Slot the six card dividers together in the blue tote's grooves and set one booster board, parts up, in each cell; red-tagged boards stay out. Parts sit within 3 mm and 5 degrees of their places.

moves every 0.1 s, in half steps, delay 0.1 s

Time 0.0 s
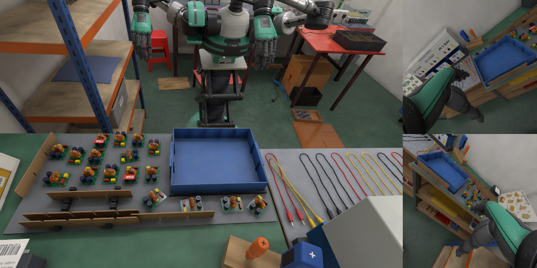C547 R450595455501600500514500401096t515488623i521606624m504606625r487607622l472604602e430568559 L553582426500600500486500599096t515512623i521394624m504394625r487393622l472396602e627557482

hold
B502499501
B506498502
B511497504
L500502496 B517495506
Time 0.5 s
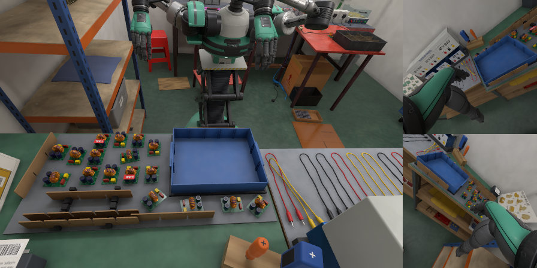C547 R450594454501600500514499401096t515488623i521606624m504606625r487607622l472604602e429568558 L554581425500600500486500599096t515512623i521394624m504394625r487393622l472396602e627557481

B523493509
B528491511
B533490512
B536489513
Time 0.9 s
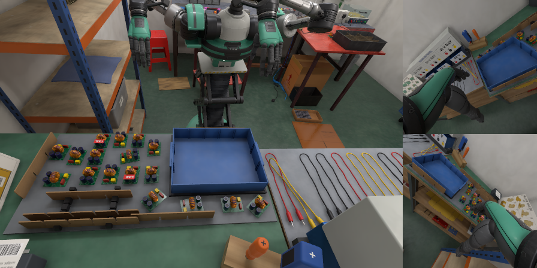C547 R452595440501600500517500401096t515488623i521606624m504606625r487607622l472604602e428568545 L556581414500600500483500599096t515512623i521394624m504394625r487393622l472396602e627557474

B539488515
B541488516
B543487516
B544487516
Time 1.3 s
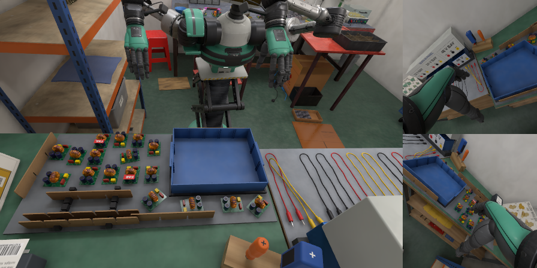C547 R454595418501600500521500402096t515488623i521606624m504606625r487607622l472604602e426568523 L559582396500600500479500598096t515512623i521394624m504394625r487393622l472396602e628557460

B544487516
B542488515
R501498502 B539488515
B537489514
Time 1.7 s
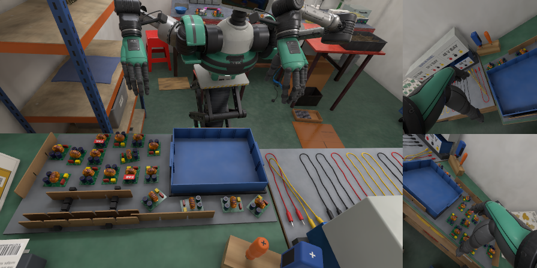C547 R458595394501600500526500403096t515488623i521606624m504606625r487607622l472604602e425568497 L564582377500600500474500597096t515512623i521394624m504394625r487393622l472396602e630557445

B534490513
B529491511
B524492509
B519494507
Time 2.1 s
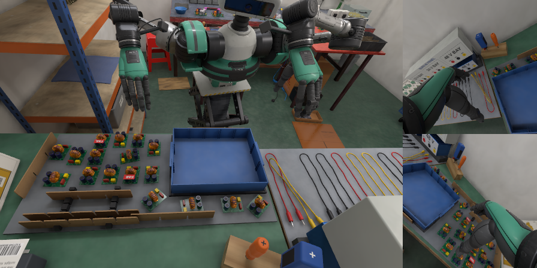C547 R462595376501600500530500404096t515488623i521606624m504606625r487607622l472604602e425568478 L568582364500600500470500596096t515512623i521394624m504394625r487393622l472396602e632557433

B514496505
B508498503
hold
hold
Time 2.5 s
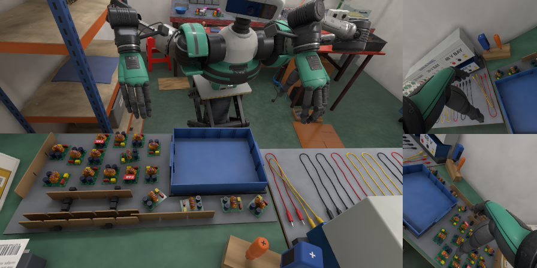C547 R463595370501600500531500405096t515488623i521606624m504606625r487607622l472604602e425568469 L570582359500600500469500595096t515512623i521394624m504394625r487393622l472396602e633557428

hold
hold
hold
hold
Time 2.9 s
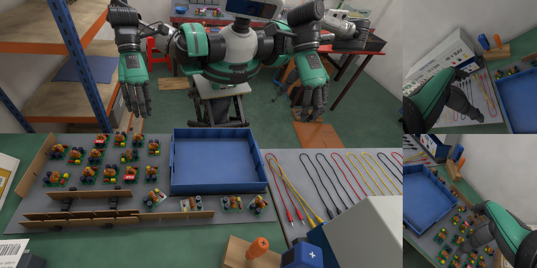C547 R463595371501600500531500405096t515488623i521606624m504606625r487607622l472604602e425568469 L570582360500600500469500595096t515512623i521394624m504394625r487393622l472396602e633557428

hold
hold
R499496503 L499496503
R499486503e496492500 L499484503e498508492
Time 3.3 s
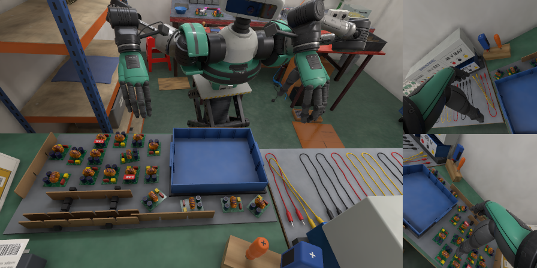C547 R463595371501600500531500405096t515488623i521606624m504606625r487607622l472604602e425568469 L570581360500600500469500595096t515512623i521394624m504394625r487393622l472396602e633557428

R499470503e490478498 L499468503e494508488
R499456503497500499500e488464499 L499456503497500499500e489494492
R501448502e489456496 L499448503e487486496
R501446502e489456492 L499446503e485482496
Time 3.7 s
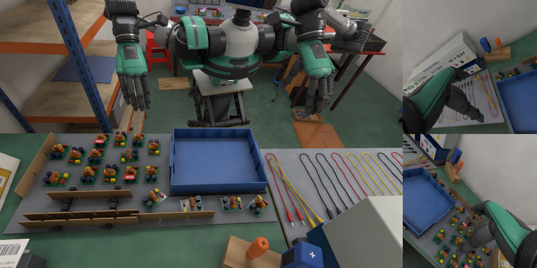C547 R463587371501600499531499405096t515488623i521606624m504606625r487607622l472604602e423564469 L570573360500600499469501595096t515512623i521394624m504394625r487393622l472396602e631557426

R500452500e490456494 L500454500e486478498
R499456498e491454496 L501456497e487474502
R502456499e493452495 L501458497e487474502
R502456499e493454495 L500458500e487476502
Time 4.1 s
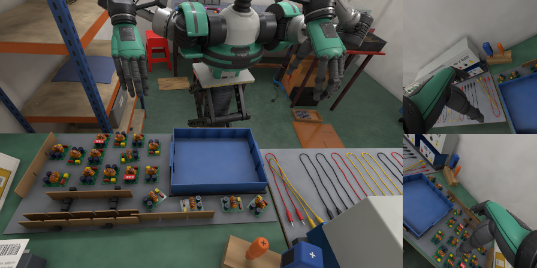C547 R463576371501600499531499405096t515488623i521606624m504606625r487607622l472604602e421554468 L570563360500600499469501595096t515512623i521394624m504394625r487393622l472396602e628552426

R500458500e494454496 L502460499e489476501
R500458500e494454496 L502460499e487478500
R502460499e496452496 L499462498502500499500e486480498
R501468497501500502500e496452497 L499468498e486484498
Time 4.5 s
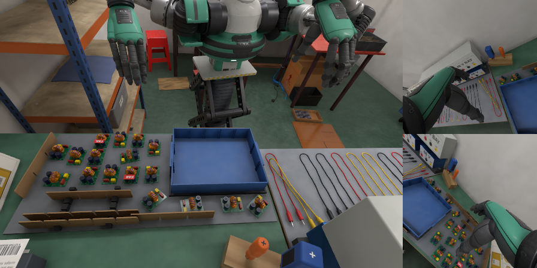C547 R463568371501600499531499405096t515488623i521606624m504606625r487607622l472604602e420544467 L570555360500600499469501595096t515512623i521394624m504394625r487393622l472396602e626547426

R499480498e497464499 L501482497e489500496
L502496499501500502500e490514494
R502500499
hold
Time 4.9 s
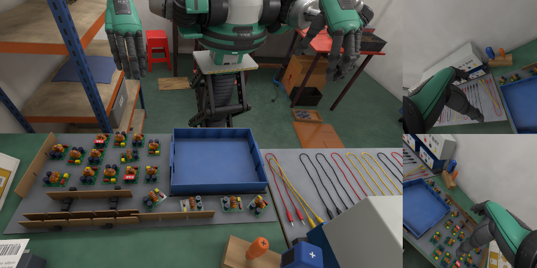C547 R463563371500600500531500405096t515488623i521606624m504606625r487607622l472604602e419536467 L570551360499600500469500595096t515512623i521394624m504394625r487393622l472396602e623546425

hold
hold
hold
Rr500497501
Ri501500500m501500500r500476499l501488505
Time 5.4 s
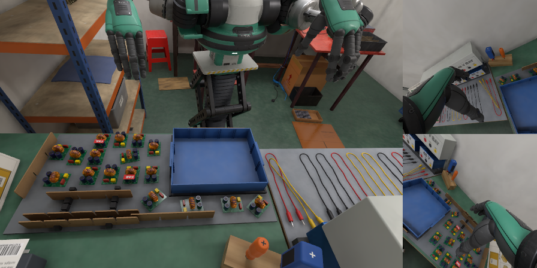C547 R463564371500600500531500405096t515488623i521606624m504606625r487607622l472604602e419537467 L570550360499600500469500595096t515512623i521394624m504394625r487393622l472396602e623547425

Ri502500500m502500500r501442481l505457504
Ri502500500r502441455l507438480
Rr503464451l505452456
Rl503480459
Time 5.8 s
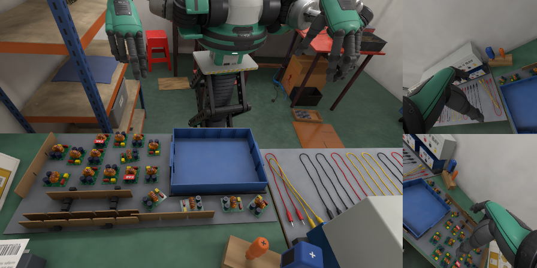C547 R463564371500600500531500405096t515488623i523605624m506606625r489543589l478547595e419537467 L570550360499600500469500595096t515512623i521394624m504394625r487393622l472396602e623547425

hold
Rr500500497l500501492
R499502498t500504501i500493501m500496500r500501496
R496510488t500509501i500488501m500491500r500501496
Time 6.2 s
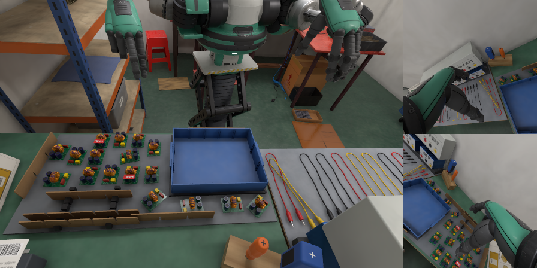C547 R463564371500600500531500405096t515488623i523606624m506606625r490539570l479538562e419537467 L570550360499600500469500595096t515512623i521394624m504394625r487393622l472396602e623546425

R492522475502502499500t500511501i501486501m500488500
R486540455502506499500t500513500i501488500m500488500
R481554440500506500500t500512500i500489500m500488500 L499500498
R476562431498506501500t500512500i500489500m500488500
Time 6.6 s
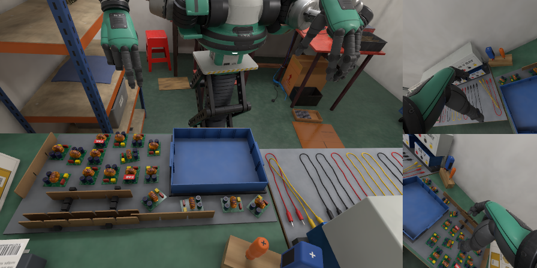C547 R461570364501600501528501404072t515502624i524588626m506592625r490540566l478539560e418537463 L570550360499600500469500595096t515512623i521394624m504394625r487393622l472396602e623546425

R475566425498508501500t500513500i500489500m501488500
R475570425498508501500t500512500i500488500m501488500
R475570425498508501500t500510500i500487500m500488500
R475568423497508499500t500509500i500487500m500488500
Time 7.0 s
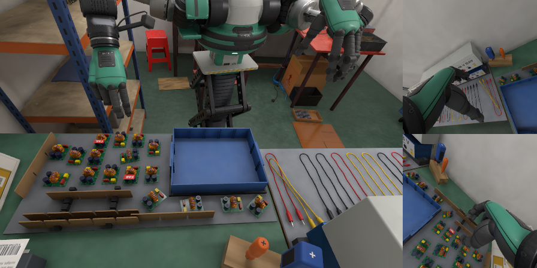C547 R455585348500600501523501403042t515518624i524573626m507576625r490540566l478539560e418540451 L570550359499600500469500595096t515512623i521394624m504394625r487393622l472396602e623546425

R475568423498508501500t500509500i500488500m500488500
R475570423498508501500t500510500i500493500m500488500
R475568423498508501500t500510500i500496500m500494500
R475568423498508501500t500502499i500497499m500499499
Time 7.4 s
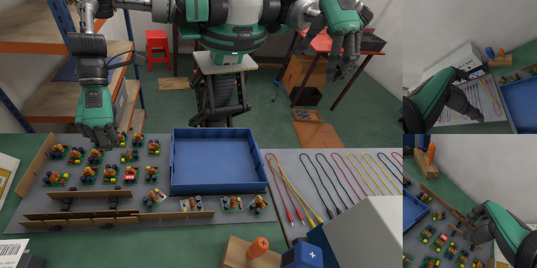C547 R450600331501600501517501402016t515529625i524560626m506561626r490540566l478539560e419548437 L570550359499600500469500595096t515512623i521394624m504394625r487393622l472396602e623546425

R475568423498508501500t501509497i499494498m500494498r500500498l501501498
R475568423496508502500t500502500i500499500m500498500r499500500l501500500
R475568423496508502500t500505499i499498499m500498499r500500499l500500499
R475568425498508501500t501513496i499494498m499495498r500501498l500500498
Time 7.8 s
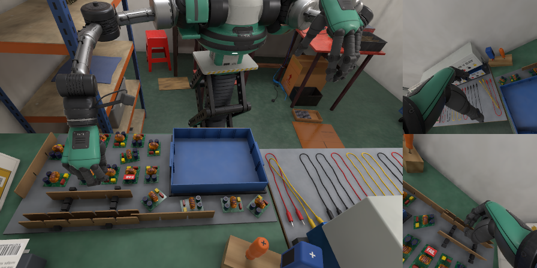C547 R444616315501600501512501401006t516535623i524556625m507557625r490540566l479539559e424560423 L570550359499600500469500595096t515512623i521394624m504394625r487393622l472396602e623546425

R478566430498508501500t499500501i500502501m500501501r500500501l500500501
R483562444496506502500t500500501i500501500m500499500r500500501l500500501
R486554460496504502500t499494502i501505501m500503501
R493540477t500497501m500502501
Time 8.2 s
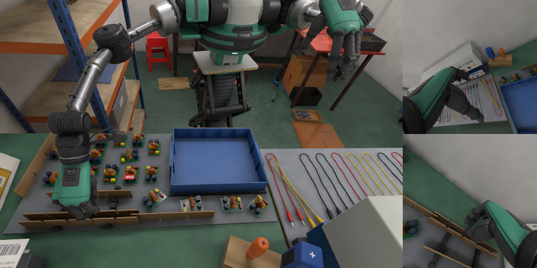C547 R440630302501600501507501400002t515539623i523555625m506556624r490540566l478539559e435571410 L570550359499600500469500595096t515512623i521394624m504394625r487393622l472396602e623546425

R496524488t500497501
R498510496
R500502500
hold
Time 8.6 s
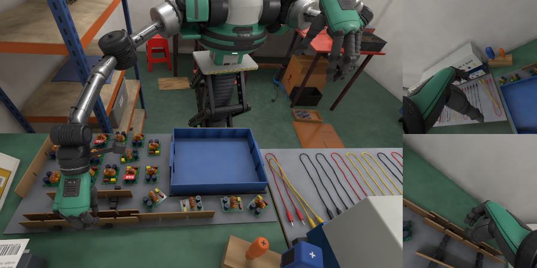C547 R439635300501600500507500400008t515535624i524558625m506558625r490540566l478539559e440574406 L570550359499600500469500595096t515512623i521394624m504394625r487393622l472396602e623546425

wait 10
R500498500
hold
hold
R500512500
R499524503
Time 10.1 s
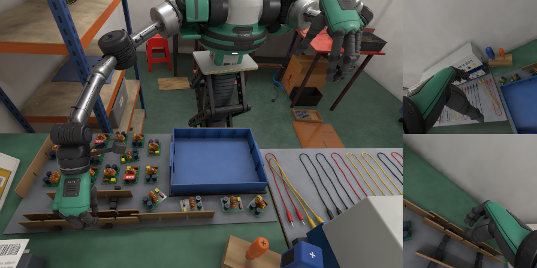C547 R439635299501600500507500400008t515535624i524558625m506558625r490540566l478539559e439574406 L570550359499600500469500595096t515512623i521394624m504394625r487393622l472396602e623546425

R499530503
R499528503
R501524502
R501520502t500503500i500498500m500497500
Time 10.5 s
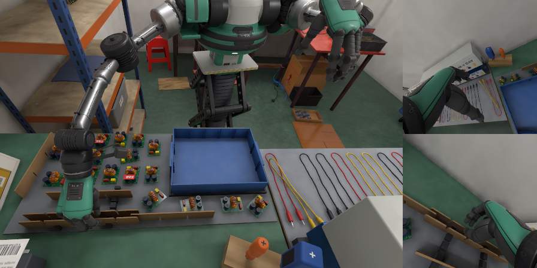C547 R438641300501600500507500400008t515535624i524558625m506558625r490540566l478539559e441576406 L570550359499600500469500595096t515512623i521394624m504394625r487393622l472396602e623546425

R500518500t500505500i500496500m500495500
R498518501t500505500i500495500m500495500
R500510500t500505500i500495500m500495500
Rt500501499m500499499
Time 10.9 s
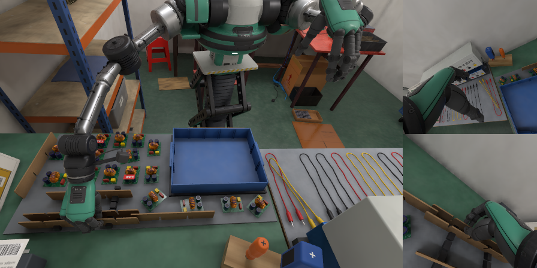C547 R438645300501600500507500400001t515539625i524555625m506555626r490540566l478539559e442578405 L570550359499600500469500595096t515512623i521394624m504394625r487393622l472396602e623546425

Rt501508497i499498499m500496498l501500499
Rt502515494i498495497m499494496r500500497l501500497
Rt502520492i498493496m499491495
Rt502518493r500500497l501500497
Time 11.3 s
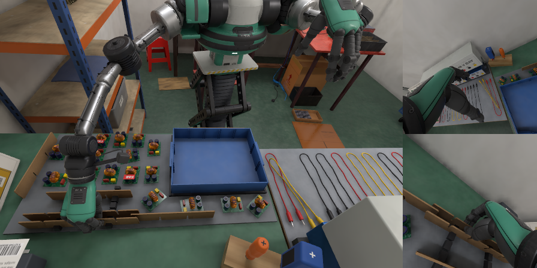C547 R438646300500600500507500400000t515539624i524554625m506554625r490540565l479539559e442578405 L570550359499600500469500595096t515512623i521394624m504394625r487393622l472396602e623546425

Rr500500497l501501498
R500488500500502500500l501501498
R500478500r500500497l500500498
R500470500
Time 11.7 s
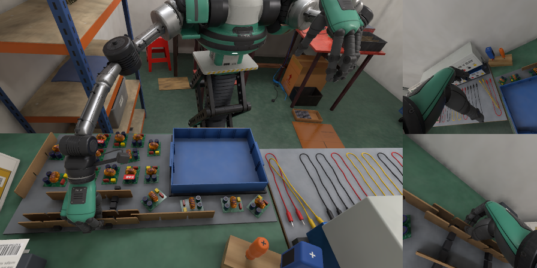C547 R438645300500600500506500400000t515540624i524553625m506553625r490540561l479540555e442578405 L570550359499600500469500595096t515512623i521394624m504394625r487393622l472396602e623546425

R501464502r500501497l500500498
R500450500
R500440500e484472504
R503434501r500501498l500501499
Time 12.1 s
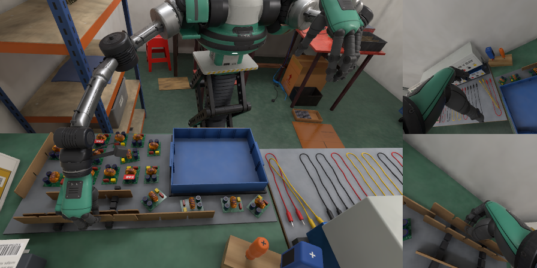C547 R438637300500600500506500400000t515540624i524554625m506553625r490541558l479540553e440575407 L570550359499600500469500595096t515512623i521394624m504394625r487393622l472396602e623546425

R510436506
R533450517
R557470532501500502500r499501499l500501499
R578486543499500503500
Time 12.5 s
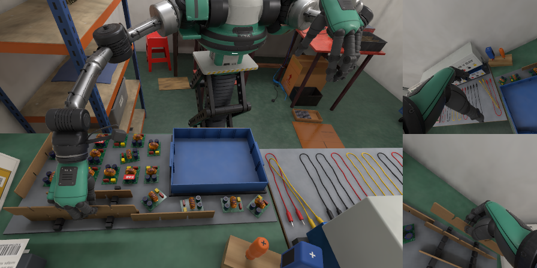C547 R442624301500600500506500400000t515540624i524554625m506553625r490542556l478541552e435570409 L570550359499600500469500595096t515512623i521394624m504394625r487393622l472396602e623546425

R590496549
R597498550
R597500550500498500500
R597500550498498501500
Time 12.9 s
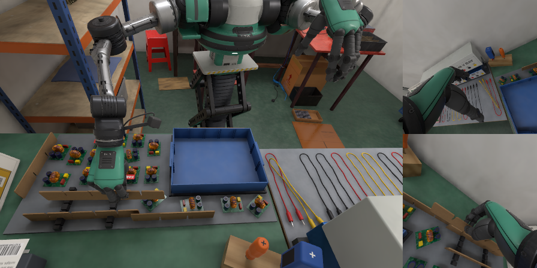C547 R457622310499600499506499400000t515540624i524554625m506553625r490542556l478542551e430567415 L570550359499600500469500595096t515512623i521394624m504394625r487393622l472396602e623546425

R595500550
R595498550500500500500
R595500550500500500500
R594500549498500501500e512510485
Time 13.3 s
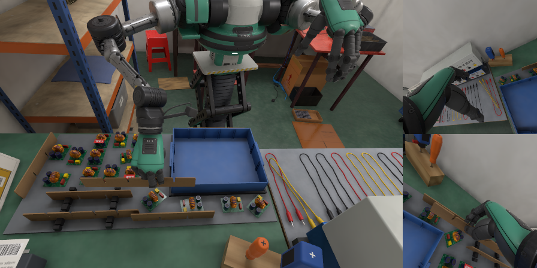C547 R481622321498600497506498400000t515540624i524554625m506553625r490542556l478542551e430567416 L570550359499600500469500595096t515512623i521394624m504394625r487393622l472396602e623546425

R596500548
R596496548498500501500
R595498550
R594500549499498503500
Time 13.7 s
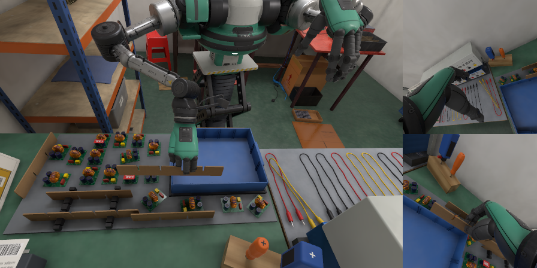C547 R502622332497600496506496400000t515540624i524554625m506553625r490542556l478542551e434571411 L570550359499600500469500595096t515512623i521394624m504394625r487393622l472396602e623547425

R594500549
R594498549498500501500e553530462
R591500546e558526464
R579504541498500501500
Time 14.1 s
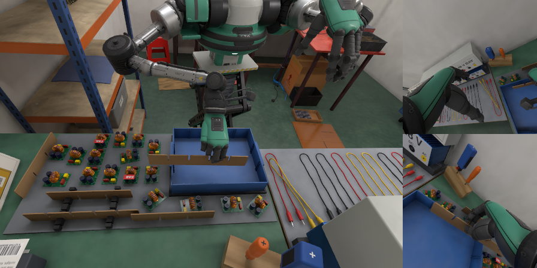C547 R522622342496600495506495400000t515541624i524554625m506553625r490542556l478542551e444578404 L570550359499600500469500595096t515512623i521394624m504394625r487393622l472396602e623547425

R566508534
R543514523
R522516513
R510512506
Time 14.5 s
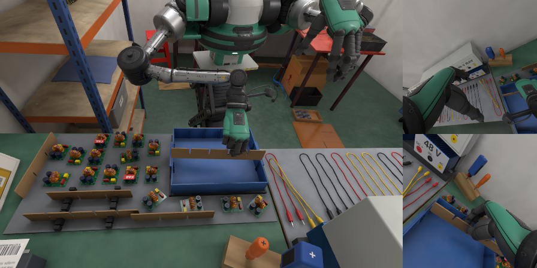C547 R536624349495600494506494400000t515541624i524554625m506553625r490542556l478542551e454583399 L570550359499600500469500595096t515512623i521394624m504394625r487393622l472396602e623546425

hold
hold
hold
hold
R499510503502498504500
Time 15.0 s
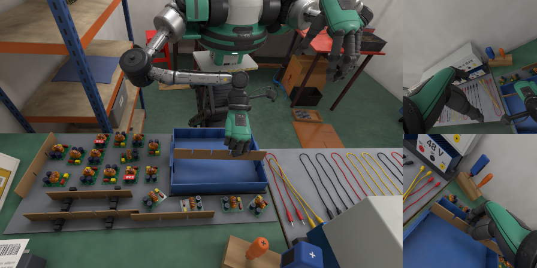C547 R538626350495600494506494400000t515541624i524554625m506553625r490542556l478542551e455584399 L570550359499600500469500595096t515512623i521394624m504394625r487393622l472396602e623546425

R498518505503496505500
R498520505
R499518503501498502500
R498514501
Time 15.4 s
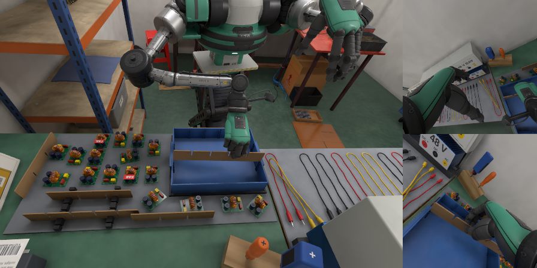C547 R537630351493600495508496400000t515541624i524554625m506553625r490542556l478542551e455585399 L570550359499600500469500595096t515512623i521394624m504394625r487393622l472396602e623546425

R500512500
hold
hold
hold
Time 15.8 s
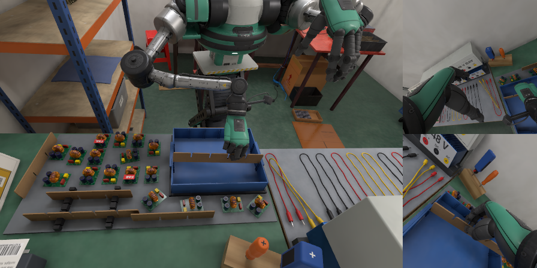C547 R537632351492600495509496400000t515541624i524554625m506553625r490542556l478542551e455586399 L570550359499600500469500595096t515512623i521394624m504394625r487393622l472396602e623546425

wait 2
R503502501
R503504501499500498500
R500504500500500496500
hold
R498504501500500496500
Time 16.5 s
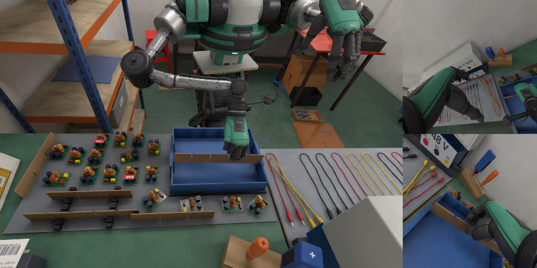C547 R537632351494600495509496400000t515541624i524554625m506553625r490542556l478542551e455586400 L570550359499600500469500595096t515512623i521394624m504394625r487393622l472396602e623546425

R498506501500500496500
R498508501501500497500
R500508500
R500506500
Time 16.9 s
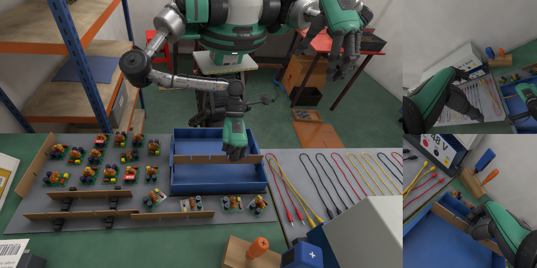C547 R537634351496600495509496400000t515541624i524554625m506553625r490542556l478542551e454587401 L570550359499600500469500595096t515512623i521394624m504394625r487393622l472396602e623546425

hold
R500500500
hold
hold
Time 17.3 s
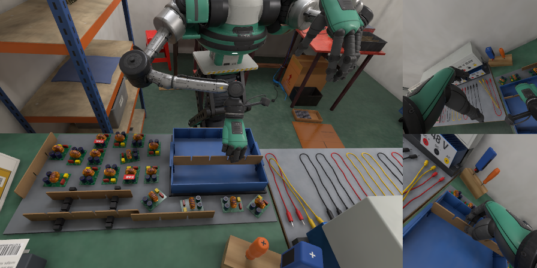C547 R537635351496600495509496400000t515541624i524554625m506553625r490542556l478542551e454587401 L570550359499600500469500595096t515512623i521394624m504394625r487393622l472396602e623546425

R500502500
R500506500
R500510500
R501512502
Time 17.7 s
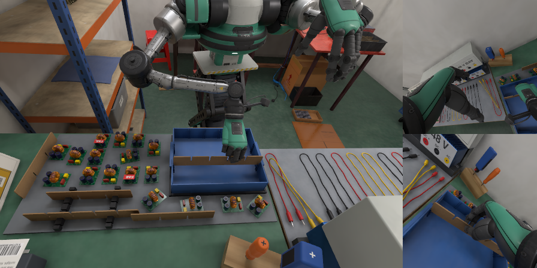C547 R537635351496600495509496400000t515541624i524554625m506553625r490542556l478542551e454587401 L570550359499600500469500595096t515512623i521394624m504394625r487393622l472396602e623546425

R501512502
R500510500
R500510500
R500510500
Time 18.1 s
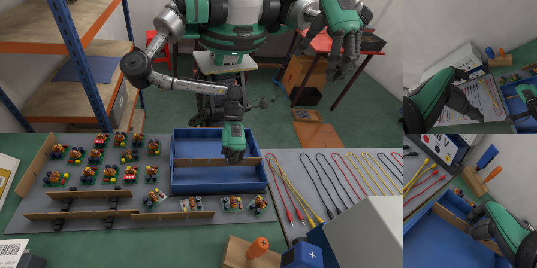C547 R537638351496600495509496400000t515541624i524554625m506553625r490542556l478542551e454588401 L570550359499600500469500595096t515512623i521394624m504394625r487393622l472396602e623546425

R500510500
R501510502
R501512502e503498496
R502512499
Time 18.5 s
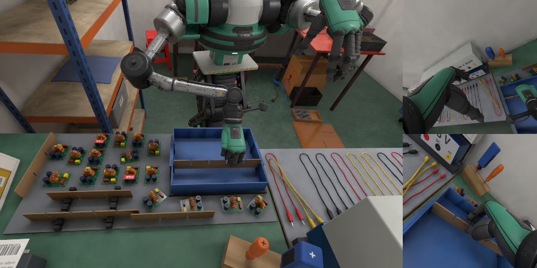C547 R537640351496600495509496400000t515541624i524554625m506553625r490542556l478542551e454589402 L570550359499600500469500595096t515512623i521394624m504394625r487393622l472396602e623546425

R502510499
R501510502
R501510502
R500510500
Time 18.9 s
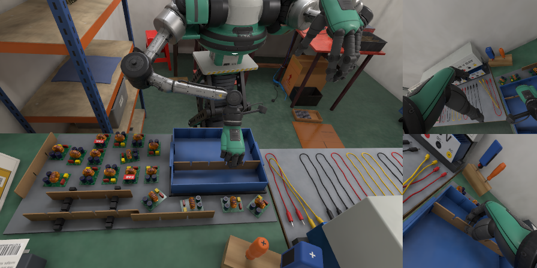C547 R537643351496600495509496400000t515540624i524554625m506553625r490542556l478542551e454589402 L570550359499600500469500595096t515512623i521394624m504394625r487393622l472396602e623547425

R502512499
R503512501
R501508502
hold
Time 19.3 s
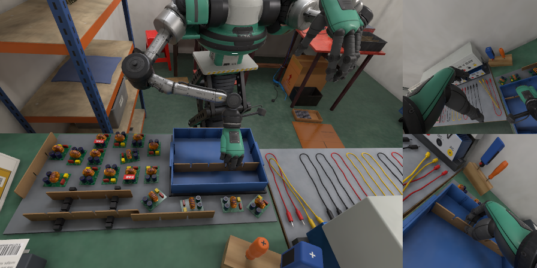C547 R537645351496600495509496400000t515540624i524554625m506553625r490542556l478542551e455590402 L570550359499600500469500595096t515512623i521394624m504394625r487393622l472396602e623547425

hold
R500500500
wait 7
Rt501512496i498495498m500494497
Rt500504499i500499500m500498499
Rt500499500i500501500m500501500
R500500500t500499500i500501500m500501500
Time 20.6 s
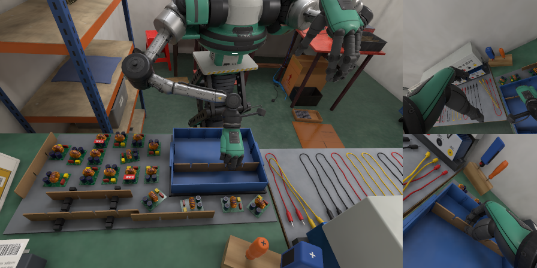C547 R537645351496600495509496400000t515540624i524554625m506553625r490542556l478542551e455590402 L570550359499600500469500595096t515512623i521394624m504394625r487393622l472396602e623547425

Rt500498500i500502500m500502500
Rt500498500i500502500m500502500
Rt500496500i500504500m500504500
Ri500502500m500504500r500499502l500499502
Ri500502500r500499503l500499503
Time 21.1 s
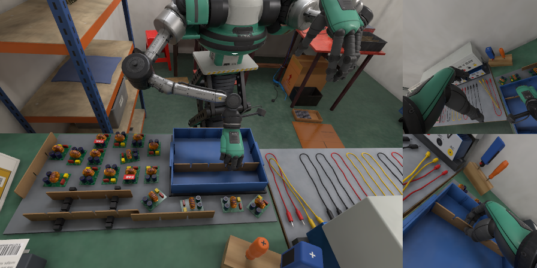C547 R537645351496600495509496400007t515536624i524558625m506558625r490542556l478542551e455590402 L570550359499600500469500595096t515512623i521394624m504394625r487393622l472396602e623547425

Ri500501500r500498507l501497504
R500496500t501499500l501499505
R500486500i500501500r500500504
R500470500t500499500r500500502l500500503
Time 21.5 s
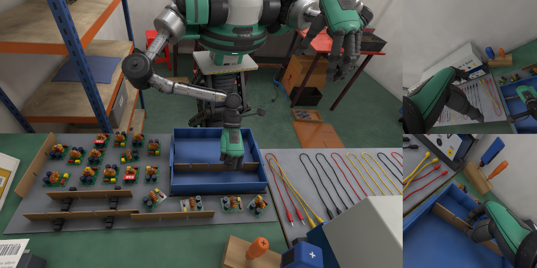C547 R537645351496600495509496400010t515534624i524559625m506560625r490540563l478539556e455590402 L570550359499600500469500595096t515512623i521394624m504394625r487393622l472396602e623547425

R497446499r500500502
R484432495t500499500i500501501m500501500r500500502l500500502
R453444479r500500502
R425468466l501500501
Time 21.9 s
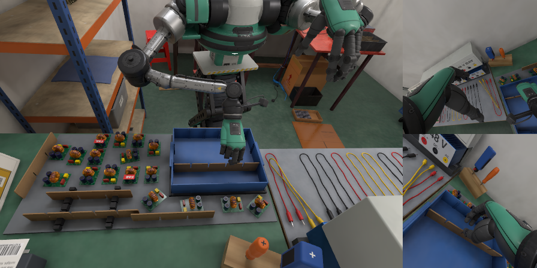C547 R535633350496600495509495400012t515533624i524561625m506560625r490540565l478539559e453586401 L570550359499600500469500595096t515512623i521394624m504394625r487393622l472396602e623547425

R410488460502502499500
R405498458
R406500456502500499500e447458533
R407500458502500499500e455460532
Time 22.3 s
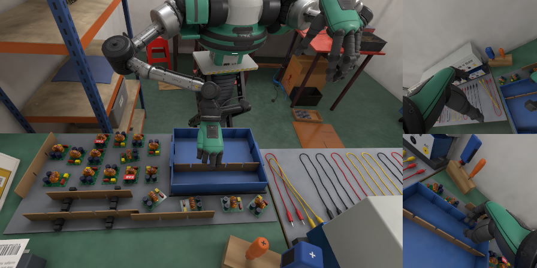C547 R515631341497600496508496400013t515533624i524561626m506561625r490540566l479539560e440579407 L570550359499600500469500595096t515512623i521394624m504394625r487393622l472396602e623547425

R407500458e462464531
R405502458502502499500
R407500458
R407500458
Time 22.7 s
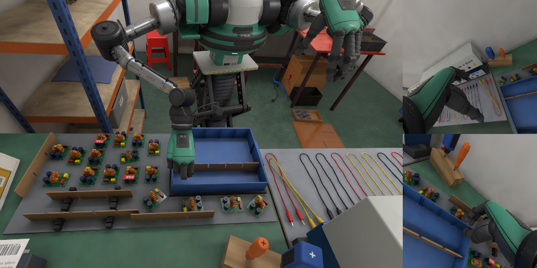C547 R497631333498600497507498400013t515533624i524561626m506561625r490540566l479539560e432571414 L570550359499600500469500595096t515512623i521394624m504394625r487393622l472396602e623547425

R405500458502500499500
R405500458
R407500458
R407500458500502500500
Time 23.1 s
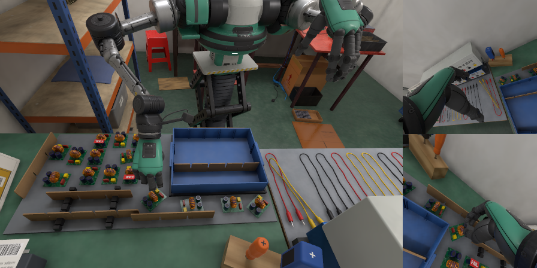C547 R474631323499600498507499400013t515533624i524561626m506561625r490540566l479539560e428567418 L570550359499600500469500595096t515512623i521394624m504394625r487393622l472396602e623547425

R407500458502502499500
R407500458
R409502457
R412506459500502500500
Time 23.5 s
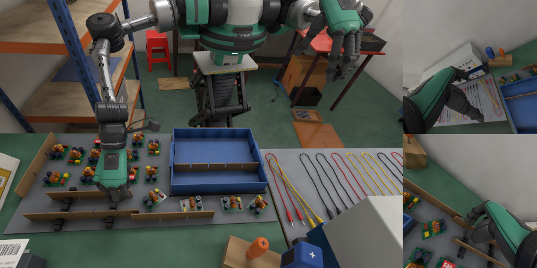C547 R454631314499600500506500400013t515533624i524561626m506561625r490540566l479539560e428566418 L570550359499600500469500595096t515512623i521394624m504394625r487393622l472396602e623547425

R425512466
R442518473500500500500
R465522484
R483522493
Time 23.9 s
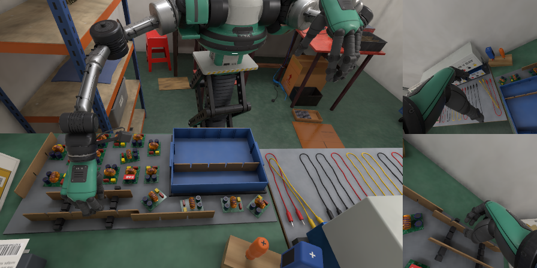C547 R439634307500600500506500400013t515533624i524561626m506561625r490540566l479539560e431570414 L570550359499600500469500595096t515512623i521394624m504394625r487393622l472396602e623547425

hold
hold
hold
hold
hold
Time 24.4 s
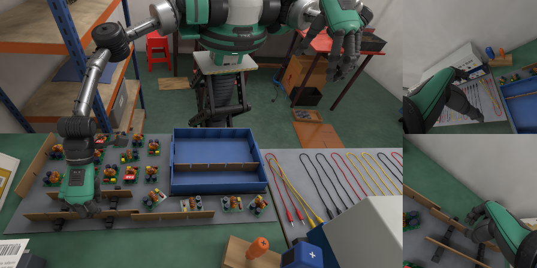C547 R438637307500600500506500400013t515533624i524561626m506561625r490540566l479539560e433571413 L570550359499600500469500595096t515512623i521394624m504394625r487393622l472396602e623547425

R503512496
R504522496e508502489
R504524496e509504491
R500520496
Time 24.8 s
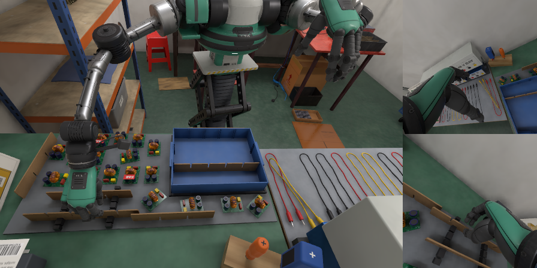C547 R438640306500600500506500400013t515533624i524561626m506561625r490540566l479539560e434572412 L570550359499600500469500595096t515512623i521394624m504394625r487393622l472396602e623547425

R499520498
R500520500t500503500i500496500m500497500
R500518500t500505500i500494500m500495500
R503514501i500493499m500495500
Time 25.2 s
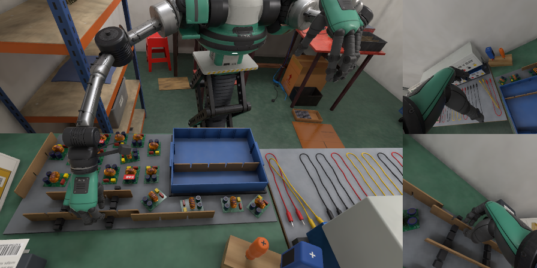C547 R438644306500600500506500400010t515534624i524559626m506559625r490540566l479539560e435574411 L570550359499600500469500595096t515512623i521394624m504394625r487393622l472396602e623546425

R503508501t500504500i500493499m500495500
Rt500504500m500495500
Rt500501500i499500500m500499500
Rt501507497i498497498m500498498r500500499l500500499
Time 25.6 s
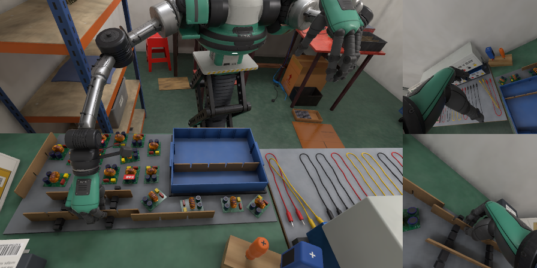C547 R438646305500600500506500400001t515538625i525553626m506554626r490540566l479539560e436575410 L570550359499600500469500595096t515512623i521394624m504394625r487393622l472396602e623546425

Rt502514494i498494497m499495496r500500497l500500497
Rt502517493i498491496m499492495
R500498500r500500497l501500497
R498488501r500500497
R498476501m499493497l501501498
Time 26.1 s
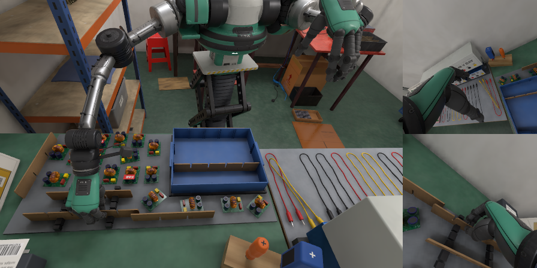C547 R438646305500600500506500400000t515540623i524553625m506553624r490540563l479539557e436575410 L570550359499600500469500595096t515512623i521394624m504394625r487393622l472396602e623546425

R500466500r500500497l500501498
R503460501
R500448500r500501497l500500498
R501438502
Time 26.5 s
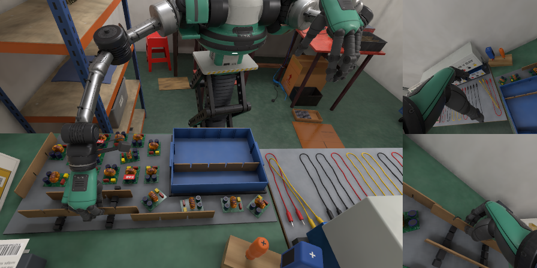C547 R438640306500600500506500400000t515540623i523553625m505553625r490540560l479540554e434572412 L570550359499600500469500595096t515512623i521394624m504394625r487393622l472396602e623546425

R507436505r500501498l500501498
R521442514
R546460533500500500500
R570480550t501515494r500501499l500501499
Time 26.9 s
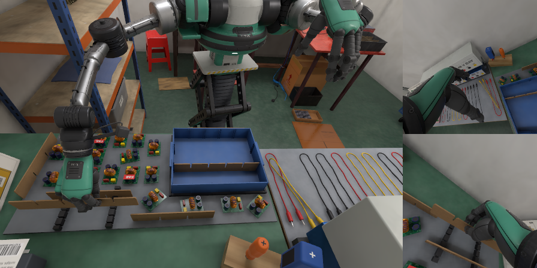C547 R440628306500600500506500400000t515540623i523553625m505553625r490541557l478541552e431567414 L570550359499600500469500595096t515512623i521394624m504394625r487393622l472396602e623546425

R584494560498500501500
R590498562
R591502564r499501499
R592502563500500500500
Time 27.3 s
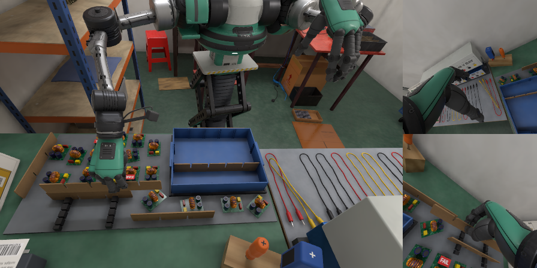C547 R457624318499600498505498400000t515540623i523553625m505553625r490542556l478542551e425562421 L570550359499600500469500595096t515512623i521394624m504394625r487393622l472396602e623546425

R592502563
R591500564500498500500
R591498564498498501500
R591498564
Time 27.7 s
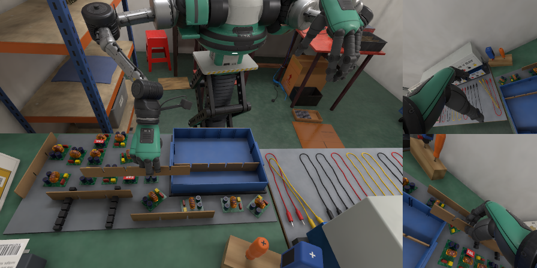C547 R477624332498600497506497400000t515540623i523553625m505553625r489543556l478542551e424561423 L570550359499600500469500595096t515512623i521394624m504394625r487393622l472396602e623546425

R590500562
R592500561500500500500
R590498562499500503500e522530469
R590498562499500503500e528534463
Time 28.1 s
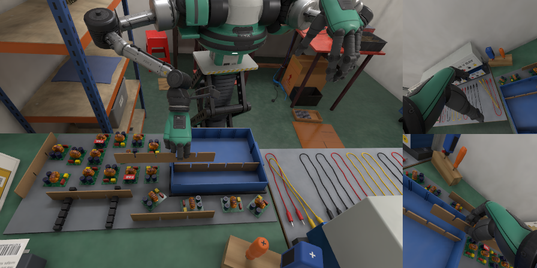C547 R497624345497600496506496400000t515540623i523553625m505553625r489543556l478542551e426565420 L570550359499600500469500595096t515512623i521394624m504394625r487393622l472396602e623546425

R591498559e538538456
R590500562498500501500
R590500562
R586500559
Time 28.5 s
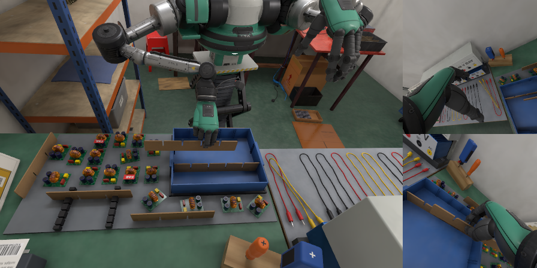C547 R516624358496600494506495400000t515540623i523553625m505553625r489543556l478542551e435573411 L570550359499600500469500595096t515512623i521394624m504394625r487393622l472396602e623547425

R576504553
R562508543499500503500
R542516530
R524518517
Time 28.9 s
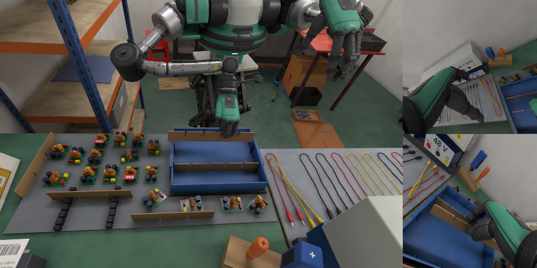C547 R533625370495600494506494400000t515540623i523553625m505553625r489543556l478542551e448584403 L570550359499600500469500595096t515512623i521394624m504394625r487393622l472396602e623547425

hold
hold
R500500500
hold
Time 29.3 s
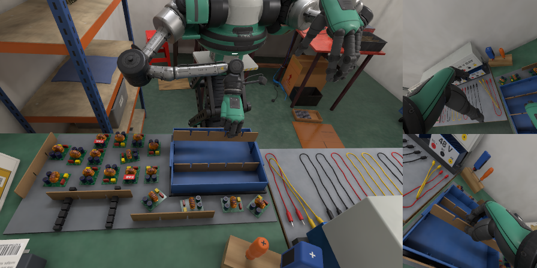C547 R536628372494600494506494400000t515540623i523553625m505553625r489543556l478542551e452587402 L570550359499600500469500595096t515512623i521394624m504394625r487393622l472396602e623547425

hold
hold
R501506497
R503512496499502503500
R501514497502504504500
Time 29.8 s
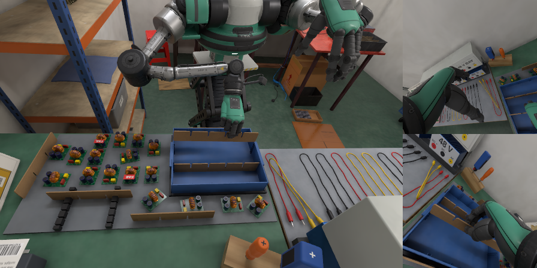C547 R536628372494600494506494400000t515540623i523553625m505553625r489543556l478542551e452587402 L570550359499600500469500595096t515512623i521394624m504394625r487393622l472396602e623547425

R500514500501502502500
R500514500
R500512500
hold
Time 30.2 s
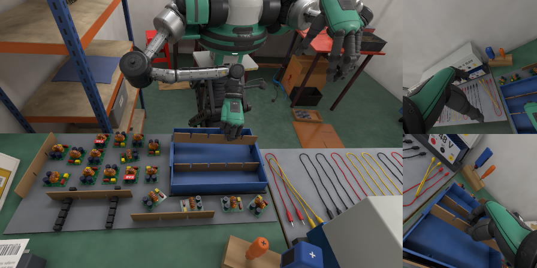C547 R536632371493600494505494400000t515540623i523553625m505553625r489543556l478542551e453588402 L570550359499600500469500595096t515512623i521394624m504394625r487393622l472396602e623547425

hold
hold
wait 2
R501502502499500498500
R503502501501500497500i498490496
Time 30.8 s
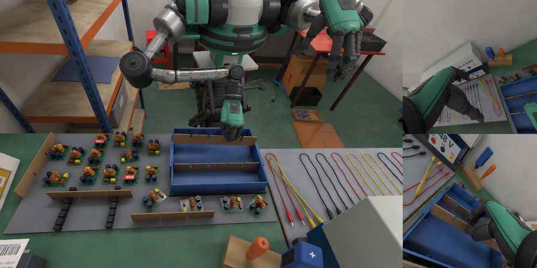C547 R536632371493600494505494400000t515540623i523553625m505553625r489543556l478542551e453589402 L570550359499600500469500595096t515512623i521394624m504394625r487393622l472396602e623547425

R500502500500500496500
R500502500500500496500
R498504501500500496500
hold
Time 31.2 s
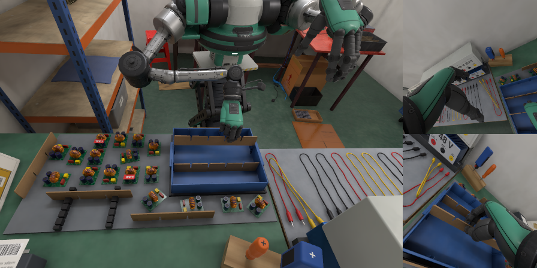C547 R537633371495600494504494400000t514540623i524552625m505553625r489543556l478542551e452589403 L570550359499600500469500595096t515512623i521394624m504394625r487393622l472396602e623547425

R498504501501500497500
R500506500501500497500
R500508500
R498508501
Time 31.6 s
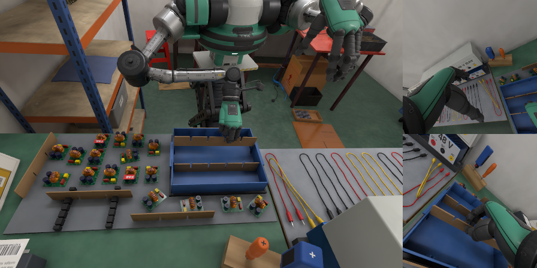C547 R536634371498600494504494400000t514540623i524552625m505553625r489543556l478542551e451589404 L570550359499600500469500595096t515512623i521394624m504394625r487393622l472396602e623547425

hold
R500502500
hold
hold
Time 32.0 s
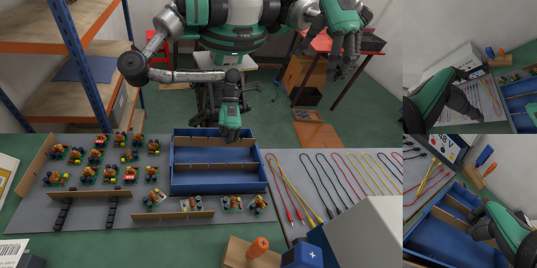C547 R536635371498600494504494400000t514540623i524552625m505553625r489543556l478542551e450589404 L570550359499600500469500595096t515512623i521394624m504394625r487393622l472396602e623547425

hold
R500492500501502497500e500492496
R502486499
R502488499502502499500
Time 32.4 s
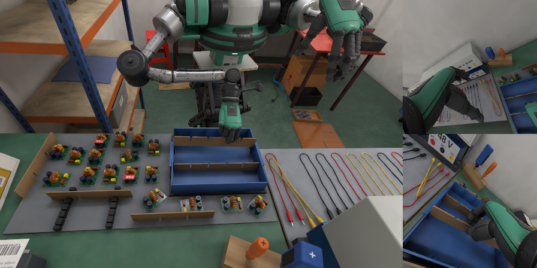C547 R536634371499600495503495400000t514540623i524552625m505553625r489543556l478542551e450588404 L570550359499600500469500595096t515512623i521394624m504394625r487393622l472396602e623547425

R500492500502502499500
R500496500501502497500
R498500501500500496500
R498504501502500495500
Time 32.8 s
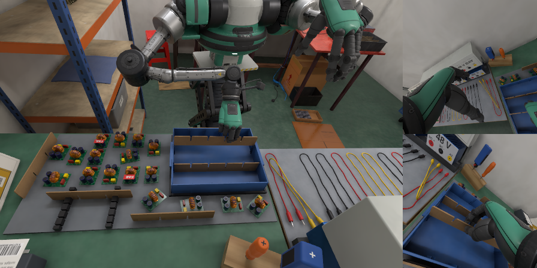C547 R536633371500600496502496400000t514540623i524552625m505553625r489543556l478542551e450588403 L570550359499600500469500595096t515512623i521394624m504394625r487393622l472396602e623547425

R498504501500500496500
R500508500
R500510500
R501508502
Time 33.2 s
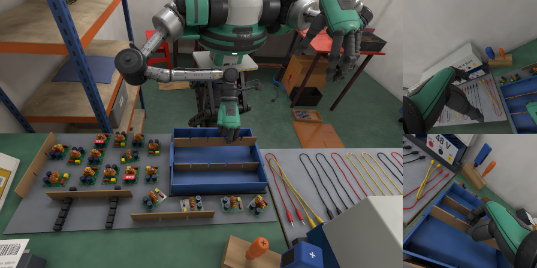C547 R536634371502600495502495400000t514540623i524552625m505553625r489543556l478542551e449588405 L570550359499600500469500595096t515512623i521394624m504394625r487393622l472396602e623547425

hold
hold
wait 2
R502500499
R502502499
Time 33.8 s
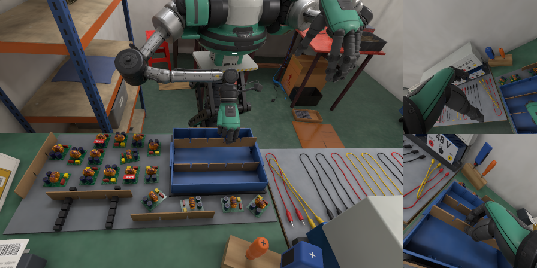C547 R536635371502600496502495400000t514540623i524552625m505553625r489543556l478542551e449588405 L570550359499600500469500595096t515512623i521394624m504394625r487393622l472396602e623547425

R503504501499500503500
R503504501
R503504501497502504500
R503506501
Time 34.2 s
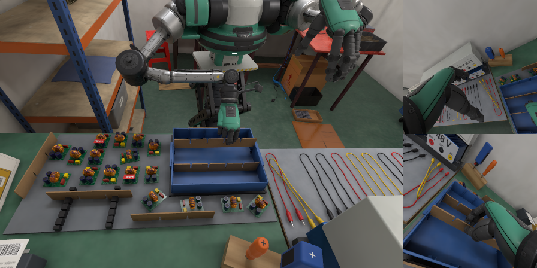C547 R536636371501600495502495400000t514540623i524552625m505553625r489543556l478542551e449588405 L570550359499600500469500595096t515512623i521394624m504394625r487393622l472396602e623547425

R501506502
R500508500
R500510500
R500512500t502515495i497490496
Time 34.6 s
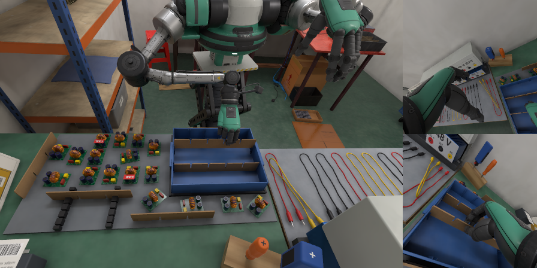C547 R536638371500600494501494400000t514540623i524552625m505553625r489543556l478542551e450589405 L570550359499600500469500595096t515512623i521394624m504394625r487393622l472396602e623547425

R500510500
R502510499
R500510500
R501510502
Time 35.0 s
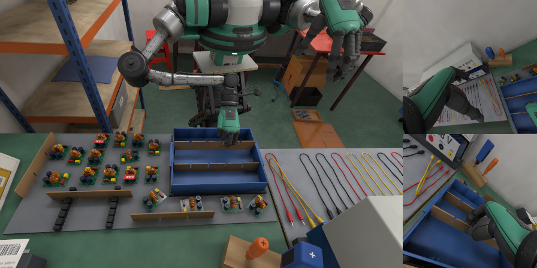C547 R536640371500600494501494400000t514539624i523552625m505553625r489543556l478542551e450590405 L570550359499600500469500595096t515512623i521394624m504394625r487393622l472396602e623547425

R501510502
R500510500
R500510500
R500510500
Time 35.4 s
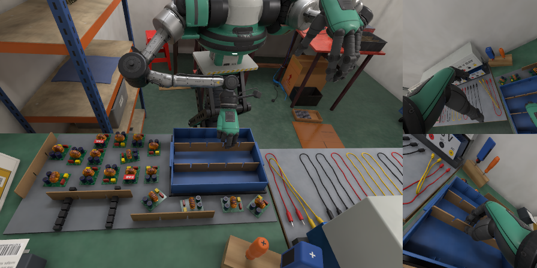C547 R536642371500600494501494400000t514539624i523552625m505553625r489543556l478542551e450591406 L570550359499600500469500595096t515512623i521394624m504394625r487393622l472396602e623547425

R500510500
R500510500
R500510500
R501510502
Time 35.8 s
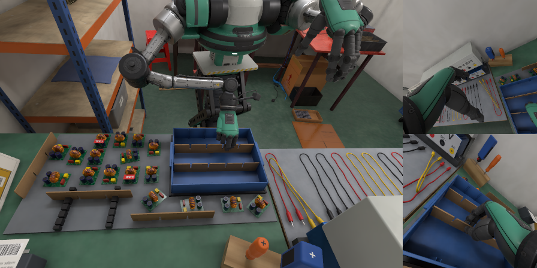C547 R536644371500600494501494400000t514539624i523552625m505553625r489543556l478542551e450592406 L570550359499600500469500595096t515512623i521394624m504394625r487393622l472396602e623547425

R501508502
hold
hold
R500500500
hold
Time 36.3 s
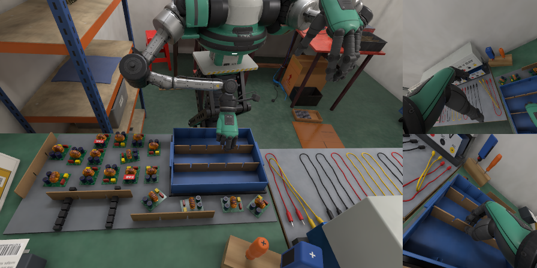C547 R536646371500600494501494400000t514540624i523552625m505553625r489543556l478542551e450592406 L570550360499600500469500595096t515512623i521394624m504394625r487393622l472396602e623547425

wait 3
R500500500
hold
hold
Rt501511496i498493497m500496498
Rt500503499i499498499m500499499
Rt500499500i500501500m500501500
Rt500499500i500501500m500501500
Rt500498500i500502500m500502500
Rt500498500i500502500m500502500
Rt500496500i500504500m500504500
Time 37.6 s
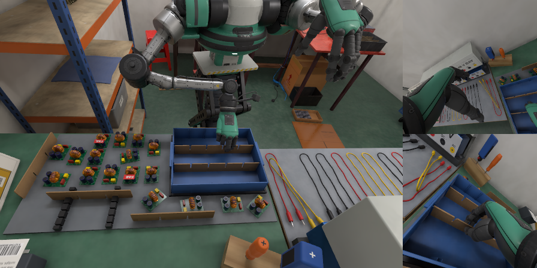C547 R536646371500600494501494400002t514538624i523554625m505555625r489543556l478542551e450592406 L570550359499600500469500595096t515512623i521394624m504394625r487393622l472396602e623547425

Ri500505500r500499502l500499501
Rt501498500m500503500r500499504l501498503
Rm501502500l501498506
R500496500r500499506l500499503
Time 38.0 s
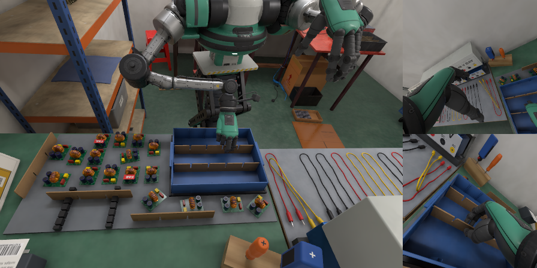C547 R536646371500600494501494400010t514534624i523559625m505559625r490542558l478541552e450592406 L570550359499600500469500595096t515512623i521394624m504394625r487393622l472396602e623547425

R500486500l500500502
R500472500i501501500r500499505l500500502
R499450498r500500502
R493434490t500499500r500500502
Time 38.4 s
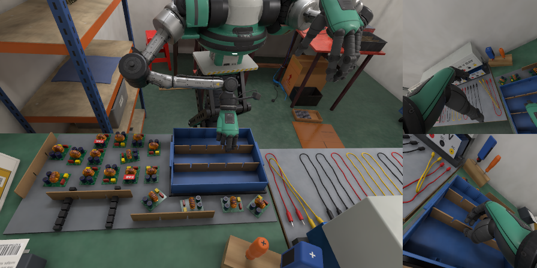C547 R536643371500600494501494400011t515534624i523560625m506560625r490540564l478540556e450591406 L570550359499600500469500595096t515512623i521394624m504394625r487393622l472396602e623547425

R474442466l501500502
R452462441501498502500
R442482426
R440496421503498501500l500499501
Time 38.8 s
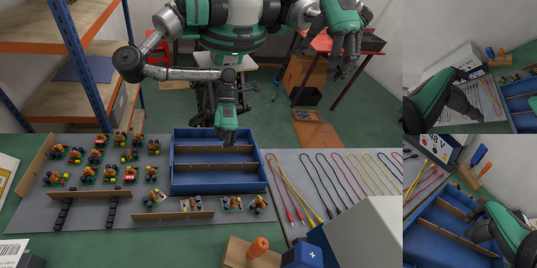C547 R532632366500600494501494400012t515533624i524560625m506560625r490540566l478540559e445585406 L570550360499600500469500595096t515512623i521394624m504394625r487393622l472396602e623547425

R440500421e467464514
R440500421502498499500e472466512
R440498421
R439500419
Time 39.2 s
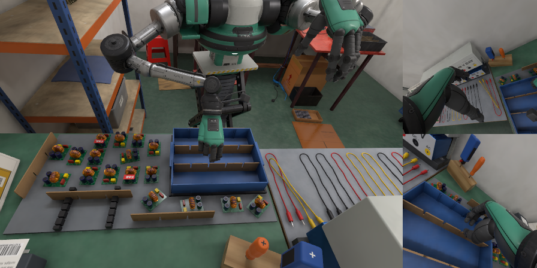C547 R517631347500600497503497400012t515533624i524560625m506560625r490540566l478539560e438577409 L570550359499600500469500595096t515512623i521394624m504394625r487393622l472396602e623547425

R439500419500498500500
R438500422503498501500
R437500420
R440500421500500500500
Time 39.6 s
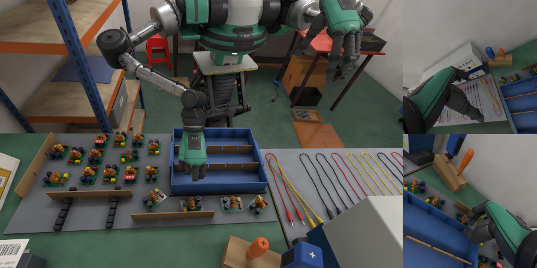C547 R504631330500600498504498400012t515533624i524560625m506560625r490540566l478539560e437575409 L570550359499600500469500595096t515512623i521394624m504394625r487393622l472396602e623547425

R441502422500498500500
R444506425502498499500
R452514437
R465518453
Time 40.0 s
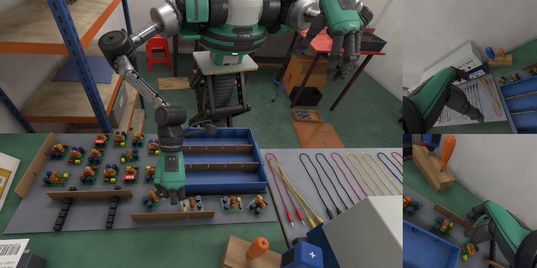C547 R491632313501600500505500400012t515533624i524560625m506560625r490540566l478539560e439575407 L570550359499600500469500595096t515512623i521394624m504394625r487393622l472396602e623547425

R479522472
R492520488
R497514499
hold
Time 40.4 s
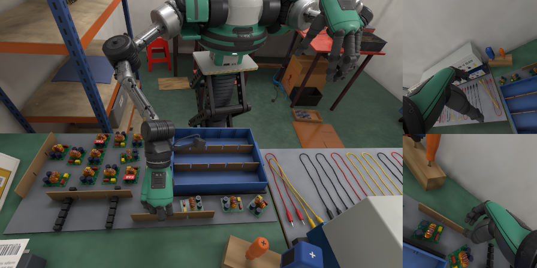C547 R485636306501600500506500400012t515533624i524560625m506560625r490540566l478539560e443577404 L570550359499600500469500595096t515512623i521394624m504394625r487393622l472396602e623547425

hold
hold
hold
R504510498
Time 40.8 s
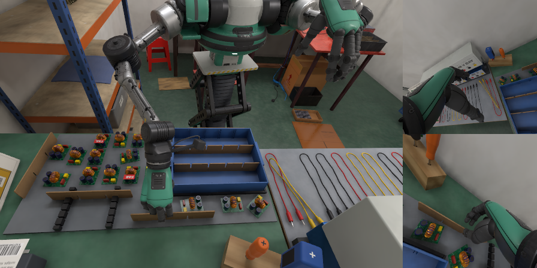C547 R485637306501600500505500400012t515533624i524560625m506560625r490540566l478539560e443578405 L570550359499600500469500595096t515512623i521394624m504394625r487393622l472396602e623547425

R505522497501500502500
R506526499
R504524498e505502497
R503522501
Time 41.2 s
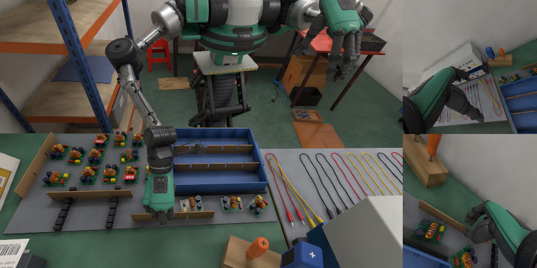C547 R486641306500600500505500400012t515533624i524560625m506560625r490540566l478539560e444579404 L570550359499600500469500595096t515512623i521394624m504394625r487393622l472396602e623547425

R502518499t500502500i500498500m500498500
R500518500t500504500i500496500m500496500
R500516500i500496500m500496500
Rt500504500i500495500m500495500
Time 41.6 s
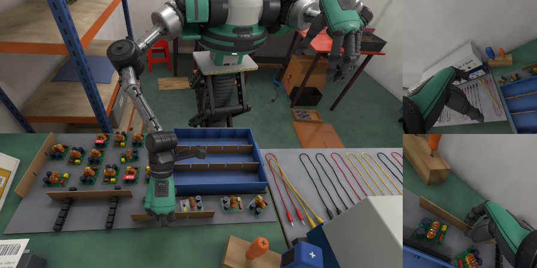C547 R486646306500600500505500400007t515535624i524558625m506558625r490540566l478539560e445580403 L570550359499600500469500595096t515512623i521394624m504394625r487393622l472396602e623547425

Rt500503500i500495500m500495500
Rt500503500i499495500m500495500
Rt501500500i499498500m500499500
Rt501507497i499498498m500498498r500500499l501501499
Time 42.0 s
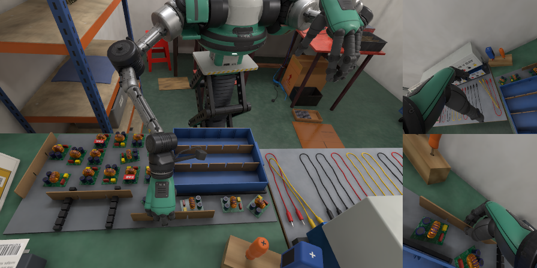C547 R486646306500600500505500400001t515537625i524553626m507553626r490540566l478539560e445580403 L570550359499600500469500595096t515512623i521394624m504394625r487393622l472396602e623547425

Rt502515494i499495497m499495496r500500497l501500497
Rt502518493i498493497m499493496l501500497
R500490500i498492497r500500497l501500497
R500478500t502515494r500500497l501501497
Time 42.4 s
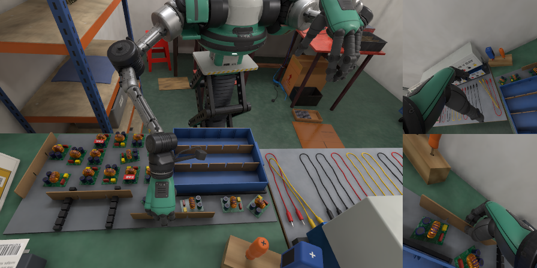C547 R486646306500600500505500400000t515540623i524553625m506553624r490540564l479539557e445580403 L570550359499600500469500595096t515512623i521394624m504394625r487393622l472396602e623547425

R500468500
R500464500r500500497l500500498
R500454500t501515495l500500498
R501442502r500501497l500500498
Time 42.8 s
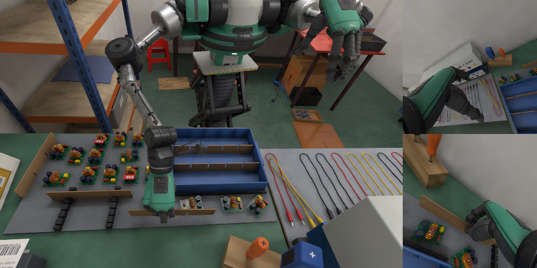C547 R486639305500600500505500400000t515540623i524553625m506553625r490540560l479540554e444579403 L570550359499600500469500595096t515512623i521394624m504394625r487393622l472396602e623547425

R503436505
R507438510500498500500m499492496r500501498l500501499
R514456518500486500500
R519474524499476498500
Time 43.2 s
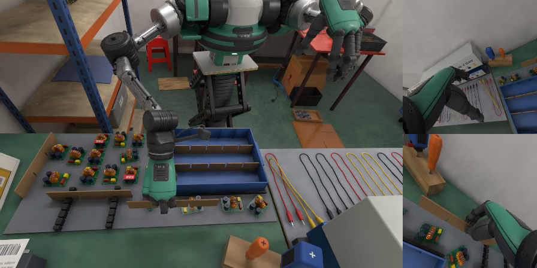C547 R488626307500600500507500400000t515540624i524553625m506553625r490541557l478540552e442575404 L570550359499600500469500595096t515512623i521394624m504394625r487393622l472396602e623547425

R528490533501468497500m500492496r500501499l500501499
R533498539501464497500
R535500543499464498500
R535500543499464498500r499501499
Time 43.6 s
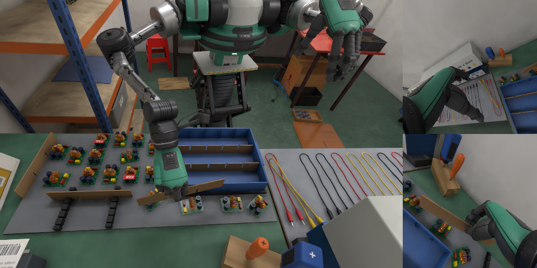C547 R493624313501600499528499404000t515540624i524553625m506553625r490542556l478541551e438573407 L570550359499600500469500595096t515512623i521394624m504394625r487393622l472396602e623547425

R535500543501462497500
R535500543501462497500
R535500543501464497500
R535498543501464497500
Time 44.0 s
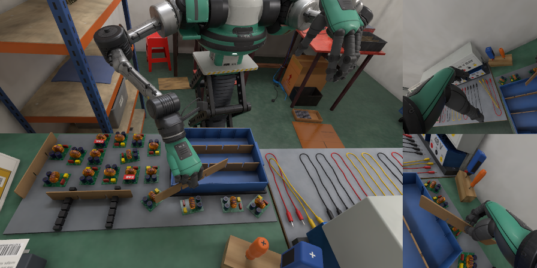C547 R502624323503600499556498417000t515540624i524553625m506553625r489543556l478542551e435572410 L570550359499600500469500595096t515512623i521394624m504394625r487393622l472396602e623547425

R535498543501464497500e496494502
R537500542501464497500e498494501
R537500542501462497500
R537500542503462496500
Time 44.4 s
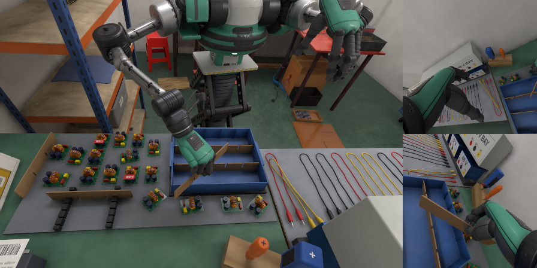C547 R510624332504600500576497436000t515540624i524553625m506553625r489543556l478542551e434571411 L570550359499600500469500595096t515512623i521394624m504394625r487393622l472396602e623547425

R534500541503464496500
R534500541501464497500
R535500543501464497500
R535500543502464499500
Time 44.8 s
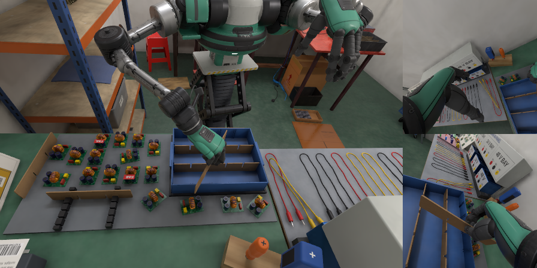C547 R517624340506600502590496456000t515540624i524553625m506553625r489543556l478542551e436573410 L570550359499600500469500595096t515512623i521394624m504394625r487393622l472396602e623547425

R536500540502464499500
R535500538502464499500
R531500536504464498500
R527502531504464498500
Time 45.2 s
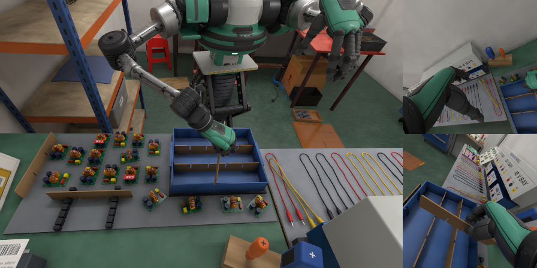C547 R525625350506600505599495485000t515540624i524553625m506553625r489543556l478542551e439575407 L570550359499600500469500595096t515512623i521394624m504394625r487393622l472396602e623547425

R522504527502470499500
R521508523502478499500
R515512517
R512516514t500515494r500501500
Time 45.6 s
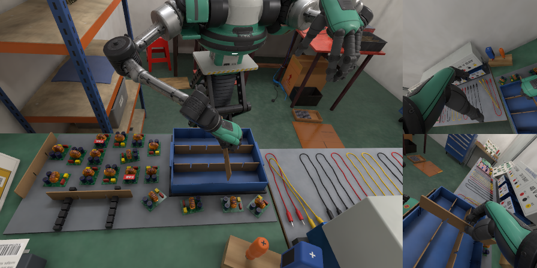C547 R530626356506600508600494505000t515540624i524553625m506553625r489543556l478542551e443578405 L570550359499600500469500595096t515512623i521394624m504394625r487393622l472396602e623547425

R506510508500500500500
hold
hold
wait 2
R502502499503500496500
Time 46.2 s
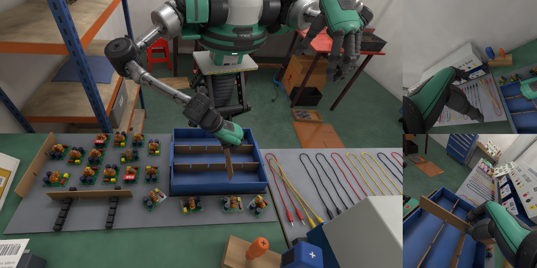C547 R531628357505600508600494506000t514540624i524553625m506553625r490543556l478542551e443579405 L570550359499600500469500595096t515512623i521394624m504394625r487393622l472396602e623547425

R502506499504500494500
R502508499
R502510499
R502512499
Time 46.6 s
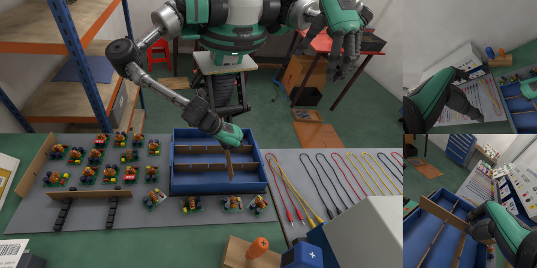C547 R532629357508599510599491505000t514540624i524553625m506553625r490543556l478542551e444580405 L570550359499600500469500595096t515512623i521394624m504394625r487393622l472396602e623547425

R501512502
R501508502
hold
hold
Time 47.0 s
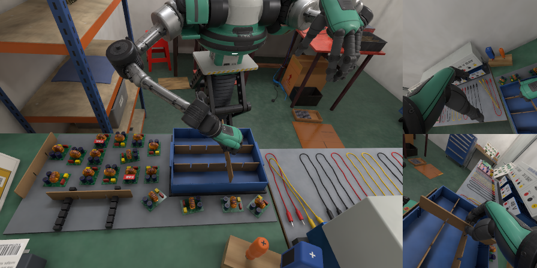C547 R532631357508599510599491505000t514540624i524553625m506553625r490543556l478542551e444581405 L570550359499600500469500595096t515512623i521394624m504394625r487393622l472396602e623547425

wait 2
R499502498
R499504498497502499500
R500504500496502500500
R499502503496500500500
R499504503495500498500
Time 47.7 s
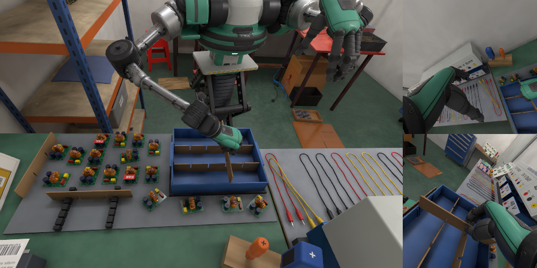C547 R532632357508599508599491505000t514540624i524553625m506553625r490543556l478542551e444581405 L570550359499600500469500595096t515512623i521394624m504394625r487393622l472396602e623547425

R499506503495500498500
R499504503496500500500
R501504502496500500500
R501508502
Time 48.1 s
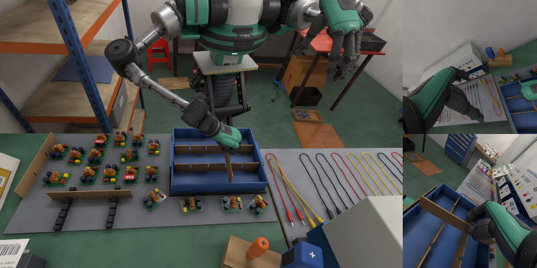C547 R532633357509600504599491505000t514540624i524553625m506553625r490543556l478542551e442581406 L570550359499600500469500595096t515512623i521394624m504394625r487393622l472396602e623547425

R500510500
hold
R500502500
hold
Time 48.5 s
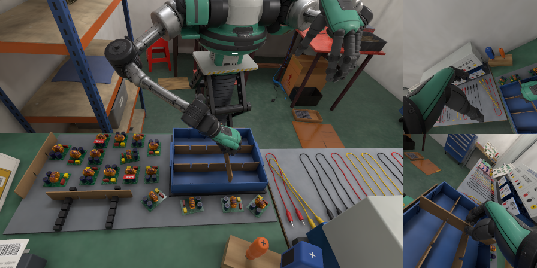C547 R532635357509600503599491505000t514540624i524553625m506553625r490543556l478542551e442581407 L570550359499600500469500595096t515512623i521394624m504394625r487393622l472396602e623547425

hold
hold
R500502500
R499506498
R499510498501500502500
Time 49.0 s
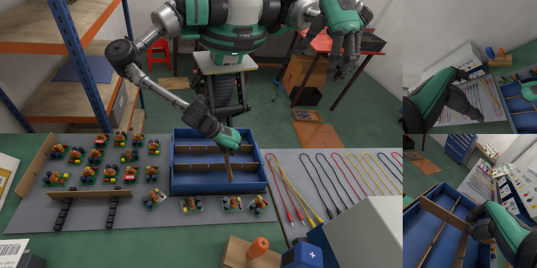C547 R532635357509600503599491505000t514540624i524553625m506553625r490543556l478542551e442581407 L570550359499600500469500595096t515512623i521394624m504394625r487393622l472396602e623547425

R499512498
R500512500e501498497
R500512500e501498497
R499510498
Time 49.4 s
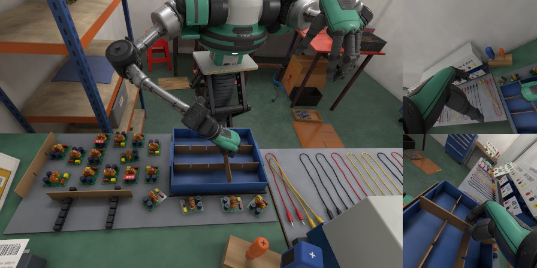C547 R532638357508600504600492505000t514540624i524553625m506553625r490543556l478542551e443582406 L570550360499600500469500595096t515512623i521394624m504394625r487393622l472396602e623547425

R500510500
R500510500
R500512500
R502512499
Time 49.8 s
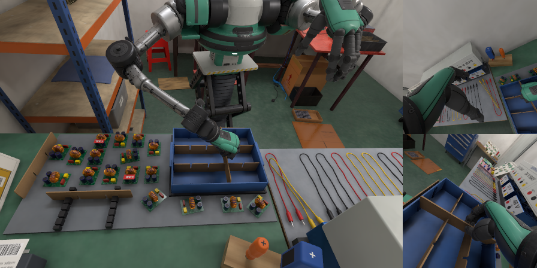C547 R532640357508600504600492505000t514540624i524553625m506553625r490543556l478542551e443582406 L570550360499600500469500595096t515512623i521394624m504394625r487393622l472396602e623547425

R502512499
R499512498
R499512498
R500510500
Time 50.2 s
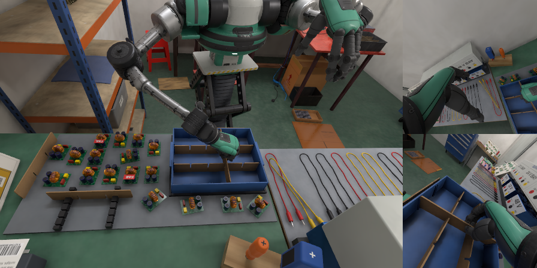C547 R532643357508600504600492505000t514540624i524553625m506553625r490543556l478542551e444583407 L570550360499600500469500595096t515512623i521394624m504394625r487393622l472396602e623547425

R500510500
R499512498
R499512498
R500508500
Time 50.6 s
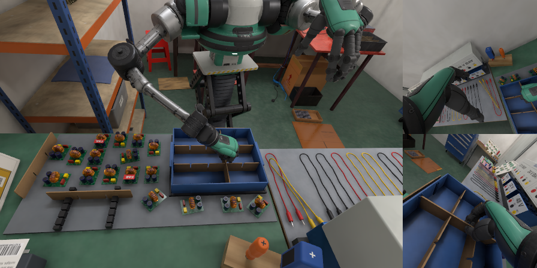C547 R532645357508600504600492505000t514540624i524553625m506553625r490543556l478542551e444584407 L570550359499600500469500595096t515512623i521394624m504394625r487393622l472396602e623547425

hold
hold
R500500500
hold
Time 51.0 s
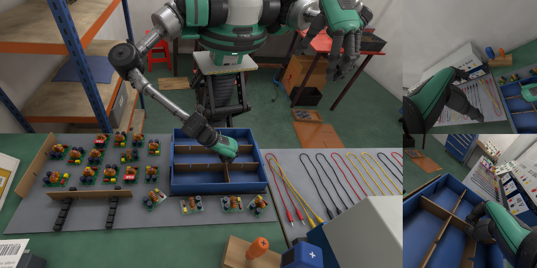C547 R532646357508600503600492505000t514540624i524553625m506553625r490543556l478542551e444585407 L570550360499600500469500595096t515512623i521394624m504394625r487393622l472396602e623547425

hold
hold
R500500500
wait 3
Rt500514494i498493497m500493496
Rt500507498i499497499m500496499
Rt500499500i501500500m499500500
Ri500501500m499501500
Rt500499500i500502500m500502500
Rt500498500i500502500m500502500
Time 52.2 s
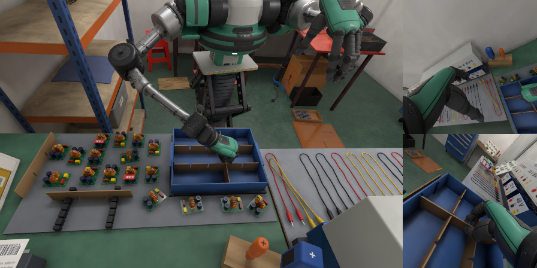C547 R532645357508600503600492505001t514538624i524554625m505555625r490543556l478542551e444584407 L570550359499600500469500595096t515512623i521394624m504394625r487393622l472396602e623547425

Rt500497500i500503500m500503500
Rt500497500i500503500m500503500
Ri500503500m500503500r500498503l501498504
Rt501498500i500503500m501502500r500499503l500499503
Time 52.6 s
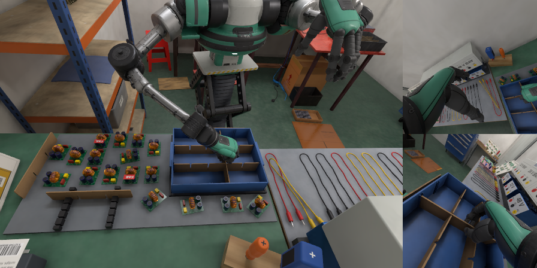C547 R532646357508600504600492505007t514535624i524558625m506558625r490543556l478542551e444584407 L570550359499600500469500595096t515512623i521394624m504394625r487393622l472396602e623547425

Rm501502500r500498506l501498505
R500490500r500499504
R500480500l500500503
R497456499r500500502l500500503
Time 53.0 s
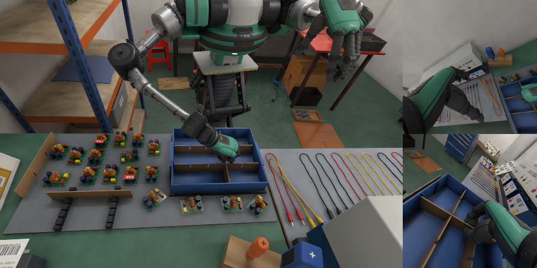C547 R532644357508600503600492505011t515534624i524560625m507560625r490541562l479539557e444584407 L570550359499600500469500595096t515512623i521394624m504394625r487393622l472396602e623547425

R495432498t500499500r500500502l500500502
R477432494500508500500r500500502
R450454485500522500500r500500502l501500501
R427476476501532502500
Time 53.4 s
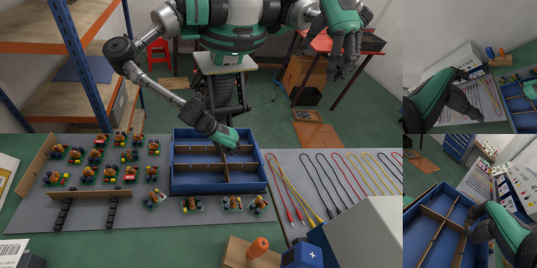C547 R530633356508600503600492503012t515533624i524560625m507560625r490541564l478539559e441580407 L570550359499600500469500595096t515512623i521394624m504394625r487393622l472396602e623547425

R415492474501534502500
R410500474501536502500
R411500471501536502500
R410500469501536502500
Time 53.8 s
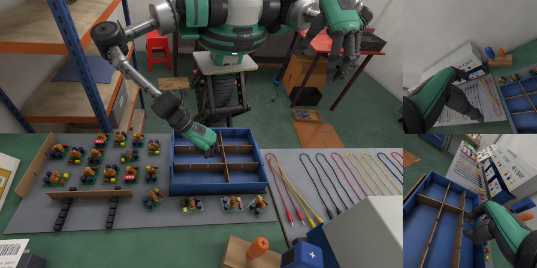C547 R512630351508600501597493478012t515533624i524560625m507560625r490541566l479539560e431572416 L570550359499600500469500595096t515512623i521394624m504394625r487393622l472396602e623547425

R410500469499536503500
R411502471499538503500
R411500471501538502500
R410500472501536502500
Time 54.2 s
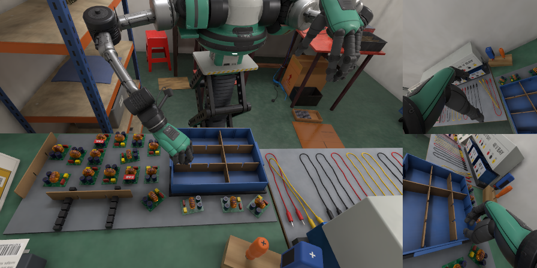C547 R490630344506600499586494449012t515533624i524560625m507560625r490541566l479539560e425563423 L570550359499600500469500595096t515512623i521394624m504394625r487393622l472396602e623547425

R409502470502536504500
R411502471502536504500
R410500469499536503500
R410500469501536502500
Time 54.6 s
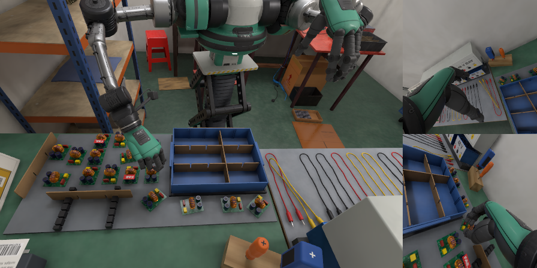C547 R470630337504600499569496427012t515533624i524560625m507560625r490541566l479539560e422557428 L570550359499600500469500595096t515512623i521394624m504394625r487393622l472396602e623547425

R411500471501536502500
R411500471502538504500
R410500469502538504500
R410500469501536502500
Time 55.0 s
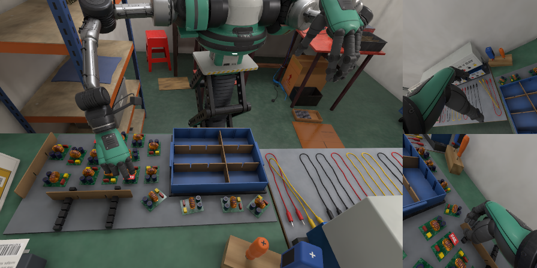C547 R453630331503600499549497413012t515533624i524560625m507560625r490541566l479539560e421555429 L570550359499600500469500595096t515512623i521394624m504394625r487393622l472396602e623547425

R410500469501536502500
R414502472502536504500
R422506474502536504500
R437510478501530502500
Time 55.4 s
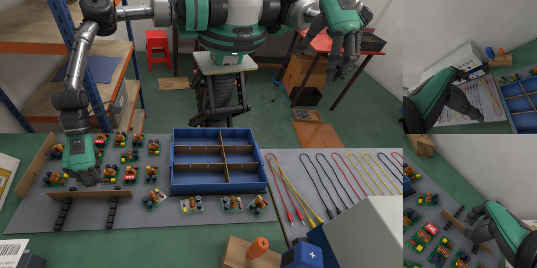C547 R431631324501600500520499402012t515533624i524560625m507560625r490541566l479539560e422557428 L570550359499600500469500595096t515512623i521394624m504394625r487393622l472396602e623547425

R448514481499522503500
R465520489499514503500
R481522494
R492518497
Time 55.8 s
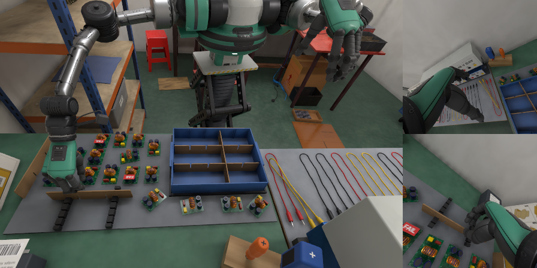C547 R421634321500600500505500400012t515533624i524560625m507560625r490541566l479539560e423561426 L570550359499600500469500595096t515512623i521394624m504394625r487393622l472396602e623547425

hold
hold
hold
hold
R500510496
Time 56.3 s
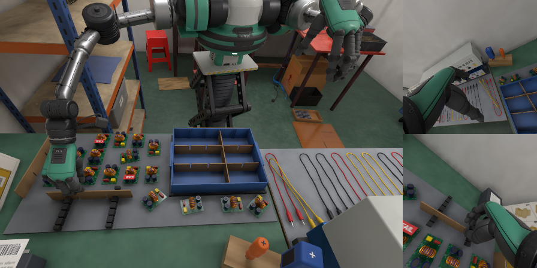C547 R421636321500600500506500400012t515533624i524560625m507560625r490541566l479539560e424562425 L570550359499600500469500595096t515512623i521394624m504394625r487393622l472396602e623547425

R499522494500498500500
R499526494
R500524496
R499520498
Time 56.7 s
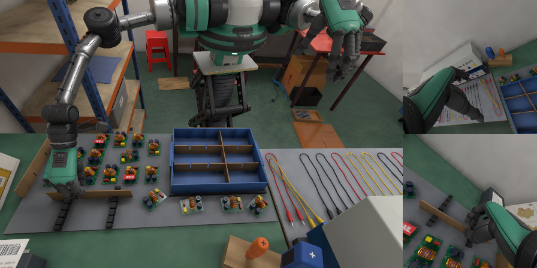C547 R420640320500600500506500400012t515533624i524560625m507560625r490541566l479539560e425565423 L570550359499600500469500595096t515512623i521394624m504394625r487393622l472396602e623547425

R500520500t500501500i500498500m500497500
R501518502t500504500i500496500m500495500
R500516500i500496500m500495500
Ri500495500m500495500e503498496
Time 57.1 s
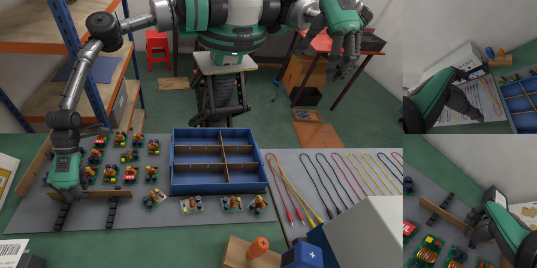C547 R420644320500600500506500400009t515534624i524558625m507558625r490541566l479539560e426568422 L570550359499600500469500595096t515512623i521394624m504394625r487393622l472396602e623547425

R500502500t500503500i500495500m500495500
Rt500503501i500495500m500496500
Rt500500501i500497500m500499500
Rt501506498i499498499m499497498l500500499
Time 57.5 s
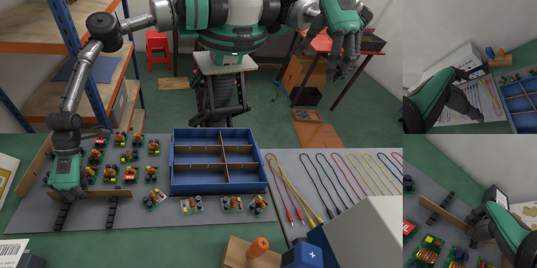C547 R420645320500600500506500400001t515537625i524553626m507553626r490541566l479539560e426567422 L570550359499600500469500595096t515512623i521394624m504394625r487393622l472396602e623547425

Rt502513494i498495497m499494496r500500497l500500497
Rt502518492i498492496m499491495
Rr500500497l501500497
R501494502t502516494i498492497m499491496r500500497l501501498
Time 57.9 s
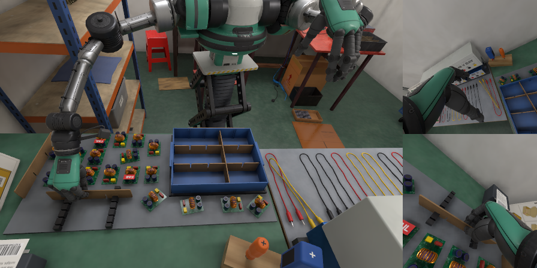C547 R420646320500600500506500400000t515539624i523552625m506552625r490541564l479539558e426567422 L570550359499600500469500595096t515512623i521394624m504394625r487393622l472396602e623547425

R500484500l501501498
R500472500r500500497l500500498
R498466501l500500498
R498458501r500501497l500500498
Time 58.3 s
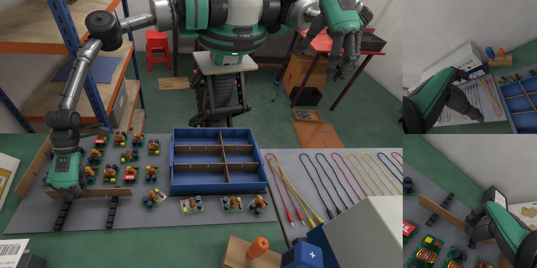C547 R420643319500600500506500400000t515539624i523552625m506552625r490541560l479540554e425566422 L570550359499600500469500595096t515512623i521394624m504394625r487393622l472396602e623547425

R500448500
R503438501r500501498l500501498
R506434504
R518444509500494500500
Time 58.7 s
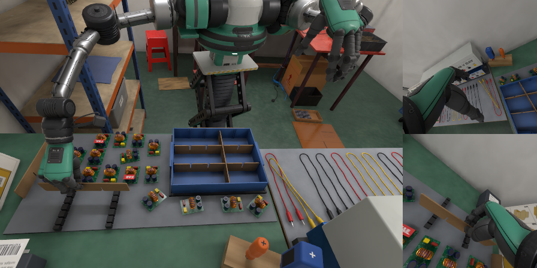C547 R420632320500600499506500400000t515539624i523552625m506551625r490541557l479540552e424561425 L570550359499600500469500595096t515512623i521394624m504394625r487393622l472396602e623547425

R534464514500482500500t501517494r500501499l500501499
R553482520501472497500
R569494526501466497500
R575498529499464498500
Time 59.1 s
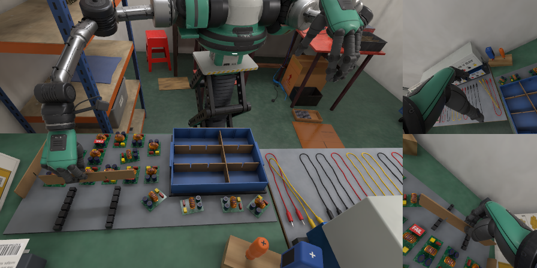C547 R426623322500600499515499401000t515539624i523552625m506552625r490542556l478541551e422557428 L570550359499600500469500595096t515512623i521394624m504394625r487393622l472396602e623547425

R579500532500462496500
R577500533500462496500
R576500531501464497500
R578500530501464497500
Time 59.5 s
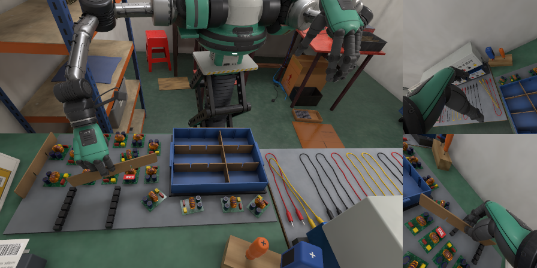C547 R442623328502600499541498409000t515539624i524552625m506552625r490542556l478542551e421554430 L570550359499600500469500595096t515512623i521394624m504394625r487393622l472396602e623547425

R578498530500462496500
R577498528500462496500
R577500528501464497500
R578500530501464497500
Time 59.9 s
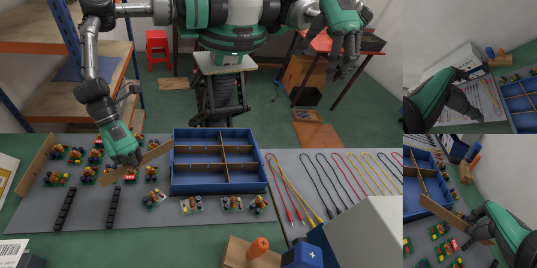C547 R461623335504600500567497426000t515539624i524552625m506552625r490542556l478542551e421554429 L570550359499600500469500595096t515512623i521394624m504394625r487393622l472396602e623547425

R576498531501464497500
R575498529501464497500
R575498529501464497500
R578498530501464497500
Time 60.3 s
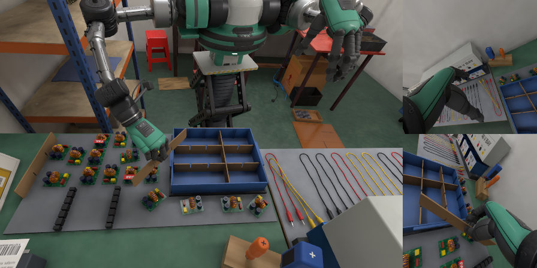C547 R476623341505600501583497444000t515539624i524552625m506552625r490542556l478542551e423558426 L570550359499600500469500595096t515512623i521394624m504394625r487393622l472396602e623547425

R577498528501464497500
R577500528503462496500
R577500528502462499500e525530465
R574500527502464499500
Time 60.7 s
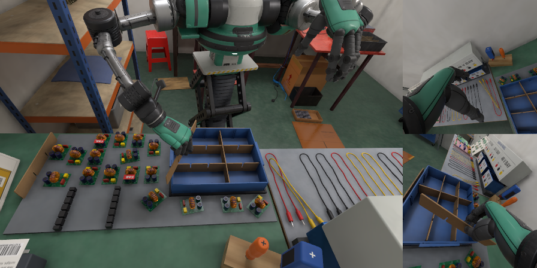C547 R495623348506600504596495473000t515539624i524552625m506552625r490542556l478542551e426565421 L570550359499600500469500595096t515512623i521394624m504394625r487393622l472396602e623547425

R571500525501466497500
R561504523501468497500
R547504517502474499500
R533510512502484499500
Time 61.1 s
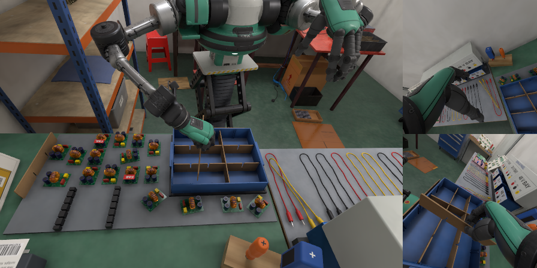C547 R510624353506600506600494498000t515539624i524552625m506552625r490542556l478542551e433571413 L570550359499600500469500595096t515512623i521394624m504394625r487393622l472396602e623547425

R522516509
R513514507
hold
hold
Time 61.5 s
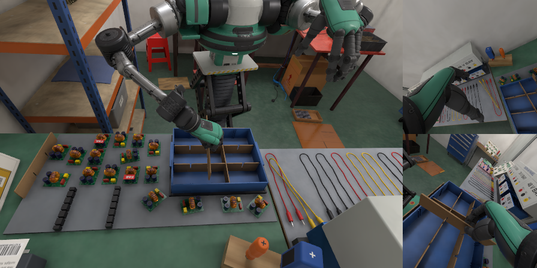C547 R516626355506600508600494506000t515539624i524552625m506552625r490542556l478542551e436575410 L570550359499600500469500595096t515512623i521394624m504394625r487393622l472396602e623547425

R500500500
hold
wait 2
R504506500500496500500
R506512499502492499500
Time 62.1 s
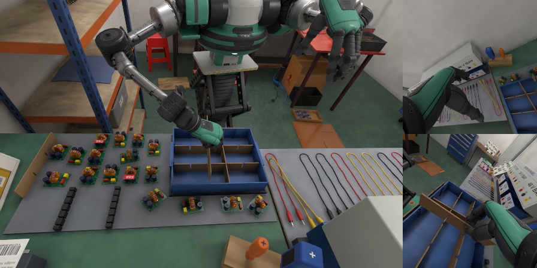C547 R516627355506600508600494506000t515539624i524552625m506552625r490542556l478542551e436575410 L570550359499600500469500595096t515512623i521394624m504394625r487393622l472396602e623547425

R505514497
R502512499
R500514500
R500512500t500516493r499501500
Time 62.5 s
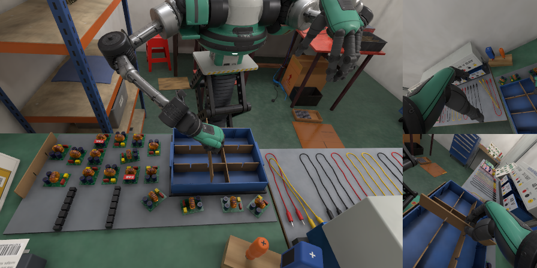C547 R517630355506599509599493509000t515539624i524552625m506552625r490542556l478542551e437577409 L570550359499600500469500595096t515512623i521394624m504394625r487393622l472396602e623547425

hold
hold
hold
hold
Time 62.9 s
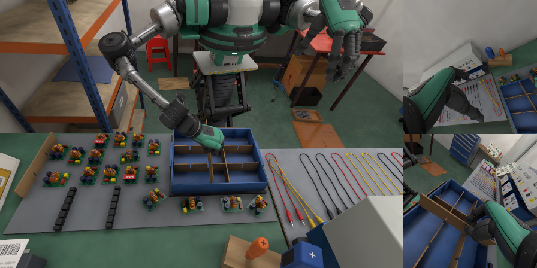C547 R517631355506599509599493509000t514539623i523552625m506552625r489543556l478542551e438577409 L570550359499600500469500595096t515512623i521394624m504394625r487393622l472396602e623547425

hold
R500502500497500499500
R500502500495502498500
R501502502495502498500
R499502503
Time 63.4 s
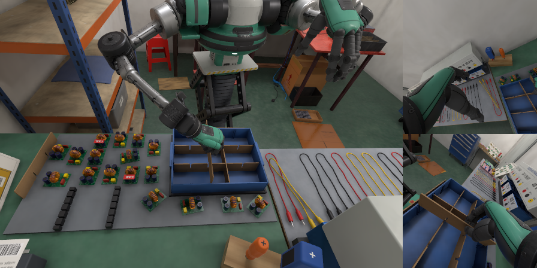C547 R517632355507600506599493508000t514539623i523552625m506552625r489543556l478542551e437577410 L570550359499600500469500595096t515512623i521394624m504394625r487393622l472396602e623547425

R499504503497500499500
R501504502495500498500
R501504502
R499502503496500500500
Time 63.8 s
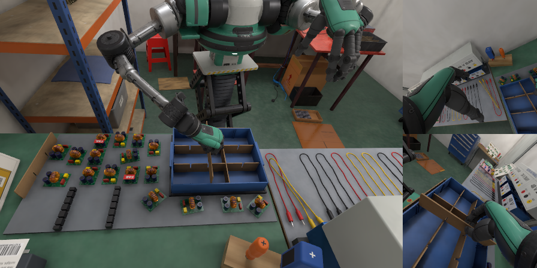C547 R517632355508600503599492508000t514539623i523552625m506552625r489543556l478542551e436577411 L570550359499600500469500595096t515512623i521394624m504394625r487393622l472396602e623547425

R499504503496500500500
R499506503
R501508502497500499500
R500508500
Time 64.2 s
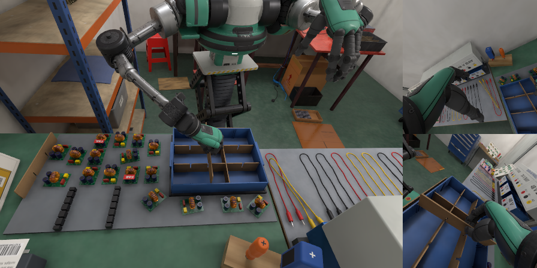C547 R517634356508600501599492508000t514539623i523552625m506552625r489543556l478542551e435576412 L570550359499600500469500595096t515512623i521394624m504394625r487393622l472396602e623547425

R500506500500500500500
hold
hold
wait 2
R500500500
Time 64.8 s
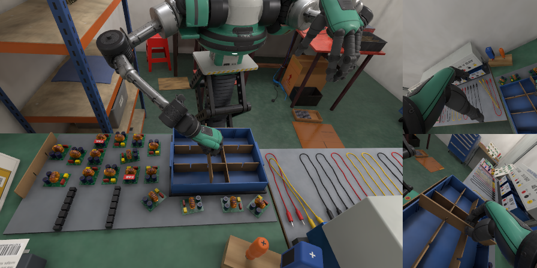C547 R517635356508600500599492508000t514539623i523552625m506552625r489543556l478542551e435577412 L570550359499600500469500595096t515512623i521394624m504394625r487393622l472396602e623547425

R500504500501500497500
R500506500
R500508500
R500510500499500498500
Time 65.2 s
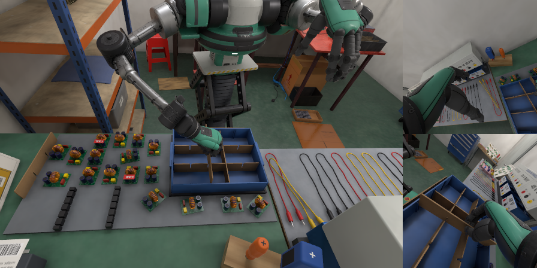C547 R517636356509600501599491508000t514539623i523552625m506552625r489543556l478542551e435577412 L570550359499600500469500595096t515512623i521394624m504394625r487393622l472396602e623547425

R500510500
R499510498
R499510498
R500510500
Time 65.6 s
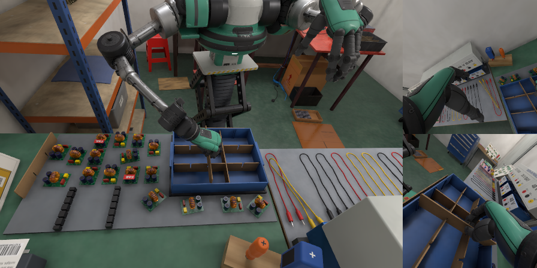C547 R517638356510600501599490508000t514539623i523552625m506552625r489543556l478542551e435578412 L570550359499600500469500595096t515512623i521394624m504394625r487393622l472396602e623547425

R500510500
R500510500
R500510500
R500512500
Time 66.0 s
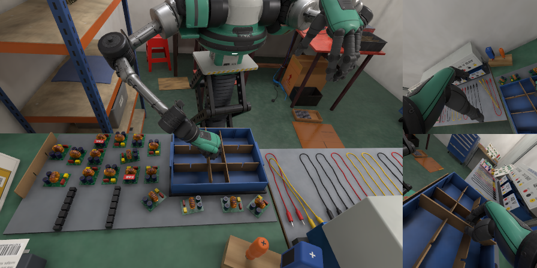C547 R517640356510600500599490508000t514539623i523552625m506552625r489543556l478542551e436579412 L570550360499600500469500595096t515512623i521394624m504394625r487393622l472396602e623547425

R500512500
R500510500
R500510500
R500510500
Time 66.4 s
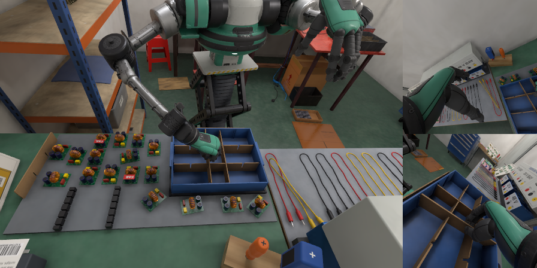C547 R517643356510600501599490508000t514539623i523552625m506552625r489543556l478542551e436580412 L570550359499600500469500595096t515512623i521394624m504394625r487393622l472396602e623547425

R500510500
R500510500
R500510500
R500506500
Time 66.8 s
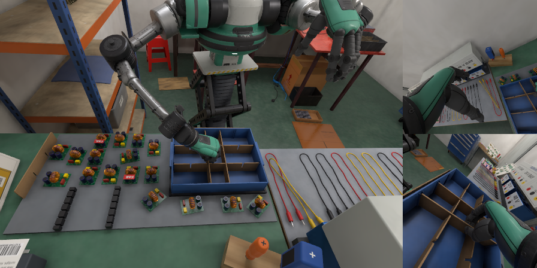C547 R517645356510600500599490508000t514539623i523552625m506552625r489543556l478542551e437581412 L570550359499600500469500595096t515512623i521394624m504394625r487393622l472396602e623547425

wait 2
Rt500512496i499494498m500493496
R500504500t500504499i500498499m500498499
Rt500499500i500501500m500501500
Rt500499500i500502500
Rt500499500i500502500m500502500
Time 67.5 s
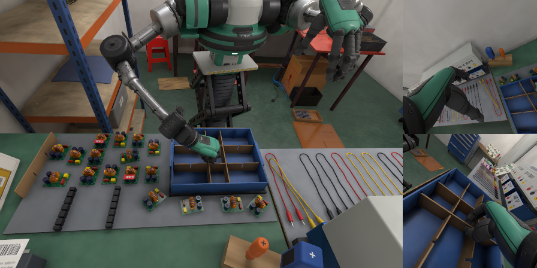C547 R517645356510600500599490508001t515537624i524553625m506553625r489543556l478542551e437581412 L570550360499600500469500595096t515512623i521394624m504394625r487393622l472396602e623547425

Rt500498500i500502500m500503500
Rt500496500i500504500m499504500
hold
Rt500498500i500504500m500505500r500500503l500499501
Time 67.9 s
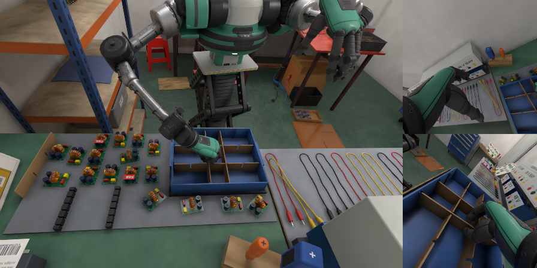C547 R517646356510600500599490508007t514534624i524556625m506556625r489543556l478542551e437581412 L570550359499600500469500595096t515512623i521394624m504394625r487393622l472396602e623547425

Rt501500500r500498506l501498505
R500496500i500502500r500499503l500499504
R500484500r500498505l501499506
R500466500
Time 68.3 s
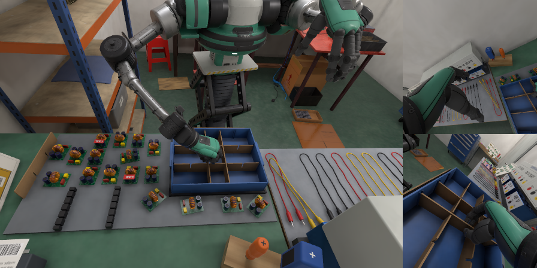C547 R517645356510600501599490508012t515533624i524560625m506561625r490542561l478540555e437581412 L570550359499600500469500595096t515512623i521394624m504394625r487393622l472396602e623547425

R496442502r501498503l501499504e487472500
R489426501500502500500t500501501i500498500m500498500r500500503e480462505
R475438504503514501500t500502500i500499500m500498499r500500502
R460464505503528501500t501508498i499496499m500495498r500501499l500500499
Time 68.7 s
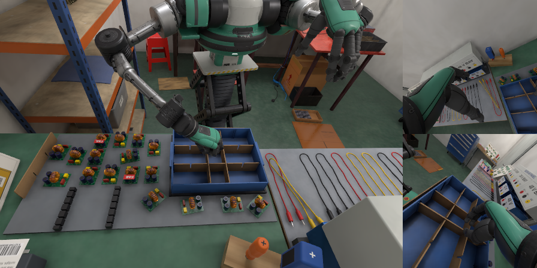C547 R515633356510600500599490507010t515534624i524559625m506560625r490540565l479539559e434576413 L570550359499600500469500595096t515512623i521394624m504394625r487393622l472396602e623547425

R449486506500534500500t500502500i500499500m500499500r500500501l500501500
R442496505500536500500t500506498i499497499m500498499r500500499l500500499
R440500506500538500500t499497501i500501501m500501501r500500501l500500501
R442502505501538502500m500501501
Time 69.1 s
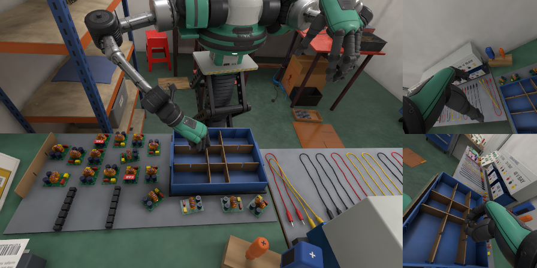C547 R503630356509600498598491481002t516540623i523556624m506557624r490540565l478539559e426566421 L570550359499600500469500595096t515512623i521394624m504394625r487393622l472396602e623547425

R442500505501538502500r500500501
R439500504500538500500
R439500504502536499500
R440500506503536501500
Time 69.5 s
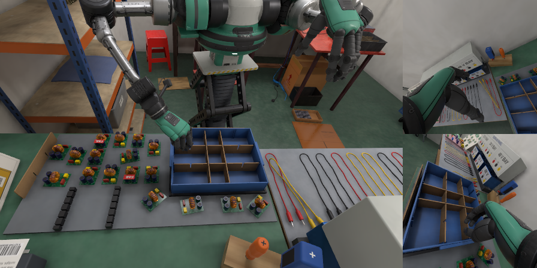C547 R490630357507600496588492454007t515536624i523558626m506558625r490540566l478539560e421553431 L570550359499600500469500595096t515512623i521394624m504394625r487393622l472396602e623547425

R442500505501538502500
R442500505501538502500
R442500505501536502500
R439500504501536502500
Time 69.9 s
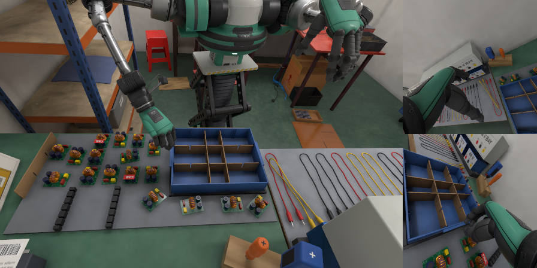C547 R479630358505600495574493433007t515536624i523558626m506558625r490540566l478539560e420543438 L570550359499600500469500595096t515512623i521394624m504394625r487393622l472396602e623547425

R439502504503538501500
R439502504502538499500
R444500504500534500500e524440495
R451500505501530502500e519454497
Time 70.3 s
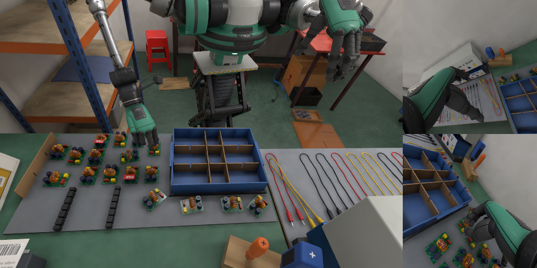C547 R464630359504600494550493413007t515536624i523558626m506558625r490540566l478539560e422532441 L570550359499600500469500595096t515512623i521394624m504394625r487393622l472396602e623547425

R453500504503530501500e495500525
R445498501502536499500e479528547
R441498503500538500500e481530546
R439498504501538502500
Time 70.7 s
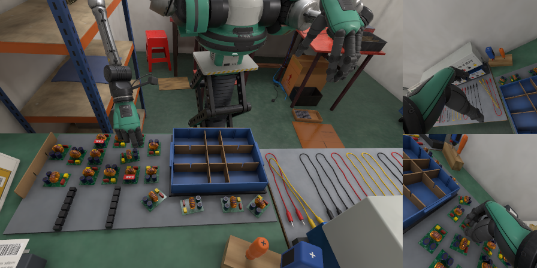C547 R454630360502600495531494405007t515536624i523558626m506558625r490540566l478539560e422530445 L570551359499600500469500595096t515512623i521394624m504394625r487393622l472396602e623547425

R440500501501538502500
R440500501501538502500
R453500501501528502500
R479500502501514502500
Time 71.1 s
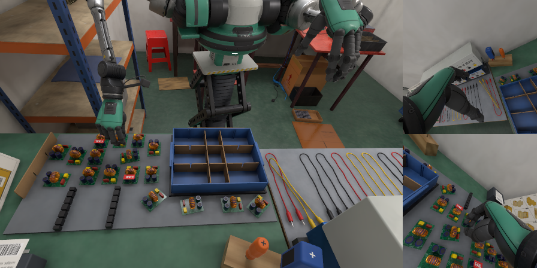C547 R439630361500600495500495400007t515536624i523558626m506558625r490540566l478539560e419534453 L570550359499600500469500595096t515512623i521394624m504394625r487393622l472396602e623547425

hold
hold
hold
hold
hold
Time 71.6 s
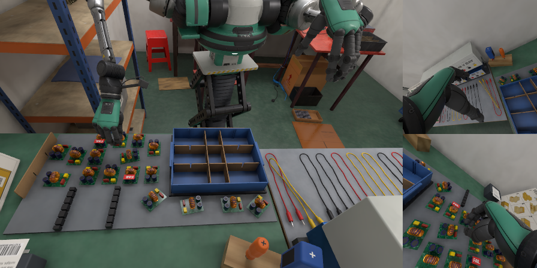C547 R438630361499600495496495400007t515536624i523558626m506558625r490540566l478539560e419534454 L570550359499600500469500595096t515512623i521394624m504394625r487393622l472396602e623547425

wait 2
R476500501502516499500
R450500503502532499500
R439500504500536500500
R439500504500538500500
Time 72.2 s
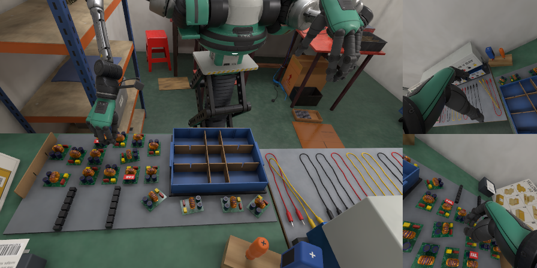C547 R431630361499600496481496402007t515536624i523558626m506558625r490540566l478539560e419535455 L570550359499600500469500595096t515512623i521394624m504394625r487393622l472396602e623547425

R438498502502538499500
R438500502502538499500
R441500503501536502500
R441500503501536502500
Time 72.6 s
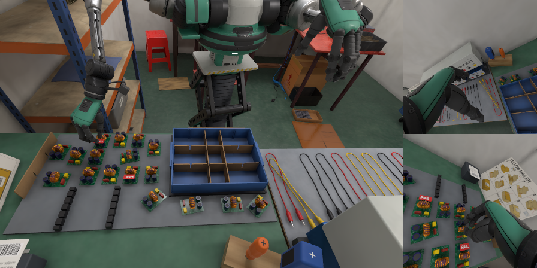C547 R418630362499600497454497411007t515536624i523558626m506558625r490540566l478539560e418536456 L570550359499600500469500595096t515512623i521394624m504394625r487393622l472396602e623547425

R439500504503538501500
R439500504502538499500
R438498502500538500500
R438498502501538502500
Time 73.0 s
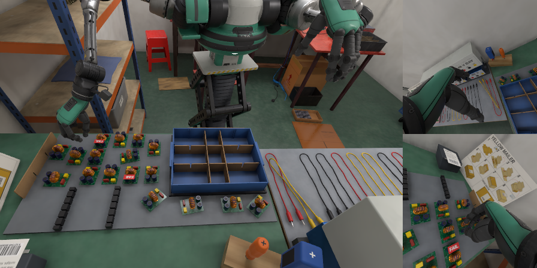C547 R404630363499600498432498427007t515536624i523558626m506558625r490540566l478539560e418538455 L570550359499600500469500595096t515512623i521394624m504394625r487393622l472396602e623547425

R441500503503538501500
R441500503502536499500
R438500502500536500500
R438500502500538500500
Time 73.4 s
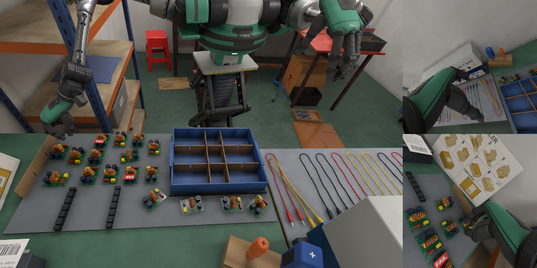C547 R391630364499600499414499449007t515536624i523558626m506558625r490540566l478539560e418540452 L570550359499600500469500595096t515512623i521394624m504394625r487393622l472396602e623547425

R441500503502538499500
R444502504502536499500
R450504503501536502500
R454504503501536502500
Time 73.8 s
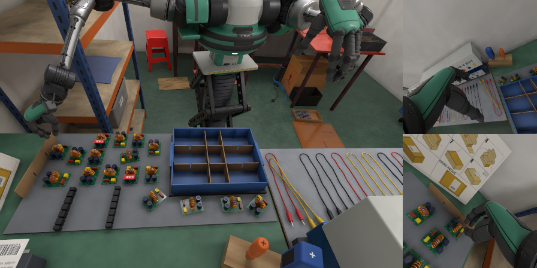C547 R379631365500600500403500475007t515536624i523558626m506558625r490540566l478539560e418543447 L570550359499600500469500595096t515512623i521394624m504394625r487393622l472396602e623547425

R461510502500528500500
R465514502500518500500
R474520502500510500500
R483520502
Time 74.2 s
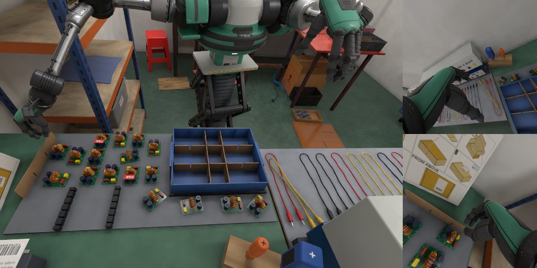C547 R371633365500600500400500494007t515536624i523558626m506558625r490540566l478539560e418548441 L570550359499600500469500595096t515512623i521394624m504394625r487393622l472396602e623547425

R494514501
R498504501
hold
hold
hold
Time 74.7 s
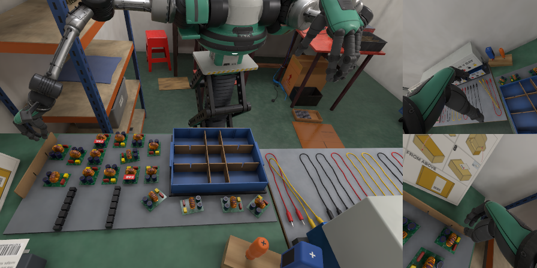C547 R369636365500600500400500494007t515536624i523558626m506558625r490540566l478539560e418549440 L570550359499600500469500595096t515512623i521394624m504394625r487393622l472396602e623547425

R499510498
R497522495
R499526494
R497524495
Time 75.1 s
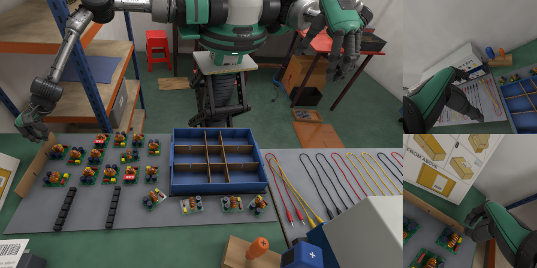C547 R369639365500600500400500494007t515536624i523558626m506558625r490540566l478539560e418550438 L570550359499600500469500595096t515512623i521394624m504394625r487393622l472396602e623547425

R501522497
R500520500t500502500i500496500m500497500
R501518502t500504500i500494500m500495500
R501516502t500504500i500494500m500495500
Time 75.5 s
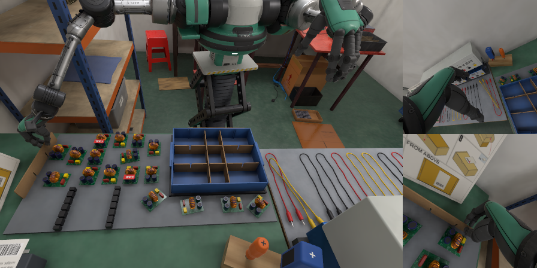C547 R369643364500600500400500494006t515536624i523557626m506558625r490540566l478539560e419553436 L570550359499600500469500595096t515512623i521394624m504394625r487393622l472396602e623547425

R500508500t500504500i500495499m500495500
Rt500504499m500499499
Rt501512495i499495497m500497497r500500497l501500498
R500502500t502518492i498492496m500494495
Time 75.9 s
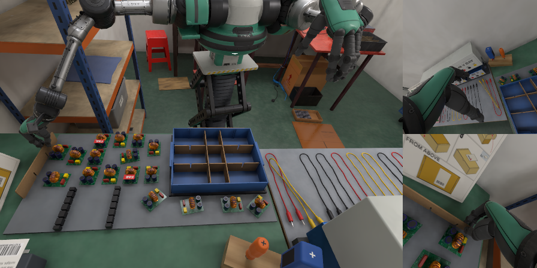C547 R369645364500600500400500494000t515538625i524552626m506553626r490540566l478539560e419554435 L570550359499600500469500595096t515512623i521394624m504394625r487393622l472396602e623547425

Rt502518493m499492496r500500497l501500497
Rt502516494i497491497r500500497l501500497
R500496500r500500497
R500488500r500500497l500500498
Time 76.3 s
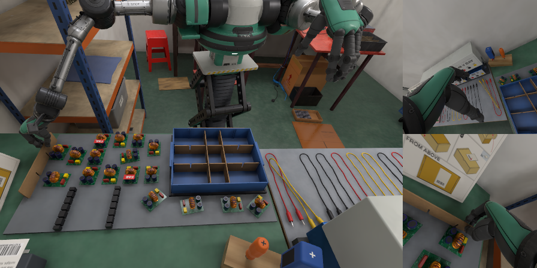C547 R369645364500600500400500494000t515540624i524552625m506554625r490540562l479539556e419554435 L570550359499600500469500595096t515512623i521394624m504394625r487393622l472396602e623547425

R500478500t503516494i498491496r500500497l500500498
R500470500
R501464502r500501497l500501498
R501452502
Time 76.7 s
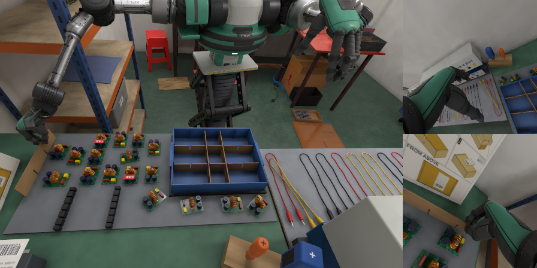C547 R369641364500600500400500494000t515540624i524552625m505553625r490540559l479539554e419552437 L570550359499600500469500595096t515512623i521394624m504394625r487393622l472396602e623547425

R500438500501500502500
R506436499r499501499l500501499e496486527
R514442497500496500500
R523460497500486500500
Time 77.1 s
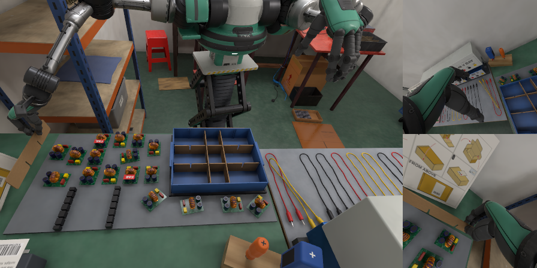C547 R370628364499600500400499494000t515540624i524552625m505553625r490541557l478541552e418548441 L570550359499600500469500595096t515512623i521394624m504394625r487393622l472396602e623547425

R534480496500474500500r500502499l500501499
R544492494499466498500
R550496493499462498500
R555498493498462501500
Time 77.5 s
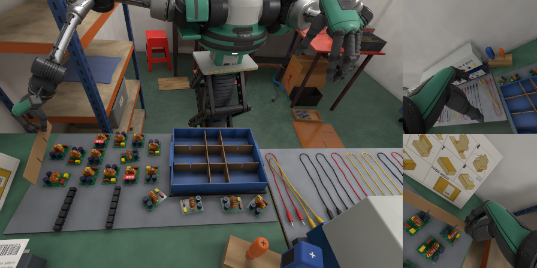C547 R378624363499600500404499474000t515540624i524552625m505553625r490543556l478542551e417544447 L570550359499600500469500595096t515512623i521394624m504394625r487393622l472396602e623547425

R555500493498464501500
R555500493499464498500
R555500493499462498500
R555500493497462499500
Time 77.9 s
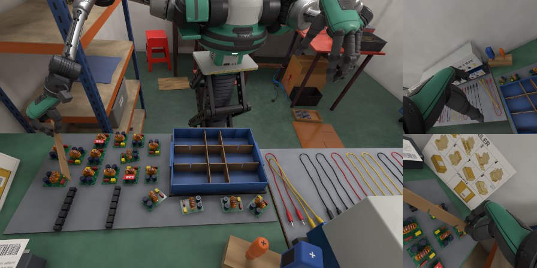C547 R389624361499600499415499448000t515540624i524552625m505553625r490543556l478542551e418541452 L570550359499600500469500595096t515512623i521394624m504394625r487393622l472396602e623547425

R555500493497464499500
R555500493499464498500
R555498493499464498500
R555498493497464499500
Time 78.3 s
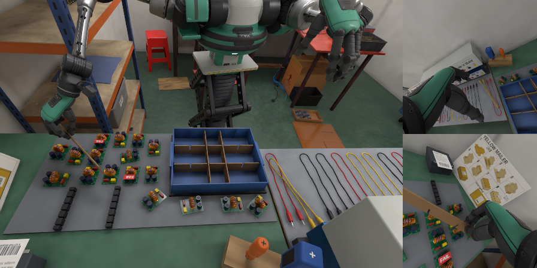C547 R401624359500600498432498426000t515540624i524552625m505553625r490543556l478542551e418539455 L570550359499600500469500595096t515512623i521394624m504394625r487393622l472396602e623547425

R553498493497462499500
R553500493499462498500
R555500493499464498500e500500504
R554500491499464498500
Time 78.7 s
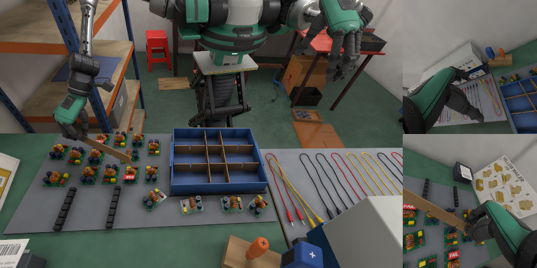C547 R411624357501600497453498412000t515540624i524552625m505553625r490543556l478542551e418537456 L570550359499600500469500595096t515512623i521394624m504394625r487393622l472396602e623547425

R554498491499464498500
R555498493497464499500
R555498493497462499500
R555500493499462498500
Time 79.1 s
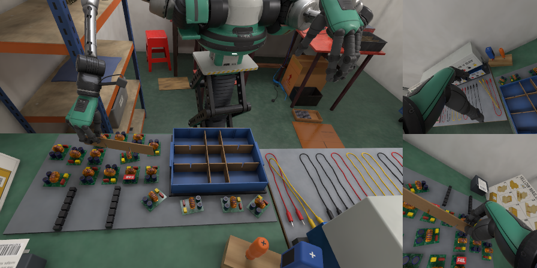C547 R423624355502600496478497403000t515540624i524552625m505553625r490543556l478542551e418537455 L570550359499600500469500595096t515512623i521394624m504394625r487393622l472396602e623547425

R550500493499466498500
R531498495499480498500
R511500499500492500500
R500500500
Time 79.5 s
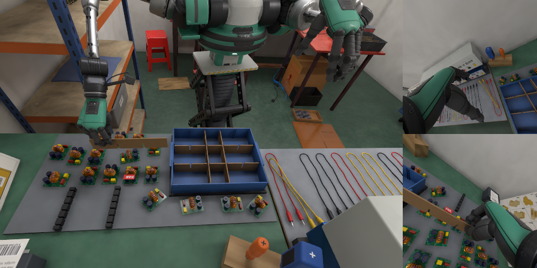C547 R433624354503600496501496400000t515540624i524552625m505553625r490543556l478542551e418537453 L570550359499600500469500595096t515512623i521394624m504394625r487393622l472396602e623547425

hold
hold
R523498497499486498500
R546498493499470498500
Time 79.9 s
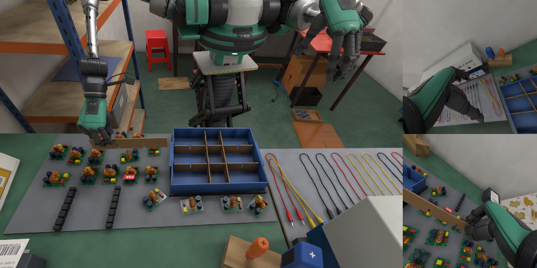C547 R433624354503600496503496400000t515540624i524552625m505553625r490543556l478542551e418537453 L570550359499600500469500595096t515512623i521394624m504394625r487393622l472396602e623547425

R554500491500464500500
R554500491500462500500
R555500493499462498500
R555498493499464498500
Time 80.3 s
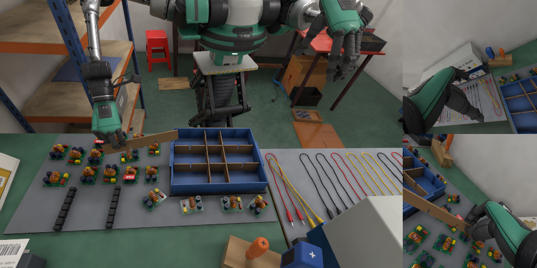C547 R445624352505600497530496405000t515540624i524552625m505553625r490543556l478542551e418541450 L570550359499600500469500595096t515512623i521394624m504394625r487393622l472396602e623547425

R552498492499464498500
R552500492500462500500
R555500493500462500500
R554498491499462498500
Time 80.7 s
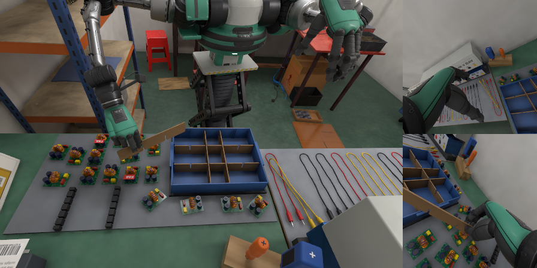C547 R455624350506600498552496415000t515540624i524552625m505553625r490543556l478542551e417546445 L570550359499600500469500595096t515512623i521394624m504394625r487393622l472396602e623547425

R554498491501464497500
R554498491501464497500
R554500491499464498500
R554500491500464500500
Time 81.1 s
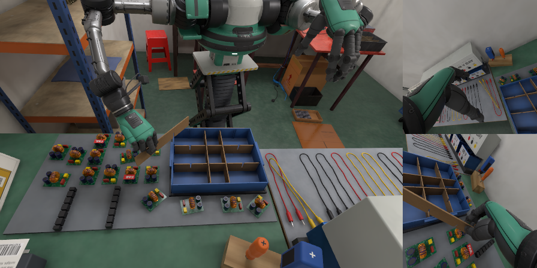C547 R469624348508600501576495435000t515540624i524552625m505553625r490543556l478542551e419552437 L570550359499600500469500595096t515512623i521394624m504394625r487393622l472396602e623547425

R552500492500464500500
R554498491501462497500
R555498493502462499500t504517493i497490496
R555498493500464500500
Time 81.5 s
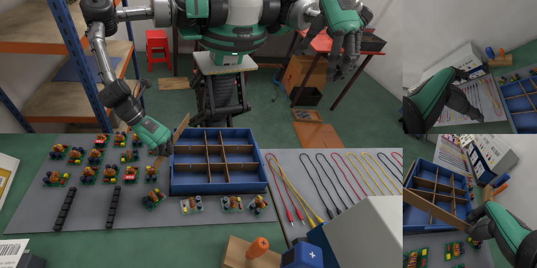C547 R481624346508600503591494459000t515540624i524552625m505553625r490543556l478542551e422557428 L570550359499600500469500595096t515512623i521394624m504394625r487393622l472396602e623547425

R552500492500464500500
R549500491502464499500
R547500492502464499500
R541502493500466500500
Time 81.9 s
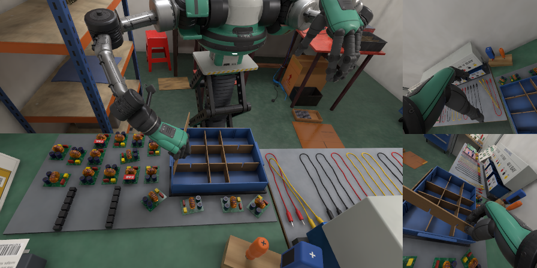C547 R492624344507600506599494485000t515540624i523553626m505553625r490543556l478542551e428563417 L570550359499600500469500595096t515512623i521394624m504394625r487393622l472396602e623547425

R535506494500472500500e532510461
R529508496500478500500
R523510497500488500500
R517516498500496500500
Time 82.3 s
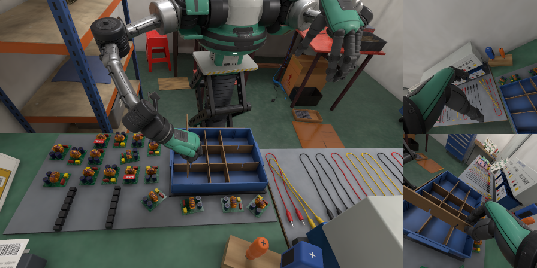C547 R499625343506600507600494505000t515540624i523553626m505553625r490543556l478542551e435566408 L570550359499600500469500595096t515512623i521394624m504394625r487393622l472396602e623547425

R510512497
hold
hold
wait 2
R502502499501502497500
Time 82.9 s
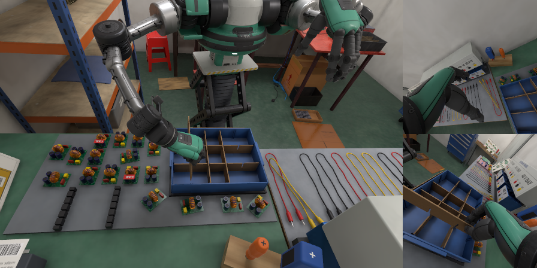C547 R501628342506600507600494506000t515540624i523553626m505553625r490543556l478542551e437567407 L570550359499600500469500595096t515512623i521394624m504394625r487393622l472396602e623547425

R504506498503502496500
R503510496504502496500
R501510497504502496500t503516494
R502510499
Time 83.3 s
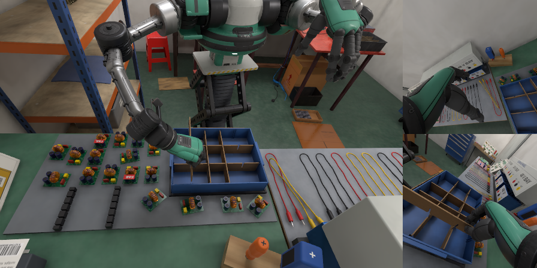C547 R502629342509599510599491504000t515540624i523553626m505553625r490543556l478542551e438568406 L570550359499600500469500595096t515512623i521394624m504394625r487393622l472396602e623547425

R500510500
R501510502
R501510502
hold
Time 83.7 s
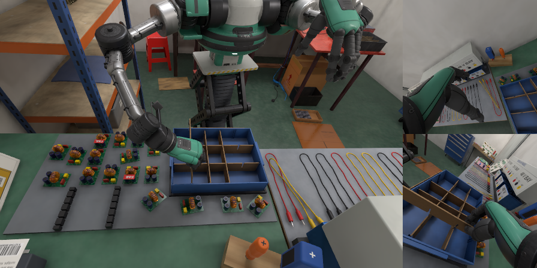C547 R502631342510599510599490504000t515540624i523552625m505553625r490543556l478542551e438569406 L570550359499600500469500595096t515512623i521394624m504394625r487393622l472396602e623547425

R500502500
hold
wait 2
R500500500497500499500
R499502498496502500500
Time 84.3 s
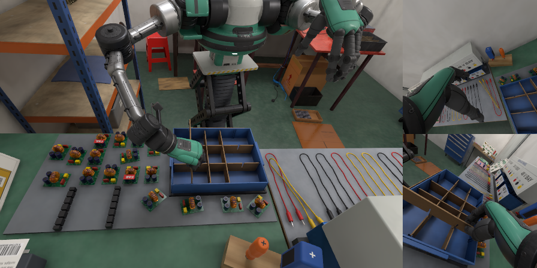C547 R502632342510599510599490504000t515540624i523552625m505553625r490543556l478542551e438570406 L570550359499600500469500595096t515512623i521394624m504394625r487393622l472396602e623547425

hold
R500500500496500500500
R501502502
R499502503496500500500
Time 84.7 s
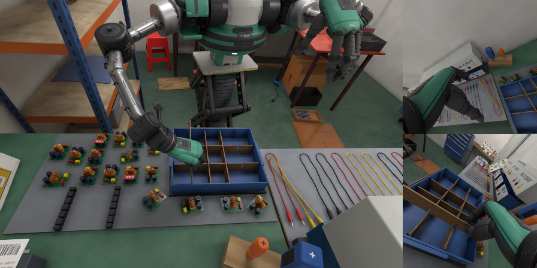C547 R502633342510599507599490503000t515540624i523552625m505553625r490543556l478542551e438569406 L570550359499600500469500595096t515512623i521394624m504394625r487393622l472396602e623547425

R499500503496500500500
R501500502496500500500
R501502502497500499500
R501504502497500499500t502517494m500493497
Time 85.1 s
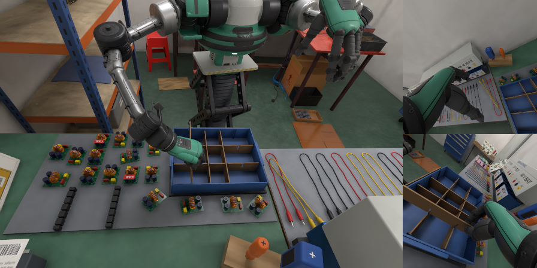C547 R502633342509599504599491504000t515540624i523552625m505553625r490543556l478542551e437569408 L570550359499600500469500595096t515512623i521394624m504394625r487393622l472396602e623547425

R501506502
R498508501
R498506501
hold
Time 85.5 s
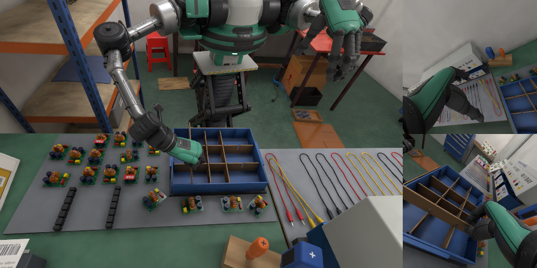C547 R501635342510599503599490504000t514540624i523553626m506553625r490543556l478542551e436569408 L570550359499600500469500595096t515512623i521394624m504394625r487393622l472396602e623547425

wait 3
R500500500
R501502502497500499500
R501504502
R500506500497500499500
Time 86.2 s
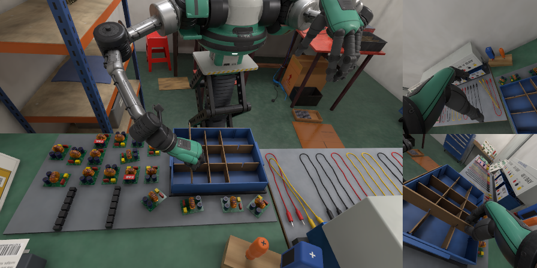C547 R502635342510599502599490504000t514540624i523553626m506553625r490543556l478542551e436570408 L570550359499600500469500595096t515512623i521394624m504394625r487393622l472396602e623547425

R500508500
R500510500
R500510500
R501510502
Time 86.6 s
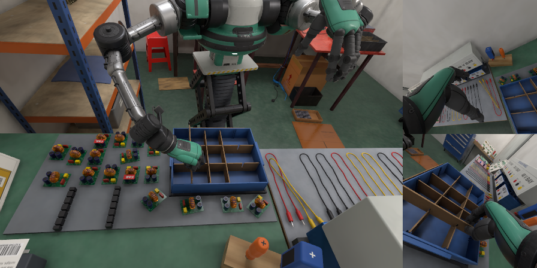C547 R502637342510599501599490504000t514540624i523553626m506553625r490543556l478542551e436570408 L570550359499600500469500595096t515512623i521394624m504394625r487393622l472396602e623547425

R501510502
R500510500
R500510500
R500510500
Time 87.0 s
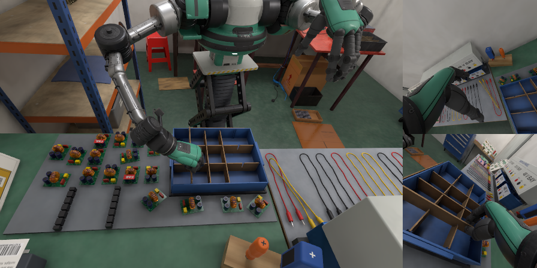C547 R502639342510599501599490504000t514540624i523553626m506553625r490543556l478542551e436571408 L570550359499600500469500595096t515512623i521394624m504394625r487393622l472396602e623547425

R500510500
R500510500
R501510502
R501510502
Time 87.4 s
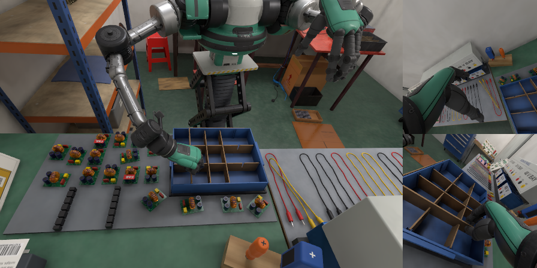C547 R502642342510599501599490504000t514540624i523553626m506553625r490543556l478542551e437572408 L570550359499600500469500595096t515512623i521394624m504394625r487393622l472396602e623547425

R500510500
R500510500
R500510500
R500510500
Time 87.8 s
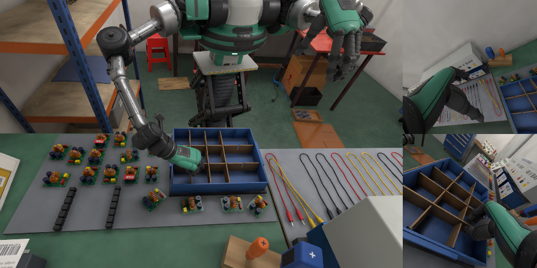C547 R502644342510599501599490504000t514540624i523553626m506553625r490543556l478542551e437573408 L570550359499600500469500595096t515512623i521394624m504394625r487393622l472396602e623547425

R500508500
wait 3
Rt502513495i499493497m500494497
Rt501504499i500498499m500498499
Rt500499500i500501500m500501500
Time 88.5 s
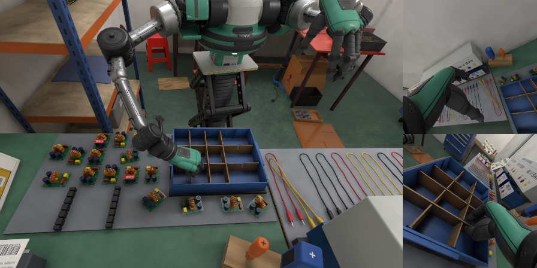C547 R502645342510599501599490504000t515540624i523553626m506554625r490543556l478542551e438573408 L570550359499600500469500595096t515512623i521394624m504394625r487393622l472396602e623547425

Rt500499500i499501500m500501500
Rt500498500i499502500m500502500
Rt500498500i500502500m500502500
Rt500495500i500506500m500505500r500499501l500499501
Rt500496500r500499502l500500503
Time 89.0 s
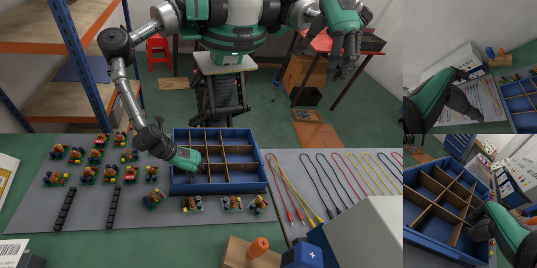C547 R502646342510599501599490504003t514537624i523555626m506555625r490543556l478542551e438573408 L570550359499600500469500595096t515512623i521394624m504394625r487393622l472396602e623547425

Ri501504500r500498506l500499504
Rt501499500i501501500r500499504l501498506
R500498500r500499506
R500490500r500499505l500500502
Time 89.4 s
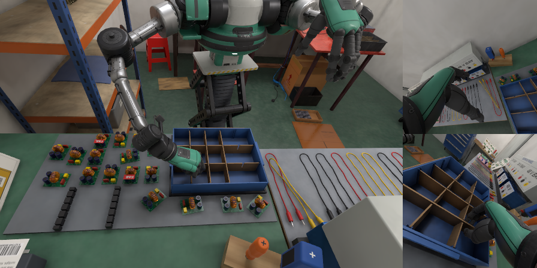C547 R502646342510599501599490504012t514533624i524560626m506560625r490541561l478540555e438573408 L570550359499600500469500595096t515512623i521394624m504394625r487393622l472396602e623547425

R500478500r500499503l500500502
R500460500r500500502
R500448500
R501446502
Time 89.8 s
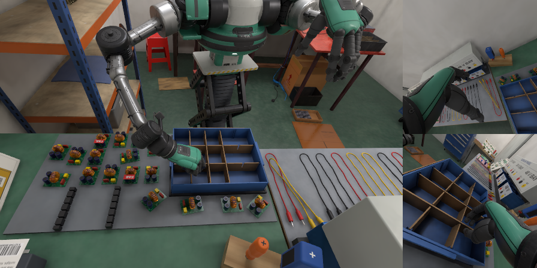C547 R502641342510599501599490504012t515533624i524560626m506560625r490540565l478540559e437572408 L570550359499600500469500595096t515512623i521394624m504394625r487393622l472396602e623547425

R501452502e491478505
R500464500
R500476500500500500500
R500488500
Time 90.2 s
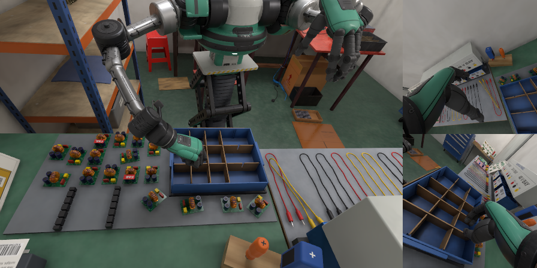C547 R502631342510599501599490504012t515533624i524560626m506560625r490540566l478540559e435568409 L570550359499600500469500595096t515512623i521394624m504394625r487393622l472396602e623547425

hold
hold
B500500499
B500503492
B500507480
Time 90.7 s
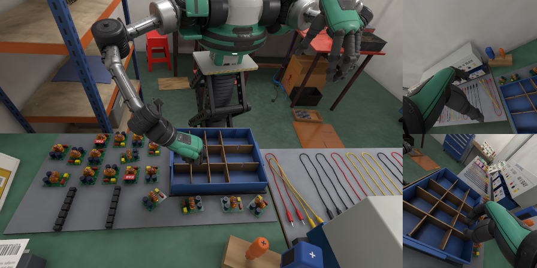C547 R502629342510599501599490504012t515533624i524560626m506560625r490540566l478540559e435567409 L570550359499600500469500595096t515512623i521394624m504394625r487393622l472396602e623547425

B501512466
B501516453
B502519441
B502522433
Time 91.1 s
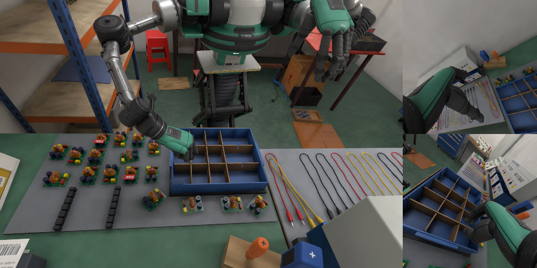C547 R493630348510599500599490494012t515533624i524560626m506560625r490540566l478540559e433567421 L562550358499600500479500598096t515512623i521394624m504394625r487393622l472396602e622547418

B502524429
B502524427
B503523429
B502522434
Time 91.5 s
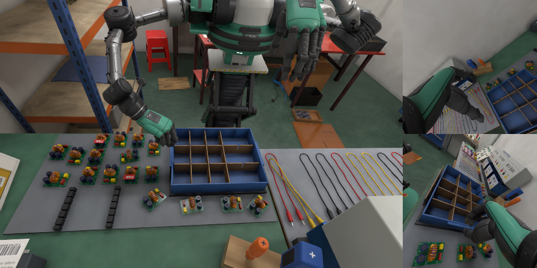C547 R478630360510599498597490476012t515533624i524560626m506560625r490540566l478540559e433568446 L549550358500600500497500600096t515512623i521394624m504394625r487393622l472396602e617547404

B502520441
B501516451
B501512465
B500507480
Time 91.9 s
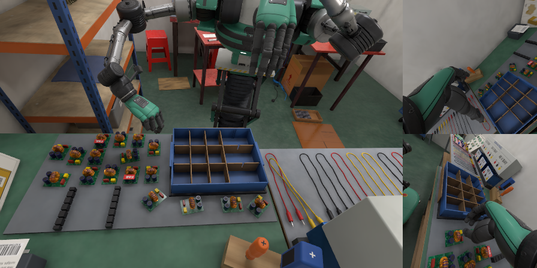C547 R465629377509599496590490457012t515533624i524560626m506560625r490540566l478540559e437567468 L533550360499600500517500599096t515512623i521394624m504394625r487393622l472396602e610547394

hold
hold
hold
hold
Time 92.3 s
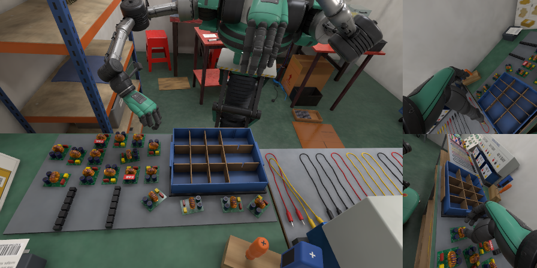C547 R463630380509599495588490454012t515533624i524560626m506560625r490540566l478540559e438568472 L531550361500600500521500598096t515512623i521394624m504394625r487393622l472396602e609547392

hold
R507498501500504500500t500498500i500502500m500502500
R513500503500512500500t500493500i500507500m500508500
R518500504500520500500t500488500i500513500m500513500
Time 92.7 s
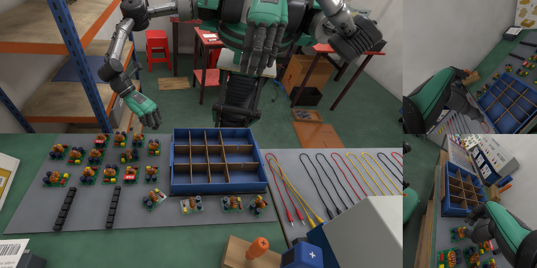C547 R464629380509599495588490453013t515533624i524561626m506560625r490540566l478540559e438567472 L531550361499600500521500598096t515512623i521394624m504394625r487393622l472396602e609547392

R525500505500526500500t500484500i500516500m500516500
R532500506500532500500t500482500i500517500m500517500
R535500507500536500500t500486500i500513500m500513500
R537498506497536499500
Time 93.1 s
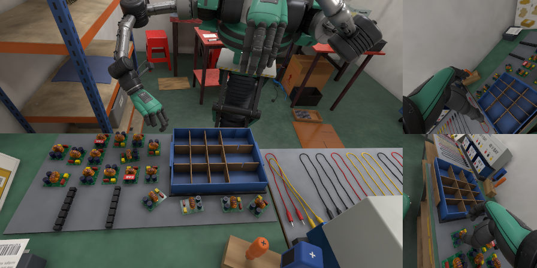C547 R468630381508600494577490437047t515516624i524578626m506579626r490540566l478540559e437566477 L531550361500600500521500598096t515512623i521394624m504394625r487393622l472396602e609547392

R537498506497536499500t500496500
R537500506500536500500
R537498506500536500500
R534500505499536498500
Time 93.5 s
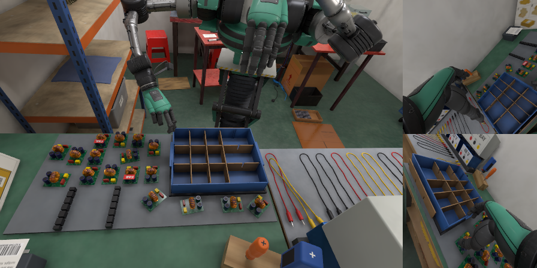C547 R476630382505600492557490419063t515507624i524586626m506586625r490540566l478540559e436563482 L531550361500600500521500598096t515512623i521394624m504394625r487393622l472396602e609547392

R532500506499536498500
R530502505500536500500
R527502504500536500500
R526502503500536500500
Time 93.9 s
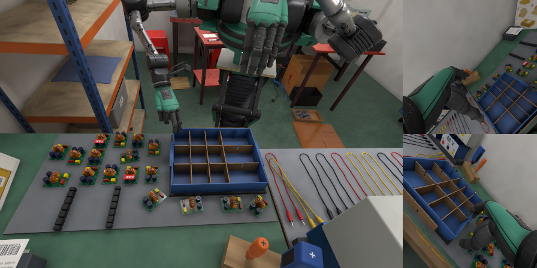C547 R483630383503600491534490406064t515507624i524586626m506586625r490540566l478540559e436563484 L531550361500600500521500598096t515512623i521394624m504394625r487393622l472396602e609547392

R523502502500536500500
R525508501499528498500
R528514502497518499500
R522520504
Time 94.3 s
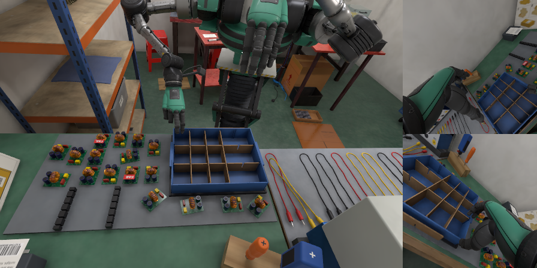C547 R487631384501599490512490401064t515507624i524586626m506586625r490540566l478540559e437566480 L531550361500600500521500598096t515512623i521394624m504394625r487393622l472396602e609547392

R515520504500502500500
R505514502
hold
hold
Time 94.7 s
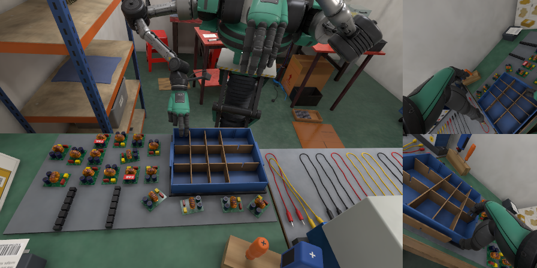C547 R492635384501599489506489401064t515507624i524586626m506586625r490540566l478540559e437569478 L531550361500600500521500598096t515512623i521394624m504394625r487393622l472396602e609547392

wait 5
R498498501
hold
hold
hold
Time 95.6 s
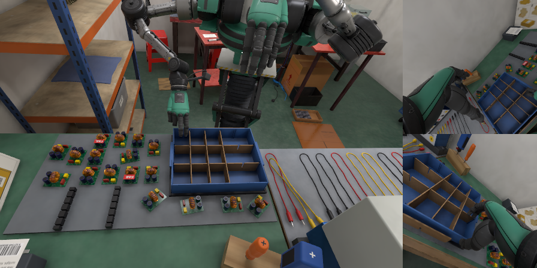C547 R491635384501599489506489401064t515507624i524586626m506586625r490540566l478540559e437569478 L531550361500600500521500598096t515512623i521394624m504394625r487393622l472396602e609547392

R500500500496500500500
R501502502491500500500
R500502504487500500500
R498502505483502497500
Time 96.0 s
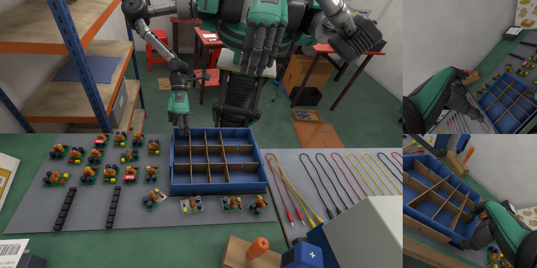C547 R491635384501599486506486401064t515507624i524586626m506586625r490540566l478540559e437569479 L531550361500600500521500598096t515512623i521394624m504394625r487393622l472396602e609547392

R497502504481500498500
R499502503481500498500
R500502504481500498500
R500502504481500498500
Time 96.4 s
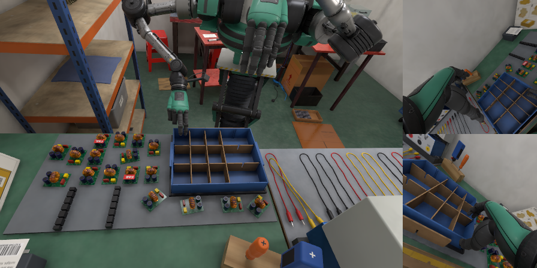C547 R491636384502596471505471404064t515507624i524586626m506586625r490540566l478540559e437569483 L531550361499600500521500598096t515512623i521394624m504394625r487393622l472396602e609547392

R499504503481500498500
R499504503481500498500
R499506503487500500500
R501508502493500499500
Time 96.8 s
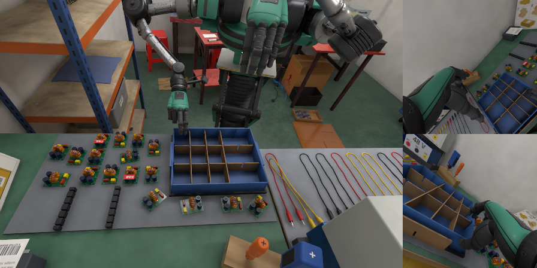C547 R491636385502591460505460409064t515507624i524586626m506586625r490540566l478540559e437569486 L531550361499600500521500598096t515512623i521394624m504394625r487393622l472396602e609547392

R500514500
R500520500
R500520500e502506490
R501520502498500501500e502506490
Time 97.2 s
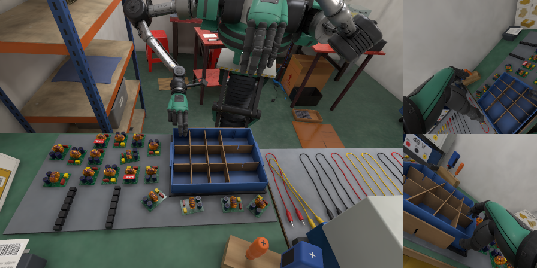C547 R491640385503590457505457410064t515507624i524586626m506586625r490540566l478540559e437571486 L531550361500600500521500598096t515512623i521394624m504394625r487393622l472396602e609547392

R503514501
R507512501
R509504500
R509502500
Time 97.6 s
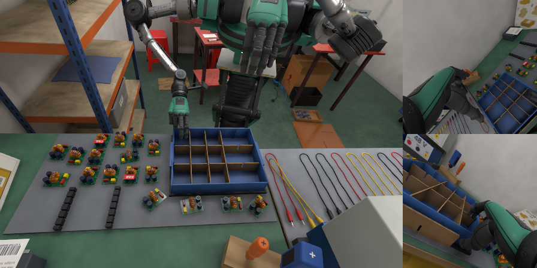C547 R492643385502590456505456410064t515507624i524586626m506586625r490540566l478540559e438572484 L531550361500600500521500598096t515512623i521394624m504394625r487393622l472396602e609547392

R507500501
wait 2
R500498500
hold
R504498500
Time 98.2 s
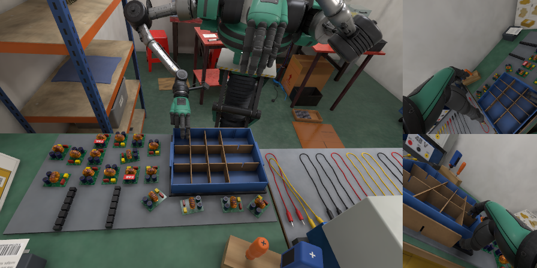C547 R493643385502590456505456410064t515507624i524586626m506586625r490540566l478540559e438573484 L531550361500600500521500598096t515512623i521394624m504394625r487393622l472396602e609547392

R509498500
R514500502
R514500502
R519500502
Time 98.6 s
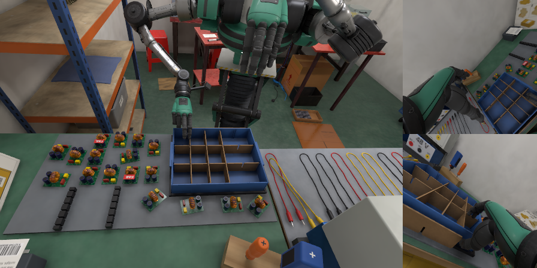C547 R495643385502590456505456410064t515507624i524586626m506586625r490540566l478540559e438574483 L531550361500600500521500598096t515512623i521394624m504394625r487393622l472396602e609547392

R523498502
R523498502
R523500502
R523500502
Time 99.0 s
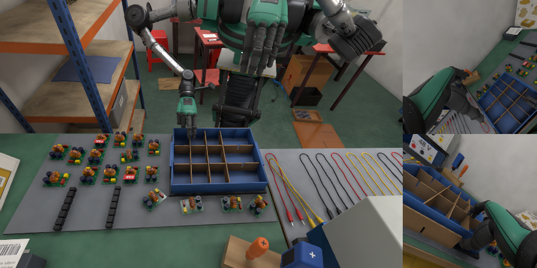C547 R499643385502590456505456410064t515507624i524586626m506586625r490540566l478540559e439576481 L531550361500600500521500598096t515512623i521394624m504394625r487393622l472396602e609547392

R524498503
R524498503
R525500501
R523500502
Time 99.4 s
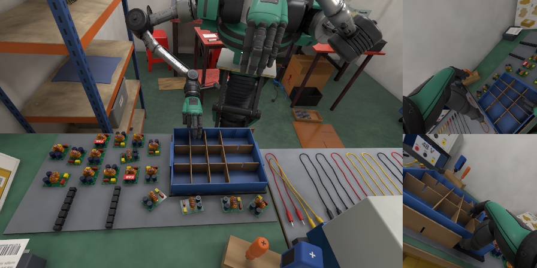C547 R505643386502590456506456410064t515507624i524586626m506586625r490540566l478540559e440579479 L531550361500600500521500598096t515512623i521394624m504394625r487393622l472396602e609547392

R523500502
R523500502
R523498502
R523498502
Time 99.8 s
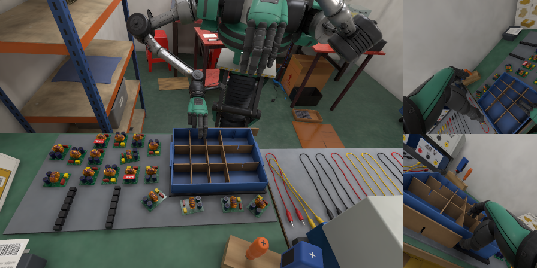C547 R509643386502590456506456410064t515507624i524586626m506586625r490540566l478540559e441582476 L531550361500600500521500598096t515512623i521394624m504394625r487393622l472396602e609547392

R525498501
R525500501e509512482
R523500502e507510483
R521498503e508510485
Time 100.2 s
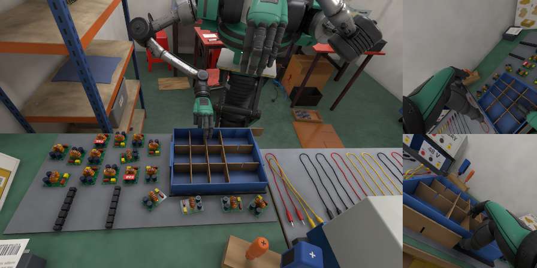C547 R515643386502590456506456410064t515507624i524586626m506586625r490540566l478540559e443585473 L531550361500600500521500598096t515512623i521394624m504394625r487393622l472396602e609547392

R519498502
R507498501
R496498500
R494490501
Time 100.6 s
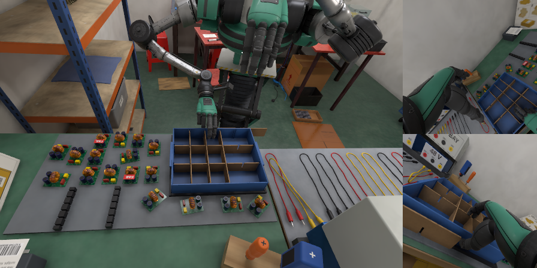C547 R518643386502590456506456410064t515507624i524586626m506586625r490540566l478540559e444587471 L531550361500600500521500598096t515512623i521394624m504394625r487393622l472396602e609547392

R496482500
R497476499
R500474500
R500476500
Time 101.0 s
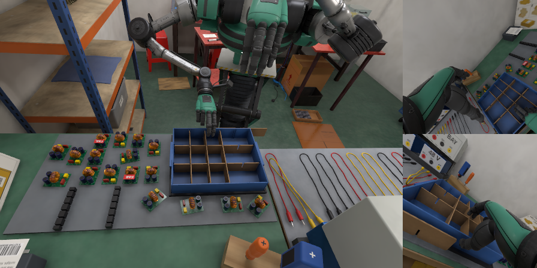C547 R517639386502590456506456410064t515507624i524586626m506586625r490540566l478540559e443585472 L531550361500600500521500598096t515512623i521394624m504394625r487393622l472396602e609547392

R498480501
R500488500
hold
hold
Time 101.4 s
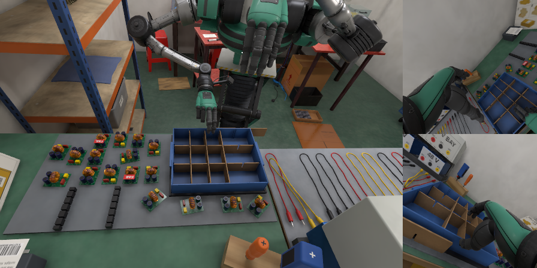C547 R517636386502590456506456410064t515507624i524586626m506586625r490540566l478540559e442583472 L531550361500600500521500598096t515512623i521394624m504394625r487393622l472396602e609547392

hold
R513498503504500500500t500506500i500495500m500494500
R528496506507500501500t500512500i500490500m500489500
R549492509512500501500t500512500i500489500m500488500
R570490514518500500500t500511500i500488500m500488500
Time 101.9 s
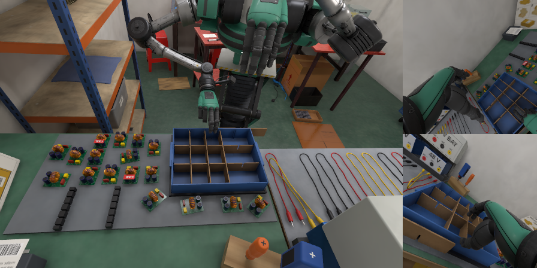C547 R520635387502591459506459409053t515512624i524581626m506580626r490540566l478540559e444585470 L531550361500600500521500598096t515512623i521394624m504394625r487393622l472396602e609547392

R585488517523500502500t500510500i500487500m500488500e547534425
R592486518524500503500t500509500i500487500m500488500e561536413
R595486519526500503500t500510500i500493500m500494500e575536413
R597488518526500503500t500501499i500497499m500498499e584534417
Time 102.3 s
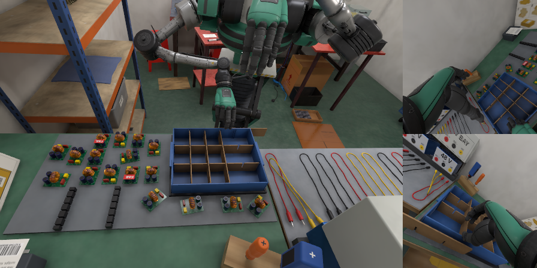C547 R537633391501596473506473404024t515526625i524565626m506565626r490540566l478540559e453592455 L531550361500600500521500598096t515512623i521394624m504394625r487393622l472396602e609547392

R594490517526500503500t501507498i499495498m500495498r500500499l501500499e592528424
R590494517528500502500t500503500i500499500m500499500r500499500l501499500e591524436
R574502514522500500500t500504500i500498500m500498500r500500499
R556510510513500500500t501509498i499495499m500496499r500500497l500500498
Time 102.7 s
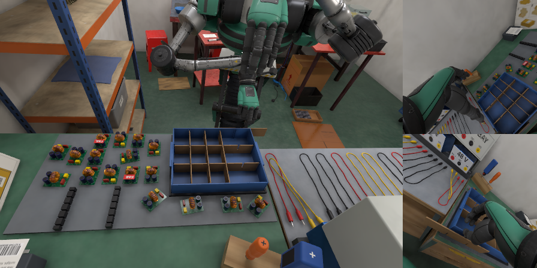C547 R557632395500600493506493400011t516533623i523559625m506559624r490540566l479539559e472599439 L531550361500600500521500598096t515512623i521394624m504394625r487393622l472396602e609547392

R533518508507500501500t500499500i500501500m500501500r500500501l500500501
R516518505t499497501l500500501
R505512502m500503501r500500502
hold
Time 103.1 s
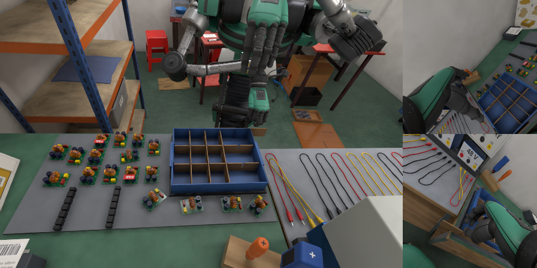C547 R566634397499600500506500400008t516536623i523558625m506559624r490540565l479539559e481601436 L531550361500600500521500598096t515512623i521394624m504394625r487393622l472396602e609547392

hold
hold
hold
R501514502
R502528504
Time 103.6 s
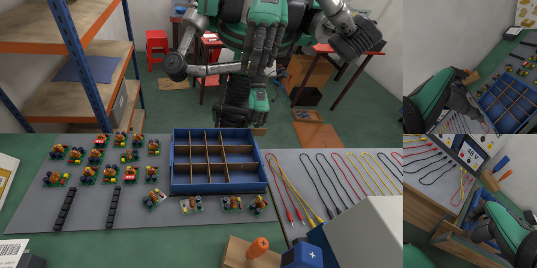C547 R566636397500600500506500400013t515532624i524561625m506561625r490540566l479539559e481602436 L531550361499600500521500598096t515512623i521394624m504394625r487393622l472396602e609547392

R502534504
R500534504
R500530504
R501524502t500503500i500498500m500497500
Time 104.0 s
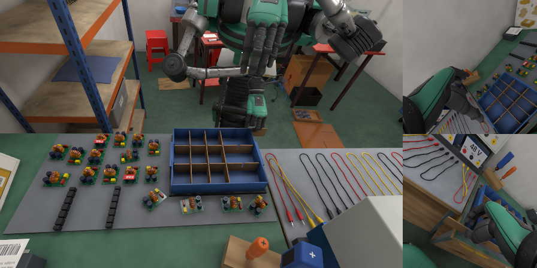C547 R566643398500600500506500400013t515532624i524561625m506561625r490540566l479539559e481604438 L531550361500600500521500598096t515512623i521394624m504394625r487393622l472396602e609547392

R500520500499500498500t500505500i500496500m500495500e496500502
R500518500t500505500i500496500m500495500
R500512500t500505500i500495500m500495500
Rt500505500i500495500m500495500
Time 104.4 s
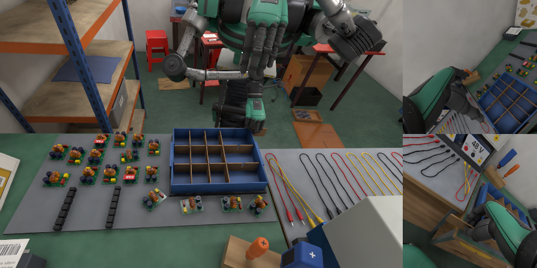C547 R566648398500600500506500400004t515537624i524557625m506556625r490540566l479539559e480605439 L531550361500600500521500598096t515512623i521394624m504394625r487393622l472396602e609547392

Rt500505500i500495500m500495500
Rt500503499i500499499m500499499
Rt501510496i499496498m500496497r500501498l500500499
Rt502517493i498494497m499493496r500500497l501500497
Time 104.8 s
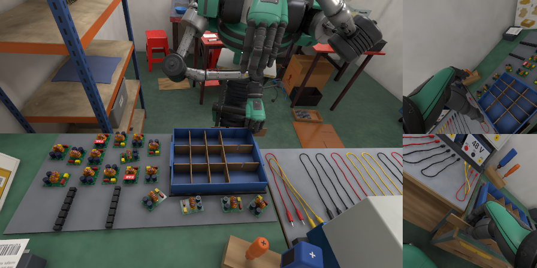C547 R566648398500600500506500400000t515539625i524554625m506554626r490540566l479539559e480605439 L531550361499600500521500598096t515512623i521394624m504394625r487393622l472396602e609547392

R500498500t502518493i498492497m499491496r500500497
R500488500i498491497r500500497l501501497
R500476500t502517493m499491495r500500497
R500470500r500500497l500500498
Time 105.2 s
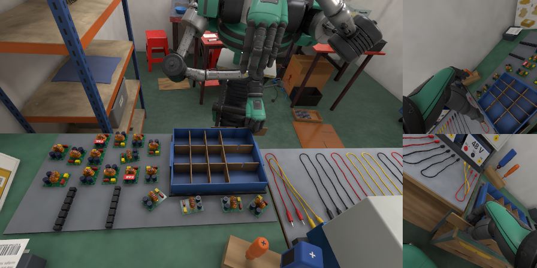C547 R566647398500600500506500400000t515540624i524554625m506553625r490540563l479539556e480605439 L531550361500600500521500598096t515512623i521394624m504394625r487393622l472396602e609547392

R500464500r500500497l500500498
R500452500
R500440500m500492496r500501497l500501498
R497436499e505478479
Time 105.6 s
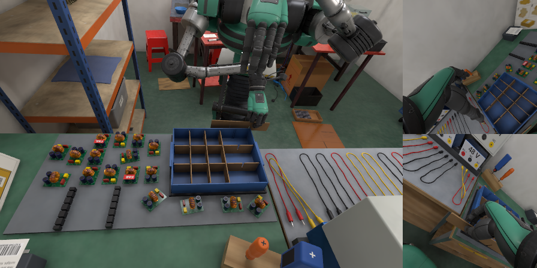C547 R566637398501600500506500400000t515540624i524553625m506553625r490540559l479540554e481603437 L531550361500600500521500598096t515512623i521394624m504394625r487393622l472396602e609547392

R496438496501498502500
R492456493501488502500r499501499l500501499
R489476492498478501500
R487488488498470501500
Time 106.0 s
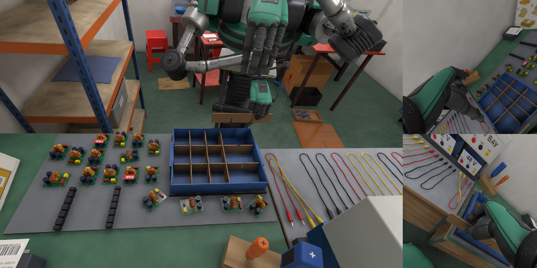C547 R565626397500600500512500401000t515540624i524553625m506553625r490541557l478541552e481599434 L531550361499600500521500598096t515512623i521394624m504394625r487393622l472396602e609547392

R487492487498466501500r500501499l500501499
R485496488498464501500
R484498486496462502500
R483498484496462502500
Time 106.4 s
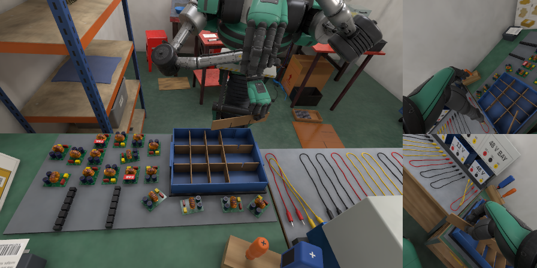C547 R562625394499600498537499407000t515540624i524553625m506553625r490542556l478542551e472595436 L531550361499600500521500598096t515512623i521394624m504394625r487393622l472396602e609547392

R483498484498464501500
R483500484498464501500
R483500484498464501500
R482500482498464501500
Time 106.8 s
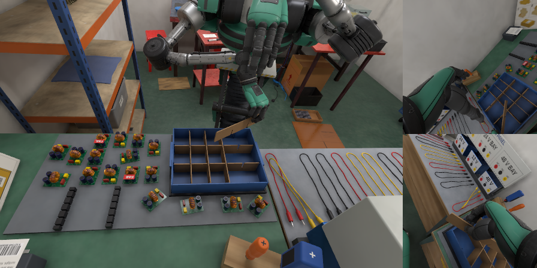C547 R558625391499600496561498421000t515540624i524553625m506553625r490542556l478542551e465590439 L531550361499600500521500598096t515512623i521394624m504394625r487393622l472396602e609547392

R483500484497462499500
R481500485497462499500
R481500485498464501500
R483500484498464501500
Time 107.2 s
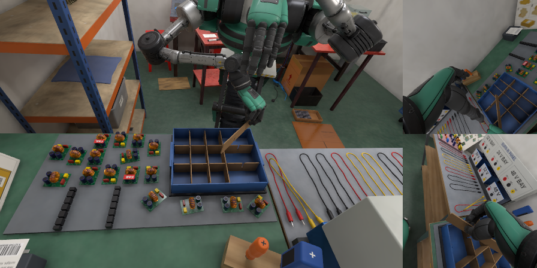C547 R555625387500600495579497438000t515540624i524553625m506553625r490542556l478542551e460586441 L531550361499600500521500598096t515512623i521394624m504394625r487393622l472396602e609547392

R483502484497464499500
R483502484497464499500
R484502486498462501500
R487500487498462501500
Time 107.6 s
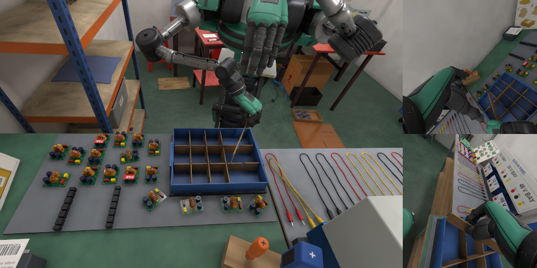C547 R551625384502600493592495462000t515540624i524553625m506553625r490542556l478542551e458584441 L531550361499600500521500598096t515512623i521394624m504394625r487393622l472396602e609547392

R487500488497462499500
R487502488497464499500
R487504488500466500500
R489504488500470500500
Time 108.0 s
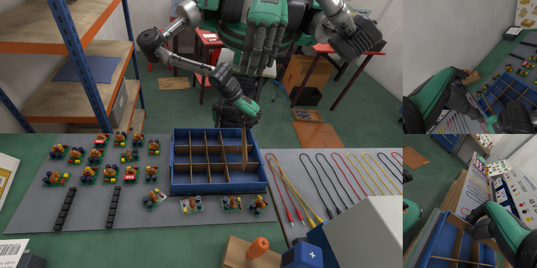C547 R549625381505600493599495489000t515540624i524553625m506553625r490542556l478542551e460583439 L531550361500600500521500598096t515512623i521394624m504394625r487393622l472396602e609547392

R489506488499478498500
R487510488499488498500
R488516490e501498497
R492512493
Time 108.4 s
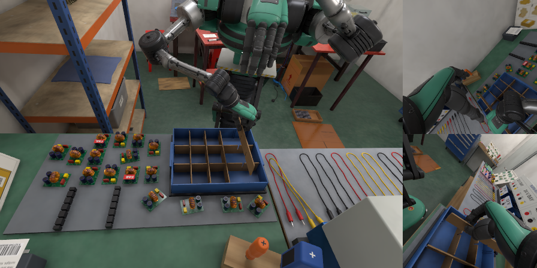C547 R546627378507600494600493506000t515540624i524553625m506553625r490542556l478542551e462584437 L531550361500600500521500598096t515512623i521394624m504394625r487393622l472396602e609547392

hold
hold
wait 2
R502504504501498502500
R504510504503496501500
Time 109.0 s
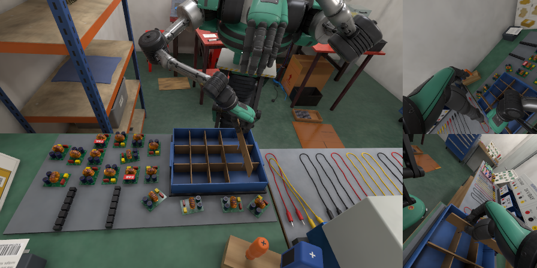C547 R545628378507600493600493506000t515540624i524553625m506553625r490542556l478542551e462584437 L531550361499600500521500598096t515512623i521394624m504394625r487393622l472396602e609547392

R505512502504496500500
R504512503504496500500
R503510501
R501510502
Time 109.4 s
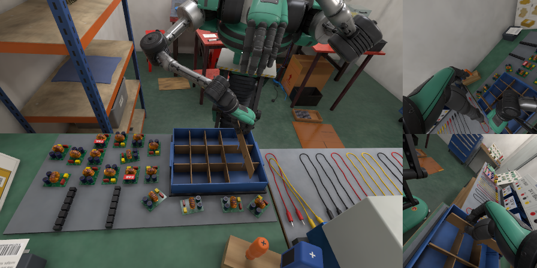C547 R546631378507600497599494509000t515540624i524553625m506553625r490542556l478542551e463585436 L531550361500600500521500598096t515512623i521394624m504394625r487393622l472396602e609547392

R500510500
R500510500
hold
hold
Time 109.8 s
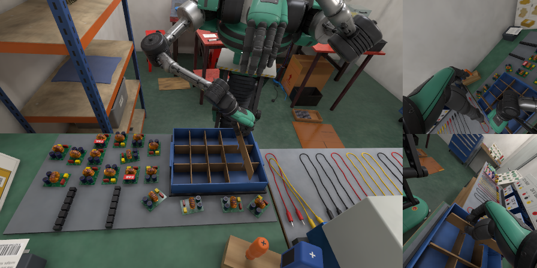C547 R546633378507600497599494509000t515540624i524553625m506553625r490542556l478542551e464585436 L531550361500600500521500598096t515512623i521394624m504394625r487393622l472396602e609547392

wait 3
R501500502502500499500
R501502502504500500500
R501502502504500500500
R500502500504500500500
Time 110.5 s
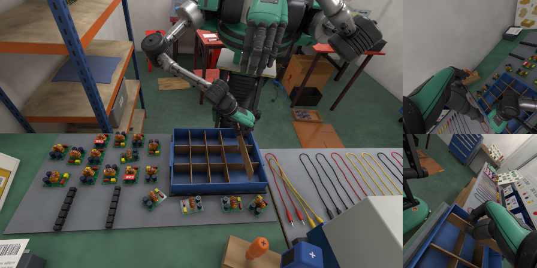C547 R546633379507600498599493509000t515540624i524553625m506553625r490542556l478542551e464586436 L531550361500600500521500598096t515512623i521394624m504394625r487393622l472396602e609547392

R499502498504500500500
R501502497505500502500
R501502497505500502500
R501502497504500500500
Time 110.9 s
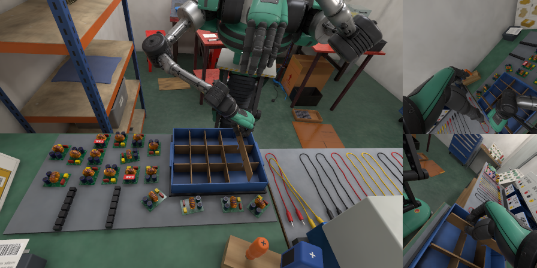C547 R546634378507600502599493509000t515540624i524553625m506553625r490542556l478542551e465586435 L531550361500600500521500598096t515512623i521394624m504394625r487393622l472396602e609547392

R500506500
R500510500
hold
R500502500
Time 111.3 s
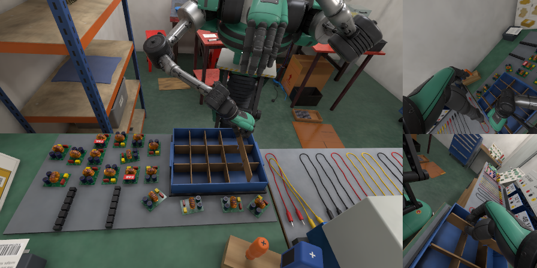C547 R546635378507600504599493509000t515540624i524553625m506553625r490542556l478542551e466586435 L531550361500600500521500598096t515512623i521394624m504394625r487393622l472396602e609547392

hold
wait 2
R500502500
R498506501
R499510503
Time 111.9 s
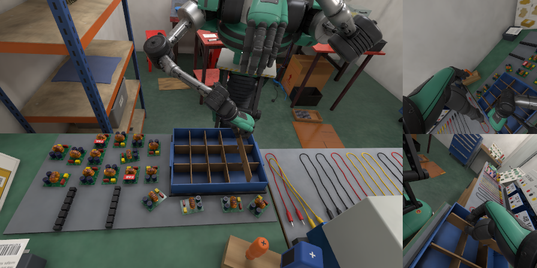C547 R546636378507600504599493509000t515540624i524553625m506553625r490542556l478542551e466587435 L531550361500600500521500598096t515512623i521394624m504394625r487393622l472396602e609547392

R500510500
R500510500
R500510500
R500510500
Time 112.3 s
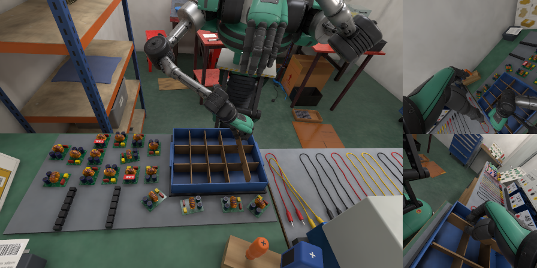C547 R546639378507600504599493509000t515540624i524553625m506553625r490542556l478542551e467588435 L531550361500600500521500598096t515512623i521394624m504394625r487393622l472396602e609547392

R500510500
R501510502
R501512502
R500512500i498491496r500501500
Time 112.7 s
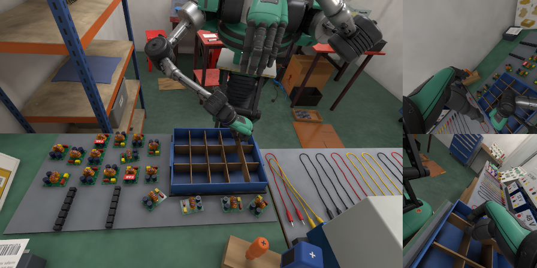C547 R546641378507600504599493509000t515540624i524553625m506553625r490542556l478542551e467589435 L531550361500600500521500598096t515512623i521394624m504394625r487393622l472396602e609547392

R500510500
R500510500
R500510500
R500510500
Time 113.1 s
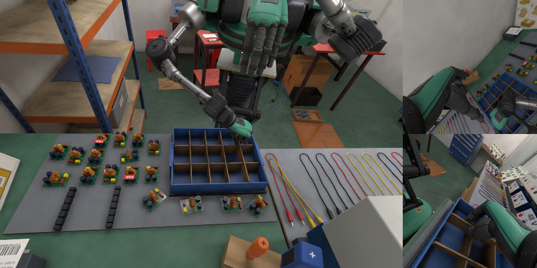C547 R546644378507600504599493509000t515540624i524553625m506553625r490543556l478542551e468590436 L531550361500600500521500598096t515512623i521394624m504394625r487393622l472396602e609547392

R500510500
R500512500
R501512502
R501508502
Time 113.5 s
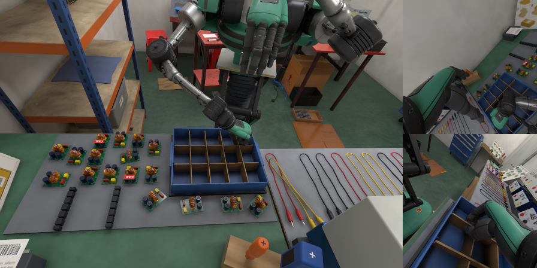C547 R546646378507600504599493509000t515540624i524553625m506553625r490543556l478542551e468591436 L531550361500600500521500598096t515512623i521394624m504394625r487393622l472396602e609547392

hold
R500502500
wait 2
Rt501509497i499496498m500496498
Rt499500500i500499500m500499500
Rt500499500i500501500m500501500
Rt500499500i500502500m500502500
Rt500499500i500502500m500503500
Rt500498500i500503500m500503500
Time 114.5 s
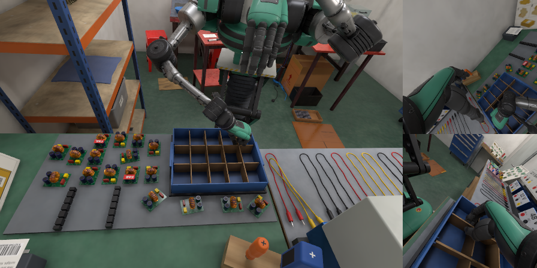C547 R546647378507600504599493509001t515538624i524555625m507554625r490543556l478542551e468591436 L531550361499600500521500598096t515512623i521394624m504394625r487393622l472396602e609547392

Rt500495500i500504500m500505500r500498503l501498502
Rt500496500i500504500r500497504l500499502
Rr500498506l500499504
Rr500500504l500499503
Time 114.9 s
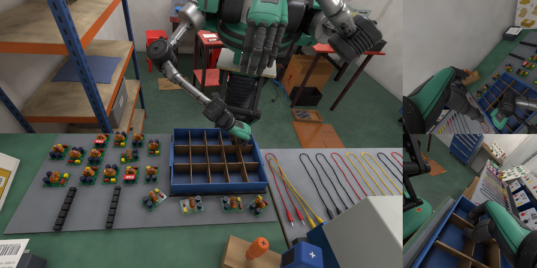C547 R546647378507600504599493509009t515535624i524558625m507559625r490542558l478541552e468591436 L531550361500600500521500598096t515512623i521394624m504394625r487393622l472396602e609547392

R500494500r500500503l501497504
R500484500r500500502l501498503
R500468500r500500502l501499503
R501452502r500500502e488478495
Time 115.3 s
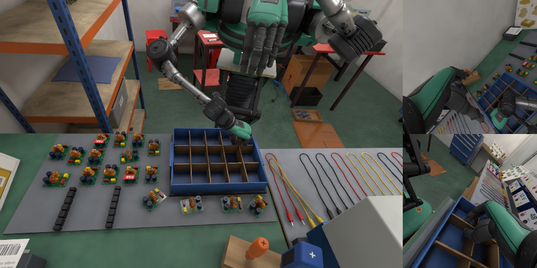C547 R546645378507600504599493509012t515533624i524560625m507560625r490540563l479538557e468591436 L531550361500600500521500598096t515512623i521394624m504394625r487393622l472396602e609547392

R499444503r500500502e488474495
R499446503l500501501e491478496
R500454500
R500470500500500500500
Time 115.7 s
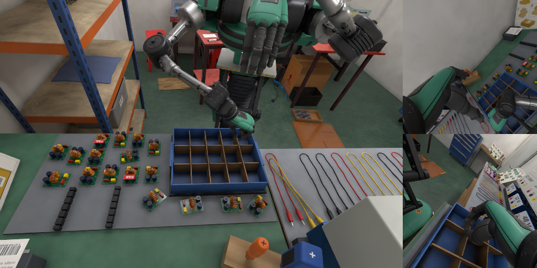C547 R546636379507600503599493509012t515533624i524560625m507560625r490540565l479538559e466586435 L531550361499600500521500598096t515512623i521394624m504394625r487393622l472396602e609546392

R500482500
R500492500
hold
hold
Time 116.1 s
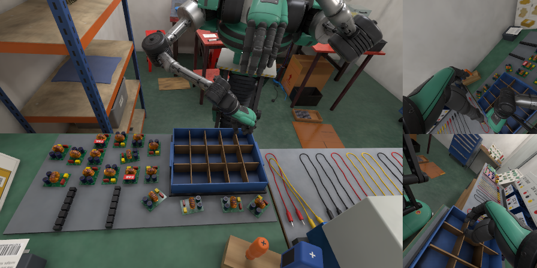C547 R546630378507600503599493509012t515533624i524560625m507560625r490540566l479539559e465584435 L531550361500600500521500598096t515512623i521394624m504394625r487393622l472396602e609547392

hold
Rt500495501i499507502m499497498
Rt500482502i499522503m498487485
Rt500466501i495535501m499482467
Rt500463498i492535497m501488458
Rt500472496i493523495m501498467
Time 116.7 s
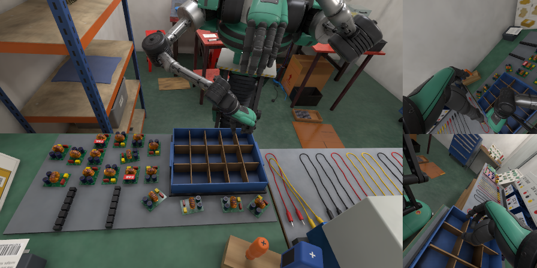C547 R546630378507600503599493509034t515515627i523583629m505546607r490540566l479539559e465584435 L531550361500600500521500598096t515512623i521394624m504394625r487393622l472396602e609547392

Rm501502484
Rm500501495
Rt501498500
Rm500500499
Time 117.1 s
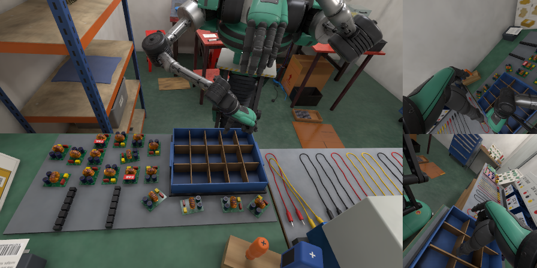C547 R546630378507600503599493509071t515488623i516605624m506544575r490540566l479539559e465584435 L531550361500600500521500598096t515512623i521394624m504394625r487393622l472396602e609547392

hold
R497500499500502500500t500504502i499490502
R491500496500506500500t499510502i499485502
R480500492500512500500t500513501i500484501
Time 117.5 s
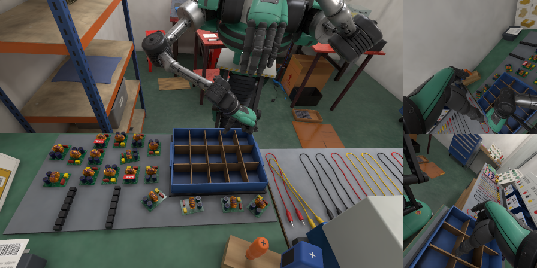C547 R546630378507600503599493508070t515488623i515603624m506544574r490540566l479539559e465584435 L531550361499600500521500598096t515512623i521394624m504394625r487393622l472396602e609547392

R463498485498520501500t500512500i500489500
R450498481498528501500t500510500i500489500
R444498477500532500500t500511500i500488500
R438500475501534502500t500512500i500489500
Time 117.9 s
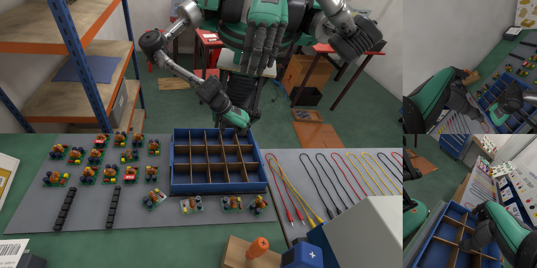C547 R539630375507600502600494494045t515504625i515584626m506544574r490540566l479539559e461584439 L531550361499600500521500598096t515512623i521394624m504394625r487393622l472396602e609547392

R437502473499536503500t500510500i500488500
R437500473499536503500t500510500i500494500e471484526
R437500473501536502500t500509500i500495500
R437498473500536500500t500502500
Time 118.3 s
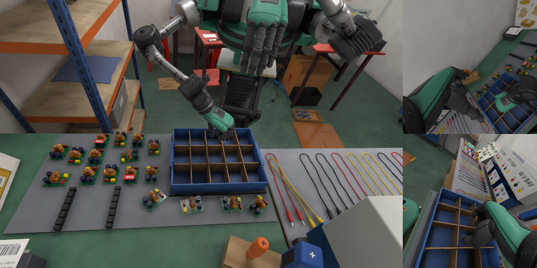C547 R527630370506600500596495471027t515516625i515571626m506544574r490540566l479539559e454582445 L531550361499600500521500598096t515512623i521394624m504394625r487393622l472396602e609547392

R437500473498536501500t500503499i501492498m500500499r500500499
R437500473499536503500t500503500i500499500m500500501r500500501
R437500473501536502500t500504499i500497499m500500501r500499500
R437500473501536502500t499500500i499502501r500500501
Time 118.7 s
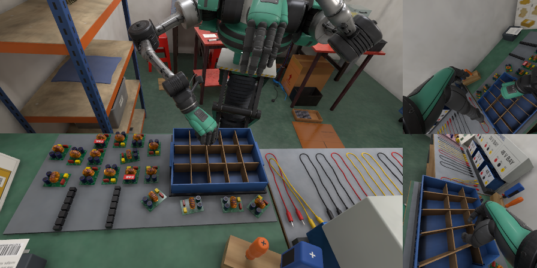C547 R511630364504600499582496443017t515522624i516565625m506544574r490540566l479539559e450579450 L531550361499600500521500598096t515512623i521394624m504394625r487393622l472396602e609547392

R439500473499534503500t500502500i500499500
R436500472499536503500t501508499i501493499m500500498r500500498l500500499
R436500472501536502500t500502500i500501500m500500499r500500499l500500501
R437500473501536502500l500500501e492486506
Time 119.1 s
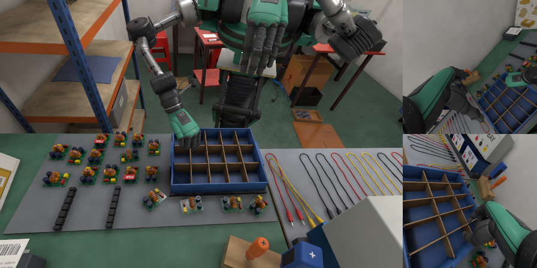C547 R499630358503600498567497426015t515525624i515566625m506543575r490540566l479539559e447578453 L531550361499600500521500598096t515512623i521394624m504394625r487393622l472396602e609547392

R437498473501536502500m500500501r500500501
R437498473501536502500
R439500473501536502500
R442502473499534503500
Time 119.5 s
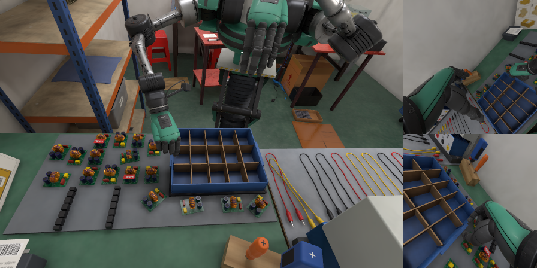C547 R483630352502600499541499409014t515526624i515567625m506544574r490540566l479539560e446576454 L531550361500600500521500598096t515512623i521394624m504394625r487393622l472396602e609547392

R451504478499534503500
R457506481501532502500
R462512483501524502500
R468516485501516502500
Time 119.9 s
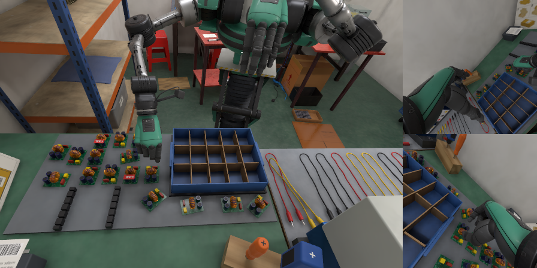C547 R473631348500600499519499402014t515526624i515567625m506544574r490540566l479539560e447576453 L531550361500600500521500598096t515512623i521394624m504394625r487393622l472396602e609547392

R478520491
R488520495
R495512498
hold
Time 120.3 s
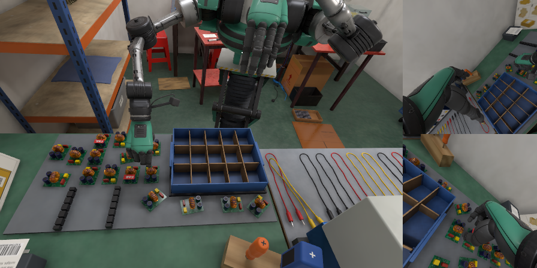C547 R467635345500600500509500400014t515526624i515567625m506544574r490540566l479539560e448577451 L531550361500600500521500598096t515512623i521394624m504394625r487393622l472396602e609547392

hold
hold
hold
R500512500
R502524499
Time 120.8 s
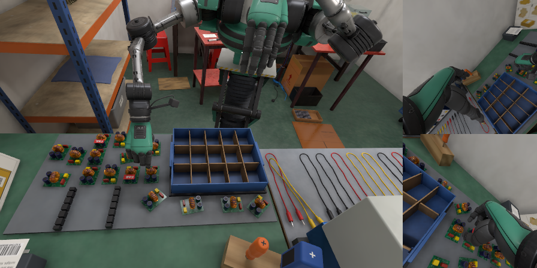C547 R466636345500600500510500400014t515526624i515567625m506544574r490540566l479539560e448577451 L531550361500600500521500598096t515512623i521394624m504394625r487393622l472396602e609547392

R501532497
R499534498
R500532500
R500526500t500502500i500498500
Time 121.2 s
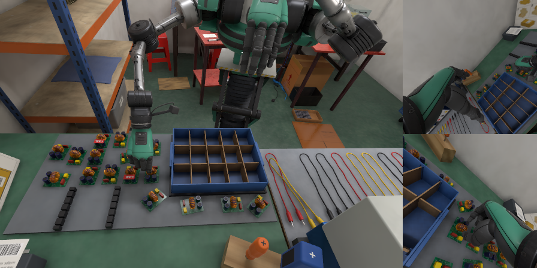C547 R466643345500600500510500400014t515526624i515567625m506544574r490540566l479539560e450580450 L531550361500600500521500598096t515512623i521394624m504394625r487393622l472396602e609547392

R500518500t500505500i500495500
R500516500
R500510500t500504500i500495500
Rt500503500i500495500
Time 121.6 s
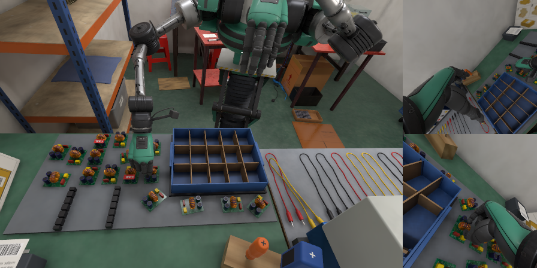C547 R466648344500600500510500400008t515530624i515563625m506544574r490540566l479539560e451582450 L531550361500600500521500598096t515512623i521394624m504394625r487393622l472396602e609547392

Rt500503500i501495500
R501498502500498500500t500504500i500499500
Rt500501500i500497499l500500499
R500500500t500505499i501492498m500500499r500500499l500500498
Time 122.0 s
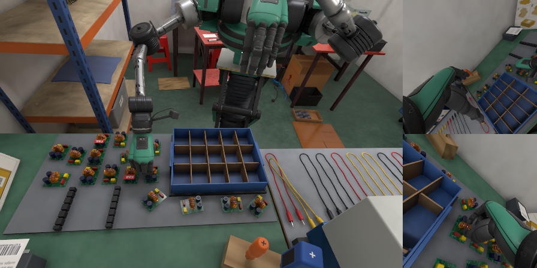C547 R466648344500600500510500401005t515533625i515561626m506544574r490540566l479539560e451582450 L531550361500600500521500598096t515512623i521394624m504394625r487393622l472396602e609547392

Rt501507498i502489497m500500497r500500497l501500497
R500498500t501508497
R500486500t501510497m500500497r500500497l501501497
R500470500m500500497r500500497e492482502
R501444502m500500497r500500497l500500498
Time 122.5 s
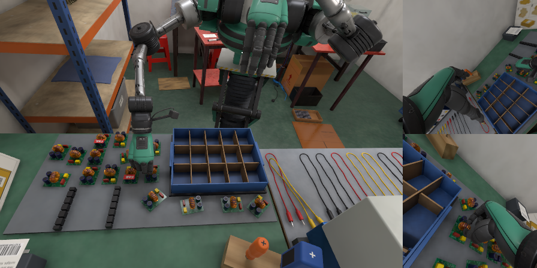C547 R466647344500600500511500401004t515533624i516559626m507544571r490540563l479540557e451581450 L531550361500600500521500598096t515512623i521394624m504394625r487393622l472396602e609547392

R504424503t500509498m500500497r500500497l500500498
R524418508
R547424514500502500500m500500497r500501497l500501498
R572452522
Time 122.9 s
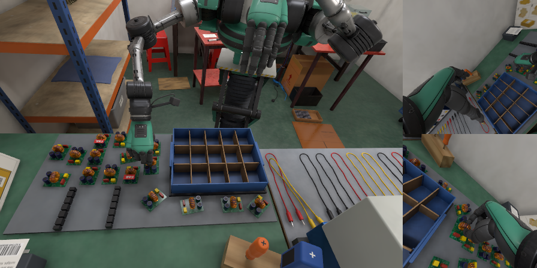C547 R468632345500600500510500401004t515533624i516559626m507544568r490540559l479540554e448576451 L531550361500600500521500598096t515512623i521394624m504394625r487393622l472396602e609547392

R590480526t501509497m500500497l500501498
R598494529501502497500m500500497r499501499
R599498531e508504489
R599500531e512504483
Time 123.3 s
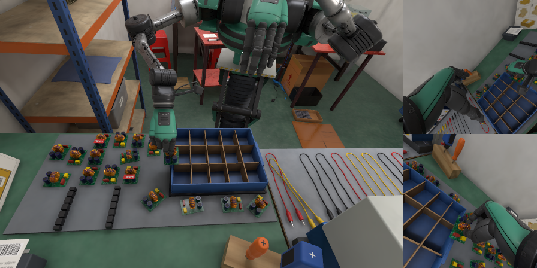C547 R486626350500600500509500400004t515533624i516559626m507544564r490541557l478541552e448576451 L531550361500600500521500598096t515512623i521394624m504394625r487393622l472396602e609547392

R598498529500502500500t502509498m500501499r500501499
R598500529
R595500528
R582504524499502498500
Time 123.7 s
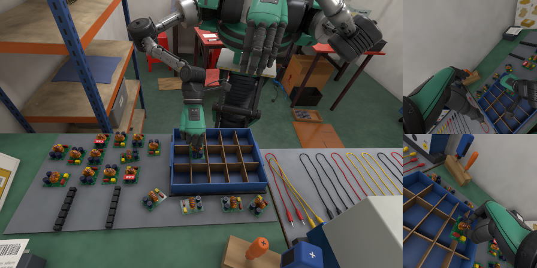C547 R505626356500600499507499400004t515533624i516559626m507545563r490542556l478541551e451578447 L531550361500600500521500598096t515512623i521394624m504394625r487393622l472396602e609547392

R564508519
R542514512
R522516507
R509510504
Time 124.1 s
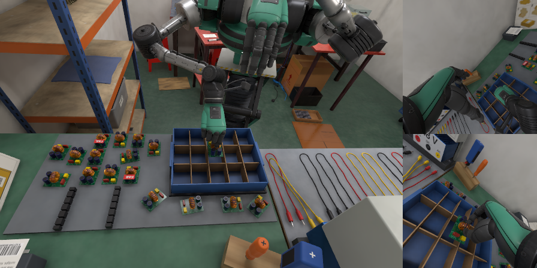C547 R522628360501600499506499400004t516533624i516559626m507545562r490542556l478541551e456581443 L531550361500600500521500598096t515512623i521394624m504394625r487393622l472396602e609547392

hold
R500500500
hold
hold
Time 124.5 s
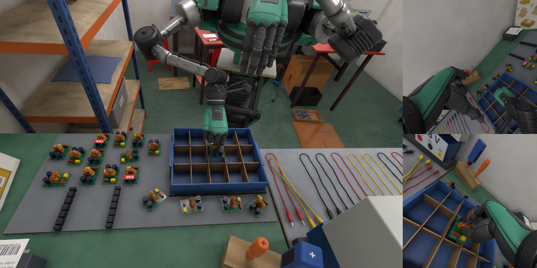C547 R523630361501600499507499400004t516533624i516559626m507545562r490542556l478541551e456582442 L531550361500600500521500598096t515512623i521394624m504394625r487393622l472396602e609547392

R500498500
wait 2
R502508499501500502500e502496495
R503520496
R503530496501500502500
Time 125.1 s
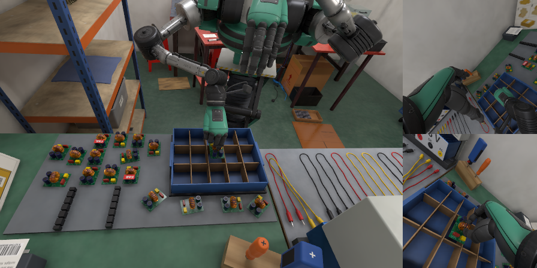C547 R523631360500600500507500400004t516533624i516559626m507545562r490542556l478541551e457582442 L531550361500600500521500598096t515512623i521394624m504394625r487393622l472396602e609547392

R502538499
R500542500
R498546501
R501542502
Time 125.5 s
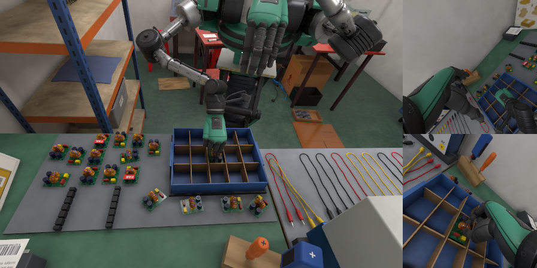C547 R523640360499600500507500400004t516533624i516559626m507545562r490542556l478541551e458585442 L531550361500600500521500598096t515512623i521394624m504394625r487393622l472396602e609547392

R501534502
R501524502
R500514500t501507498i501493498
R500504500t500502499i500498499
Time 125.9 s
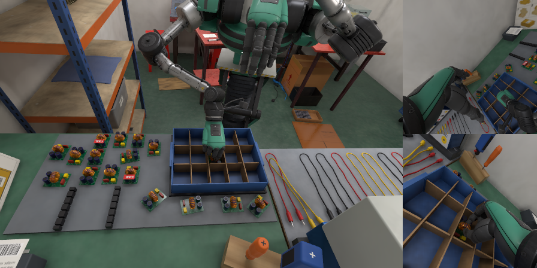C547 R523646360499600500507500400004t516533624i516559626m507545562r490542556l478541551e459588443 L531550361500600500521500598096t515512623i521394624m504394625r487393622l472396602e609547392

R500494500t500499500i500501500
Rt500499500i500501500
Rt500498500i500502500
Rt500498500i500502500
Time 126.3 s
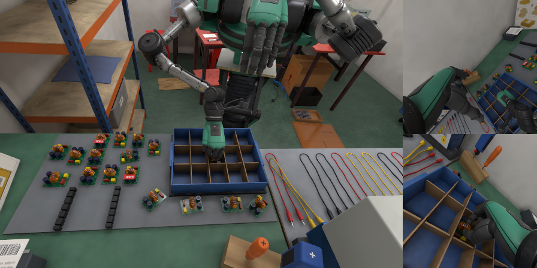C547 R523646360499600500507500400007t516531625i516560626m507545562r490542556l478541551e459588443 L531550361500600500521500598096t515512623i521394624m504394625r487393622l472396602e609547392

Rt500496500i499504500
Rt500498500i499504500m500500502r500498503l500499503
R500498500m500499507r500498506
R500486500t500501500i500501500m500499505r500500505l501497504
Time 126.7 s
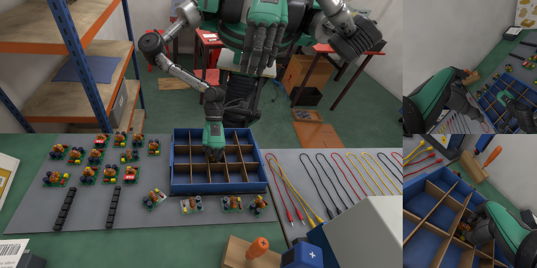C547 R523646360499600500507500400012t515528625i515565626m507545564r490541558l478541553e459588443 L531550361500600500521500598096t515512623i521394624m504394625r487393622l472396602e609547392

R500470500m499499507r500500503l501499505
R498448501m499500505r500500502e490474494
R491432505t500498500i500501500m500500505r500500502
R461440511500498500500t500497500i500502500r500500502l500500502
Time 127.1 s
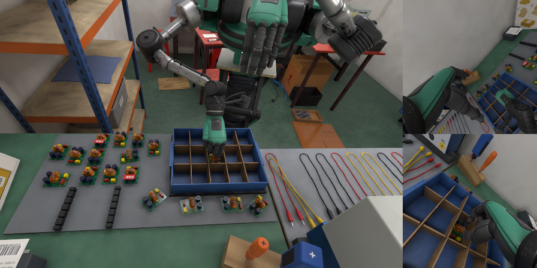C547 R523638360499600500507500400011t515529625i515566626m506543572r490540563l479539558e458585442 L531550361500600500521500598096t515512623i521394624m504394625r487393622l472396602e609547392

R430460517m500500502r500500502
R411480518500498500500r500500502
R405494521500496500500
R402500523502496499500
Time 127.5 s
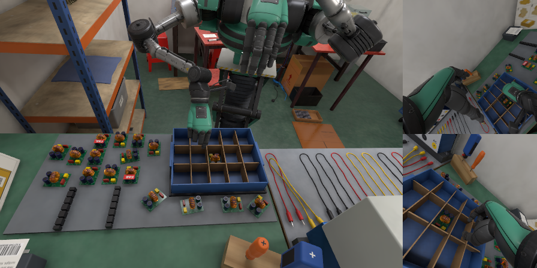C547 R507630364499600499508499400015t515526625i516568626m506543574r490541565l479539560e449579450 L531550361499600500521500598096t515512623i521394624m504394625r487393622l472396602e609547392

R402502523
R403502520500498500500
R403502520500496500500
R404502522
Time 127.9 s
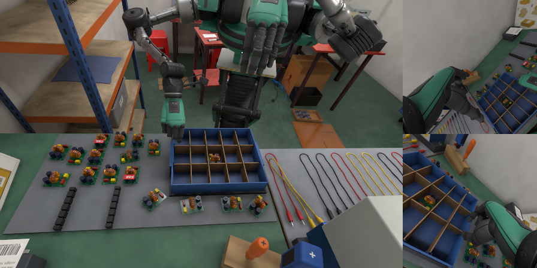C547 R486631369500600499511499401015t515526624i516568626m506543574r490541566l479539560e441574465 L531550361499600500521500598096t515512623i521394624m504394625r487393622l472396602e609547392

R408504522500498500500
R421512517
R439520513502498499500
R463524507
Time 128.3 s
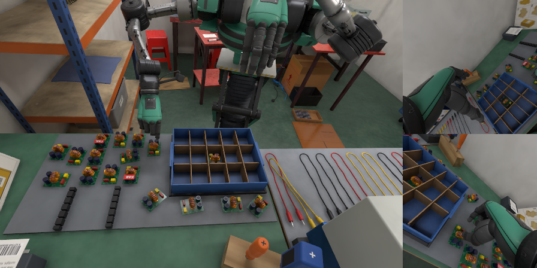C547 R467632373500600499512499401015t515526624i516568626m506543574r490541566l479539560e438569476 L531550361499600500521500598096t515512623i521394624m504394625r487393622l472396602e609547392

R484522504e499496503
R495514503
hold
hold
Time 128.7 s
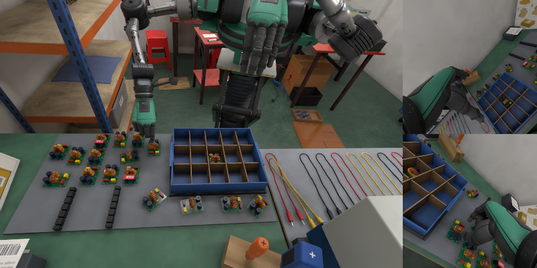C547 R464636374501600500513500401015t515526624i516568626m506543574r490541566l479539560e437568477 L531550361500600500521500598096t515512623i521394624m504394625r487393622l472396602e609547392

hold
hold
R499510498
R499522498
R499532498
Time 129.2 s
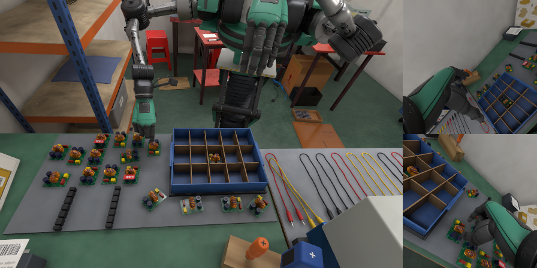C547 R463638374500600500513500401015t515526624i516568626m506543574r490541566l479539560e438568477 L531550361500600500521500598096t515512623i521394624m504394625r487393622l472396602e609547392

R501534497
R499530498
R499524498t500503500i500496500
R500518500t500506500i500493500
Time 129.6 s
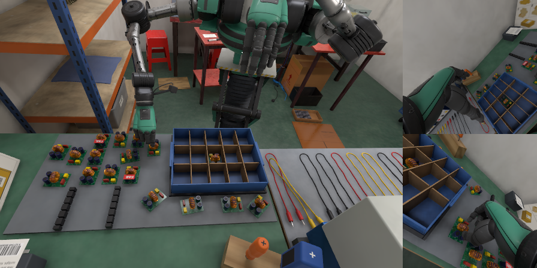C547 R463645373500600500513500401014t515526625i516567626m506543574r490541566l479539560e438571475 L531550361500600500521500598096t515512623i521394624m504394625r487393622l472396602e609547392

R500516500
R500510500t499505500i500493500
Rt500505500i501493500
Rt500502500i500498499
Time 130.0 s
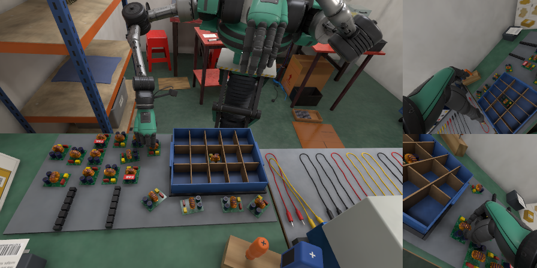C547 R463647373500600500513500401005t515532625i515560626m506543574r490541566l479539560e439572474 L531550361500600500521500598096t515512623i521394624m504394625r487393622l472396602e609547392

Rt500504499i501494498m500500499l500500499
Rt501509497i502490496m500500497r500500497l500500497
Ri502489497l501500497
R500496500t501510497i502489497m500500497r500500497
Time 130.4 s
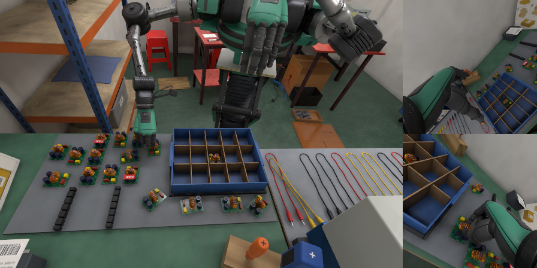C547 R463648373500600500513500401004t515533625i516559626m506544573r490541565l478539559e439572474 L531550361500600500521500598096t515512623i521394624m504394625r487393622l472396602e609547392

R500486500i501489497m500500497r500500497l501501497
R500470500m500500497
R500446500m500500497r500500497l500500498
R504428500m500500497r500500497l500500498
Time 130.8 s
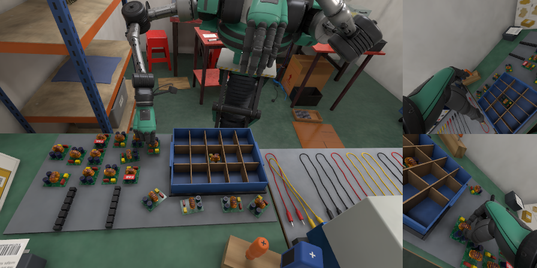C547 R463645373500600500513500401004t515532625i516558626m506544569r490541561l479540555e438571475 L531550361500600500521500598096t515512623i521394624m504394625r487393622l472396602e609547392

R523420493501502502500
R546426485m500500497r500501497l500501498
R570450478500502500500
R588478474500504500500m500500497l500501499e512512449
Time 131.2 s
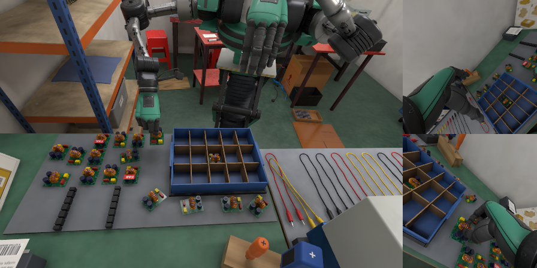C547 R470627371500600500511500401004t515532625i516558626m506544565r490541557l479540552e438568475 L531550361500600500521500598096t515512623i521394624m504394625r487393622l472396602e609547392

R596494472500504500500m500501498r499501499l500501499e518518439
R597498471500504500500e524522436
R594500473502504499500
R590500474500504500500
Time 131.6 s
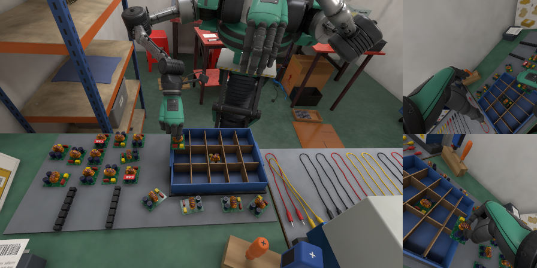C547 R490626365500600500508500400004t515532625i516558626m506545563r490542556l478542551e442572462 L531550361500600500521500598096t515512623i521394624m504394625r487393622l472396602e609547392

R578502476499504498500
R563508482
R541514488
R521516494
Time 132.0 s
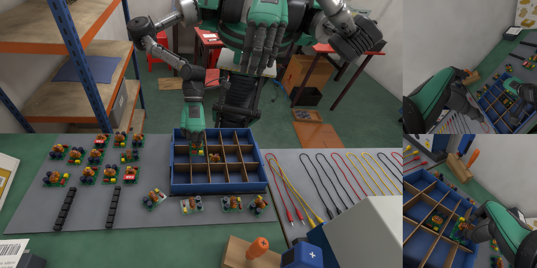C547 R506628360501600501506501400004t515532625i516558626m506545563r490542556l478542551e449577451 L531550361500600500521500598096t515512623i521394624m504394625r487393622l472396602e609547392

R509510500
hold
hold
hold
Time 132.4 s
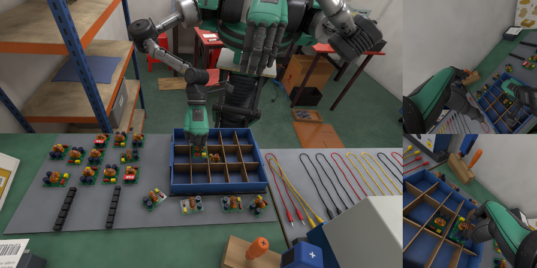C547 R508630360501600501506501400004t515532625i516558626m506545563r490542556l478542551e450579449 L531550361500600500521500598096t515512623i521394624m504394625r487393622l472396602e609547392

hold
R500508500498500501500
R500520500496500500500
R500530500
R497536499
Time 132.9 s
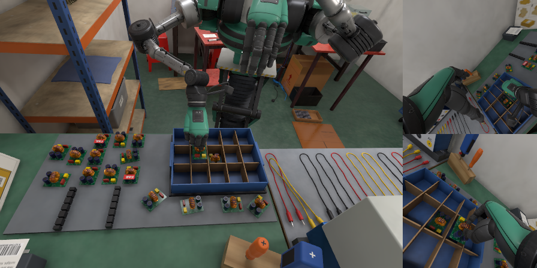C547 R508632359500600499506499400004t515532625i516558626m506545563r490542556l478542551e450580449 L531550361499600500521500598096t515512623i521394624m504394625r487393622l472396602e609547392

R500544500e503510501
R500546500
R500540500
R500532500
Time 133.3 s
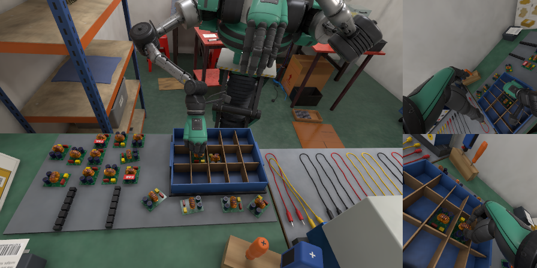C547 R507640359501600499506499400004t515532625i516558626m506545563r490542556l478542551e451582450 L531550361500600500521500598096t515512623i521394624m504394625r487393622l472396602e609547392

R501522502
R500514500t501507498i501492498r500501500
R500504500t500502499i500497499
R501496502t500499500i500501500r500499500
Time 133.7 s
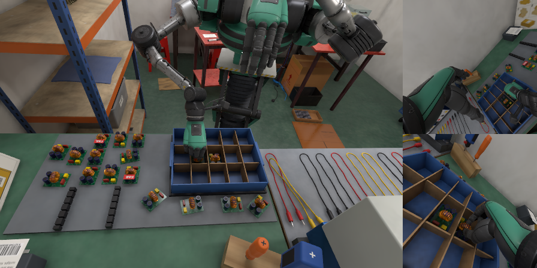C547 R507646359500600499506499400004t515532625i516558626m506545563r490542556l478542551e452584450 L531550361500600500521500598096t515512623i521394624m504394625r487393622l472396602e609547392

R501494502t500499500r500499500
Rt500499500i500502500
Rt500498500i500502500
Rt500496500i499506499m500500502r500500501l500499501
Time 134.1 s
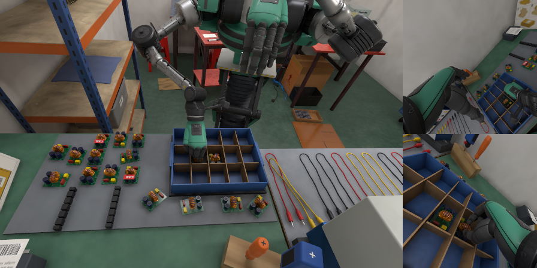C547 R507646359501600499506498400007t515530625i516560626m506545563r490542556l478542551e452584450 L531550361500600500521500598096t515512623i521394624m504394625r487393622l472396602e609547392

Rt500498500m500501504r500498503
Rt500500499i499503500m500499506r500499506l501498505
R500496500t500501500m500499504l501499503
R500484500i500499500m500498505r500500503
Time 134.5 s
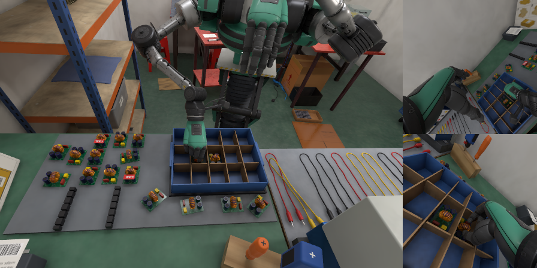C547 R507646359501600499506499400012t515528624i515566626m507545567r490540560l478540553e452584450 L531550361500600500521500598096t515512623i521394624m504394625r487393622l472396602e609547392

R498468501m500499505r500500502l501499503
R496444502r500500502
R488426504t500498500i500502500r500500502
R457440517t500497500i500503500r500500502l500500502
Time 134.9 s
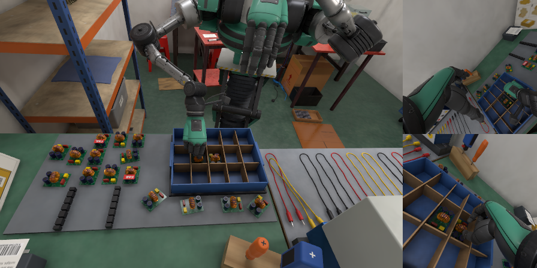C547 R507639359501600498506498400010t515528625i515565626m507543573r490540564l479539557e451582450 L531550361500600500521500598096t515512623i521394624m504394625r487393622l472396602e609547392

R423464530m500501501r500500502e458462555
R407486538e457462566
R403496538
R403502538503500501500
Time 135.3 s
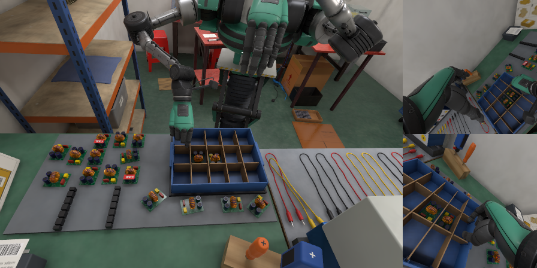C547 R493630365500600498506498400015t515526625i515568626m507544574r490540566l479539559e443574460 L531550361499600500521500598096t515512623i521394624m504394625r487393622l472396602e609547392

R402500536
R403502538
R401502539
R400502537
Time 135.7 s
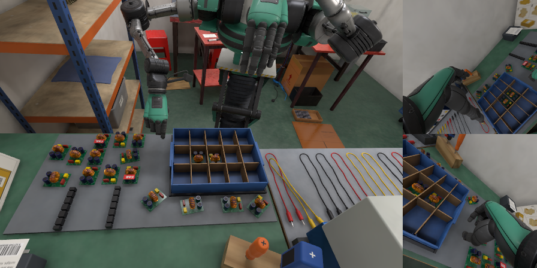C547 R474630372500600499506499400015t515525625i515568626m507544574r490540566l479539559e438568475 L531550361499600500521500598096t515512623i521394624m504394625r487393622l472396602e609547392

R406504536503500501500
R420512532
R436520524
R461524515
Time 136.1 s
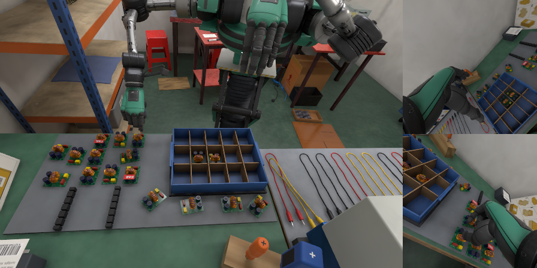C547 R452631381500600500506500400015t515525625i515568626m507544574r490540566l479539559e436563486 L531550361499600500521500598096t515512623i521394624m504394625r487393622l472396602e609547392

R481522507
R495514503
hold
R500500500
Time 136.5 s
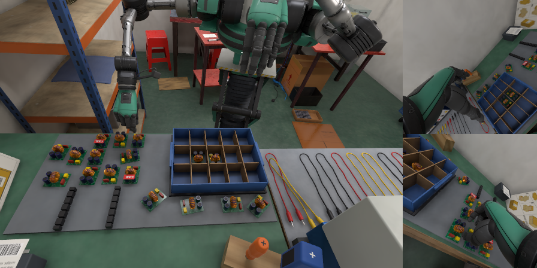C547 R446636383500600500506500400015t515525625i515568626m507544574r490540566l479539559e436562487 L531550361500600500521500598096t515512623i521394624m504394625r487393622l472396602e609547392

hold
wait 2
R502510499
R501522497
R498532496
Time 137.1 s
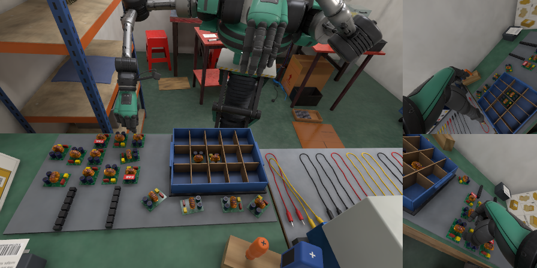C547 R446638383500600500506500400015t515525625i515568626m507544574r490540566l479539559e436563487 L531550361500600500521500598096t515512623i521394624m504394625r487393622l472396602e609547392

R496534497
R499532498
R497524499t500504500i500496500
R500518500t500507500i500494500
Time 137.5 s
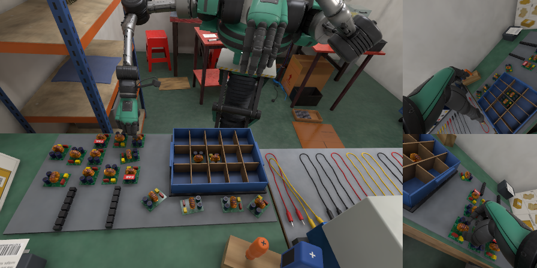C547 R446644383500600500506500400015t515525625i515568626m507544574r490540566l479539559e436565485 L531550361500600500521500598096t515512623i521394624m504394625r487393622l472396602e609547392

R502516499i500493500
R500510500t500505500i501493500
Ri501493500
Rt500500499
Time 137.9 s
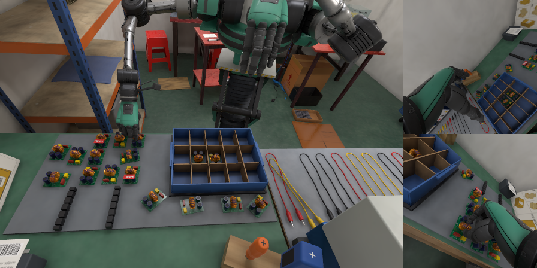C547 R445647383500600500506500400005t515532625i516560626m507544574r490540566l479539559e437567484 L531550361500600500521500598096t515512623i521394624m504394625r487393622l472396602e609547392

Rt500505498i501494498m500500499r500500499
Rt501510497i502491496m500500497r500500497l500501498
Rt501512497l501500497
R500496500i501492497m500500497r500500497l501501497
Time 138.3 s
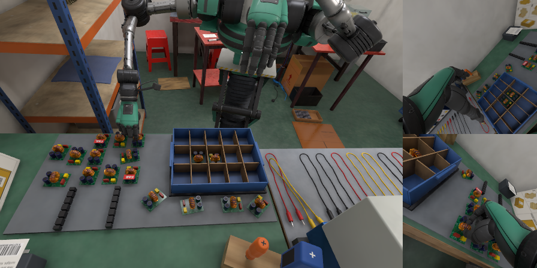C547 R445648383500600500506500400004t515532624i516558626m507544572r490540564l479539558e437567484 L531550361500600500521500598096t515512623i521394624m504394625r487393622l472396602e609547392

R500484500i501491497m500500497r500500497l501501497
R502468499t501509498m500500497r500500497
R503444501m500500497r500500497l500500498
R507424501m500500497r500501497l500500498
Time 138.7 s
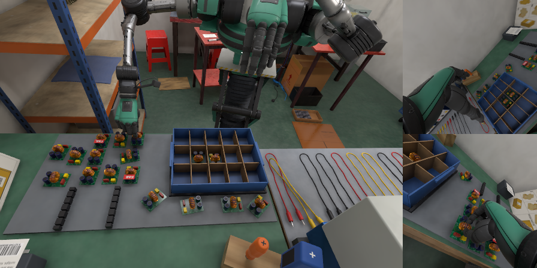C547 R446643382500600500506500400004t515533624i516559626m507544569r490540561l479540555e436566485 L531550361500600500521500598096t515512623i521394624m504394625r487393622l472396602e609547392

R528418502
R557428502m500500497r500501498l500501498
R583456500
R598484499m500500497r500501498
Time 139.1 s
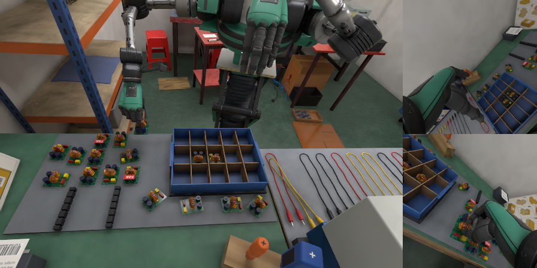C547 R452628383500600500506500400004t515533625i516559626m507544566r490541558l479540553e436561488 L531550361500600500521500598096t515512623i521394624m504394625r487393622l472396602e609547392

R606496500e501508470
R606498502m500501498r499501499l500501499e503512465
R606496500
R605500503
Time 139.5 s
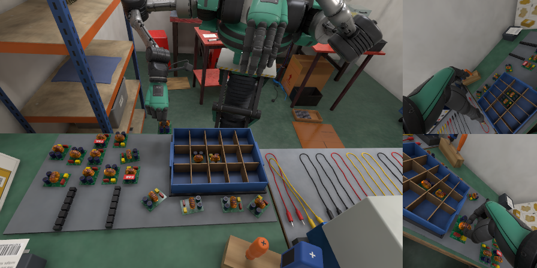C547 R474626382499600500506500400004t515533625i516559626m507545563r490542556l478541551e436563483 L531550361500600500521500598096t515512623i521394624m504394625r487393622l472396602e609547392

R605498503
R606498500
R606498500499500498500
R606498502
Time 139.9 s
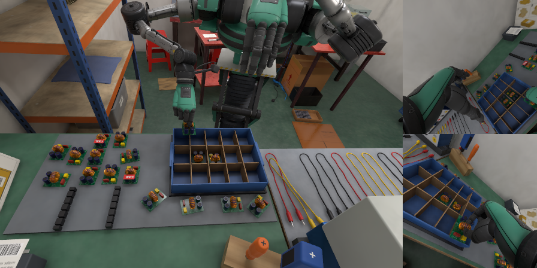C547 R500626383500600500506500400004t515533625i516559626m507545562r490542556l478542551e439570471 L531550361500600500521500598096t515512623i521394624m504394625r487393622l472396602e609547392

R605500503e535534424
R604500501e543532422
R604498501e552532422
R604498501e560532423
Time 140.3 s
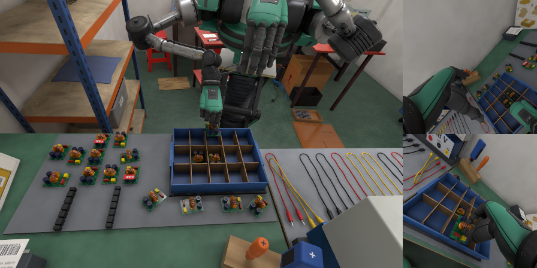C547 R522626383500600500506500400004t515533625i516559626m507545562r490542556l478542551e446578455 L531550361500600500521500598096t515512623i521394624m504394625r487393622l472396602e609547392

R604500501e566530426
R601500500e570526431
R588502500t502509497r500501499
R571508502
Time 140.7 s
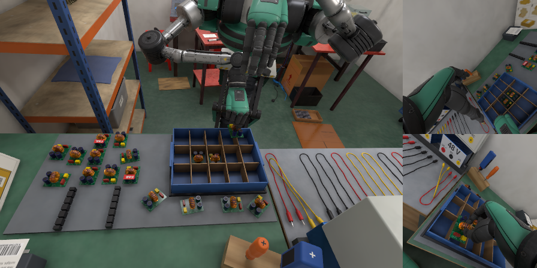C547 R545627383500600500506500400004t515533625i516559626m507545562r490542556l478542551e461584439 L531550361500600500521500598096t515512623i521394624m504394625r487393622l472396602e609547392

R546512502
R525516501
R510512502
hold
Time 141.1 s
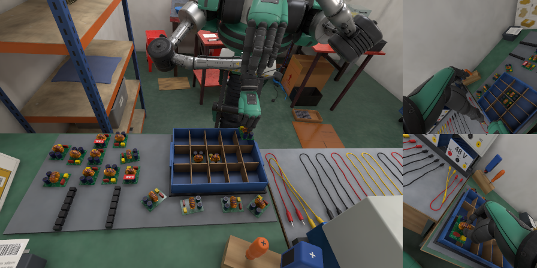C547 R553630383500600500506500400004t516533624i516559626m507545562r490543556l478542551e470588433 L531550361500600500521500598096t515512623i521394624m504394625r487393622l472396602e609547392

hold
R500498500
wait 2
R501508502503498501500
R499520503
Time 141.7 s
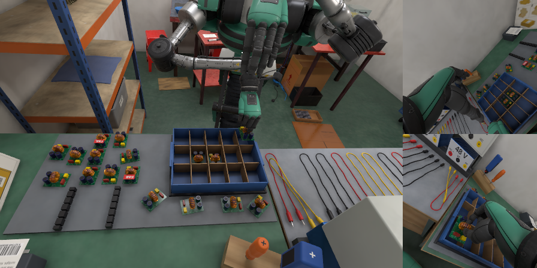C547 R553630383500600500506500400004t516533624i516559626m507545562r490543556l478542551e470588433 L531550361499600500521500598096t515512623i521394624m504394625r487393622l472396602e609547392

R499530503501498502500
R500536500
R500544500
R498548501e502512508
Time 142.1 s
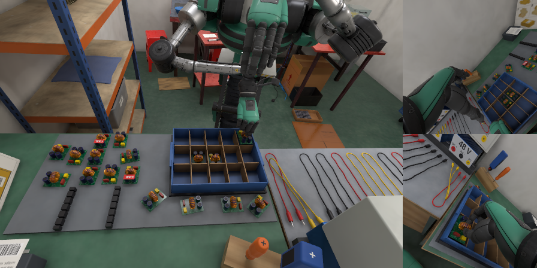C547 R553636383499600501508501400004t516533624i516559626m507545562r490543556l478542551e470591434 L531550361500600500521500598096t515512623i521394624m504394625r487393622l472396602e609547392

R497542499e501508506
R499532498
R500524500
R500516500t501507498i501493498
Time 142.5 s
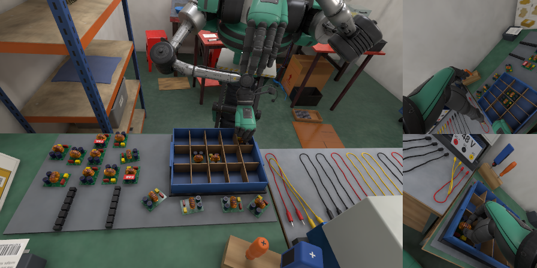C547 R553646383498600501507502400004t516533624i516559626m507545562r490543556l478542551e471593436 L531550361500600500521500598096t515512623i521394624m504394625r487393622l472396602e609547392

R500502500t500502499i500498499
R501494502t500499500i500501500
R500492500t500499500i500501500
R500496500t500498500i500502500
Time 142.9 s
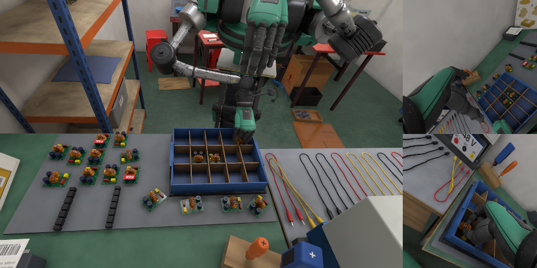C547 R553647383499600501507501400006t516531624i516560626m507545562r490543556l478542551e471594436 L531550361500600500521500598096t515512623i521394624m504394625r487393622l472396602e609547392

Rt500498500i500502500
Rt500497500i499503500
R500496500t500499500i499503500m500499504r500499504l500499503
R500484500r500499503
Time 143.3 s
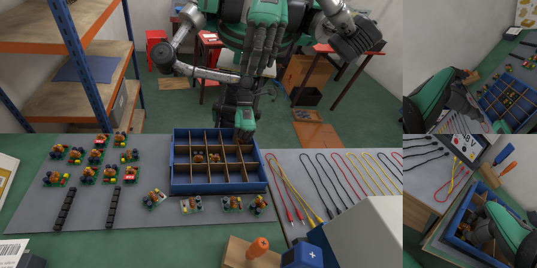C547 R553646383499600501507501400010t515529624i516563626m507545562r490543556l478542551e471594436 L531550361500600500521500598096t515512623i521394624m504394625r487393622l472396602e609547392

R498466501m499499508r500498506l501498506
R496442500m499500505r500499504l500499503
R486426498500502500500t500498500i500502500m500500503r500500504l500500503e487468488
R455440491500516500500t500497500i500503500m500500502r500500503l500500502
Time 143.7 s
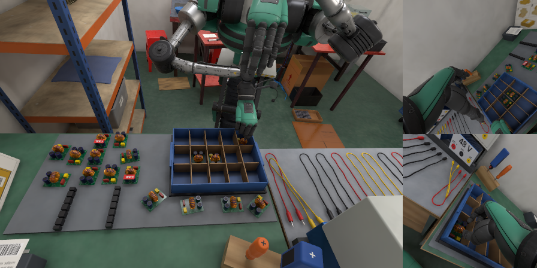C547 R553639383499600501507501400010t515529624i515565626m506544570r490541562l478540556e470591435 L531550361499600500521500598096t515512623i521394624m504394625r487393622l472396602e609547392

R423466485500530500500m500500502
R403488482502536499500m500500502r500500502l501500501
R393498480502536499500m500500502r500500502l501500501
R391500479500538500500m500500502e455482539
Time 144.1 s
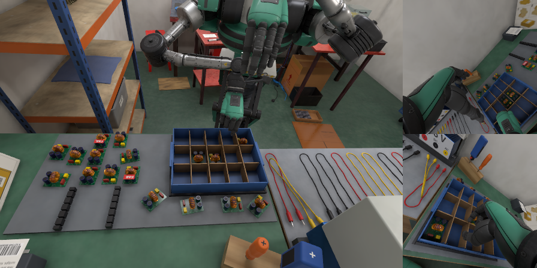C547 R538630380500600501489501401014t515526624i515568626m506544572r490541565l478540558e462587439 L531550361499600500521500598096t515512623i521394624m504394625r487393622l472396602e609547392

R393500480500538500500r500499501e460480536
R393500480501538502500m500500501l500499501e466484535
R393502480501538502500e470486533
R393502478498536501500e473484531
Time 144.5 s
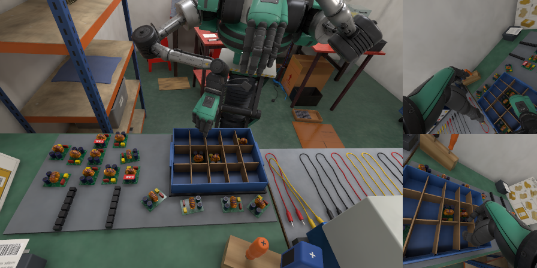C547 R512630376500600502458502409015t515526624i515568626m506544574r490540566l479539559e453583447 L531550361499600500521500598096t515512623i521394624m504394625r487393622l472396602e609547392

R393500478498536501500
R393500480500538500500
R393500480500538500500
R393500478499538503500
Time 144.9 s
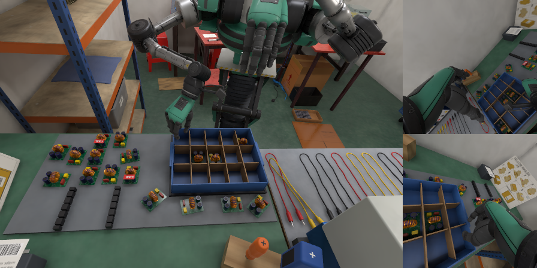C547 R488631371501600501435501424015t515526624i515568626m506544574r490540566l479539560e448581454 L531550361499600500521500598096t515512623i521394624m504394625r487393622l472396602e609547392

R393500478499538503500
R393500480500536500500e492486506
R393500480500538500500e494486501
R398500480498538501500
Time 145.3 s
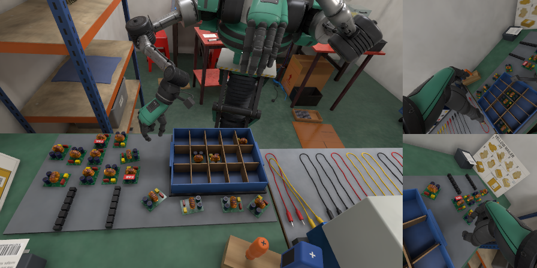C547 R468631367501600501418501442015t515526624i515568626m506544574r490540566l479539560e446578456 L531550361499600500521500598096t515512623i521394624m504394625r487393622l472396602e609547392

R408504482498536501500
R426510486499528503500
R444518490499520503500
R465522493
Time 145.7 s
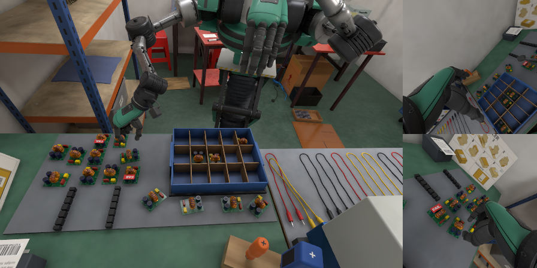C547 R448632364501600500406501465015t515526624i515568626m506544574r490540566l479539560e447578455 L531550361500600500521500598096t515512623i521394624m504394625r487393622l472396602e609547392

R482522496
R495514498
R500504500500500500500
hold
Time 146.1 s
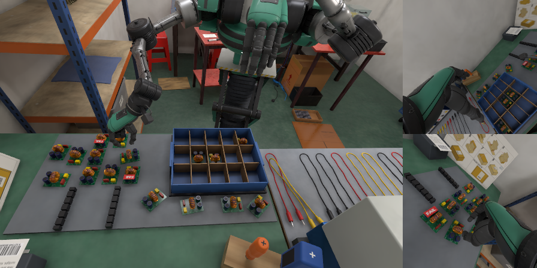C547 R442636363500600500405500469015t515526624i515568626m506544574r490540566l479539560e447579454 L531550361500600500521500598096t515512623i521394624m504394625r487393622l472396602e609547392

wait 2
R500510500
R502522499500502500500
R503532501
R502536499
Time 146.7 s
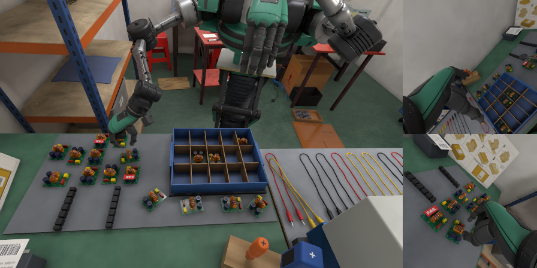C547 R443639363500600500405500470015t515526624i515568626m506544574r490540566l479539560e448580454 L531550361500600500521500598096t515512623i521394624m504394625r487393622l472396602e609547392

R502532499
R500524500t500502500i500496499
R501518502t500504500i500494500
R503516501t500504500
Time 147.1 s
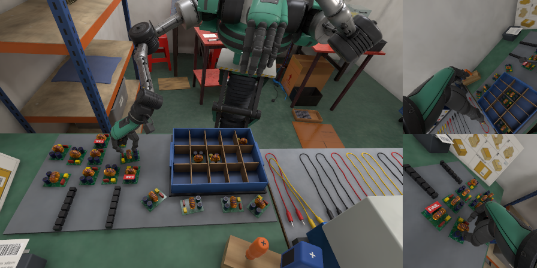C547 R443645362500600500405500470015t515526624i515568626m506544574r490540566l479539560e449583453 L531550361500600500521500598096t515512623i521394624m504394625r487393622l472396602e609547392

Rt499504500i500495500
R500502500t500503500i501494500
Rt500504500i500498500
Rt500504500
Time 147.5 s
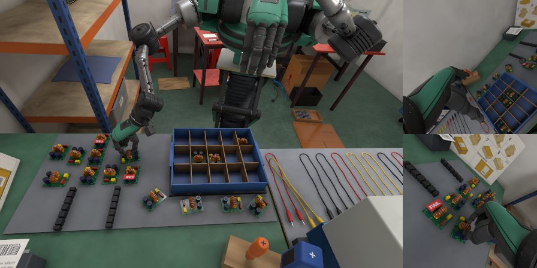C547 R443648362500600500405500470006t515531624i515561626m506544574r490540566l479539560e450584453 L531550361500600500521500598096t515512623i521394624m504394625r487393622l472396602e609547392

Rt500502499i500495498r500500499
Rt501506498i502490497m500500497r500500497l501501498
R500498500t501507498i502489497
R500484500t501508498i502491498m500500497r500500497l501500497e496488500
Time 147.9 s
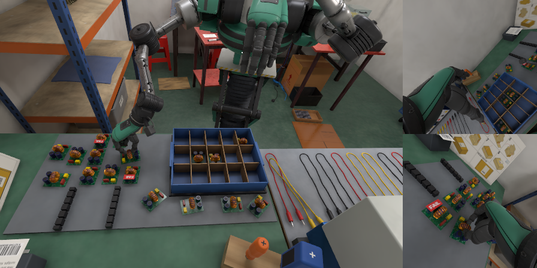C547 R443648363500600500405500470004t515532624i516558625m506544573r490540565l479539558e450584453 L531550361500600500521500598096t515512623i521394624m504394625r487393622l472396602e609547392

R500464500i501492498m500500497r500500497l501500497
R503438501m500500497r500500497
R508418503500498500500m500500497r500500497l500500498
R526420507500490500500m500500497r500500497l500500498
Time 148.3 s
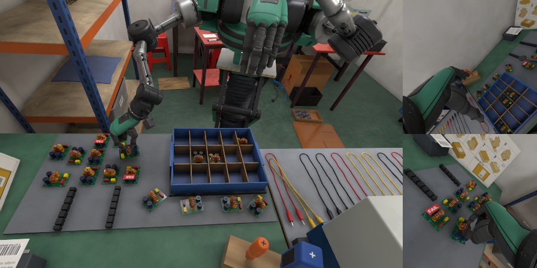C547 R443638363500600500405500470004t515532624i516558626m507544569r490540561l479540555e448581453 L531550361500600500521500598096t515512623i521394624m504394625r487393622l472396602e609547392

R548436511500482500500
R569462517500472500500m500500497r500501497l500501498
R586484519502464499500e491492513
R593496520502462499500t501509497m500500497l500501498e494494510
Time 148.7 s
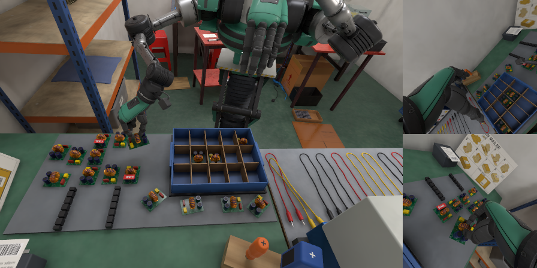C547 R455627365500600499411500455004t515532624i516558626m507544565r490540558l479540553e446577456 L531550361500600500521500598096t515512623i521394624m504394625r487393622l472396602e609547392

R593498520500462500500
R594500522500462500500m500501498r500502499l500501499
R597500523502462499500
R596500521501462497500
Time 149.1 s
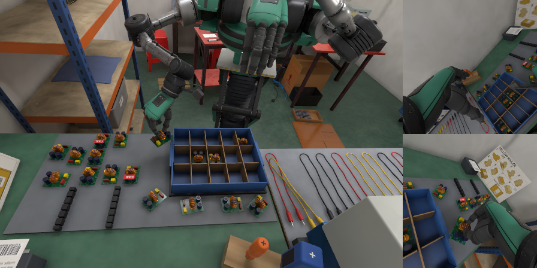C547 R475626369500600500427500431004t515532624i516558626m507545563r490542556l478541551e445577458 L531550361500600500521500598096t515512623i521394624m504394625r487393622l472396602e609547392

R594500522499462498500
R594498522500462500500e507504487
R596498521502462499500e510502479
R596498521501462497500
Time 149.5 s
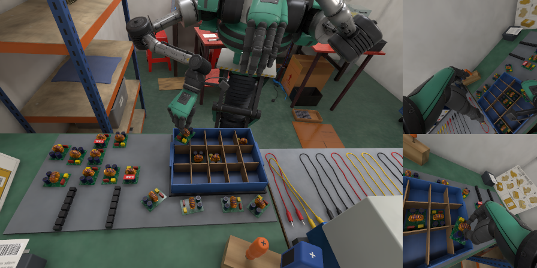C547 R494627373500600500447500415005t515532624i516558626m507545563r490542556l478542551e446579456 L531550361500600500521500598096t515512623i521394624m504394625r487393622l472396602e609547392

R596500521499462498500
R594498522500462500500
R594498522500462500500
R591500521502462499500
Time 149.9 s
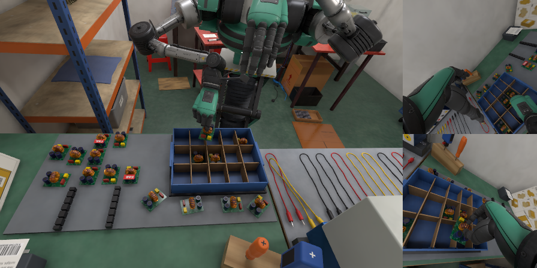C547 R517626378500600500476500403005t515532624i516558626m507545562r490542556l478542551e450581451 L531550361500600500521500598096t515512623i521394624m504394625r487393622l472396602e609547392

R584502520501464497500
R568504515499468498500e518504478
R550508510500476500500
R533512508500488500500
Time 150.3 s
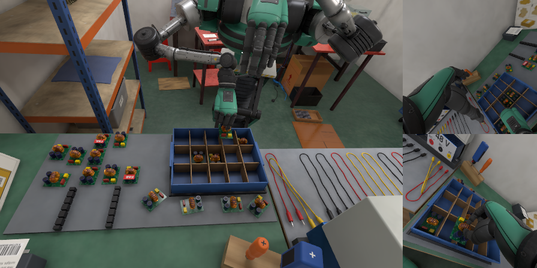C547 R534627382500600501502501400005t515532624i516558626m507545562r490542556l478542551e455584445 L531550361500600500521500598096t515512623i521394624m504394625r487393622l472396602e609547392

R521514505
R511510504
R503502501499500498500
hold
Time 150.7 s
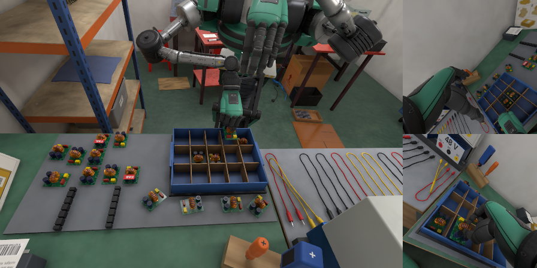C547 R538630383501600501505501400004t515532624i516558626m507545562r490542556l478542551e458586443 L531550361500600500521500598096t515512623i521394624m504394625r487393622l472396602e609547392

hold
hold
R499504498497500499500
R499508498496500500500
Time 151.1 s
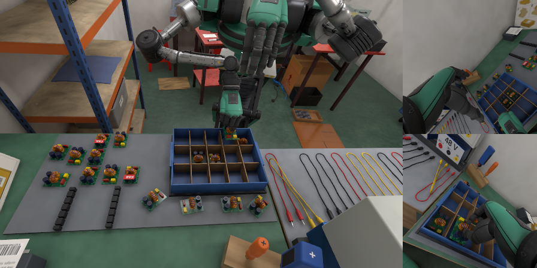C547 R538630383501600500505500400004t515532624i516558626m507545562r490542556l478542551e458586443 L531550361500600500521500598096t515512623i521394624m504394625r487393622l472396602e609547392

R499512498494500501500
R501516497493500499500
R501526497
R500536500
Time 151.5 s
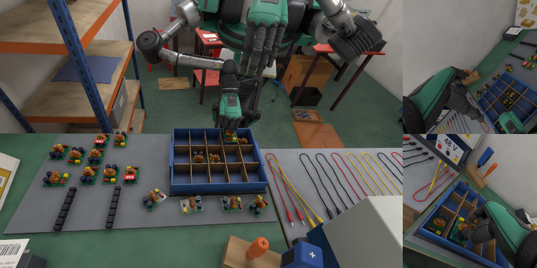C547 R537633382501600496505496400004t515532624i516558626m507545562r490542556l478542551e457587444 L531550361500600500521500598096t515512623i521394624m504394625r487393622l472396602e609547392

R501544502
R501546502
R499538503
R498530501
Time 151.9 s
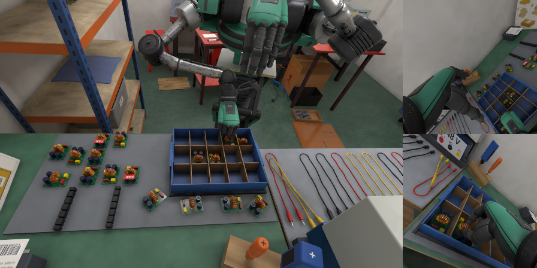C547 R537643382501600496505496400005t515532624i516558626m507545562r490542556l478542551e458591446 L531550361500600500521500598096t515512623i521394624m504394625r487393622l472396602e609547392

R500522500e501502502
R501514502t501506499i501494498
R500502500t500502499i500498499
R500496500t500499500i500501500
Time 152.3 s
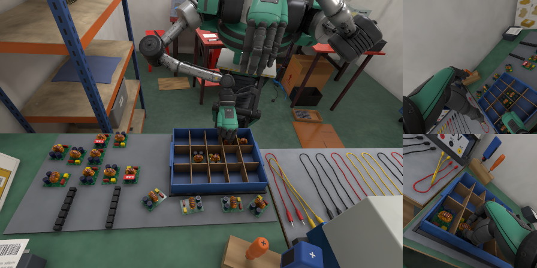C547 R537647382501600496505495400005t515532624i516558626m507545562r490542556l478542551e459592447 L531550361500600500521500598096t515512623i521394624m504394625r487393622l472396602e609547392

R500494500t500499500i500501500
Rt500498500i500502500
Rt500498500i500502500
R500498500t500497500i499503500
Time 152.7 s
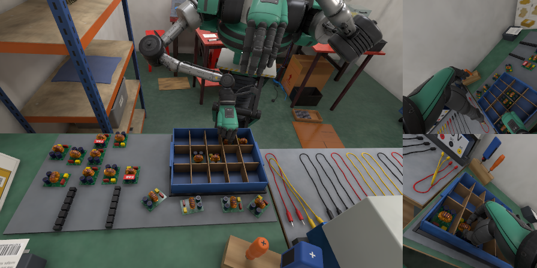C547 R537646382501600496505495400007t515530624i516560626m507545562r490542556l478542551e459592447 L531550361500600500521500598096t515512623i521394624m504394625r487393622l472396602e609547392

R500496500t500499500i499504500m500499504r500500503l500500502
R500484500t500501500r500499504l500499503
R498470501t500501500m500499508r500497504l501498506
R496446502m500500505r500499505
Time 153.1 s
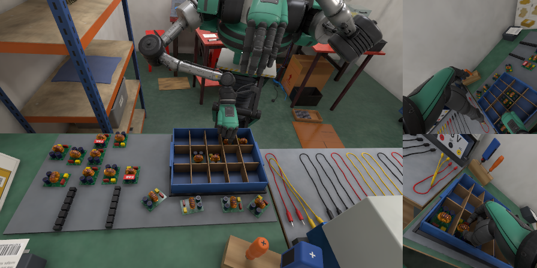C547 R537644382501600495505495400011t515529624i515565626m507544566r490541559l478541554e458591447 L531550361500600500521500598096t515512623i521394624m504394625r487393622l472396602e609547392

R489430501t500498500i500502499r500499504l500500503
R457440499t500497500i500503499m499500502r500501503l500500502
R424462500501498502500m499500502r500500502e447454542
R403482500m500500502r500500502e441452561
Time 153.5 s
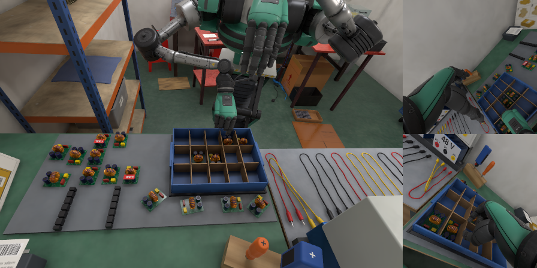C547 R533633382501600495505495400013t515527624i515566625m507544571r491540564l478540558e454586448 L531550361499600500521500598096t515512623i521394624m504394625r487393622l472396602e609547392

R397496501m500500502l500500501e447456572
R395502501503500501500m500500502
R397500501503498501500l500499501
R399500500503498501500
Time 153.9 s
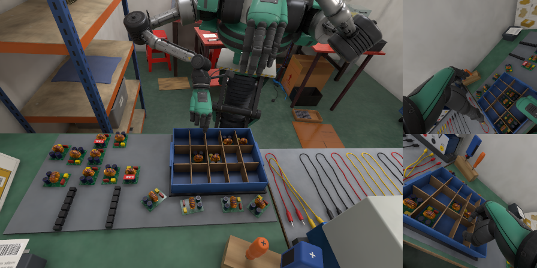C547 R511630382501600496506496400015t515526624i515568625m506544573r491540566l478540559e443576462 L530550361499600500521500598096t515512623i521394624m504394625r487393622l472396602e609547392

R396500499
R396502499
R396502499503498501500
R396500499
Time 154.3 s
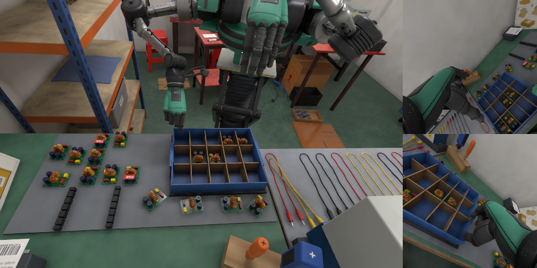C547 R486631382501600497507497400015t515526624i515568625m506544574r491540566l478539560e438569476 L531550361499600500521500598096t515512623i521394624m504394625r487393622l472396602e609547392

R396500499
R396502499
R394502500501498502500
R395500501
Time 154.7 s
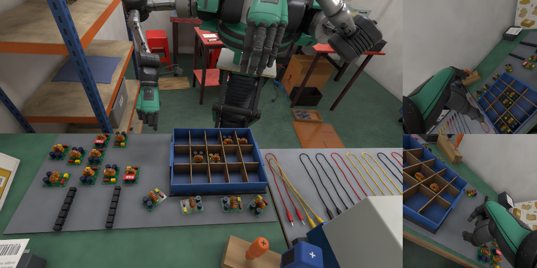C547 R463631382500600498508498400015t515526624i515568625m506544574r491540566l478539560e436563485 L531550361499600500521500598096t515512623i521394624m504394625r487393622l472396602e609547392

R397500501503498501500
R398502498
R402506498
R415512500
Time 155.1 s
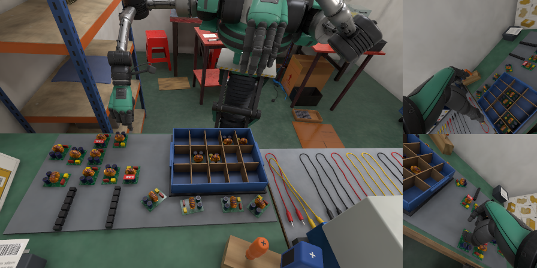C547 R443631382500600499509499400015t515526624i515568625m506544574r491540566l478539560e436561488 L531550361499600500521500598096t515512623i521394624m504394625r487393622l472396602e609547392

R433518500501498502500
R460522500
R482522500
R494514501
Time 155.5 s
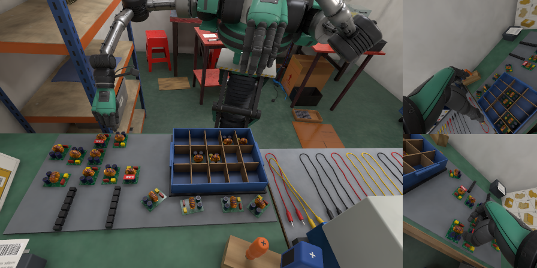C547 R428635382500600500510500401015t515526624i515568625m506544574r491540566l478539560e436563486 L531550361500600500521500598096t515512623i521394624m504394625r487393622l472396602e609547392

hold
hold
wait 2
R501510497
R501522497500502500500
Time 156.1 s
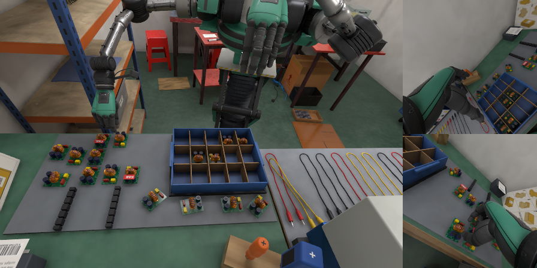C547 R428636382500600500510500401015t515526624i515568625m506544574r491540566l478539560e436564485 L531550361500600500521500598096t515512623i521394624m504394625r487393622l472396602e609547392

R503530496
R503532496
R502530499
R500522500t500502500i500499500
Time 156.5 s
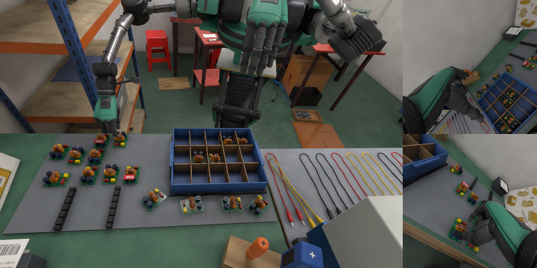C547 R428642382500600500509500400015t515526624i515568625m506544574r491540566l478539560e437566483 L531550361500600500521500598096t515512623i521394624m504394625r487393622l472396602e609547392

R502518499t500504500i500497500e500500491
R502516499
R499508498t500503500i500497500
Rt500503500i500497500
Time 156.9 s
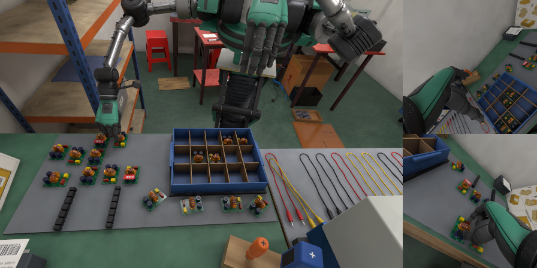C547 R428647381500600500509500400011t515529624i515566625m506544574r491540566l478539560e437567482 L531550361500600500521500598096t515512623i521394624m504394625r487393622l472396602e609547392

Ri500497500
Rt500503500i500496500
Rt500498500
Ri500496500
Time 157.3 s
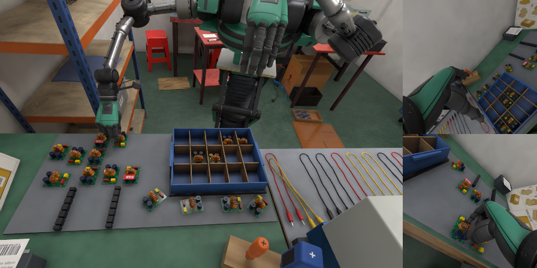C547 R428647381500600500509500400006t515532624i516563625m506544574r491540566l478539560e437567482 L531550361500600500521500598096t515512623i521394624m504394625r487393622l472396602e609547392

Ri500496500
Ri500496500
Rt500502500i500498500
Rt501507499i501495498m500500498r499500498l501501498
Rt501509498i501493497m500500497r500500497
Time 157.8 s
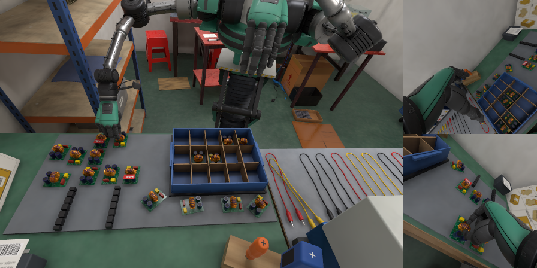C547 R428647381500600500509500400006t515530624i516559626m506544574r491540566l478539560e437567482 L531550361500600500521500598096t515512623i521394624m504394625r487393622l472396602e609547392

Rm500500497r500500497l501501497
Rt500508498i501493498m500500497r500500497
R500496500m500500497r500500497l500500498
R500484500m500500497r500500497l500500498
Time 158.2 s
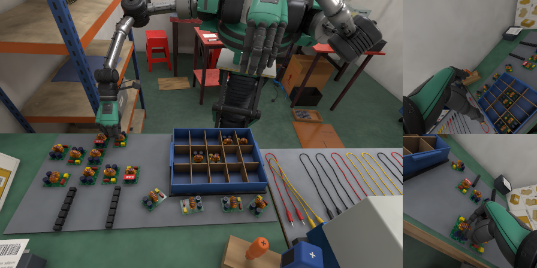C547 R428647381500600500509500400004t515532624i516558625m506544570r490540562l479540556e437567482 L531550361500600500521500598096t515512623i521394624m504394625r487393622l472396602e609547392

R500470500
R501446502t501508498m500500497r500501497l500501498
R507426501
R527420500m500500497r500501498l500501498
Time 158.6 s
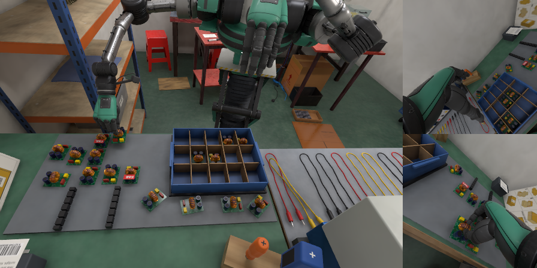C547 R428639382500600500509500400004t515532624i516558625m506544567r490541559l479540554e436565483 L531550361500600500521500598096t515512623i521394624m504394625r487393622l472396602e609547392

R554428500
R580454500m500500497r499501498l500501498
R597482500
R603496499502502499500
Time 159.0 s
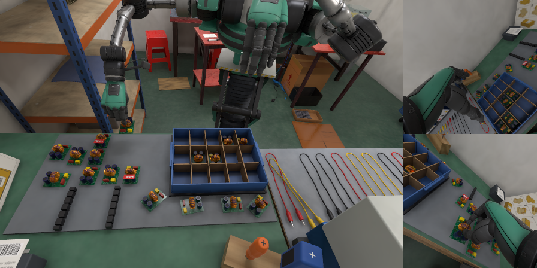C547 R442626381499600500509500400004t515532624i516558625m506544564r490542557l478542552e436561487 L531550361500600500521500598096t515512623i521394624m504394625r487393622l472396602e609547392

R603498499
R604500501
R604500501499500498500
R604498501
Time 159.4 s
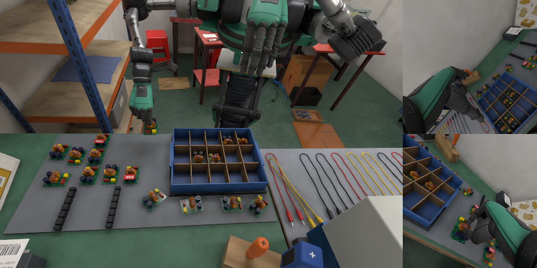C547 R461626381500600500508500400004t515532624i516558625m507544563r490542556l478542551e436562485 L531550361500600500521500598096t515512623i521394624m504394625r487393622l472396602e609547392

R603498499
R603498499500502500500e506518454
R602498502
R601498500
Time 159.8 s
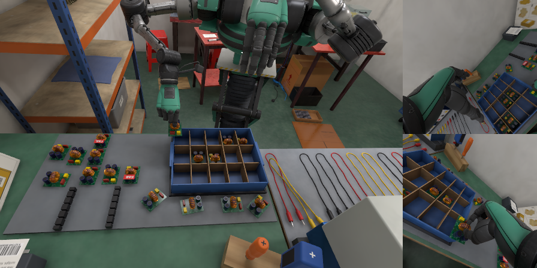C547 R486626381500600500507500400004t515532624i516558625m507544563r490542556l478542551e437566477 L531550361500600500521500598096t515512623i521394624m504394625r487393622l472396602e609547392

R603500499
R601498500499502498500
R597498500
R585504500e530526440
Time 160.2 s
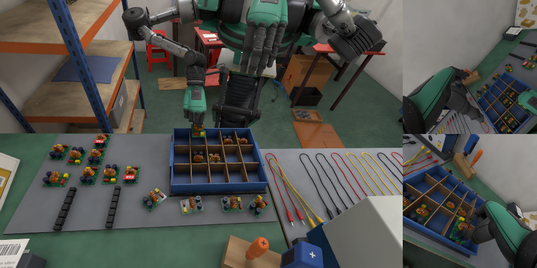C547 R508626381500600500506500400004t515532624i516558625m507544563r490542556l478542551e441573464 L531550361500600500521500598096t515512623i521394624m504394625r487393622l472396602e609547392

R568510501e530520449
R546514502
R525516501
hold
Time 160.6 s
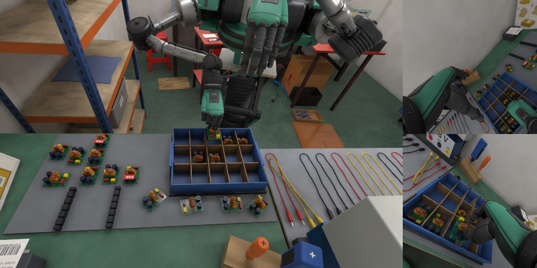C547 R521628381500600500506500400004t515532624i516558625m507544563r490542556l478542551e448578453 L531550361500600500521500598096t515512623i521394624m504394625r487393622l472396602e609547392

R501502502
hold
hold
hold
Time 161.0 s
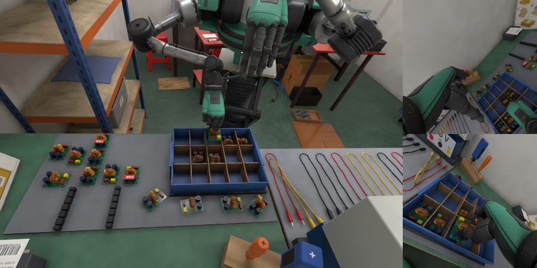C547 R522630381500600500506500400004t515532624i516558625m507544563r490542556l478542551e448579453 L531550361500600500521500598096t515512623i521394624m504394625r487393622l472396602e609547392

R499510498500502500500
R499520498503504501500
R500530500
R500536500500500500500
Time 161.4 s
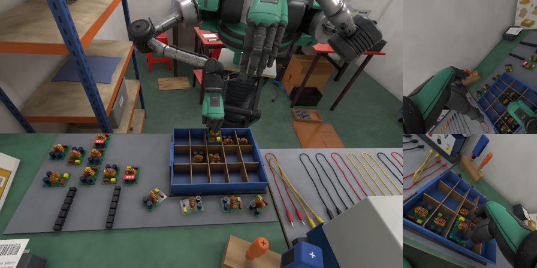C547 R522633381500600501504501400004t515532624i516558625m507544563r490542556l478542551e449580452 L531550361500600500521500598096t515512623i521394624m504394625r487393622l472396602e609547392

R498544501
R499546503
R501540502
R501532502
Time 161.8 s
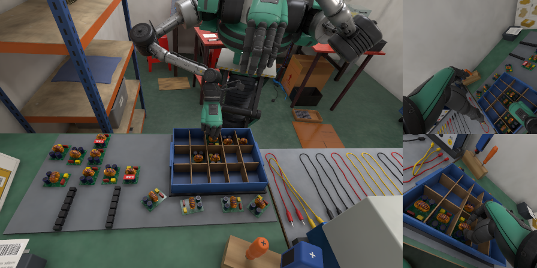C547 R521642381500600501505501400004t515532624i516558625m507544563r490542556l478542551e450584453 L531550361500600500521500598096t515512623i521394624m504394625r487393622l472396602e609547392

R501522502
R500514500t501506498i501495498m500501500r500501500
R500504500t500502500i500498500m500501500
R500494500t500499500i500501500m500499500r500499500
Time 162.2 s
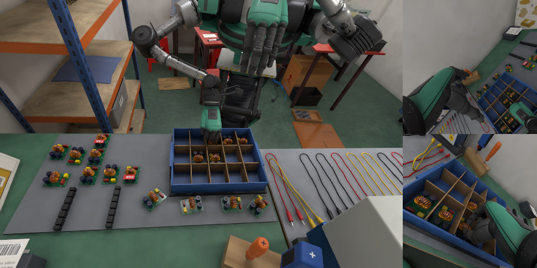C547 R521647381500600501505501400005t515532624i516559625m507545563r490542556l478542551e450586454 L531550361500600500521500598096t515512623i521394624m504394625r487393622l472396602e609547392

Rt500499500i500501500m500499500r500499500
Rt500498500i500502500
Rt500498500
Ri499502500m500500501
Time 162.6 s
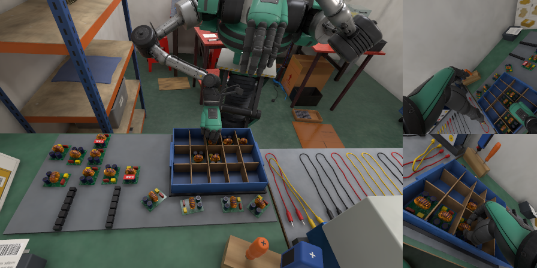C547 R521646381500600501505501400008t515530624i516561626m507544563r490541556l478542551e450586454 L531550361500600500521500598096t515512623i521394624m504394625r487393622l472396602e609547392

R500496500i499503500m500498503r500499504l500500503
R500486500m500499507l501498505e496488497
R500470500i500502500m500500505r500499507l500499503
R496444500m500500504l501498504
R488428499t500498500i500502500r500500504l500499504
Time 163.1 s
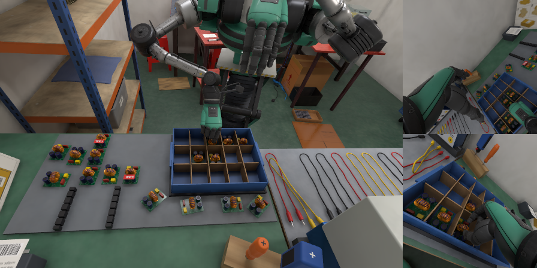C547 R521643381500600501505501400010t515529624i515564626m507543569r490540561l478540555e450584453 L531550361499600500521500598096t515512623i521394624m504394625r487393622l472396602e609546392

R456440493t501497500i500503500m500500502r500500502l501499503
R423462485m500500502r500500502l500500502
R402484483m500500502
R397496483m499500502
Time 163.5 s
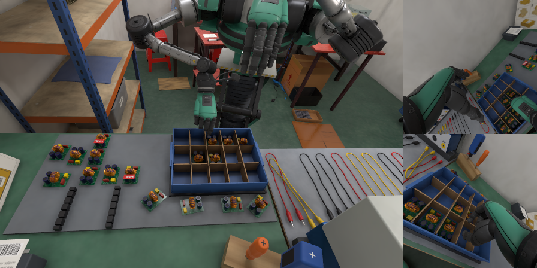C547 R512631379500600501505501400013t515526624i515567626m507543571r490540565l479539559e445577458 L531550361499600500521500598096t515512623i521394624m504394625r487393622l472396602e609547392

R396500481500498500500
R396500481m500501502
R396500481
R396502481
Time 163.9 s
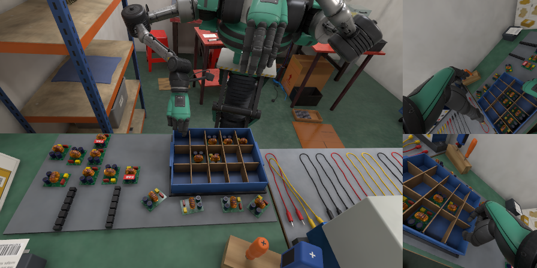C547 R490630375500600501506501400014t515526624i515568626m506543573r490540566l478539559e440571469 L531550361499600500521500598096t515512623i521394624m504394625r487393622l472396602e609547392

R396502481
R396500481e493480517
R396500481498498501500
R396500481
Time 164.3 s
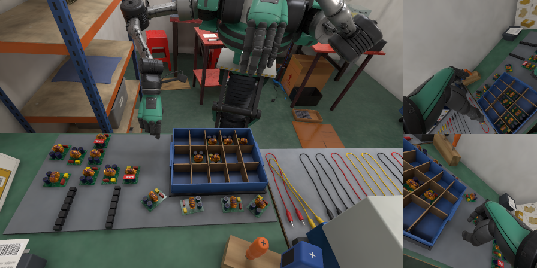C547 R470631372501600501506501400015t515526624i515568626m507543574r490540566l478539559e438567474 L531550361499600500521500598096t515512623i521394624m504394625r487393622l472396602e609547392

R399500482
R398500480501500502500
R396500481
R396500481
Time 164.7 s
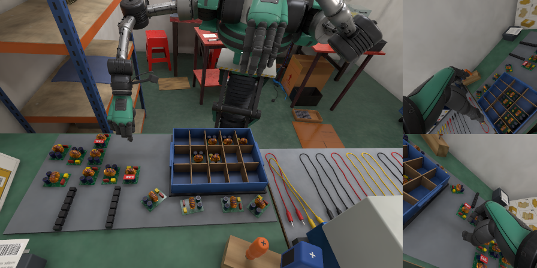C547 R445630367500600500507500400015t515526624i515568626m507543574r490540566l478539559e438567474 L531550361499600500521500598096t515512623i521394624m504394625r487393622l472396602e609547392

R398502480
R402504483498498501500
R414510485
R431518488
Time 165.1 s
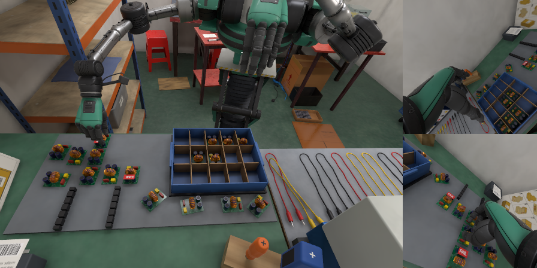C547 R425631364501600500507500400015t515526624i515568626m507543574r490540566l478539559e440570467 L531550361500600500521500598096t515512623i521394624m504394625r487393622l472396602e609547392

R458524492501500502500
R480522497
R494514501
hold
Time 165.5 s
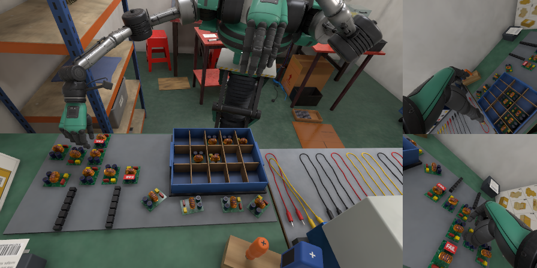C547 R413636362501600500508500400015t515526624i515568626m507543574r490540566l478539559e443573460 L531550361500600500521500598096t515512623i521394624m504394625r487393622l472396602e609547392

hold
hold
hold
R501510497
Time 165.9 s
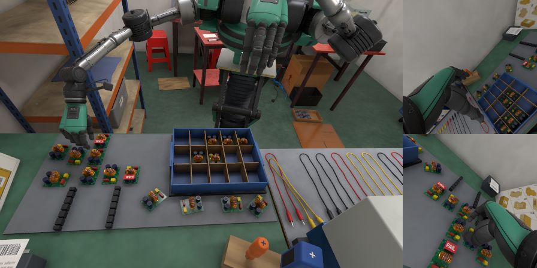C547 R412636362500600500508500400015t515526624i515568626m507543574r490540566l478539559e443573460 L531550361500600500521500598096t515512623i521394624m504394625r487393622l472396602e609547392

R502522495
R504530494
R502534495
R501530497
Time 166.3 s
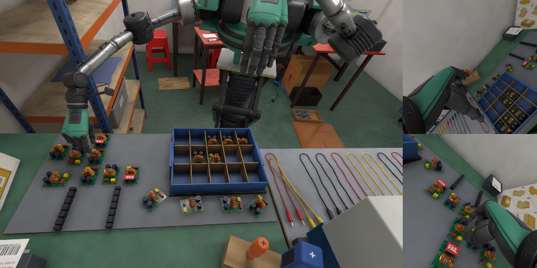C547 R413641361500600500508500400015t515526624i515568626m507543574r490540566l478539559e444575458 L531550361500600500521500598096t515512623i521394624m504394625r487393622l472396602e609547392

R501524497t500502500i500497500
R500518500t500504500i500494500
R502516499
Rt499504500i500494500
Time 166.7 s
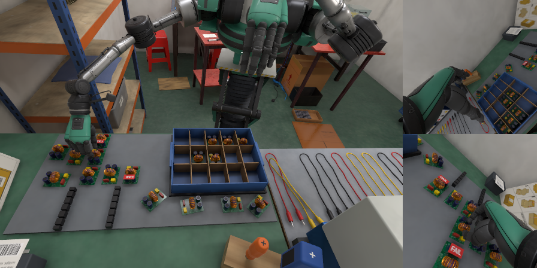C547 R413646360500600500508500400010t516529624i515564626m507543574r490540566l478539559e446578456 L531550361500600500521500598096t515512623i521394624m504394625r487393622l472396602e609547392

R500502500t499503500i500494500
Rt500503500i501494500
R501500502t500499500
Rt500504499i501494498m500500499r500500499
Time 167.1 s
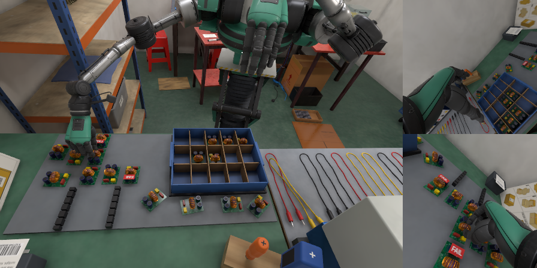C547 R413647360500600500508500400005t515531624i516559626m507544574r490540566l478539559e446578455 L531550361500600500521500598096t515512623i521394624m504394625r487393622l472396602e609547392

Rt501509497i502491496m500500497r500500497l501500497
Ri501492497
Rt501510497i501491497m500500497r500500497
R500490500t501509498m500500497r500500497l501501498e495488503
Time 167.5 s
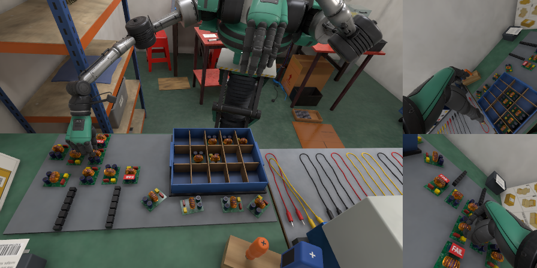C547 R413647360500600500508500400004t515531624i516558625m507544572r490540563l479539557e446578455 L531550361500600500521500598096t515512623i521394624m504394625r487393622l472396602e609547392

R500478500m500500497l501501498
R500456500m500500497r500500497l500500498
R503432501m500500497l500500498
R515418504m500500497r500501497l500500498
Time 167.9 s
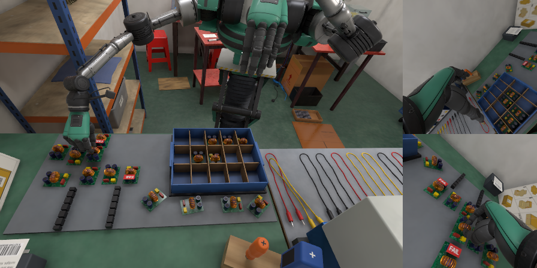C547 R413641360500600500508500400004t515531624i516558626m507544568r490540560l479540554e445575457 L531550361500600500521500598096t515512623i521394624m504394625r487393622l472396602e609547392

R540420509
R569440517500502500500m500500497r500501498l500501498
R589468520
R601490523
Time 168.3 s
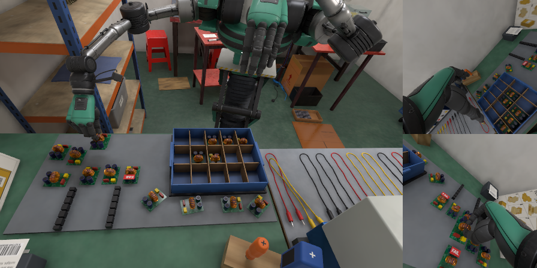C547 R421627362500600500507500400004t515531624i516558626m507544565r490541558l479540552e440568466 L531550361500600500521500598096t515512623i521394624m504394625r487393622l472396602e609547392

R604498524m500501499r499501499l500501499
R603498522
R603500522e496488515
R604500524r500502499
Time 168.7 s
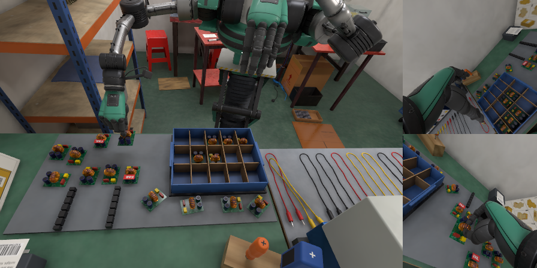C547 R445626367499600500507500400005t515531624i516558626m507545563r490542556l478542551e437566474 L531550361500600500521500598096t515512623i521394624m504394625r487393622l472396602e609547392

R603498522
R603500522
R603498522
R603498522
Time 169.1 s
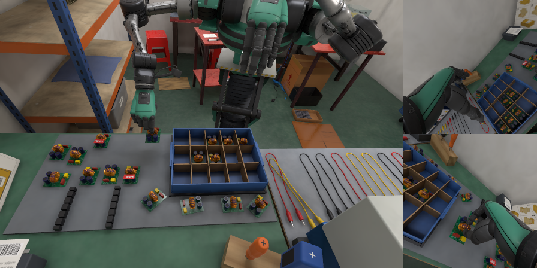C547 R468626372499600500507500400005t515531624i516558626m507545563r490543556l478542551e437565475 L531550361500600500521500598096t515512623i521394624m504394625r487393622l472396602e609547392

R601498523502502499500
R601498523
R601500523e511514463
R591502521
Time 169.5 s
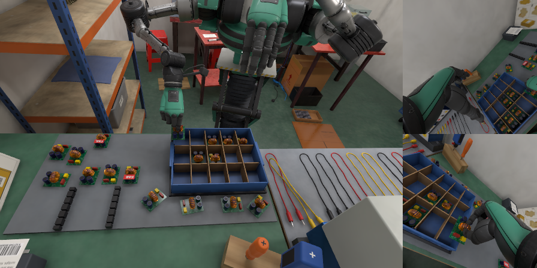C547 R490626377499600501505501400005t515531624i516558626m507545563r490543556l478542551e439568471 L531550361500600500521500598096t515512623i521394624m504394625r487393622l472396602e609547392

R578506517
R557512511
R533516508
R516514505
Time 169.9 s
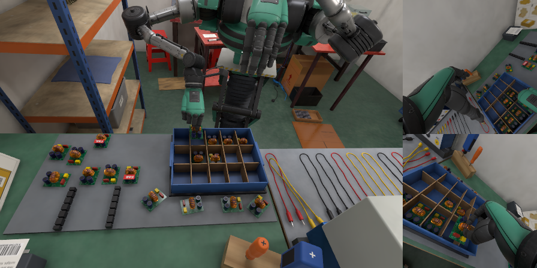C547 R505628379499600501505501400005t515531624i516558626m507545563r490543556l478542551e441572463 L531550361500600500521500598096t515512623i521394624m504394625r487393622l472396602e609547392

hold
hold
hold
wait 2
R500508496
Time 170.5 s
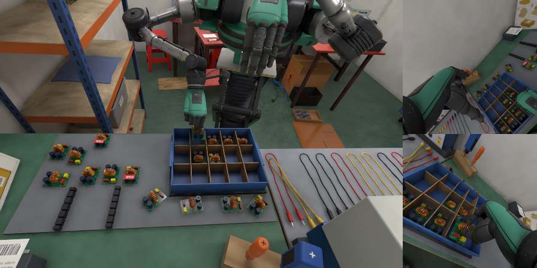C547 R506629380499600501506501400005t515531624i516558626m507545563r490543556l478542551e442573462 L531550361500600500521500598096t515512623i521394624m504394625r487393622l472396602e609547392

R499520494500498500500
R500530496
R500536500
R501542502
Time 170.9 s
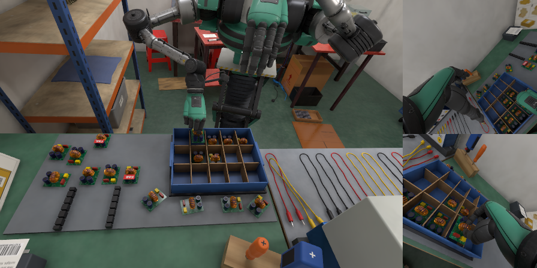C547 R506633379499600501507501400005t515531624i516558626m507545563r490543556l478542551e443575462 L531550361500600500521500598096t515512623i521394624m504394625r487393622l472396602e609547392

R501546502
R501542502
R498534501e502506499
R501524502
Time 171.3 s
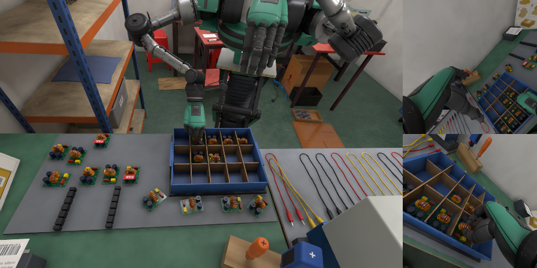C547 R506643379499600501507501400005t515531624i516558626m507545563r490543556l478542551e444578462 L531550361500600500521500598096t515512623i521394624m504394625r487393622l472396602e609547392

R501514502t500507498i501493498
R500504500t500502499i500498499
R500496500t500499500i500501500
R500494500t500499500i500501500
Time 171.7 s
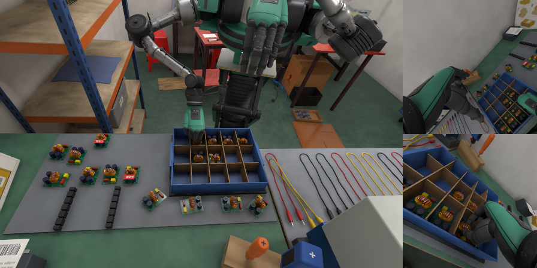C547 R506647380499600501507501400005t515531624i516558626m507545563r490543556l478542551e444579461 L531550361500600500521500598096t515512623i521394624m504394625r487393622l472396602e609547392

R500496500t500498500i500502500
Rt500498500
Rt500497500i499503500
R500498500t500499500i499505500m500500503r500499502l500499501
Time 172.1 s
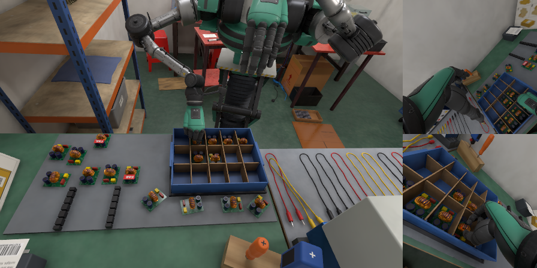C547 R506646379499600501506501400009t515529624i516560626m507545563r490543556l478542551e444579461 L531550361500600500521500598096t515512623i521394624m504394625r487393622l472396602e609547392

R500486500t500501500m500500505r500498506l501498505
R498470501m500499504r500498504l500498504
R498448501m500497505r500497504l501499506
R491432496t500498500i500502500m499498505r500499505
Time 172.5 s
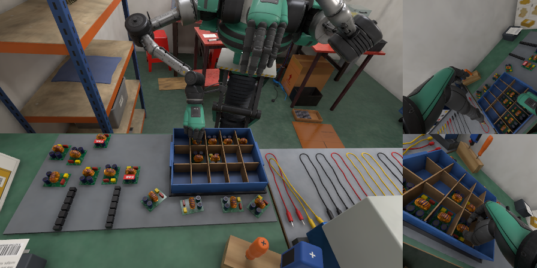C547 R506644379499600501507501400011t515528624i515565626m507545567r490541559l478540554e444578462 L531550361500600500521500598096t515512623i521394624m504394625r487393622l472396602e609547392

R464440482500500500500t500497500i500503500l501499504
R436460467r500501503l500500502
R416480457m500501502l500500501
R409494454r500500501
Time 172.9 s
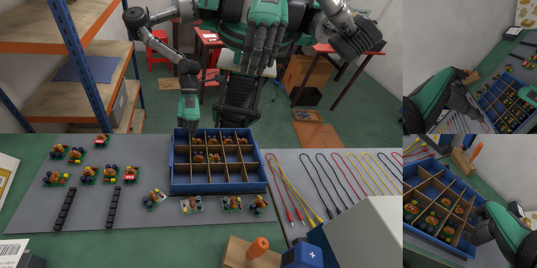C547 R501632377499600501507501400013t515527624i515567626m506542572r490540565l479539559e441572464 L531550361499600500521500598096t515512623i521394624m504394625r487393622l472396602e609547392

R409500454
R409500454
R408500455e498490496
R408500455498500501500e502494490
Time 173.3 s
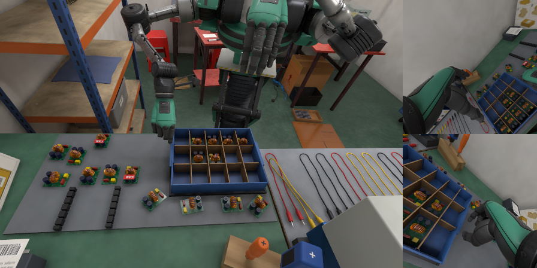C547 R479630366500600501507501400015t515526624i515568626m506543573r490540566l479539560e440570466 L531550361500600500521500598096t515512623i521394624m504394625r487393622l472396602e609547392

R409500454m500500501e505498484
R410500456
R409500454
R409500454
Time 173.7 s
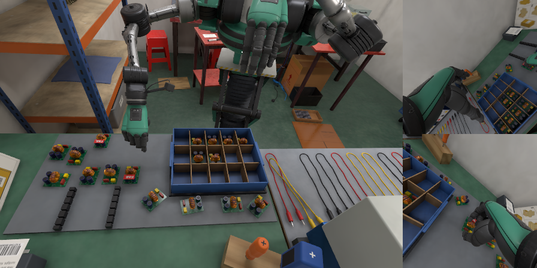C547 R459630356500600501507501400015t515526624i515568626m506543574r490540566l479539560e441570462 L531550361500600500521500598096t515512623i521394624m504394625r487393622l472396602e609546392

R412502455498498501500
R415504456
R426512464
R443518471
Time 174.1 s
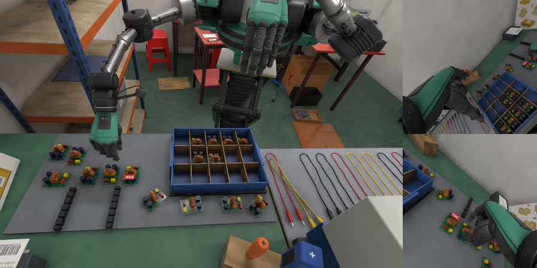C547 R440631346501600500508500400015t515526624i515568626m506543574r490540566l479539560e446572453 L531550361500600500521500598096t515512623i521394624m504394625r487393622l472396602e609547392

R466522481
R485522492
R496514500
hold
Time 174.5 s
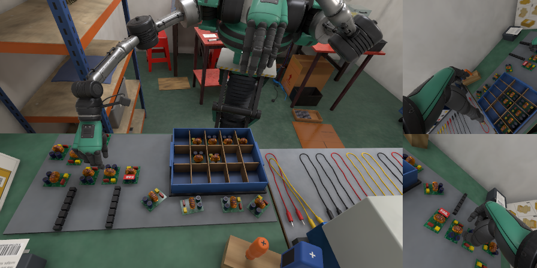C547 R431635342501600500508500400015t515526624i515568626m506543574r490540566l479539560e451574445 L531550361500600500521500598096t515512623i521394624m504394625r487393622l472396602e609547392

hold
R500500500
hold
hold
hold
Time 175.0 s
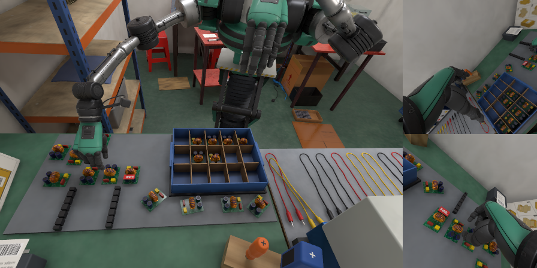C547 R431636342500600500508500400015t515526624i515568626m506543574r490540566l479539560e451574445 L531550361500600500521500598096t515512623i521394624m504394625r487393622l472396602e609547392

R502510499
R504522498
R504532498
R502536499
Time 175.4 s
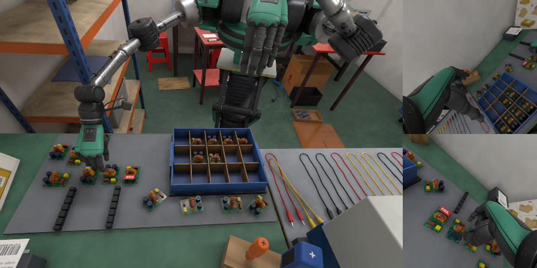C547 R431639342500600500508499400015t515526624i515568626m506543574r490540566l479539560e452575444 L531550361500600500521500598096t515512623i521394624m504394625r487393622l472396602e609547392

R504532498
R502524499t500502500i500496499
R500518500t500504501i500494500
R500516500t500504500
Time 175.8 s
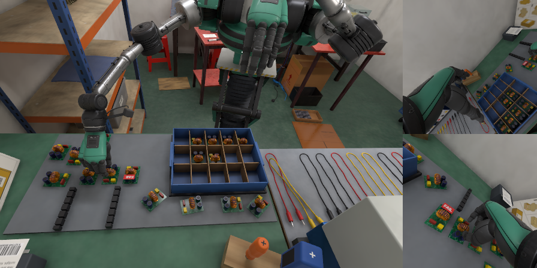C547 R432645342500600500508500400014t515526624i515568625m506543574r490540566l479539560e455578442 L531550361500600500521500598096t515512623i521394624m504394625r487393622l472396602e609547392

R500510500t500505500i500495500
Rt500505500i501494500
Ri501494500
Rt500499500
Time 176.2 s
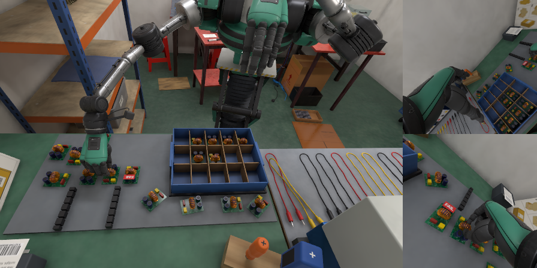C547 R432648342500600500508500400005t515532625i516560626m506543574r490540566l479539560e456579442 L531550361499600500521500598096t515512623i521394624m504394625r487393622l472396602e609547392

Rt500505498i500496498m500500499l500500499
Rt501510497i501492497m500500497r500500497l500500497
R500498500l501500497
R500484500i501492497m500500497r500500497
R500468500m500500497r500500497l501501498
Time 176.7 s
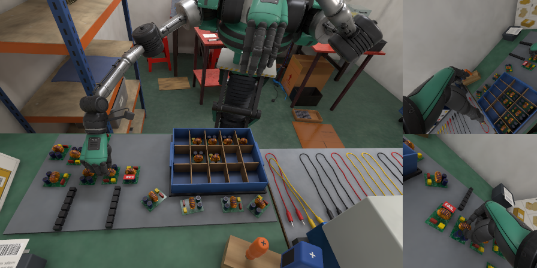C547 R432648342500600500508500400004t515532624i516559625m506543572r490540564l478539558e456579442 L531550361500600500521500598096t515512623i521394624m504394625r487393622l472396602e609547392

R501446502m500500497l501500498e476472514
R506428504m500500497r500500497l500500498
R521418514m500500497r500500497l500500498
R541424528
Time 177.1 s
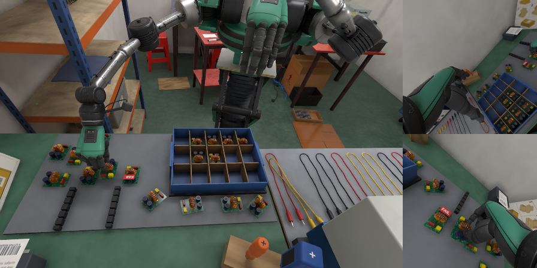C547 R432637342500600500508500400004t515532624i516559625m506544569r490540561l479540555e451574445 L531551361500600500521500598096t515512623i521394624m504394625r487393622l472396602e609547392

R562452543m500500497r500501498l500501498
R580480551502502499500
R587496557m500500497r500501498l500501498
R587500557
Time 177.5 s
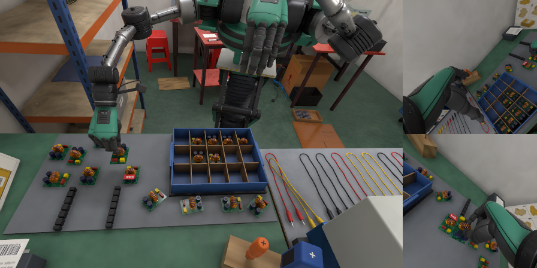C547 R444626350499600499507499400004t515532624i516559625m507544565r490541558l479541552e443569457 L531550361500600500521500598096t515512623i521394624m504394625r487393622l472396602e609547392

R589500556
R589500556i501492498m500501499r499502499l500501499
R587500557
R586500555e493490522
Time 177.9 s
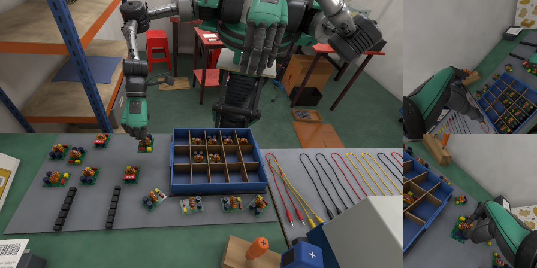C547 R463626362499600500507500400004t515532624i516559625m507544563r490541556l478541551e439568467 L531550361500600500521500598096t515512623i521394624m504394625r487393622l472396602e609547392

R586500555
R581500553
R570506545502502499500
R557510536
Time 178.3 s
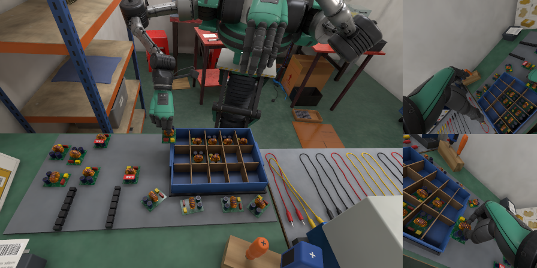C547 R481626373499600500507500400004t515533624i516559626m507545563r490543556l478542550e438567471 L531550361500600500521500598096t515512623i521394624m504394625r487393622l472396602e609547392

R537514524
R520514512
R509510504
hold
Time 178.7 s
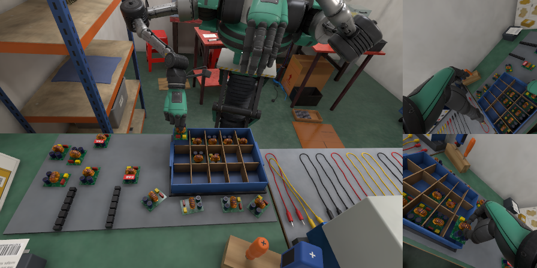C547 R490629379499600500505500400004t515533624i516559626m507545563r490543556l478542550e438568471 L531550361500600500521500598096t515512623i521394624m504394625r487393622l472396602e609547392

hold
hold
hold
R498510501499498498500
R498520501
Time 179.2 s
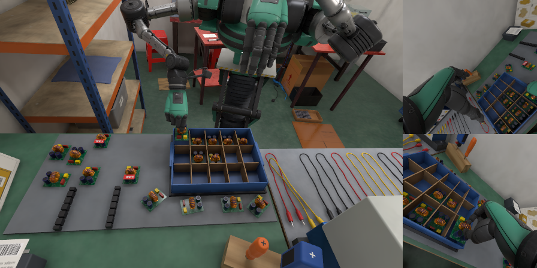C547 R490630379499600500506501400004t515533624i516559626m507545563r490543556l478542550e438568471 L531550361500600500521500598096t515512623i521394624m504394625r487393622l472396602e609547392

R498530501498498501500
R500536500
R502544499
R502546499
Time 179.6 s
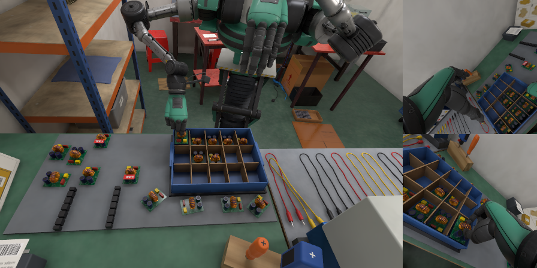C547 R490636379499600500507500400004t515533624i516559626m507545563r490543556l478542550e439570471 L531550361500600500521500598096t515512623i521394624m504394625r487393622l472396602e609547392

R502542499
R500532500
R500522500
R500516500t501507498i501493498
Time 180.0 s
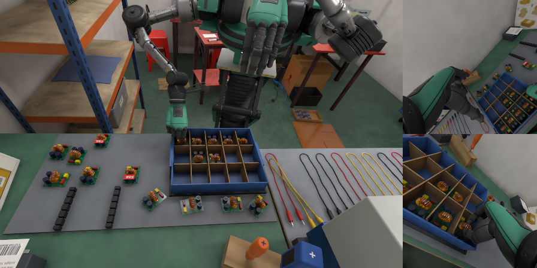C547 R490645379499600500507500400004t515533624i516559626m507545563r490543556l478542550e440574470 L531550361500600500521500598096t515512623i521394624m504394625r487393622l472396602e609547392

R500504500t500502499i500498499
R500494500t500499500i500501500
R500494500t500499500i500501500
Rt500498500i500502500
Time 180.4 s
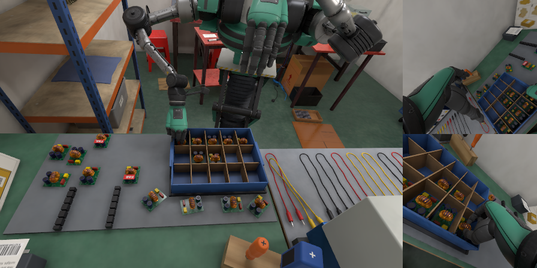C547 R490647379499600500507500400006t515532624i516560626m507545563r490543556l478542550e440574469 L531550361500600500521500598096t515512623i521394624m504394625r487393622l472396602e609547392

Rt500498500i499502500
Rt500497500i499503500
Rt500499500i499504500m500500502r500498502l500499501
R500498500m500499507r500498506l501498505
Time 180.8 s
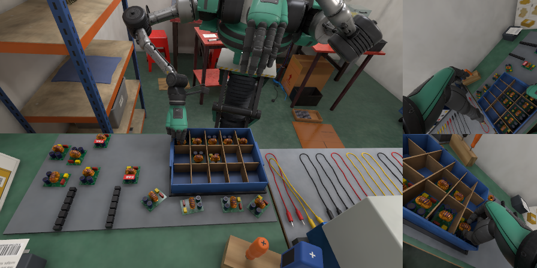C547 R490646379499600500507500400009t515529624i515562626m507545563r490543556l478542550e440574470 L531550361500600500521500598096t515512623i521394624m504394625r487393622l472396602e609547392

R500490500i500501500m500500505r500500505l500498504
R500478500m500500503r500500503l501498506
R501462502m500498504r500500502
R501448502m500498504r500500502l501500504
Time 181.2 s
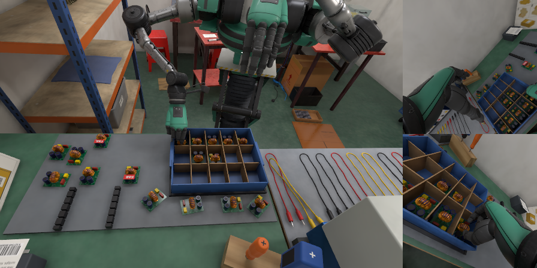C547 R490644378499600499507499400011t515529624i515565626m507544568r490541561l478540556e440574470 L531550361500600500521500598096t515512623i521394624m504394625r487393622l472396602e609547392

R500446500r500500502l500500502e495476503
R500452500m499500502r500500502
R500464500m499501502r500500502
R500478500
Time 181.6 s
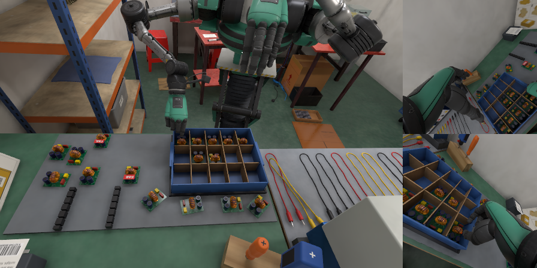C547 R490633379499600499507499400010t515529624i515565626m507542572r490541564l478539559e439569471 L531550361499600500521500598096t515512623i521394624m504394625r487393622l472396602e609547392

R500488500r500499501
Rm500501501r500499501
R500498500
hold
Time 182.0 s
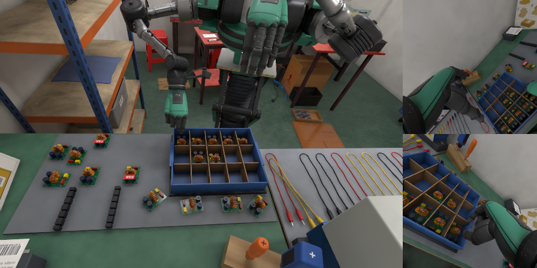C547 R490630379499600499507500400010t515529624i515565626m506543574r490540566l478539559e438568471 L531550361500600500521500598096t515512623i521394624m504394625r487393622l472396602e609547392

hold
B500499507
B500497520
B500495535
B500493548
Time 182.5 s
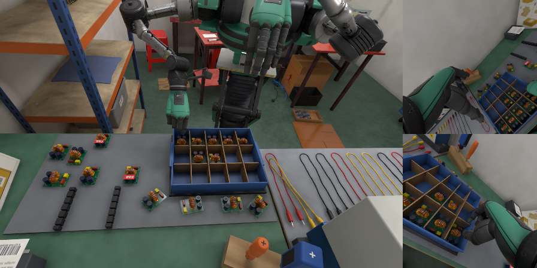C547 R492630377499600499510499400010t515529624i515565626m506543574r490540566l478539559e438568468 L533550361500600500518500598096t515512623i521394624m504394625r487393622l472396602e611547393

B501491559
B501489567
B501489571
B501489573
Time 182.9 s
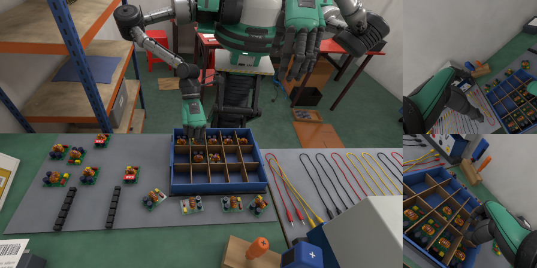C547 R507630366500600499526500404010t515529624i515565626m506543574r490540566l478539559e438568447 L551550357499600500501500600096t515512623i521394624m504394625r487393622l472396602e621547402

B501489571
B500490566
B500492558
B501493548
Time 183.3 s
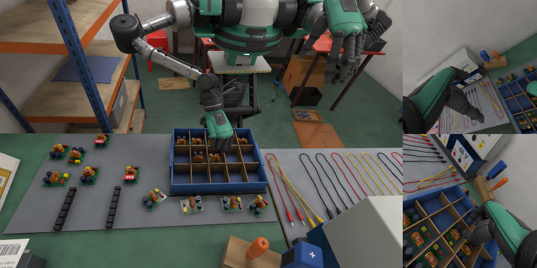C547 R528630357500600499546500411010t515529624i515565626m506543574r490540566l478539559e444568422 L572550357499600500480500598096t515512623i521394624m504394625r487393622l472396602e632547417

B501494534
B500497519
hold
hold
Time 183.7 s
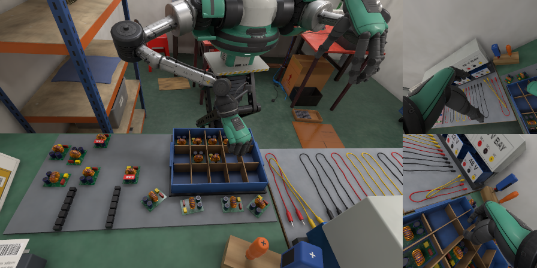C547 R539630354500600499555500417010t515529624i515565626m506543574r490540566l478539559e448568409 L583551359499600500470500595096t515512623i521394624m504394625r487393622l472396602e636547424

hold
hold
hold
R491500496500504500500t500498500i500501500
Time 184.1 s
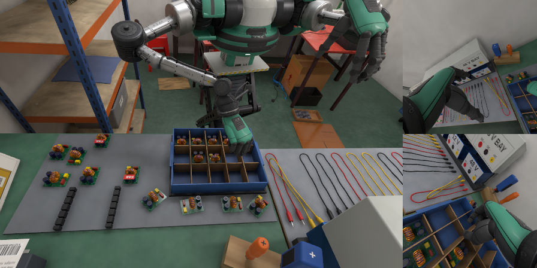C547 R539630354500600499556500417010t515529624i515565626m506543574r490540566l478539559e449568409 L583550359499600500469500595096t515512623i521394624m504394625r487393622l472396602e636547425

R479500490500512500500t500497500i500503500
R465498484500520500500
R452498477500528500500
R443500471500532500500
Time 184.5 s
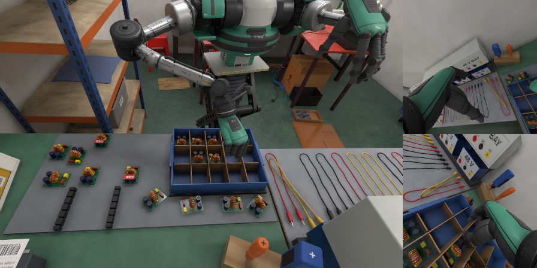C547 R535630352500600499548500412014t515526624i515567626m506544574r490540566l478539559e447568411 L583550359499600500469500595096t515512623i521394624m504394625r487393622l472396602e636547425

R436500467500536500500
R436500467500536500500
R435500468500538500500
R436500467500538500500
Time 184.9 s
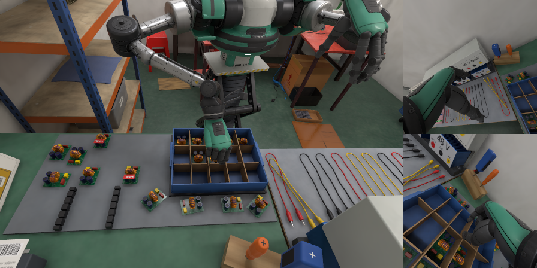C547 R522630346500600500524500403015t515526624i515568626m506544574r490540566l478539559e444566414 L583550359499600500470500595096t515512623i521394624m504394625r487393622l472396602e636547425

R436500467500536500500
R437500469500536500500
R435502468501538502500
R435500468501536502500
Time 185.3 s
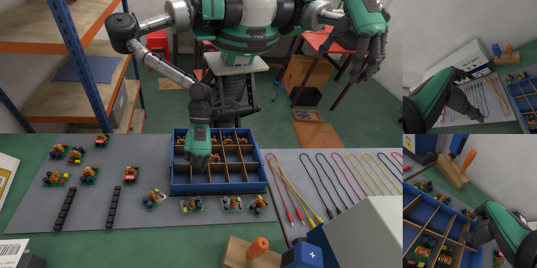C547 R508630339500600500496500400015t515526624i515568626m506544574r490540566l478539559e442565416 L583550359499600500469500595096t515512623i521394624m504394625r487393622l472396602e636547425

R436500467500536500500
R436500467500536500500
R437500469500536500500
R437500469498538501500
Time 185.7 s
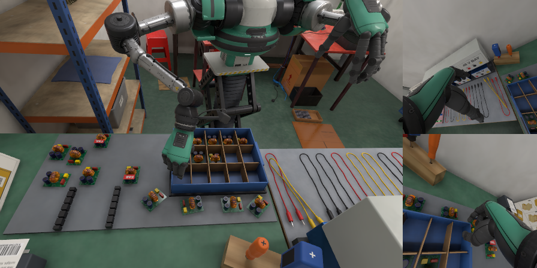C547 R493630332500600500469500405015t515526624i515568626m506544574r490540566l478539559e442565416 L583550359499600500469500595096t515512623i521394624m504394625r487393622l472396602e636547425

R437500469498538501500e506496490
R444502473501536502500
R452504475501534502500
R461512480500526500500
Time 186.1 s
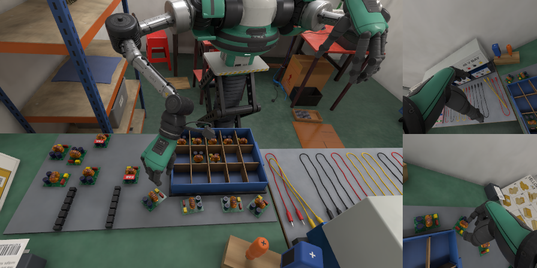C547 R480631326500600500444500417015t515526624i515568626m506544574r490540566l478539559e444565414 L583550359499600500469500595096t515512623i521394624m504394625r487393622l472396602e636547425

R466516481498518501500
R476520488498510501500
R486522494
R493514499
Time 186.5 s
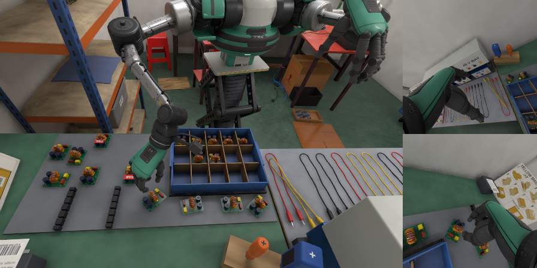C547 R472634322500600500432500426015t515526624i515568626m506544574r490540566l478539559e446567412 L583550359499600500469500595096t515512623i521394624m504394625r487393622l472396602e636547425

R498504501
hold
hold
hold
hold
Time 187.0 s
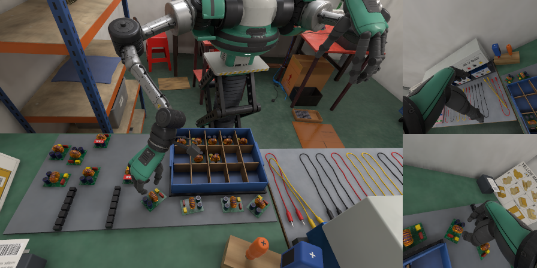C547 R472636322500600500432500426015t515526624i515568626m506544574r490540566l478539559e446567412 L583550359499600500469500595096t515512623i521394624m504394625r487393622l472396602e636547425

hold
R503498501
R504498500
hold
R500500500
hold
R500502500
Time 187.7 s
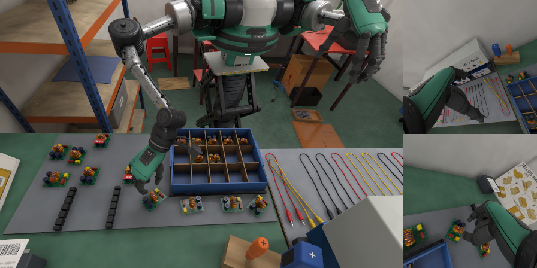C547 R472636321500600500432500426015t515526624i515568626m506544574r490540566l478539559e446567412 L583550359499600500469500595096t515512623i521394624m504394625r487393622l472396602e636547425

R500510500
R499522498
R499532498
R499536498
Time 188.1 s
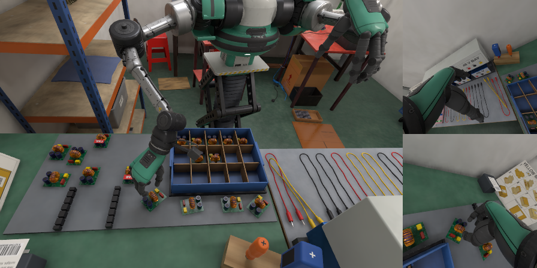C547 R472639321500600500432500426015t515526624i515568626m506544574r490540566l478539559e447568411 L583550359499600500469500595096t515512623i521394624m504394625r487393622l472396602e636547425

R502532499502500499500
R502524499t501503500i500496500
R500518500t500506500i500494500
R500516500i500494500
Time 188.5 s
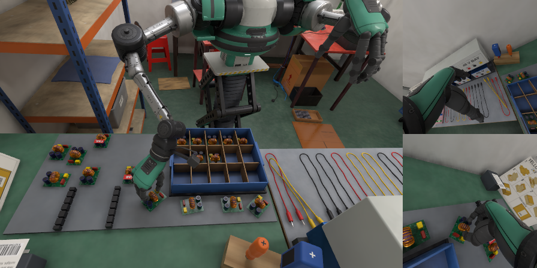C547 R472646321500600501432501427012t515527624i515566626m506544574r490540566l478539559e448570410 L583550359499600500469500595096t515512623i521394624m504394625r487393622l472396602e636547425

R500510500t500504500i500493500
Rt500504500i500493500
Rt500504500
Rt500503499i501495498
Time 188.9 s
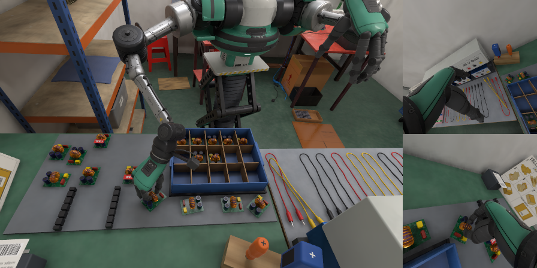C547 R472647321500600500432501427005t515532625i515560627m506544574r490540566l478539559e449571410 L583550359499600500469500595096t515512623i521394624m504394625r487393622l472396602e636547425

Rt501507497i502491496m500500497r500501498l501501498
Rt501508497i502490496r500500497
R500496500t501510497m500500497r500500497l501501497
R500484500m500500497r500500497
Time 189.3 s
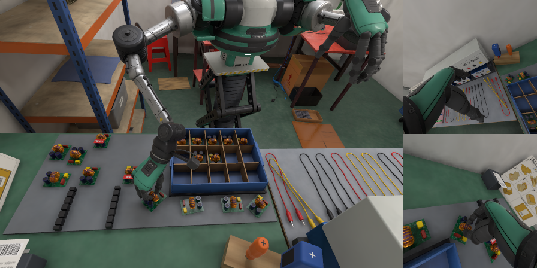C547 R472648321500600500432501427004t515532624i516558625m506544572r490540564l479540558e449571410 L583550359499600500469500595096t515512623i521394624m504394625r487393622l472396602e636547425

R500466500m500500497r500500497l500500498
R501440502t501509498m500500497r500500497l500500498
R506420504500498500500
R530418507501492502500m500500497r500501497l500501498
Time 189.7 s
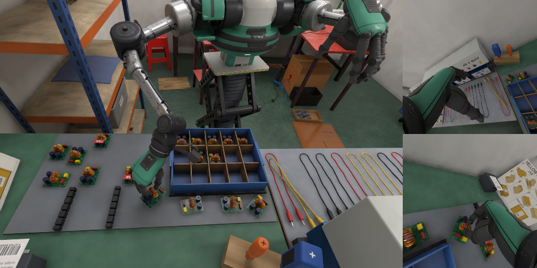C547 R472638321500600500432500426004t515532624i516558625m506544568r490540560l479540555e447569411 L583550359499600500469500595096t515512623i521394624m504394625r487393622l472396602e636547425

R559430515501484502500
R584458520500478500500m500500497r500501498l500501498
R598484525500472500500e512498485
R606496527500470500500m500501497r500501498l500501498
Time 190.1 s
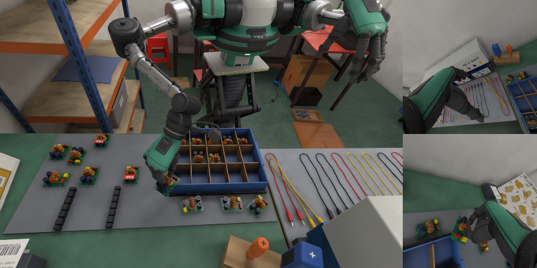C547 R486626324500600500443500418004t515532624i516558625m506544565r490541558l478541552e447566411 L583550359499600500469500595096t515512623i521394624m504394625r487393622l472396602e636547425

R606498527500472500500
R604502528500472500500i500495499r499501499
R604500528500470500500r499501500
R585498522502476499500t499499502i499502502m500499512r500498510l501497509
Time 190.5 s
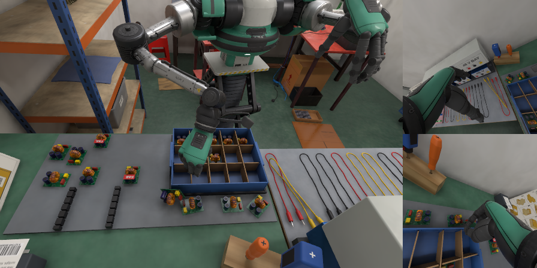C547 R509626330499600500462499408000t516539623i517551624m506545563r490542556l478542551e451568407 L583550359499600500469500595096t515512623i521394624m504394625r487393622l472396602e636547425

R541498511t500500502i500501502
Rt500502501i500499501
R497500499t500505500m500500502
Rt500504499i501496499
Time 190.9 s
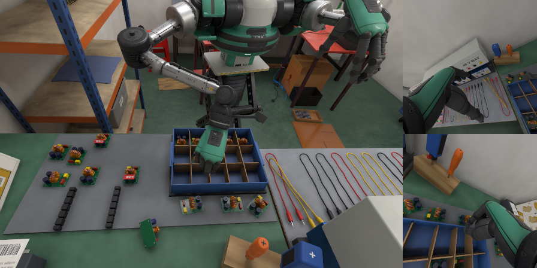C547 R518626332499600501469500405000t515538625i517552626m506544574r490540565l479539559e455570404 L583550359499600500470500595096t515512623i521394624m504394625r487393622l472396602e636547425

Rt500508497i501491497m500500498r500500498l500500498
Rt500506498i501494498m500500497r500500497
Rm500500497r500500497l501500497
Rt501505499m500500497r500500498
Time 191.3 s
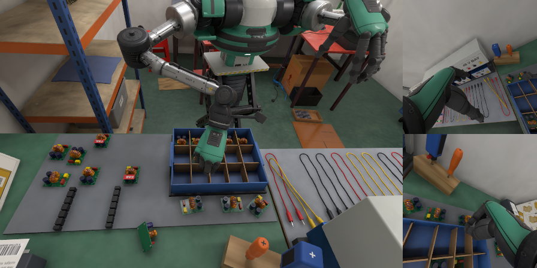C547 R517626332499600501469500405000t515539625i517550625m506544572r490540564l479539558e455570404 L583550359499600500469500595096t515512623i521394624m504394625r487393622l472396602e636547425

R496502496501496502500t501501499i500502500m500500499l500500499
R490504489503492505500t500493499i498511501m500500502r500500502l500500502
R485508479507486510500t500488499i498516501m500500504
R477512469509482513500i498519501
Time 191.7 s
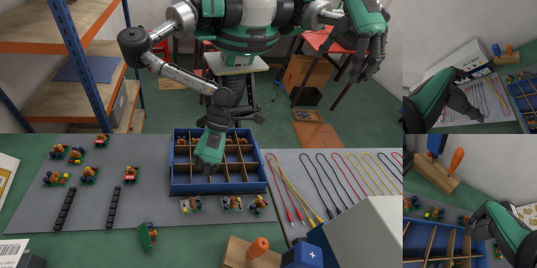C547 R516627330497600502473501404000t515536624i516555626m506544572r490540564l479539558e455570404 L583550359499600500469500595096t515512623i521394624m504394625r487393622l472396602e636547425

R472516463508478516500i499509499r500500502l500500501
R469518462509474518500l500500501
R469520462508472521500
R468520460506472521500
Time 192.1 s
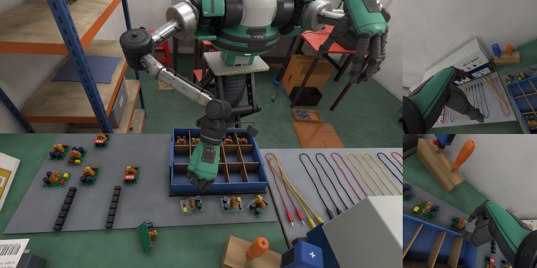C547 R509631323483598508490507401013t515527624i515567625m506544574r490540566l479539559e457570402 L583550359499600500469500595096t515512623i521394624m504394625r487393622l472396602e636547425

R468518460506474521500
R469518462504474521500
R469518462502474521500
R468520463502474521500
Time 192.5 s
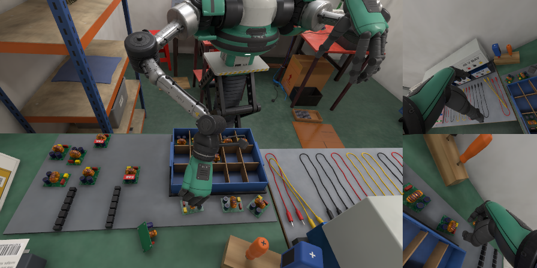C547 R502635314466594508509511401014t515526624i515567625m506544574r490540566l479539560e461571399 L583550359499600500469500595096t515512623i521394624m504394625r487393622l472396602e636547425

R468518463502472521500
R468518463500472522500
R470520463497474521500
R471518465497476520500
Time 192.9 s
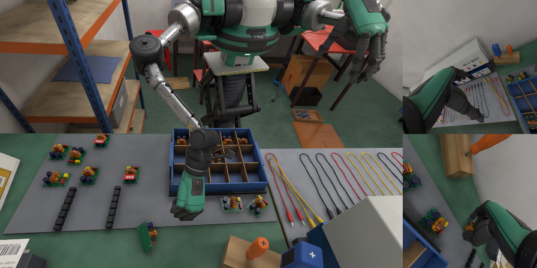C547 R495638306452588502525516404014t515526624i515567625m506544574r490540566l479539560e465572397 L583550359499600500469500595096t515512623i521394624m504394625r487393622l472396602e636547425

R475516472497478517500
R478514478496482515500
R485510483496486511500
R490506489498492505500
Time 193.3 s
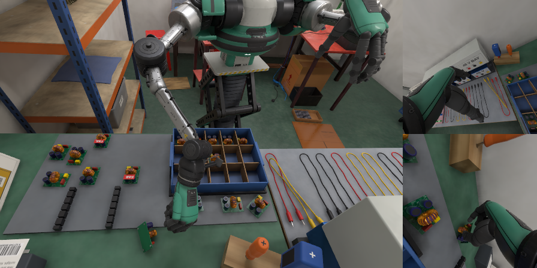C547 R488642299441580491538519410014t515526624i515567625m506544574r490540566l479539560e467574396 L583550359499600500469500595096t515512623i521394624m504394625r487393622l472396602e636547425

R496502496499496503500
hold
hold
hold
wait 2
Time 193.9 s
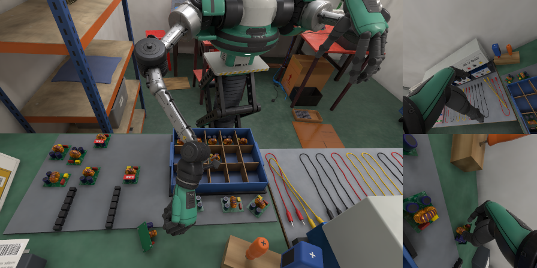C547 R487642298440579489541519411014t515526624i515567625m506544574r490540566l479539560e468574395 L583550359499600500469500595096t515512623i521394624m504394625r487393622l472396602e636547425

hold
R498500501
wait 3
R498500501
R496504500
R495508498
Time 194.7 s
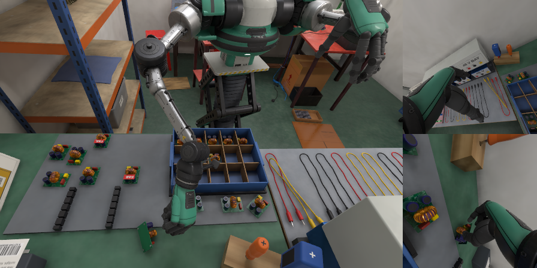C547 R487643298440579489541519411014t515526624i515567625m506544574r490540566l479539560e467574396 L583550359499600500469500595096t515512623i521394624m504394625r487393622l472396602e636547425

R494508496e504496496
R494508496501498502500
R495508498
R493508499
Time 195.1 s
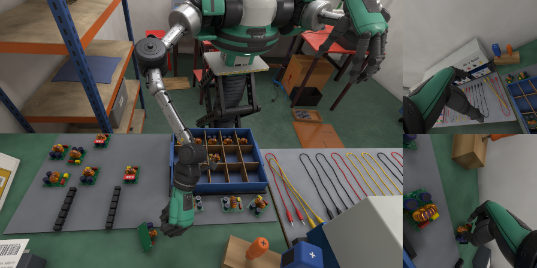C547 R485644297439579489541519411014t515526624i515567625m506544574r490540566l479539560e468574395 L583550359499600500469500595096t515512623i521394624m504394625r487393622l472396602e636547425

R492508497
R495508498499500503500
R495508498
R495508498
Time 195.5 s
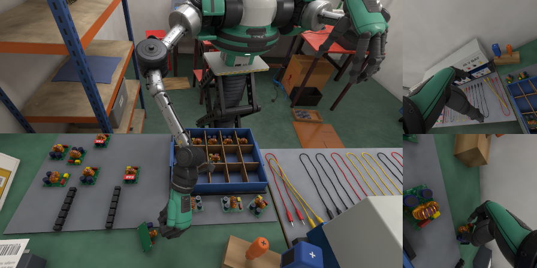C547 R484646297439578489541520411014t515526624i515567625m506544574r490540566l479539560e469575395 L583550359499600500469500595096t515512623i521394624m504394625r487393622l472396602e636547425

R495508498
R495508498
R492508497
R492508497
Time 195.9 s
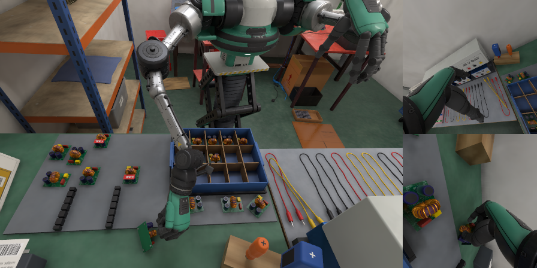C547 R483648297438578489541520411014t515526624i515567625m506544574r490540566l479539560e469576395 L583550359499600500469500595096t515512623i521394624m504394625r487393622l472396602e636547425

R493508499
R495508498501498502500
R493508499
R493508499500500500500
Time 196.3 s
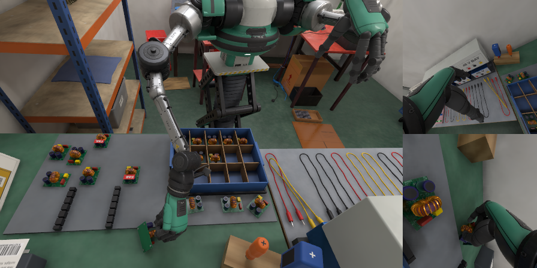C547 R481650296438577488542520411014t515526624i515567625m506544574r490540566l479539560e470576395 L583550359499600500469500595096t515512623i521394624m504394625r487393622l472396602e636547425

R493508499
R493508499
R493508499
R493508499
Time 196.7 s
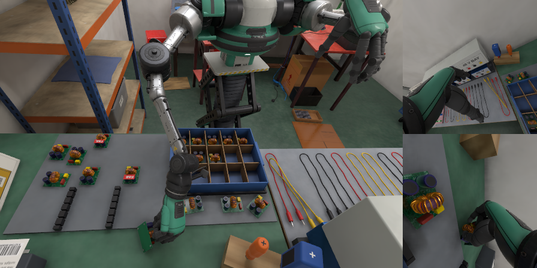C547 R479652296438577488542520411014t515526624i515567625m506544574r490540566l479539560e470577395 L583550359499600500469500595096t515512623i521394624m504394625r487393622l472396602e636547425

R493508499
R495508498
R497504499
hold
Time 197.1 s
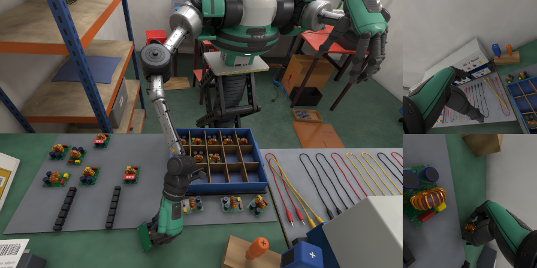C547 R478654295438577489541520411014t515526624i515567625m506544574r490540566l479539560e471578395 L583550359499600500469500595096t515512623i521394624m504394625r487393622l472396602e636547425

hold
Rt500502500i500499500
Rt500504500i500497500
hold
Rt500503500i500497500
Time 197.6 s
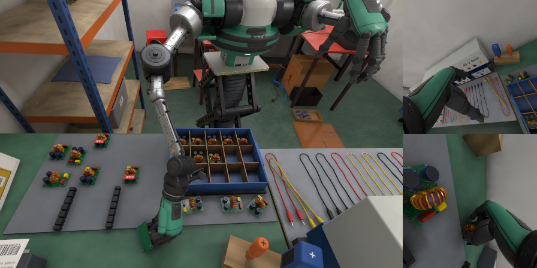C547 R478654295438577488542520411010t515529624i515565625m506544574r490540566l479539560e471578395 L583550359499600500469500595096t515512623i521394624m504394625r487393622l472396602e636547425

Rt500503500i500497500
Ri500497500
Rt499503500i500497500
Ri500496500
Rt500503500i500501500
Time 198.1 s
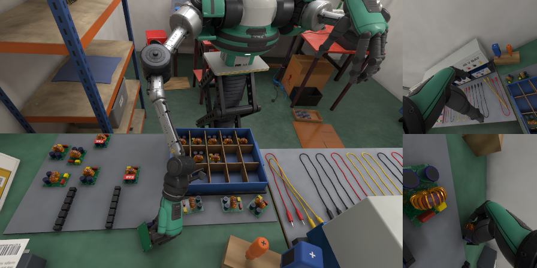C547 R478654295438577488542520411006t515532624i515562625m506544574r490540566l479539560e471578395 L583550359499600500469500595096t515512623i521394624m504394625r487393622l472396602e636547425

Ri501497499
Rt501506498i501492497m500500497r500500498l500500498
Rt501508497i501490497r500500497l501500497
Rm500500497r500500497
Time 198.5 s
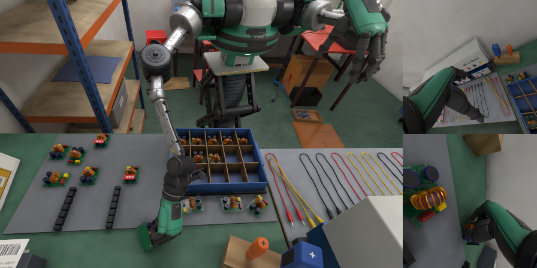C547 R478654295438577488541520411004t515533624i516561625m506544573r490540566l479539559e471578395 L583550359499600500469500595096t515512623i521394624m504394625r487393622l472396602e636547425

Rt501509498m500500497r500500497l501501497
Rm500500497r500500497
Rm500500497r500500497l500500498
Rt501509497m500500497r500500497l500500498
R500498500
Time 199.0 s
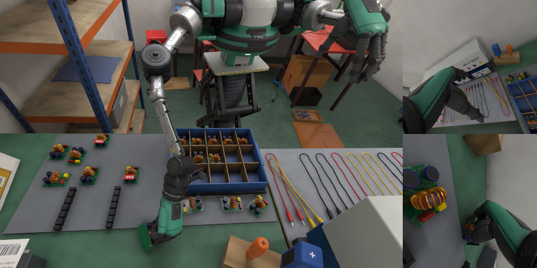C547 R478654295438577488542520411003t515534624i516560625m507544568r490540561l479540555e471578395 L583550359499600500469500595096t515512623i521394624m504394625r487393622l472396602e636547425

R500490500m500500497r500501497l500501498
R500482500
R498478501m500500497l500501498
R498472501m500501498r499501499
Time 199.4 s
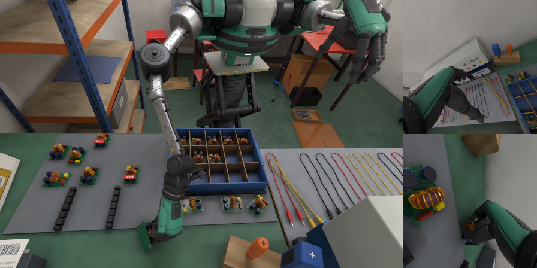C547 R478653295438577488542520411003t515534624i516560625m507544565r490541557l479541552e470577395 L583550359499600500469500595096t515512623i521394624m504394625r487393622l472396602e636547425

R500458500
R499448503
R497448508503502496500r500502499l500501500
R493456513504504491500
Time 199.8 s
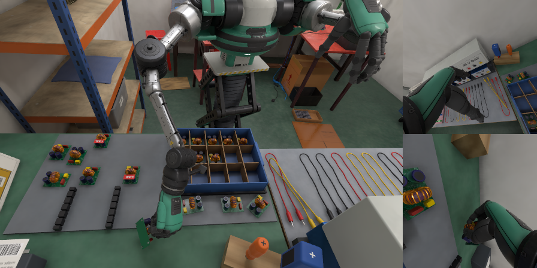C547 R478646295438577488542520411004t515534624i516560625m507545563r490541556l478541551e467574396 L583550359499600500469500595096t515512623i521394624m504394625r487393622l472396602e636547425

R490472512507508483500
R491484509511510474500
R493492508511512470500
R491494509511512470500
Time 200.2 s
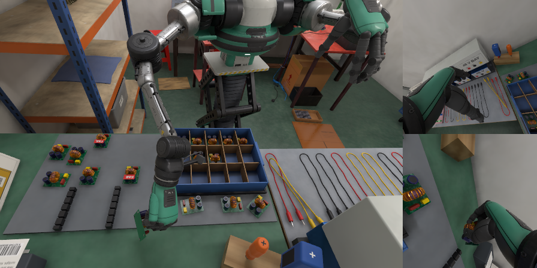C547 R477638298448585495540520410004t515534624i516560625m507545563r490543556l478542551e463571398 L583550359499600500470500595096t515512623i521394624m504394625r487393622l472396602e636547425

R488496513511512470500
R489498514510512470500
R489500514509512469500
R488500515509512469500e487496509
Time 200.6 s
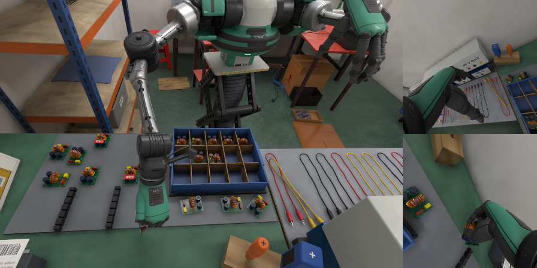C547 R476638301469595506536518408004t515534624i516560625m507545563r490543556l478542551e460571399 L583550359499600500470500595096t515512623i521394624m504394625r487393622l472396602e636547425

R488500515507512470500
R489500514506512468500
R488502515506512468500
R488502515506512468500
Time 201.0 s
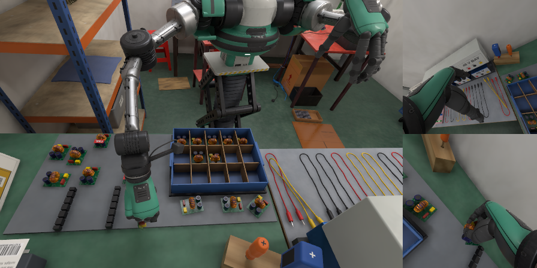C547 R474638304489599512532515406004t515534624i516560625m507545563r490543556l478542551e457571402 L583550359499600500470500595096t515512623i521394624m504394625r487393622l472396602e636547425

R488502517506510468500
R487502518506512468500
R488502517504512469500
R488504517502512468500
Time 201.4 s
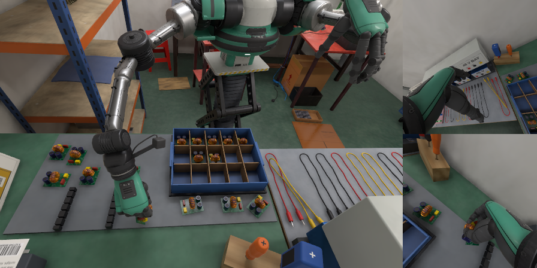C547 R473639308518597517526511404004t515534624i516560625m507545563r490543556l478542551e454573405 L583550359499600500469500595096t515512623i521394624m504394625r487393622l472396602e636547425

R488504517502512468500
R489504519503512467500
R489504519502510468500
R489504519500510469500
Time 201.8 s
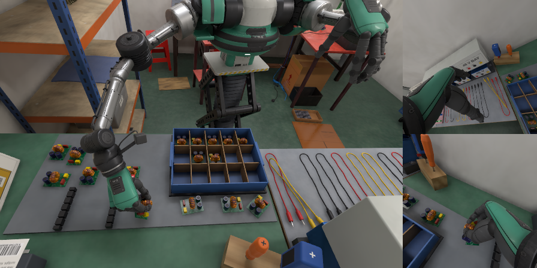C547 R471639311539591515521507402004t515534624i516560625m507545563r490543556l478542551e452576408 L583550359499600500469500595096t515512623i521394624m504394625r487393622l472396602e636547425

R489504519499512467500
R489504519499512467500
R490504516499510471500
R493504513499508476500
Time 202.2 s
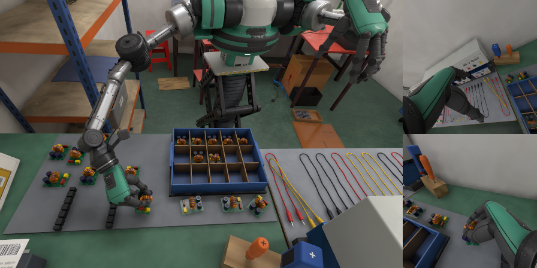C547 R470640315563577510513502401004t515534624i516560625m507545563r490543556l478542551e449579412 L583550359499600500470500595096t515512623i521394624m504394625r487393622l472396602e636547425

R496502509500506482500
R496502506499504489500
R499500503500502496500
hold
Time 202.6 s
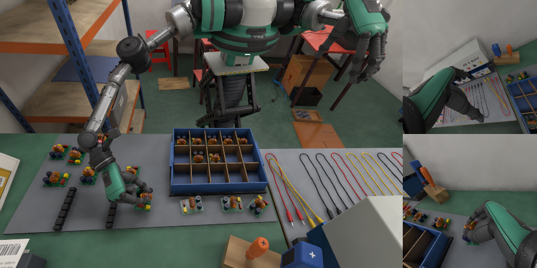C547 R469640317573568506508500400004t515534624i516560625m507545563r490543556l478542551e449582414 L583550359499600500469500595096t515512623i521394624m504394625r487393622l472396602e636547425

hold
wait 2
R501500502
R501504502
R500508500
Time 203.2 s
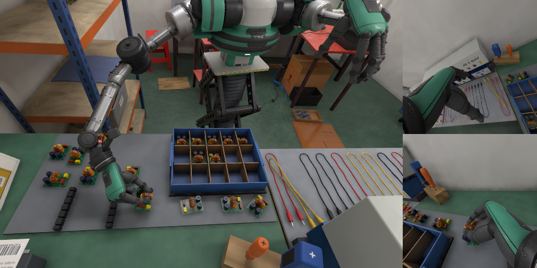C547 R469640317574567506508500400004t515534624i516560625m507545563r490543556l478542551e449582414 L583550359499600500469500595096t515512623i521394624m504394625r487393622l472396602e636547425

R500510500
R500510500
R500510500
R500510500e510516497
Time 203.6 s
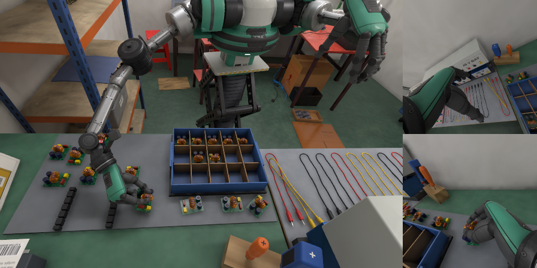C547 R469643317574567506508500400004t515534624i516560625m507545563r490543556l478542551e450583414 L583550359499600500469500595096t515512623i521394624m504394625r487393622l472396602e636547425

R498508501
R501508502
R500504500
R500504500
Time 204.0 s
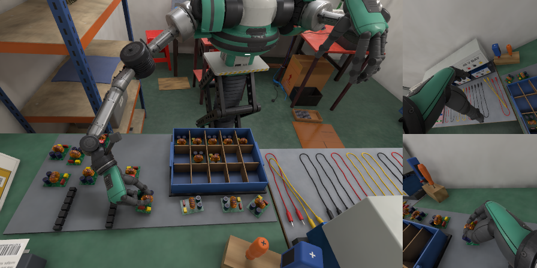C547 R469645317574567506508500400004t515534624i516560625m507545563r490543556l478542551e452585413 L583550359499600500469500595096t515512623i521394624m504394625r487393622l472396602e636547425

R500504500t502509498
R500506500
R500498500
R500498500
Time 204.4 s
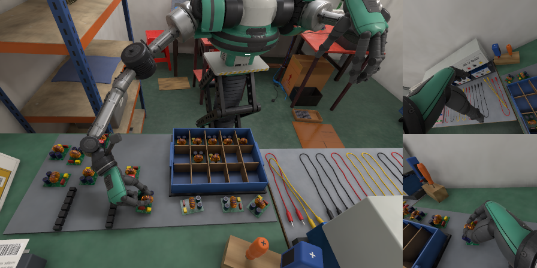C547 R469646317574567506508500400004t516534624i516560625m507545563r490543556l478542551e453586413 L583550359499600500470500595096t515512623i521394624m504394625r487393622l472396602e636547425

hold
hold
hold
hold
hold
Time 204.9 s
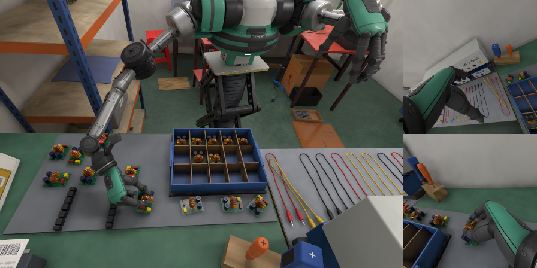C547 R468645317574567506508500400004t516534624i516560625m507545563r490543556l478542551e452586413 L583550359499600500469500595096t515512623i521394624m504394625r487393622l472396602e636547425

R500500500
R497502499
R493504499
R491504500
R489504501
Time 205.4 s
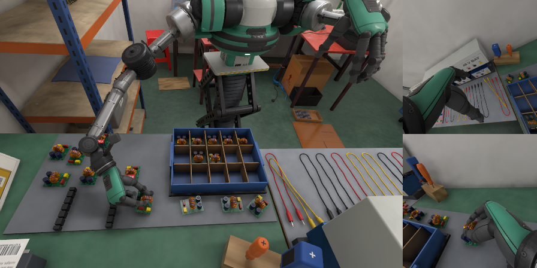C547 R467646317574567506508500400004t516534624i516560625m507545563r490543556l478542551e453586412 L583550359499600500469500595096t515512623i521394624m504394625r487393622l472396602e636547425

R488506499
R490506498
R491506500
R491506500
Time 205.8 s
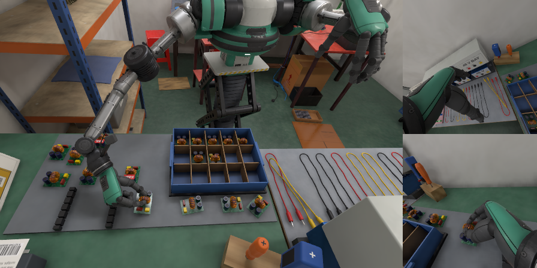C547 R465646317574567506508500400004t516534624i516560625m507545563r490543556l478542551e455586410 L583550359499600500469500595096t515512623i521394624m504394625r487393622l472396602e636547425

R490506498
R490506498
R493506499t499509497
R496504500
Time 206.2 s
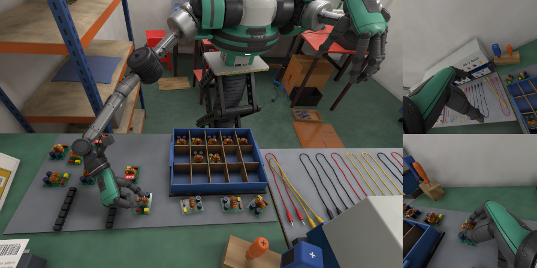C547 R463648317574567506507500400004t516534624i516560625m507545563r490543556l478542551e459587407 L583550359499600500469500595096t515512623i521394624m504394625r487393622l472396602e636547425

hold
hold
R500498500i501493498
Rt500504499i501497499
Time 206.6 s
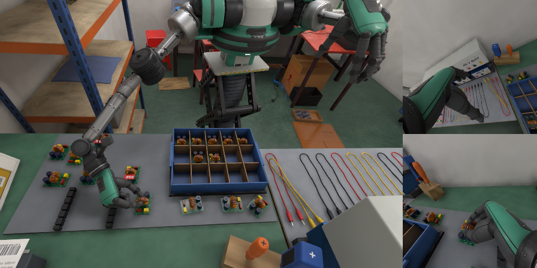C547 R463648317574567506508500400004t516534624i516560625m507545563r490543556l478542551e461586405 L583550359499600500469500595096t515512623i521394624m504394625r487393622l472396602e636547425

Rt500499500i500501500
hold
Rt500498500i499501500
R500496500t500498500i499502500
R500490500t500496500i500504500
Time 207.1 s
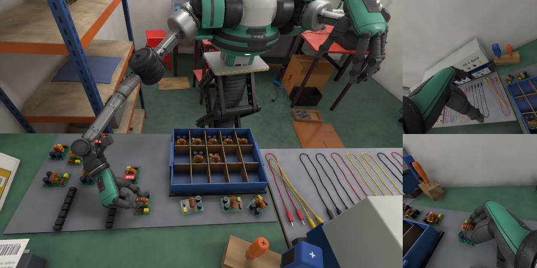C547 R463648317574567506508500400006t516532624i515562625m507545563r490543556l478542551e460586406 L583550359499600500469500595096t515512623i521394624m504394625r487393622l472396602e636547425

R500482500t500495500i500505500m500498503r500498504l501498503
R501480502499500503500m500499503r500499504l500499503
R502482504500500509500m500499507r500498507l501498505
R504484503498500519500m500500506l500499503
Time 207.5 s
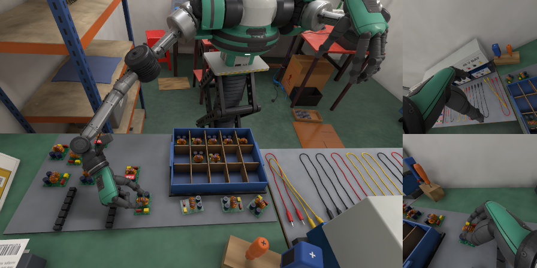C547 R463645317573568506508500400013t516527624i515567625m507544565r490541559l478541553e456585409 L583550359499600500470500595096t515512623i521394624m504394625r487393622l472396602e636547425

R505488502497502526500r500500503
R508488503496502531500m499500502r500500502l500500502
R508486503496502536500m499500502r500500502
R507484501496500536500m500500502
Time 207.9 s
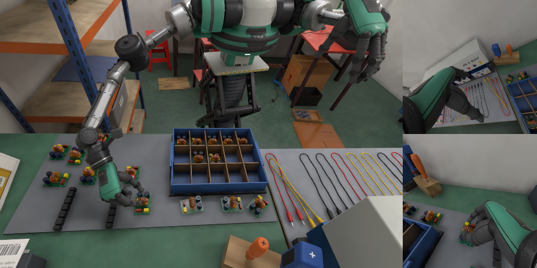C547 R463643317560580504507500400014t516527624i515568625m507544571r490541564l478540557e446580417 L583550359499600500469500595096t515512623i521394624m504394625r487393622l472396602e636547425

R507486501497500535500m500500502r500500502l500500502
R507486501498502537500m500500502r500500501
R507486501497502538500l501500501
R510488502497500538500
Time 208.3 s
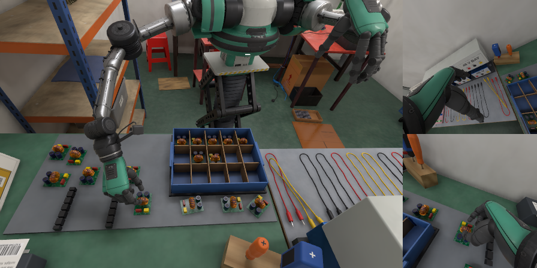C547 R464641317536593502506500400014t516526624i515568625m506543574r490540566l478540559e441571420 L583550359499600500469500595096t515512623i521394624m504394625r487393622l472396602e636547425

R510488502497500535500
R506488499498502532500
R504490498498502528500
R504496500498500519500
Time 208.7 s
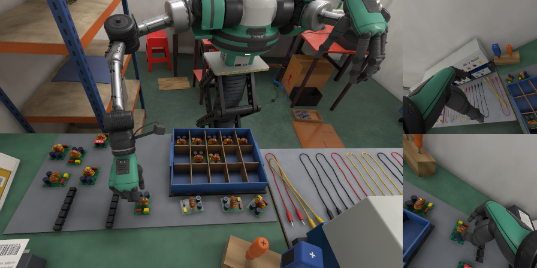C547 R464638317510599501505500400014t516526624i515568625m506543574r490540566l479540559e440567420 L583550359499600500469500595096t515512623i521394624m504394625r487393622l472396602e636547425

R503496501499500512500
hold
hold
hold
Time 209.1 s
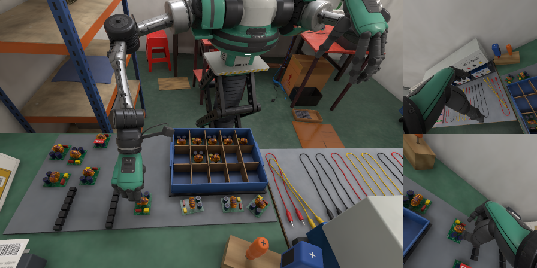C547 R465638317500600500505500400014t516526624i515568625m506543574r490540566l479540559e440567420 L583550359499600500470500595096t515512623i521394624m504394625r487393622l472396602e636547425

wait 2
R500510500
R499520498500498500500
R499528498498496501500
R498528496
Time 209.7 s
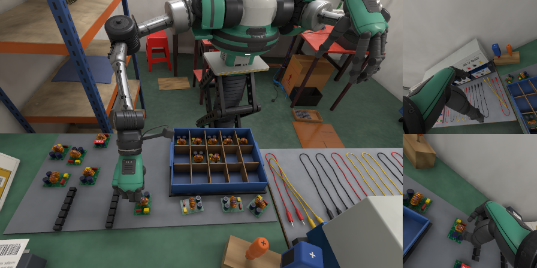C547 R464640317500600500505500400014t516526624i515568625m506543574r490540566l479540559e441568420 L583550359499600500469500595096t515512623i521394624m504394625r487393622l472396602e636547425

R497526499500498500500
R498522501t500502500i500498500
R501518502t500504500i500496500
R500514500i500496500
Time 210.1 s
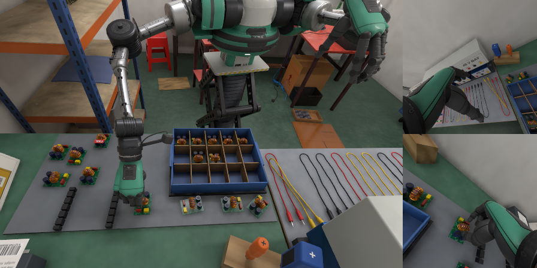C547 R464645317500600500507500400013t516527624i515567625m506543574r490540566l479540559e442571419 L583550359499600500469500595096t515512623i521394624m504394625r487393622l472396602e636547425

R500508500t499504500i500495500
Rt499504500i500495500
Ri500495500
Rt500504500i500499500
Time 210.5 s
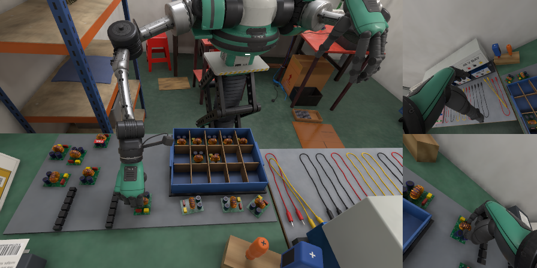C547 R464647317500600500507500400006t515532624i516562626m506543574r490540566l479540559e442572418 L583550360499600500469500595096t515512623i521394624m504394625r487393622l472396602e636547425

Rt500501499i500498499
Rt501505498i501494498m500500499r500500499l500500499
R500498500t501508497i502491497m500500497r500500497l500500497
R500486500t501508498i501492498
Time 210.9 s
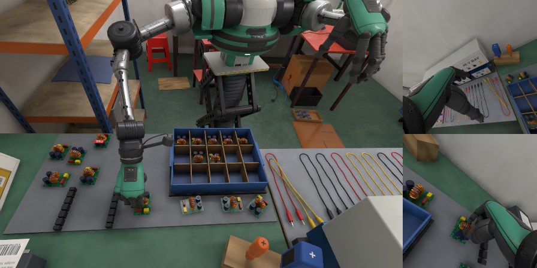C547 R464648317500600500507500400004t515532624i516560625m506543574r490540566l479540559e442572418 L583550359499600500469500595096t515512623i521394624m504394625r487393622l472396602e636547425

R500468500m500500497r500500497l501500497
R500442500m500500497r500500497
R505422502m500500497l500500498
R527416509m500500497r500500497l500500498
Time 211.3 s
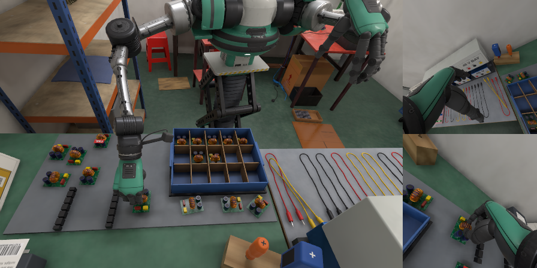C547 R464641317500600500507500400004t515533624i516559625m506544570r490540562l479540556e441569419 L583550359499600500469500595096t515512623i521394624m504394625r487393622l472396602e636547425

R555426515
R578454521m500500497r500501497l500501498
R594482526
R601496527m500500497r500501498l500501498e512510483
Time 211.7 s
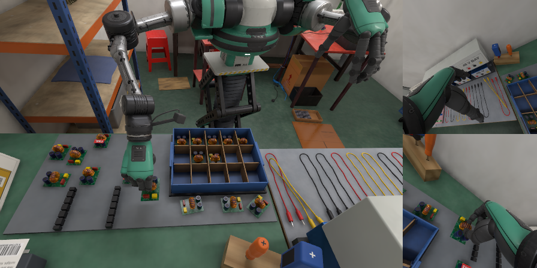C547 R475627319500600500507500400004t515533624i516559625m506544567r490540559l479540553e440565421 L583550359499600500469500595096t515512623i521394624m504394625r487393622l472396602e636547425

R601498527e516514478
R602498529m500501498r499501499l500501499e518518478
R600500530
R600498530
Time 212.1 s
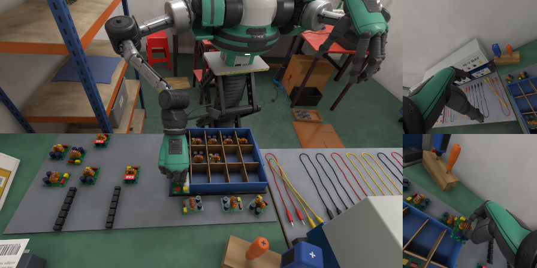C547 R497626325500600500507500400004t515533624i516559625m506544564r490541557l478541551e443568417 L583550359499600500469500595096t515512623i521394624m504394625r487393622l472396602e636546425

R602498529m500500499r500501499
R601498527
R601498527
R601498527
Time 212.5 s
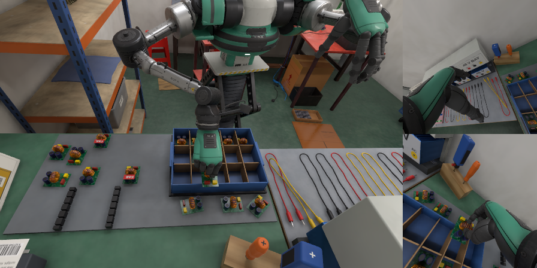C547 R519626331500600500507500400004t515533624i516559625m507545563r490543556l478542551e450575410 L583550359499600500469500595096t515512623i521394624m504394625r487393622l472396602e636547425

R599498528
R599500528500502500500
R597500527e565524465
R584504525e559518470
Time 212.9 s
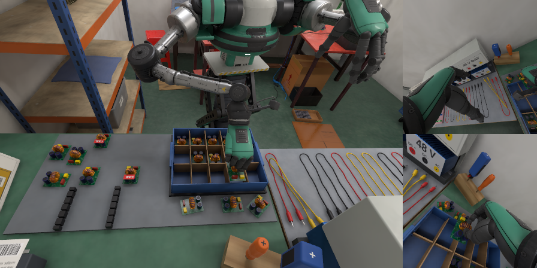C547 R540626337500600500506500400004t515533624i516559625m507545563r490543556l478542551e463583402 L583550359500600500469500595096t515512623i521394624m504394625r487393622l472396602e636546425

R566508520e550516479
R543514514
R523514506
R509512504
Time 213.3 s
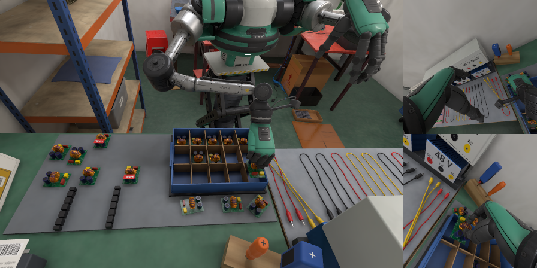C547 R555628341500600500506500400004t515533624i516559625m507545563r490543556l478542551e474586397 L583550359499600500469500595096t515512623i521394624m504394625r487393622l472396602e636547425

hold
hold
hold
hold
R502508499497498499500
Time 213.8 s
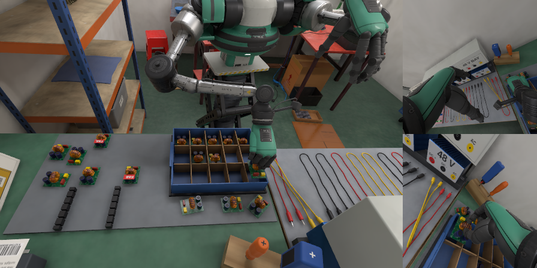C547 R557630342500600500506500400004t515533624i516559625m507545563r490543556l478542551e475587397 L583550359499600500470500595096t515512623i521394624m504394625r487393622l472396602e636547425

R503520501
R501530502
R501536502498500501500
R500544500
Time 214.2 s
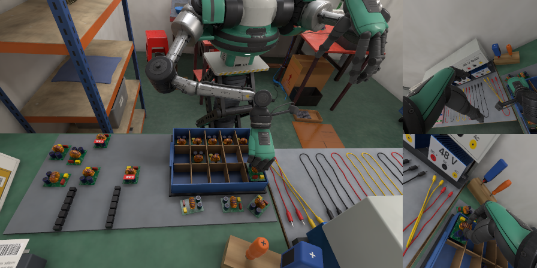C547 R557634342500600499507499400004t515533624i516559625m507545563r490543556l478542551e475589398 L583550359499600500469500595096t515512623i521394624m504394625r487393622l472396602e636547425

R499548503
R498542501
R498536501
R498526501
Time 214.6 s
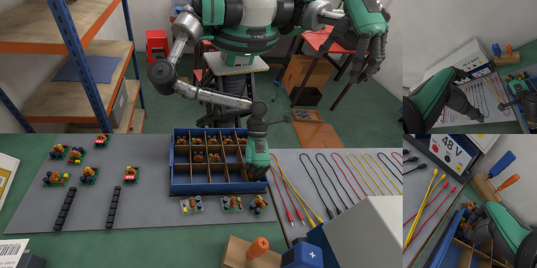C547 R557645342499600498507499400004t515533624i516559625m507545563r490543556l478542551e475592400 L583550359499600500469500595096t515512623i521394624m504394625r487393622l472396602e636547425

R501516502t500506498i501494498
R501504502t500502500i500498500
R500494500t500499500i500501500
R500494500t500499500i500501500
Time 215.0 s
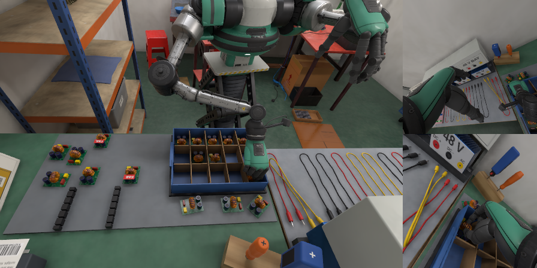C547 R557647342499600498507498400005t515532624i515560626m507545563r490543556l478542551e476593400 L583550359499600500469500595096t515512623i521394624m504394625r487393622l472396602e636547425

Rt500498500i500502500
Rt501498500i500502500
hold
R500496500t500499500i499503500m500500502r500498503l500500502
R500484500
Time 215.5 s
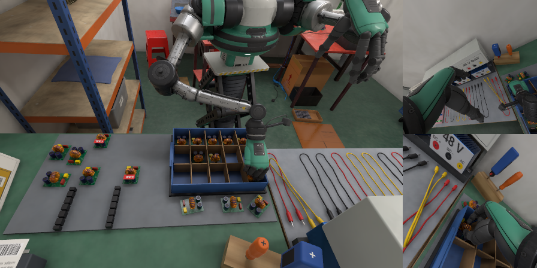C547 R557647342499600498507498400008t515530624i516563626m507545563r490543556l478542551e476593400 L583550359499600500469500595096t515512623i521394624m504394625r487393622l472396602e636547425

R500468500r500498503l500500503e494484492
R499442498m500498505r500498503l501498504
R498424492500502500500t500497500i500502499m500499504r500498503l500499503
R501438484502512499500t500496500i500503499r500501504l501498504
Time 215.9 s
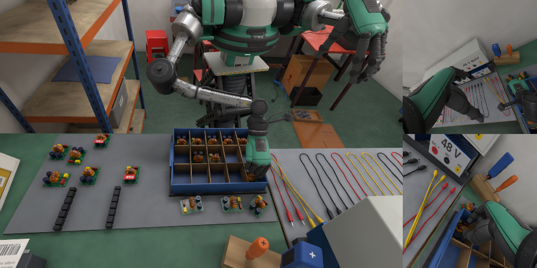C547 R557640342500600498507498400010t515530624i515565626m507544566r490540560l478541555e475590399 L583550359499600500469500595096t515512623i521394624m504394625r487393622l472396602e636547425

R502466477502526499500i500502500m500500502r500501504
R503484471500534500500m500500502l501499503
R504492469500538500500m500500502r500500502
R503498467500538500500m500500502
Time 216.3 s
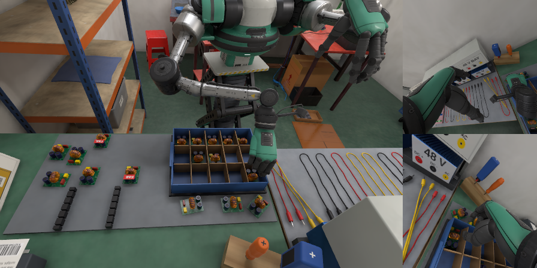C547 R557631337500600499490499400015t515526624i515568625m507543570r490540565l479539559e480589396 L583550359499600500469500595096t515512623i521394624m504394625r487393622l472396602e636547425

R503500467500538500500m500500502
R502500468500538500500m500500502e549494486
R502500468500538500500m499500502
R503500470500536500500m499500502
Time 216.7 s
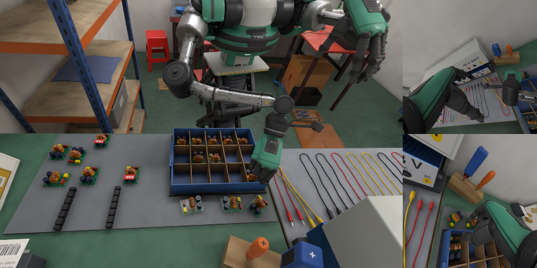C547 R557631330500600499462499407015t515526624i515568626m507543572r490540566l479539560e491589393 L583550359499600500469500595096t515512623i521394624m504394625r487393622l472396602e636547425

R503502471500536500500
R502502472500538500500m500501501
R502506477500536500500
R502508477500528500500
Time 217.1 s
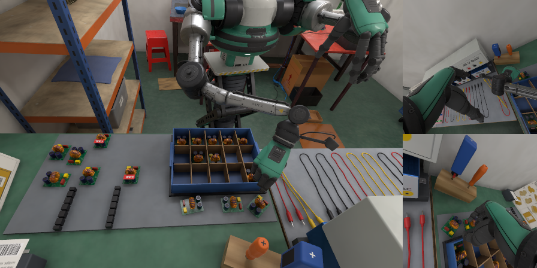C547 R558631324500600500438500421015t515526624i515568626m506543574r490540566l479539560e502588391 L583550359499600500469500595096t515512623i521394624m504394625r487393622l472396602e636547425

R502514477500520500500
R502518481
R501520488497504499500
R499514494
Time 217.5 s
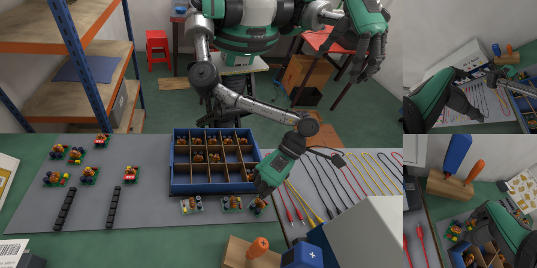C547 R558634319500600501427501432015t515526624i515568626m506544574r490540566l479539560e511586391 L583550359499600500469500595096t515512623i521394624m504394625r487393622l472396602e636547425

hold
hold
hold
hold
R501512502
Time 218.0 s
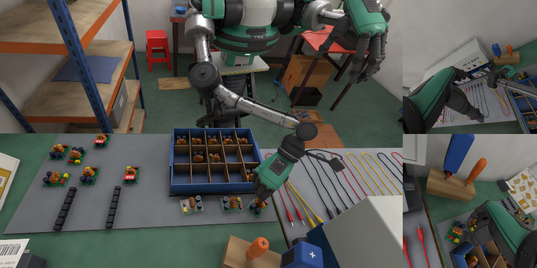C547 R558636318500600500426500433015t515526624i515568626m506544574r490540566l479539560e511587391 L583550359499600500469500595096t515512623i521394624m504394625r487393622l472396602e636547425

R501524502
R502534504501498502500
R502536504
R502532504
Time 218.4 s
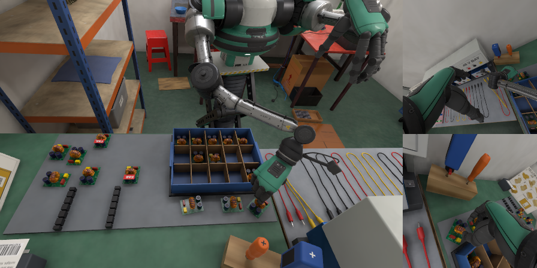C547 R558639318500600500426500433015t515526624i515568626m506544574r490540566l479539560e512588392 L583550359499600500469500595096t515512623i521394624m504394625r487393622l472396602e636547425

R501524502t500502500i500497500
R500520500t500504500i500494500
R498516501
R498510501t500504500i500494500
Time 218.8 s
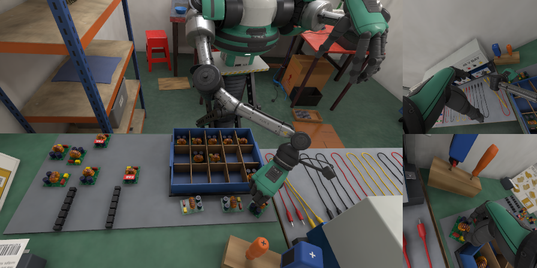C547 R558647319499600500427500432012t515527624i515565626m506544574r490540566l479539560e514590393 L583550359499600500469500595096t515512623i521394624m504394625r487393622l472396602e636547425

R500504500t500503500i501494500
Rt500503500i501494500
Rt500503500i500499499
Rt500502500i500496499
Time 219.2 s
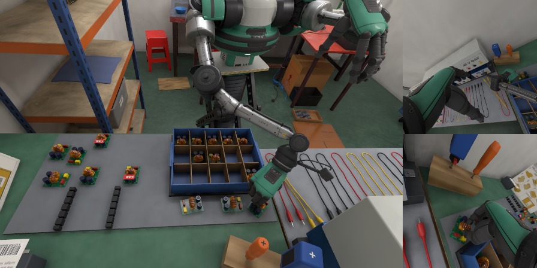C547 R558648319499600500427500432006t515531624i516560626m506544574r490540566l479539560e514591394 L583550359499600500469500595096t515512623i521394624m504394625r487393622l472396602e636547425

Rt500506498i501491497m500500498r500501498l500500498
R500496500t501507498i502489497m500500497r500500497
R500484500t501508498m500500497r500500497l501500497
R498464501t501509497m500500497r500500497e488484490
R499438503m500500497r500500497l501501497
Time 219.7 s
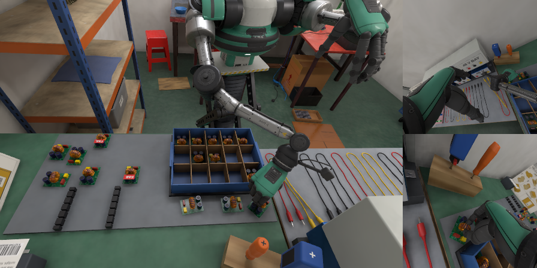C547 R558647319500600500427500432005t515531624i516557626m506544571r490540563l479539557e514590393 L583550359499600500469500595096t515512623i521394624m504394625r487393622l472396602e636547425

R498418505m500500497r500500497
R497422521502492499500
R495436538500480500500t501509498m500500497r500501497l500500498
R494462550500470500500
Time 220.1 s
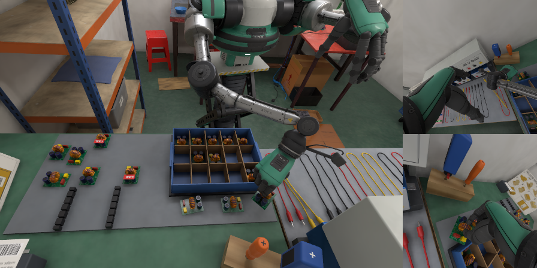C547 R558634320500600500427500432004t515532624i516558626m506544568r490540560l479540555e508586391 L583550359499600500470500595096t515512623i521394624m504394625r487393622l472396602e636547425

R495480556502466499500
R495494561502462499500m500500497r499501498l500501498e433510509
R495500565500460500500e434506511
R494502568501462502500
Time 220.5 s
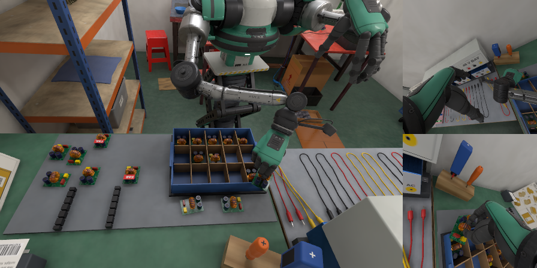C547 R558626331501600499444500417004t515532624i516558626m506544566r490541558l479540553e494589392 L583550359499600500470500595096t515512623i521394624m504394625r487393622l472396602e636547425

R495500570503462501500m500501499r500502499l500501499
R496500567502460499500
R495500565502460499500
R495502561502462499500
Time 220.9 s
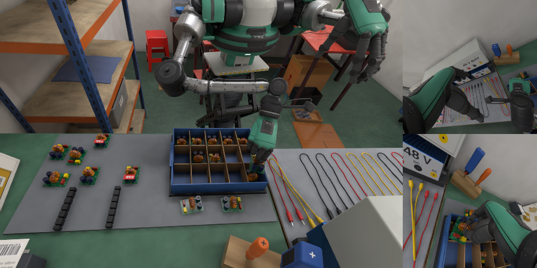C547 R556626347501600499474499403005t515532624i516558626m506545563r490543556l478542551e481590396 L583550359499600500470500595096t515512623i521394624m504394625r487393622l472396602e636547425

R497504555502464499500
R497506547502468499500
R497508535500474500500
R498512528500486500500
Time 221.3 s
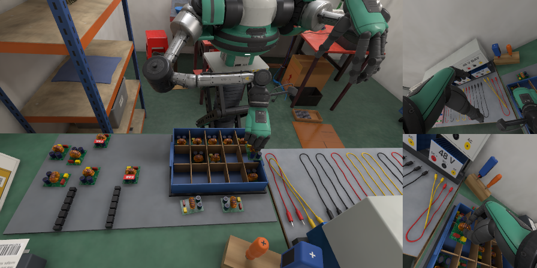C547 R555627358501600500500500400005t515532624i516558626m506545563r490543556l478542551e471589400 L583550359499600500470500595096t515512623i521394624m504394625r487393622l472396602e636547425

R499516521
R499512512
hold
hold
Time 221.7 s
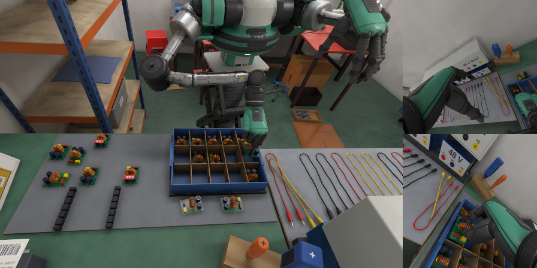C547 R555630363501600500507500400005t515532624i516558626m506545563r490543556l478542551e469590402 L583550359499600500469500595096t515512623i521394624m504394625r487393622l472396602e636547425

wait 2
R499504498499502503500
R496512496497504504500e505498497
R496524497497504504500e502502499
R499534498
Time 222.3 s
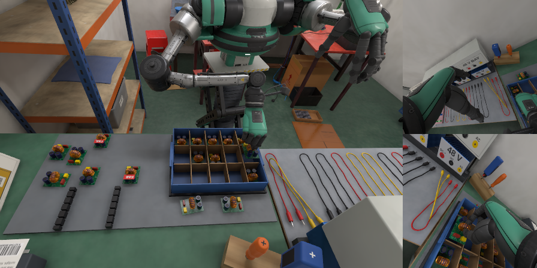C547 R555632362499600499505499400005t515532624i516558626m506545563r490543556l478542551e469590402 L583550359499600500470500595096t515512623i521394624m504394625r487393622l472396602e636547425

R500544500500502500500
R500548500
R501546502
R503538501
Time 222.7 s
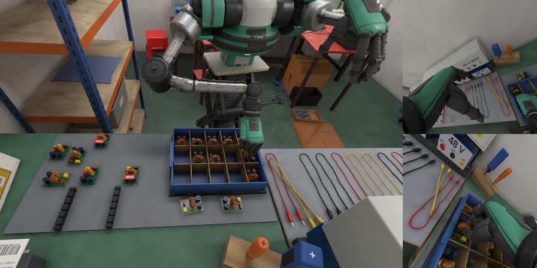C547 R554642362499600499504499400005t515532624i516558626m506545563r490543556l478542551e470593403 L583550359499600500469500595096t515512623i521394624m504394625r487393622l472396602e636547425

R501528502
R500516500t502507498i501494498
R500504500t500502499i500498499
R500496500t500499500i500501500
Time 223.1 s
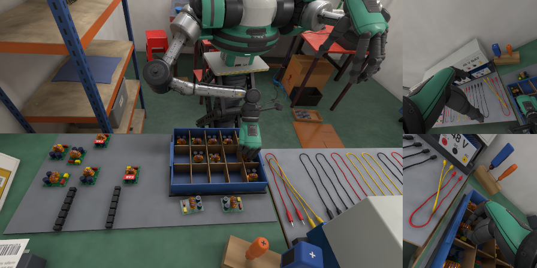C547 R555647362499600499504499400005t515531624i516558626m506545563r490543556l478542551e470595404 L583550359499600500469500595096t515512623i521394624m504394625r487393622l472396602e636547425

R500494500t500499500i500501500
Rt500498500i500502500
Rt500498500i500502500
Rt500497500i500503500
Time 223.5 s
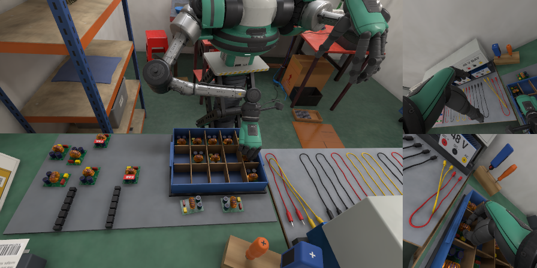C547 R555646362499600499504499400008t515529624i516560626m506545563r490543556l478542551e470595404 L583550359499600500469500595096t515512623i521394624m504394625r487393622l472396602e636547425

R500496500t500499500i499505500m500498503r500498504l500499503
R498484501t500501500m500499504r500499504
R498466501i499502500m500499507r500498507l501498506
R496440500l500499503e492476488
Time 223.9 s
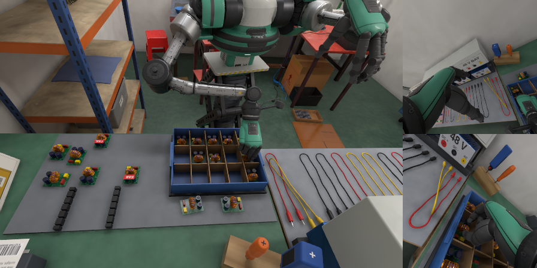C547 R555645362499600499504499400011t515528624i516564626m506544566r490542559l478541553e470594404 L583550359499600500469500595096t515512623i521394624m504394625r487393622l472396602e636547425

R483422497t500498500i500502499m500500503r500500503l500500503
R449440492t500497500m500500502r500500502l500500502
R414470490i500502500m500500502r500500502
R396488485m500500502
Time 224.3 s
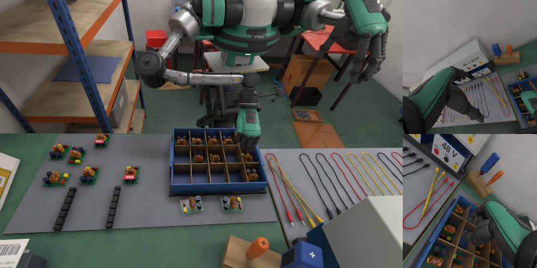C547 R547631361499600498504499400013t515527624i516567625m506544571r490541564l478540558e465588404 L583550359499600500469500595096t515512623i521394624m504394625r487393622l472396602e636547425

R392496485m500500502r500500502l501500501
R392500485m500500502
R392500485
R393500483l500499501
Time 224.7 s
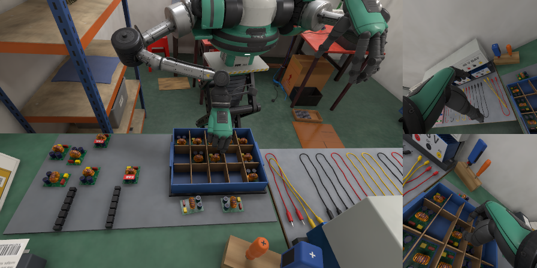C547 R523630358499600498504498400014t515526624i515568625m507543574r490541566l479540559e446575415 L583550359499600500470500595096t515512623i521394624m504394625r487393622l472396602e636547425

R392502485502500499500
R392502485
R391500484
R391500484
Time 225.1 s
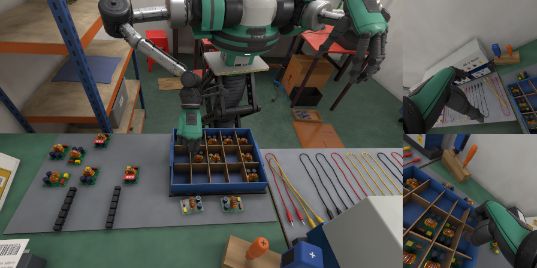C547 R503630355500600499504499400014t515526624i515568625m507543574r490541566l479539560e435557428 L583550359499600500470500595096t515512623i521394624m504394625r487393622l472396602e636547425

R391502484501502502500e488450547
R392502485e493460539
R393500483502500499500
R391502484502500499500
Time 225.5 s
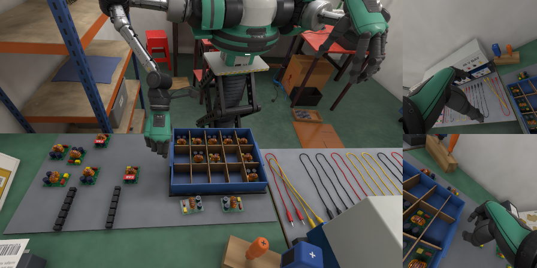C547 R476630351499600499503499400014t515526624i515568625m507543574r490541566l479539560e433545438 L583550359499600500470500595096t515512623i521394624m504394625r487393622l472396602e636547425

R391502484
R391500484
R391500484500502500500
R391500484
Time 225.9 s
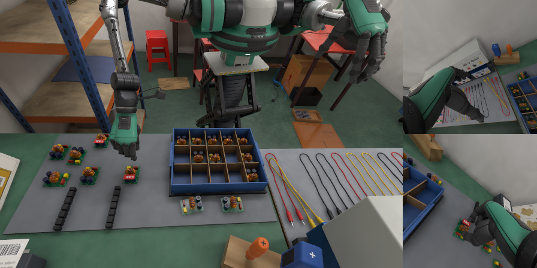C547 R455631348500600500503500400014t515526624i515568625m507543574r490541566l479539560e433539442 L583550359499600500470500595096t515512623i521394624m504394625r487393622l472396602e636547425

R391500484
R391500484
R396504485
R409512488
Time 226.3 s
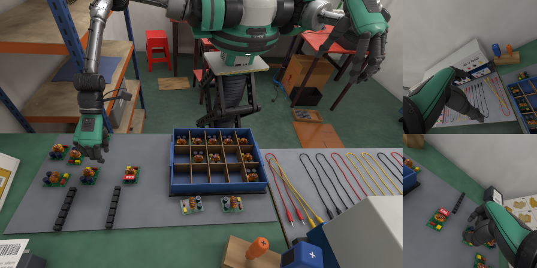C547 R428630344500600500502500400014t515526624i515568625m507543574r490541566l479539560e433541442 L583550359499600500469500595096t515512623i521394624m504394625r487393622l472396602e636547425

R427518490501500502500
R453522492
R478524496
R493516499
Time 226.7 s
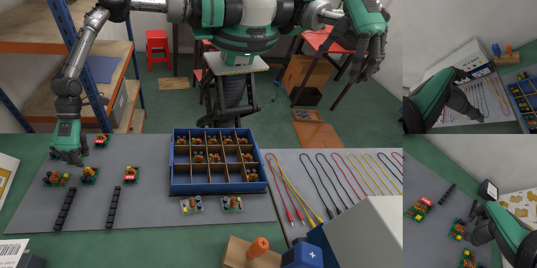C547 R415635342500600500502500400014t515526624i515568625m507543574r490541566l479539560e432549439 L583550359499600500469500595096t515512623i521394624m504394625r487393622l472396602e636547425

hold
hold
hold
hold
R501510497
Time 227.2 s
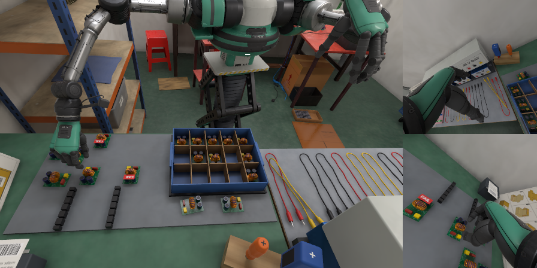C547 R414636342500600500502500400014t515526624i515568625m507543574r490541566l479539560e432550438 L583550359499600500469500595096t515512623i521394624m504394625r487393622l472396602e636546425

R499520494
R497528490
R497530490
R501528493
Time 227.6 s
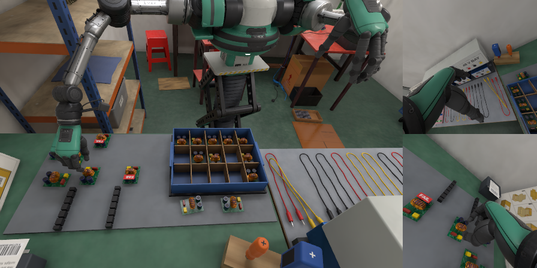C547 R414640341500600500502500400014t515526624i515568625m507543574r490541566l479539560e433552435 L583550359499600500469500595096t515512623i521394624m504394625r487393622l472396602e636546425

R501522497t500502500i500497500
R500518500t500504500i500495500
R500516500i500495500
Rt500504500i500495500
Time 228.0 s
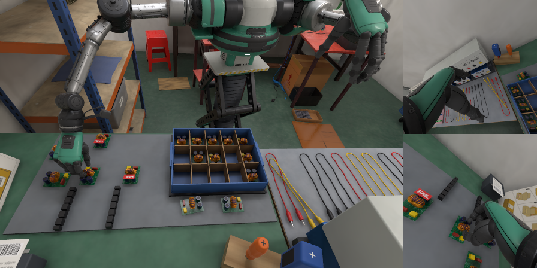C547 R414645340500600500502500400011t515528624i515565626m507543574r490541566l479539560e433555433 L583550359499600500470500595096t515512623i521394624m504394625r487393622l472396602e636546425

Ri500495500
Rt500503500i501494500
Rt500504500i501494500
Rt500501500i501497499
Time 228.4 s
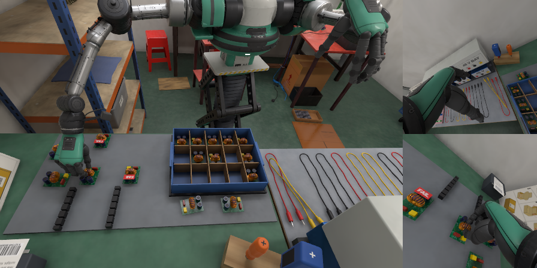C547 R414646340500600500502500400005t515531624i516560626m507543574r490541566l479539560e434556432 L583550359499600500469500595096t515512623i521394624m504394625r487393622l472396602e636546425

Rt500505498i501493497m500500499r500500498l500501498
Rt500508497i501491496m500500497r500500497l501500497
R500486500i501492497r500500497l501501497
R500470500t501509498i501492498m500500497r500500497l501501497
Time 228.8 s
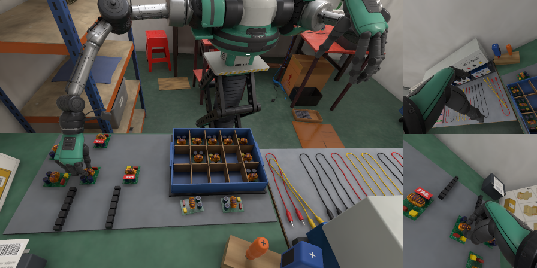C547 R414646340500600500502500400005t515531624i516558625m507544573r490541565l478539559e434556432 L583550359499600500469500595096t515512623i521394624m504394625r487393622l472396602e636546425

R501446502m500500497r500500497
R505428502m500500497r500500497l500500498
R526420507m500500497r500500497l500500498
R551428512
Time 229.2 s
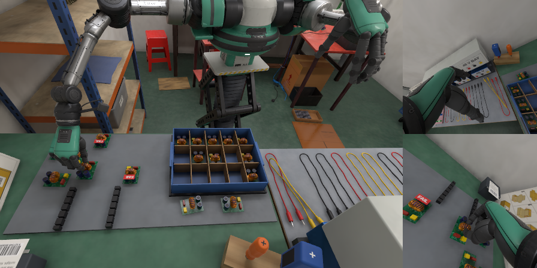C547 R414636340500600500502500400004t515532624i516558626m507544569r490541561l479540555e433551436 L583550359499600500469500595096t515512623i521394624m504394625r487393622l472396602e636546425

R574454518m500500497r500501497l500501498
R592480523502498499500
R600496525m500500497r500501498l500501498
R598498525e505470511
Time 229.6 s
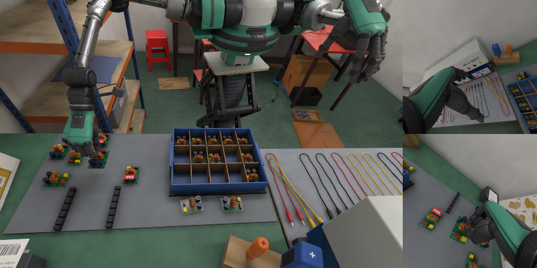C547 R429626344499600500503500400004t515532624i516558626m507544566r490541558l479541552e432541443 L583550359499600500469500595096t515512623i521394624m504394625r487393622l472396602e636546425

R598500525501498497500m500501498r499501499
R599498524
R600498525
R599498526500498500500
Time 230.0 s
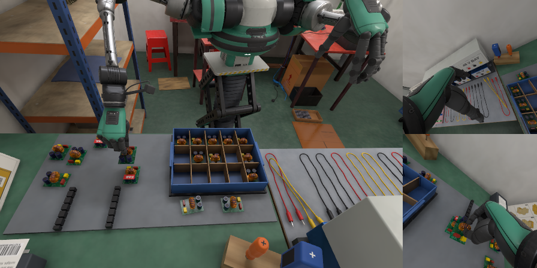C547 R450626349500600501504501400005t515532624i516558626m507545563r490542557l478541551e434535444 L583550359499600500469500595096t515512623i521394624m504394625r487393622l472396602e636547425

R598498525
R598498525
R596500525
R592500523502498499500
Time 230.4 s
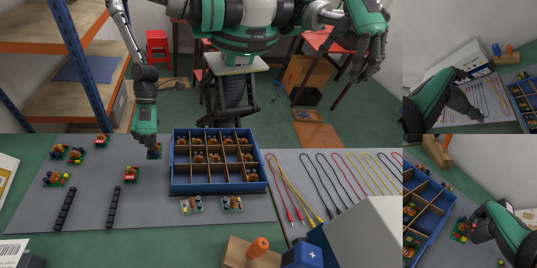C547 R469626353499600501505501400005t515532624i516558626m507545563r490542557l478541551e433537443 L583550359499600500469500595096t515512623i521394624m504394625r487393622l472396602e636547425

R580504520
R564510515
R543514510
R523514506
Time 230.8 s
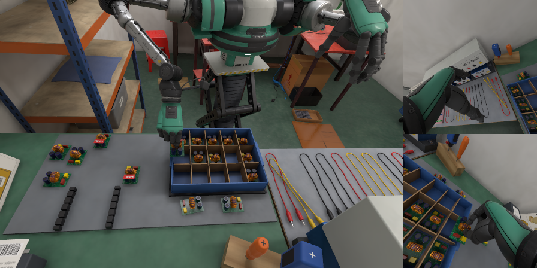C547 R489627358500600501505501400005t515532624i516558626m507545563r490542557l478541551e433544438 L583550359499600500469500595096t515512623i521394624m504394625r487393622l472396602e636547425

R509510504
hold
hold
hold
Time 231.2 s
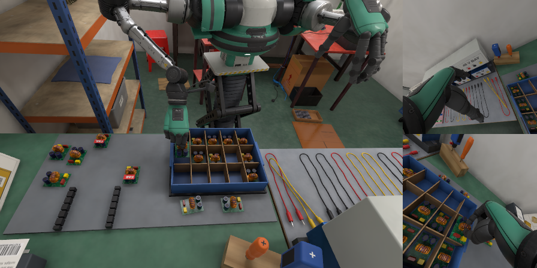C547 R492629359500600502505502400005t515532624i516558626m507545563r490542557l478541551e433547436 L583550359499600500469500595096t515512623i521394624m504394625r487393622l472396602e636547425

hold
R499506494496500500500
R500514491493502499500
R500526496
R499536498
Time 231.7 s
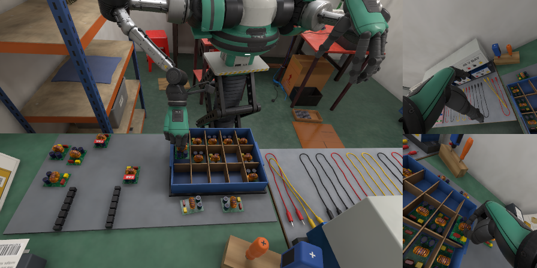C547 R492631358500600499505499400005t515532624i516558626m507545563r490542557l478541551e433548435 L583550359499600500469500595096t515512623i521394624m504394625r487393622l472396602e636547425

R499544498
R500548500
R498542501
R498534501
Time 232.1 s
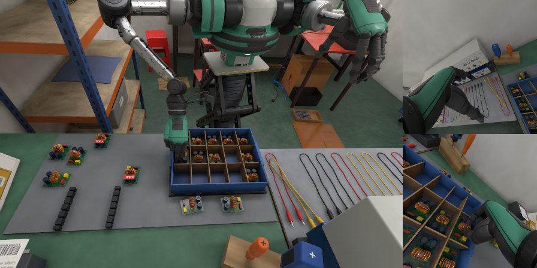C547 R492639357500600499505499400005t515532624i516558626m507545563r490542557l478541551e434552432 L583550359499600500469500595096t515512623i521394624m504394625r487393622l472396602e636547425

R499524503t502509498r500501499
R501516502t502506498i501494498
R500504500t500502499i500498499r500500499
R500494500t499499500i500501500r500499500
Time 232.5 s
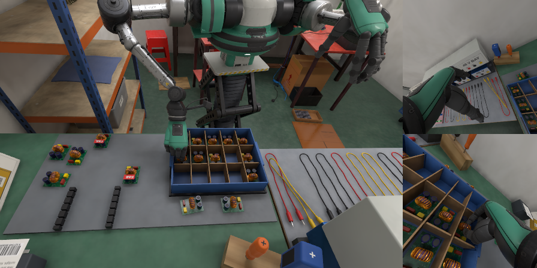C547 R492646358500600499505499400005t516532624i516558626m507545563r490543556l478542551e434555431 L583550359499600500469500595096t515512623i521394624m504394625r487393622l472396602e636547425

Rt499499500i500501500
Rt500498500i500502500
Rt500498500i500502500
Rt500497500i499504500
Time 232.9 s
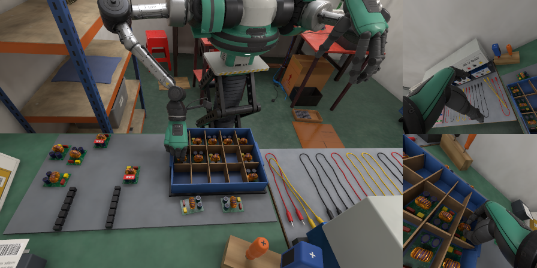C547 R492646358500600499505499400008t515530624i516560626m507545563r490542556l478541551e434555431 L583550359499600500469500595096t515512623i521394624m504394625r487393622l472396602e636547425

R500496500t500498500i499505500m500500502r500500503l500499501
R500490500t500501500m500500504r500499504l500498505
R500478500t500501500i500501500m500500505r500497504l500499504
R500462500m500497506r500499506
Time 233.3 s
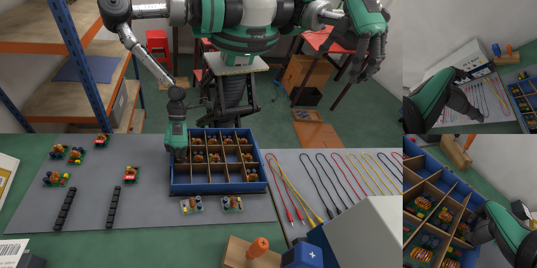C547 R492645358500600498505498400012t515528624i515565626m507545565r490541559l478540553e434554431 L583550359499600500469500595096t515512623i521394624m504394625r487393622l472396602e636547425

R501450502m499498505l501500502
R499448503m499500505
R500452500r500500502l500500502
R500464500l500500502
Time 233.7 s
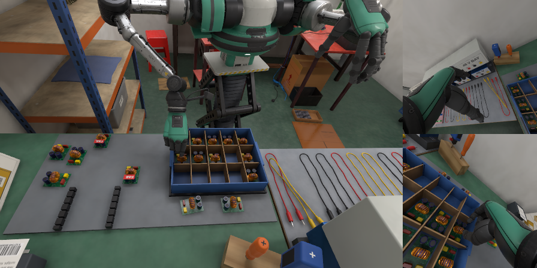C547 R492635358500600498505498400010t515528624i515565626m506543572r490540564l479540556e433549434 L583550359499600500469500595096t515512623i521394624m504394625r487393622l472396602e636547425

R500478500m500500501
R500490500m500500501
Rl500500501
R500498500
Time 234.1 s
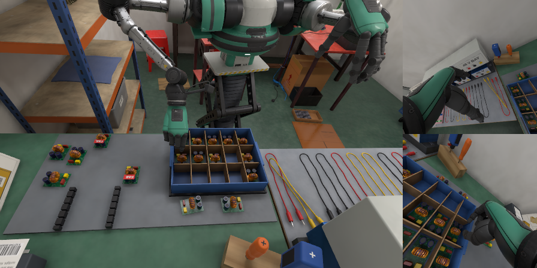C547 R492630358500600498505498400011t515528624i515565626m506543574r490540566l478540558e433547436 L583550359499600500469500595096t515512623i521394624m504394625r487393622l472396602e636547425

hold
Rl501499501 B500500501
B497498510
B491494527
B485490544
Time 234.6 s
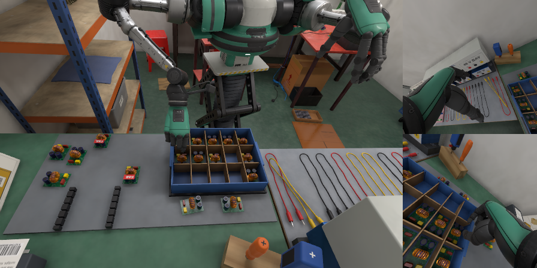C547 R494630357500600499507499400011t515528624i515565626m506544574r490540566l479539560e433546435 L585551360499600500467500595096t515512623i521394624m504394625r487393622l472396602e636547426

B481487555
B480486559
B481487557
B484489548
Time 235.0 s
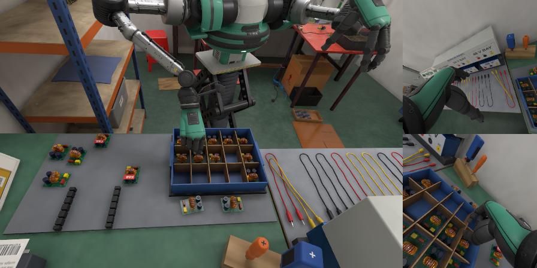C547 R506629355500600498523498403011t515528624i515565626m506544574r490540566l479539560e434546422 L596550374500600500452500588096t515512623i521394624m504394625r487393622l472396602e636547444

B489493534
B496497516
hold
hold
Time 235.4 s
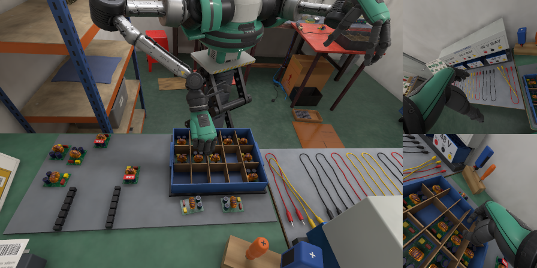C547 R513629354500600498531498405011t515528624i515565626m506544574r490540566l479539560e436546414 L601550380500600500445500584096t515512623i521394624m504394625r487393622l472396602e635547457

hold
hold
hold
hold
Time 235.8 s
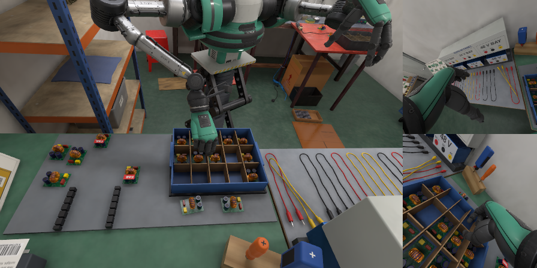C547 R513630354500600499531499405011t515528624i515565626m506544574r490540566l479539560e436546414 L601550380499600500445500584096t515512623i521394624m504394625r487393622l472396602e635547457

hold
hold
R500500496500496500500t500497500i500503499
R497500490500488500500
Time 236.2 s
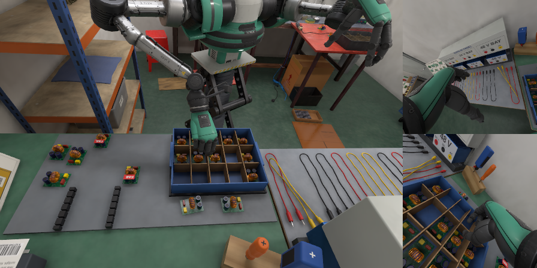C547 R513630354500600499531499405011t515528624i515565626m506544574r490540566l479539560e436546414 L601550379499600500445500584096t515512623i521394624m504394625r487393622l472396602e635547457

R494500483500480500500i500503500
R493500477500472500500
R490500471500466500500
R491500469500464500500
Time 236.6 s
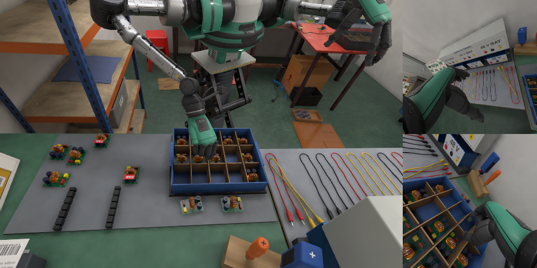C547 R512630350500600499544499410015t515526624i515568625m506544574r490540566l479539560e436545414 L601550380499600500445500584096t515512623i521394624m504394625r487393622l472396602e635547456

R490500467500464500500
R490500467500464500500
R489500465500464500500
R489500465500462500500
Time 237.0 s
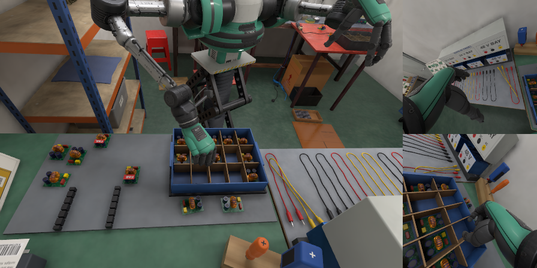C547 R510630343500600500566499425015t515526624i515568625m506544574r490540566l479539560e437546413 L601550380499600500445500584096t515512623i521394624m504394625r487393622l472396602e635547456

R490500467500462500500
R492498466498462501500
R493498468498462501500
R491500469500462500500
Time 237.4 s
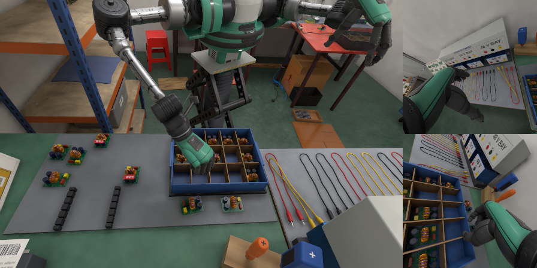C547 R508630335500600500586500450015t515526624i515568625m506544574r490540566l479539560e439553409 L601550380499600500445500584096t515512623i521394624m504394625r487393622l472396602e635547457

R490500467500462500500
R492500466498462501500
R492502471498462501500
R492502471499464503500
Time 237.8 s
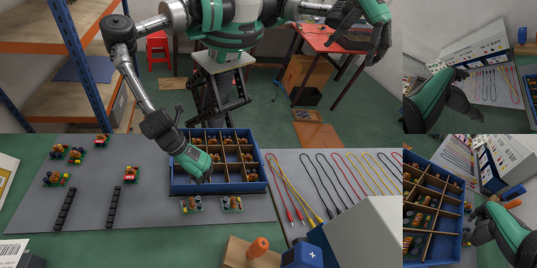C547 R506630328501600500597499476015t515526624i515568625m506544574r490540566l479539560e443562404 L601550380499600500445500584096t515512623i521394624m504394625r487393622l472396602e635547457

R491502473501464502500
R494502474501464502500
R493504477499464503500
R494504479499466503500
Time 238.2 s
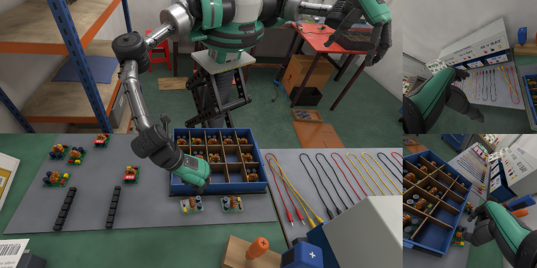C547 R504631322501600500600499503015t515526624i515568625m506544574r490540566l479539560e453572397 L601550380500600500445500584096t515512623i521394624m504394625r487393622l472396602e635547456

R494508474498472501500
R493512472500480500500
R494518479
R497520486
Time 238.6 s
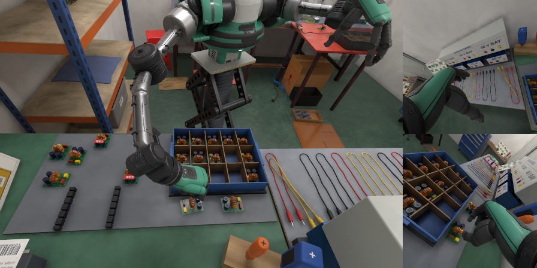C547 R503633317501600500598499522015t515526624i515568625m506544574r490540566l479539560e466576390 L601550380500600500445500584096t515512623i521394624m504394625r487393622l472396602e635547456

R499514494499500503500
hold
hold
hold
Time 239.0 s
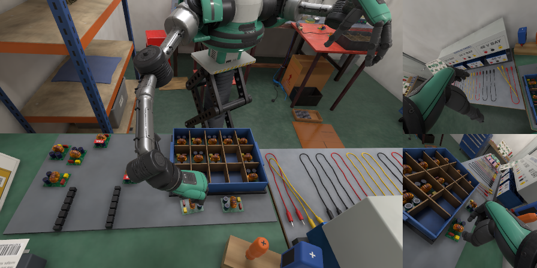C547 R503636316500600500598500522015t515526624i515568625m506544574r490540566l479539560e470576388 L601550380499600500445500584096t515512623i521394624m504394625r487393622l472396602e635547456

hold
R501510502
R504524503
R505534502
R505536502
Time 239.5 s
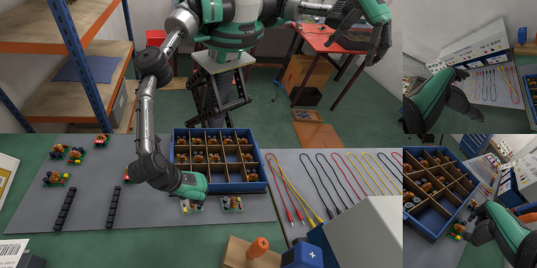C547 R503638316500600500598500522015t515526624i515568625m506544574r490540566l479539560e471577388 L601550380499600500445500584096t515512623i521394624m504394625r487393622l472396602e635547456

R505532502
R503524501t500503500i500497500
R501518502t500505500i500495500
R501516502t500505500i500495500
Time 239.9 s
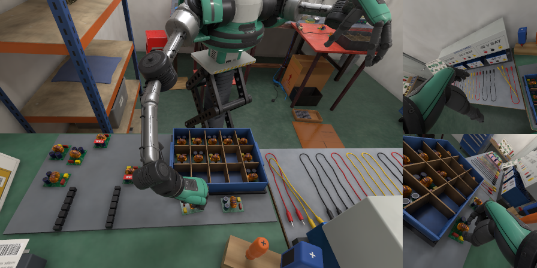C547 R504645317500600500598500522014t515526624i515568626m506544574r490540566l479539560e474580388 L601550379499600500445500584096t515512623i521394624m504394625r487393622l472396602e635547456

R500510500t500504500i500495500
Rt500504500i500494500
Rt500504500i500494500
Rt500501500i500498500
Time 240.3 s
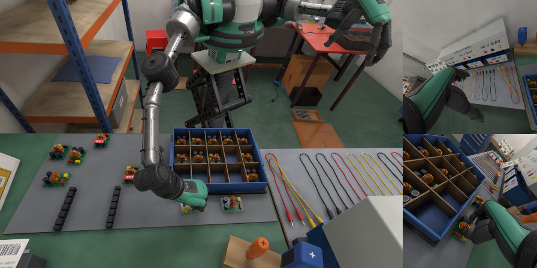C547 R504647317500600500598500522006t515532624i516561626m506544574r490540566l479539560e475581387 L601550380499600500445500584096t515512623i521394624m504394625r487393622l472396602e635547456

Rt500503499i501495498m500500499l500500499
Rt501508498i502491497m500500497r500500497l500500497
R500498500t500509497l501500497
R500484500t501510497m500500497r500500497
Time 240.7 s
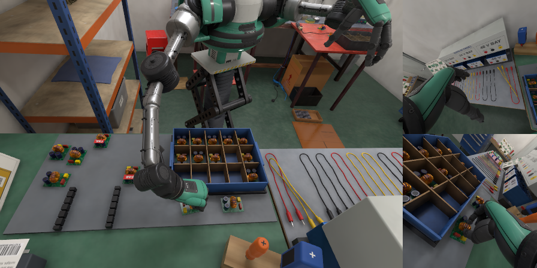C547 R504647317500600500598500522004t515532624i516559625m506544573r490540565l479539559e475581387 L601550380499600500445500584096t515512623i521394624m504394625r487393622l472396602e635547457

R501464502i501491497m500500497r500500497l501501497
R501438502m500500497
R504420503t501508498m500500497r500500497l500500498e465470506
R512422510499508498500m500500497r500501497l500500498e452470511
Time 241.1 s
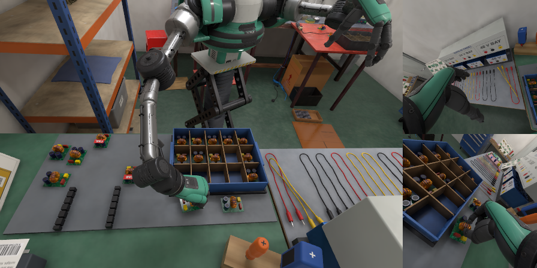C547 R504642317500600500598500522003t515533624i516559626m506544570r490540561l479539555e471579388 L601550379499600500445500584096t515512623i521394624m504394625r487393622l472396602e635547456

R522440516500518500500
R524464517500528500500m500500497r500501498l500501498
R522480516501534497500
R521490514501538497500m500500497r500501498
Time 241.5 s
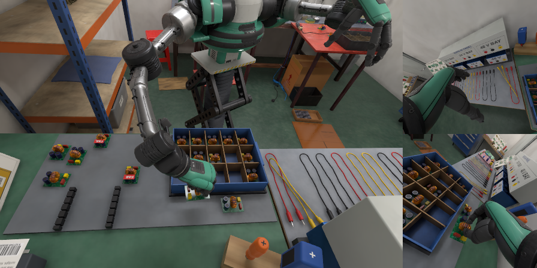C547 R508627319499600499600501510004t515533624i516559626m506544566r490541558l479540553e460573392 L601550380499600500445500584096t515512623i521394624m504394625r487393622l472396602e635547456

R523492515499538498500
R524496517499538498500m500501498r499501499l500501499
R527496518499538498500
R528498520500538500500
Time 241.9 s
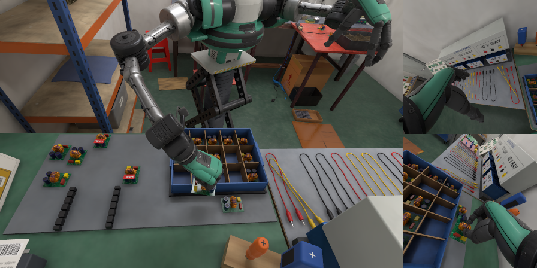C547 R513626322500600499598500481004t515533624i516559626m506544563r490541556l478541552e451570398 L601550379499600500445500584096t515512623i521394624m504394625r487393622l472396602e635547456

R528498520500538500500r500502499
R530498519499538498500
R530500519499538498500
R528498520500538500500
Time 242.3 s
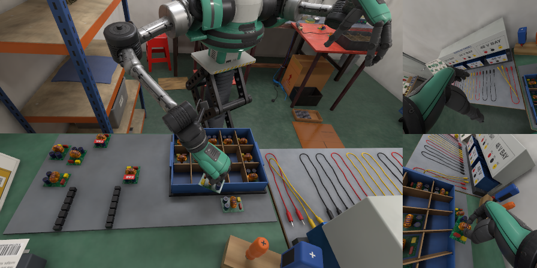C547 R519625326499600499589500454004t515533624i516559626m506545562r490543556l478541551e447565401 L601550380499600500445500584096t515512623i521394624m504394625r487393622l472396602e635547456

R528498520500538500500
R529498517500538500500
R529498517500538500500
R530498519500538500500
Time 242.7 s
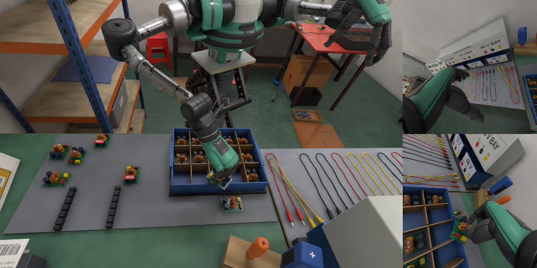C547 R524626329499600499575500434004t515533624i516559626m506545562r490543556l478541551e446564402 L601550380499600500445500584096t515512623i521394624m504394625r487393622l472396602e635547456

R528498520500538500500
R527498518500540500500
R528498515500540500500
R525498514500538500500
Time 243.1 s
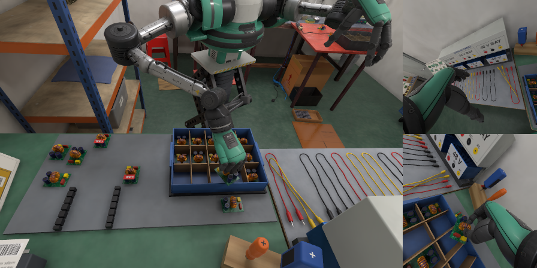C547 R531626334498600500550501413004t515533624i516559626m506545562r490543556l478541551e448567400 L601550380499600500445500584096t515512623i521394624m504394625r487393622l472396602e635547456

R522500513500538500500e527520482
R521502514500538500500
R520502512500536500500
R520504512501530502500
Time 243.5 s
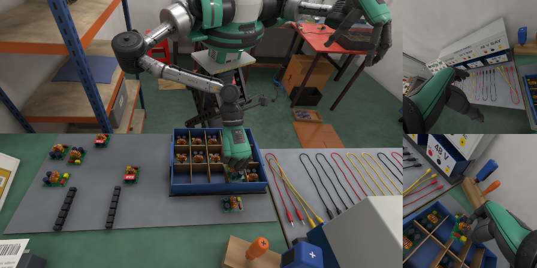C547 R535626336498600500527501404004t515533624i516559626m506545562r490543556l478541551e453572397 L601550380499600500445500584096t515512623i521394624m504394625r487393622l472396602e635547456

R519506511501524502500
R517510512
R514514511500504500500
R508512507t502509498i501492498
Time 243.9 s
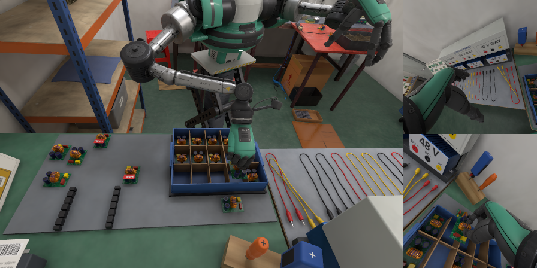C547 R540627339498600501506501400004t515533624i516559626m506545562r490543556l478541551e459577394 L601550379499600500445500584096t515512623i521394624m504394625r487393622l472396602e635547456

hold
R500500500
hold
hold
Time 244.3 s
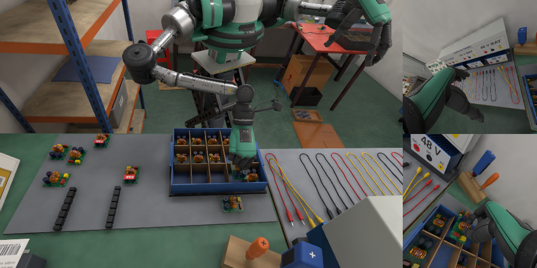C547 R541629340498600501505501400004t516533624i516559626m506545562r490543556l478541551e460578394 L601550380499600500445500584096t515512623i521394624m504394625r487393622l472396602e635547456

R500508504496498500500
R498518510495496498500
R497528508
R500534504497500499500
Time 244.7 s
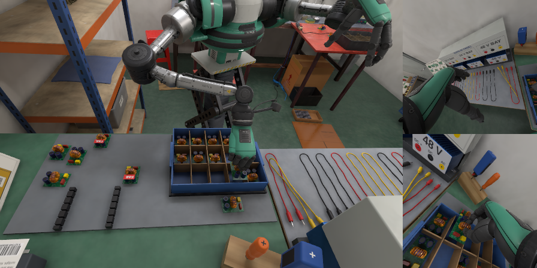C547 R541631341498600499507499400004t516533624i516560626m506545562r490543556l478541551e459578395 L601550379499600500445500584096t515512623i521394624m504394625r487393622l472396602e635547456

R501544502
R500548500
R500546500
R500536500
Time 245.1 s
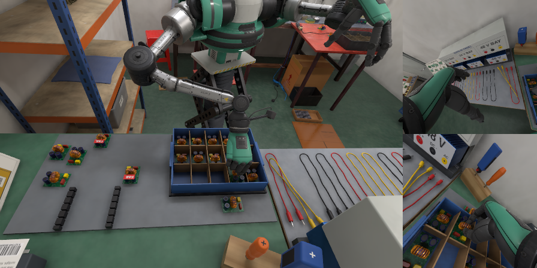C547 R541640341498600498507498400004t516533624i516560626m506545562r490543556l478541551e459581396 L601550380499600500445500584096t515512623i521394624m504394625r487393622l472396602e635547456

R500526500
R500516500500500500500t500506498i501493497
R501504502t500502499i500498499
R500494500t500499500i500501500
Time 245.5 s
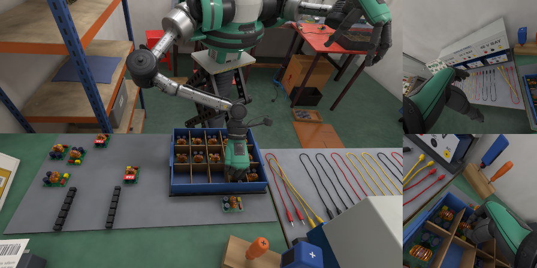C547 R541647341498600498507498400004t516533624i516559626m506545562r490543556l478541551e460584396 L601550380499600500445500584096t515512623i521394624m504394625r487393622l472396602e635547456

Rt500499500i500501500
R500496500t500498500i500502500
Rt500498500i499502500
Rt500496500i499504500
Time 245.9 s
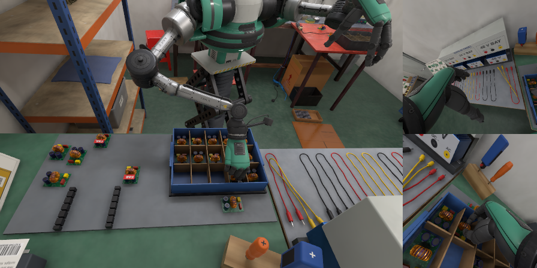C547 R541646341498600498507498400007t516531624i516561626m506545562r490543556l478541551e460583396 L601550380499600500445500584096t515512623i521394624m504394625r487393622l472396602e635547456

Rt500498500i500504500m500499504r500498504l500500502
R500496500i500502500l500499503
R500486500m500499508r500498507l501498506
R498470501m500500505r500500504
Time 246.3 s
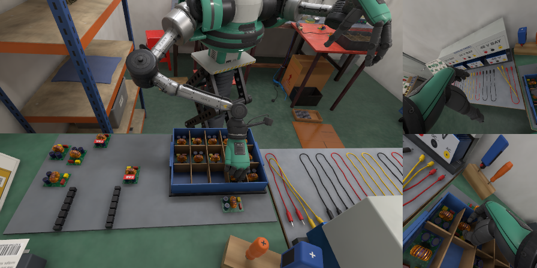C547 R541646341498600498507498400011t516528624i515566626m506544565r490542559l478541553e460583396 L601550380499600500445500584096t515512623i521394624m504394625r487393622l472396602e635547456

R496444502t499500500m500500503r500500504l500500503
R488428499500502500500t499498500i500502499m500500502l500500502
R460440500500512500500m500500502r500500502e473460505
R429462498502522499500t500498500i500502500m500500502e458452515
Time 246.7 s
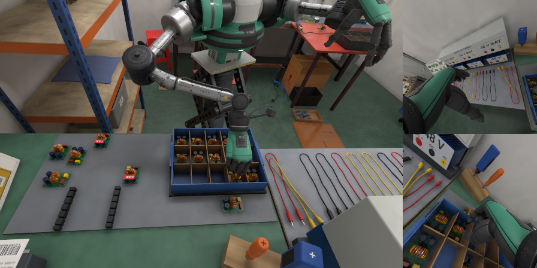C547 R540635341499600497506497400012t515528624i515566626m506544570r490541564l478540558e458579396 L601550380499600500445500584096t515512623i521394624m504394625r487393622l472396602e635547456

R407482498503530501500m500500502r500499501l500500501e451448523
R398496498503532501500m500500502r500499501
R397500496500532500500
R397502496500532500500
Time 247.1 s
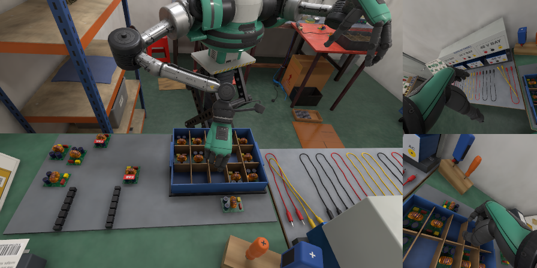C547 R521630340498600498486498401014t515526624i515568626m507544573r490540565l478539559e448568400 L601550380499600500445500584096t515512623i521394624m504394625r487393622l472396602e635547456

R395500497503532501500
R395500497503532501500
R397500496502532499500
R397502496500532500500
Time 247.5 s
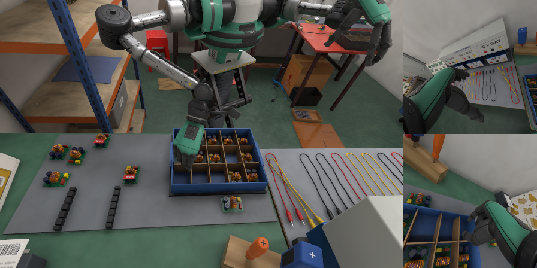C547 R499630340498600499463498407014t515526624i515568626m507544574r490540566l478539559e440556408 L601550380499600500445500584096t515512623i521394624m504394625r487393622l472396602e635547456

R397500496500532500500
R395500497501532502500
R395500497503534501500
R395500497502534499500
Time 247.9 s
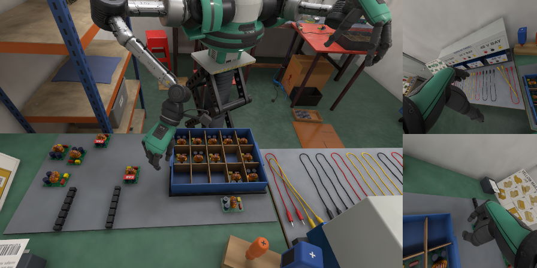C547 R476630339498600499442498419014t515526624i515568626m507544574r490540566l478539559e436545414 L601550380499600500445500584096t515512623i521394624m504394625r487393622l472396602e635547456

R397500496500532500500
R395500497501532502500
R395500497500532500500
R397500496500532500500
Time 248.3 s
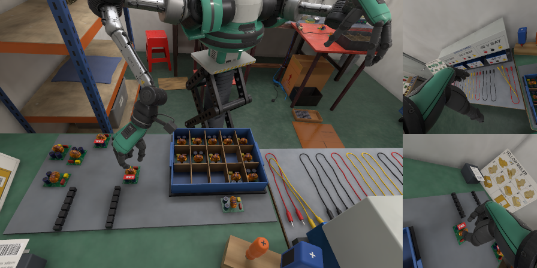C547 R456630338499600500425499433014t515526624i515568626m507544574r490540566l478539559e435540418 L601550380499600500445500584096t515512623i521394624m504394625r487393622l472396602e635547456

R397500496500532500500
R397500496500532500500
R395500497501532502500
R395500497501532502500
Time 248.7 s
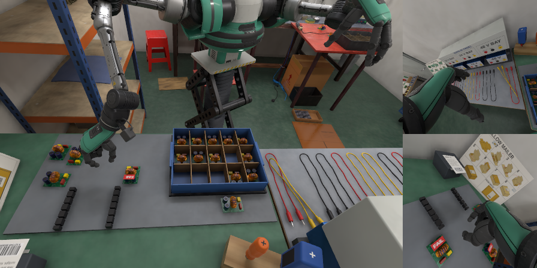C547 R433630338500600500411500454014t515526624i515568626m507544574r490540566l478539559e435538420 L601550380499600500445500584096t515512623i521394624m504394625r487393622l472396602e635547456

R395502497500534500500
R397502496500534500500
R402502496499532503500
R409504497499532503500
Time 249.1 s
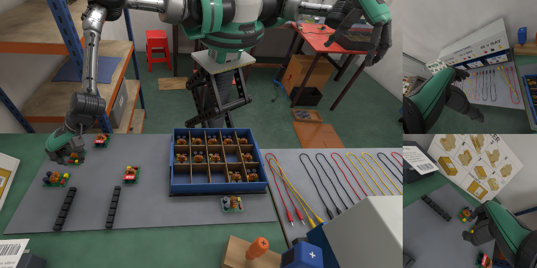C547 R411630337500600500403500477014t515526624i515568626m507544574r490540566l478539559e435542417 L601550380499600500445500584096t515512623i521394624m504394625r487393622l472396602e635547456

R425510498500526500500
R445518498500516500500
R466522499499508503500
R482520500
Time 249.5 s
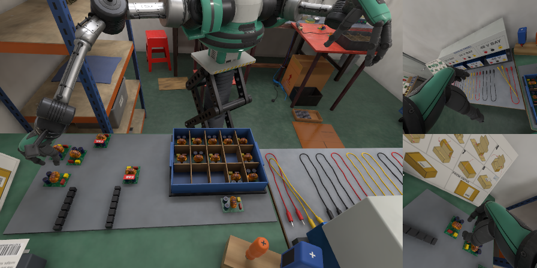C547 R391633336501600500400501499014t515526624i515568626m507544574r490540566l478539559e436550413 L601550379499600500445500584096t515512623i521394624m504394625r487393622l472396602e635547456

R494512501
hold
hold
hold
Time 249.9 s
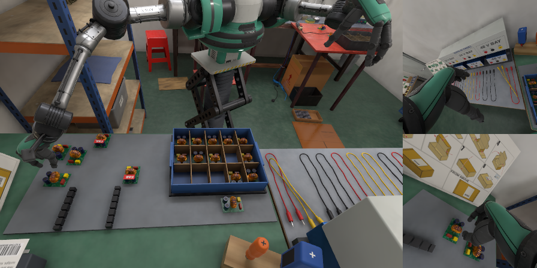C547 R389636336500600500400500500014t515526624i515568626m507544574r490540566l478539559e437552411 L601550380499600500445500584096t515512623i521394624m504394625r487393622l472396602e635547456

hold
R501510497
R502522495
R503530492
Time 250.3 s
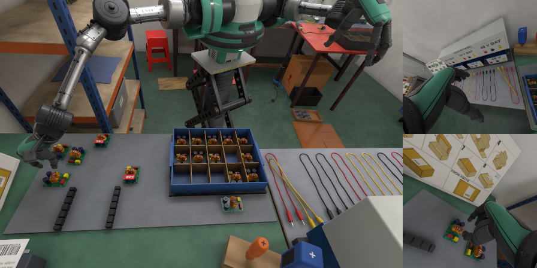C547 R389637336499600500400499500014t515526624i515568626m507544574r490540566l478539559e437553411 L601550380499600500445500584096t515512623i521394624m504394625r487393622l472396602e635547456

R502532490
R504528494
R501522497500500500500t500503500i500496500
R498518501t500505500i500494500
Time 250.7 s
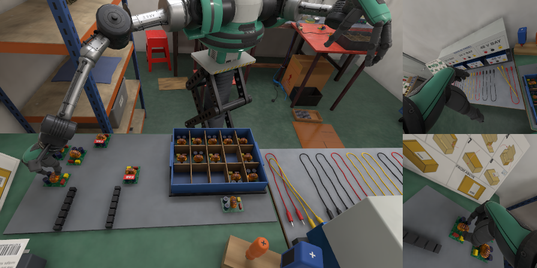C547 R389644335500600500400500500014t515526624i515568626m507544574r490540566l478539559e439558409 L601550379499600500445500584096t515512623i521394624m504394625r487393622l472396602e635547456

R501516502i500494500
R500508500t500504500i500494500
Rt500504500i501494500
Rt500504500i501494500
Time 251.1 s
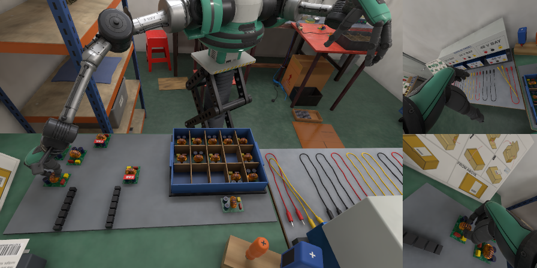C547 R389646335500600500400500500006t515531624i515561626m507544574r490540566l478539559e440561408 L601550380499600500445500584096t515512623i521394624m504394625r487393622l472396602e635547456

Rt500502499i500496498
Rt501506498i501492497m500500498r500500499l501500499
Rt501509497i502491496m500500497r500500497l501500497
R500496500i501492497m500500497
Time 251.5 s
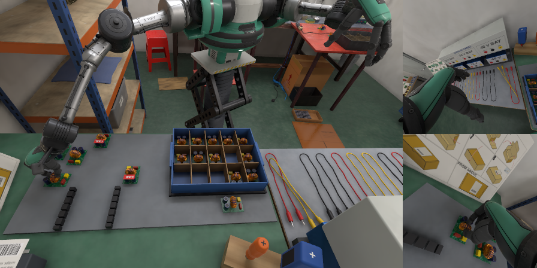C547 R389647335500600500400500500004t515532624i516559625m507544573r490540565l479539559e440561408 L601550380499600500445500584096t515512623i521394624m504394625r487393622l472396602e635547456

R500484500m500500497r500500497l501500497
R501468502i501491498m500500497r500500497
R501442502m500500497l500500498
R505424502m500500497r500500497l500500498
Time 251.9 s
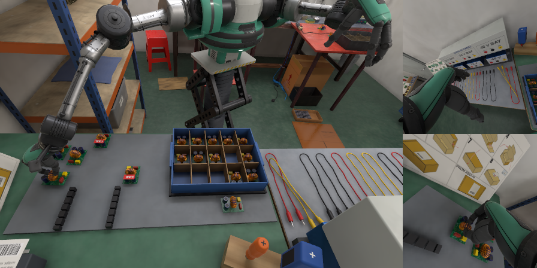C547 R390643334500600500400500500004t515533624i516559625m507544569r490540562l479540555e439558408 L601550379499600500445500584096t515512623i521394624m504394625r487393622l472396602e635547456

R524422503502492499500
R548434502502484499500m500500497r500501497l500501498
R573458503500476500500e485452537
R592482505499468498500m500500497l500501498
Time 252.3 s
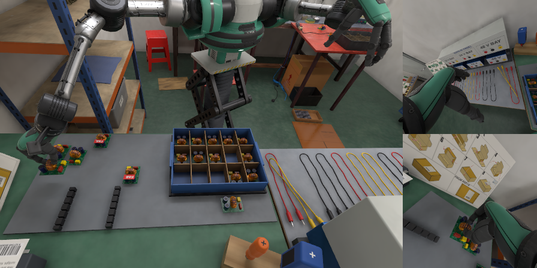C547 R397627335499600500400499492004t515532624i516559626m507544566r490540558l479540553e436547414 L601550380499600500445500584096t515512623i521394624m504394625r487393622l472396602e635547456

R602494507501464497500m500501498r500501499
R604498506502464499500
R606500505502464499500
R606500505501464497500m500500499r499501499l500501499
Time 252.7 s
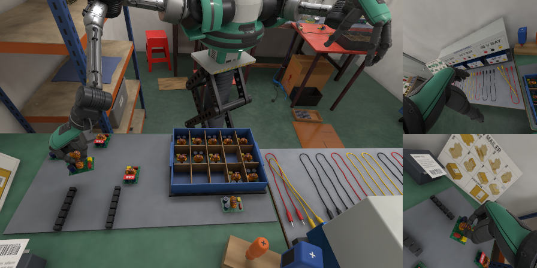C547 R419626336499600501406499466004t515532624i516559626m507545563r490541557l478541551e434539420 L601550380499600500445500584096t515512623i521394624m504394625r487393622l472396602e635547456

R604500506501464497500
R604498506499464498500
R606498505499464498500
R606500505502464499500
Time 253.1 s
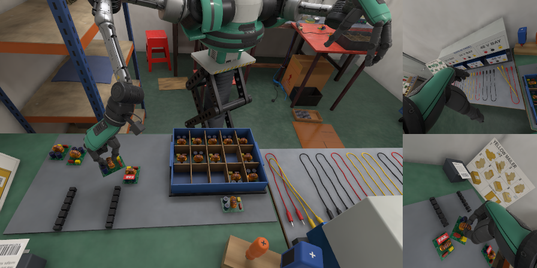C547 R441626337499600500419500442004t515532624i516559626m507545563r490542556l478542550e434537421 L601550380499600500445500584096t515512623i521394624m504394625r487393622l472396602e635547456

R604500506502464499500
R604500506502464499500
R604498506499464498500
R604498506499464498500
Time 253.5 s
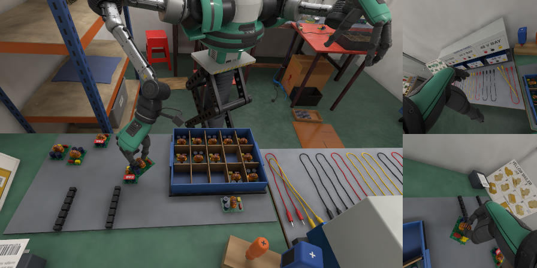C547 R464626338499600501437501422004t515532624i516559626m507545563r490542556l478542550e435539419 L601550380499600500445500584096t515512623i521394624m504394625r487393622l472396602e635547456

R604498506500464500500
R603498504500464500500
R603498504499466498500
R603498504499466498500
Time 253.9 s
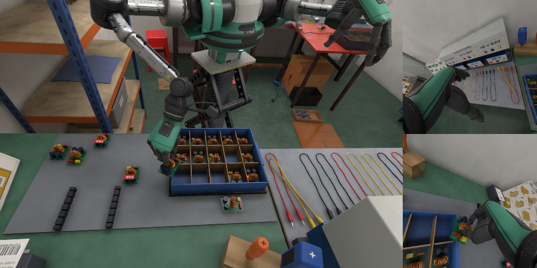C547 R484626338499600501457500410004t515532624i516559626m507545563r490542556l478542550e436545414 L601550380499600500445500584096t515512623i521394624m504394625r487393622l472396602e635547456

R604498506500464500500
R604498506500464500500
R601498505500464500500
R592502505500466500500
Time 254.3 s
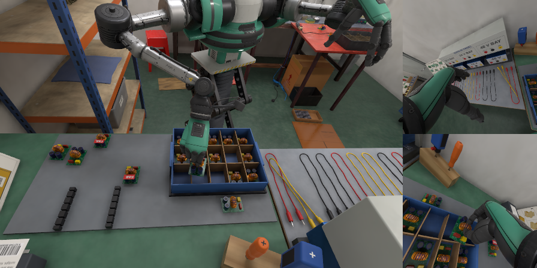C547 R507626339498600501482501402004t515532624i516559626m507545563r490542556l478542550e440557407 L601550380500600500445500584096t515512623i521394624m504394625r487393622l472396602e635547456

R573504503499472498500
R553508502499480498500
R534512501499488498500
R520516503
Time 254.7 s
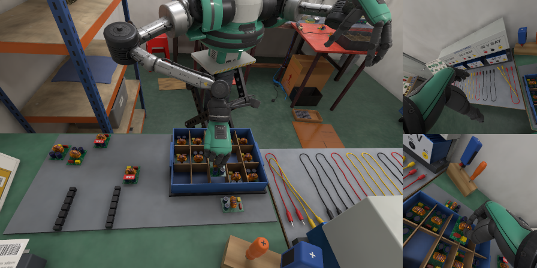C547 R524627340498600501505501400004t515532624i516559626m507545563r490542556l478542550e446567402 L601550379499600500445500584096t515512623i521394624m504394625r487393622l472396602e635547456

R508510503500500500500
hold
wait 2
R500500500
hold
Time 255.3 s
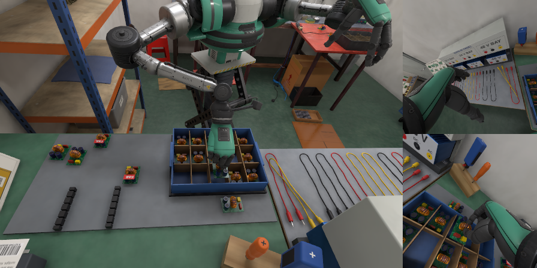C547 R526629340498600501505501400004t515532624i516559626m507545563r490542556l478542550e448569401 L601550380499600500445500584096t515512623i521394624m504394625r487393622l472396602e635547456

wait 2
R499504498497500499500
R499514498493498499500
R499524498
R499534498496500500500
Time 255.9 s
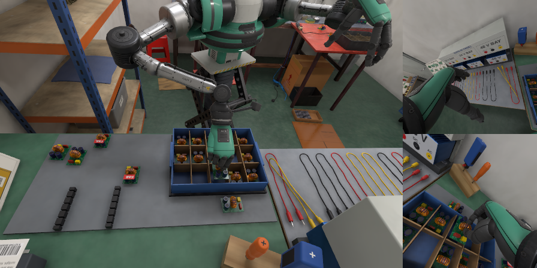C547 R526631340498600499506499400004t515532624i516559626m507545563r490542556l478542550e448569401 L601550380499600500445500584096t515512623i521394624m504394625r487393622l472396602e635547456

R499544498
R500548500
R500546500
R500540500e507510496
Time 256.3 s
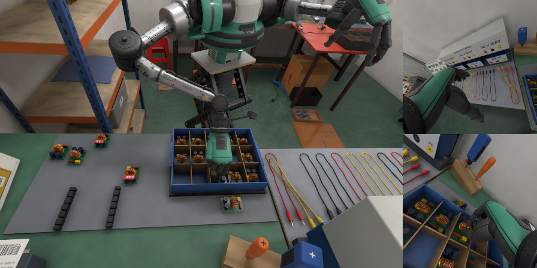C547 R525640339498600497506497400004t515532624i516559626m507545563r490542556l478542550e449573401 L601550380499600500445500584096t515512623i521394624m504394625r487393622l472396602e635547456

R501530502
R502516499500500500500t501506499i501493498r500501500
R500504500t500502499i500498499
R498494501t500499500i500501500r500499500
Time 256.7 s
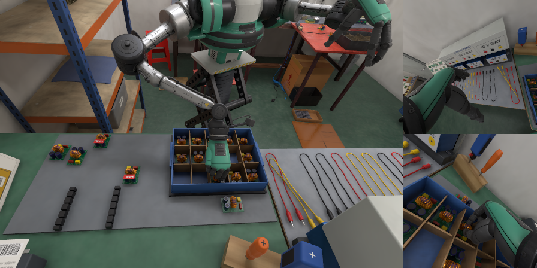C547 R525647339498600497506497400004t515532624i516559626m507545563r490542556l478542550e450575400 L601550379499600500445500584096t515512623i521394624m504394625r487393622l472396602e635547456

Rt500499500i500501500r500499500
Rt500498500i500502500
Rt500498500i500502500
Rt500497500i499504500
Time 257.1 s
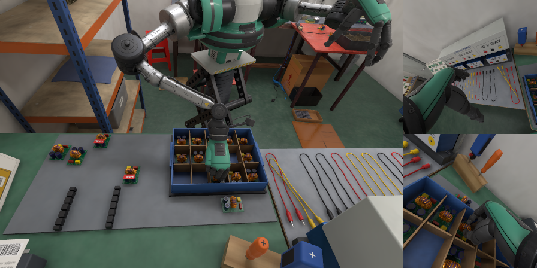C547 R525646339498600497506497400007t515530624i516560626m507545562r490542556l478542550e450575400 L601550380499600500445500584096t515512623i521394624m504394625r487393622l472396602e635547456

Rt500498500i499505500m500499503r500499502l500499502
R500496500t501500500i499503500m500499504r500499506l501498505
R500486500t500501500m500499508l500499504
R500470500l501498503
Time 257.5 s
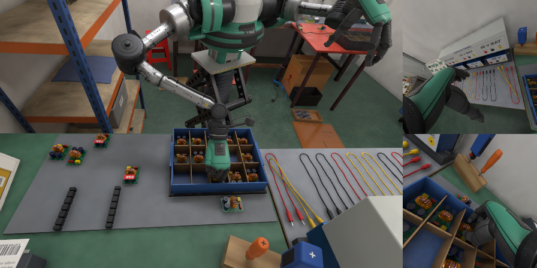C547 R525646339498600497506497400012t515528624i515565626m507544565r490541559l478541553e450574400 L601550380499600500445500584096t515512623i521394624m504394625r487393622l472396602e635547456

R498444501m499500503r500500502l501499504
R490428503t500498500i500501499m499500502r500500502l501499504
R458438506t500497500i500502499m500500502r500500502
R424462514m500500502r500500502
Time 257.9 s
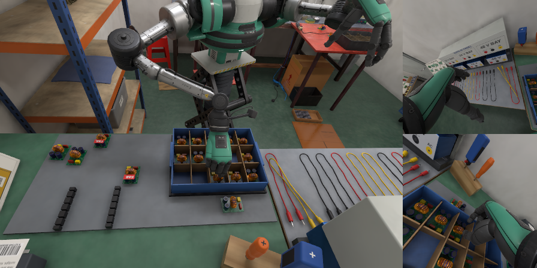C547 R525637339498600497506497400011t515529624i515565626m506543570r490541563l479539557e447570401 L601550379499600500445500584096t515512623i521394624m504394625r487393622l472396602e635547456

R405484517502500499500m500500502r500500502l500500501
R399496518m500500502
R397500518
R396500517503502501500
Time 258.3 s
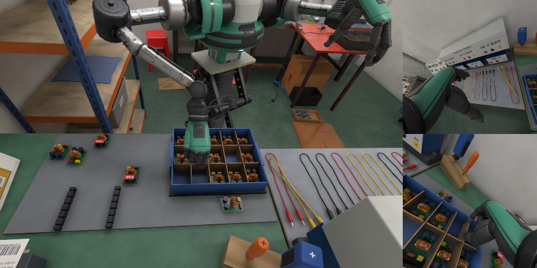C547 R506630342499600497506497400014t515526624i515567625m506543574r490541565l479539559e438550411 L601550380499600500445500584096t515512623i521394624m504394625r487393622l472396602e635547456

R398500516
R398502516502502499500
R399502518e494448550
R398500516502500499500e497454547
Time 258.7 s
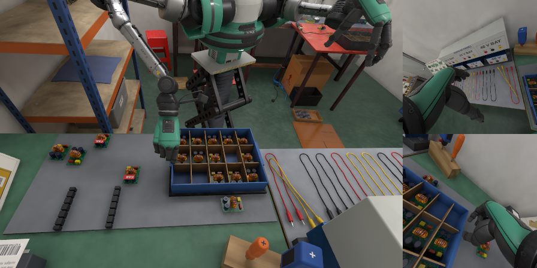C547 R486630345498600497505497400015t515526624i515568625m507543574r490541566l479539560e435533422 L601550380499600500445500584096t515512623i521394624m504394625r487393622l472396602e635547456

R398500516
R396502517503502501500
R397502518
R398500516502502499500
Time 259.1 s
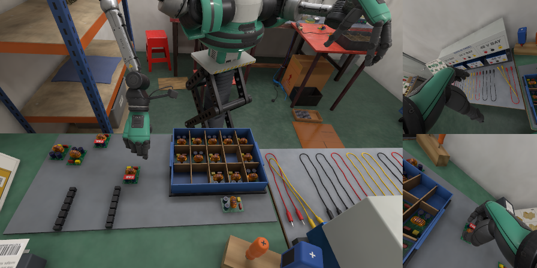C547 R461630349499600498504498400015t515526624i515568625m507543574r490541566l479539560e435524431 L601550380499600500445500584096t515512623i521394624m504394625r487393622l472396602e635547456

R398500516
R396502517
R396502517
R398500516502502499500
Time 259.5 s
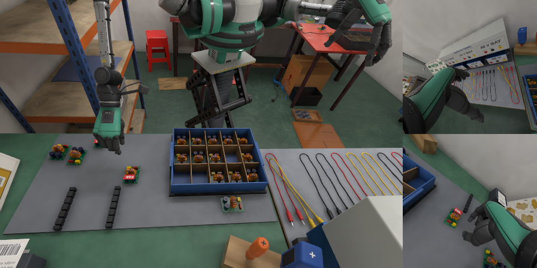C547 R439630353499600499504499400015t515526624i515568625m507543574r490541566l479539560e437520433 L601550380499600500445500584096t515512623i521394624m504394625r487393622l472396602e635547457

R398500516
R398502516
R399504518
R403506517
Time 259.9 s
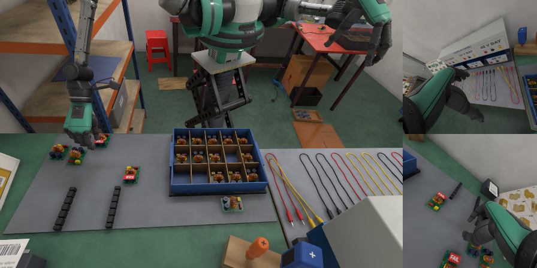C547 R419630356500600499503499400015t515526624i515568625m507543574r490541566l479539560e438520430 L601550380499600500445500584096t515512623i521394624m504394625r487393622l472396602e635547457

R417512513500502500500
R436520510
R461522506
R481522503501500502500
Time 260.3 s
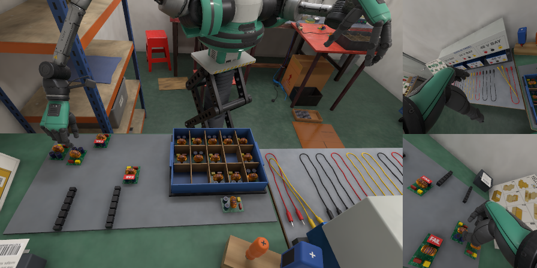C547 R400632359500600499503499400015t515526624i515568625m507543574r490541566l479539560e435527427 L601550380499600500445500584096t515512623i521394624m504394625r487393622l472396602e635547457

R494514501
hold
hold
hold
hold
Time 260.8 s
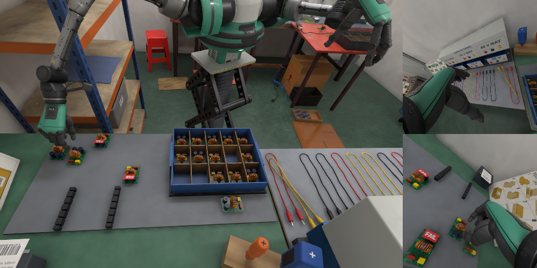C547 R396636360500600500503500400015t515526624i515568625m507543574r490541566l479539560e434530426 L601550380499600500445500584096t515512623i521394624m504394625r487393622l472396602e635547457

R500508496
R498518492
R497526490
R495528489
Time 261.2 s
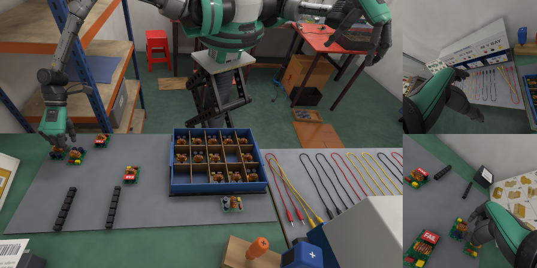C547 R395638359500600500503500400015t515526624i515568625m507543574r490541566l479539560e434532425 L601550380499600500445500584096t515512623i521394624m504394625r487393622l472396602e635547457

R496526493
R500522496t500503500i500498500
R499518498t500505500i500496500
R500514500t500505500
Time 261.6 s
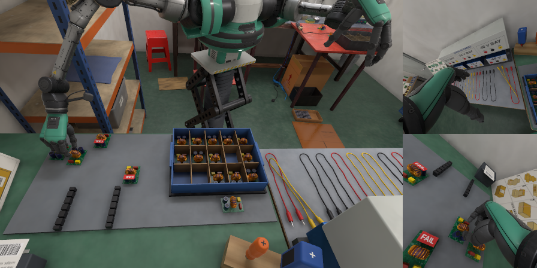C547 R395644357500600500503500400013t515527624i515567625m507543574r490541566l479539560e433537423 L601550380499600500445500584096t515512623i521394624m504394625r487393622l472396602e635547456

R500508500t500504500i500496500
Rt500504500i501496500
Rt500499500i501496500
Ri501496500
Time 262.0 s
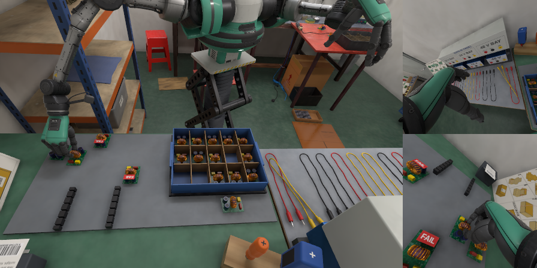C547 R395646357500600500503500400005t515532624i516562625m507543574r490541566l479539560e433539422 L601550380499600500445500584096t515512623i521394624m504394625r487393622l472396602e635547456

Rt500501500i500499500
Rt500506499i500497499m500500499l500500499
R501496502t501510497i501493497m500500497r500500497l501500497
R501484502
R500466500t501508498i501492498m500500497r500500497l501501497
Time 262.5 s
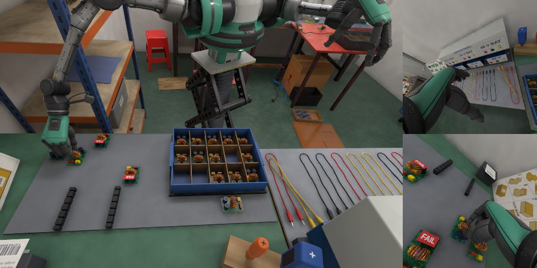C547 R395646357500600500503500400004t515533624i516560625m507544573r490541565l479539558e433538422 L601550380499600500445500584096t515512623i521394624m504394625r487393622l472396602e635547456

R502438499m500500497r500500497l501501497
R513420498m500500497
R542422494m500500497r500500497l500500498
R573440490
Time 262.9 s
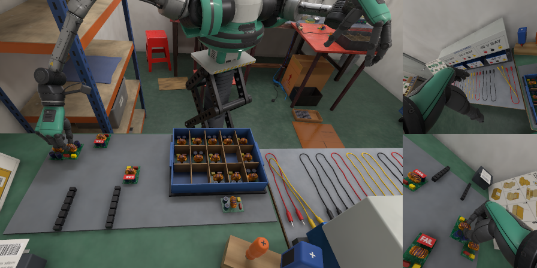C547 R395636357499600500503500400004t515533624i516559625m507544570r490541561l479540555e435529425 L601550379500600500445500584096t515512623i521394624m504394625r487393622l472396602e635547456

R596468485502500499500m500500497r500501497l500500498
R605488482
R607498482502498499500m500500497r500501498l500501498
R607498482
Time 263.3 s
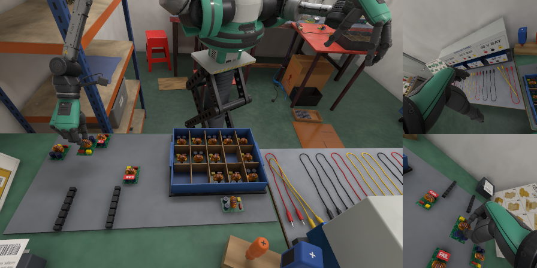C547 R415626354499600500503500400004t515533624i516559625m507544566r490541558l479540552e440517428 L601550380499600500445500584096t515512623i521394624m504394625r487393622l472396602e635547457

R608498483
R608498483m500501498r499501499l500501499
R608498483499498498500
R608498483
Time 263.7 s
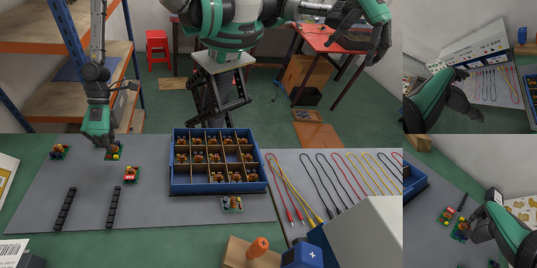C547 R435626351500600501503501400004t515533624i516559625m507544564r490542557l478541551e442514428 L601550379500600500445500584096t515512623i521394624m504394625r487393622l472396602e635547456

R608498483
R606500484502498499500
R606500484e513508464
R607498482e511514463
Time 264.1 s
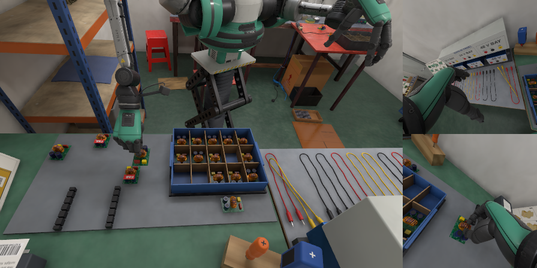C547 R462626346500600501504501400004t515533624i516559625m507545562r490542556l478541551e443515424 L601550380500600500445500584096t515512623i521394624m504394625r487393622l472396602e635547456

R609496481e505524462
R608498483e503534458
R605498482
R603500482499498498500
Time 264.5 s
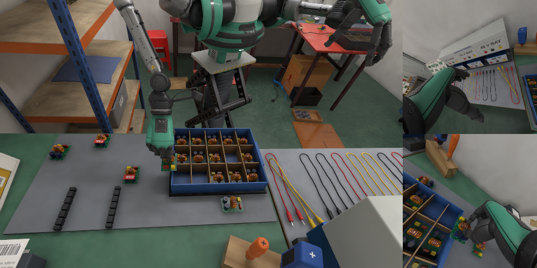C547 R486626342500600502505502400004t515533624i516559625m507545562r490542556l478541551e445520415 L601550380499600500445500584096t515512623i521394624m504394625r487393622l472396602e635546457

R593502484
R577506488e499576462
R552512492e498564474
R526514494
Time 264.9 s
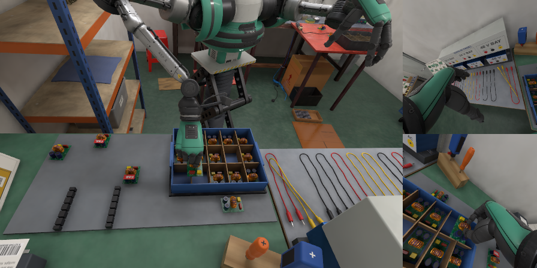C547 R506627339501600502505502400004t515533624i516559625m507545562r490542556l478541551e445535407 L601550379500600500445500584096t515512623i521394624m504394625r487393622l472396602e635546457

R510508497
hold
R501500502
hold
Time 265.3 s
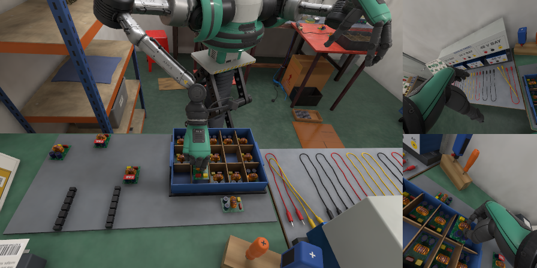C547 R509629338501600502505502400004t515533624i516559625m507545562r490542556l478541551e444541405 L601550379499600500445500584096t515512623i521394624m504394625r487393622l472396602e635547457

hold
hold
R500506500497500499500
R501516497495498498500
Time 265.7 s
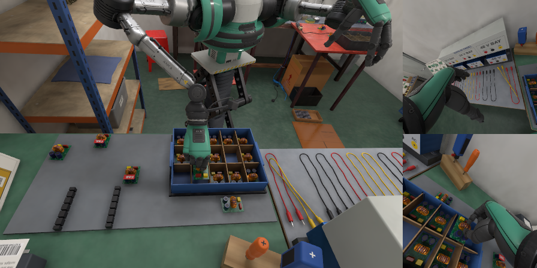C547 R509630339501600502505502400004t515533624i516559625m507545562r490542556l478541551e444541405 L601550379499600500445500584096t515512623i521394624m504394625r487393622l472396602e635547457

R501528497
R501536497
R501542497
R501544497e478630531
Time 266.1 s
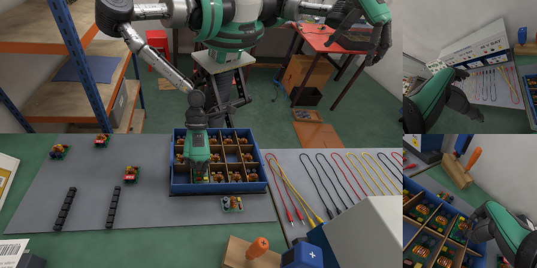C547 R509635338502600500506500400004t515533624i516559625m507545562r490542556l478541551e442549405 L601550380499600500445500584096t515512623i521394624m504394625r487393622l472396602e635547457

R499540498
R502532499
R502522499
R503516501t500506498i501494498r500501500
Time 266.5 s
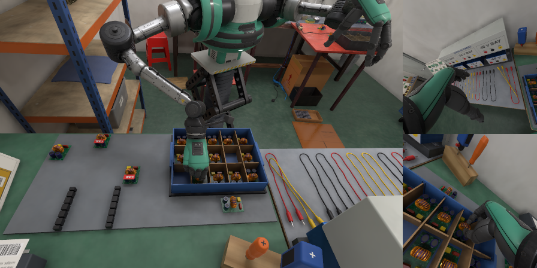C547 R509643338502600500506500400004t515533624i516559625m507545562r490542556l478541551e440570410 L601550379499600500445500584096t515512623i521394624m504394625r487393622l472396602e635547456

R500504500t500502499i500498499r500501500
R498496501t500499500i500501500r500499500
Rt500499500i500501500r500499500
R501496502t500498500i500502500
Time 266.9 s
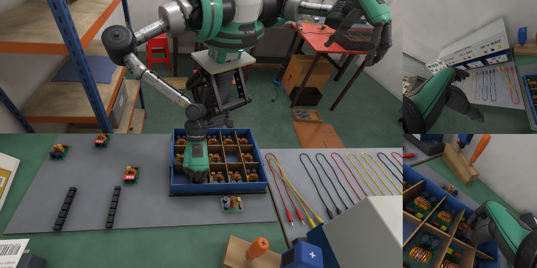C547 R509646338502600500506500400006t515532624i516560625m507545562r490543556l478541551e440572410 L601550379499600500445500584096t515512623i521394624m504394625r487393622l472396602e635547456

Rt500498500i499502500
Rt500498500i499502500
R500498500i499502500m500499504r500500503l501498502
R500490500i500502500r500499504l501498505
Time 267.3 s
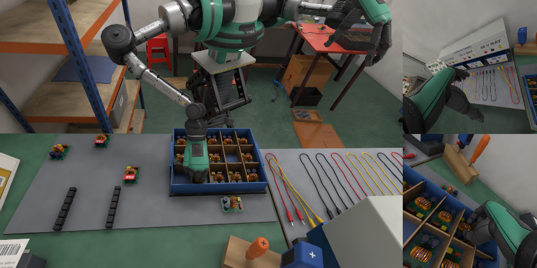C547 R509646338502600500506500400009t515530624i515563625m507545562r490542556l478541551e440572410 L601550380499600500445500584096t515512623i521394624m504394625r487393622l472396602e635547456

R498478501m500499508r500497505l500499504
R500462500m499500505r500499506l500499506e497452490
R501450502e493478504
R500448500m500500502r500501503e490512516
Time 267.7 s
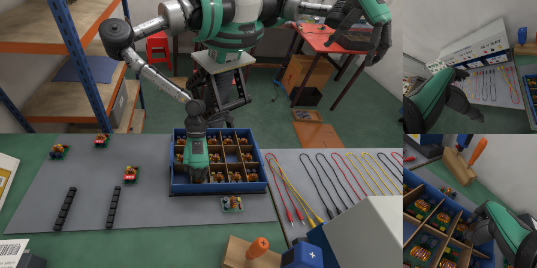C547 R509641338502600500506500400010t515529624i515565625m507543570r490540562l478539556e440566409 L601550379499600500445500584096t515512623i521394624m504394625r487393622l472396602e635547456

R496454500m500500502r500500502
R497462499m500500502l500500501
R498476501m500500502
Rm500500502
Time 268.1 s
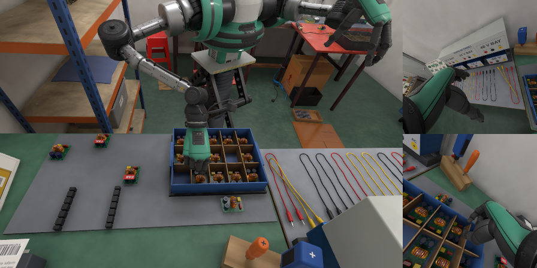C547 R509631338502600500507500400010t515529624i515565625m506543572r490540566l478539559e438569412 L601550380499600500445500584096t515512623i521394624m504394625r487393622l472396602e635547457

hold
hold
R500498500
hold
Re502516504
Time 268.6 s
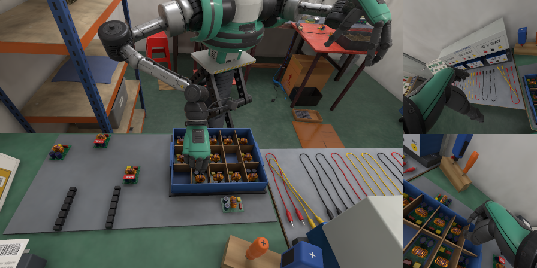C547 R509630338502600500507500400010t515529624i515565625m506543574r490540566l478539560e438570413 L601550380499600500445500584096t515512623i521394624m504394625r487393622l472396602e635547456

R500498500498502501500e504542512
Re508556516
R502498499e511560517
Re511546512
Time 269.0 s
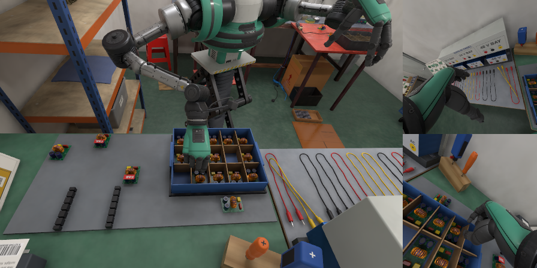C547 R509629338502600500506500400010t515529624i515565625m506543574r490540566l478539560e439577415 L601550380499600500445500584096t515512623i521394624m504394625r487393622l472396602e635547456

hold
hold
hold
R504500498500494500500t500497500i499502500
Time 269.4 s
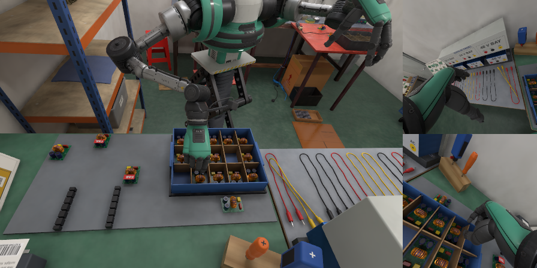C547 R509630338502600500506500400010t515529624i515565625m506543574r490540566l478539560e440583416 L601550380499600500445500584096t515512623i521394624m504394625r487393622l472396602e635547456

R507500496500488500500i499503500
R512500492500480500500t500497500i500502500m500500501
R516500487500472500500
R520500486500468500500
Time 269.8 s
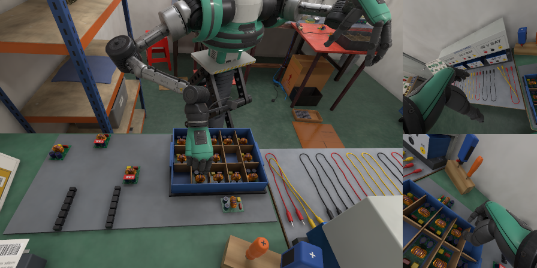C547 R511630336501600500517500401014t515526624i515567625m506543574r490540566l478539560e440582416 L601550380499600500445500584096t515512623i521394624m504394625r487393622l472396602e635547456

R521500485500464500500
R522500486500462500500
R521500485500464500500
R523500484500464500500
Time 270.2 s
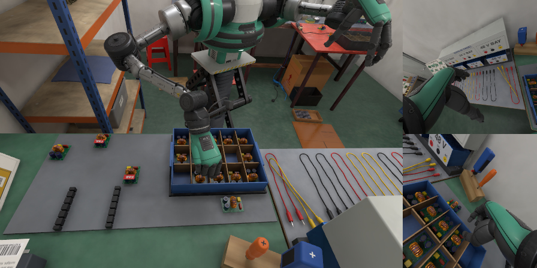C547 R516630333501600501543501410014t515526624i515567625m506543575r490540566l478539560e441578412 L601550380499600500445500584096t515512623i521394624m504394625r487393622l472396602e635547456

R522498482499464498500
R522498482499464498500
R521500485498464501500
R521500485498462501500
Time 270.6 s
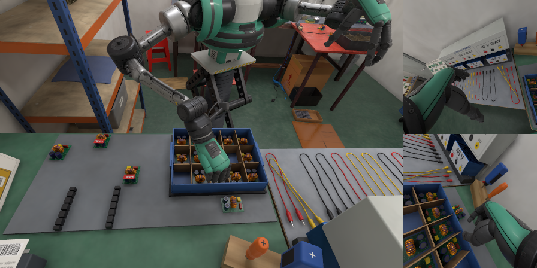C547 R520630330501600501563500422014t515526624i515567625m506543575r490540566l478539560e444579408 L601550380499600500445500584096t515512623i521394624m504394625r487393622l472396602e635547456

R521500485500462500500
R521500485500464500500
R521500485498464501500
R521500485498464501500
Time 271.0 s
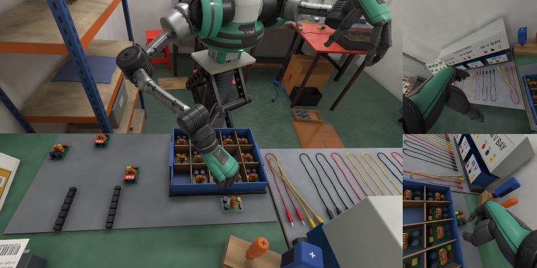C547 R525630326500600501584501446014t515526624i515567625m506543575r490540566l478539560e452585403 L601550380500600500445500584096t515512623i521394624m504394625r487393622l472396602e635547456

R520500486500462500500
R518500486500462500500
R518502486498464501500
R516502487498464501500
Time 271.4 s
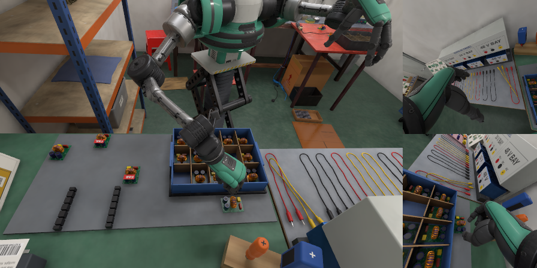C547 R529630323500600501595500468014t515526624i515567625m506543575r490540566l478539560e461589398 L601550380500600500445500584096t515512623i521394624m504394625r487393622l472396602e635547456

R514502488498464501500
R512502489498464501500
R512504489500466500500
R518508486500472500500
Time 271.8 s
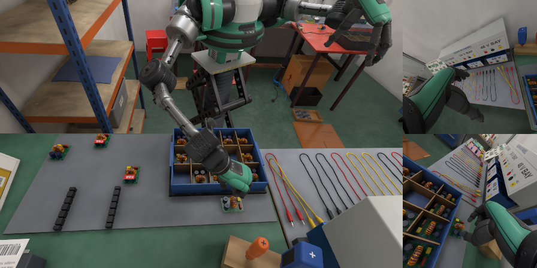C547 R533631321500600500600500498014t515526624i515567625m506543575r490540566l478539560e472589393 L601550380500600500445500584096t515512623i521394624m504394625r487393622l472396602e635547456

R521512485498482501500
R518518486498492501500
R510520493
R505512497500500500500
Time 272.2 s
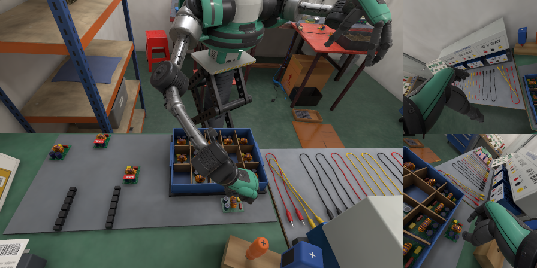C547 R537635318500600500599500510014t515526624i515567625m506543575r490540566l478539560e482588389 L601550379499600500445500584096t515512623i521394624m504394625r487393622l472396602e635547456

hold
hold
hold
hold
R499512503
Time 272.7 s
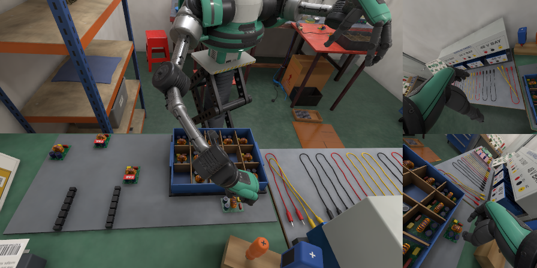C547 R537636318500600500599500510014t515526624i515567625m506543575r490540566l478539560e483588388 L601550380499600500445500584096t515512623i521394624m504394625r487393622l472396602e635547456

R500524504
R501534506
R501536506
R501532506
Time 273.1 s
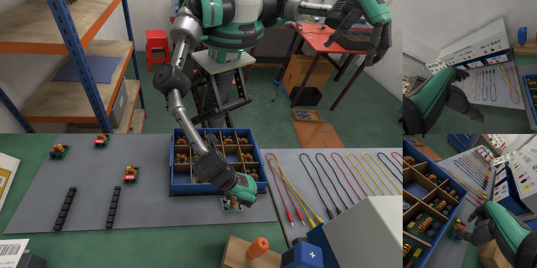C547 R537640318500600500600500510014t515526624i515567625m506543575r490540566l478539560e483589389 L601550380499600500445500584096t515512623i521394624m504394625r487393622l472396602e635547456

R501524502t501503500i500497500
R500518500t500505500i500495500
R500516500t500505500i500495500
R501510502t500504500i500495500
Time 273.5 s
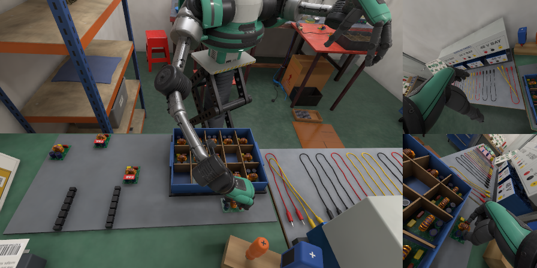C547 R537647319500600500600500510009t515529624i515564626m506543575r490540566l478539560e484591390 L601550380499600500445500584096t515512623i521394624m504394625r487393622l472396602e635547456

Rt500504500i500495500
Rt500504500i501495500
Rt501500500i500498500
Rt501504499i501494498m500500499r500500499l501501499
Rt501508497i501491496m500500497r500500497l501501497
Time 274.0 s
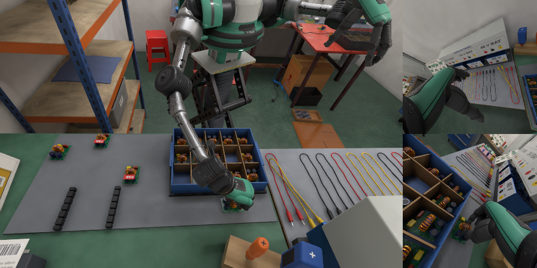C547 R537648319500600500600500510005t515531625i516559626m506543574r490540566l478539559e484592390 L601550380499600500445500584096t515512623i521394624m504394625r487393622l472396602e635547456

R500496500i501492497
R500484500t500510497i501492497m500500497r500500497l501500497
R498466501i501492498m500500497r500500497
R498438501m500500497l500500498
R495418503500502500500t501509498m500500497r500500497l500500498
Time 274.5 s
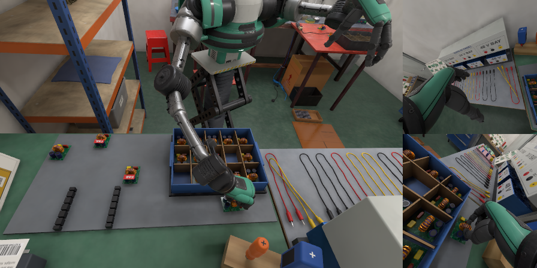C547 R537644319500600500600500510004t515532624i516559625m507544571r490540562l479539556e483591390 L601550379499600500445500584096t515512623i521394624m504394625r487393622l472396602e635547456

R486422507500510500500
R475440513500518500500i501491497m500500497r500501497l500501498
R471464514502526499500e440492519
R472480512502534499500m500500497r500501498l500501498
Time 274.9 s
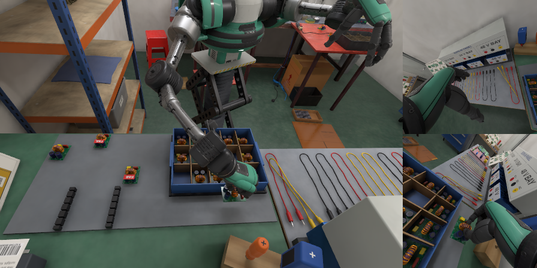C547 R534629320500600500600500503004t515533624i516559626m507544567r490540559l479540553e475588391 L601550379499600500445500584096t515512623i521394624m504394625r487393622l472396602e635547456

R472490512502538499500
R471494513500538500500m500501497r500501499l500501499
R467498514500538500500
R465498515500538500500
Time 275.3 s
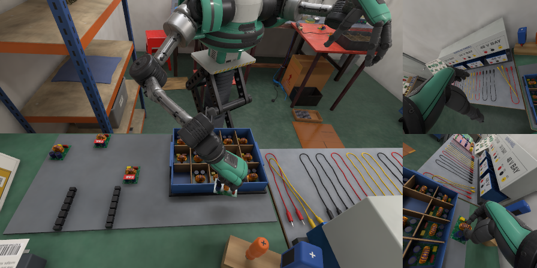C547 R529626322500600500598500479004t515533624i516559626m507544565r490541557l478541552e462587397 L601550379499600500445500584096t515512623i521394624m504394625r487393622l472396602e635547456

R465500515500536500500r499501499
R465500515500536500500
R465500515502538499500
R463500516502538499500
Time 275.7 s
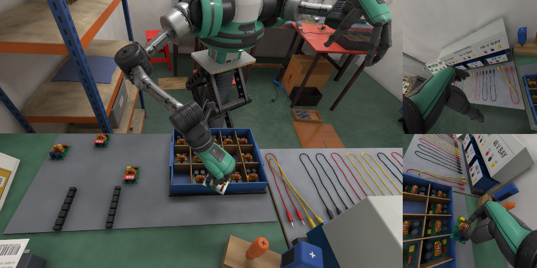C547 R520626326499600500586501450004t515533624i516559625m507545563r490542556l478542551e450581404 L601550380499600500445500584096t515512623i521394624m504394625r487393622l472396602e635547457

R463500516500538500500
R468498516500536500500e467456523
R470498515502536499500e479512533
R465500515502538499500e484540539
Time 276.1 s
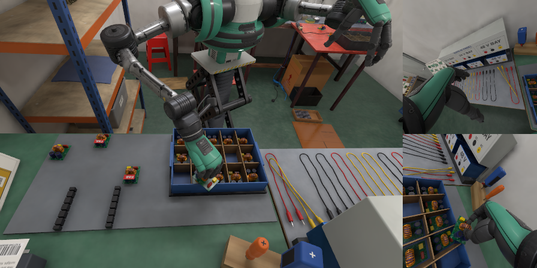C547 R513626329500600500569500428004t515533624i516559625m507545563r490542556l478542551e441570409 L601550380499600500445500584096t515512623i521394624m504394625r487393622l472396602e635547456

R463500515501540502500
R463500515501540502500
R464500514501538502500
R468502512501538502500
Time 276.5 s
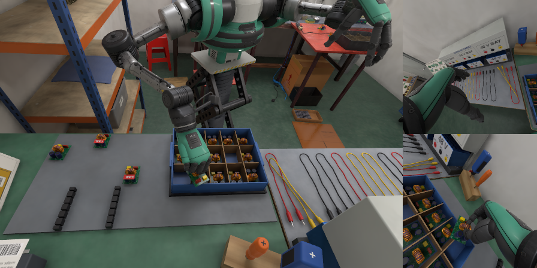C547 R506626332500600500545500411004t515532624i516559625m507545563r490542556l478542551e438579417 L601550380499600500445500584096t515512623i521394624m504394625r487393622l472396602e635547457

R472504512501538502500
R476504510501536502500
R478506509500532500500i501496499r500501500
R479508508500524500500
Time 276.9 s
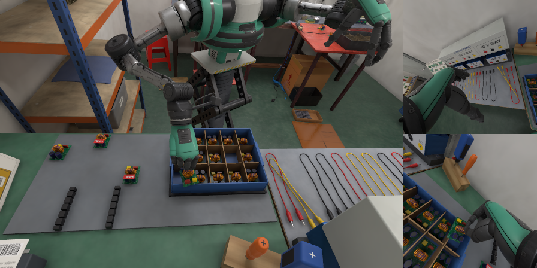C547 R499626335500600500519500402000t516539623i517552623m507545563r490542556l478542551e437584422 L601550380499600500445500584096t515512623i521394624m504394625r487393622l472396602e635547457

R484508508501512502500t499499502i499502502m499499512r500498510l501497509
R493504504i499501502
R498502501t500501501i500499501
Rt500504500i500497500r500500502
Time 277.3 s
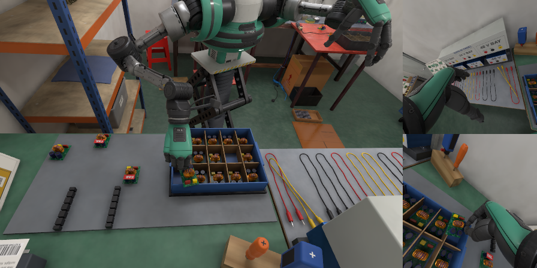C547 R496628336500600500508500400000t515538624i516553625m506543572r490540564l479539558e437586424 L601550380499600500445500584096t515512623i521394624m504394625r487393622l472396602e635547457

Rt500497500i499506500
R503498501497496499500t500490500i498514501
R505498502494492501500t500487500i499515500
R508500503489486501500t500490500
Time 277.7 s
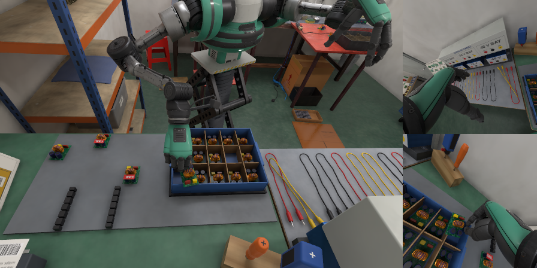C547 R496628336500600500509500400000t515536624i516558626m506544575r490541566l479539560e437586424 L601550379499600500445500584096t515512623i521394624m504394625r487393622l472396602e635547457

R511502504488482499500i500504499
R513502503488482499500
R510500502489484501500
R508500503491488500500
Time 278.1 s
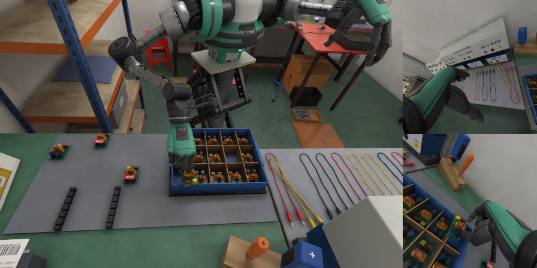C547 R498628336500600492521492402014t515526624i516567625m506544575r490541566l479539560e437588428 L601550380499600500445500584096t515512623i521394624m504394625r487393622l472396602e635547457

R505500502495492498500
hold
R500500500500500500500
hold
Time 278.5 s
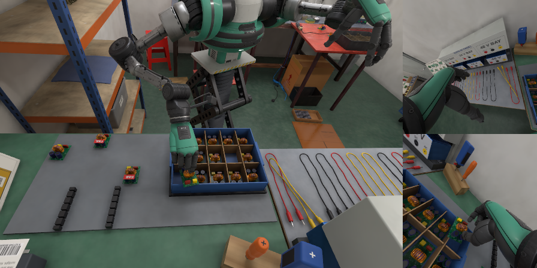C547 R499628336501599488527488404015t515526624i516567625m506544575r490541566l479539560e436589430 L601550380499600500445500584096t515512623i521394624m504394625r487393622l472396602e635547457

hold
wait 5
R502508499
R501514497
R501516497499498498500
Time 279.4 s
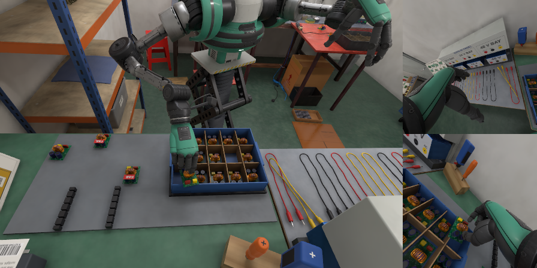C547 R500629336500599488527488404015t515526624i516567625m506544575r490541566l479539560e437589430 L601550380499600500445500584096t515512623i521394624m504394625r487393622l472396602e635547457

R501514497t500503500i499498500
R502514499t500506500i500496500
R502512499i500496500
Rt500505500i500495500
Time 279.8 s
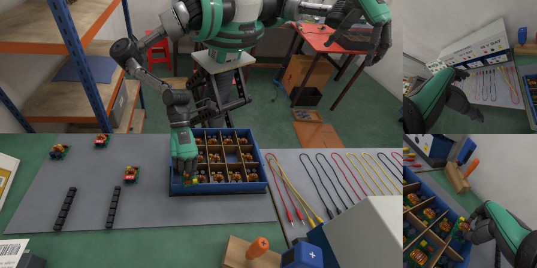C547 R500632335501599487528488405011t515529624i515566625m506544575r490541566l479539560e437590430 L601550380499600500445500584096t515512623i521394624m504394625r487393622l472396602e635547457

R500502500t500504500i500495500
Rt500504500i500495500
Rt500501500i500499500
Rt501505498i501495498m500500499r500500499l500501499
Rt501510497i502491497m500500497r500500497l501500497
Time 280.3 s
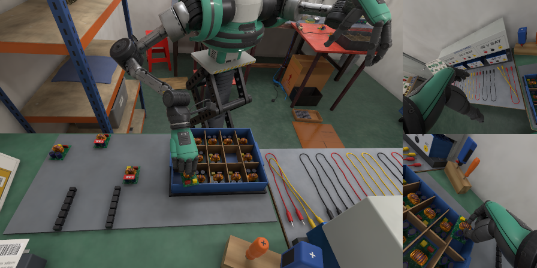C547 R500633335501599487527487405004t515533625i515561626m506544575r490541566l479539560e437590430 L601550380499600500445500584096t515512623i521394624m504394625r487393622l472396602e635547457

R500498500t501510497i502490497l501500497
R500490500m500500497r500500497l501500497
R498482501t501510497m500500497r500500497l501500497
R495484503502504499500m500500497
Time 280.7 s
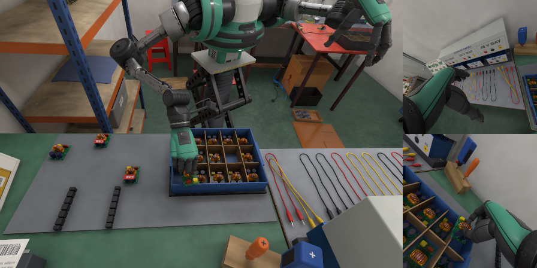C547 R500633335501599487527488405003t515534624i516560625m506544572r490540563l479539557e437590430 L601550379499600500445500584096t515512623i521394624m504394625r487393622l472396602e635547457

R493490504504508500500m500500497r500500497l500500498
R490494503507512501500
R487496502507512501500m500500497r500501497l500501498
R486498503509512500500
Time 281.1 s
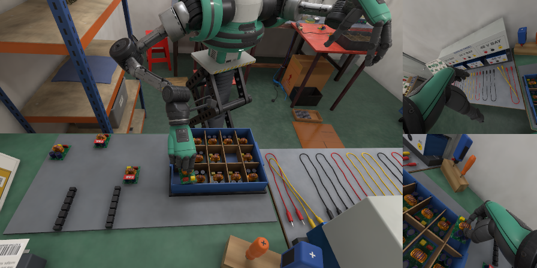C547 R498630336501600490522490403003t515534624i516560625m506544568r490540559l479539554e437590429 L601550380499600500445500584096t515512623i521394624m504394625r487393622l472396602e635547457

R487498505509512500500m500500497r500501498l500501498
R487498505507514501500e497492495
R488500504507512501500m500500497r500501499l500501499
R490500503506510499500
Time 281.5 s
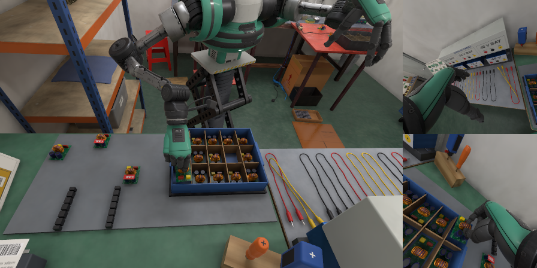C547 R495630337500600496513496401003t515534624i516560625m506544565r490541557l478540552e437589429 L601550380499600500445500584096t515512623i521394624m504394625r487393622l472396602e635547457

R490500503504508500500
R494500501503504501500m500501499r500501499l500501499
hold
hold
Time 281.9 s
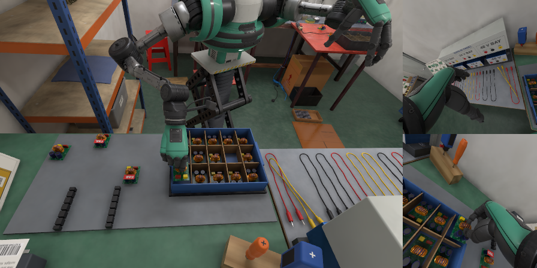C547 R493630338500600500507500400003t515534624i516560625m506545562r490542556l478542551e437589428 L601550380499600500445500584096t515512623i521394624m504394625r487393622l472396602e635547457

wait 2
R502506499500502500500
R502518499497504499500
R502528499
R502536499
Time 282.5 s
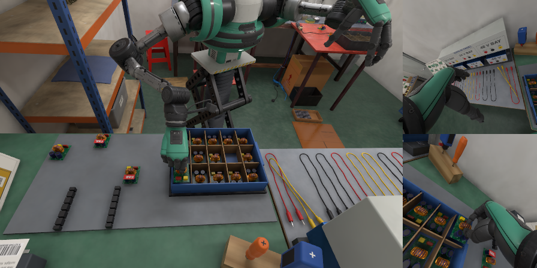C547 R494633337500600499505499400004t515534624i516560625m506545562r490543556l478542550e437589428 L601550380499600500445500584096t515512623i521394624m504394625r487393622l472396602e635547457

R503542501
R502548504
R501542502
R501530502
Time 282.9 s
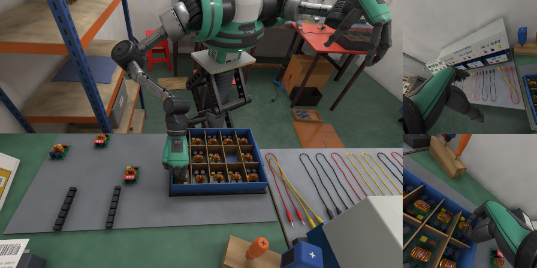C547 R494643338500600499505499400004t515534624i516560625m506545562r490543556l478542550e438591429 L601550379499600500445500584096t515512623i521394624m504394625r487393622l472396602e635547457

R501522502e500500500
R501514502t501507498i500493498
R500504500t500502499i500498499
R500496500t500499500i500501500
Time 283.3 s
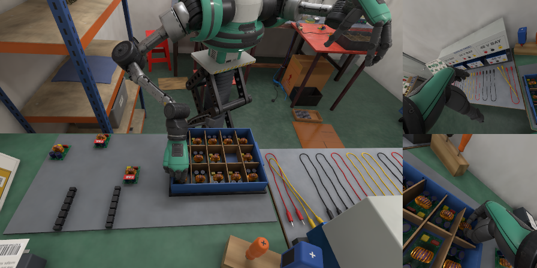C547 R494647338500600499505499400004t515534624i516560625m506545562r490543556l478542550e439592429 L601550380499600500445500584096t515512623i521394624m504394625r487393622l472396602e635547457

Rt500499500i500501500
R500496500t500498500i500502500
Rt500498500i500502500
Rt500498500i500503500
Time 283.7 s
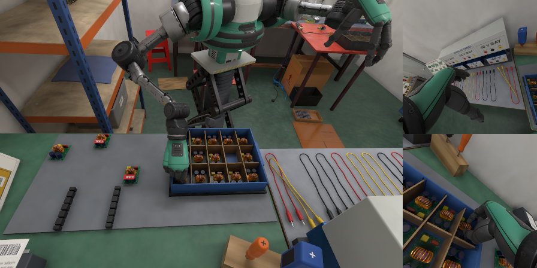C547 R494646338500600499505499400007t515532624i516562625m506545562r490543556l478542550e439592429 L601550379499600500445500584096t515512623i521394624m504394625r487393622l472396602e635547457

R500498500t500498500i500502500m500499504r500500503l500499503
R500490500i499501500r500499504
R500478500m500499508r500498507l501498506
R500460500t500499500m500500504l501499503
R498448501m500500502r499500503l501498503
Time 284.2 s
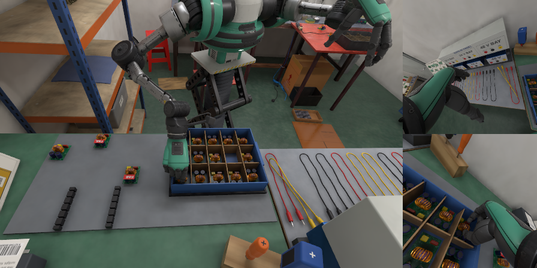C547 R494644338500600499505499400010t515529624i515565626m506544567r490541560l478540554e438591429 L601550379499600500445500584096t515512623i521394624m504394625r487393622l472396602e635547457

R498446501m500500502r500500502l501499503
R501452502r500500502
R500462500m500500502r500500502
R500476500m500500502r500500502l500500501
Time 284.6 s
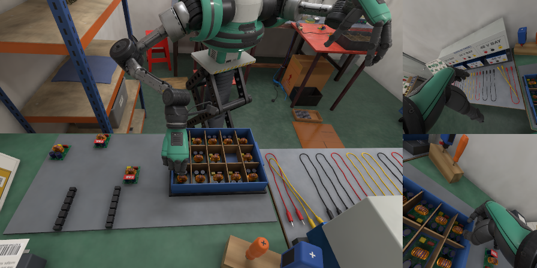C547 R494633338500600499505499400010t515529624i515565626m506543571r490541564l479539558e437590429 L601550380499600500445500584096t515512623i521394624m504394625r487393622l472396602e635547457

R500488500m500500502
Rm500500502
Rm500500502
hold
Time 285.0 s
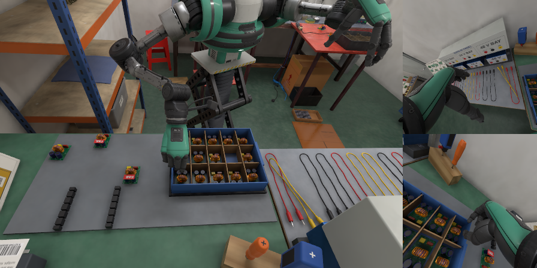C547 R494630338500600499505499400010t515529624i515565626m506543573r490541566l479539559e437589428 L601550380499600500445500584096t515512623i521394624m504394625r487393622l472396602e635547457

hold
Re514526506
R499498498e531558513
R500498500500502500500e547574517
R500500500e556576517
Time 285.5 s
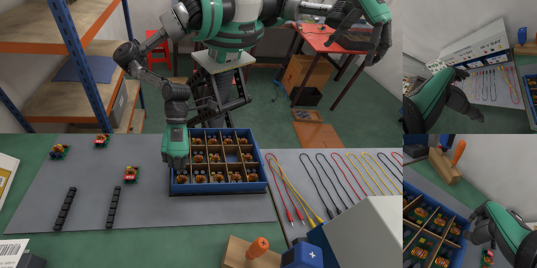C547 R494630337501600499505499400010t515529624i515565626m506543574r490541566l479539559e440595429 L601550380499600500445500584096t515512623i521394624m504394625r487393622l472396602e635546457

Re561572514
Re567568513
R498498501e573562510
R498496501499500503500e576554509
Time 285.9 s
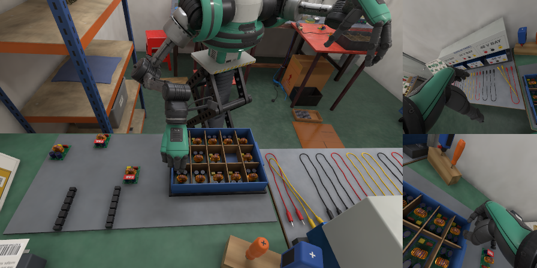C547 R494630338501600499505499400010t515529624i515565626m506543574r490541566l479539559e454611433 L601551380499600500445500584096t515512623i521394624m504394625r487393622l472396602e635547457

Re581548506
Re569534503
hold
R499500498
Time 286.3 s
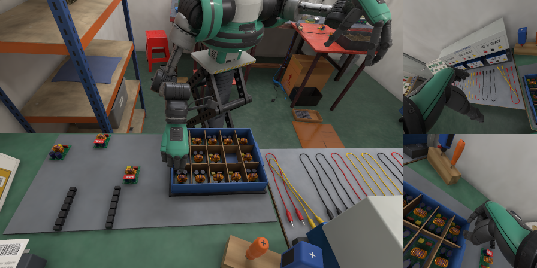C547 R494630338500600499505499400010t515529624i515565626m506543574r490541566l479539559e470621434 L601550380499600500445500584096t515512623i521394624m504394625r487393622l472396602e635546457

hold
hold
R498500501
R485500505t500497500i500503500
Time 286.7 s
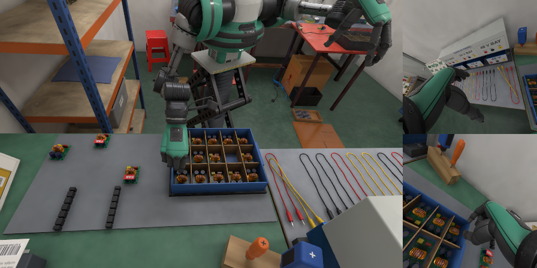C547 R494630337500600499505499400010t515529624i515565626m506543574r490541566l479539559e471621434 L601550380499600500445500584096t515512623i521394624m504394625r487393622l472396602e635547457

R469500509
R442500514500502500500
R418500519
R402500523
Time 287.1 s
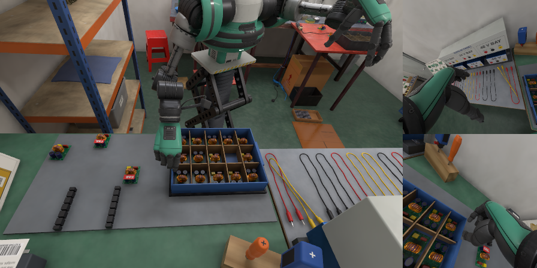C547 R487630339500600499505499400014t515526624i515568626m506543574r490541566l479539559e468621437 L601550380499600500445500584096t515512623i521394624m504394625r487393622l472396602e635547457

R395500524500502500500
R394502525
R394502525503502501500
R392500526
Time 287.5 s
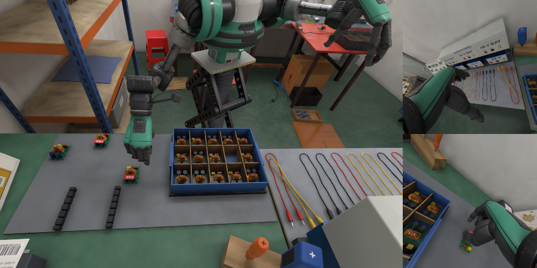C547 R465630344500600498504498400015t515526624i515568626m506543574r490541566l479539559e463619444 L601550380499600500445500584096t515512623i521394624m504394625r487393622l472396602e635547457

R394500525501502502500
R394502525
R392500526500502500500
R392500526
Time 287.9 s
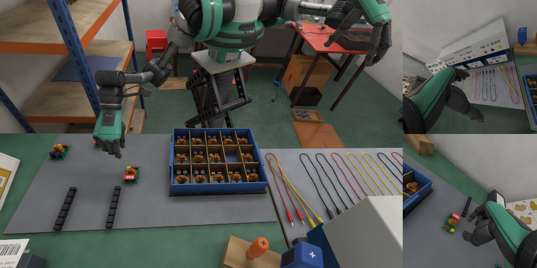C547 R442630350500600499503499400015t515526624i515568626m506543574r490541566l479539559e457617448 L601550380499600500445500584096t515512623i521394624m504394625r487393622l472396602e635547457

R394500525501502502500
R394500525501502502500
R394500525501502502500
R394500525501502502500
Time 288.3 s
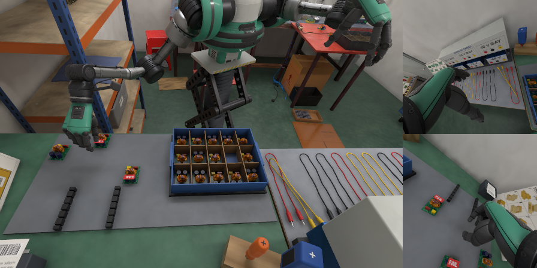C547 R418630355501600499501499400015t515526624i515568626m506543574r490541566l479539559e452612448 L601550380499600500445500584096t515512623i521394624m504394625r487393622l472396602e635547457

R394500525501502502500
R394502525501504502500
R397504523
R410510521
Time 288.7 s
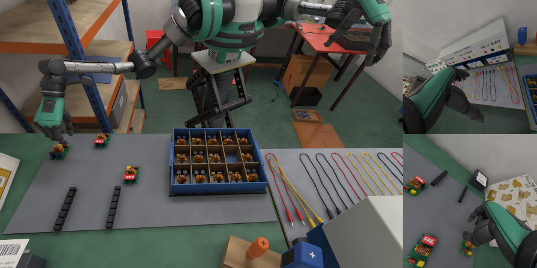C547 R395631361501600500500500400015t515526624i515568626m506543574r490541566l479539559e444605445 L601550380499600500445500584096t515512623i521394624m504394625r487393622l472396602e635547457

R428518516
R454524512501502502500
R479522506
R492514502
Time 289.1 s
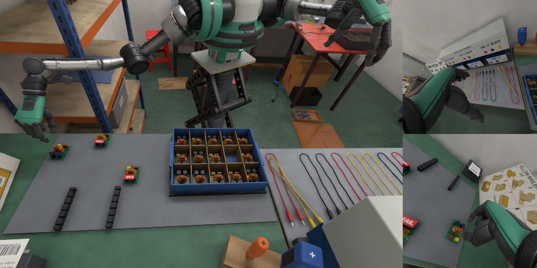C547 R380633364501600499499499400015t515526624i515568626m506543574r490541566l479539559e440599441 L601550380499600500445500584096t515512623i521394624m504394625r487393622l472396602e635547457

hold
hold
hold
hold
R502512499
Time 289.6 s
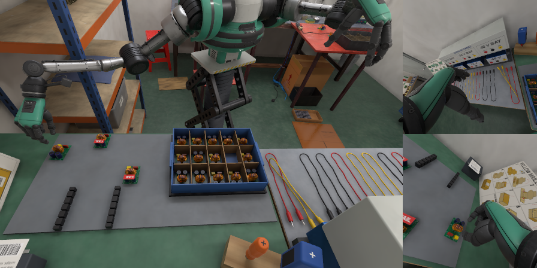C547 R378636364500600500498500400015t515526624i515568626m506543574r490541566l479539559e440599441 L601550380499600500445500584096t515512623i521394624m504394625r487393622l472396602e635546457

R504524496
R506534495
R504536494
R503532496
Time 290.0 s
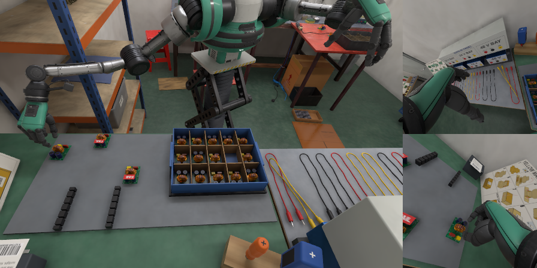C547 R379641364500600500498500400015t515526624i515568626m506543574r490541566l479539559e440600441 L601550380499600500445500584096t515512623i521394624m504394625r487393622l472396602e635546457

R502524499500500500500t501503500i500497500
R500520500t500505500i500495500
R500516500t500505500i500494500
R502510499t500504500i500494500
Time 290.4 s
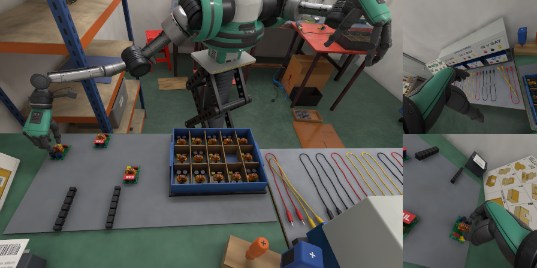C547 R379647363500600500498500400011t515528624i515565626m506543574r490541566l479539559e441601440 L601550380499600500445500584096t515512623i521394624m504394625r487393622l472396602e635546457

Rt500504500i500494500
Rt500499500i501494500
Rt500501500i500498500
Rt501506499i501494498m500500499r500500499l500501499
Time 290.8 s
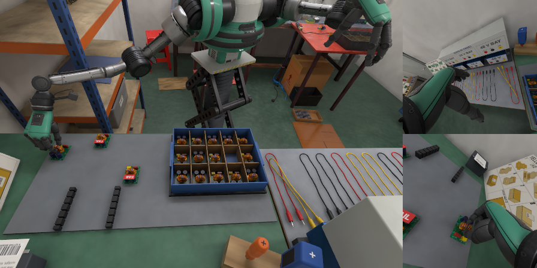C547 R380648363500600500498500400005t515531625i516559626m506543574r490541566l479539559e442601439 L601550380499600500445500584096t515512623i521394624m504394625r487393622l472396602e635546457

Rt501511497i501491496m500500497r500500497l500500497
R498496501l501500497
R500484500t501511497i502491497m500500497r500500497l501501497
R500466500t501510497m500500497r500500497l501501497
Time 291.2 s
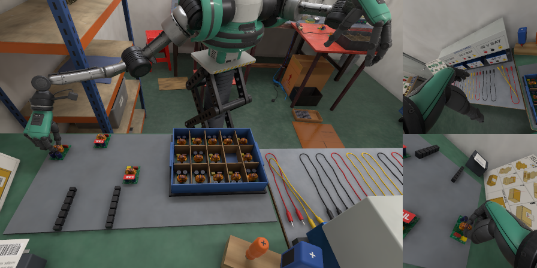C547 R379648363500600500498500400004t515532624i516558625m506544571r490541563l479539557e442601439 L601550380499600500445500584096t515512623i521394624m504394625r487393622l472396602e635547457

R503438501t501509498m500500497r500500497
R509416500
R534416501i501490497m500500497r500500497l500500498
R563430500
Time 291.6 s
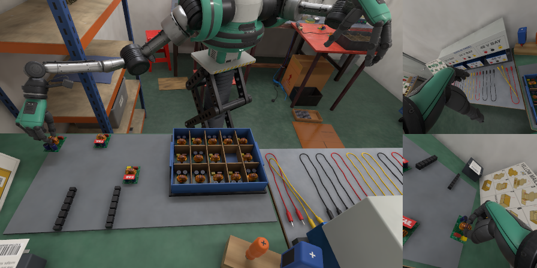C547 R381634363500600500498500400004t515532624i517559626m507544568r490541560l479540554e440599441 L601550380499600500445500584096t515512623i521394624m504394625r487393622l472396602e635546457

R588460500
R605486499502498499500m500500497r499501498l500501499
R611498498
R611500498499498498500
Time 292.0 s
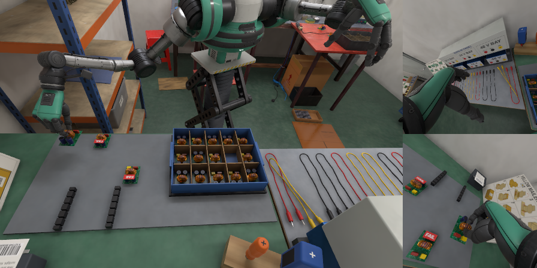C547 R400626363499600500499500400004t515532625i516558626m507544565r490541558l479540552e445606448 L601550380499600500445500584096t515512623i521394624m504394625r487393622l472396602e635546457

R612500499t501510497m500501498r500501499l500501499
R612500499501498497500
R611500498501496497500
R611500498
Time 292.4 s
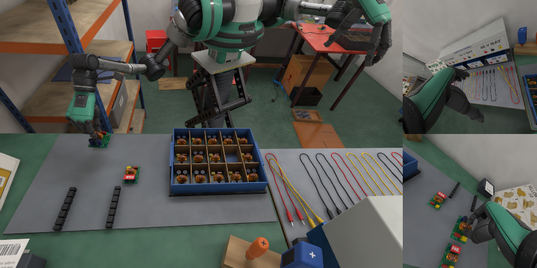C547 R424626363499600500500500400004t515532624i516558626m507545563r490542557l478542551e453614454 L601550380499600500445500584096t515512623i521394624m504394625r487393622l472396602e635546457

R611500498
R611500498499498498500e538522508
R610500500
R610500500501498497500
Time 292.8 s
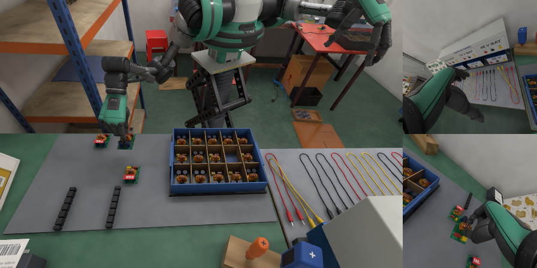C547 R448626362499600500501500400004t515532624i516558626m507545562r490542557l478542551e461619457 L601550380500600500445500584096t515512623i521394624m504394625r487393622l472396602e635546457

R609498499
R608498497500498500500
R609498499500498500500
R609498499499498498500
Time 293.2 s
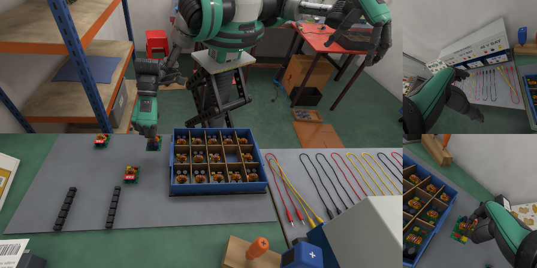C547 R472626362499600501503501400004t515532624i516558626m507545562r490542557l478542551e466622457 L601550380500600500445500584096t515512623i521394624m504394625r487393622l472396602e635546457

R609498499
R607498499501498497500
R607498499
R609498499500496500500
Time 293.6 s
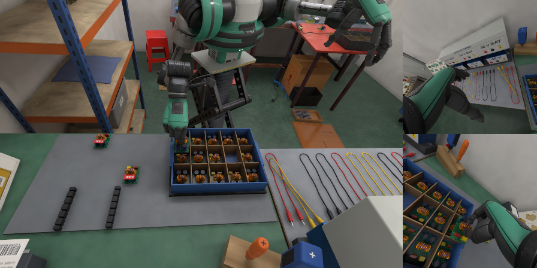C547 R495626362500600501504501400004t515532624i516558626m507545562r490542557l478542551e471624453 L601550380500600500445500584096t515512623i521394624m504394625r487393622l472396602e635546457

R609498499
R607498499
R607498499501498497500
R605500499
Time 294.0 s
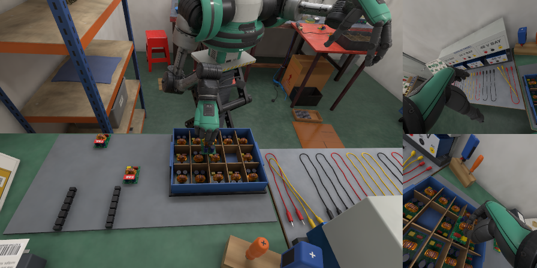C547 R519626361499600501505501400004t515532624i516558626m507545562r490542557l478542551e478626445 L601550380500600500445500584096t515512623i521394624m504394625r487393622l472396602e635546457

R594504500
R576508500
R549514500499498498500
R527516500
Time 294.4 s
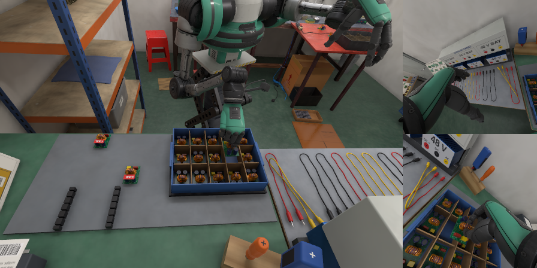C547 R538628361499600501506501400004t515533624i516558626m507545562r490542557l478542551e488626437 L601550379499600500445500584096t515512623i521394624m504394625r487393622l472396602e635546457

R510510502
Rt502510497r500501499
hold
hold
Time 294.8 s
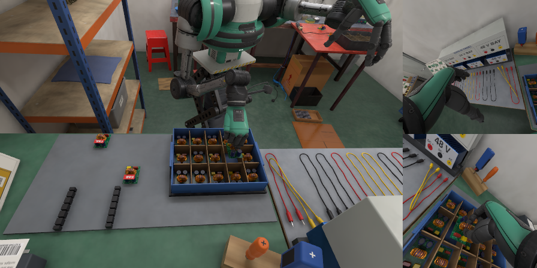C547 R540630361500600501506501400004t515533624i516559626m507545562r490543556l478542551e489627438 L601550380499600500445500584096t515512623i521394624m504394625r487393622l472396602e635546457

hold
R502510504501500502500
R503520505499502503500
R502530504
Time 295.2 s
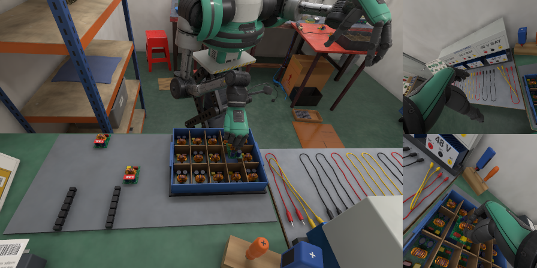C547 R540631362499600501506501400004t516533624i516559626m507545562r490543556l478542551e489627438 L601550380499600500445500584096t515512623i521394624m504394625r487393622l472396602e635546457

R501536502
R501544502
R500548500
R500544500
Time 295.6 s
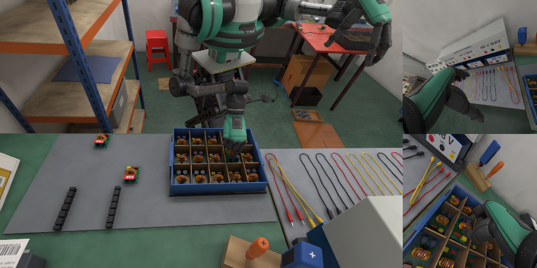C547 R540640362498600501506501400004t516533624i516559626m507545562r490543556l478542551e487627442 L601550380499600500445500584096t515512623i521394624m504394625r487393622l472396602e635546457

R498538501
R500526500
R500516500t501507498i501493498
R501504502t500502499i500498499
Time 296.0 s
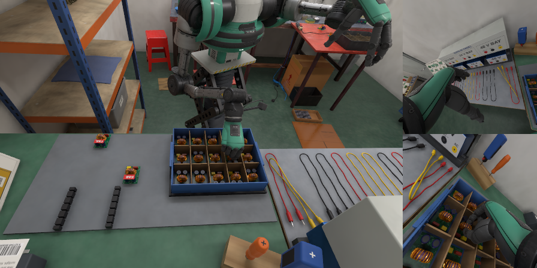C547 R540647362498600500506501400004t516533624i516559626m507545562r490543556l478542551e485627446 L601550380499600500445500584096t515512623i521394624m504394625r487393622l472396602e635546457

R501496502t500499500i500501500
R500494500t500499500i500501500
Rt500498500i500502500
Rt500498500i500502500
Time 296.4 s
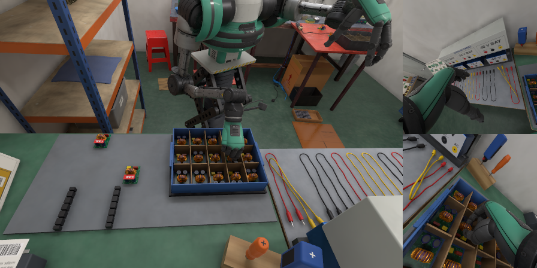C547 R540647362499600500506500400007t515531624i516560626m507545562r490543556l478542551e485627446 L601550380499600500445500584096t515512623i521394624m504394625r487393622l472396602e635546457

R500498500t500497500i499504500
R500498500501500502500t500498500i499504500m500500502r500499502l500499501
R500496500t500499500m500499507r500498506l500498505
R500484500t500501500m500499505r500499505l500499504
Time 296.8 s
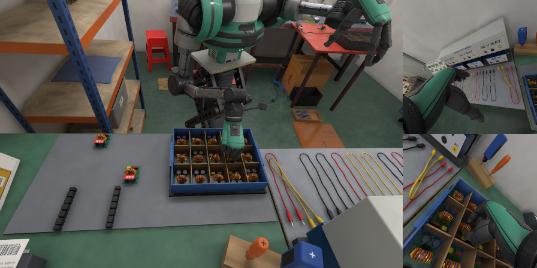C547 R540647362498600501506501400011t515528624i515564626m507545563r490543556l478541551e486627446 L601550380499600500445500584096t515512623i521394624m504394625r487393622l472396602e635546457

R498468501m500499507r500499503l500499503
R496442502m500500505r500500502l501498503
R491422500500498500500t500498500i500501500m499500505r500500502e506496463
R467416497500490500500t500492500i500507500r500500502l501499502
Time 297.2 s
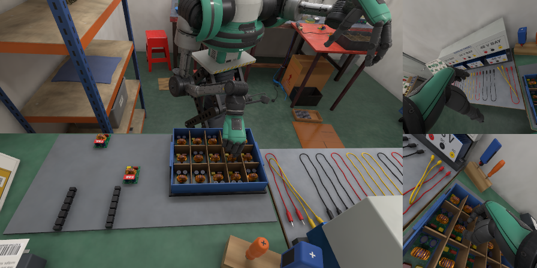C547 R540638362498600501506501400011t515529624i515566626m507543572r490541562l479538557e487627443 L601550380499600500445500584096t515512623i521394624m504394625r487393622l472396602e635546457

R442420491500482500500t500487500i500512500r500500502l500500501
R423428490500478500500m500500501r500500502l500501501
R416436489500476500500r500500502
R414440490500474500500i500502499l500501501
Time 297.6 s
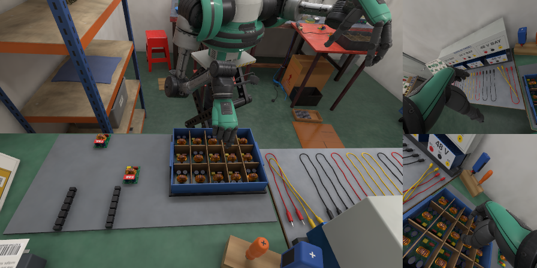C547 R527621360499600500519500402028t515517624i515577626m506543574r490541565l479539558e483625436 L601550380499600500445500584096t515512623i521394624m504394625r487393622l472396602e635546457

R417442491500474500500r500499501
R426448491500478500500
R437456491502482499500e469482473
R457468495502488499500e464480478
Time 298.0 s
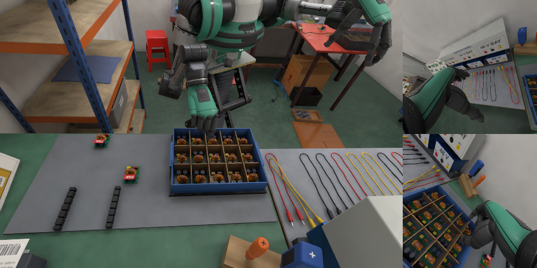C547 R510609358500600499537499407030t515515624i515578625m506543574r490540566l478539559e476622432 L601550380499600500445500584096t515512623i521394624m504394625r487393622l472396602e635546457

R471480497500492500500e470484489
R486490498
hold
hold
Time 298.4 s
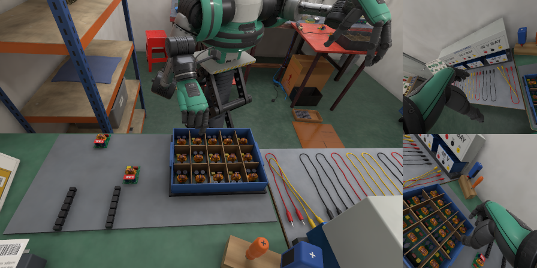C547 R504605357500600500541500409030t515515624i515578625m506543574r490540566l478539559e470619429 L601550380499600500445500584096t515512623i521394624m504394625r487393622l472396602e635547457

hold
hold
R500500500
hold
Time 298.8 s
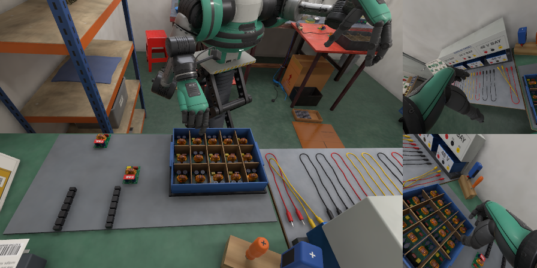C547 R505605357500600500541500409030t515515624i515578625m506543574r490540566l478539559e470619429 L601550380499600500445500584096t515512623i521394624m504394625r487393622l472396602e635547457

hold
hold
hold
hold
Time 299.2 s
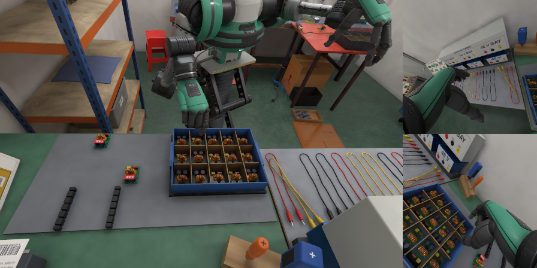C547 R505605357500600500541500409030t515515624i515578625m506543574r490540566l478539559e470619429 L601550380499600500445500584096t515512623i521394624m504394625r487393622l472396602e635547457

done
